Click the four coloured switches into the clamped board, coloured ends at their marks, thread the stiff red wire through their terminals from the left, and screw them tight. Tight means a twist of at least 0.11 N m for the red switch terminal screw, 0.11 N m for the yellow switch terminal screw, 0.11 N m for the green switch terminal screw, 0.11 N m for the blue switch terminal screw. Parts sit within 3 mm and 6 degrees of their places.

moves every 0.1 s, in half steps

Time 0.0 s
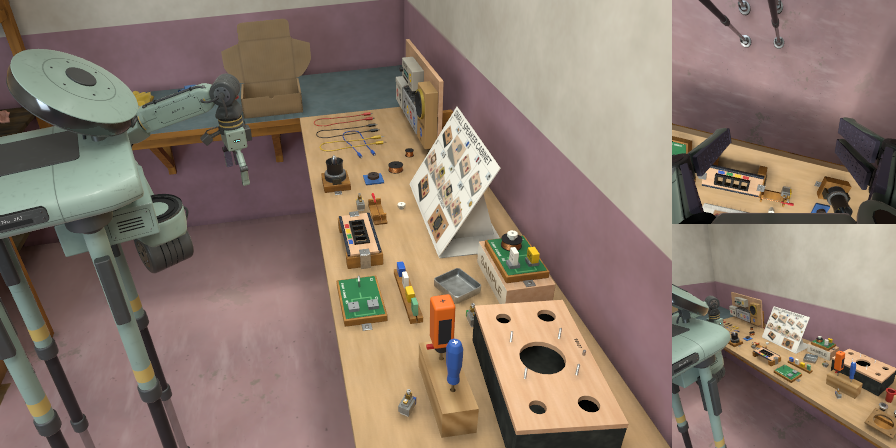C534 R421692608500600500461500592120e336662606

hold
R500494500
R500484500e500484500
R500474500e500472500
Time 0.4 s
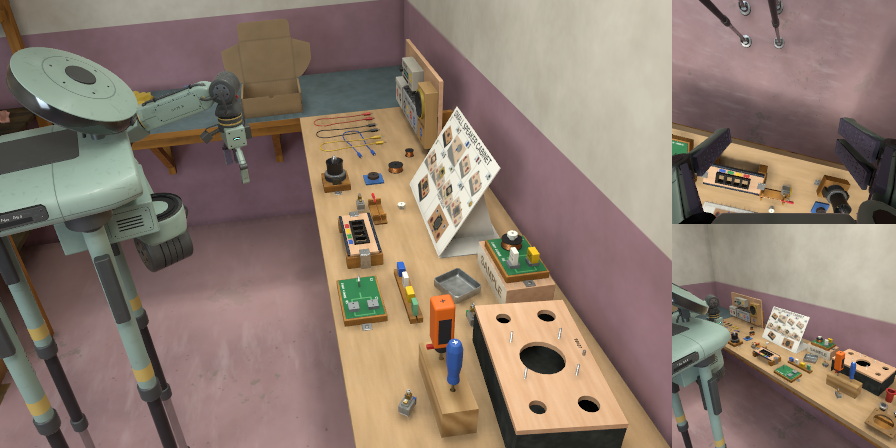C534 R421689608500600500461500592120e337661606

R500476500e500472500
R500488500
hold
hold
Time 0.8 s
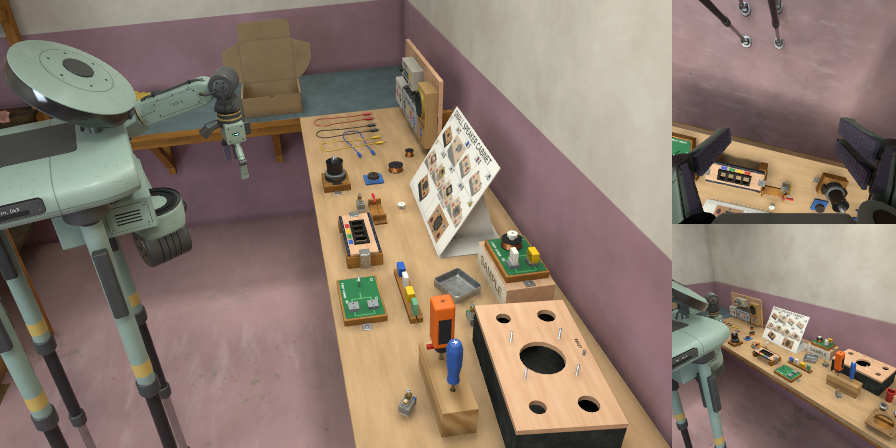C534 R421687608500600500461500592120e336658606

Re504510509
Re511530525
Re517544534
Re516536528
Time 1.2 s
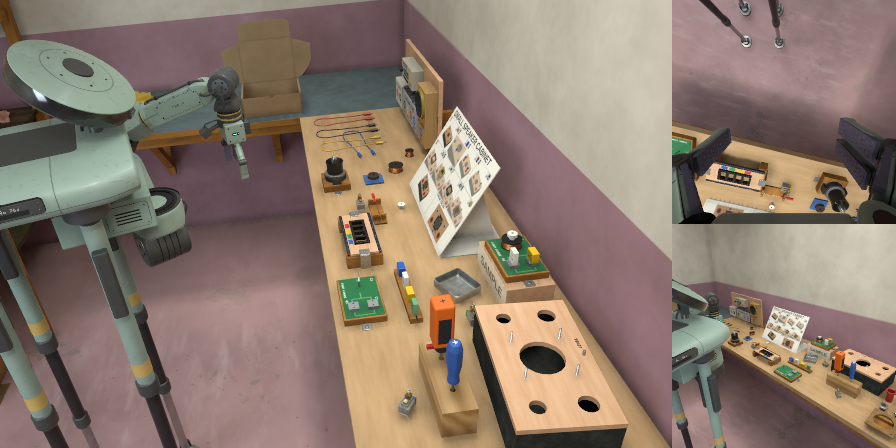C534 R421687608500600500461500592120e338663610

hold
hold
hold
B501501500
B505505499
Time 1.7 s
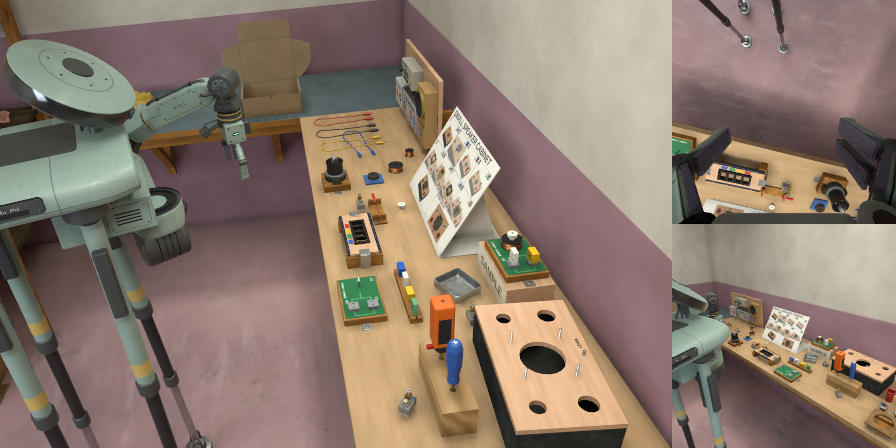C534 R421687608500600500461500592120e340665611

B511511499
B517516498
B522521498
B526526497
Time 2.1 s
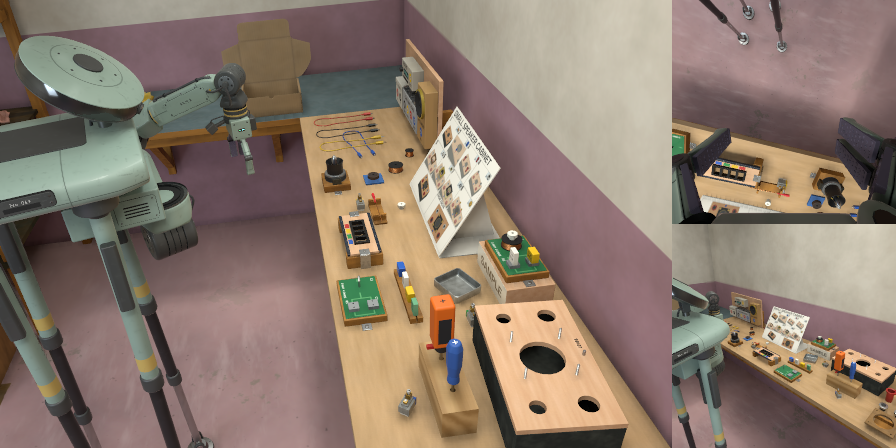C534 R425687615500600500461500592120e343665619

B530531497
B534534496
B538537496
B541540496
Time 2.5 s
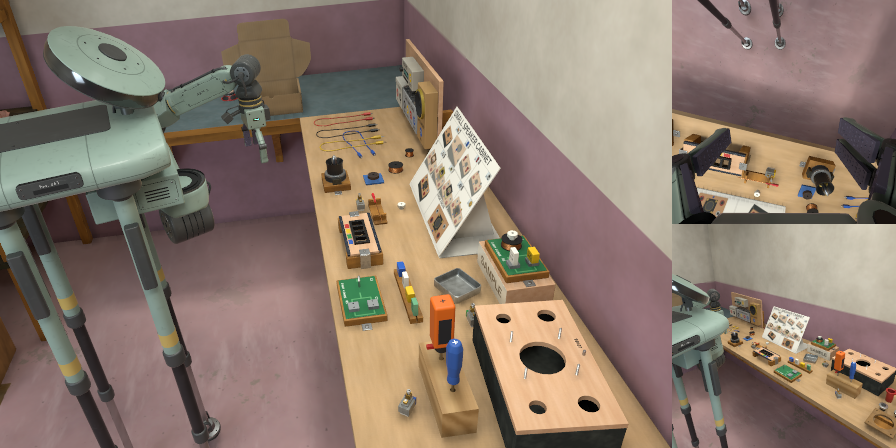C534 R432687630500600500462500593120e352665637

B543542496
B544544495
B544544495
B544543495
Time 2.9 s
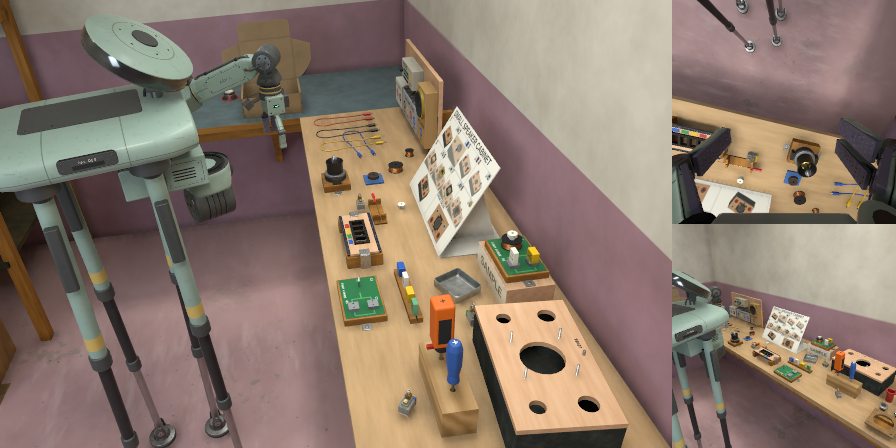C534 R445687655500600500464500593120e363665661

B544543496
B543543496
B541541496
B539538496
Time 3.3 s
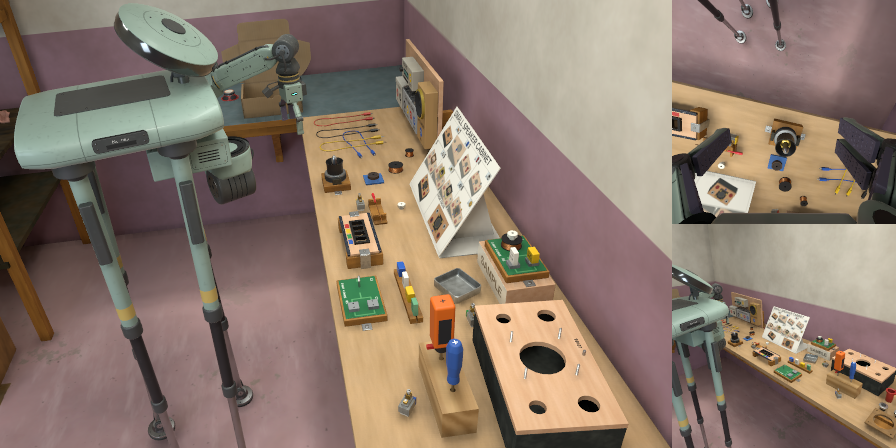C534 R456687677500600500465500594120e375665684

B536535496
B531531496
B527527497
B522522498
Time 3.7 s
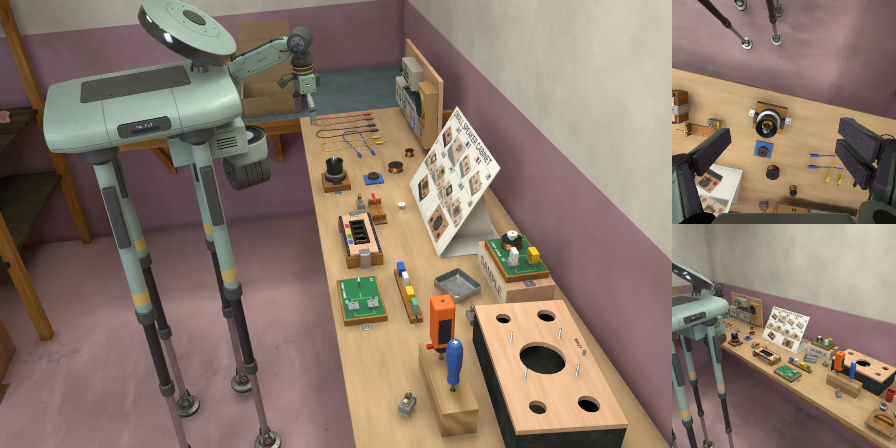C534 R465687694500600500466500594120e384665701

B517517498
B512512498
B507507499
hold
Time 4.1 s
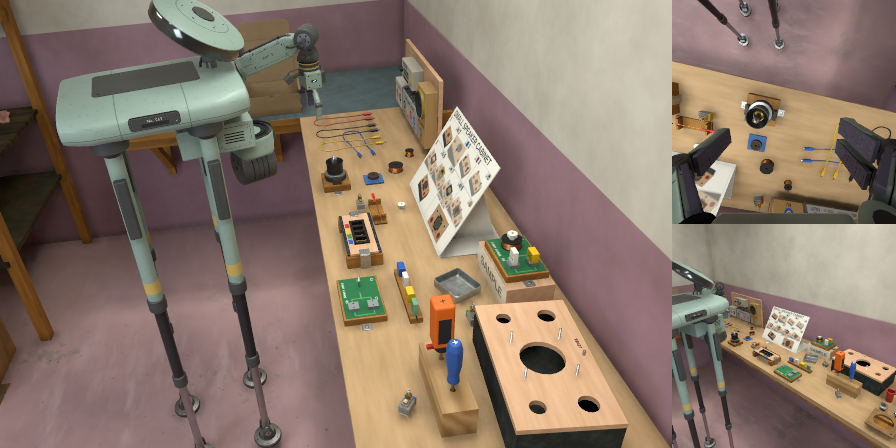C534 R469687700500600500466500594120e388665709

hold
hold
hold
hold
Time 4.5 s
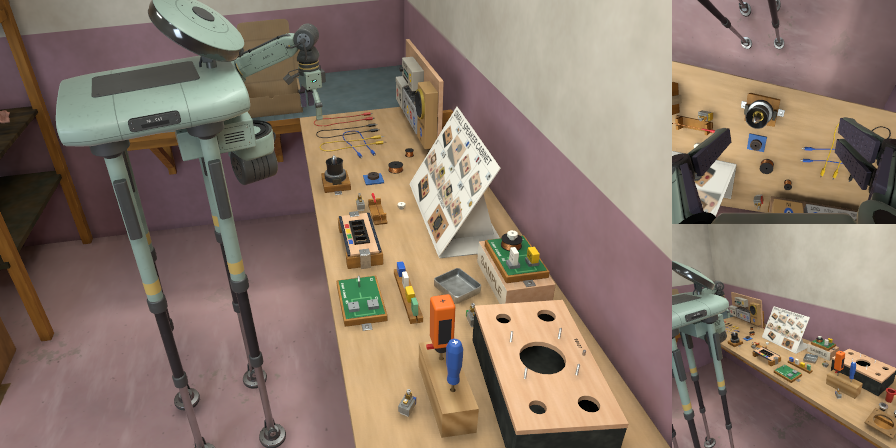C534 R469687700500600500466500594120e388665708

R522510494500500500460e504472491
R545522489500498500460e520460492
R571534485500490500460e544462503
R587540484501480496460e567486523
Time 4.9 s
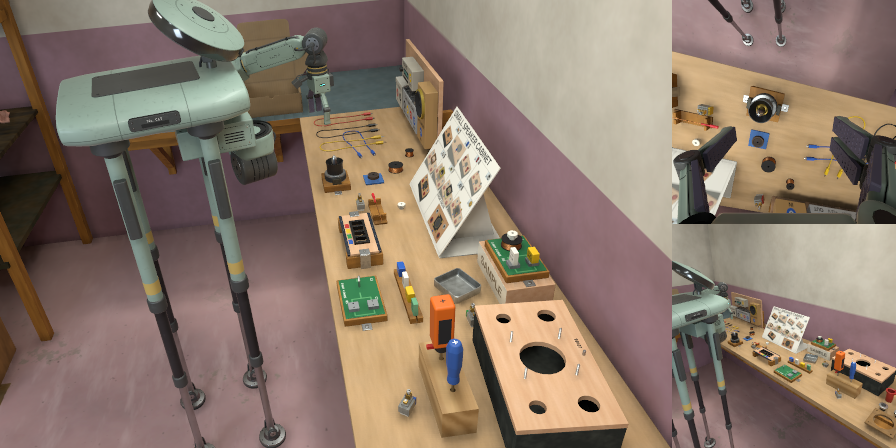C534 R477691698500600500463500593107e392659708

R598544484503466495460e578492527
R601548485503454495460e584500528
R605548490504444493460e594512531
R603546496506438493464e593510524
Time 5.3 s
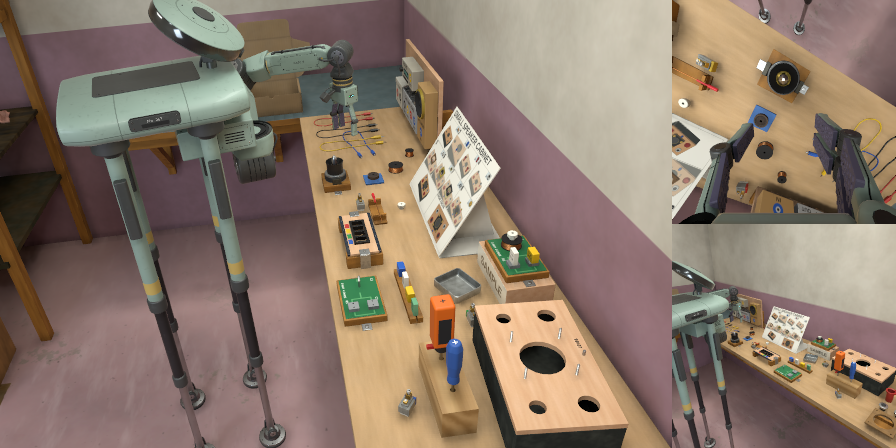C534 R498701695502600502437500578070e410658714

R602546504508432493500e596516521
R599546507508430493500e593514514
R599546515510428494500e597526513
R595542523510428494500e596518502
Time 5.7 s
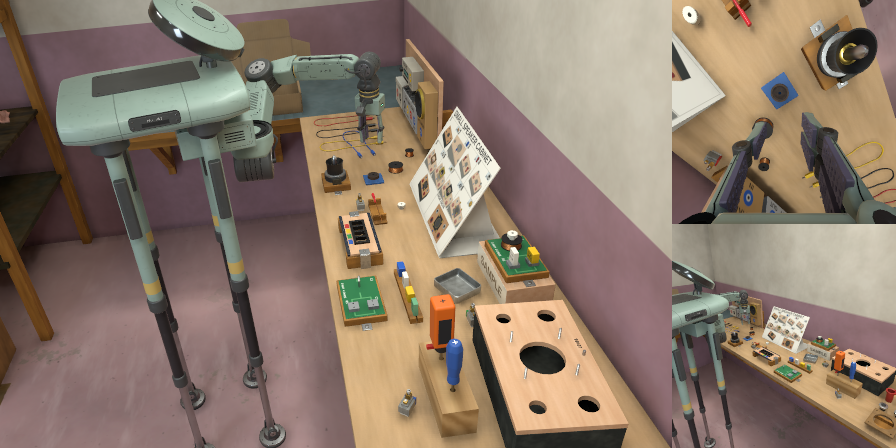C534 R519710697503600509408499539044e431661717

R596542529509428496500
R594540537511430496500
R598540540511432498500
R600540540508436500500e606512472
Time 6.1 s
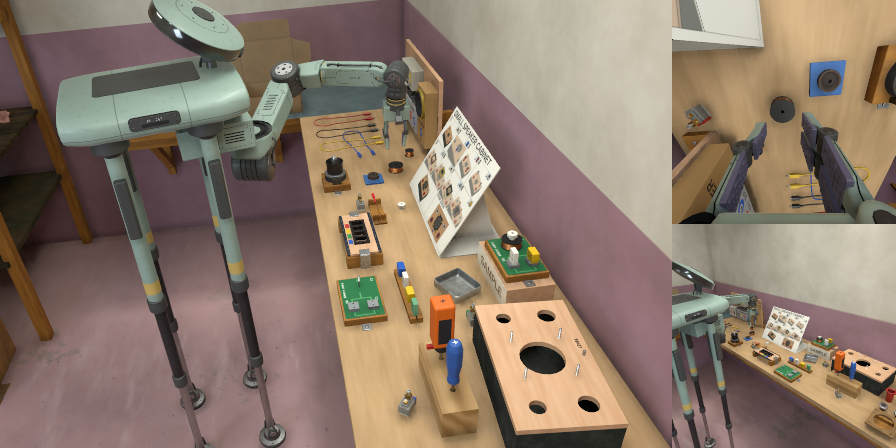C534 R538719704497599516401499489044e452663714

R603536535508442500500e612518463
R604530529508450500500e612526455
R609522517506464499500e617530443
R605514506504478499500e608530435
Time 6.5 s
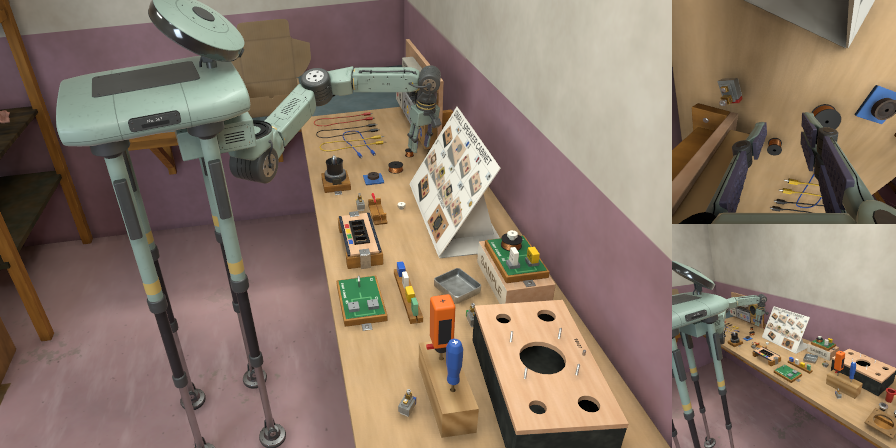C534 R560725709490598517411499455044e476669704

R595508498e596526433
R583504493e585522430
R563500493502500498500e565514438
R548500494e551514445
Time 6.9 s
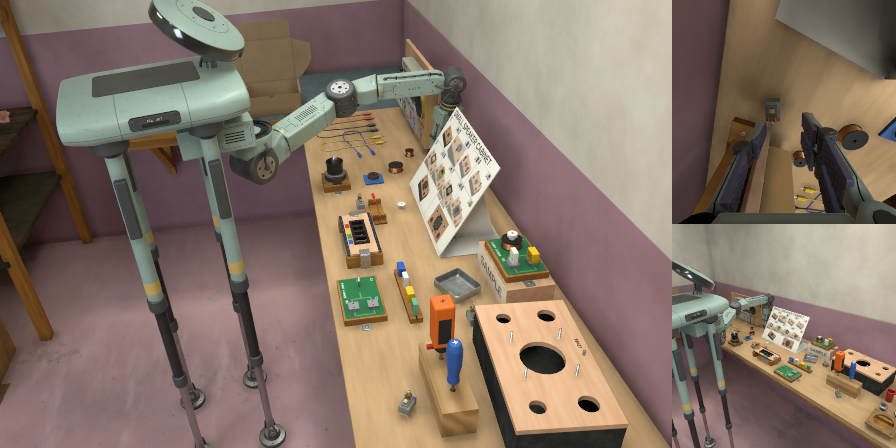C534 R577726708489598518413499451044e494673689

R525502497
hold
R502500500
hold
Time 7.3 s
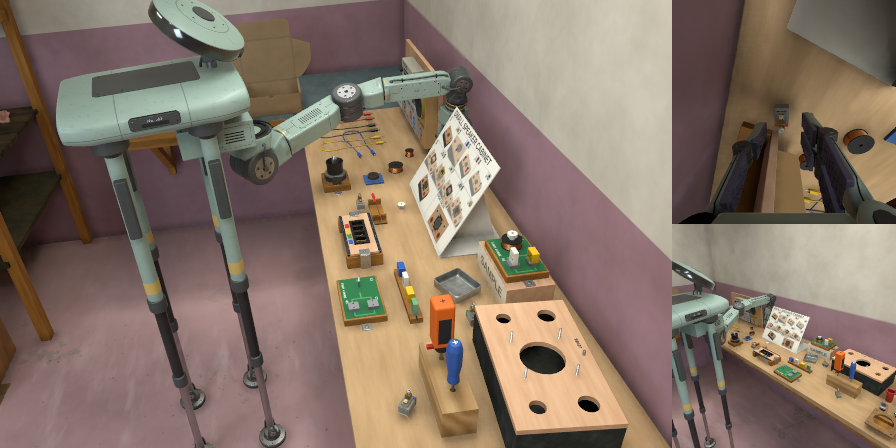C534 R581726708490598518413500451044e498674685

hold
R500500500
hold
R499510504
R498530508
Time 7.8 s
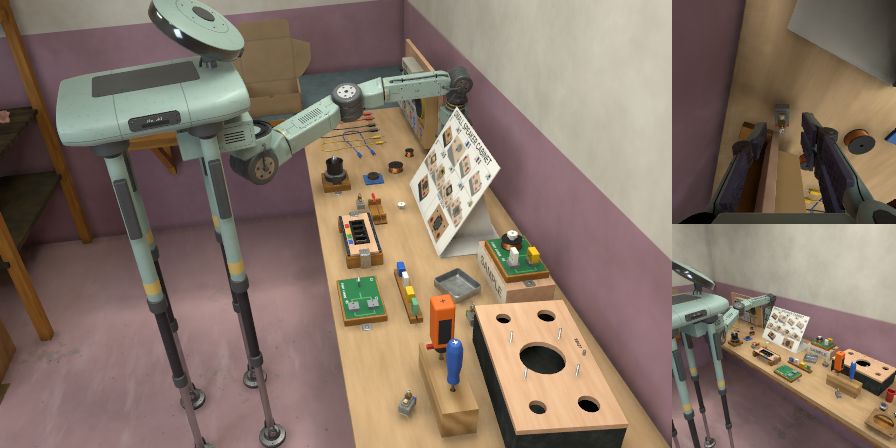C534 R581726708490598518413500451044e498675686

R497548512500502500500
R496554511
R496548511500500500493
R496540507500500500500
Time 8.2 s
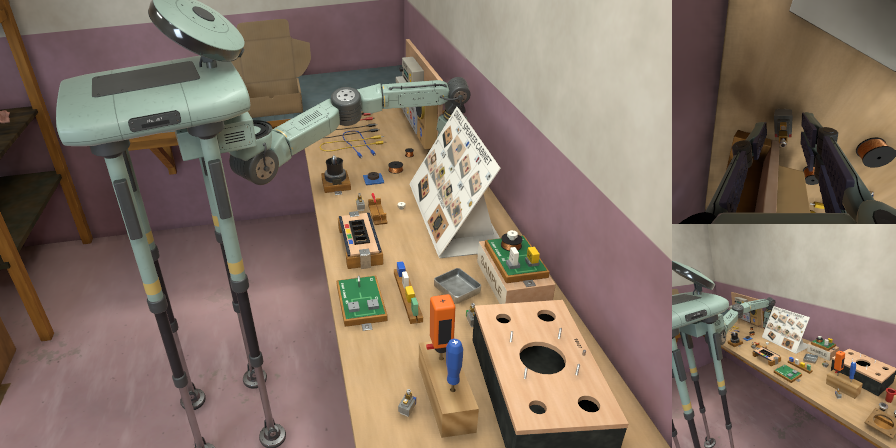C534 R580736710490598519412500452044e497680689

R499524504
R498510502
hold
hold
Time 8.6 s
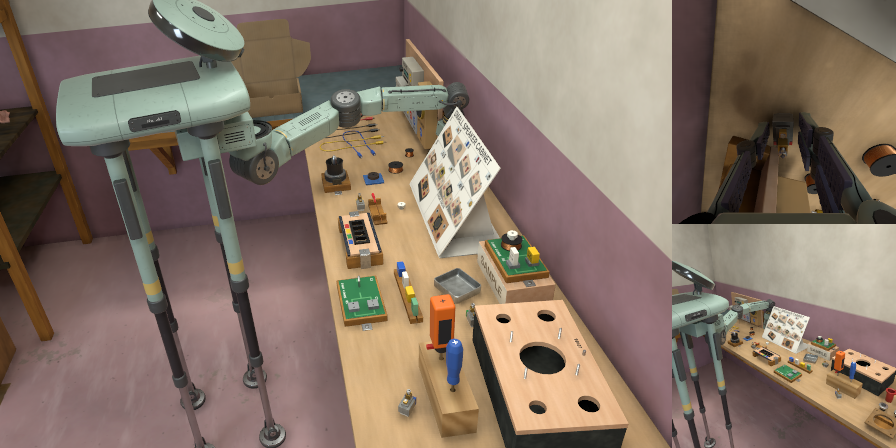C534 R580740711490598519412500452037e496681690

R500500500500500500474
hold
hold
hold
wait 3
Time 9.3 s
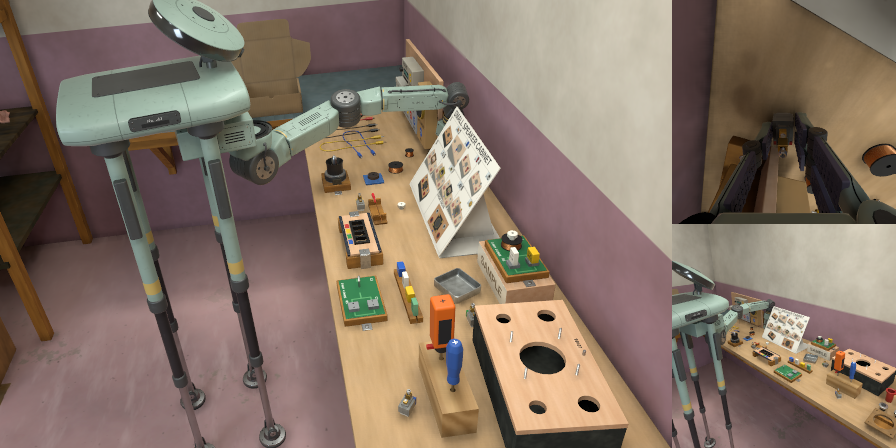C534 R580740711490598519412500452024e496681690

hold
hold
hold
hold
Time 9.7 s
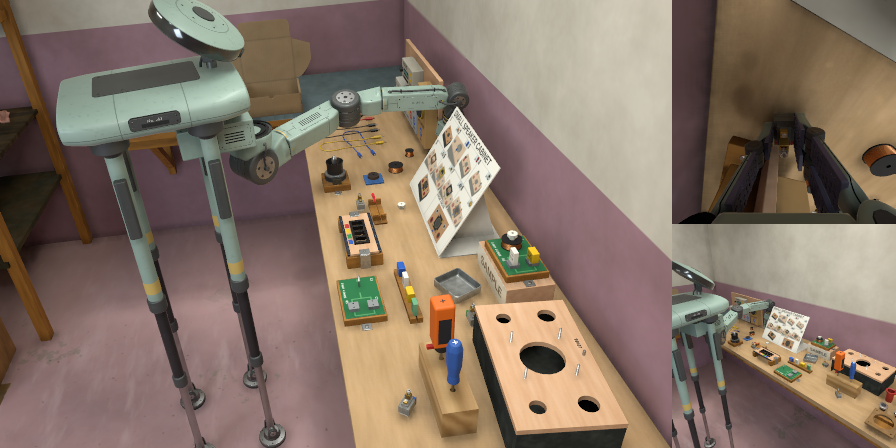C534 R580740711490598519412500452023e496681690

hold
hold
hold
R494478499
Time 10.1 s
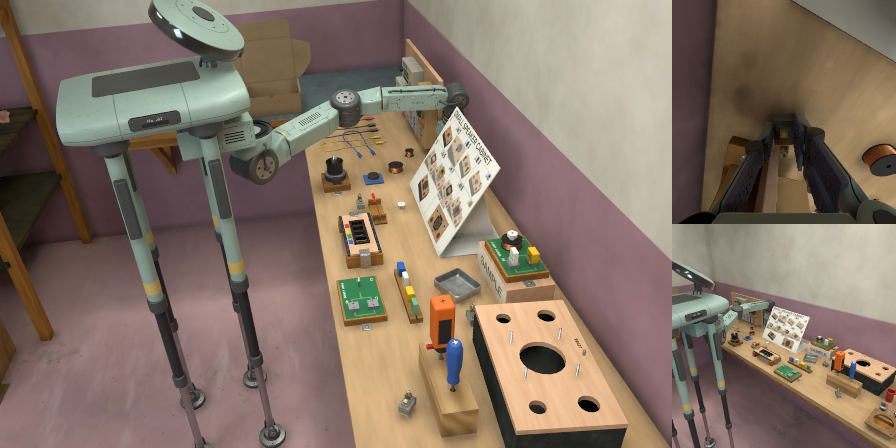C534 R580740711490598519412500452023e496681690

R483456494e481466512
R458438495e454448533
R433436498498504500500e429444552
R418442499498522500500e411444561
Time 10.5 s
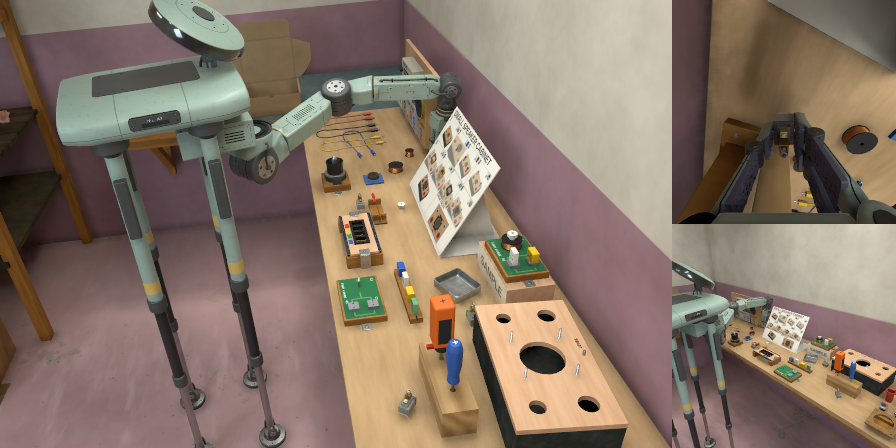C534 R572729710491598519412501453023e487672697

R419450497498544502500
R425458486500560502500
R434468475500566502500
R446476466500570502500e431500536
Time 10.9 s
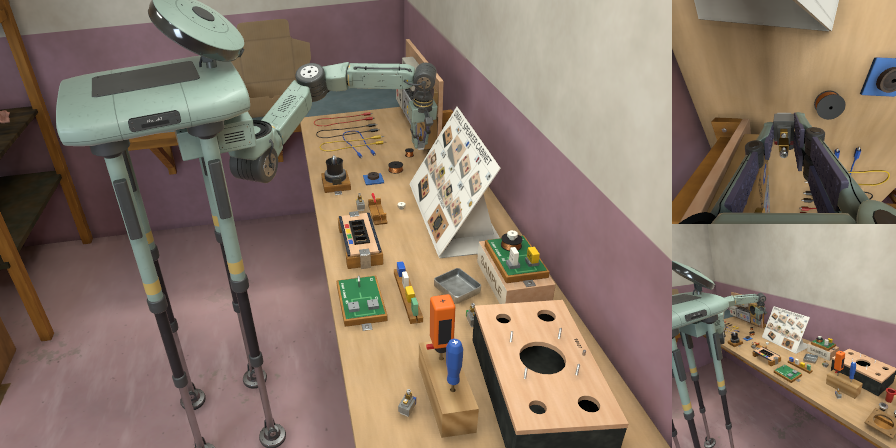C534 R556720708499598522401501489023e467663707

R453480461498572502500e439512534
R460484459498568502500e447508525
R464486457500570502500e455504519
R469490456500570502500e462508516
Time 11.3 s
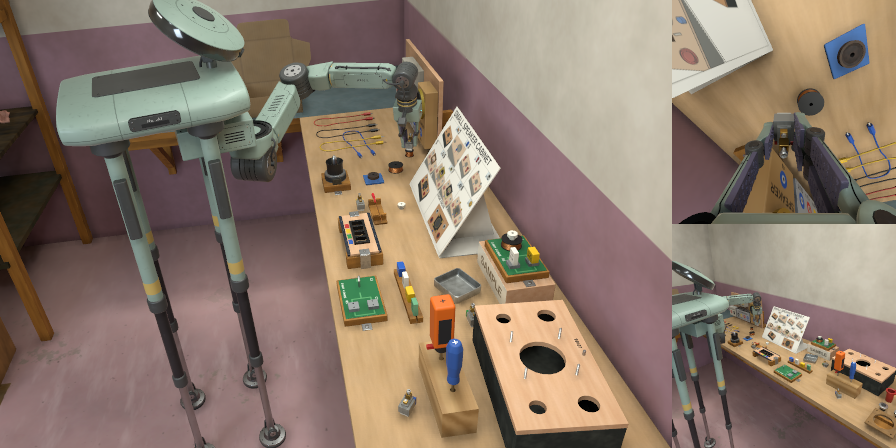C534 R548717700508598520406501533023e455665713

R470492457500570502500e462510516
R472494457498568502500e466514515
R474494458498568500500e468516514
R477494456500570500500
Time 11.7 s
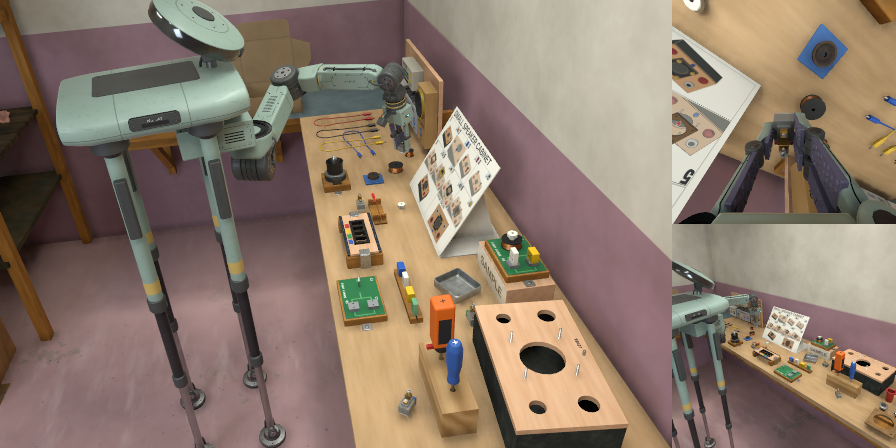C534 R541715690517598513439500579023e448667716

R479494457500568500500
R479496457500568502500
R479498457500570502500e488524510
R480498459500568500500e490522508
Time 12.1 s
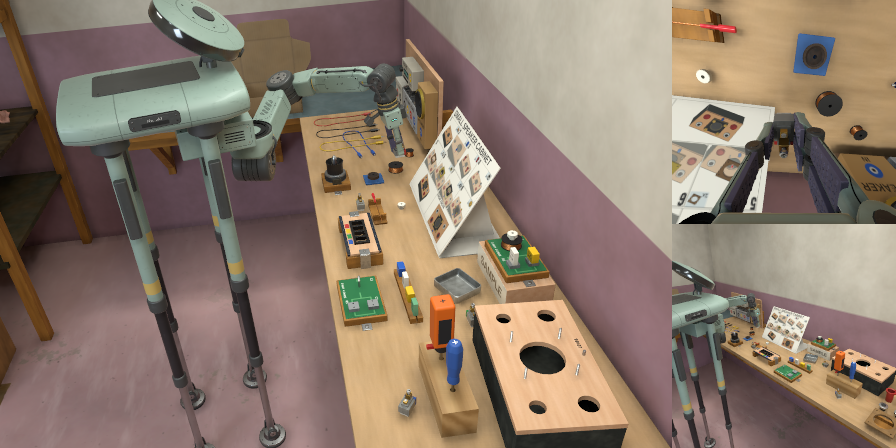C534 R536714681521598504484500599023e445672719

R480496459500570500500e491510504
R480496459500568502500e495508503
R481496457500570500500e503518503
R481498457498570500500e509528504
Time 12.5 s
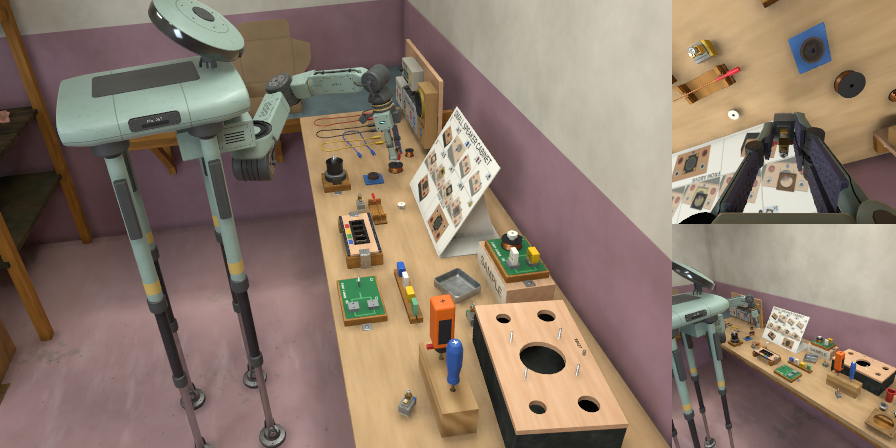C534 R532713672520598493534499594023e444675720

R481500457500570502500e516526503
R481498457500568502500e522524501
R483498457500568500500e525524499
R482498459500568500500e527524498
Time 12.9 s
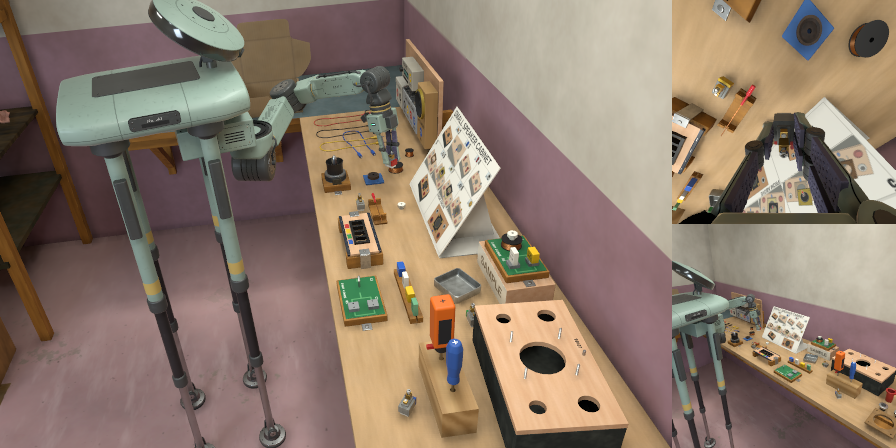C534 R528713663514598484575500566023e447681720

R481498457500570500500e529520496
R481500455500570500500e536522494
R479498455500570500500e535510491
R479498457500568502500e531496490
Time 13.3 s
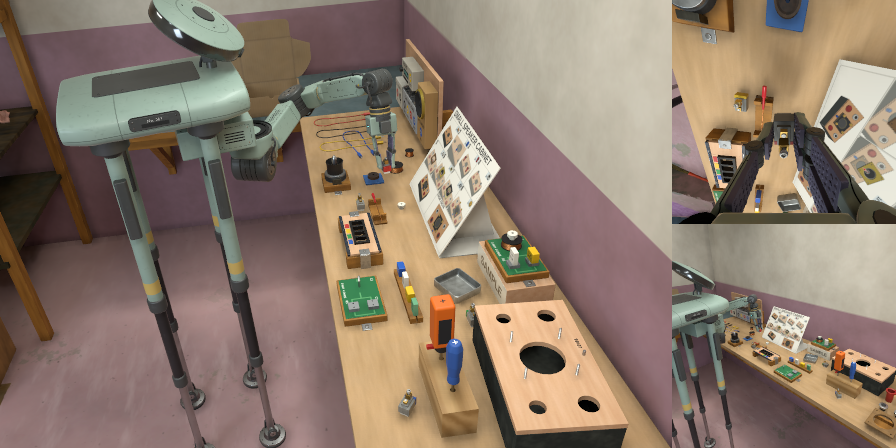C534 R524713654505598480598499520023e454685719

R479498457500568500500e525480489
R479498455500568500500e527478487
R479498455500568500500e532480484
R480498453500570500500e533470481
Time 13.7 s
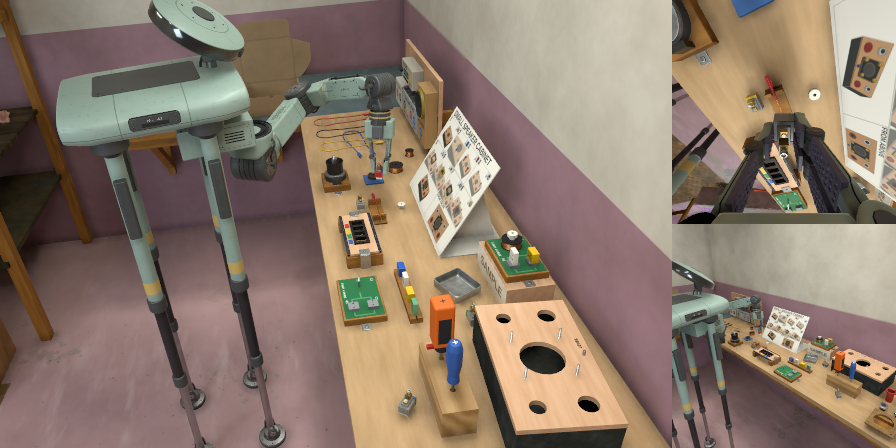C534 R519712645494598480596500471023e460681716

R478498450500570502500e535470479
R477496448500570502500e534462477
R475496447498568500500e540478474
R473498443498570500500e551496472
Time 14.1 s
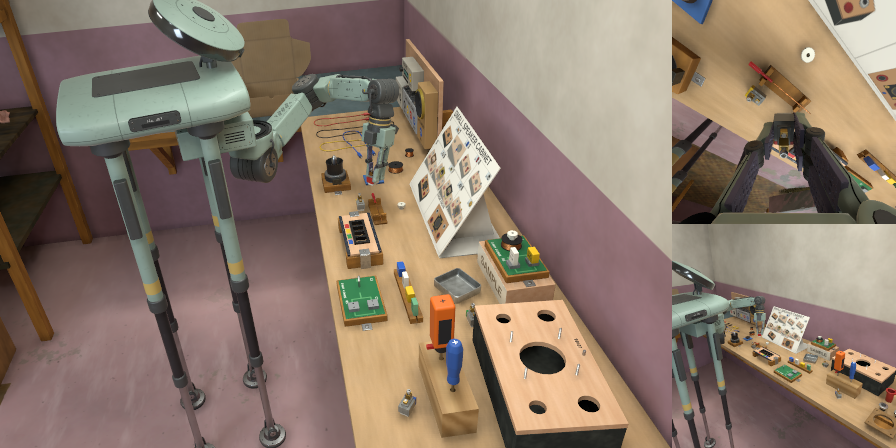C534 R514712634485598486570500429023e468674711

R472498441500568500500e553484464
R471498434500568500500e550466458
R469498428500564500500e555476455
R464504419500548500500e562490448
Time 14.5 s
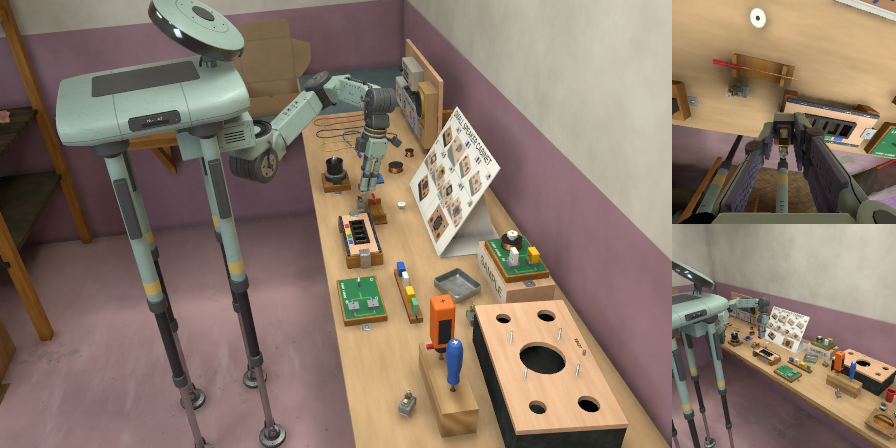C534 R509711622480598494532500405023e480670702

R465514417498530502500e556494451
R471532434498514502500
R480548459
R490552479498500500500
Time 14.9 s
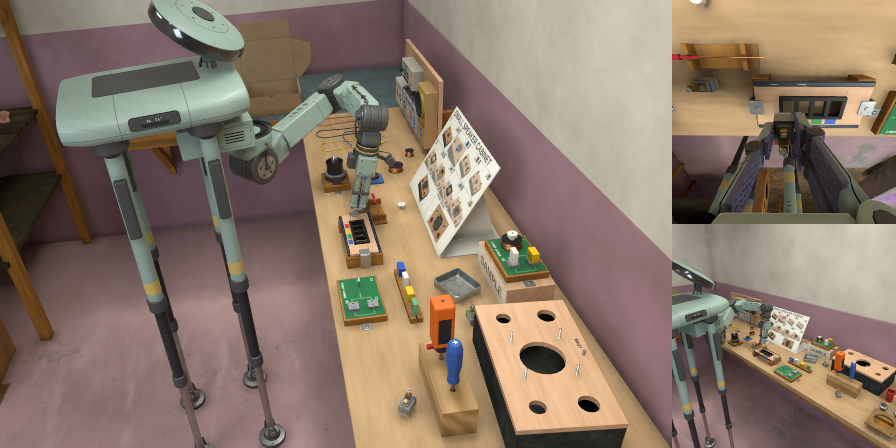C534 R502718606479598498513500401023e489670694

R497542493
R500524498
hold
hold
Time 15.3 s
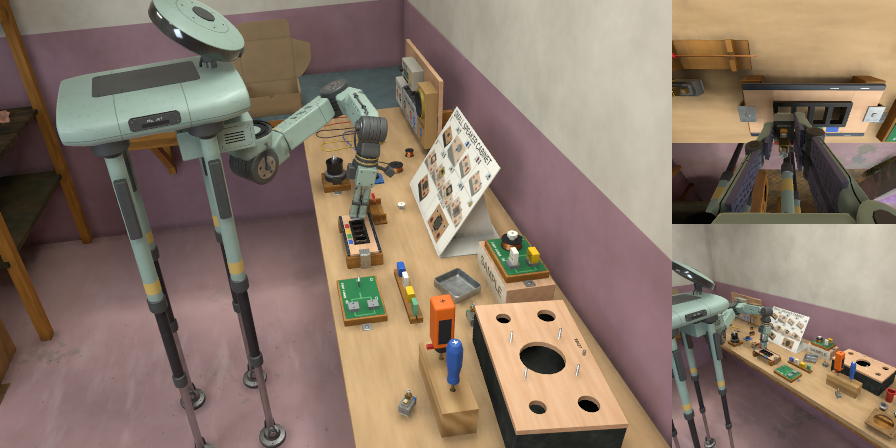C534 R501723605479598497513499401023e490674694

hold
R500508500502498500500e500496498
R500518498e500496500
R500520498
R502514500
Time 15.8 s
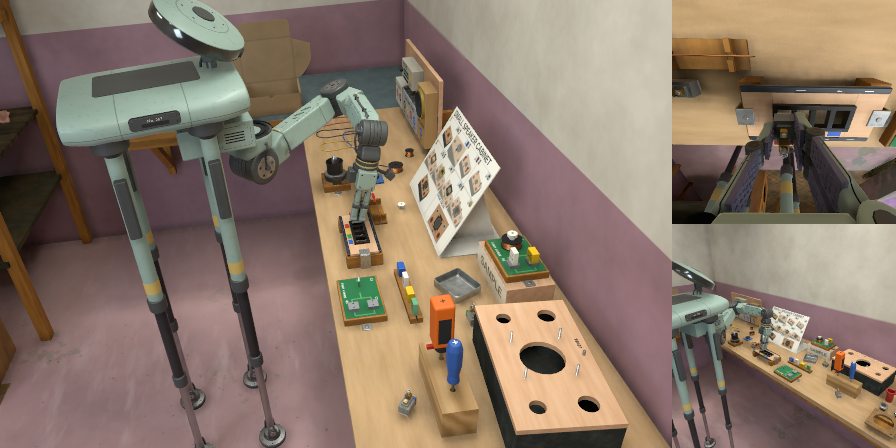C534 R501726605479598498514500401023e490673694

R500510500
R500508500
R500510502
R500512502
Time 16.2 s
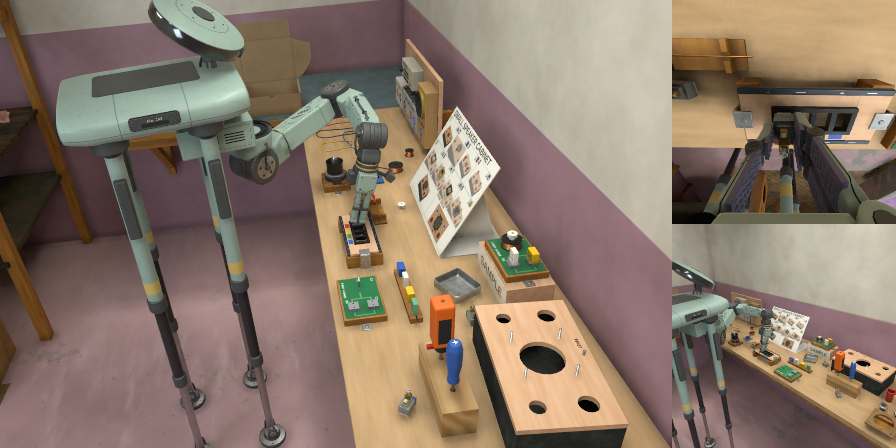C534 R501728605479598497514500401023e491674694

R500516502
R500522502
R500528502
R500532502
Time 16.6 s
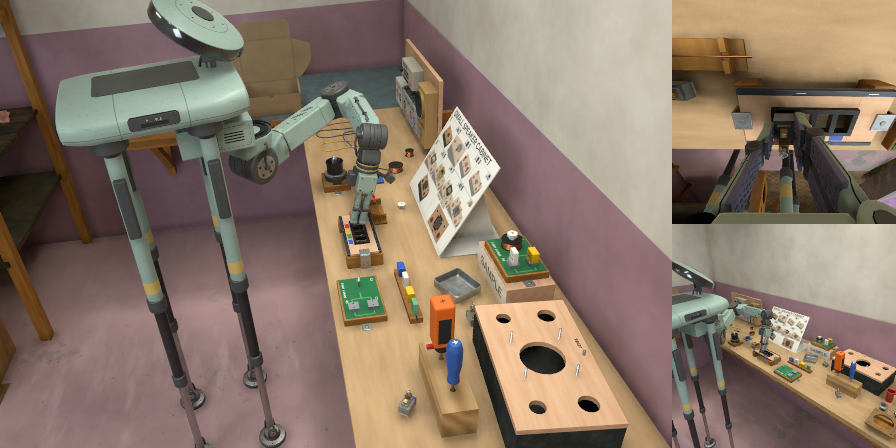C534 R501728605479598497514500401023e491675694

R500536502
R500532502
R500534502
hold
R500528502
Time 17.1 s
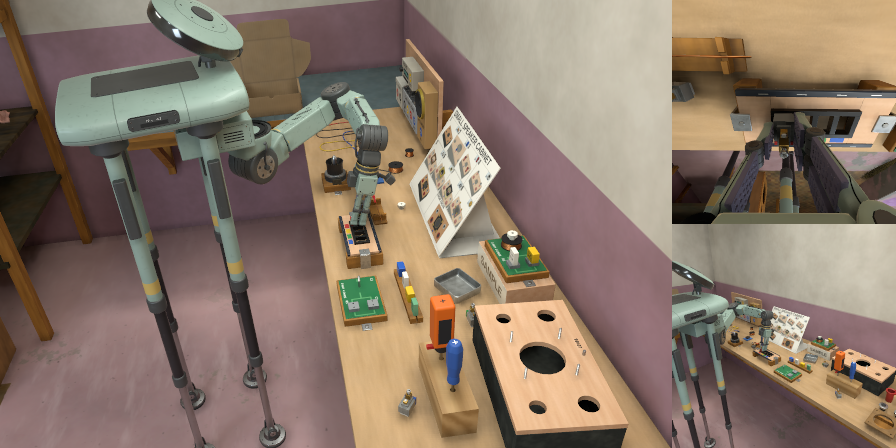C534 R501729605479598497514500401023e491676694

R500522502
R500516502
R500508502e498494500
R500502502
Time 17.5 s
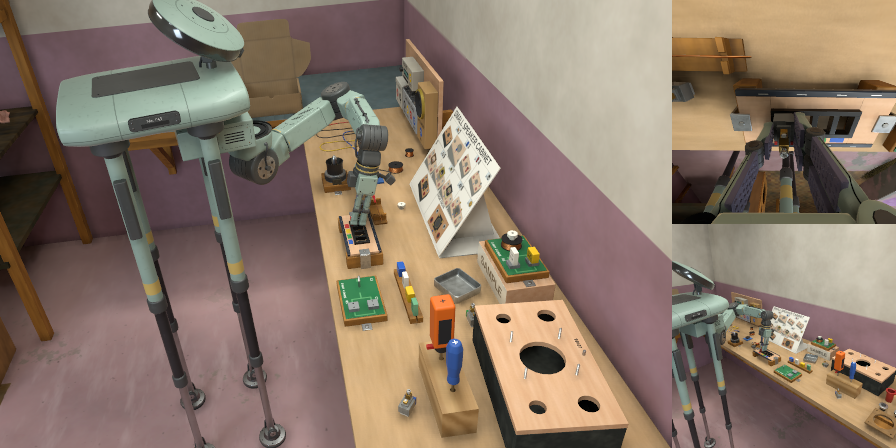C534 R501729605479598497514500401023e491676694

R500498502
R500496502
hold
hold
R500500500500500500500
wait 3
R500500500500500500510
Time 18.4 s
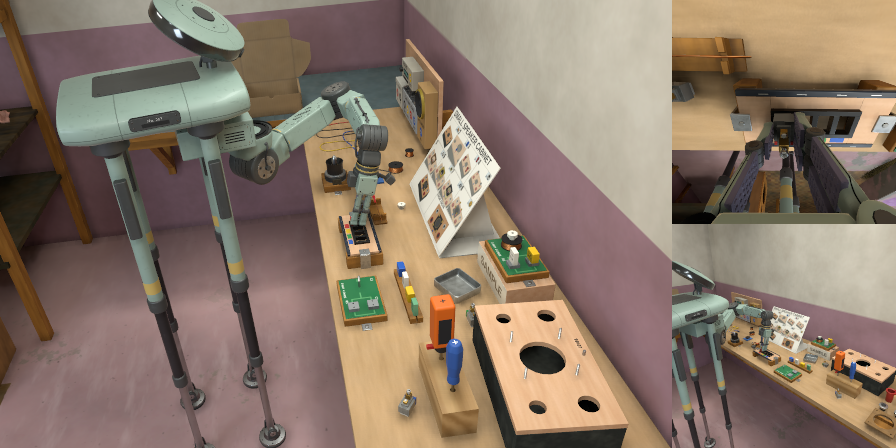C534 R501729605479598497514500401023e491675694

hold
hold
hold
hold
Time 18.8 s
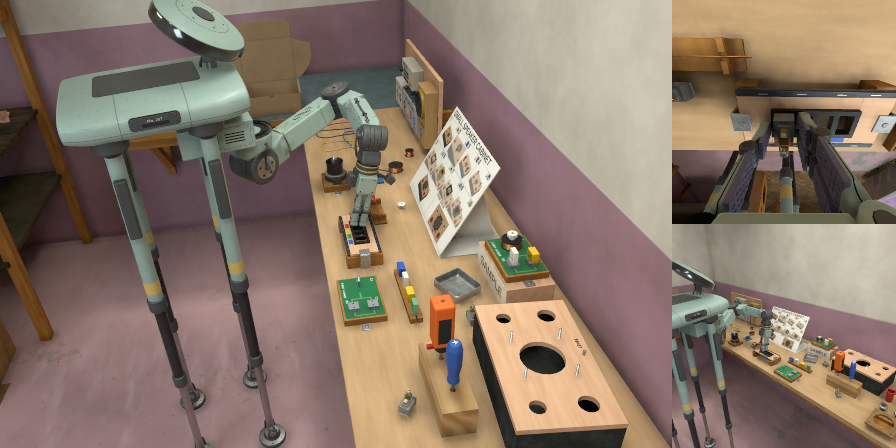C534 R501729605479598497514500401033e491675694

hold
R500470500502496498500
R505438495503490497511e493462492
R521416478502474492500e494440480
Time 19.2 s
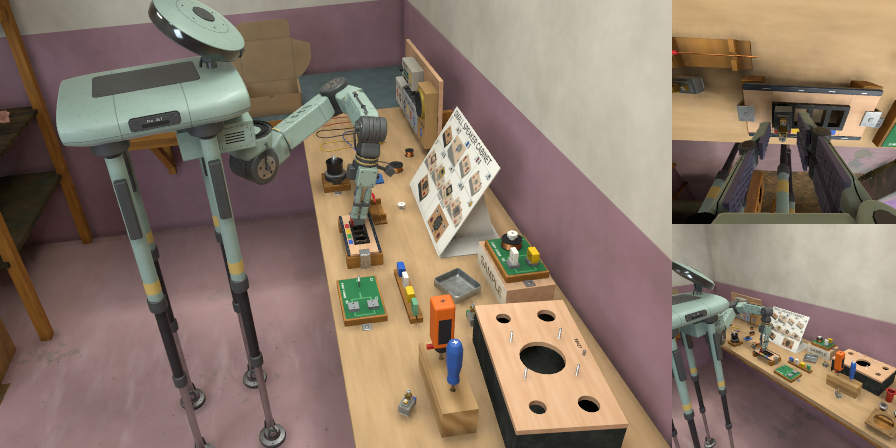C534 R502721604481598497519501402035e490672693

R540414457503456486500e502432464
R563430436506442483500e530452439
R577456420508436481500e555482418
R584476414510438484500e560486404
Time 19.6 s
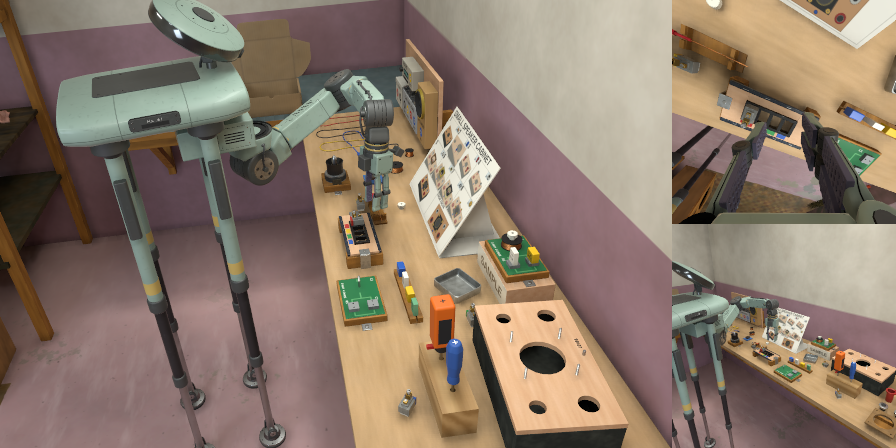C534 R515708590494600496557500418044e495662681

R579486419509448488500e556496404
R567490428506464491500e545500416
R553496444503482495500
R531498470
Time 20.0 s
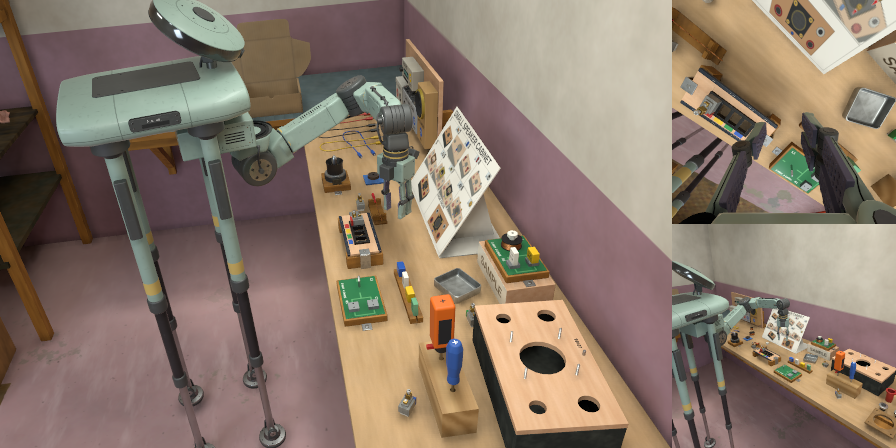C534 R528706577499600500573500432044e505661664

R512500490500498498500
hold
hold
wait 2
B499499500
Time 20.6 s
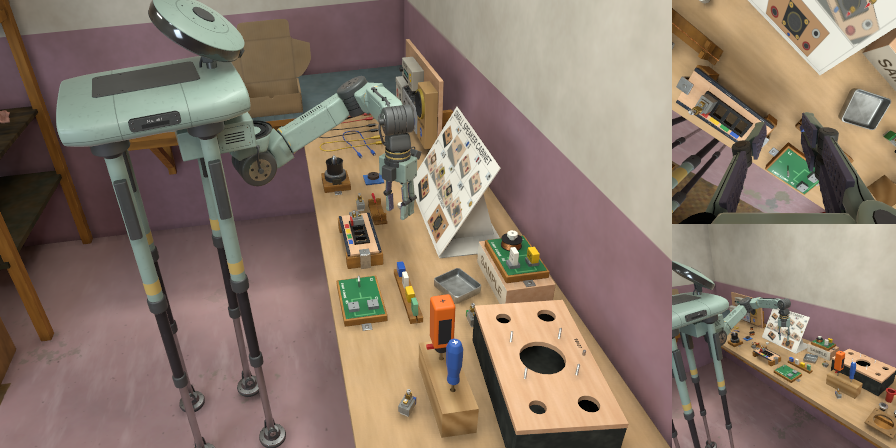C534 R529706576500600500574500432044e505661662

B498495502
B496489505
B493483507
B490478509
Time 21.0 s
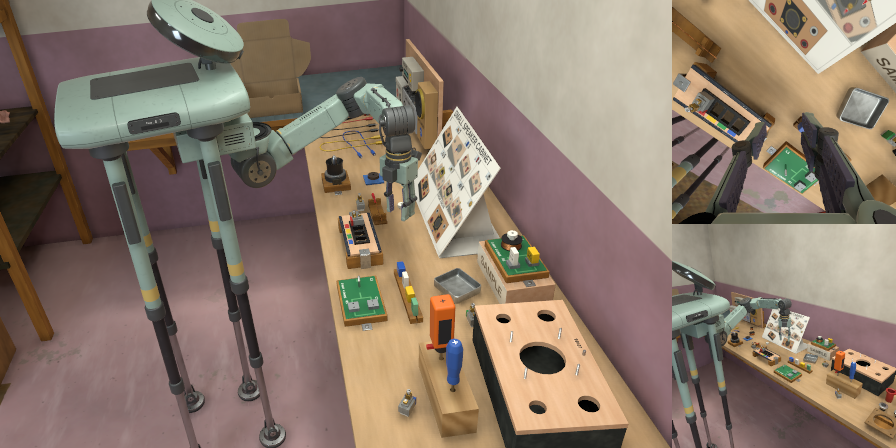C534 R529706574500600500574500433044e504661659

B488474511
B487469513
B485465515
B484461516
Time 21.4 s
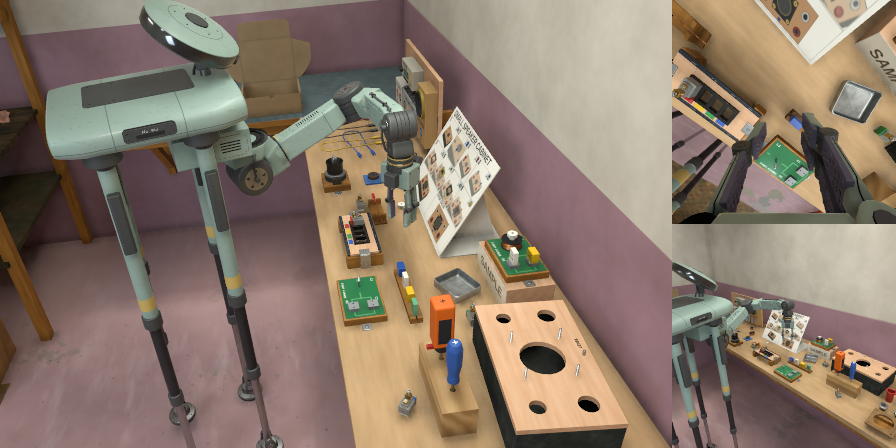C534 R529706566500600500577500436044e502661651

B483459517
B482457519
B481457519
B481457518
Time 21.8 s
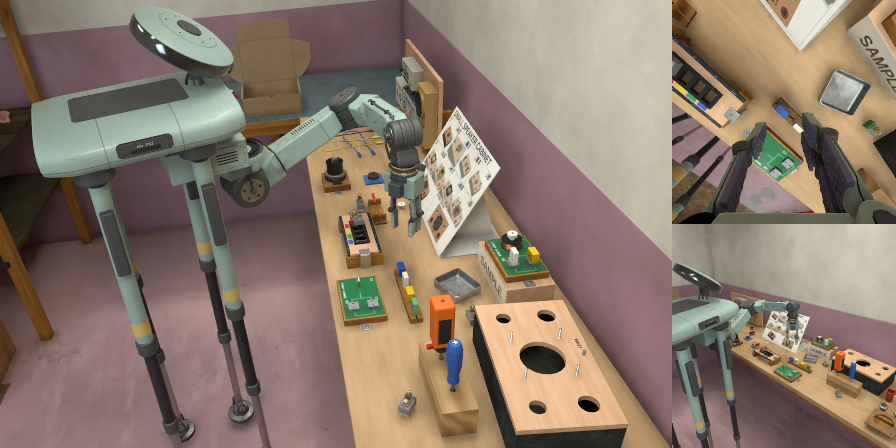C534 R531706555500600500580500440044e499661638

B481456518
B483458518
B483459518
B484462516
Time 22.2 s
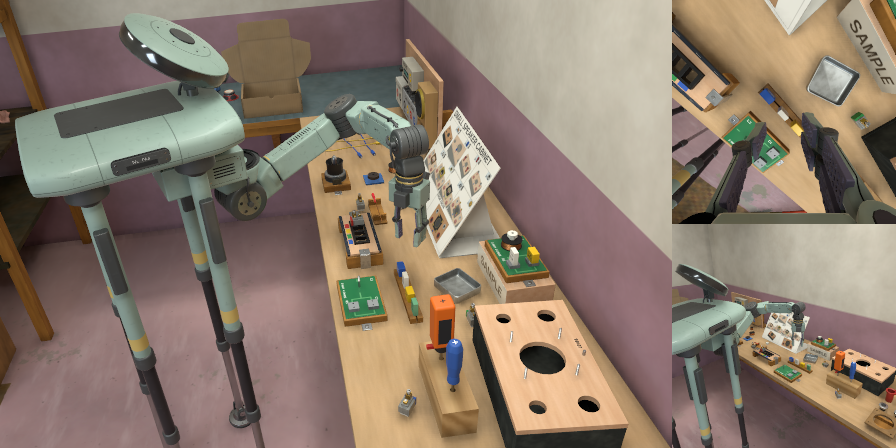C534 R533706544500600500583500445044e497661625

B485466514
B487470513
B489474511
B491479509
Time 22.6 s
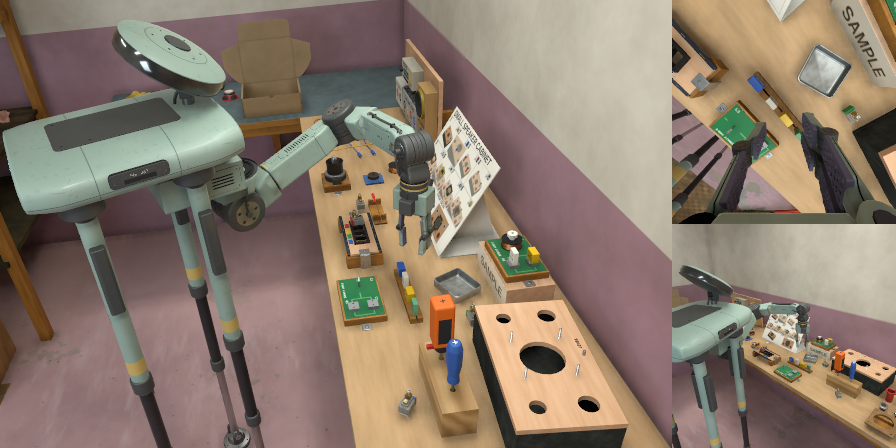C534 R534706536500600500585500447044e495661616

B493484507
B496490504
hold
hold
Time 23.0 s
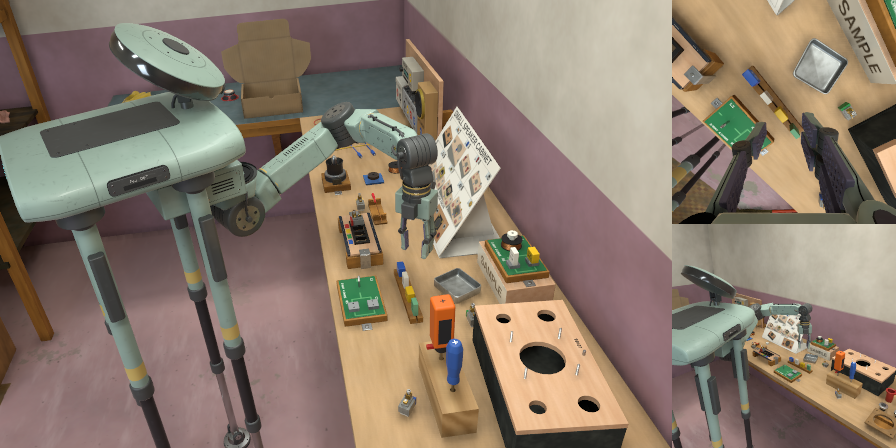C534 R536706533500600500586500449044e495661612

hold
hold
hold
R522508484500496500500
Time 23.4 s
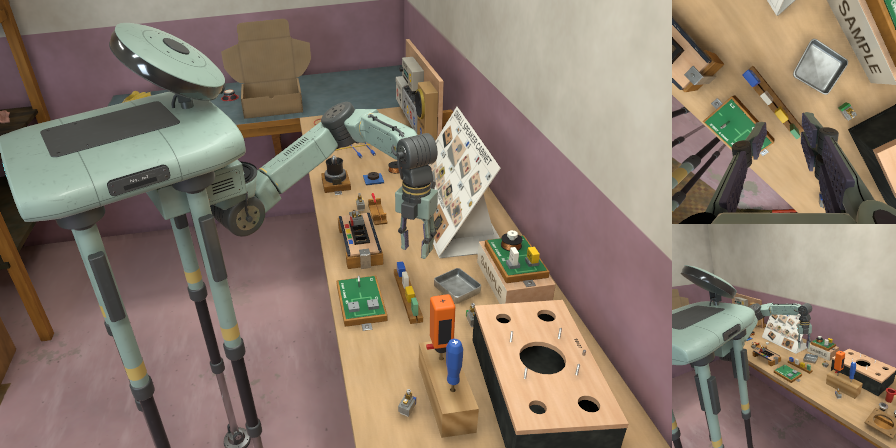C534 R536706533500600500586500449044e495661612

R546518467500488500500
R569528447500470500500e536506438
R583534438500450500500e542506417
R590536434500434498500e542510409
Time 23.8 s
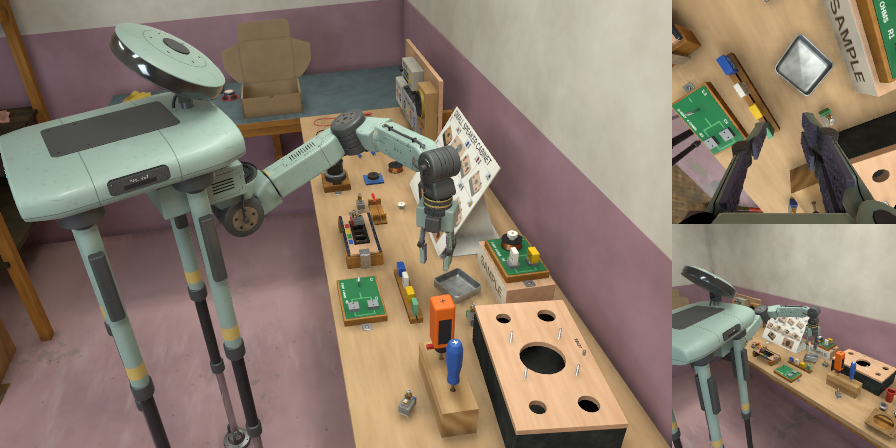C534 R548711523499600500595501468044e502663599

R590538434500430498500e539518404
R580544442500440498500e531522415
R564550452500454498500
R539550472499474496500
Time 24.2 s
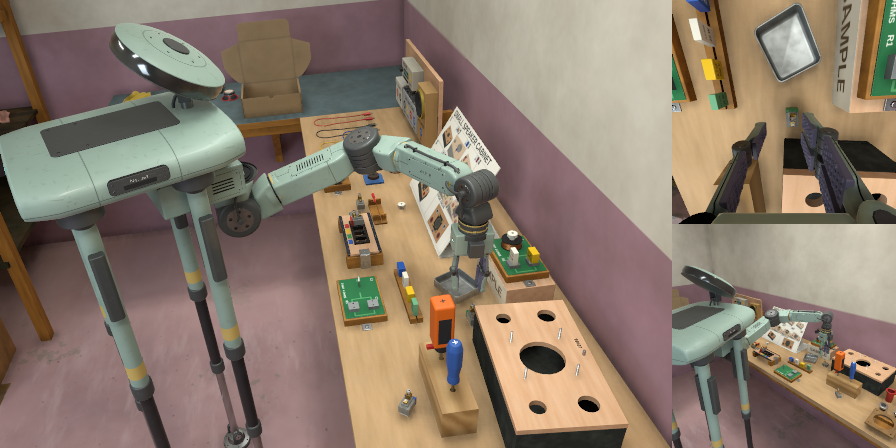C534 R564720511498600501600501510044e509668581

R517542487499488496500
R507526497
hold
hold
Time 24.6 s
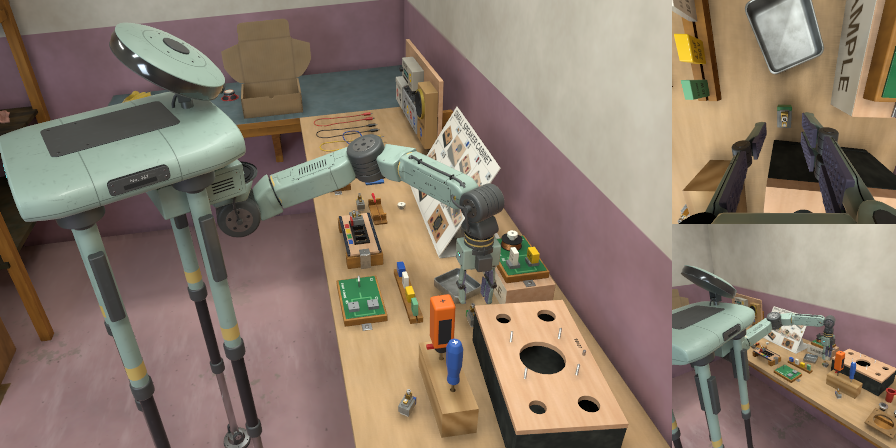C534 R567726509500600500599500515044e511671580

hold
R500520498
R500542498500502500500e503516503
R500556498e506520501
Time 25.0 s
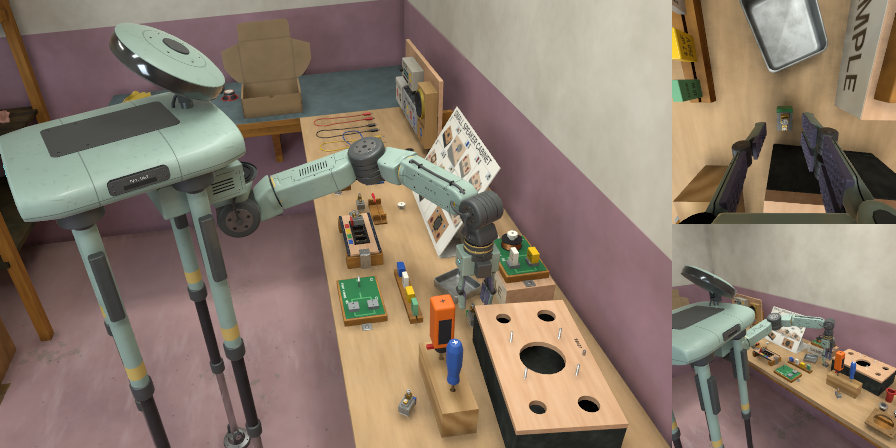C534 R567730509500600500599500514044e511673580

R500554500500500500492e505522503
R500544500e505520503
R500534500
R500516500
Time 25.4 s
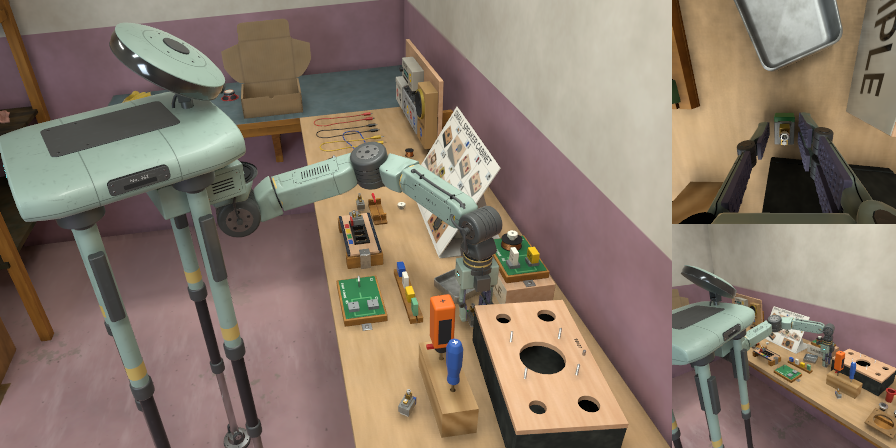C534 R567740509500600500599500514036e512677581

hold
hold
R500498498500500500475
hold
R500500500
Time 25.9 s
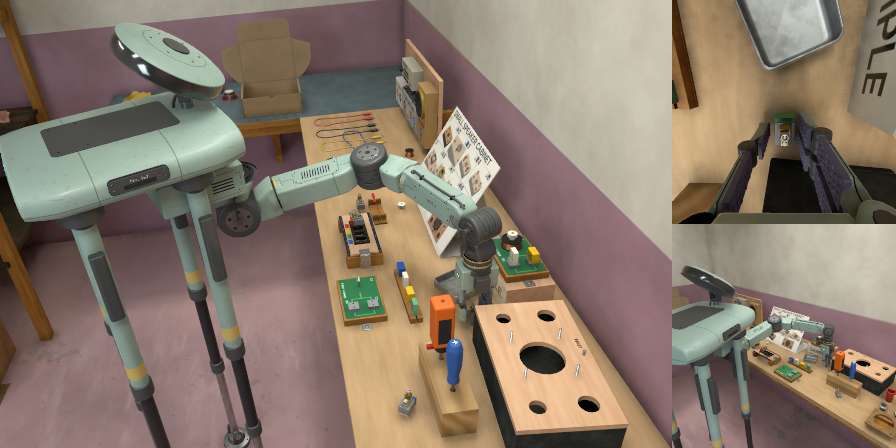C534 R567740509500600500599500514035e512677581

hold
hold
hold
hold
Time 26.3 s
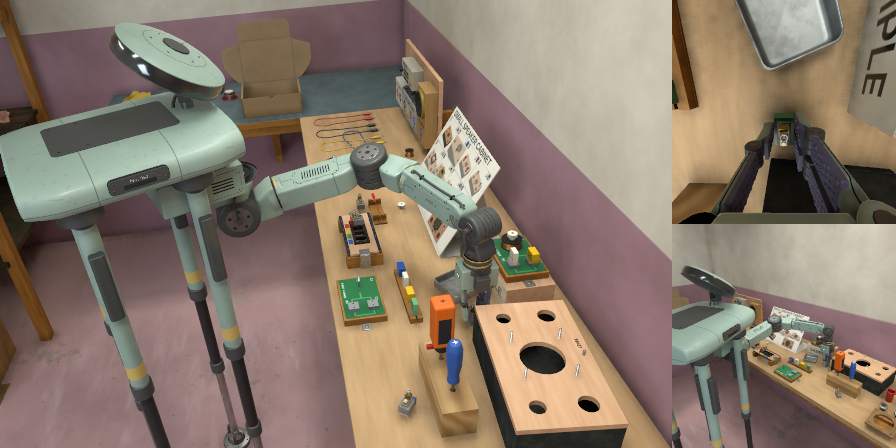C534 R567740509500600500599500514023e512677581

hold
hold
hold
R500470500
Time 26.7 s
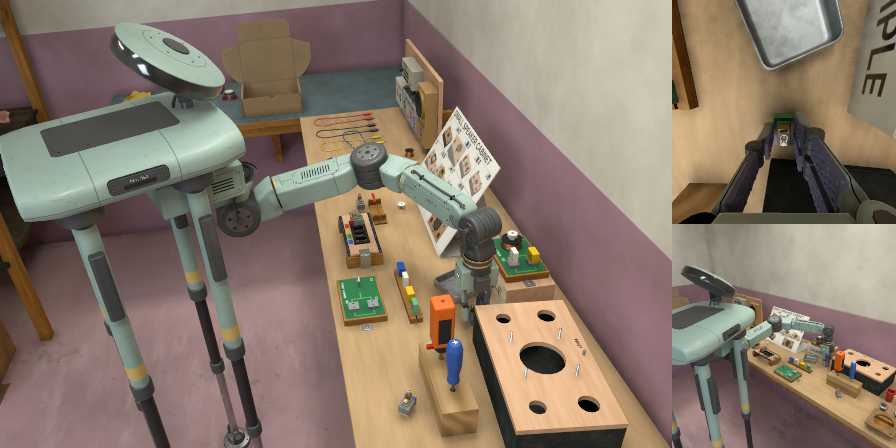C534 R567740509500600500599500514023e512677581

R498438502
R489406514500496500500e486450509
R475398531500488500500e478440528
R455414556500474500500e466442562
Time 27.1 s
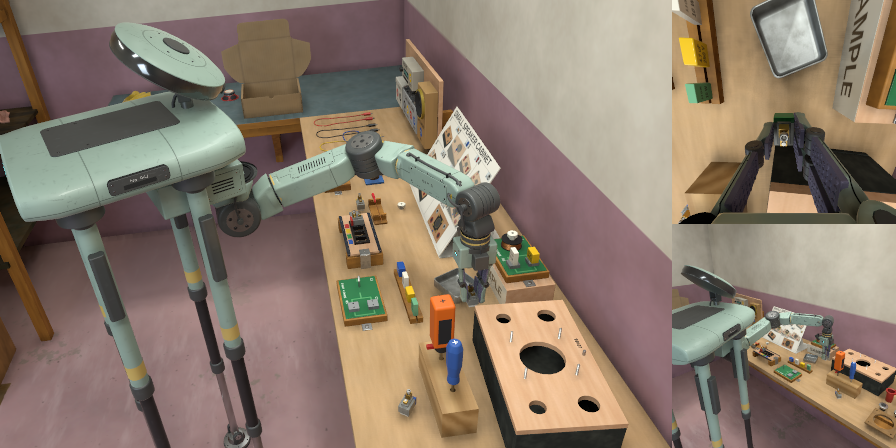C534 R565724512501600500598499518023e509668584

R436442580500460502500e462464592
R424468596500448502500e457488612
R421486602499440504500e449496614
R419494599499434504500e446508609
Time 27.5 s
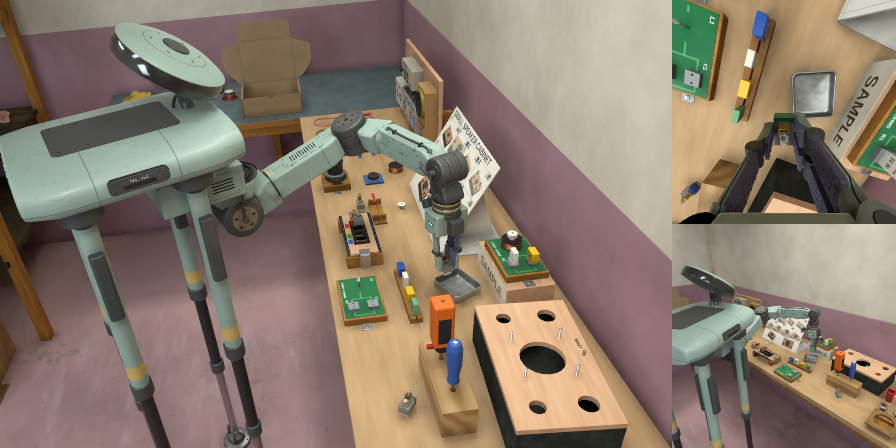C534 R550715530501600500587499550023e500663605

R418494603502430502500
R421494602502430502500
R419494601500428502500e416498594
R417494601500428502500e413512590
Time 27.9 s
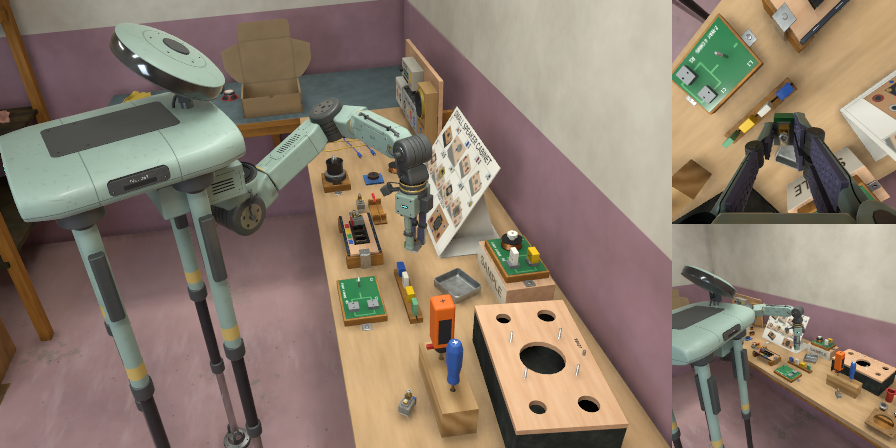C534 R536714549501600500556499583023e484663627

R419494601499430504500e402508583
R418494603499434504500e387498576
R419494601500442502500e379494566
R419496601502450502500e373500558
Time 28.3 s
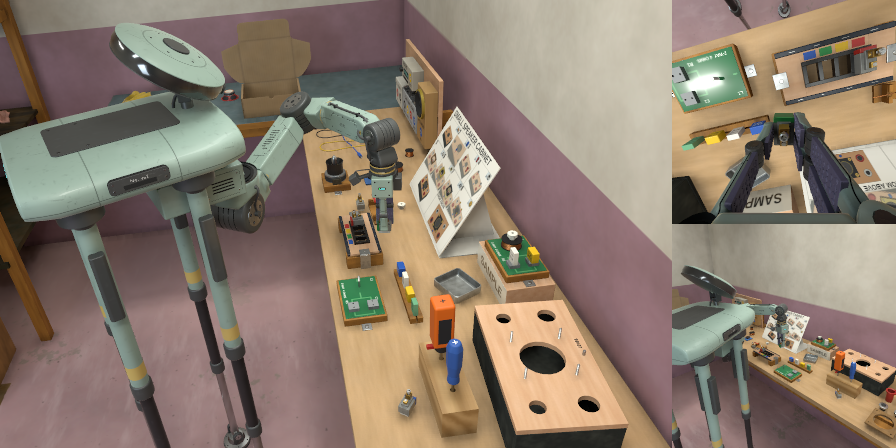C534 R519712570501600500512500599023e461663644

R422504598502458502500e375510549
R433528582500474502500e393528540
R452550559500490502500
R475560531
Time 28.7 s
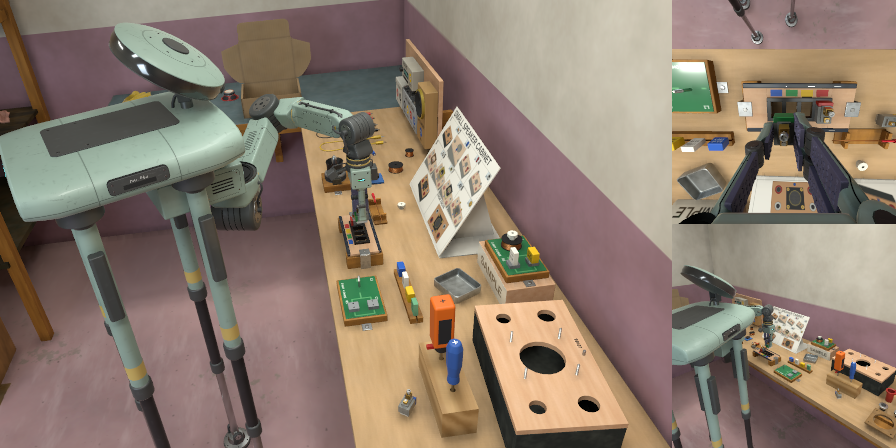C534 R503717589500600500487500599023e439668652

R491552512
R498530502
hold
hold
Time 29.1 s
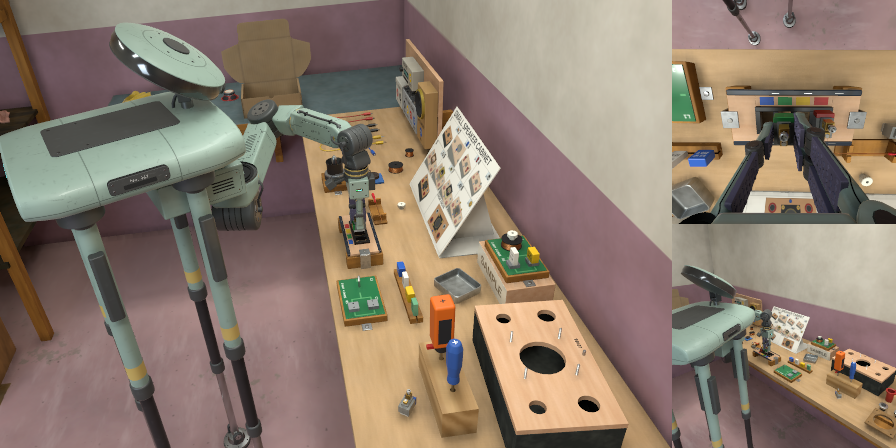C534 R502724591500600500487500599023e438672654

hold
R502506502
R503514503
R502516502
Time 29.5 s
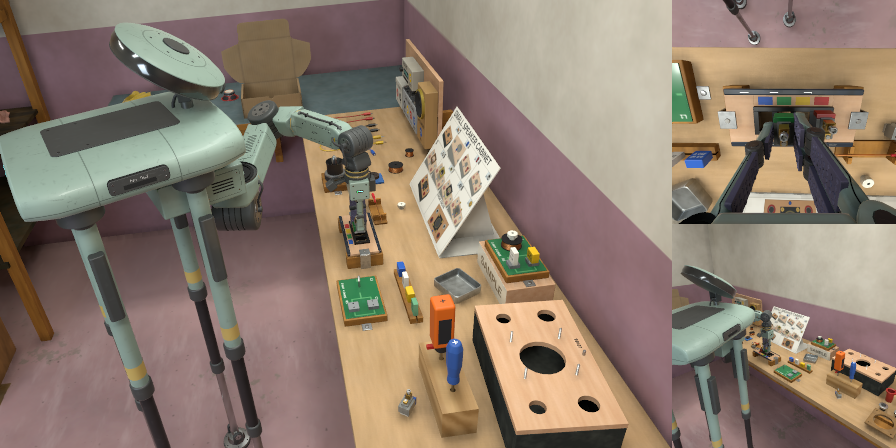C534 R502726591500600500487500599023e438673654

R500512500500500498500
R500510500
R500510500
R500510500
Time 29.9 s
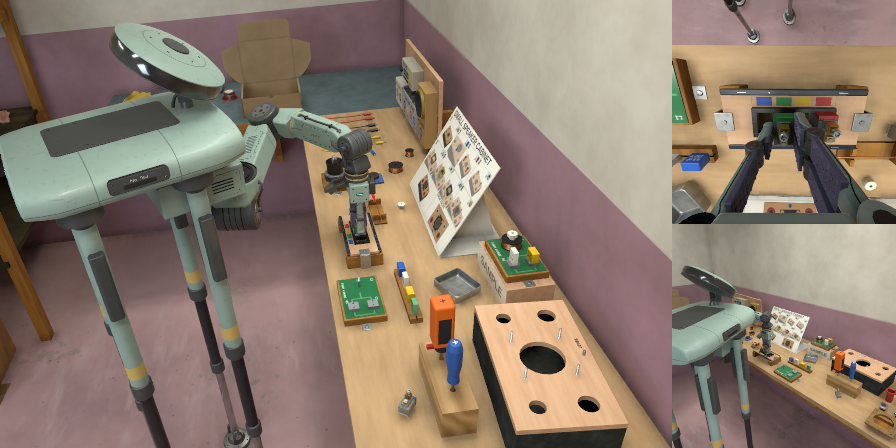C534 R502728591501600500487500599023e438674654

R500512500
R500516500
R500522500
R500530500
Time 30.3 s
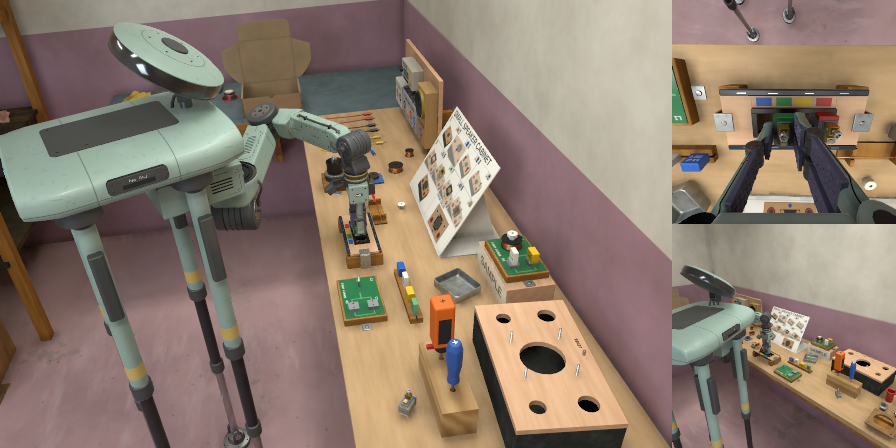C534 R502728591502600500487500599023e438674655

R500536500e500508502
R500534500
R500534500
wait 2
R500528500
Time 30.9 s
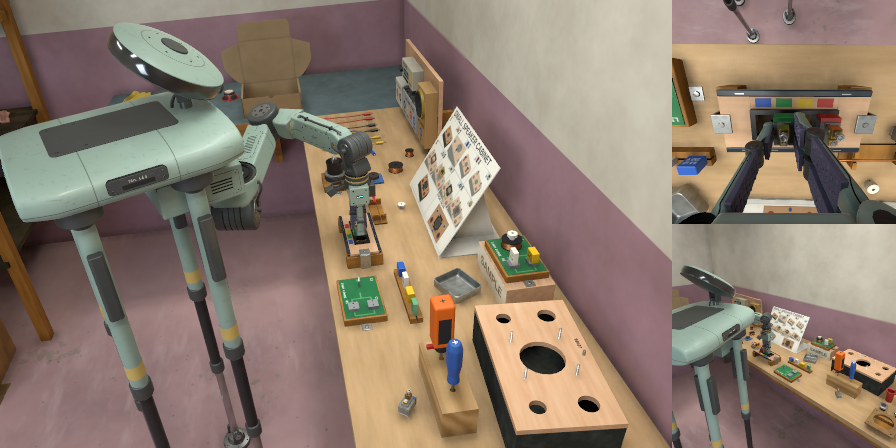C534 R502729591501600500487500599023e438674654

R500522500
R500516500
R500510500
R500502500
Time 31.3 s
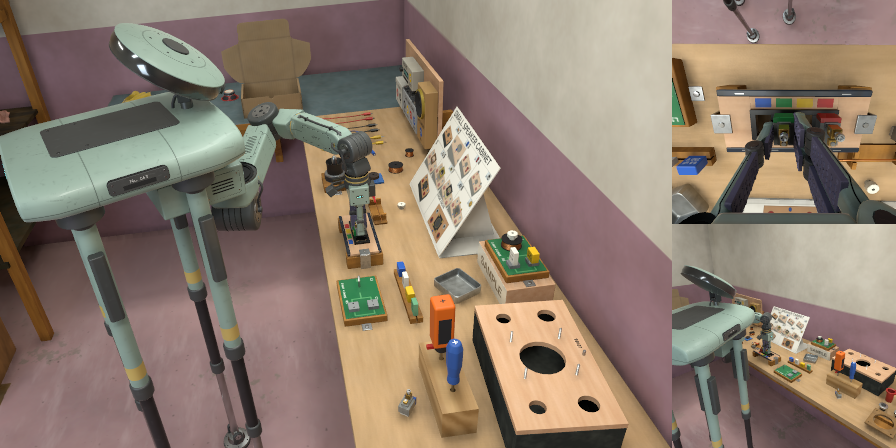C534 R502729591501600500487500599023e438674654

R500498500
hold
R500496500
hold
hold
R500500500
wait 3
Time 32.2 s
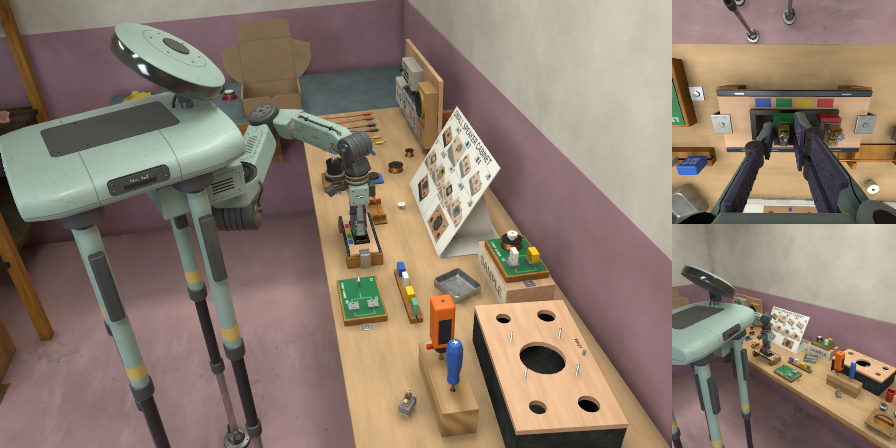C534 R502729591501600500487500599023e438674654

R500500500500500500510
hold
hold
hold
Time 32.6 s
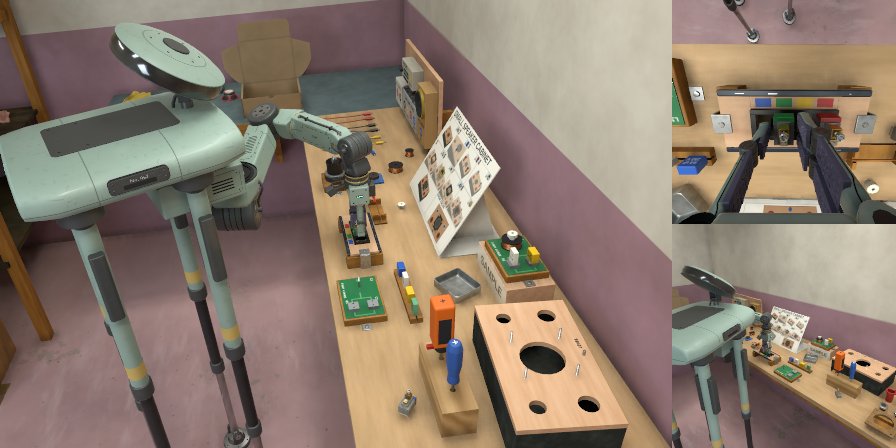C534 R502729591501600500487500599033e438674654

hold
hold
R500472502
R500442508500500500524
R500424531
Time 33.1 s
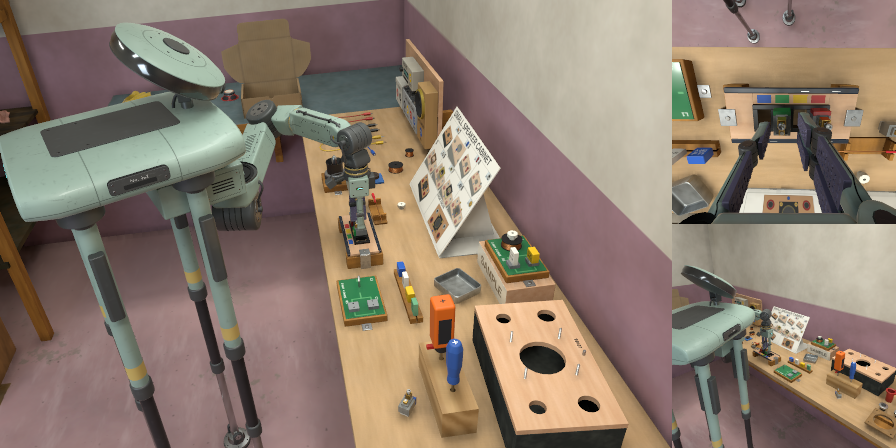C534 R502721593501600500487500599036e437672654

R499426559
R501454588500502502500e450502505
R501486609e436498503
R501508619e433496500
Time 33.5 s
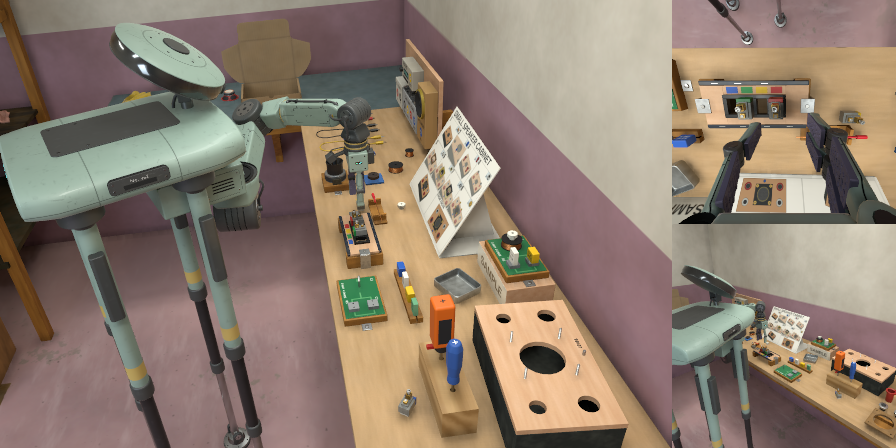C534 R503714612500600500488500599057e427671655

R500514621e445506500
R501518619e460522504
R503522619e468528505
R501530600e477516501
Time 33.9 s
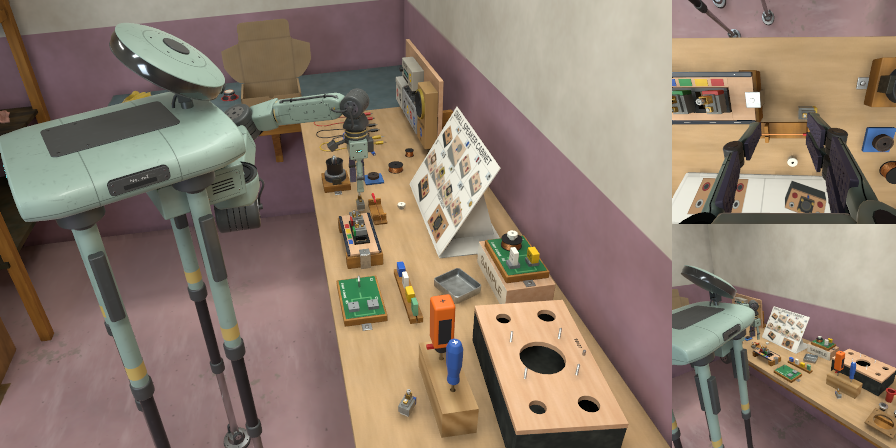C534 R503718637500600499488501599057e418675655

R501538580e478498497
R500540547e484494497
R499538522e492504500
R501526506e498508502
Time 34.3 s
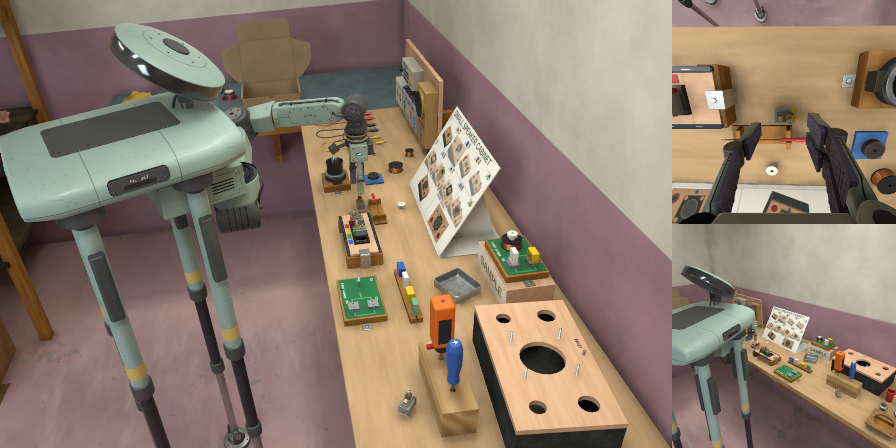C534 R503726645500600500488500599057e414675655

hold
hold
hold
hold
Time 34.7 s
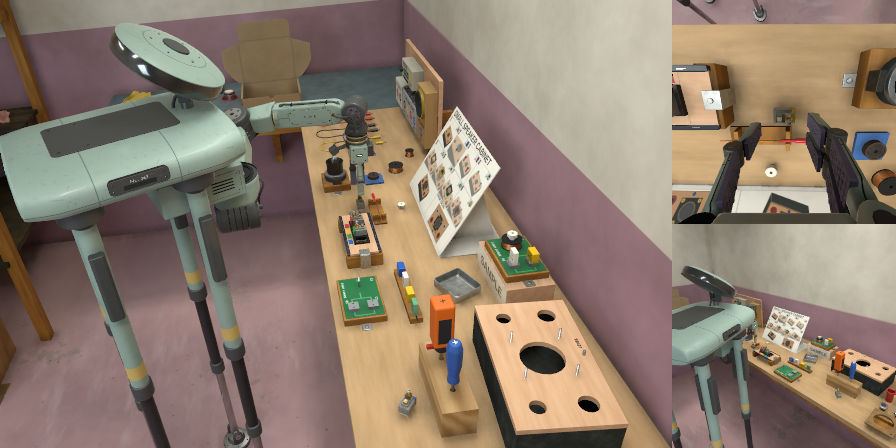C534 R503726645500600500488500599057e414676655

R500522500
R500544500
R500556500
R500554500500500500493e499522504
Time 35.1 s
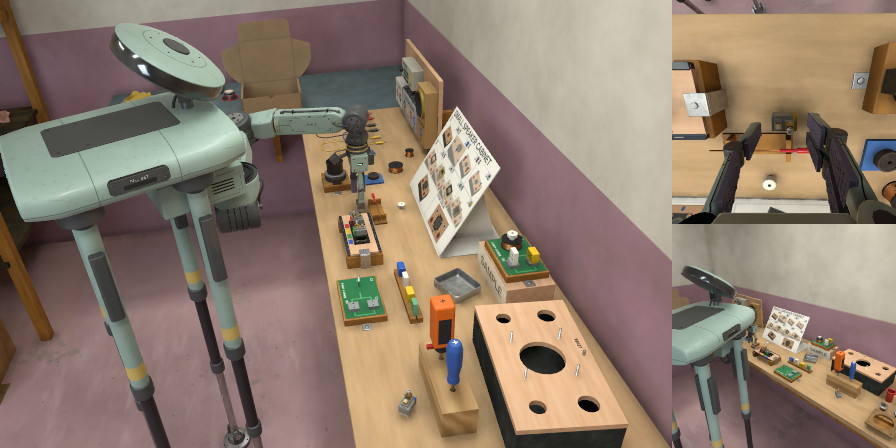C534 R504735645500600500488500599057e414680656

R500546500
R500532500
R500516500
hold
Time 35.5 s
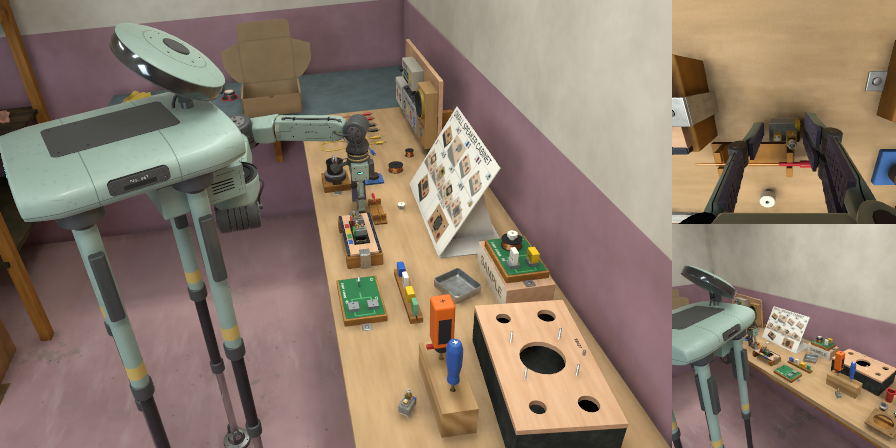C534 R504741645500600500488500599050e414683657

hold
R500500500500500500474
hold
hold
hold
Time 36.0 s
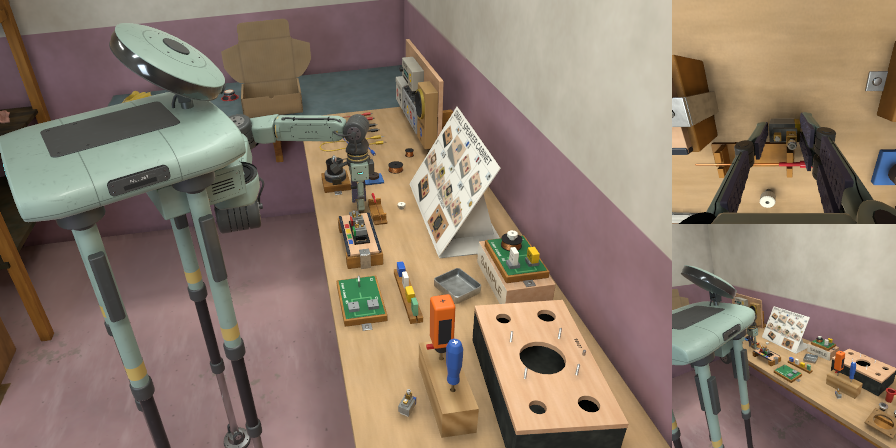C534 R504741645500600500488500599037e414683657

hold
hold
hold
hold
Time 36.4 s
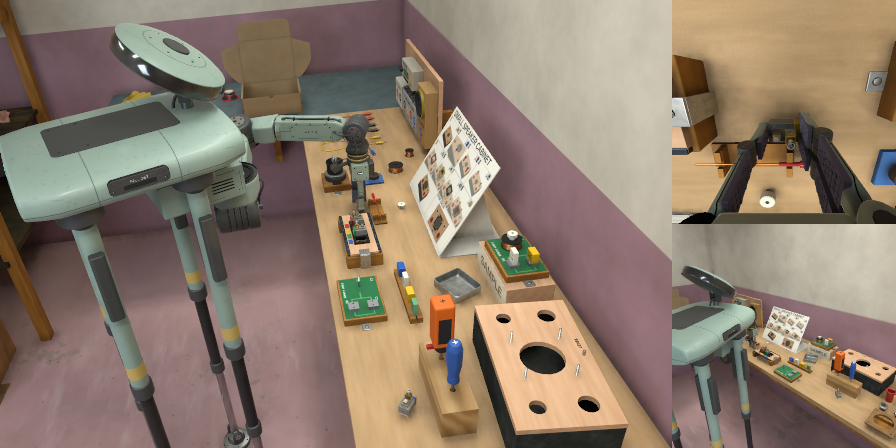C534 R504741645500600500488500599036e414683657

hold
hold
R499478496
R499456487500498500500
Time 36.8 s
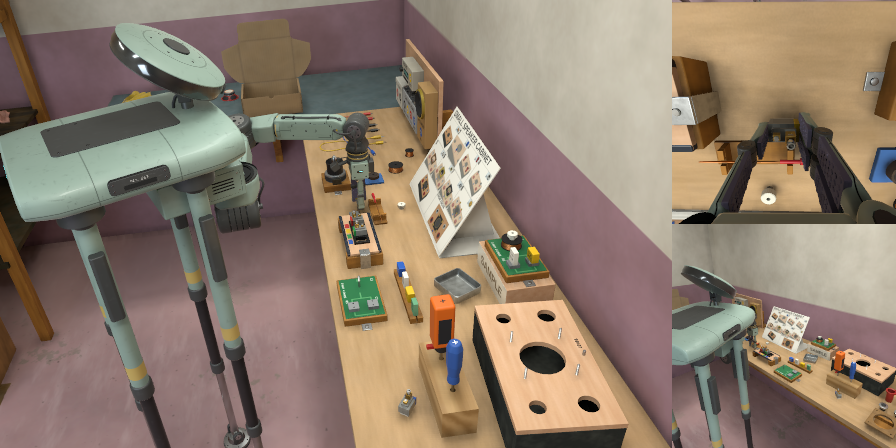C534 R503738645500600500488500599035e414682656

R499440467500486500500e506460493
R499436447498470500500e508454491
R499438436498454500500e508450490
R499444436498442500500e509450488
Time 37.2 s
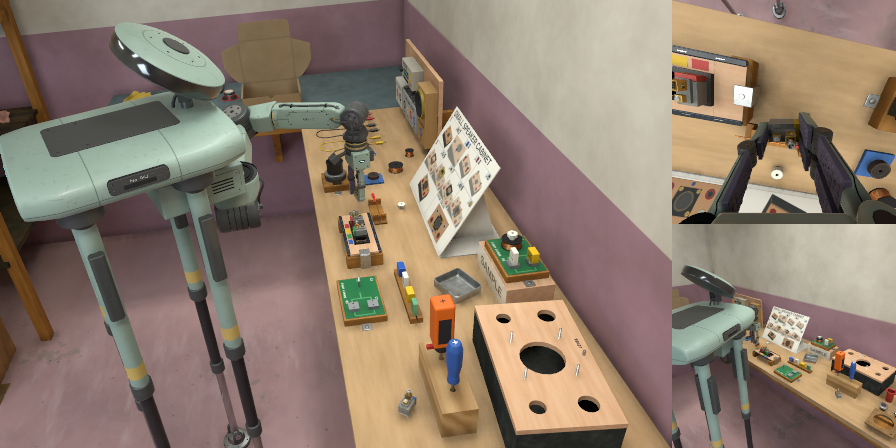C534 R503725634501600500464500593035e415673655

R499454440496434499500e505450485
R499460447496434499500e503452484
R499462449496434499500e506472491
R498464451496436499500e509488496
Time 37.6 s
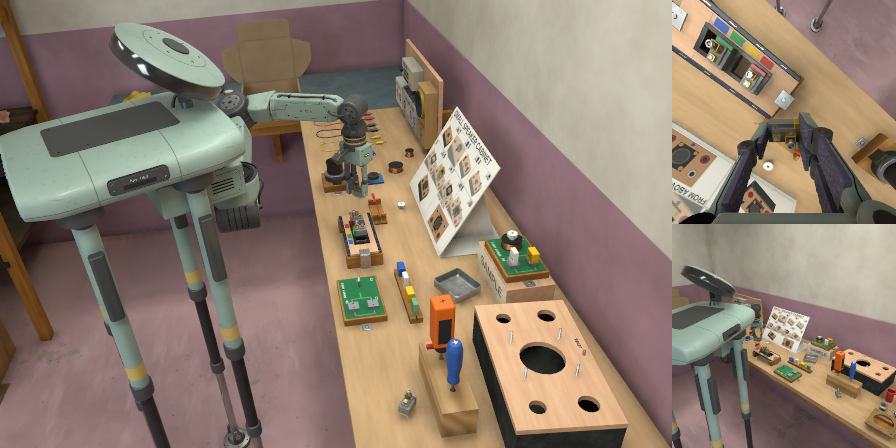C534 R503716623502600499425502566035e416664652

R497466446498434498500e513496499
R498468444498434498500e515490497
R497476438498434498500e521492498
R496486434498432500500e523490499
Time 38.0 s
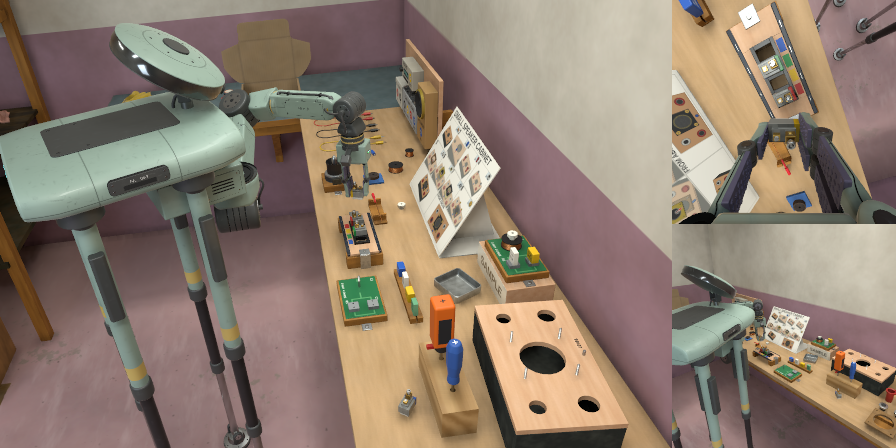C534 R502710610504600499403504525035e419662651

R492508431498436500500e526498502
R492528433498440498500e528504502
R494548452498458498500e522512505
R497558475498478500500e513512505
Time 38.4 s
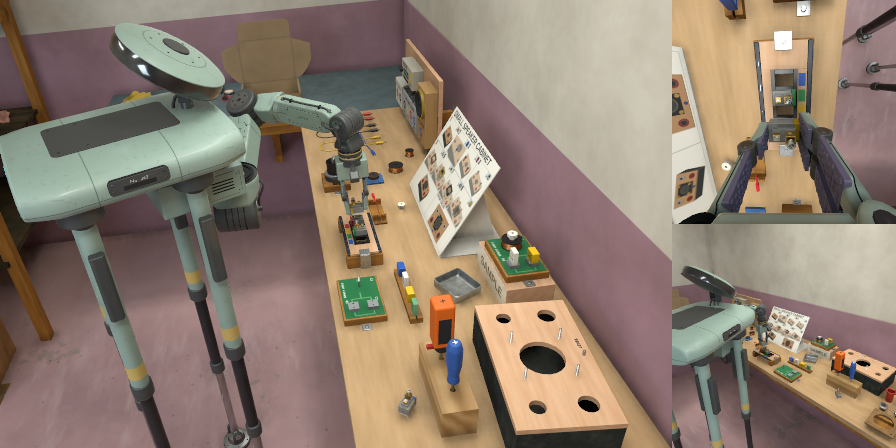C534 R501716599505600501401505491035e425662651

R498554491
R498540498
R500520500
hold
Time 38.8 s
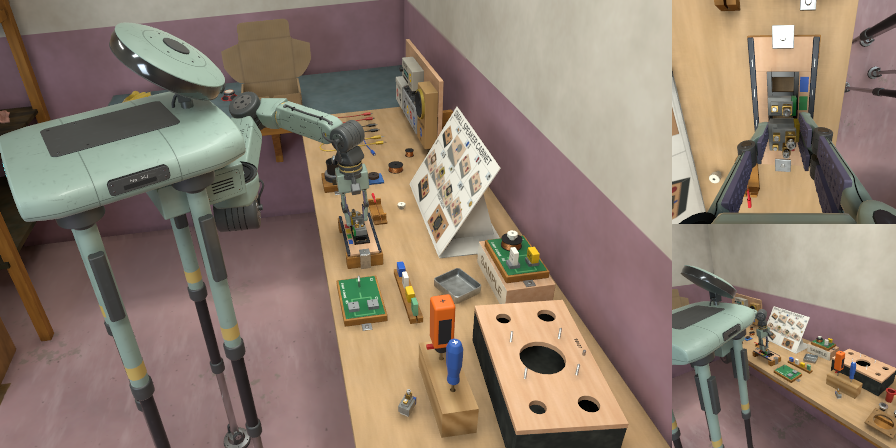C534 R500724598505600500401505487035e425665653

hold
R500506500502500498500
R500514500
R500516500
R502512500
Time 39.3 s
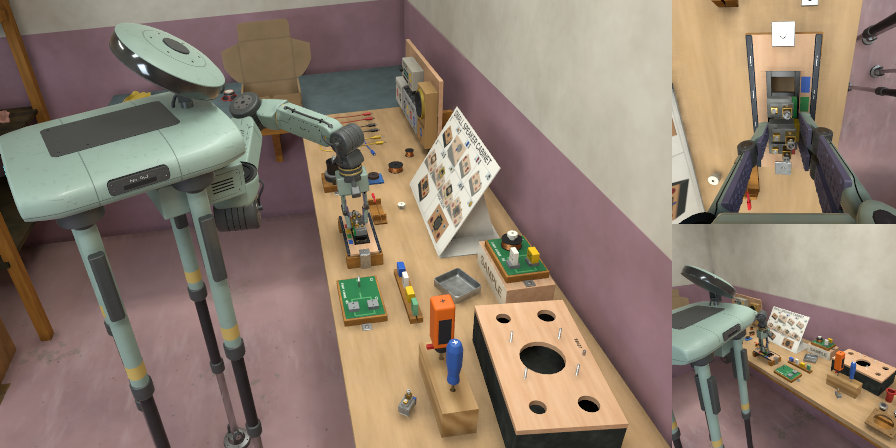C534 R501727598505600501401505487035e426665653

R506506501
R508502502
R506504501
R504510501
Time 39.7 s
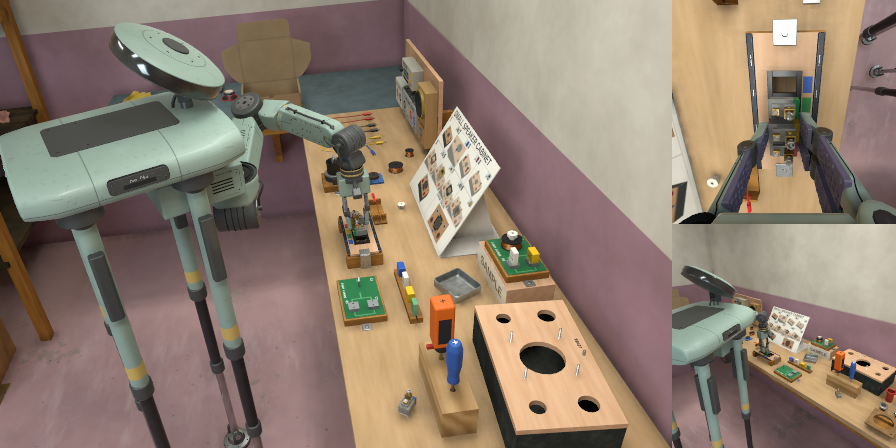C534 R501727598505600501401505488035e427666653

R500514500
R498514500
R498518500
R498522500
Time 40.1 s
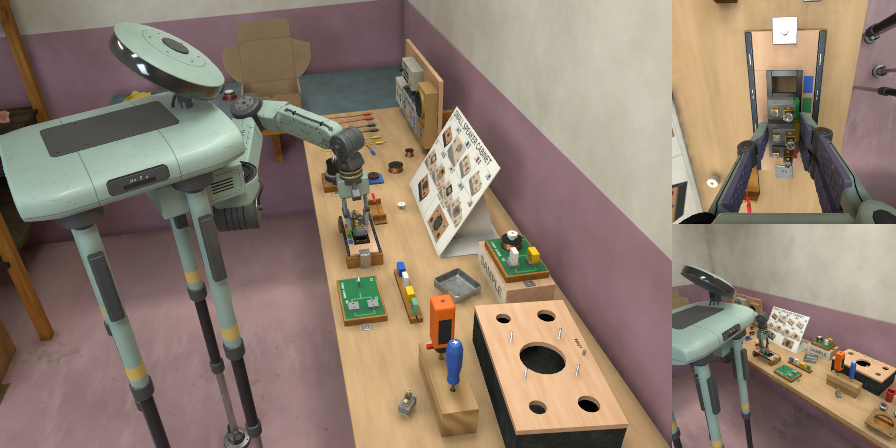C534 R501728598506600501401506488035e426666653

R500528500
R500526500
R500532500
R500536500
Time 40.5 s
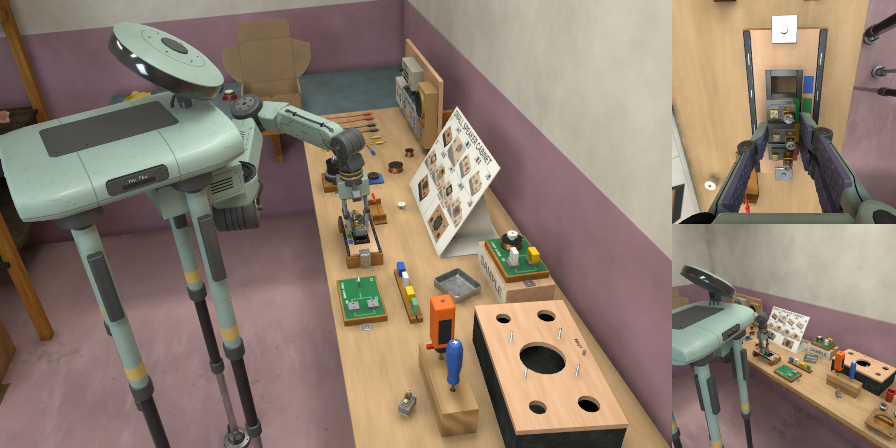C534 R501730598506600501401506487036e427667653

hold
hold
R500528500499500504500
R502522500500502508500
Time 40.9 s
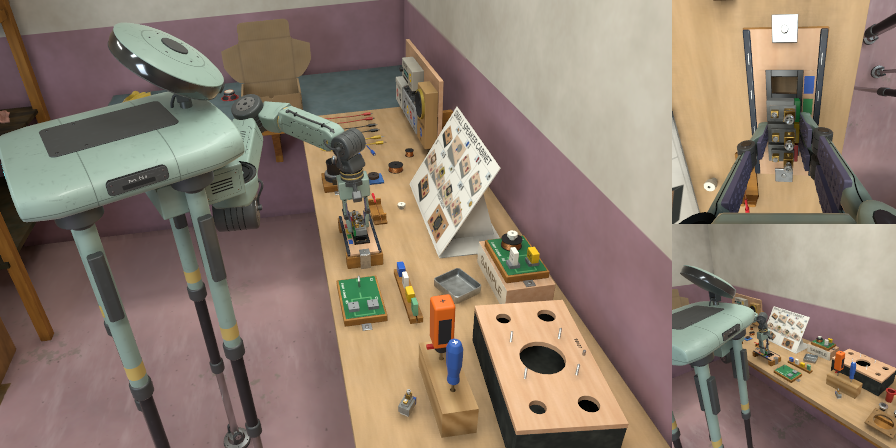C534 R501730598505600501401505487036e427667653

R502514500500502508500
R502506500499500506500
R502500500
R502496500499500504500
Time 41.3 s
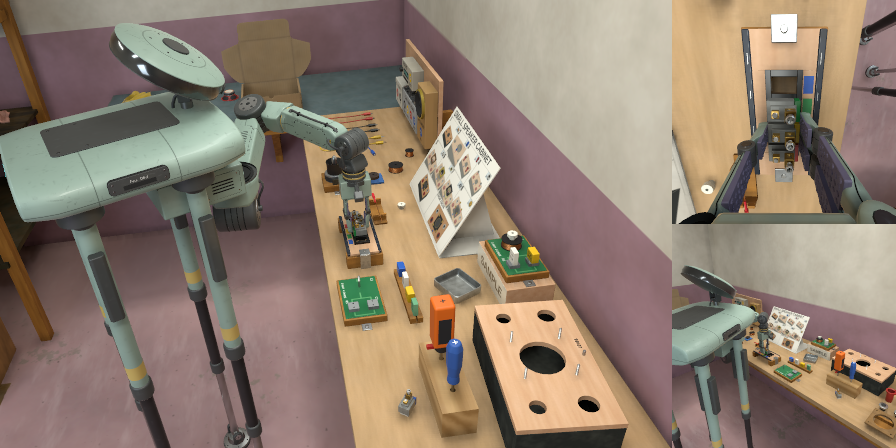C534 R501730598502600500401502488036e429667653

hold
hold
R500500500500500500500
hold
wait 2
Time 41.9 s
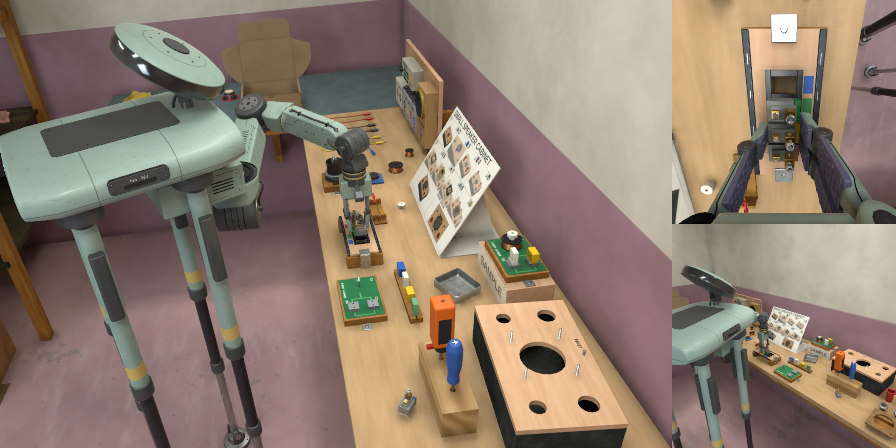C534 R501730598501600500401501488035e429667653

R500500500500500500511
hold
hold
hold
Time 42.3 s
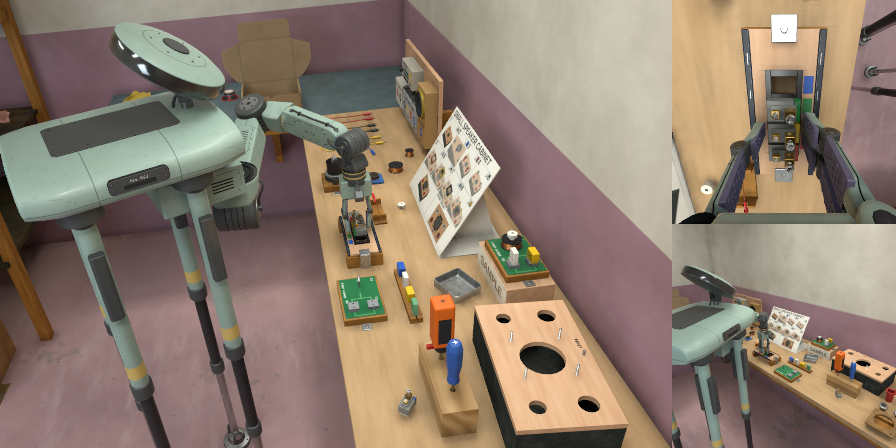C534 R501730598501600500401501488047e429667653

hold
hold
R500470498500500502500
R502438492500504502510
R504418470500518502500
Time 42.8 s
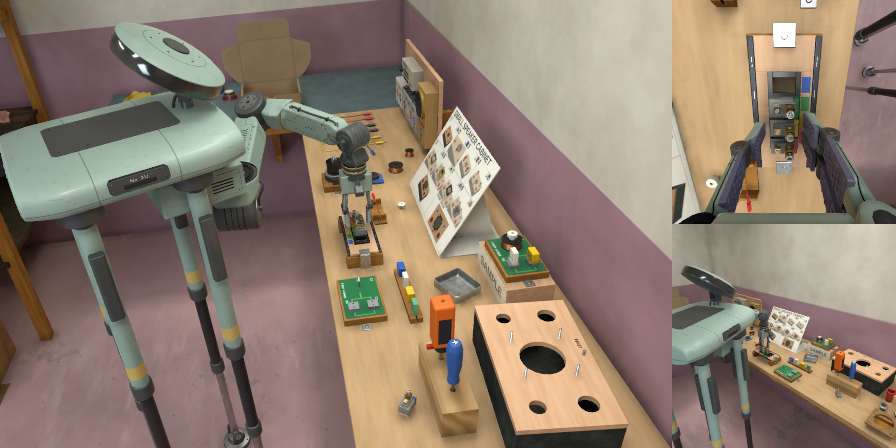C534 R501724598501600500401501488047e429665652

R506418444498534500500
R509442420498554502500
R509472410498570502500e583498485
R509494410496580501500e589510485
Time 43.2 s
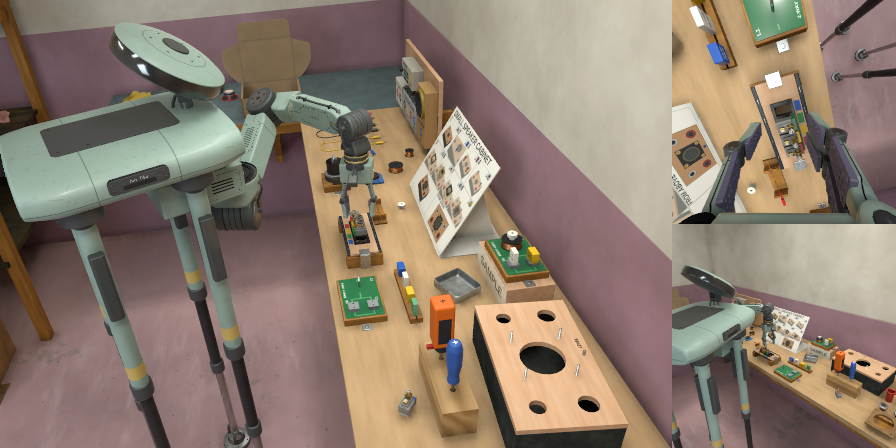C534 R503712583500600499403500523057e442661649

R508502414495582503500
R507506422495580503500
R508506426495580503500
R507504432495578503500
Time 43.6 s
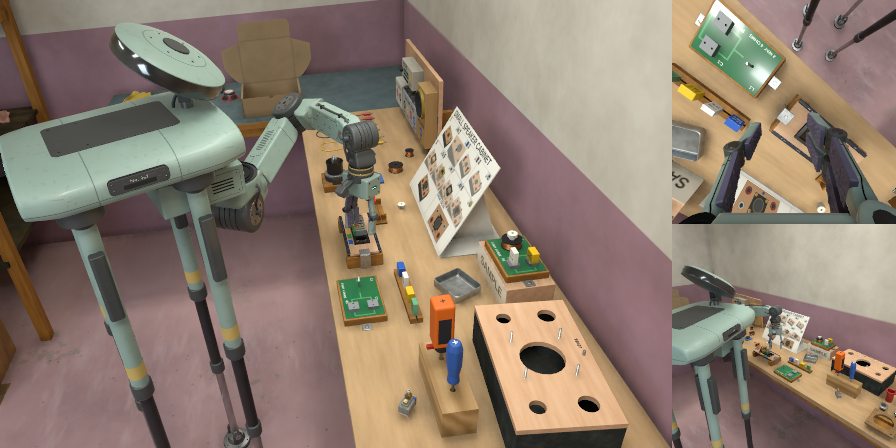C534 R504712566497600497433500574057e461666645

R506504434497578503500
R506506436497580503500e581522456
R507506438499578504500e575518455
R507504440499578504500e573514448
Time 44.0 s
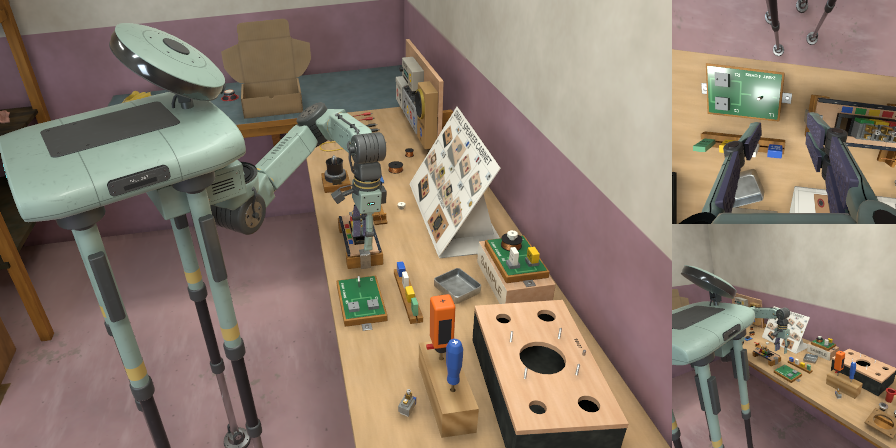C534 R506713553492600499483500599057e478671636

R504502442499578504500e557490447
R505504440499580504500e551484444
R504504442499580504500e556500439
R506504444502578502500e552500438
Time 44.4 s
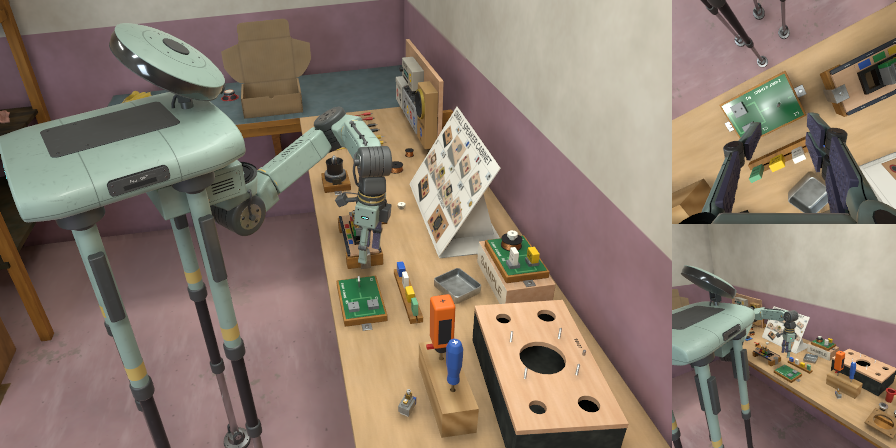C534 R507714540490599504540500592057e491670623

R508504444502576502500e540482437
R506502444502580502500e539484435
R506502446502578502500
R506504444503578503500e539500433
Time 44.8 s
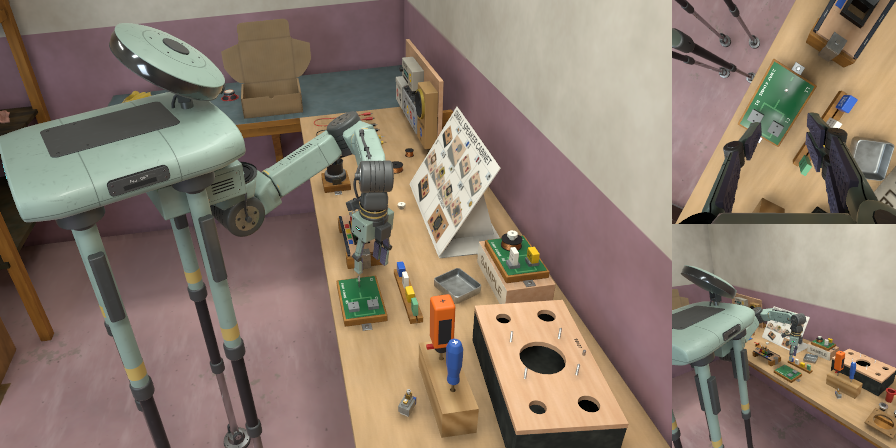C534 R508714530491599511579500562057e499668610

R506504442504580501500e527482432
R506502444504578501500e522484437
R506502444502578500500e526502438
R508504442502578498500e528514438
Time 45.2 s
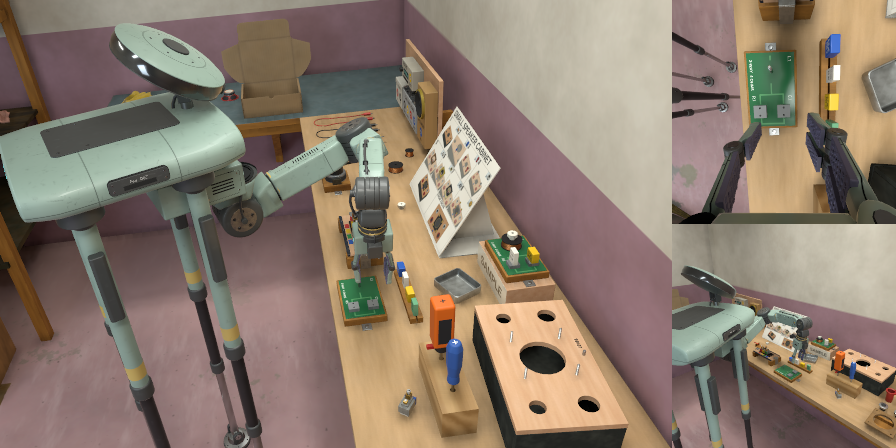C534 R509715517499599517600501502057e505667596

R508504442502580498500e515492442
R507504440504580499500e506478442
R507502440503580497500e507488448
R507504438503578497500e513508452
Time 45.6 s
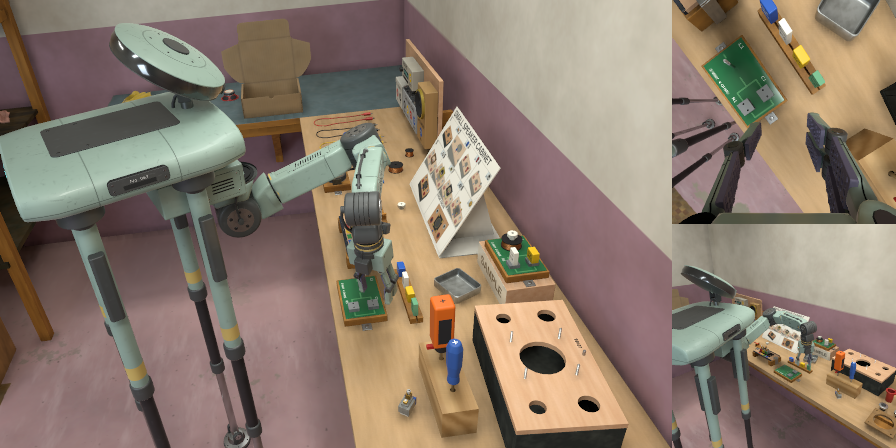C534 R511716504510598517585500447057e508665583

R509504439503578497500e512512454
R508504434503580497500e512516455
R509504432501578496500e509514459
R509504428501580496500e508516461
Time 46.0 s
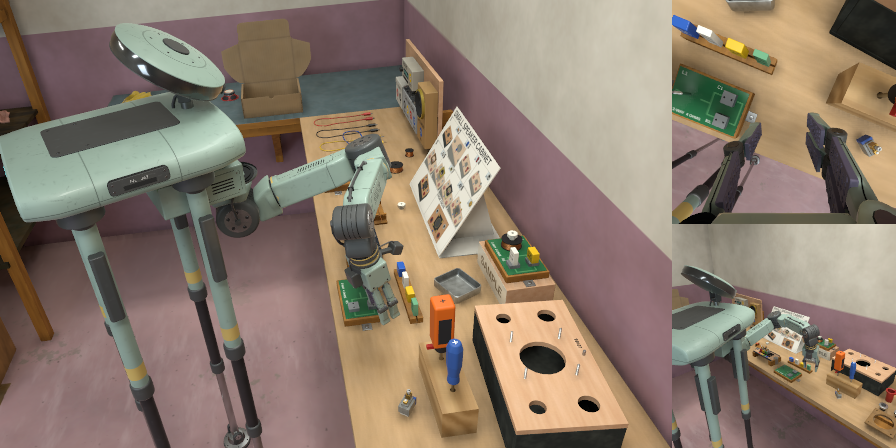C534 R512717490520597510543501410057e510668573

R508504426499580496500e508520461
R507506420499580496500e507520460
R508506414499578496500e505518458
R511506404499578496500e503520447
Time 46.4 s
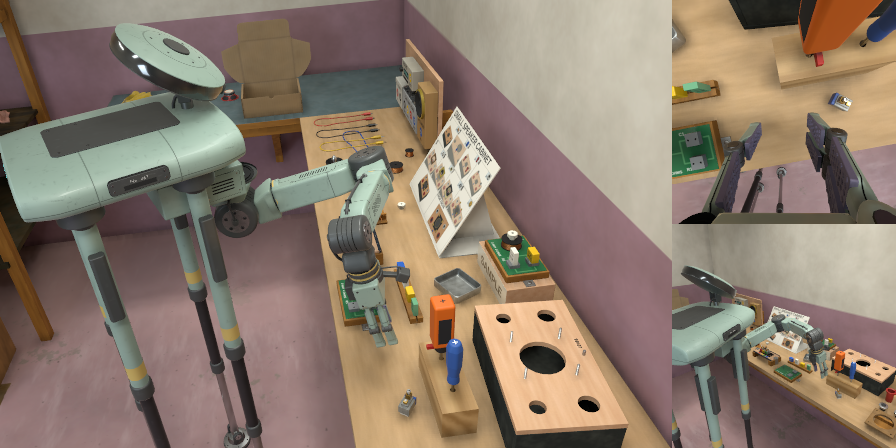C534 R514718474525597497487501401057e511672564

R510506396497576495500e502522443
R513516401497552497500e498520434
R514526415498524498500
R512536443
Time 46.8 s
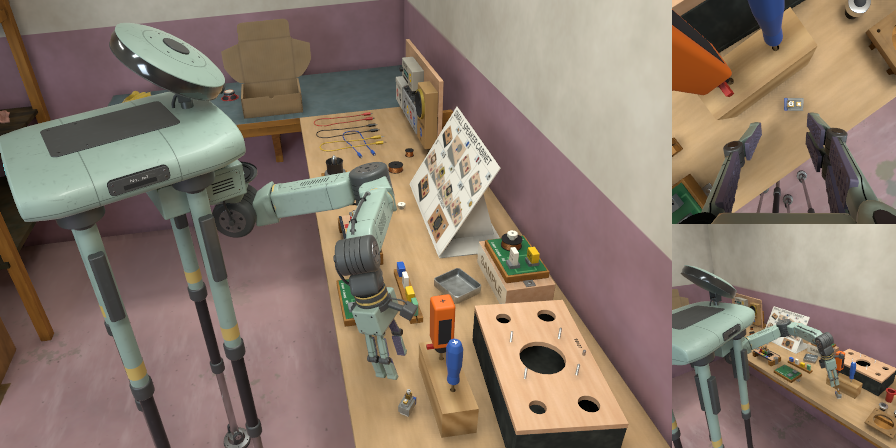C534 R516721454524596487451501413057e511676550

R511538470
R508526490
hold
hold
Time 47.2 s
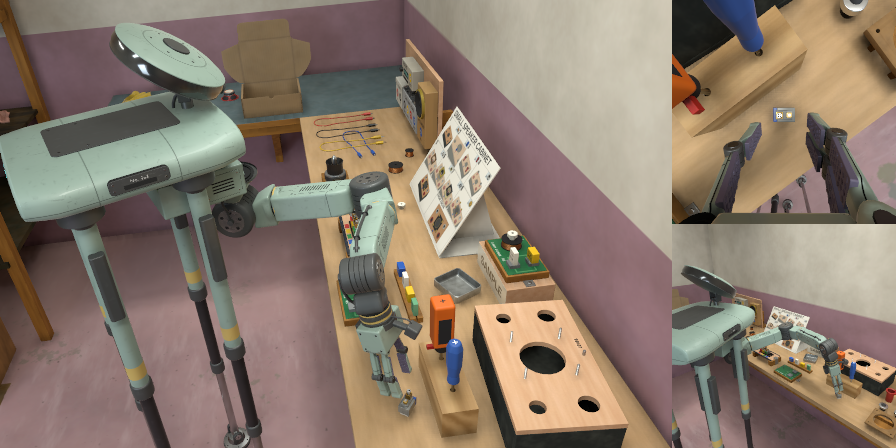C534 R518726449524596487450501413057e511679547

hold
R504520499
R510542494500498500500
R512556492
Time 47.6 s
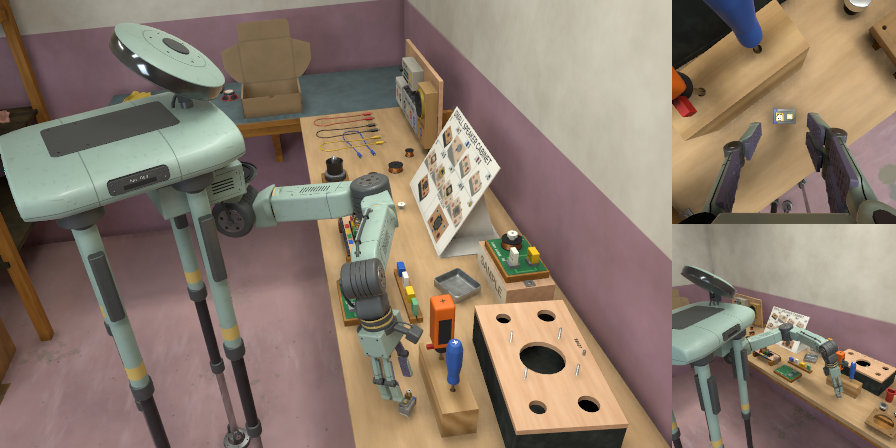C534 R518729449524596487450501413057e511681547

R512550492498498500493e503522497
R511544494e502514500
R509530496e501510496
R502516498e501510496
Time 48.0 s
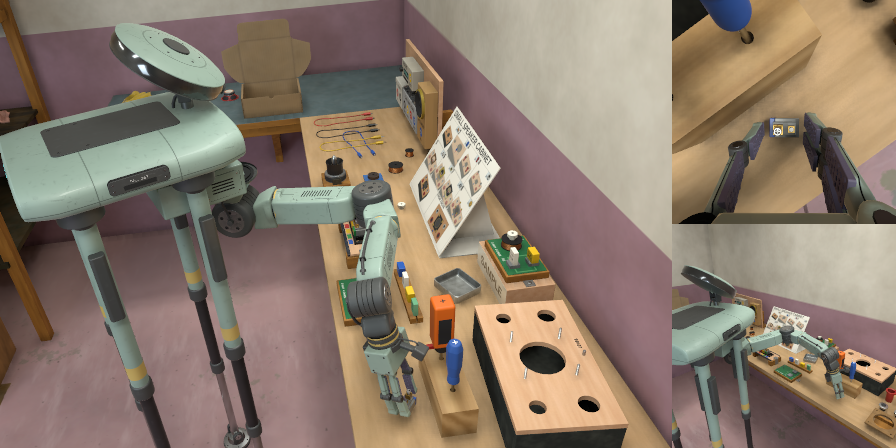C534 R521739448524596487452500413050e512685546

hold
hold
R500498500500500500474
hold
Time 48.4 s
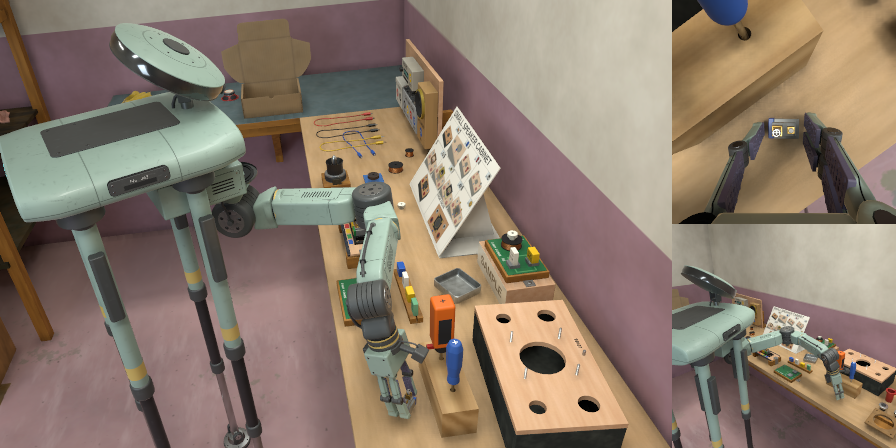C534 R521740448524596487451500413049e512686546

hold
R500500500
hold
hold
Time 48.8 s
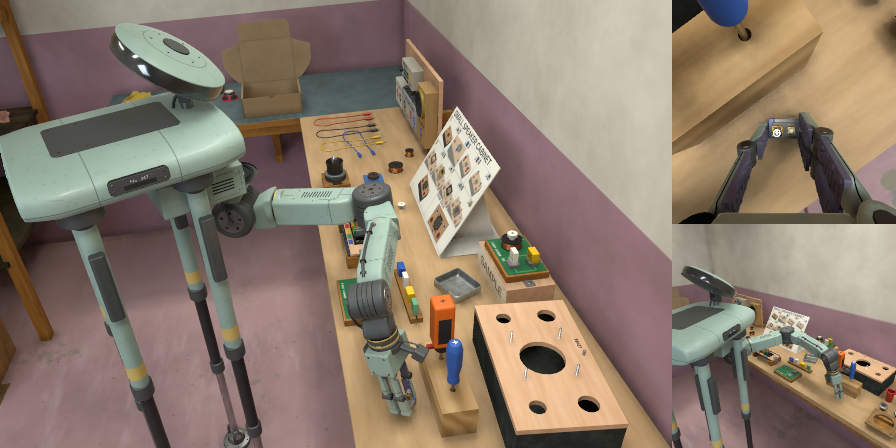C534 R521740447524596487451500413036e512686546

hold
hold
hold
hold
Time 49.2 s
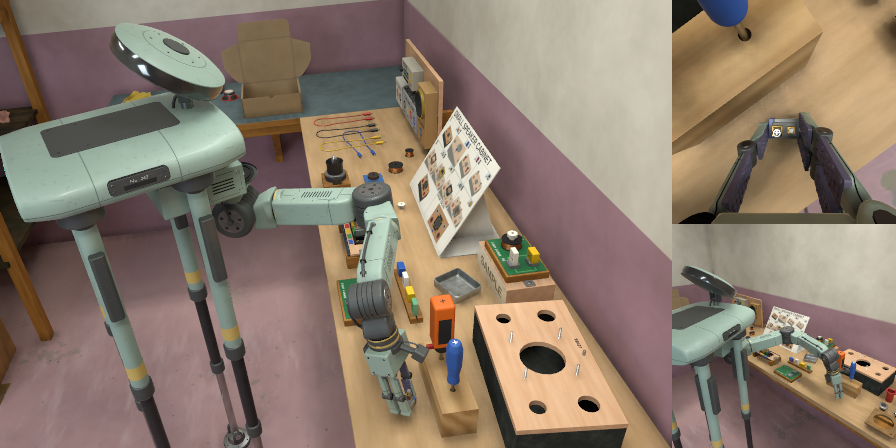C534 R521740447524596487451500413036e512686546

R493472505
R485440511
R477410530500496500500e497452522
R473402549500492500500e497444540
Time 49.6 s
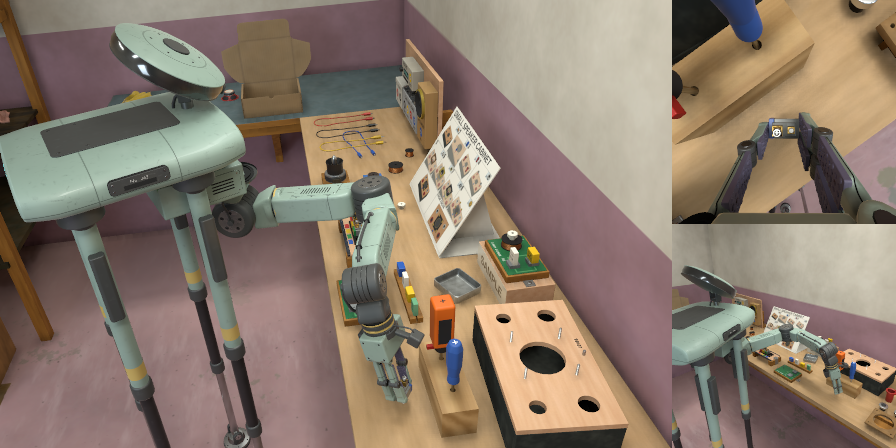C534 R518729450525596486452500412035e511680548

R474418580502478500500e499452559
R479444608502460500500e500460576
R483470625504446501500e498468584
R486486630503438503500e496474585
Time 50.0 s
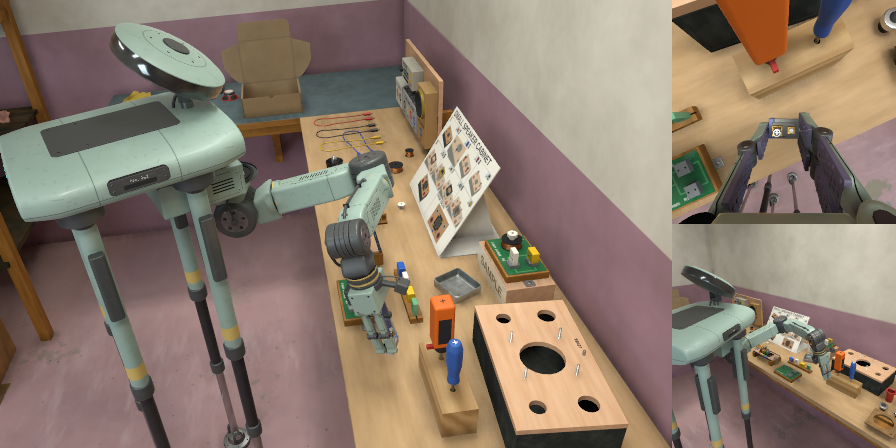C534 R514716471528596493475500403035e511671563

R490494633503428503500e492480584
R490496633504424501500e488480583
R488496632504420501500e482480582
R488494632503416503500e477478585
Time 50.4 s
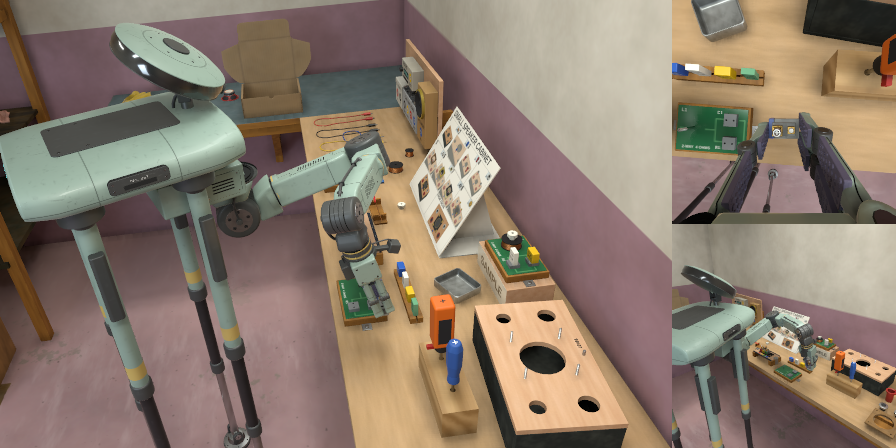C534 R512715498527596508527501404035e509667581

R488494632503414503500e471480588
R488494632503414503500e464482590
R488496632503416503500e457484595
R488494630503416503500e450486600
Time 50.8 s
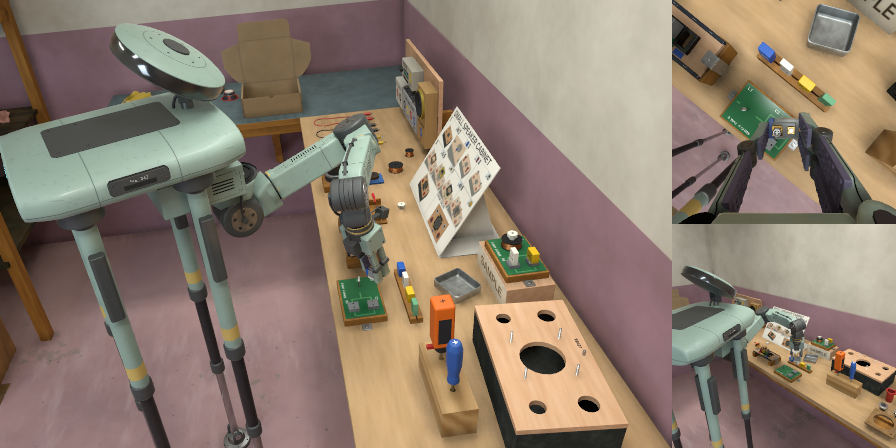C534 R509714522518596521572502431035e502664601

R486494632503420505500e439490601
R486494632503424505500e428494605
R486494632502432502500e418500603
R488494632502438502500e411506599
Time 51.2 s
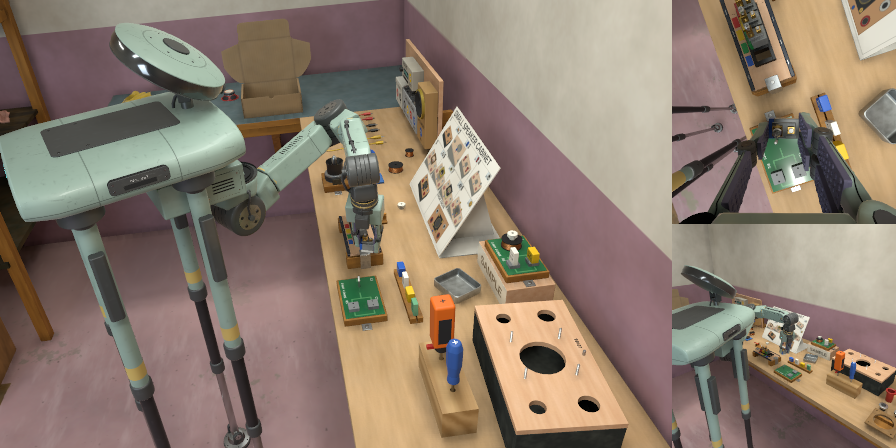C534 R507712552500596528599504484035e488662623

R488496632502448502500e390486593
R487502626502462502500e385482577
R489524606502478500500e408506564
R494548574e445534547
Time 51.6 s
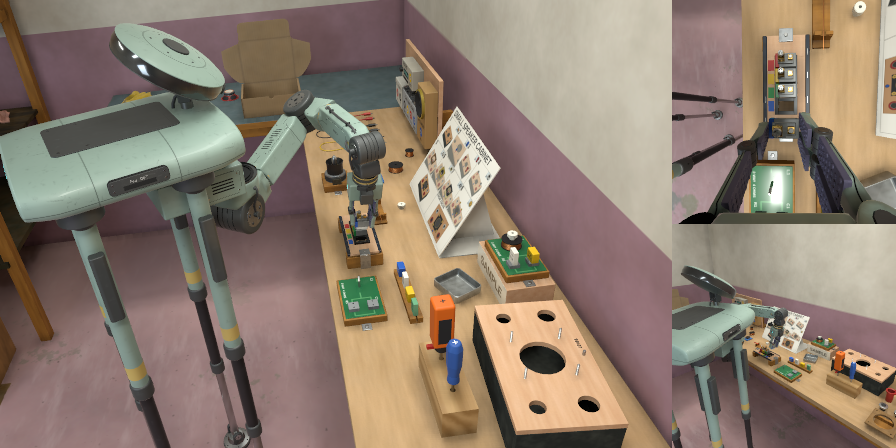C534 R504712576492596527599505512035e466662640

R497558540e476534527
R499552516e493526515
R500530502
hold
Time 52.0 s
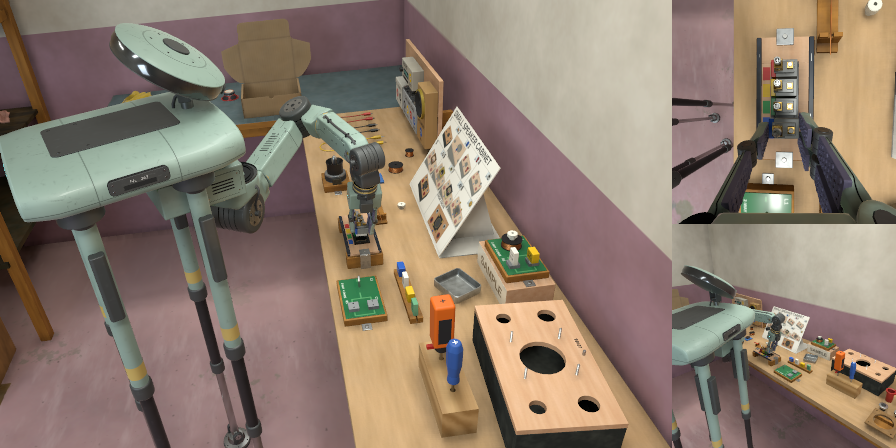C534 R504724583491596527599505513035e463668644

hold
hold
R500506500
R500512502498500500500
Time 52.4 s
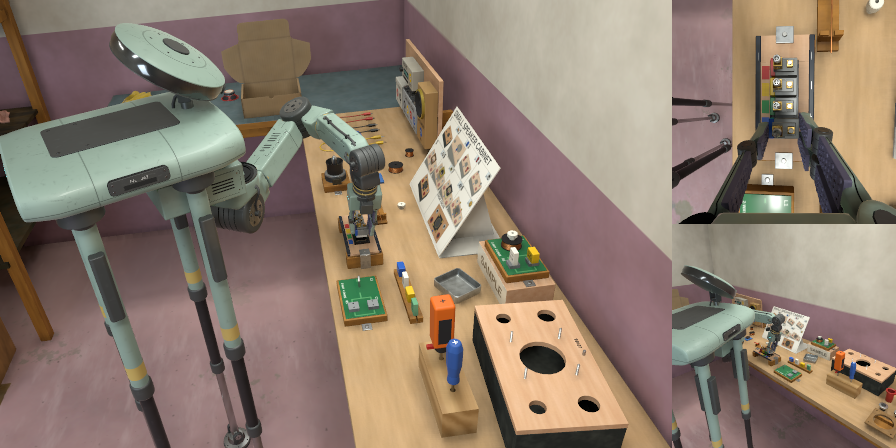C534 R504724583491596527599505513035e463668644

R500514500e496498501
R500514500e494488499
R500512500e493478494
R500510502e493480494
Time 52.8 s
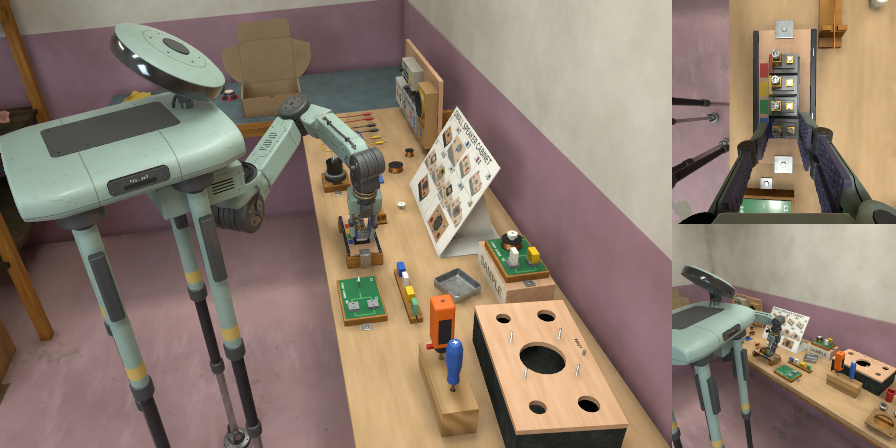C534 R504727583491596527599505513035e462666644

R496508499e495488497
R494510499
R498512500
R502514500
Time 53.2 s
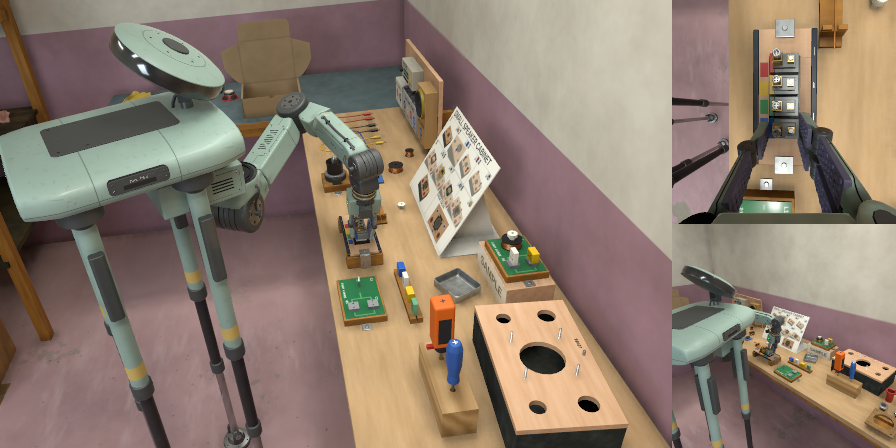C534 R504728583492596527599504513035e461664644

R504518501
R504522501
R502526500
R502532500
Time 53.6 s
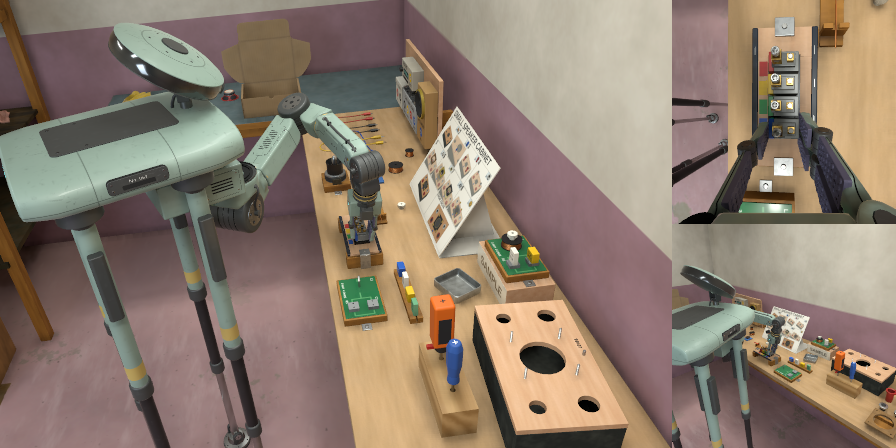C534 R504729583491596527599505513036e462665644

R502532500
R502534500
R502536500
R502532500
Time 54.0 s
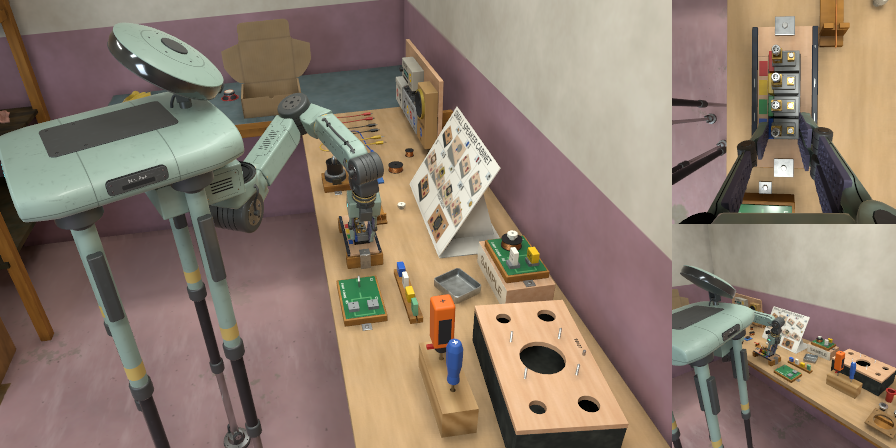C534 R504729583492596528599504513036e463665644

R500526500497500497500
R500520500497500493500
R498514500497500493500
R500506500497500495500
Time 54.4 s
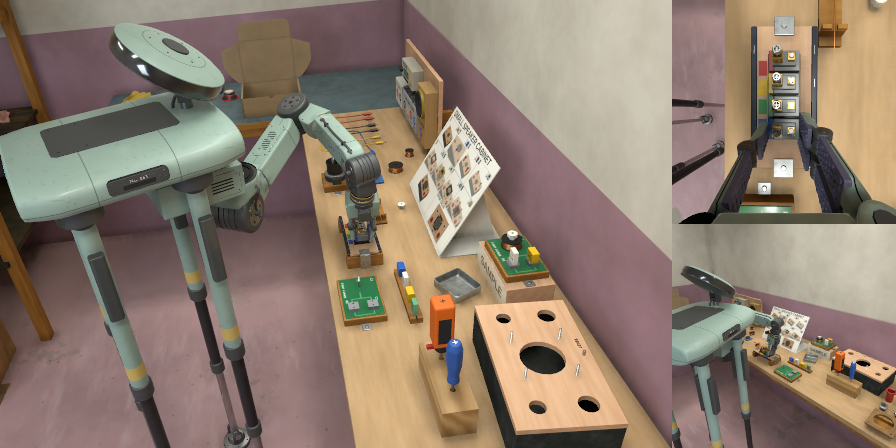C534 R503729583495596529599501513036e462665644

R500500500
R500496500
R500494500
hold
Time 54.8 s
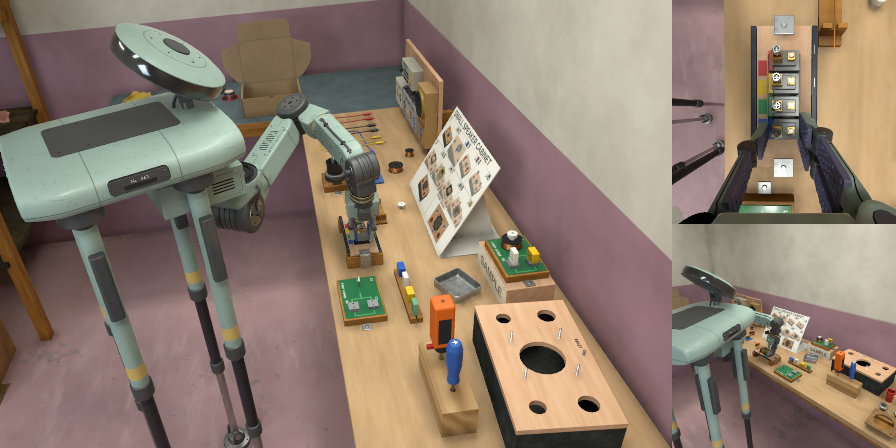C534 R503729583495596528599501513036e461665644

hold
R500500500500500500500
hold
hold
hold
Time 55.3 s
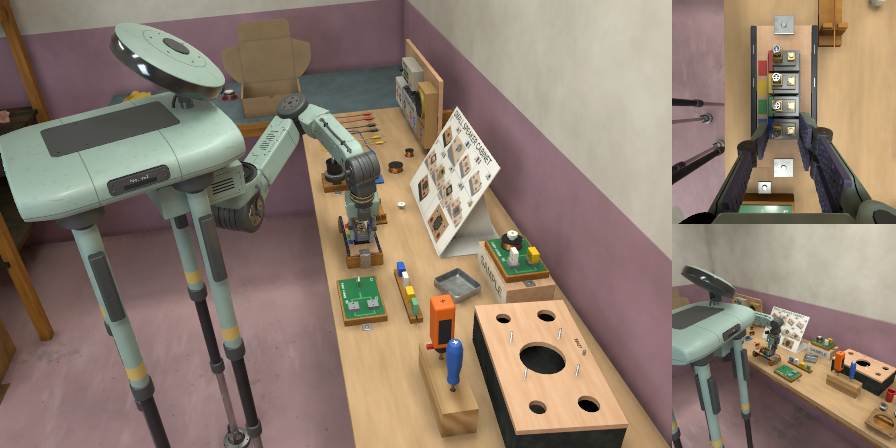C534 R503729583495596528599501513036e461665644

R500500500500500500511
hold
hold
hold
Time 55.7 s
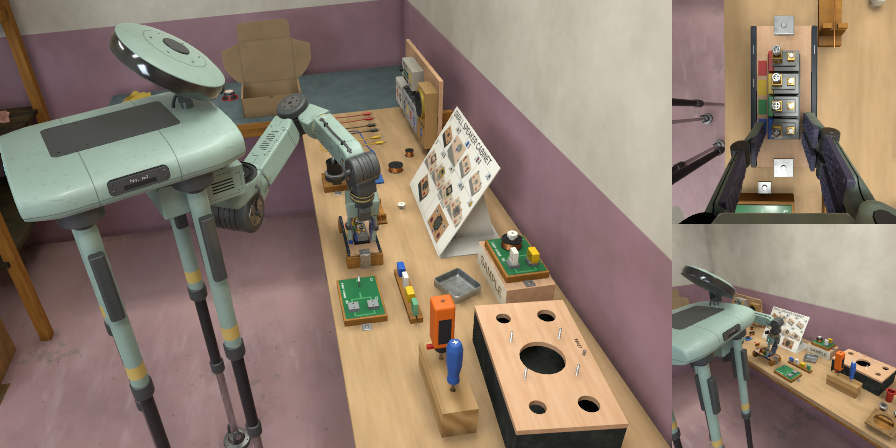C534 R503729583495596528599501513047e461665644

hold
hold
R500470500498500498500
R501440506498500498485
R503420531495500497500
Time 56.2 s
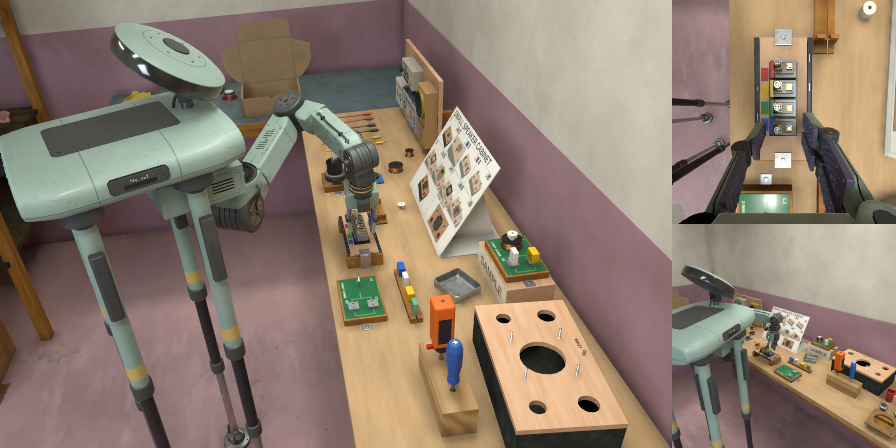C534 R504721584497596527599500512043e459663645

R506426559488500499500
R512452588482500498500e406518537
R514484607478502497500e392520534
R513506618476502497500e394528528
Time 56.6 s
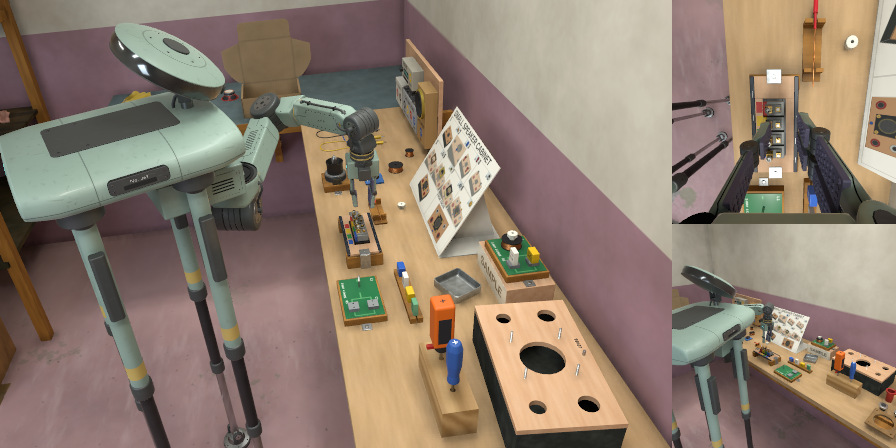C534 R506713603498599513599500512032e441666651

R513514619474502496500e406530520
R515518620474502496500e424544518
R515516620472502496500e446548515
R515518618474502496500e458528507
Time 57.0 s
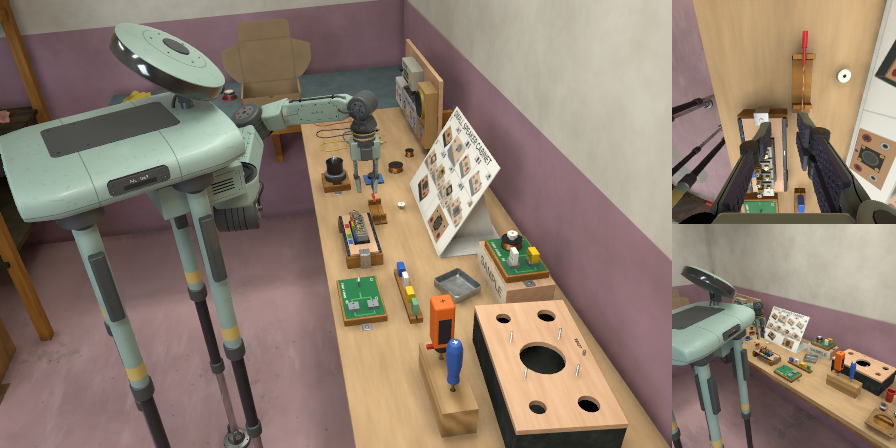C534 R509716625500600495599500510032e425675656

R515518618476502497500e474522505
R516516616478502497500e497528505
R516518614480502498500e513536507
R515526599486502497500e519532506
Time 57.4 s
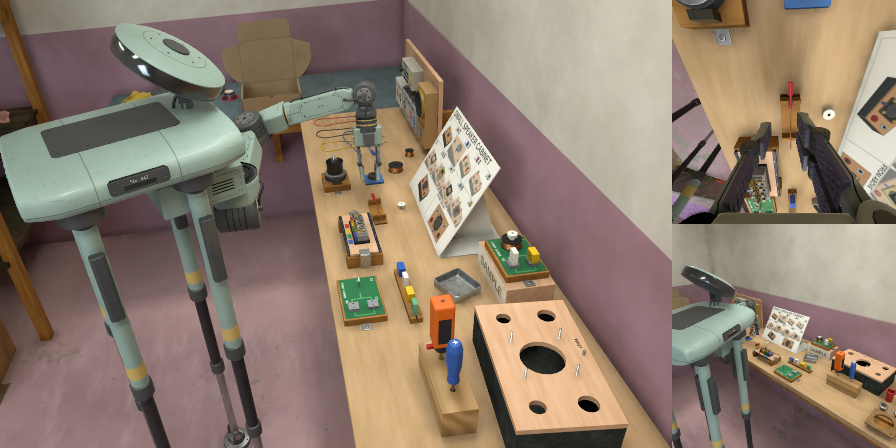C534 R512720652502597476600500509032e423681657

R511534580492500498500e522526505
R509542545498500500500e514520503
R505542515e505520503
R502524498
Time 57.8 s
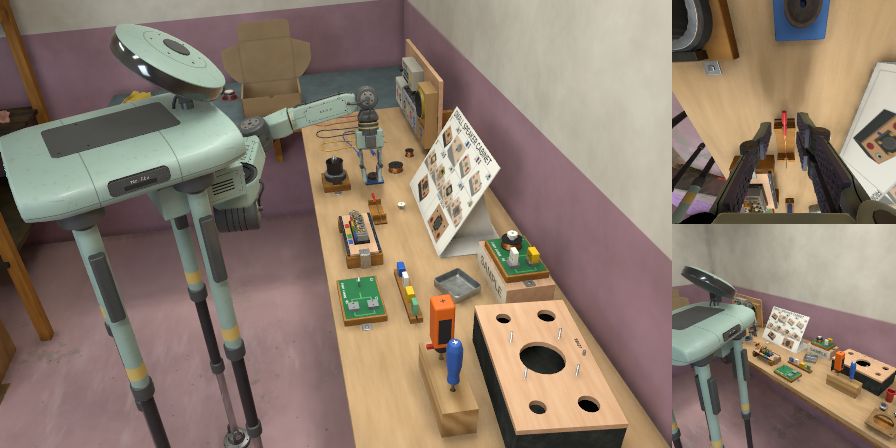C534 R514728660502596474600500508032e426686657

R502508498
R502502498
hold
hold
hold
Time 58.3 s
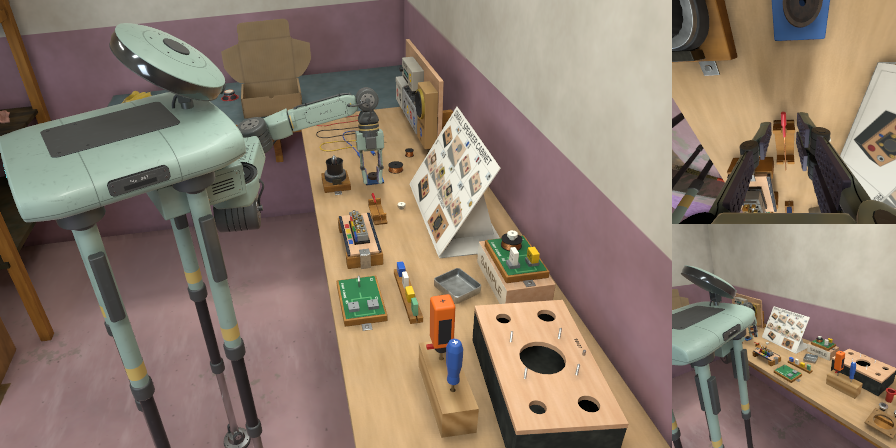C534 R514728660502597474600500509032e426686658

R499516494500498500490
R499536487500494500500
R499546485500494500500
R501546488500494500500
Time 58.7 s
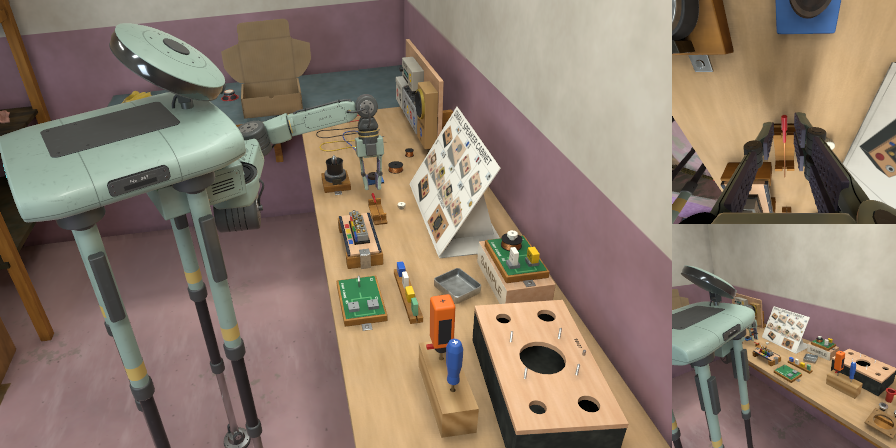C534 R514734658503597474599500512022e424690658

R500538490e496514501
R502526492
R501512496
hold
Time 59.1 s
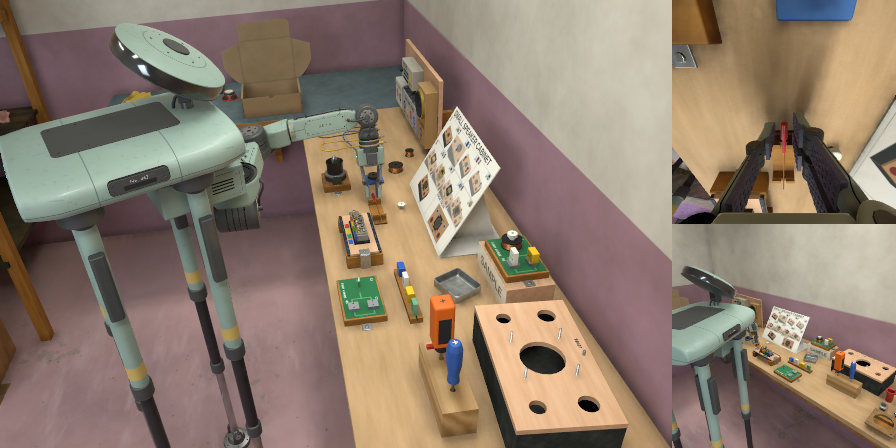C534 R514740656503597474599500513022e423692658

hold
R500500500500500500478
hold
hold
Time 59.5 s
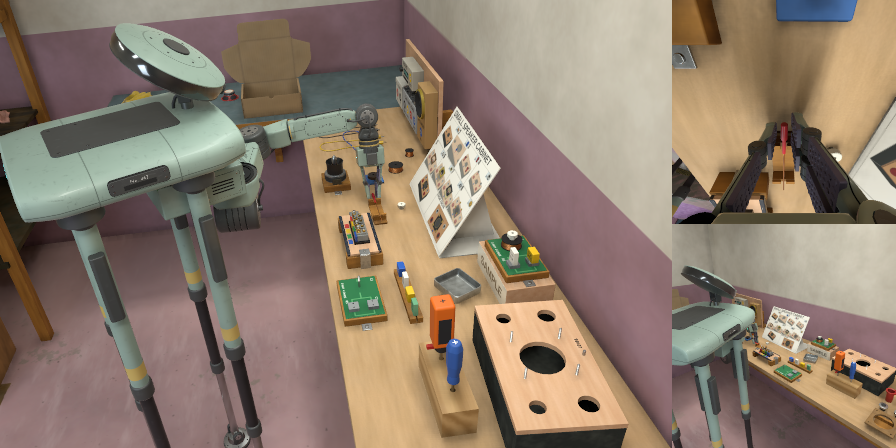C534 R514740656503597474599500513018e423692658

hold
hold
hold
hold
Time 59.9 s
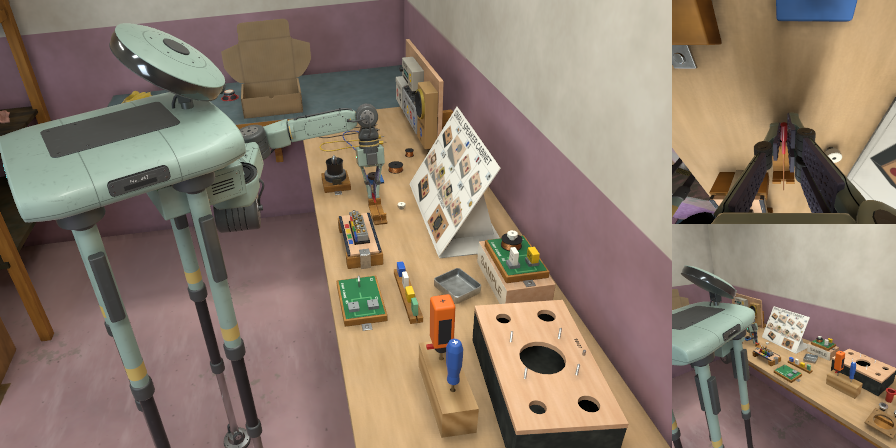C534 R514740656503597474599500513008e423692658

hold
hold
hold
R498470500
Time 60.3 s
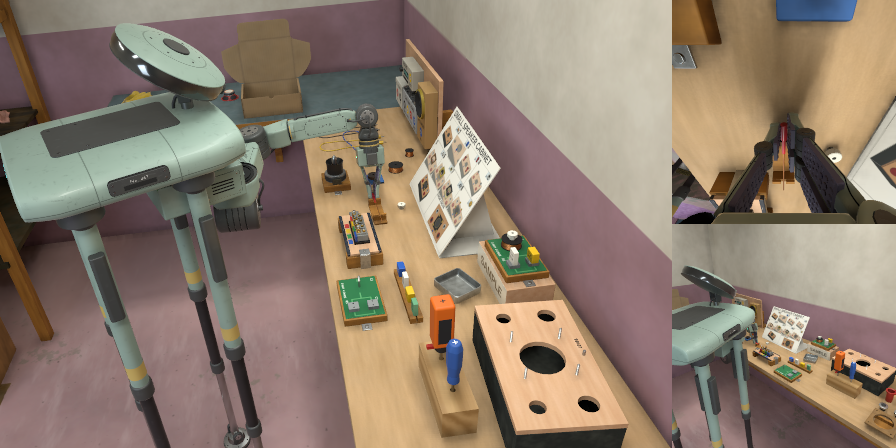C534 R514740656503597474599500513007e423692658

R492438498
R463418492e470460496
R434426484e438464493
R415454477e421478489
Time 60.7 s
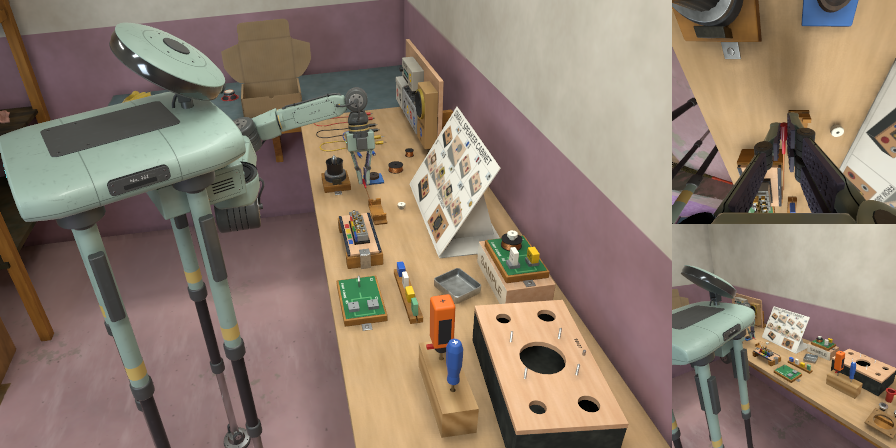C534 R505724654504597475599499513007e417686657

R416488474e417502488
R438508474e439508489
R462512475e460510493
R483512484
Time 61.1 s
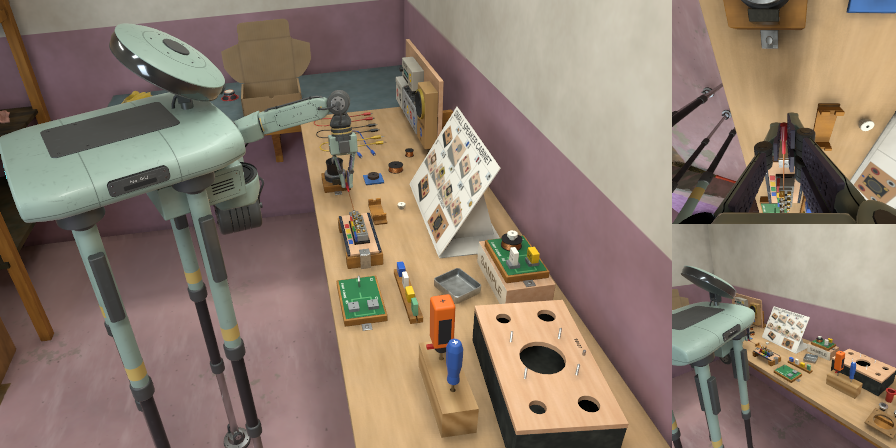C534 R494725649504597475599500513007e404687655

hold
hold
hold
R500500498
R501500494
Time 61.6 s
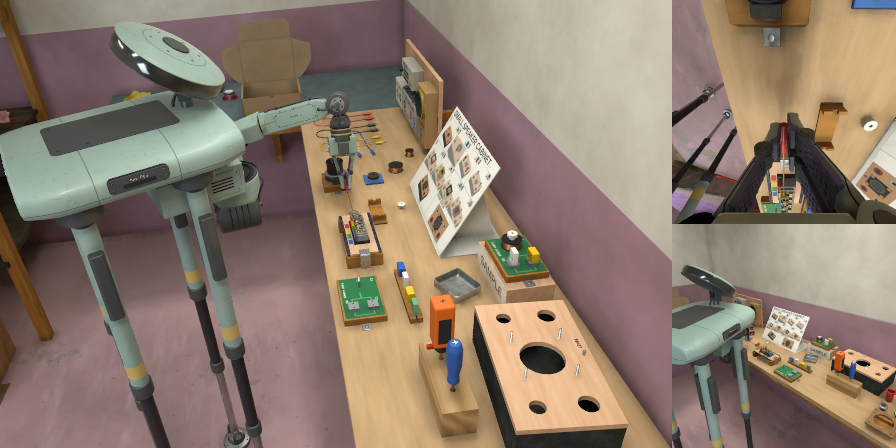C534 R493726649503597474599500513007e403687655

R502500492
R502500490
R502500490
R503500488
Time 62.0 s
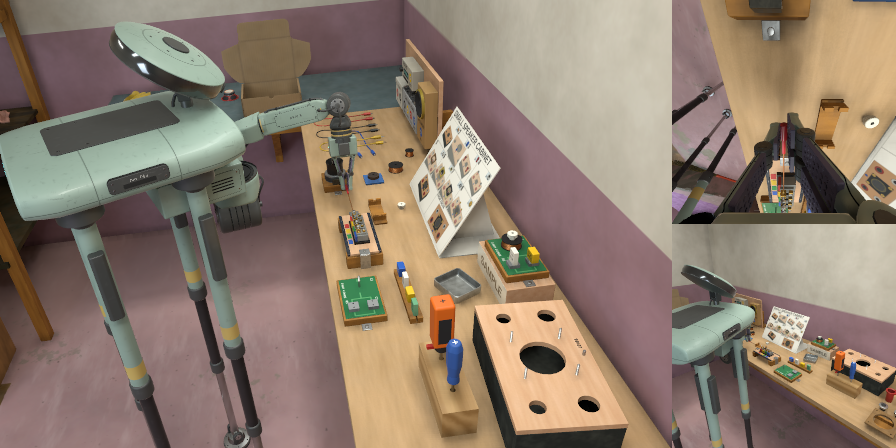C534 R493726647503597475599500513007e404687655

R502498490
R502498492
R501500494
R501500494
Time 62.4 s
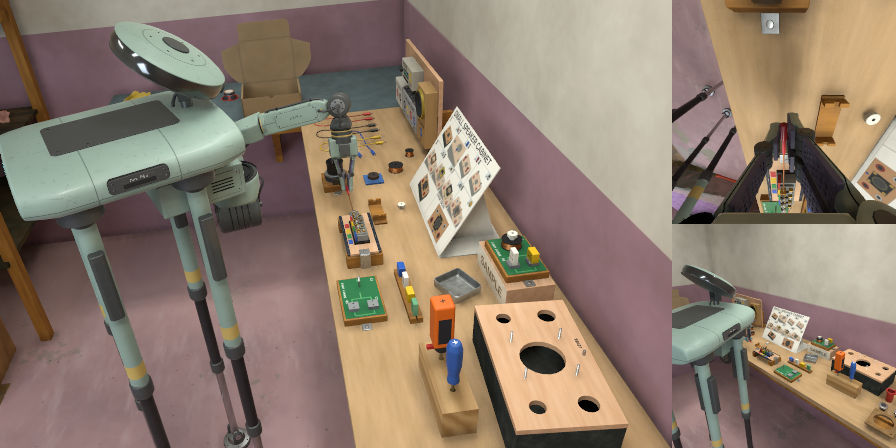C534 R494726645503597475599500513007e404687655

R501500494
R501500494
R501500494
R501500494
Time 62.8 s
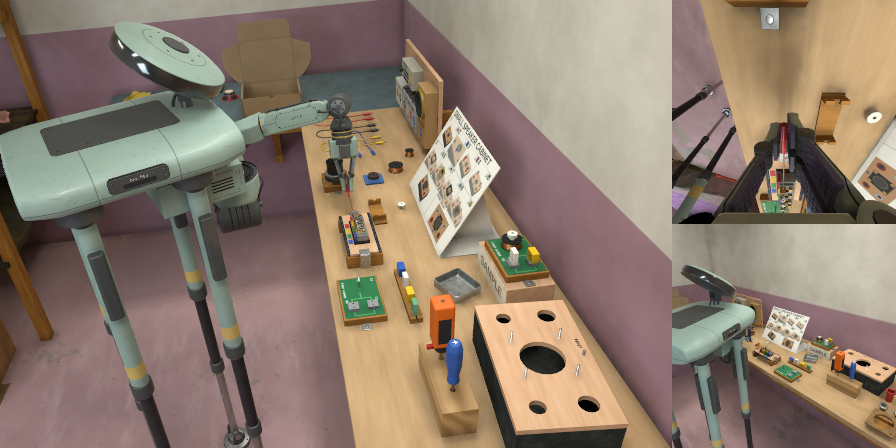C534 R494726644503597475599500513007e404687655

R501500494
R500500492
R500500490
R503500488
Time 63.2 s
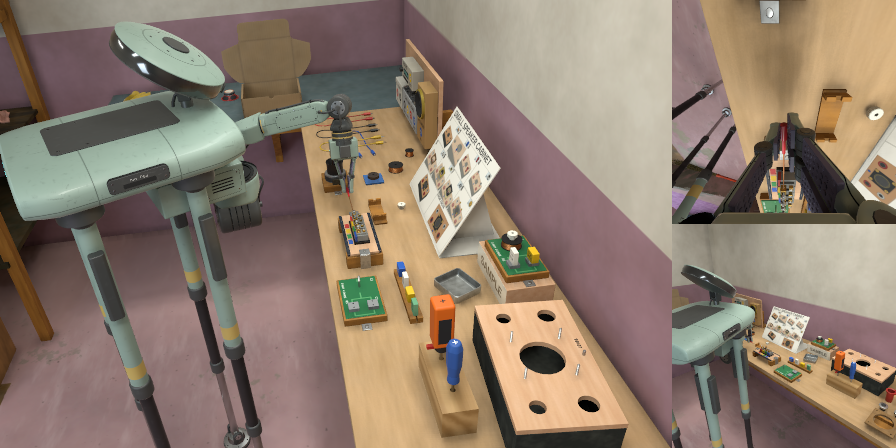C534 R494726642503597475599500513007e404687655

R503500488
R503500488e502490498
R501500488e500490498
R501500488e498498500
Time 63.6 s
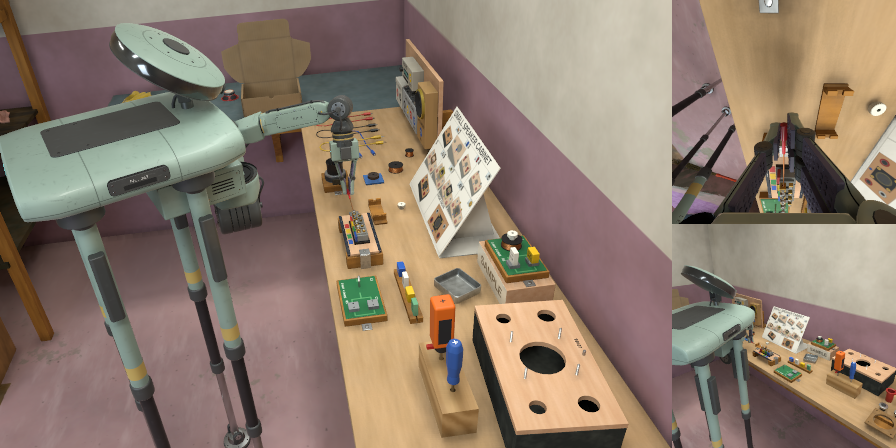C534 R494726639503597475599500513007e404686655

R502500490
R502500490
R503500488
R501500488
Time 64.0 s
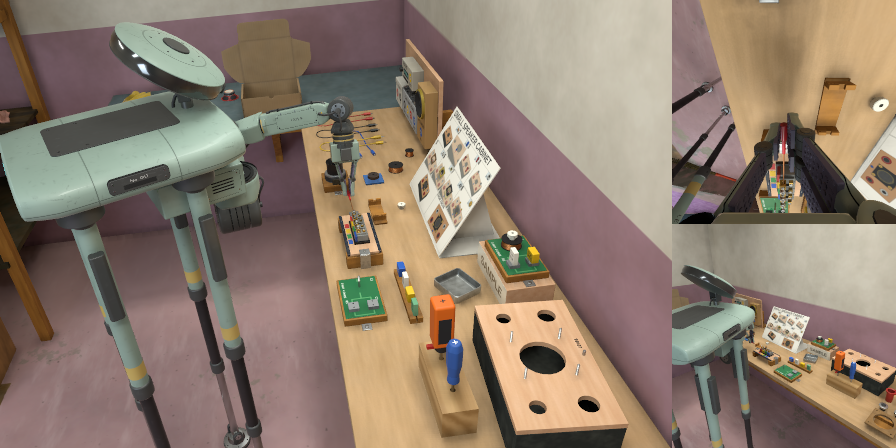C534 R495726637503597474599500513007e405686655

R501500488
R503500488
R503500488
R503500488
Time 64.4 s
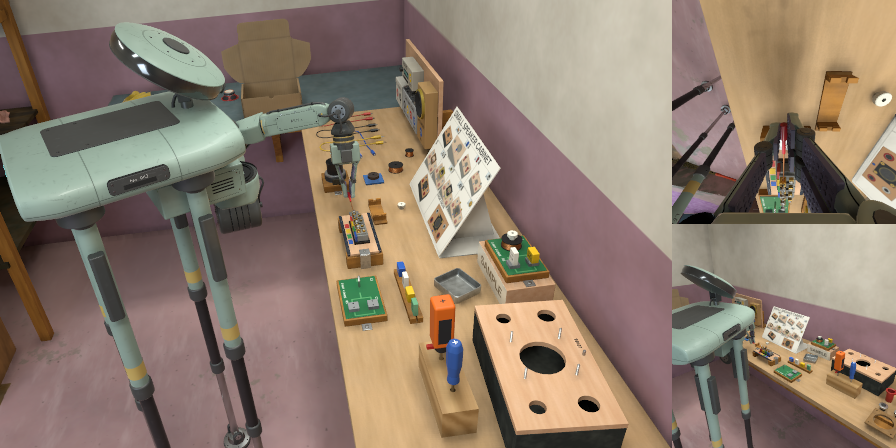C534 R495726635503597475599500513007e405686655

R503500488
R503500488
R501500488
R501500488
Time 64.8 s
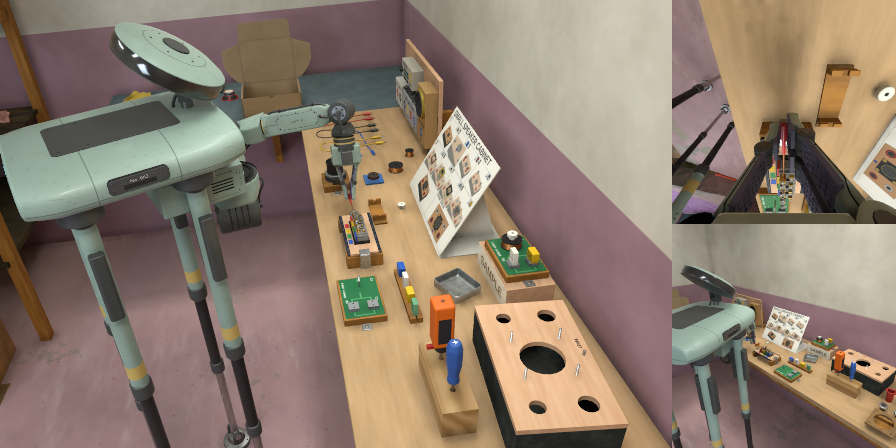C534 R496726632503597475599500513007e406686656

R501500488
R503500488
R503500488
R503500488e502488498
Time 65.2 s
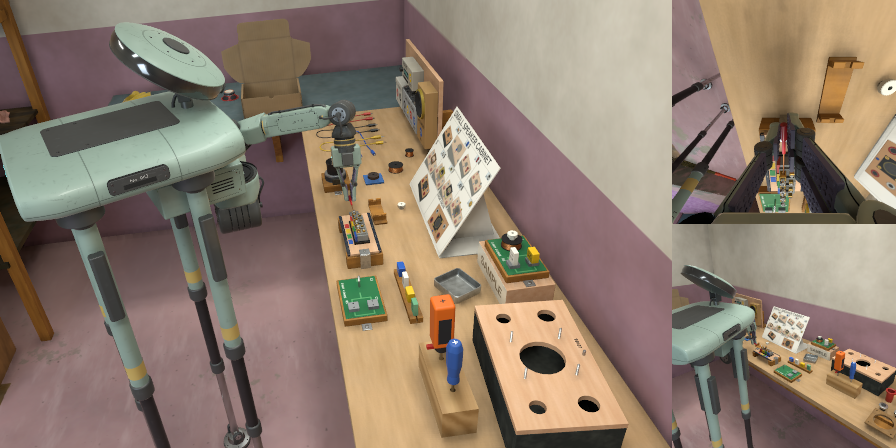C534 R496726630503597475599500513007e406686656

R500500490e500490498
R500500490
R503500488
R503500488
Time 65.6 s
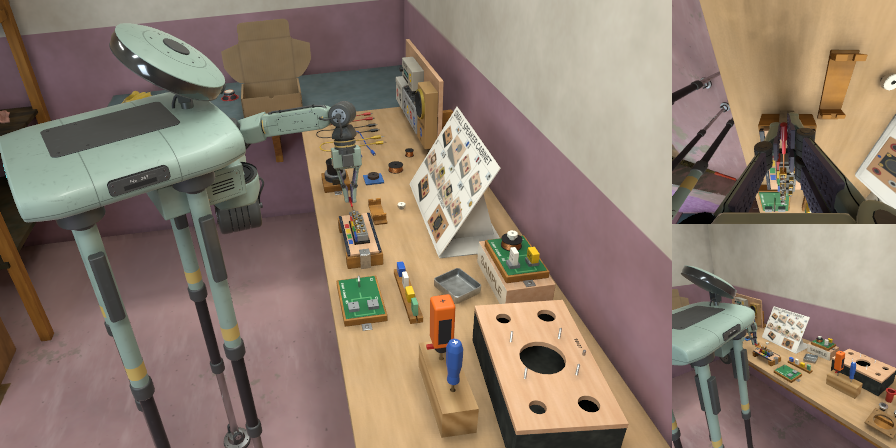C534 R496726627503597474599500513007e407685656

R503500488
R503500488
R503500488
R503500488
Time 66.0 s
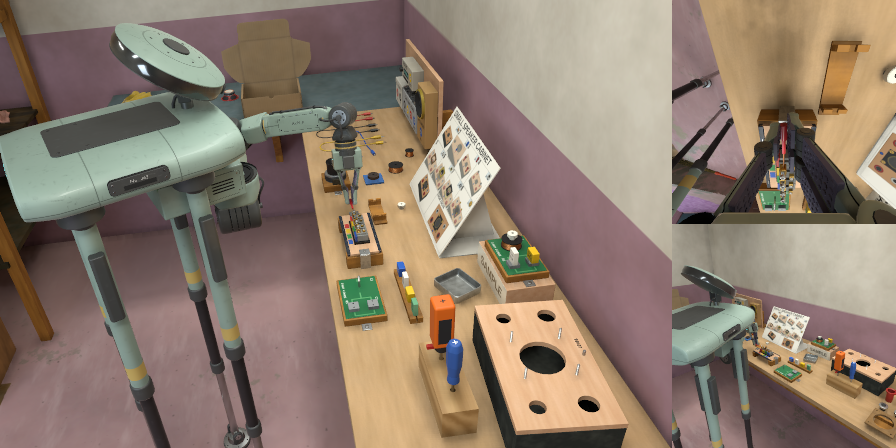C534 R497726625503597475599500513007e407685656

R503500488
R503500488
R503500488
R503498488
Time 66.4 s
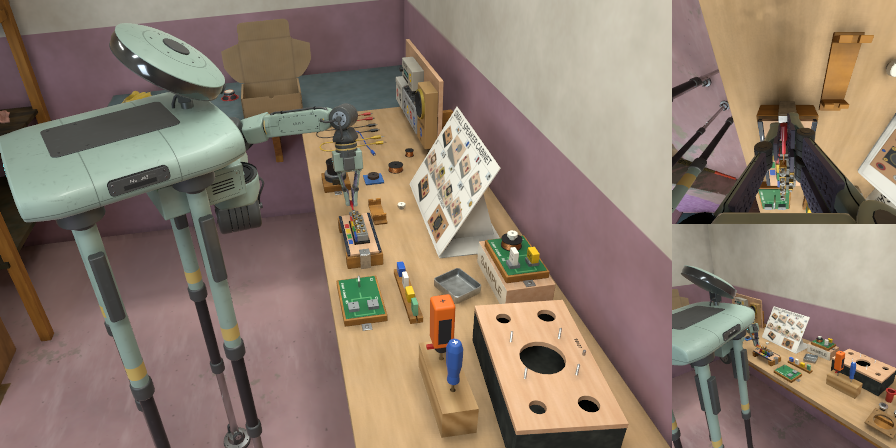C534 R497726623503597475599500513007e408685656

R503498488
R503500488
R503500488
R503500488
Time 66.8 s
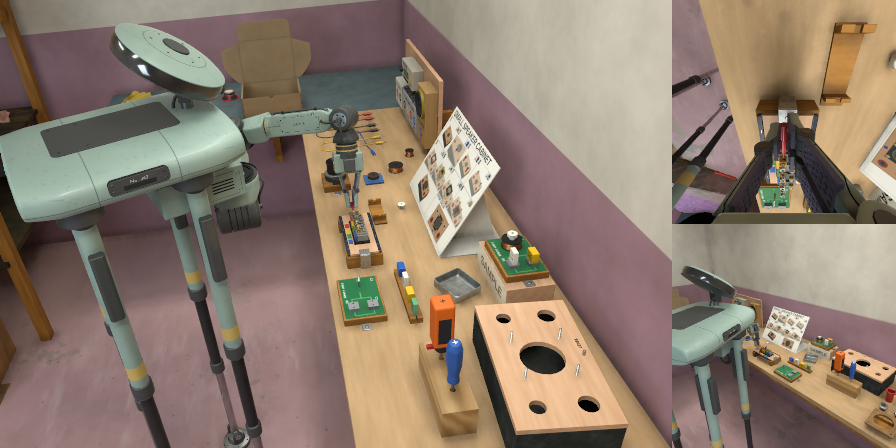C534 R497726620503597475599500513007e409685656

R502500490
R501500494
hold
R500500498
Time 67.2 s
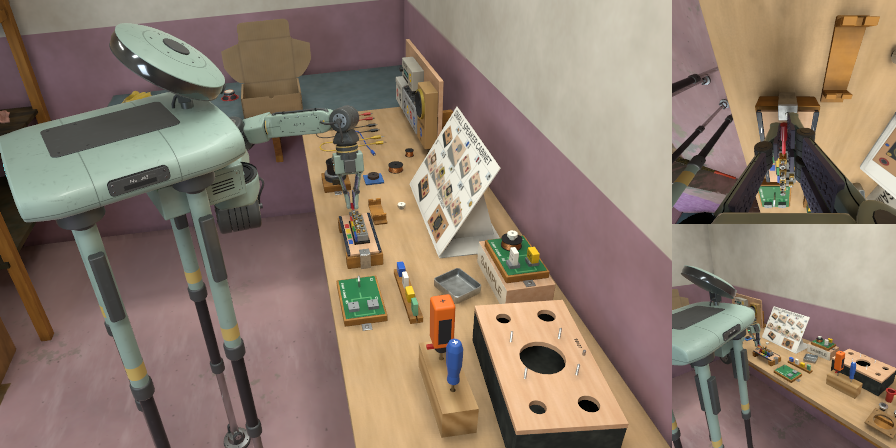C534 R497726619503597475599500513007e410685656

hold
R500500500500498500511
hold
hold
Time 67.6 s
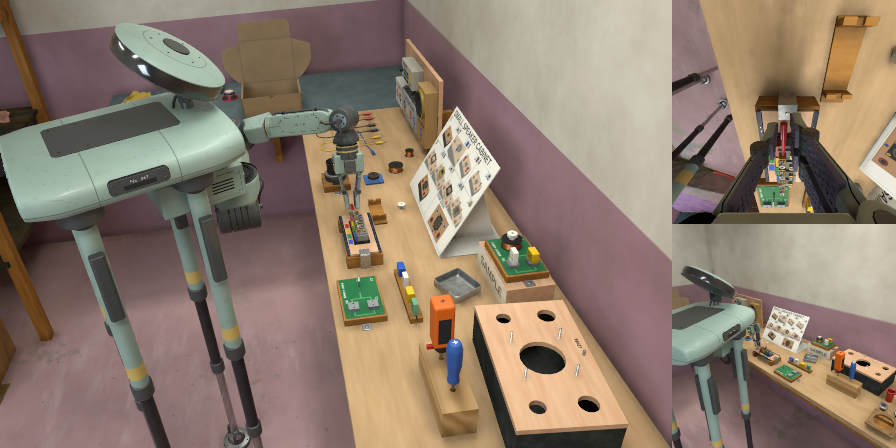C534 R497726618503597475599500513015e410685656

hold
hold
hold
R499472506e497482497
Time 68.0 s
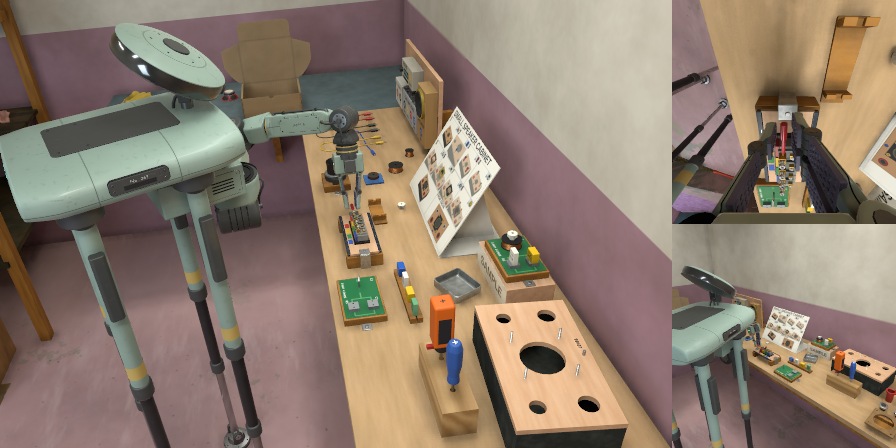C534 R497725618503597474599500513019e410685656

R500442508502500500540e503462495
R506416491502500500540e518450494
R514412462502502500540e534444493
R525434424502502500540e551444493
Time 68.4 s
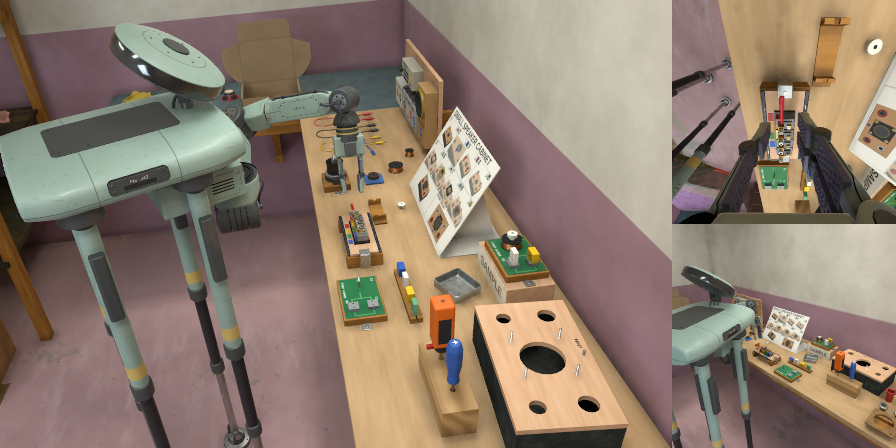C534 R499708614503597476599500513038e413675655

R531458394504500501500e566442490
R534476380504500501500e577444486
R534478380504500501500e593462487
R534480382504500501500e608478484
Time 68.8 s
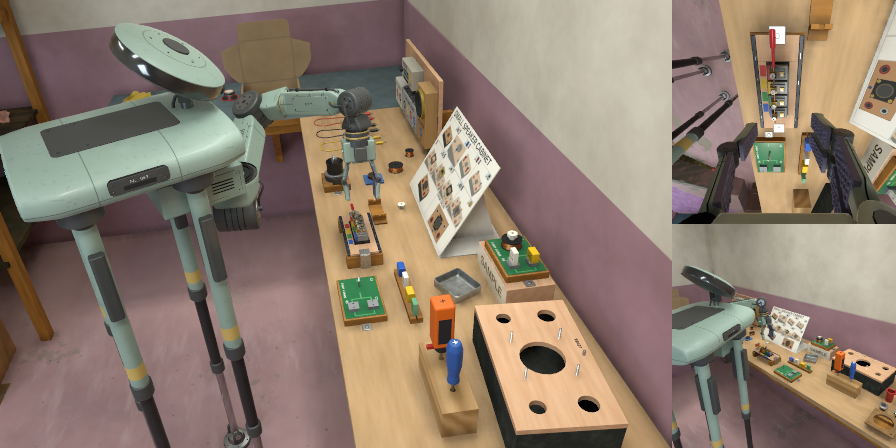C534 R506703590502598480599500513066e429664652

R536480379504500501500e623490480
R536480381506500501500e630492469
R536478381506500499500e630490457
R534480380506500499500e631494444
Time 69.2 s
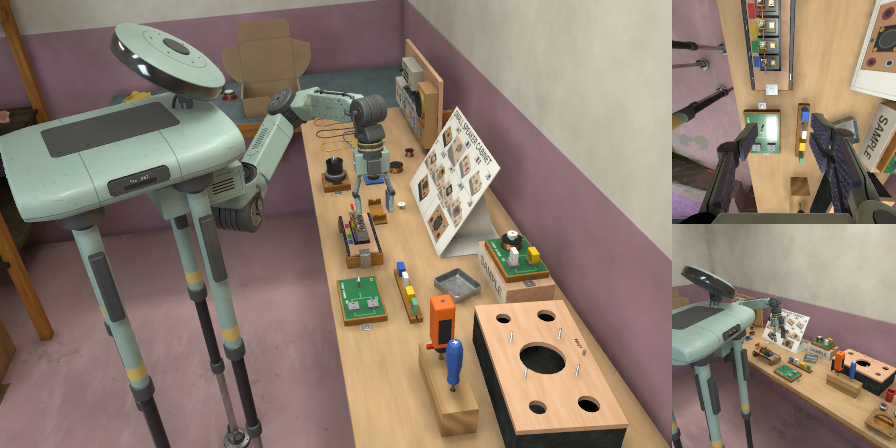C534 R513698565502599485599500513066e455661645

R534480382506500499500e621486432
R533480384506500501500e618490419
R534480382506500501500e606484408
R534480382506500499500e602494399
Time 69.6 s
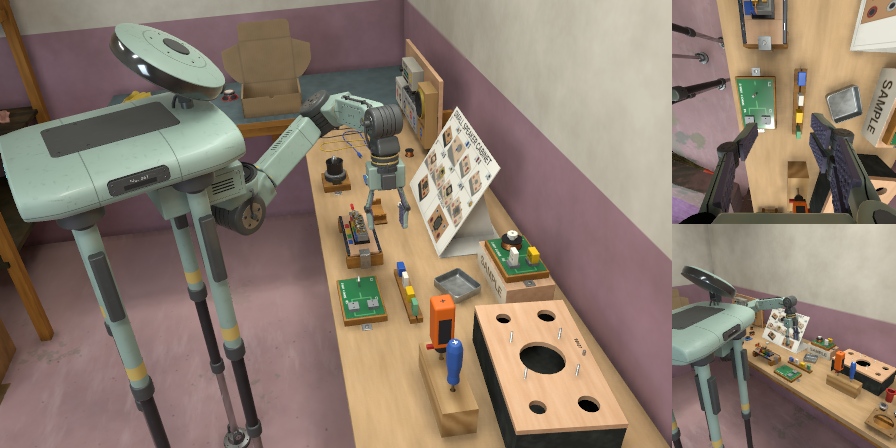C534 R520694540501599490599501513066e480658628

R534480380506502499500e591492391
R534480379506502499500e574482383
R536480383506500499500e556476381
R536478383504500499500e558498375
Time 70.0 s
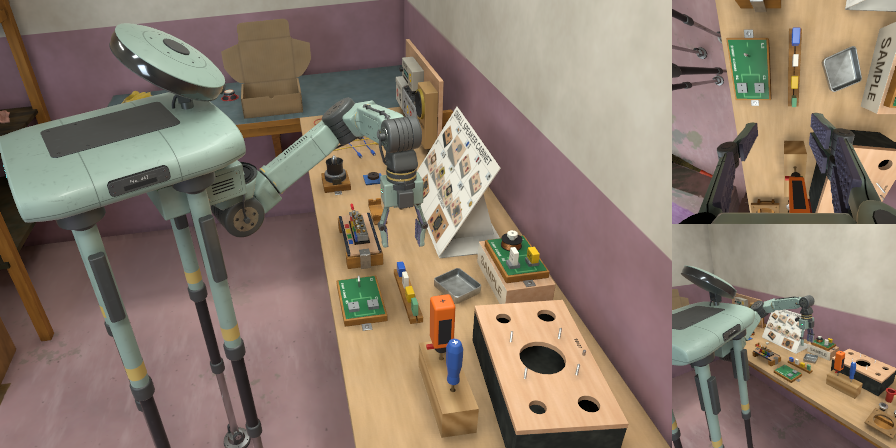C534 R527689515500600495599501512066e497655603

R536480383504500499500
R535482385504500499500
R534478382504500499500
R534478382504500499500e506490360
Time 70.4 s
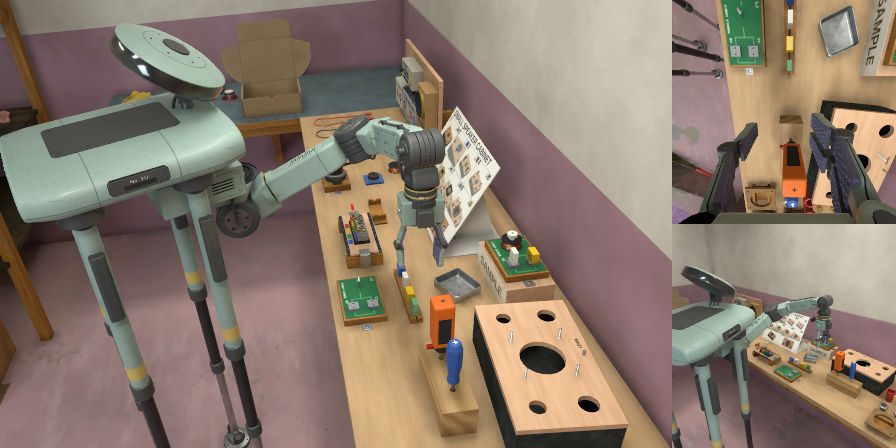C534 R533686493499600499599501513066e504655574

R536480383e494492358
R533484393500502498500e484498366
R528488408
R523498431
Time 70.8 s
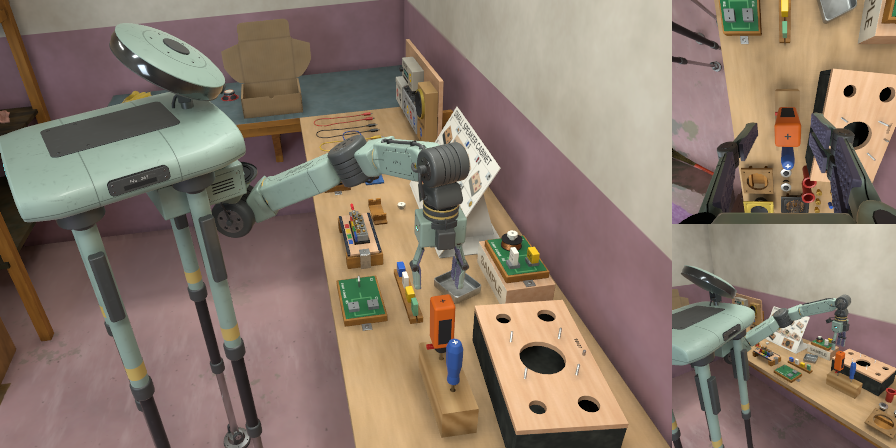C534 R539682468499600500599501512066e501654545

R516508456
R511508480
hold
R502500500500500498500
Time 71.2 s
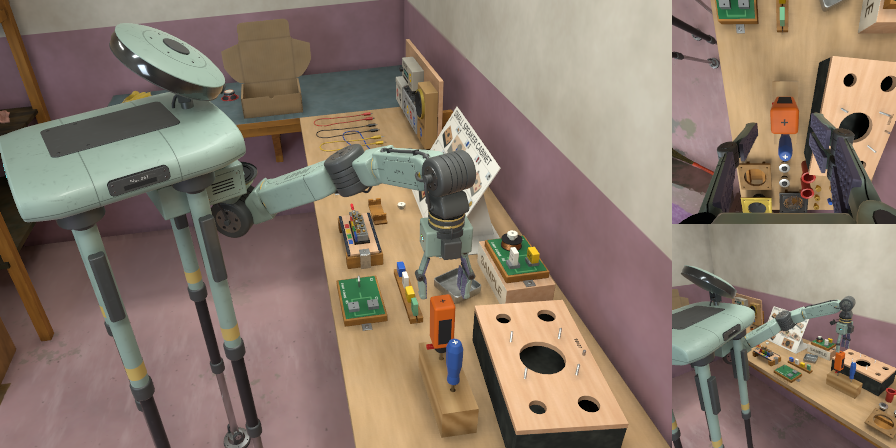C534 R541683464499600500599501512066e499656537

hold
R502504500
R502522500
R500542502
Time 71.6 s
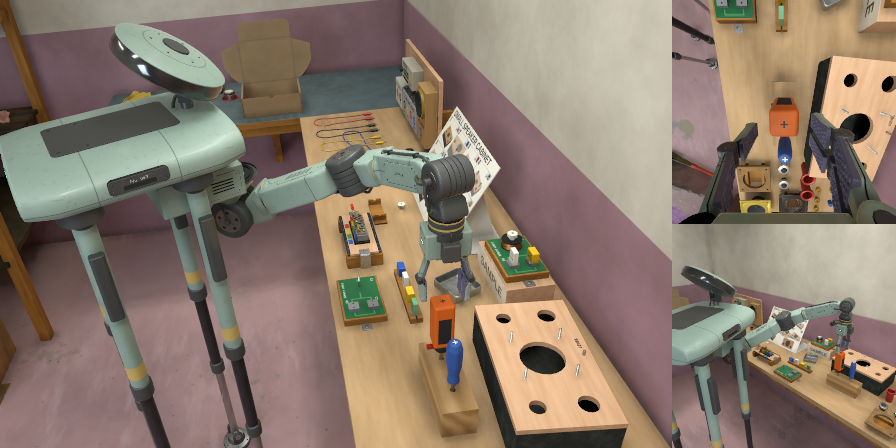C534 R541686464500600500599500512066e500657538

R502564502500498500500e522522531
R502574502e522526531
R500572500e519526527
R500566500500500500489
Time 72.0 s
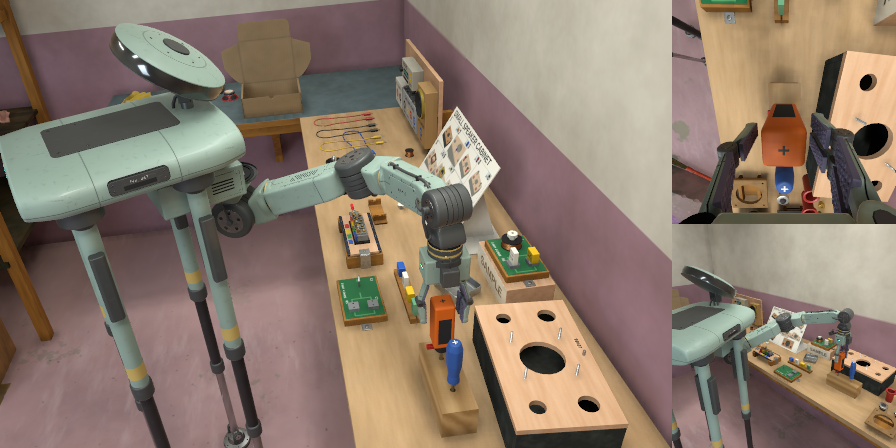C534 R541701465500600501599500513066e504662543

R500550500
R500534500
R500518500
hold
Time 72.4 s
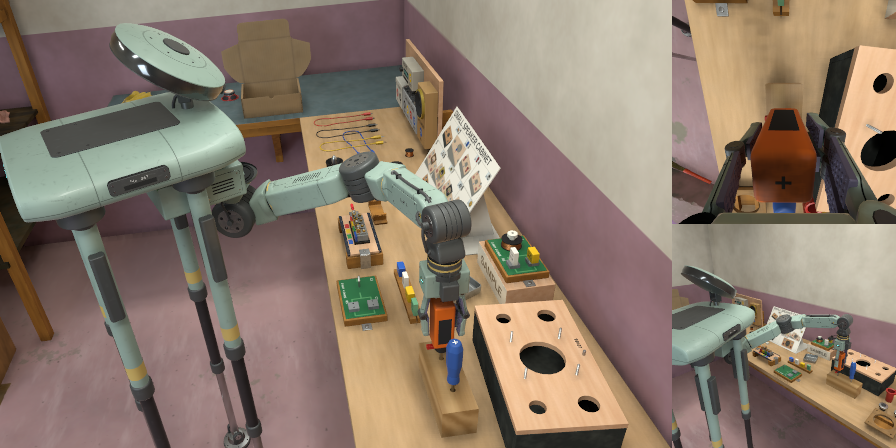C534 R541707465500600501599500513055e507665546

hold
R500500500498500502474
hold
R500500500500500500500
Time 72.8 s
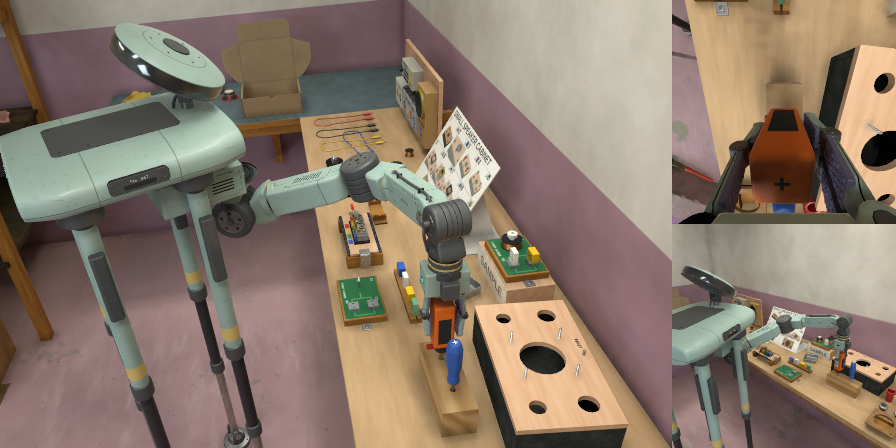C534 R541707465500600500599500513045e507666546

hold
hold
R500500500
hold
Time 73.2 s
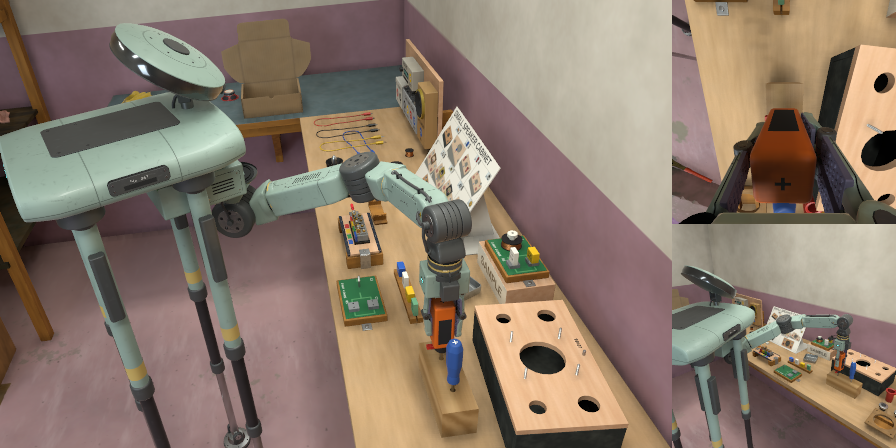C534 R541707465500600500599500513041e507666546

hold
hold
hold
R500472500
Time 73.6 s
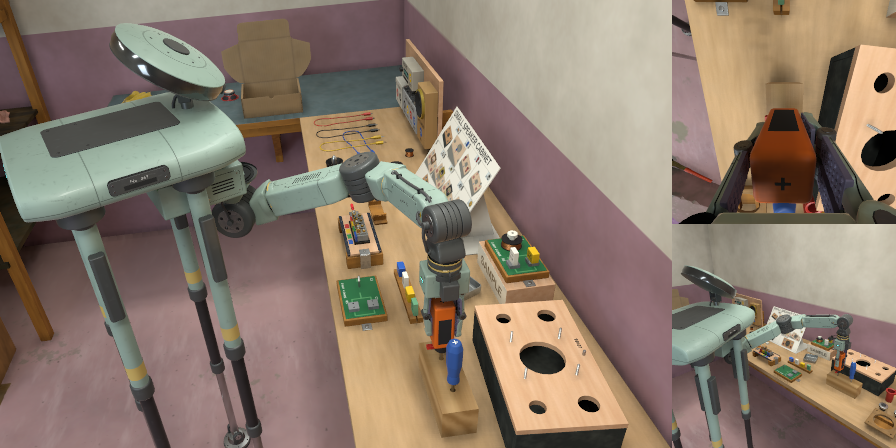C534 R541707465500600500599500513041e507666546

R500440500
R498406500
R497388505e468448469
R490392528e473446500
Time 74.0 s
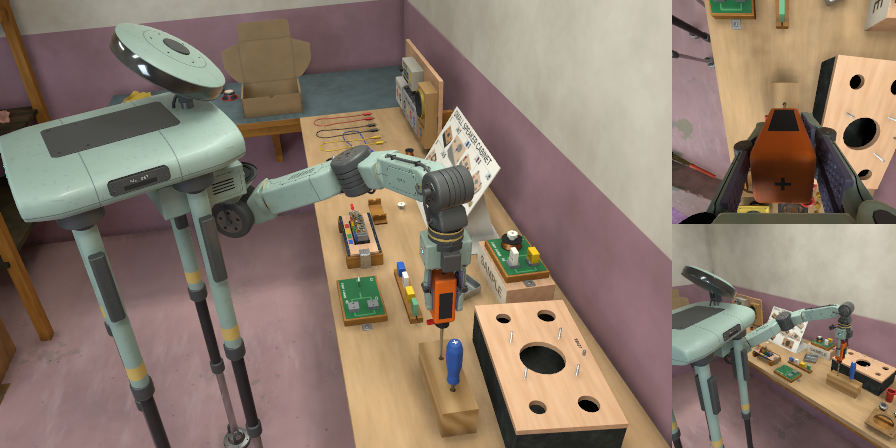C534 R541690465500600500599500513041e502659541

R481414559e490454547
R474452591500496500500e507468600
R468484608500492502500e511480629
R464498619500490502500e504488640
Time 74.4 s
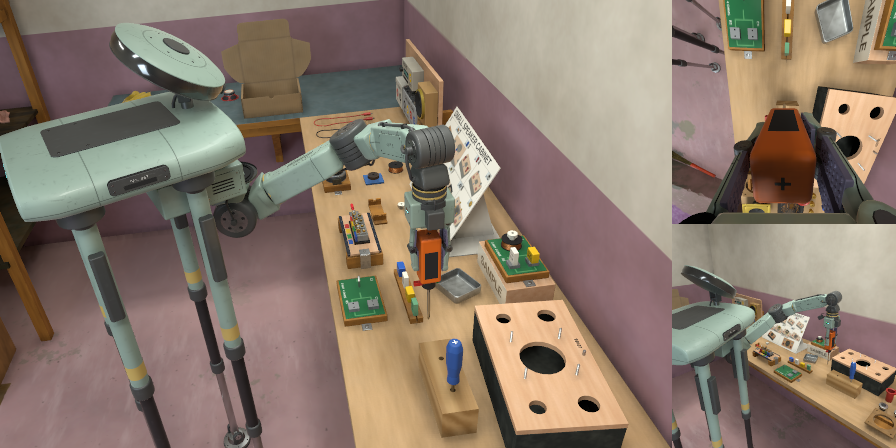C534 R535679485501600499599499516041e502651559

R462500619502488502500e494492632
R462500621502484502500e483492627
R462500619502484502500e473494623
R464498619502482502500e467498616
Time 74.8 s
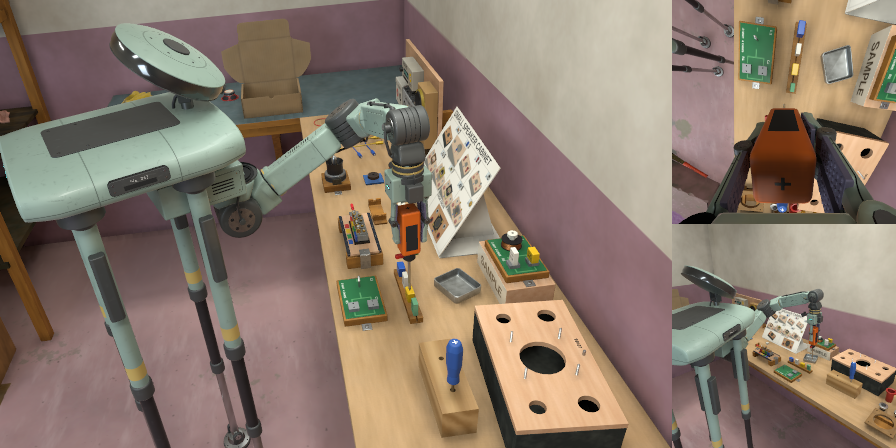C534 R529679506501600499597499525041e499650586

R464498619502480502500e461502612
R464500621502480502500e454506611
R462500619500480502500e447510605
R462500619500480502500e441514602
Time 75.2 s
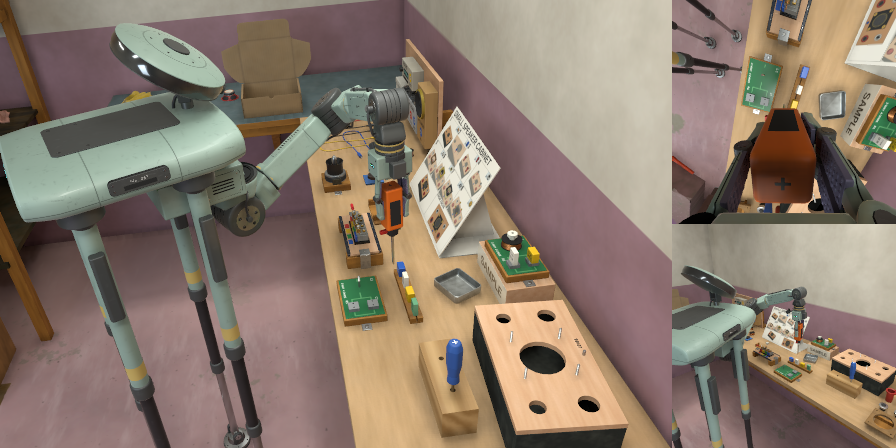C534 R521679531501600499592500539041e490651610

R462498617500482502500e437516595
R464498619502482502500e431520591
R464500617502482502500e429526583
R464500621502482502500e423530582
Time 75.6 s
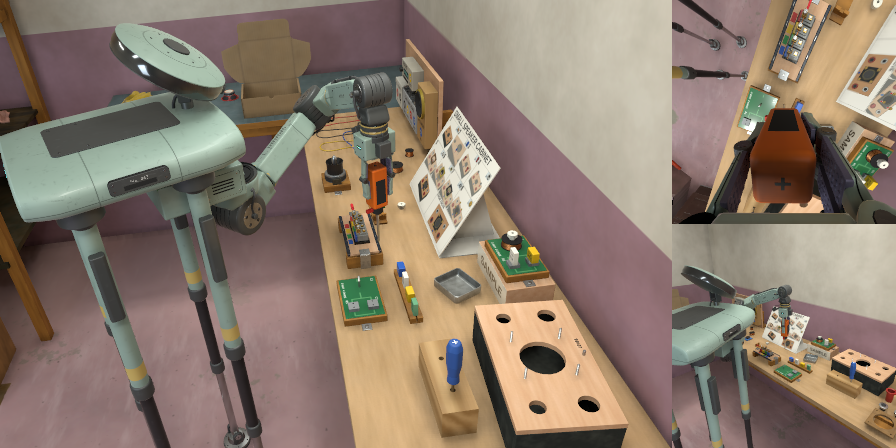C534 R513679559500600499586500552041e476655629

R462498621500484502500e406518574
R462498621500486502500e391508567
R462498621500488500500e383502557
R465498615502492500500e386500543
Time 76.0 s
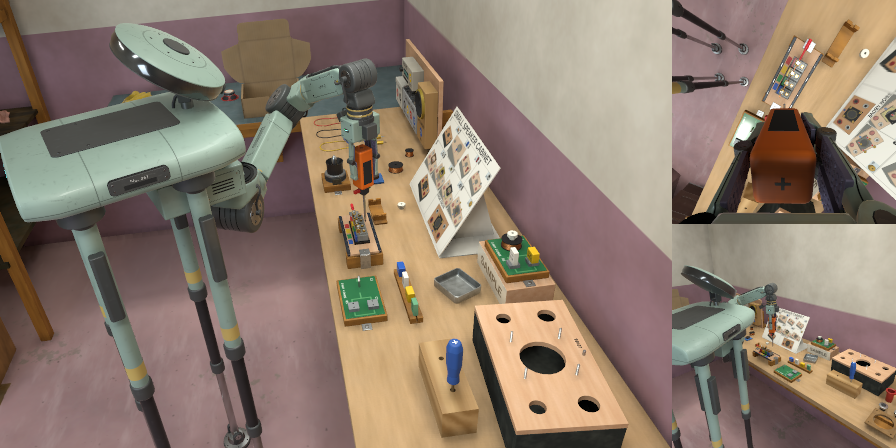C534 R505679584500600499580500559041e455658644

R466500611e387496531
R469504596e407506523
R475508578500498500500e425508516
R485516552e445502509
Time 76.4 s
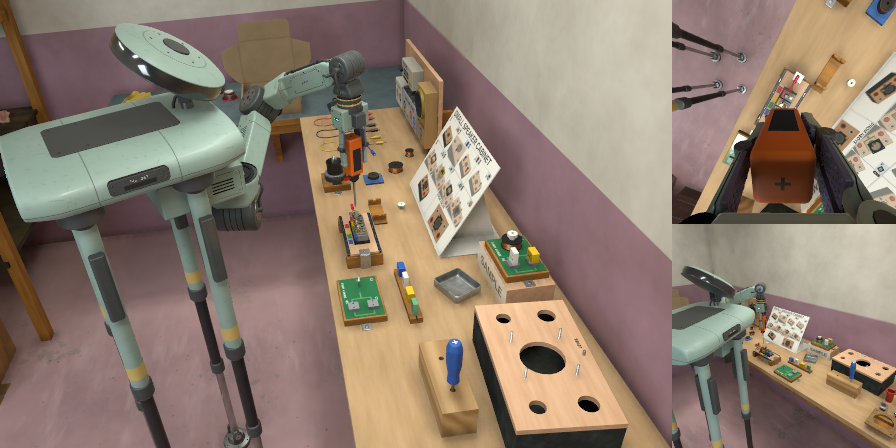C534 R500680601500600499580501560041e435659649

R493518525e465496503
R498512510e484496499
hold
R500498500
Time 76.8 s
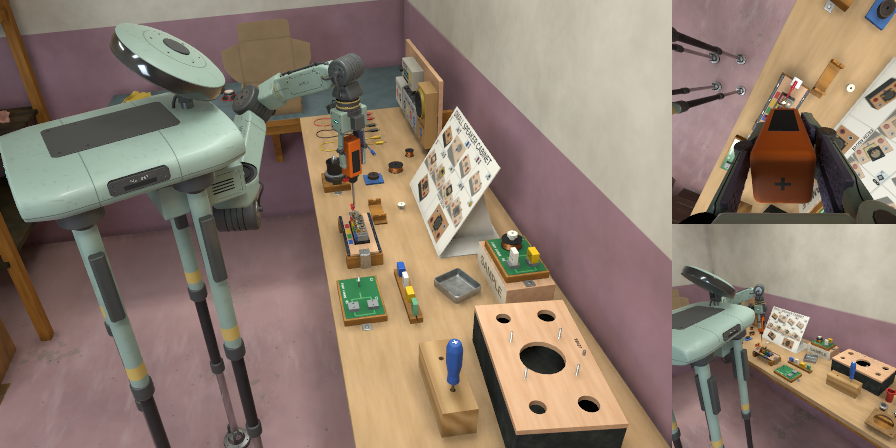C534 R499683605500600500579500561041e430659650

hold
hold
R498500500
R498502502
R498506502
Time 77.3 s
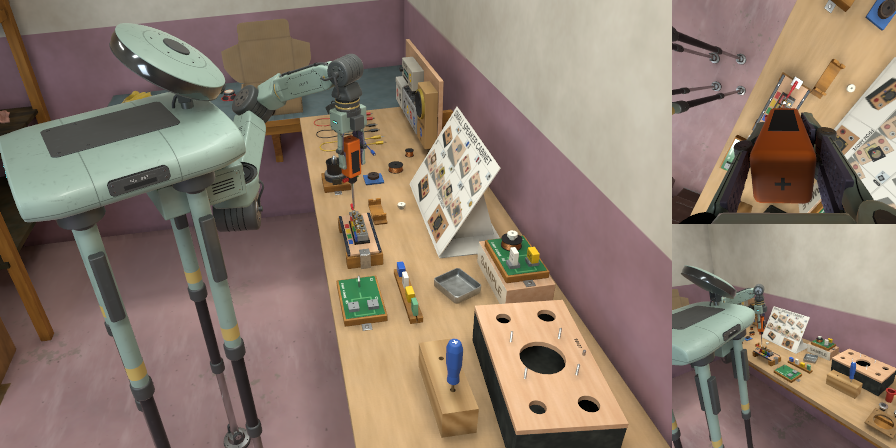C534 R499683605500600499579500561041e430659650

R498510500
R500514500
R500514500
R500512500
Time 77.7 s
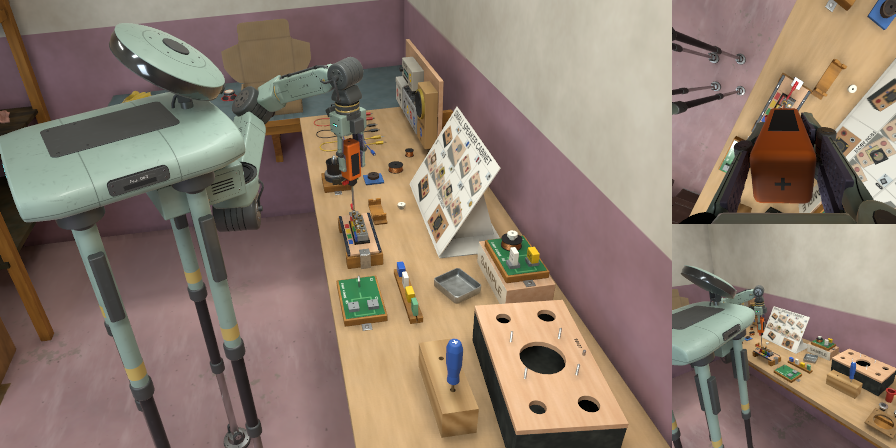C534 R498685605500600500579500561041e429660650

R500518498
hold
R502518500500502502500
hold
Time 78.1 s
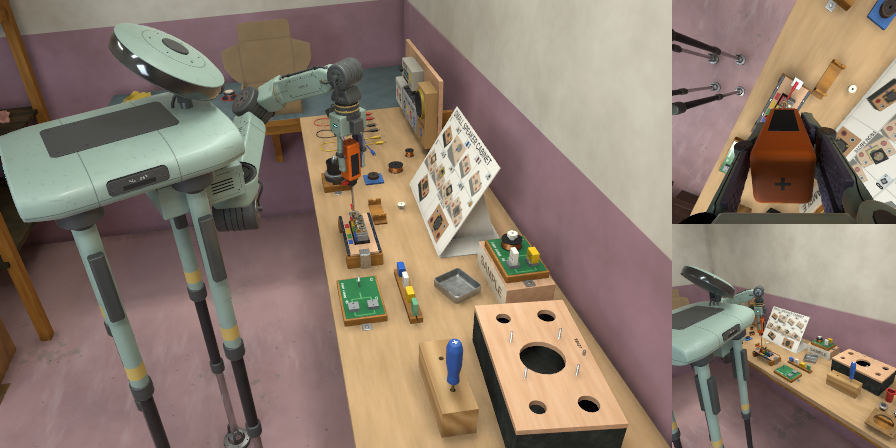C534 R498685604500600500580500561041e430660650

hold
hold
hold
hold
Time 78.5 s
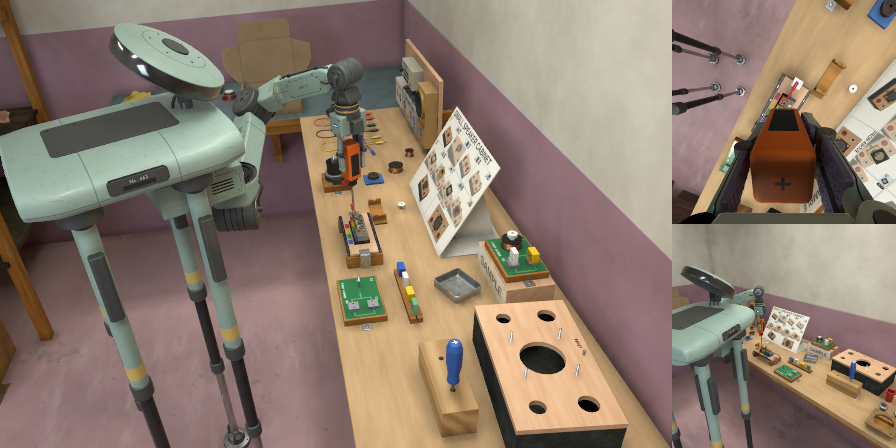C534 R498685605500600500580500560041e430661651

hold
hold
hold
hold
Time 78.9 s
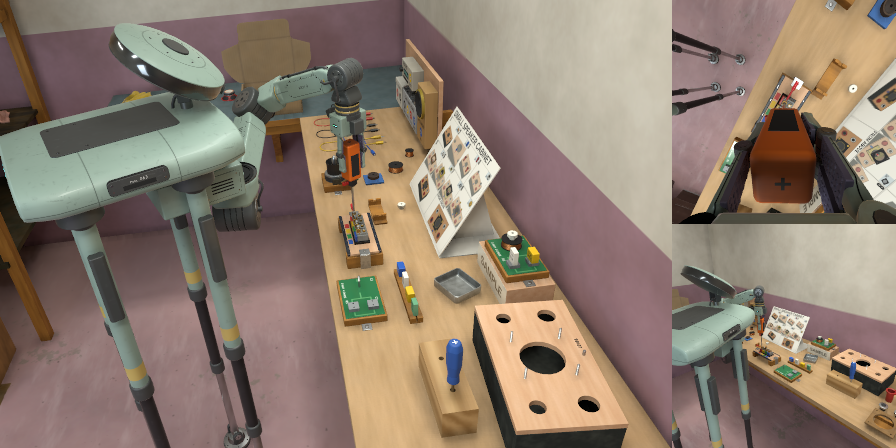C534 R498686605500600500580500560041e430661651

hold
hold
hold
hold
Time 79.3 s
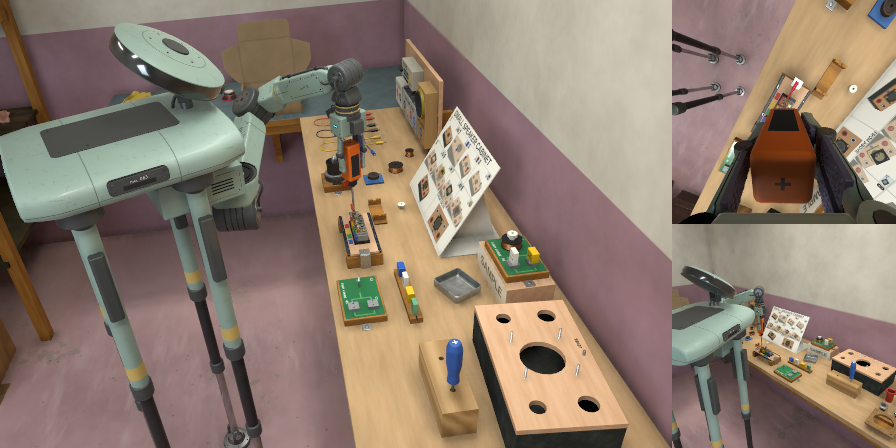C534 R499686605500600500580500561041e430661651

hold
hold
hold
hold
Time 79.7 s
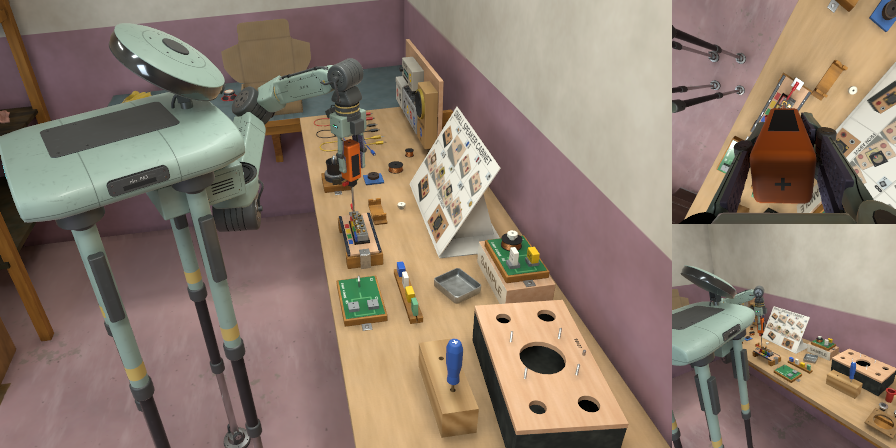C534 R499686605500600500578500562041e429660651

R500510500500504500500
R500506500500496500500
R500502500500488500500
R500500498500482500500e489484494
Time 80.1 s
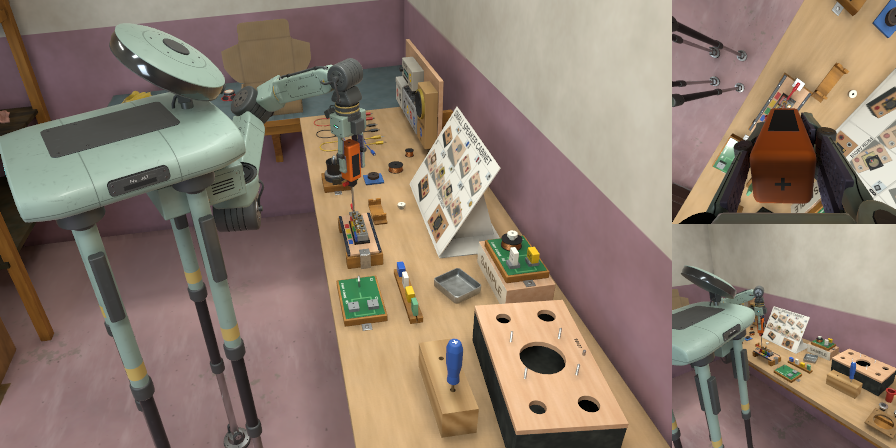C534 R499686605500600500575500566041e429660650

R500500498500480500500
R500500500500486500500
hold
hold
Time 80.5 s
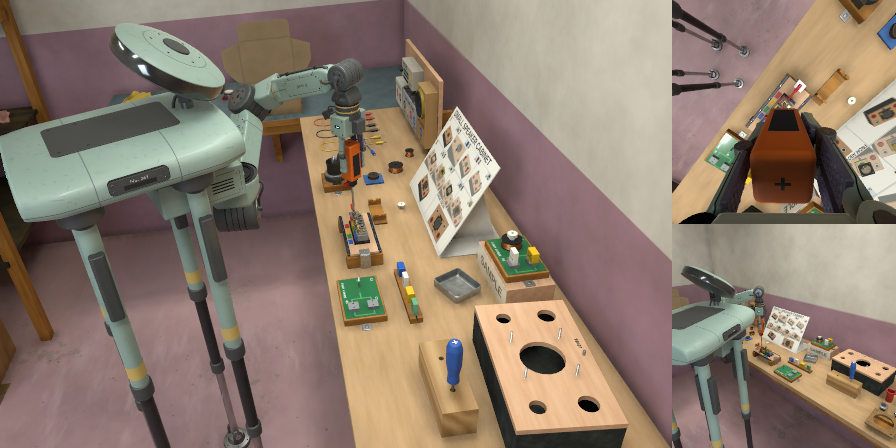C534 R499686605500600500568500573041e427657649

hold
R500488500
R500478500
R501476496
R501480488
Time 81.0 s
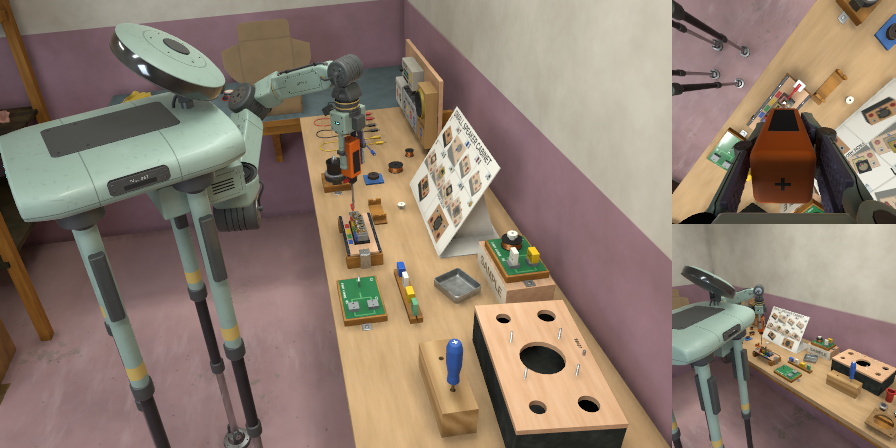C534 R499683604500600500568500573041e428656649

R504488474
R504494464
R504502470e510486492
R502508482
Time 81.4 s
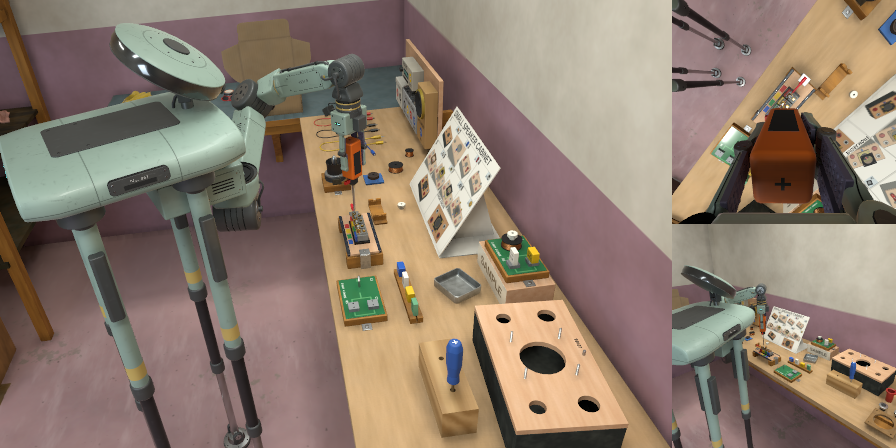C534 R499682598500600500568500573041e430653647

R499514494
R500516498
R500516500
R500514500
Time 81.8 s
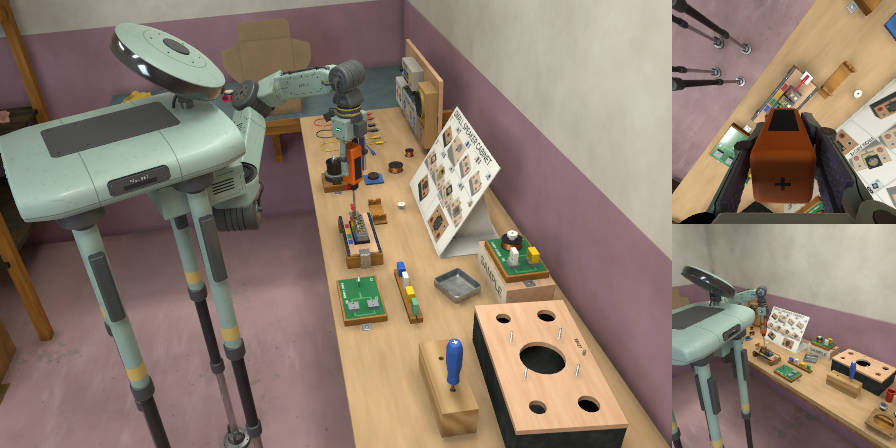C534 R499685598500600500568500573041e430654648

R500514500
R500516500
hold
hold
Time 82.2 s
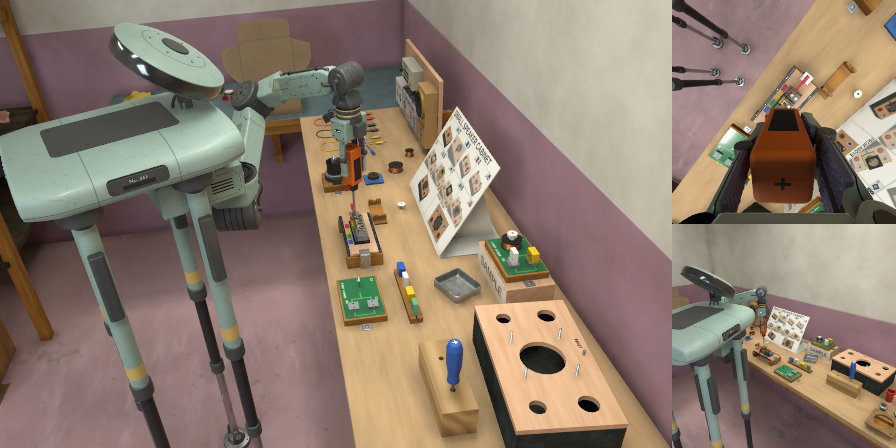C534 R499685598500600500568500573041e430655648

hold
hold
hold
R502516502498500502500
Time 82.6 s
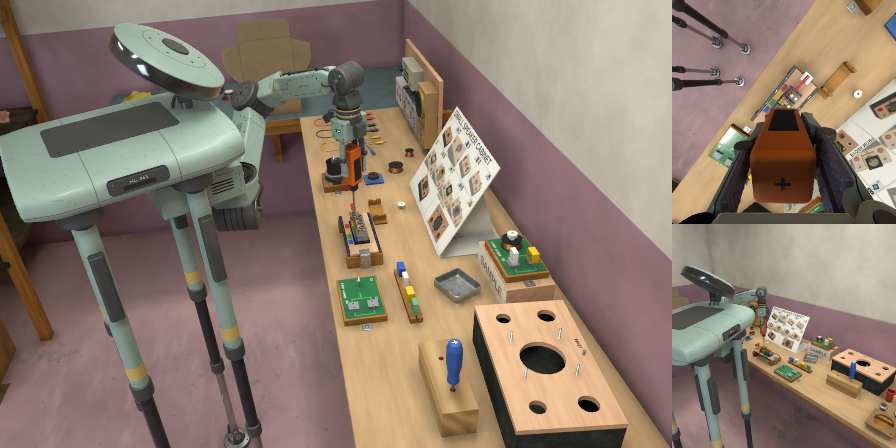C534 R499686598500600500568500573041e430655648

hold
hold
hold
hold
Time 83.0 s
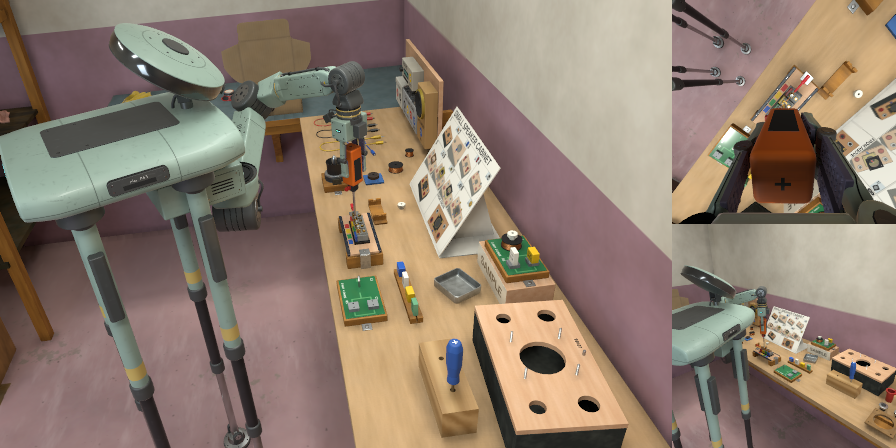C534 R499686598500600500568500573041e430655648

hold
hold
hold
hold
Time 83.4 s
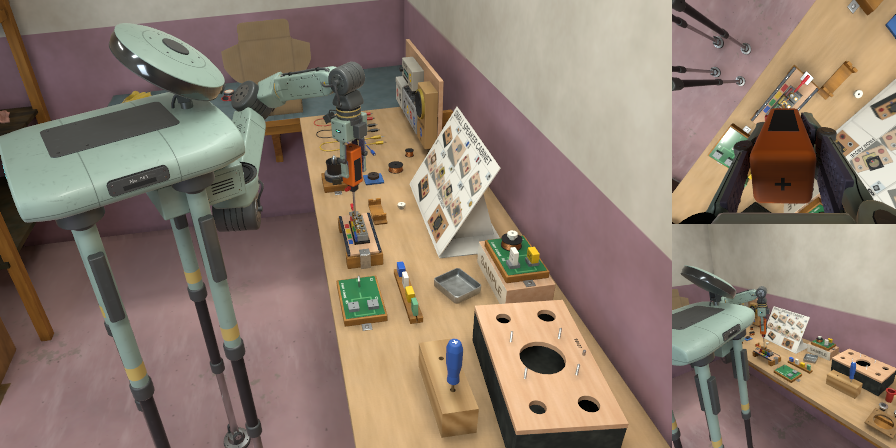C534 R499686598500600500568500573041e430655648

hold
hold
hold
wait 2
R500510498500504500500
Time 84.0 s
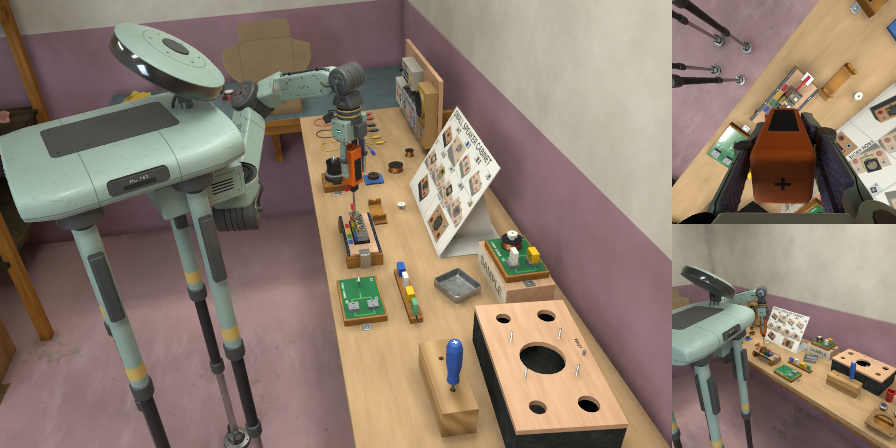C534 R499686598500600500566500575041e430655648

R500506498500496500500
R500502500500488500500
R500500500498482500500e487488493
R500500500498480500500
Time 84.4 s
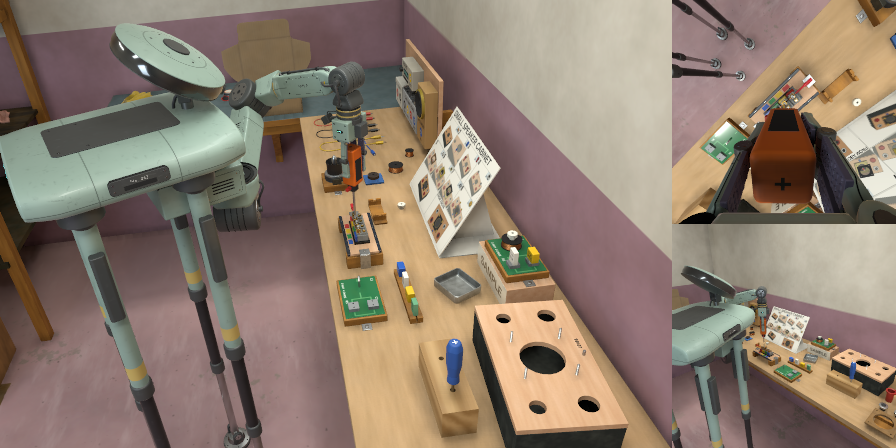C534 R499686598500600500559500581041e429653647

R500500500500486500500
hold
R500500500
hold
R500498500
R500488500
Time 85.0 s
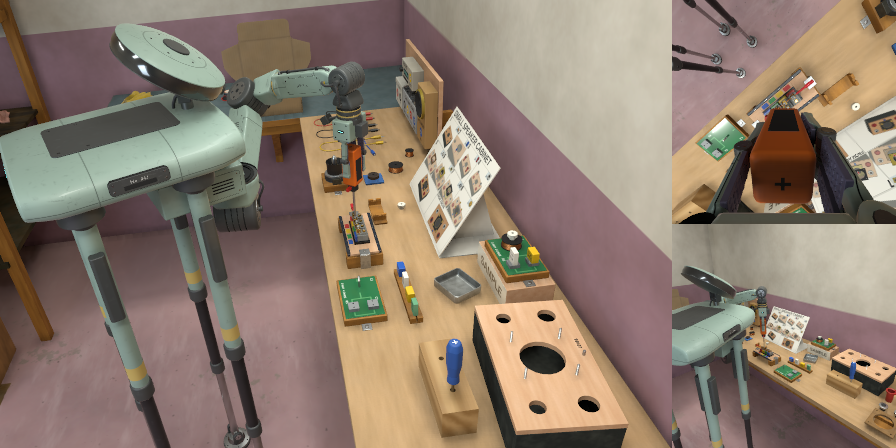C534 R499686598500600500554500584041e428652646

R500478498
R499476496
R500482490
R503488476e523498499
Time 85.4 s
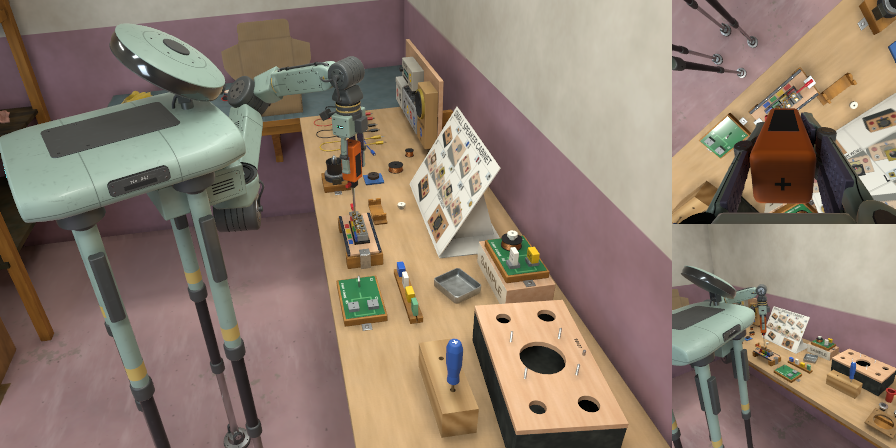C534 R499682597500600500554500584041e429650645

R506494464e538508502
R505502468e532510503
R504508482e516506501
R501512494e503504503
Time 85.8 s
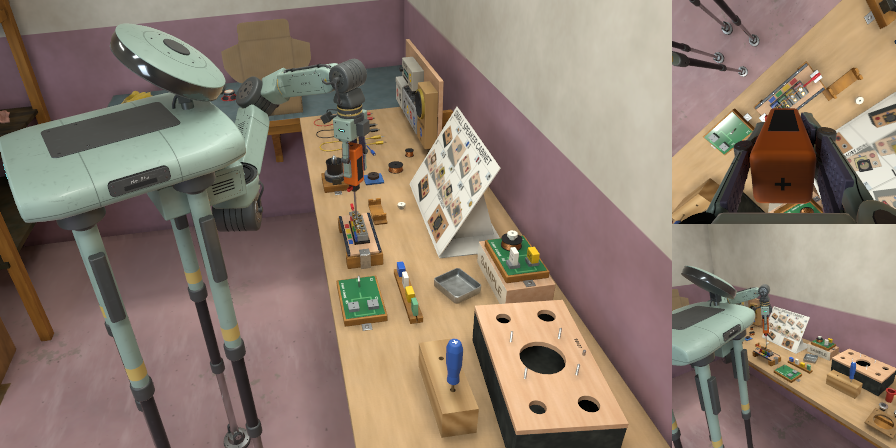C534 R500682591500600500554500584041e434651645

R500516498e499506504
R500518500
R500516500
R498512500
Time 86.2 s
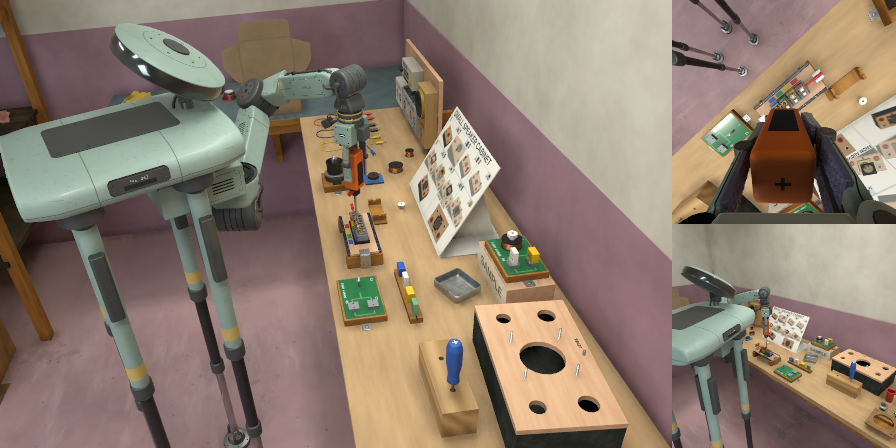C534 R500685591500600500554500584041e434653646

R500516500
hold
hold
hold
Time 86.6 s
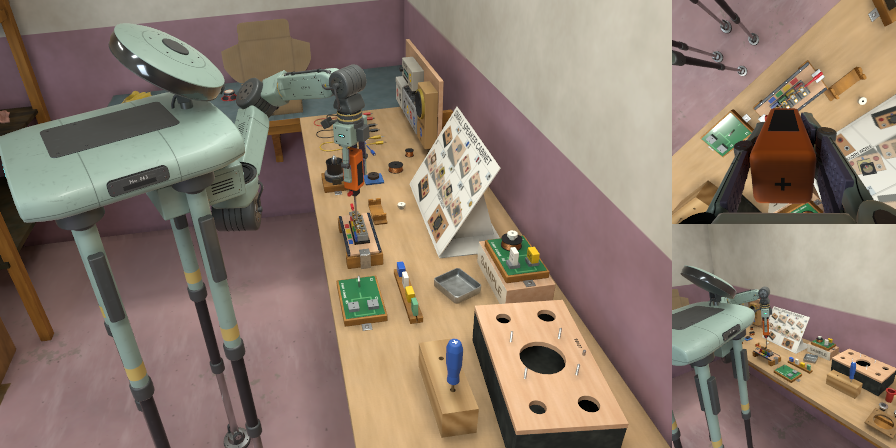C534 R500685591500600500554500584041e434653646

hold
hold
hold
hold
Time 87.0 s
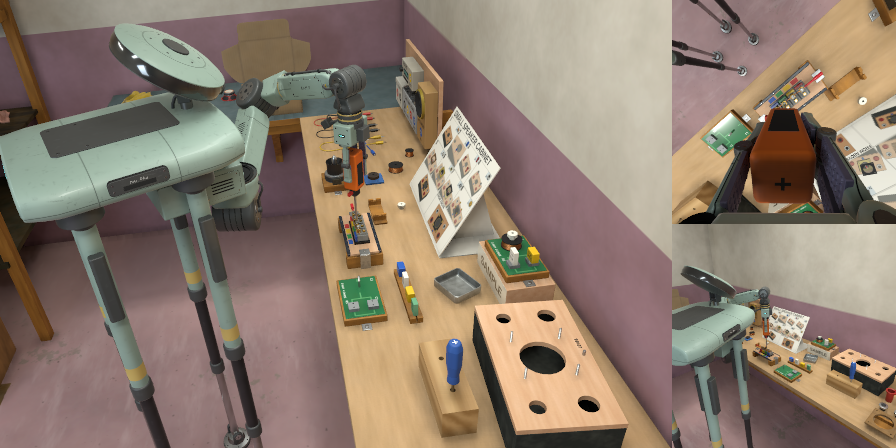C534 R500686591500600500554500584041e434653646

hold
hold
hold
hold
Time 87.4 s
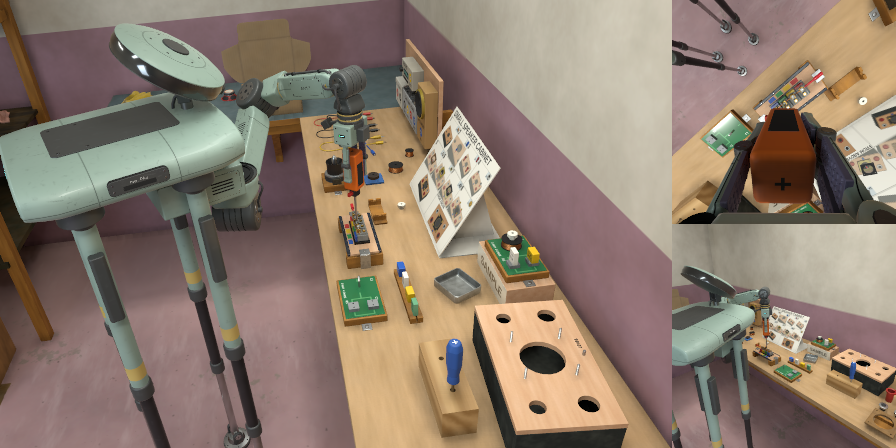C534 R500686591500600500554500584041e434653646

hold
hold
hold
hold
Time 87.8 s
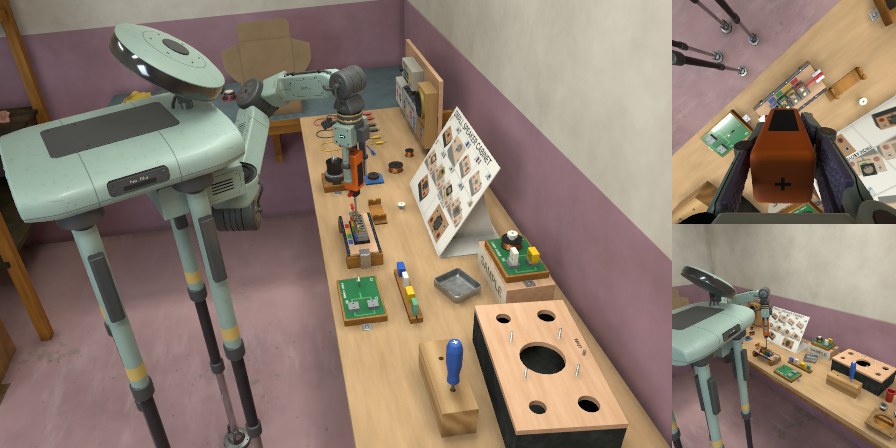C534 R500686591500600500553500585041e434653646

hold
hold
hold
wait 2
R500506500498496502500
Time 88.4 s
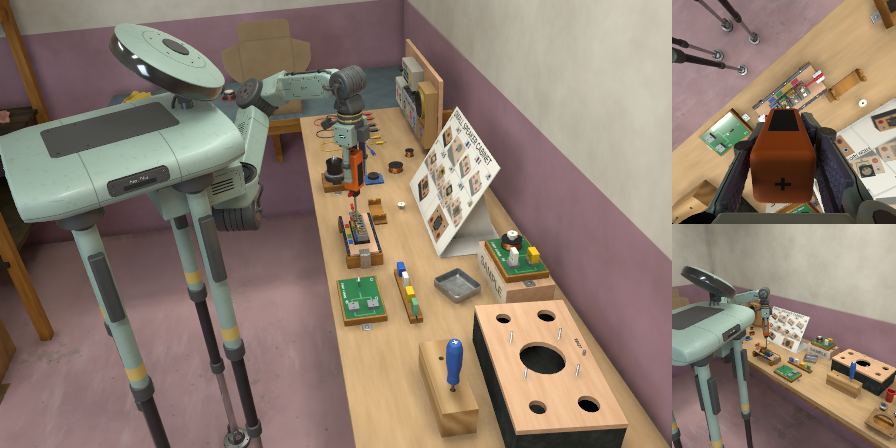C534 R500686591500600500552500586041e434653646

R500502500498486502500
R500500500500480500500
R498500500500478500500e496496499
R500500500500486500500
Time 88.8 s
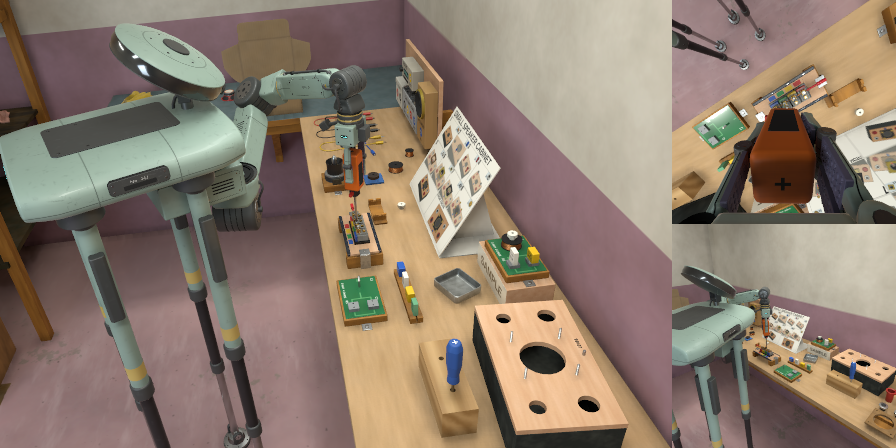C534 R500686591500600500540500592041e433651645

R500500500
hold
hold
R500488500
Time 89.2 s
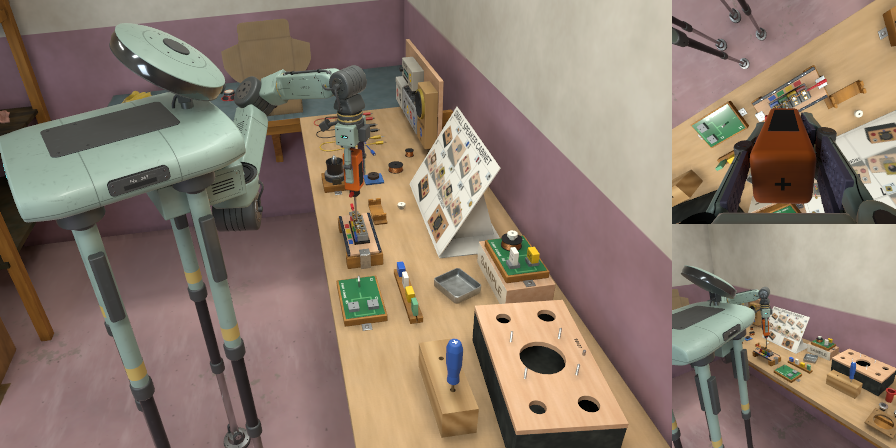C534 R500686591500600500539500592041e433651646

R498478500
R499476496
R500482490
R506488475e527502498
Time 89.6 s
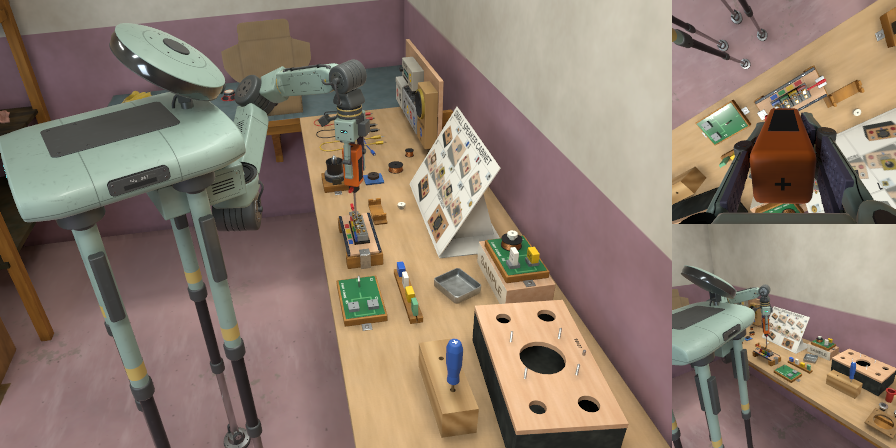C534 R500682590500600500539500592041e434650645

R506494464e543510499
R504502470e534510501
R501508484
R501512494
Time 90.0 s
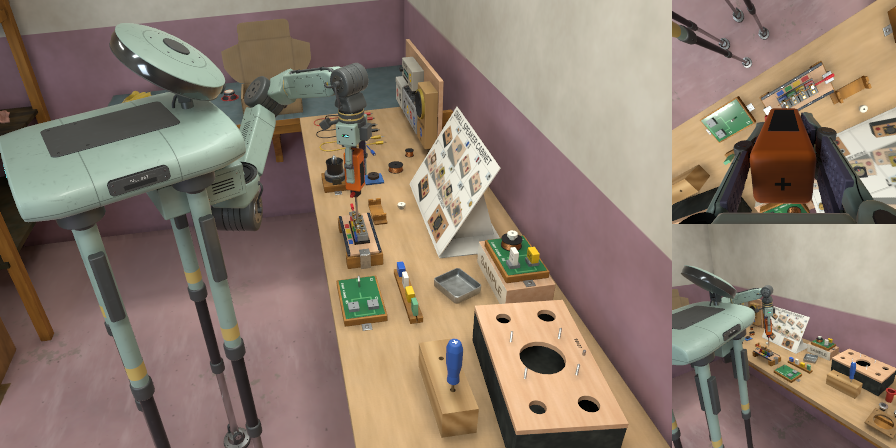C534 R501683584500600500539500592041e440651644

R500516498
R500516500
R500514500
R498514500
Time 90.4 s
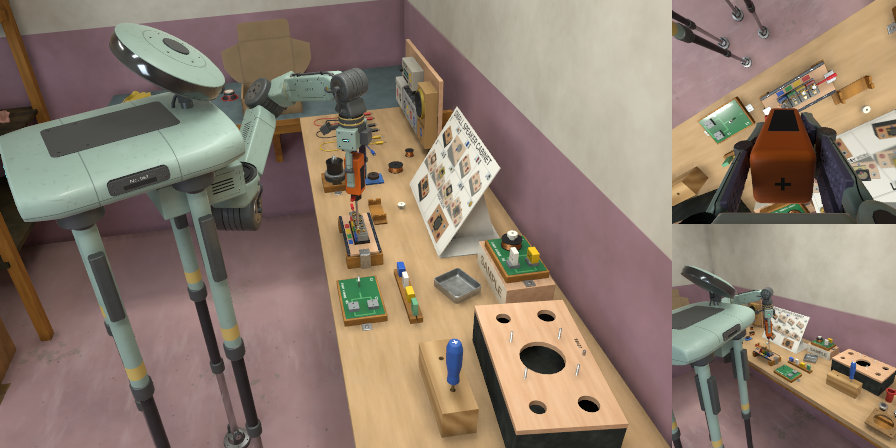C534 R501685584500600500539500592041e441653645

R500516500
hold
hold
R500516500498500502500
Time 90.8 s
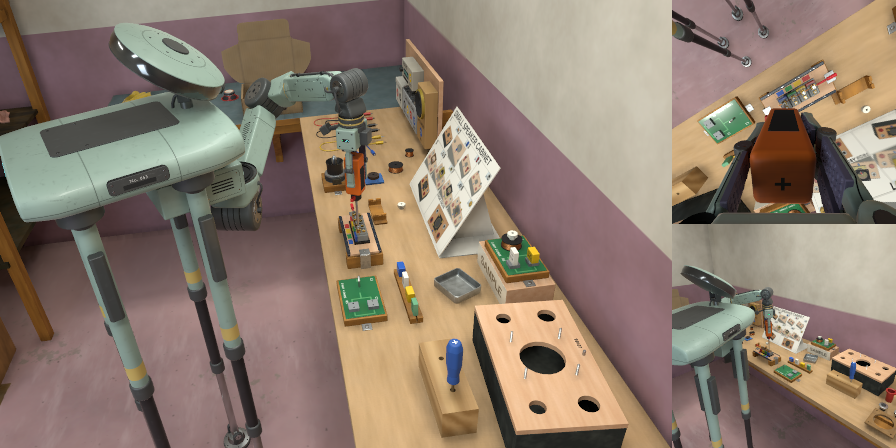C534 R501685584501600500539500592041e441653645

R500516500
hold
hold
hold
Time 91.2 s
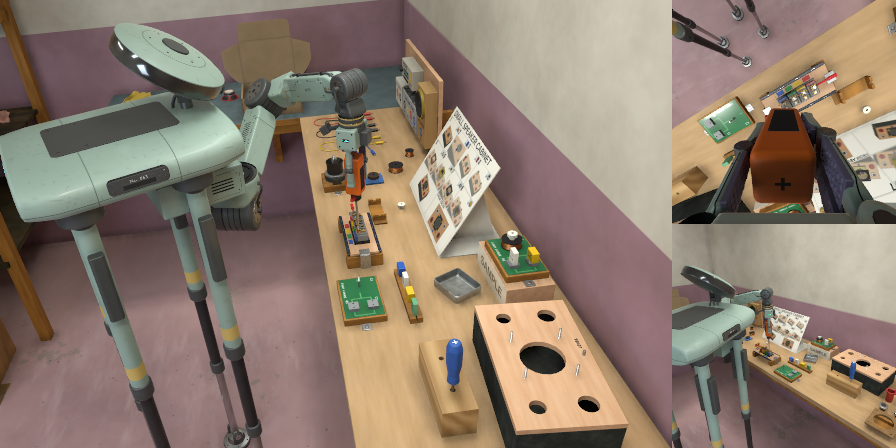C534 R501686584501600500539500592041e440653645

hold
hold
hold
hold
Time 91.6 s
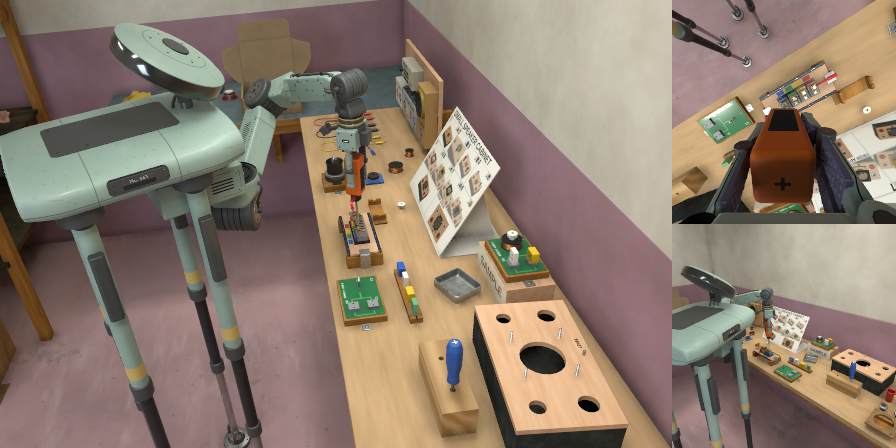C534 R501686584501600500539500592041e440653645

hold
hold
hold
hold
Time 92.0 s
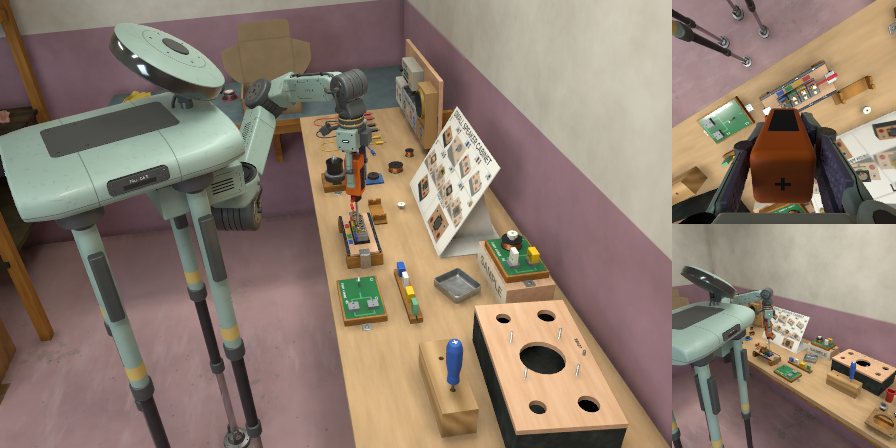C534 R501686584501600500538500592041e440653645

hold
hold
hold
hold
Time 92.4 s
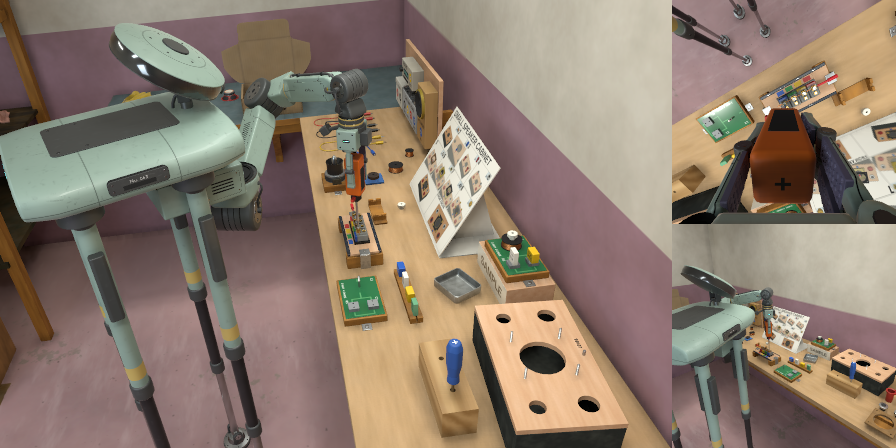C534 R501686584500600500537500593041e440653645

R500510500500504502500
R500506500500496502500
R500502500500488502500
R498500500500482500500
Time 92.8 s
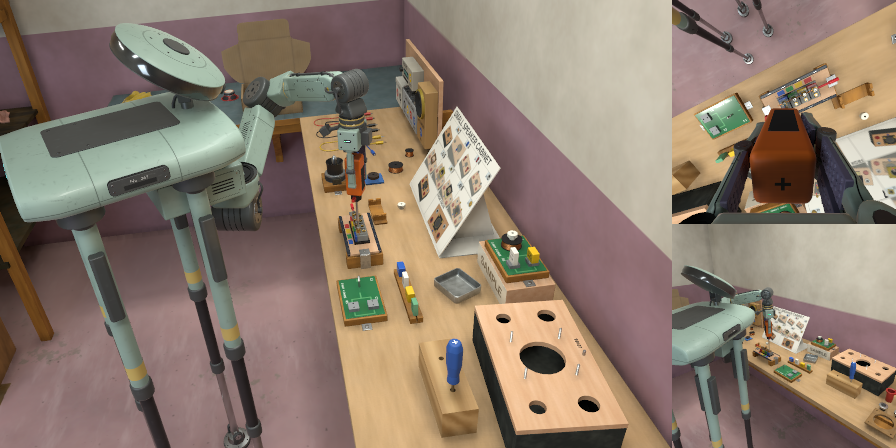C534 R501686584500600500530500595041e440652645

R498500500500480500500e498498500
R498500498500486500500
R500500500500494502500
hold
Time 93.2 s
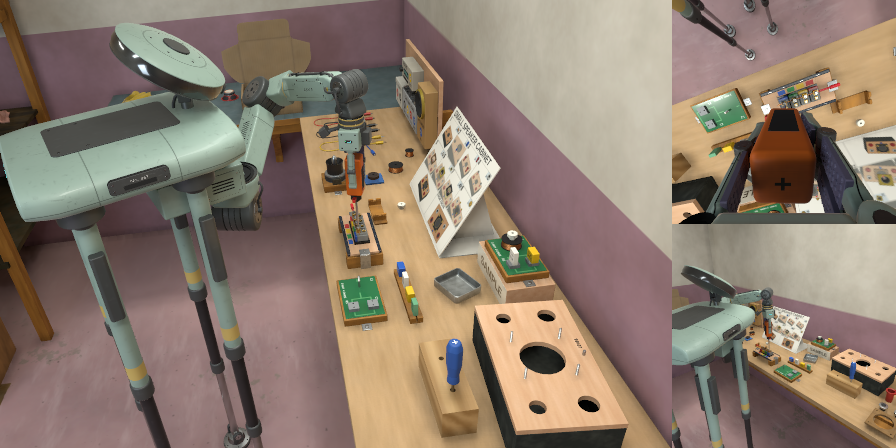C534 R501686584500600500522500598041e439651645

R500500500
R500496498
R501472496
R503450486
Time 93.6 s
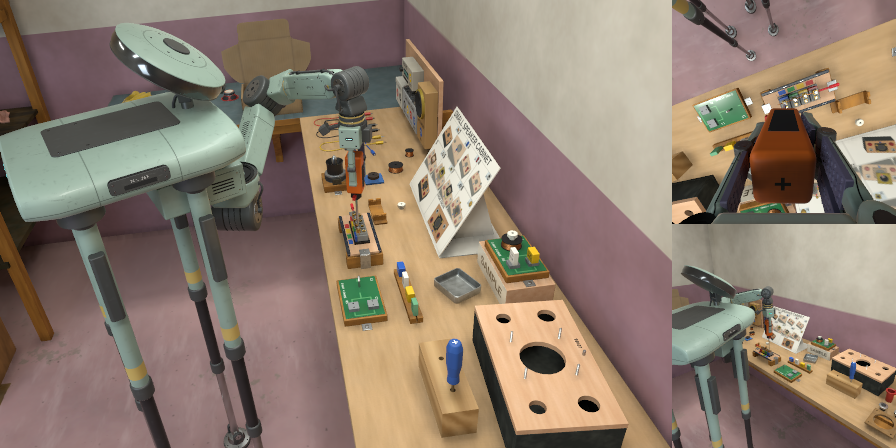C534 R501683584500600500522500598041e440651644

R517456448500506500500e562490479
R532482411500512500500e609506470
R541498386500522500500e630508457
R542500382500530500500
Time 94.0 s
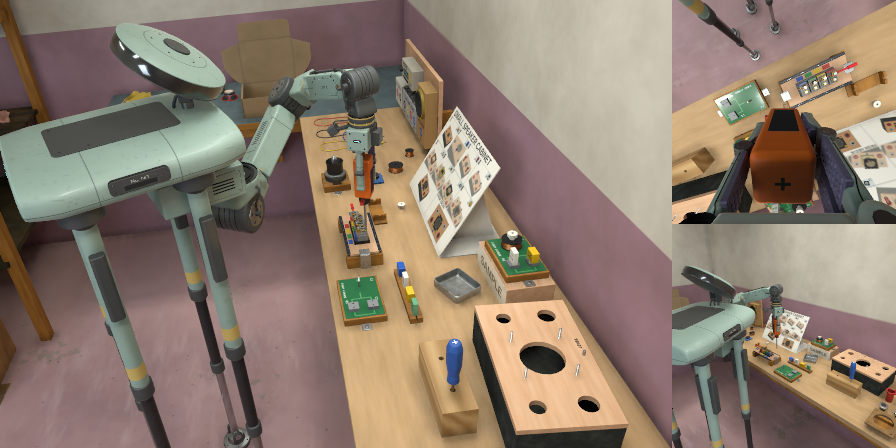C534 R508679565499600500533500594041e458650637

R540498382498538498500e609496432
R542498382498542498500e617514423
R541500386498546500500e606516417
R541500384498550500500e592506407
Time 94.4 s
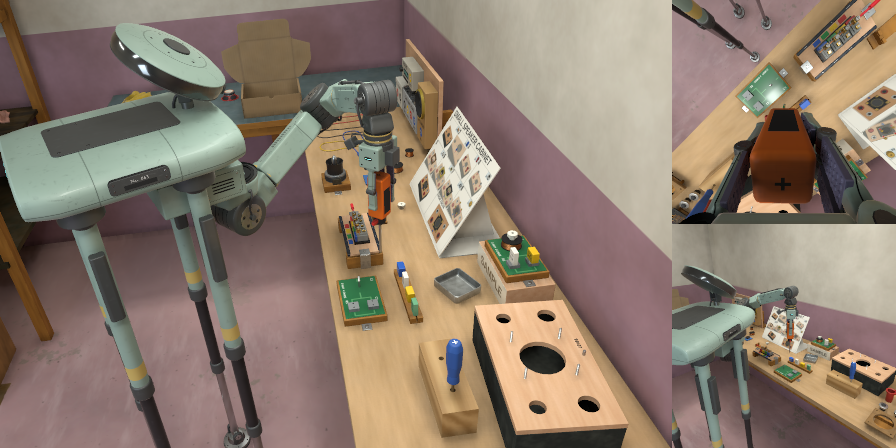C534 R516679541499600500560501580041e482651621

R539500384498552498500e576502402
R540500382498552498500e570502394
R541500384498552498500e560506392
R541498386498550498500e550506390
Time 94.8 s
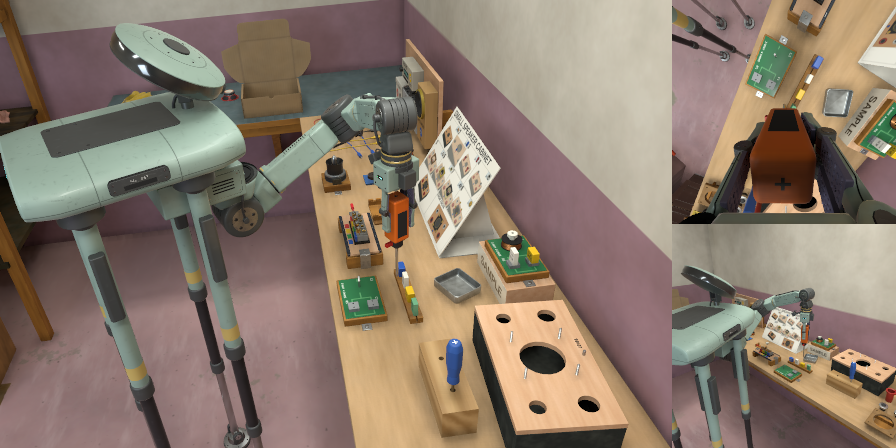C534 R524679516499600500585501552041e496651599

R541500384498548498500e543508385
R542500382498546498500e534508380
R541500386498542498500e522508378
R541500386498536498500e511508375
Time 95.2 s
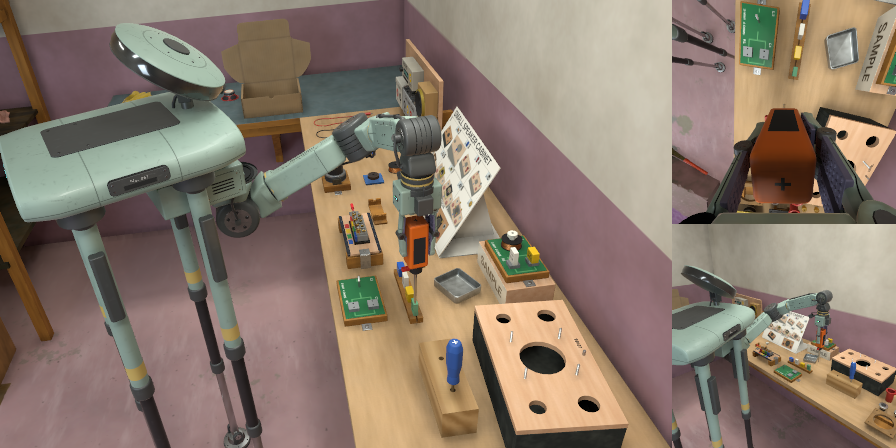C534 R532679492499600500597501522041e504653573

R541500384498526498500e500508367
R541500388498514498500e490508369
R538506402498506498500e482510377
R532516419e477514397
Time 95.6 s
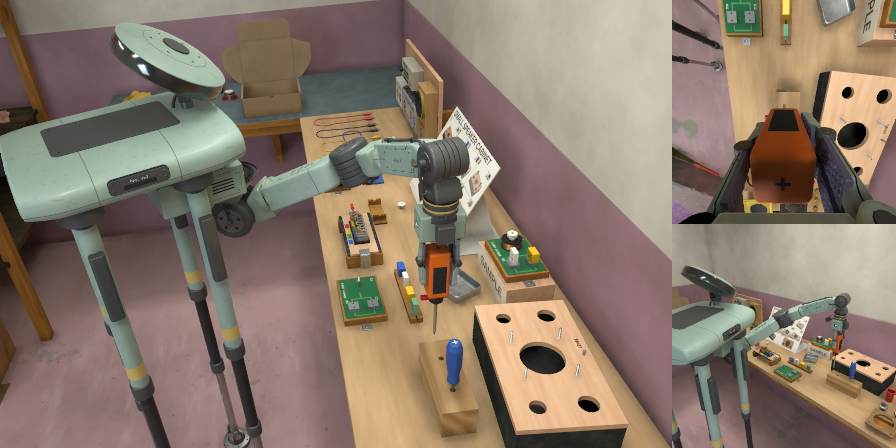C534 R540680469499600500599501513041e502655545

R521526451e488516442
R511528476e500514482
R507520495
R504506501
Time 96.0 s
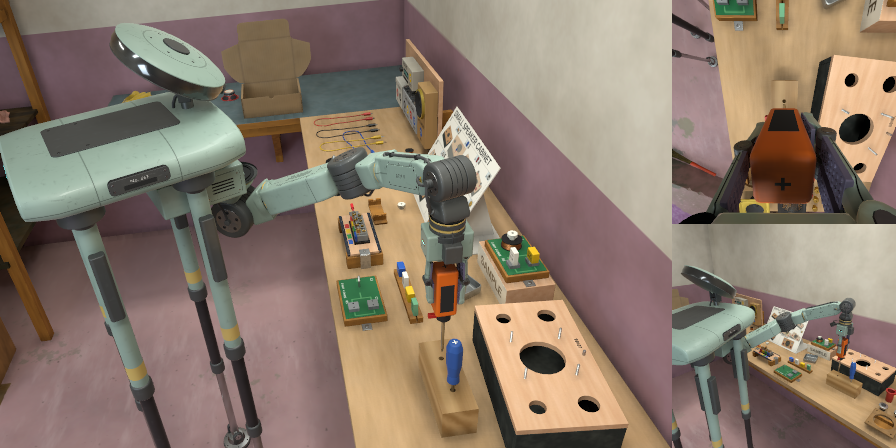C534 R542686464500600500599500513041e501658537

hold
hold
hold
hold
R500520502
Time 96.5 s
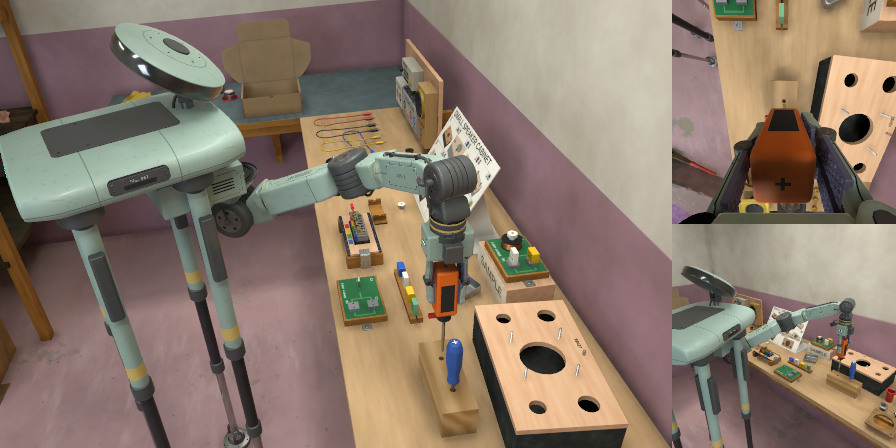C534 R542685464500600500599500513041e501658537

R498542502
R500556502
R500556502
R500556500e516522520
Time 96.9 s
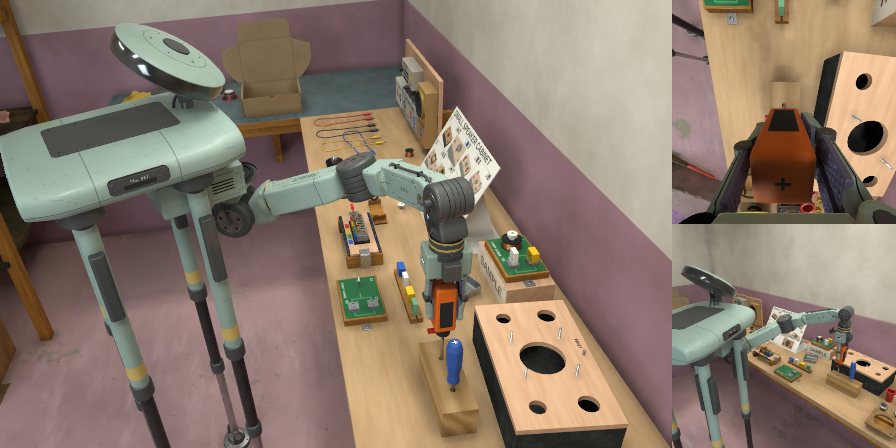C534 R542698465500600500599500513041e505663542

R500556500e512520519
R500546500e510518512
R500532500e509516508
R500514500e505508505
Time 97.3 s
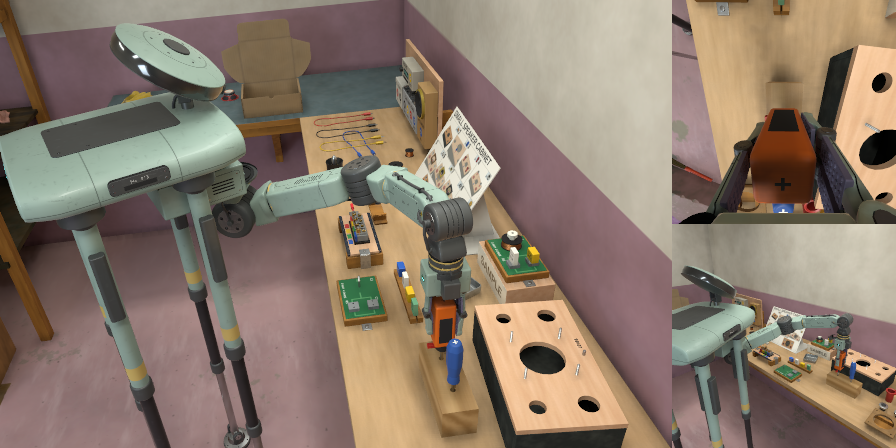C534 R542707465500600500599500513041e507668545

R500504500e502502502
hold
hold
R500498500500502500515
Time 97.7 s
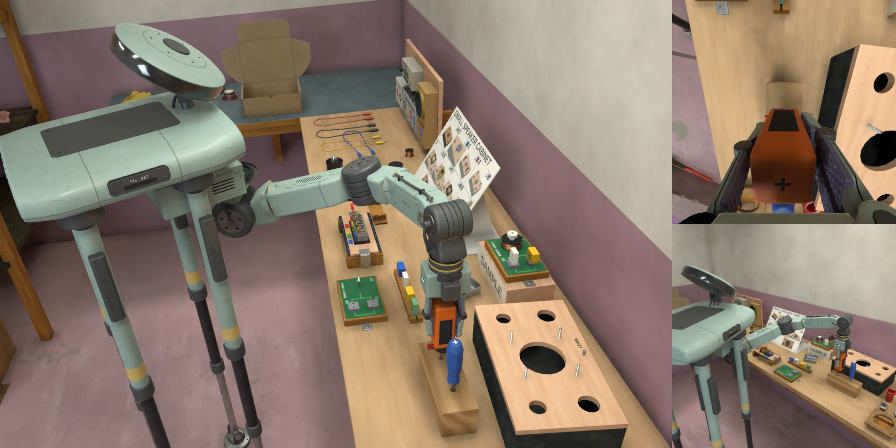C534 R542707465500600500599500513041e507668545

hold
R500500500500500500500
hold
hold
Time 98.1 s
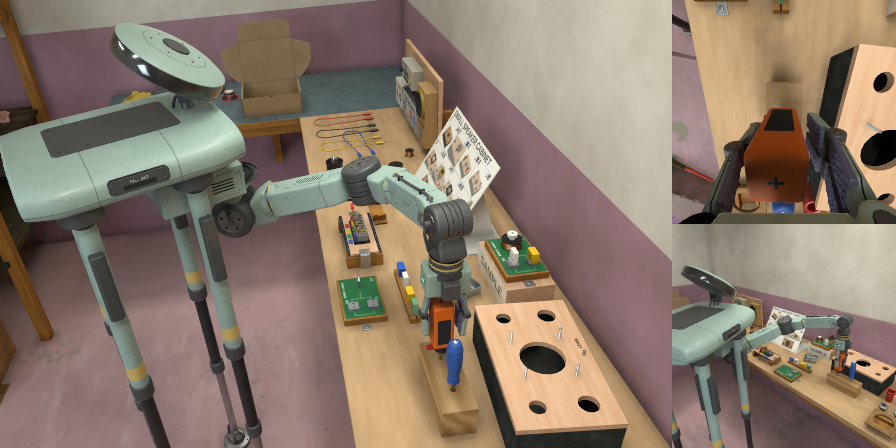C534 R542707465500600500599500513056e507668545

hold
R500496500500500500513
R500472500
R498444500
R498414500
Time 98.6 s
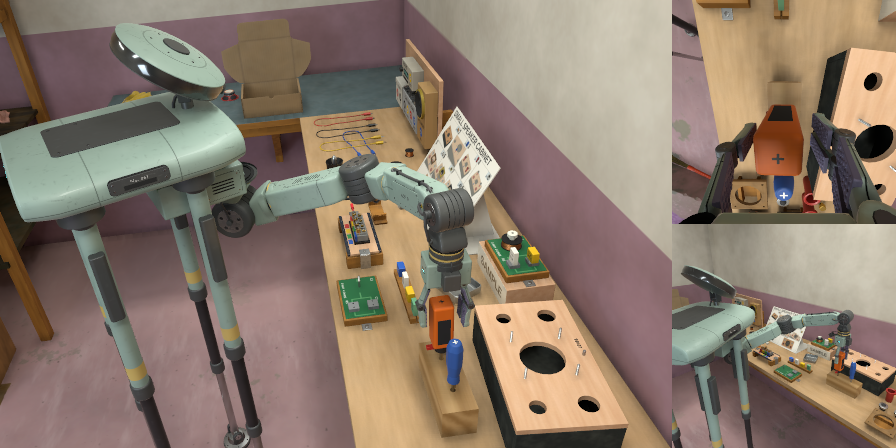C534 R542699465499600499599501513069e506666544

R500398500e467450462
R500398500e462448457
R500410500e461458455
R500432500
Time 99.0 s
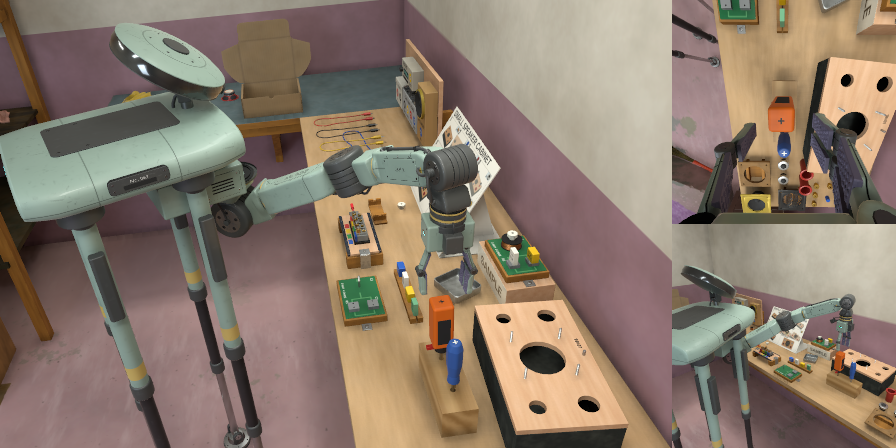C534 R542679465499600499599501513069e499656535

R500454500
R500474500
hold
hold
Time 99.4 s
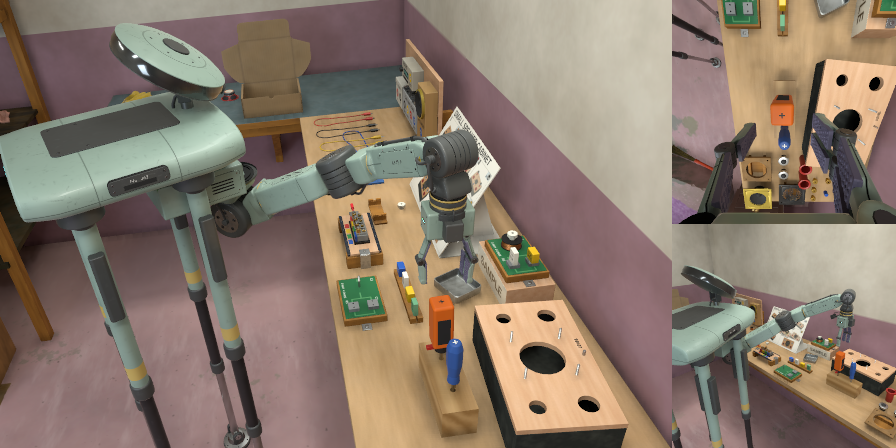C534 R542674465499600500599501513069e495654531

hold
hold
hold
hold
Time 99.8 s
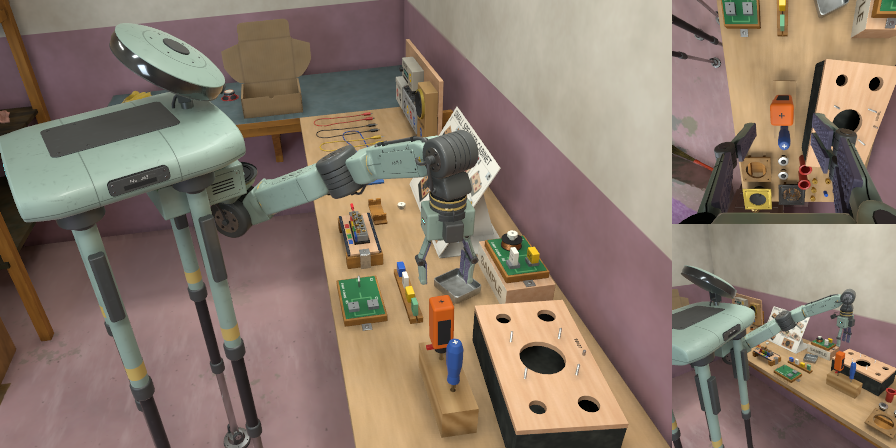C534 R542674465500600500599500513069e495654531

hold
hold
hold
hold
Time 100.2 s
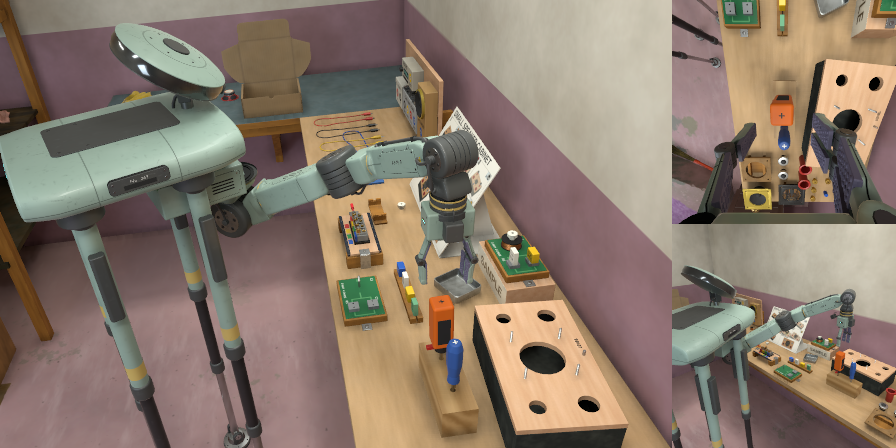C534 R542674465500600500599500513069e495654531

done
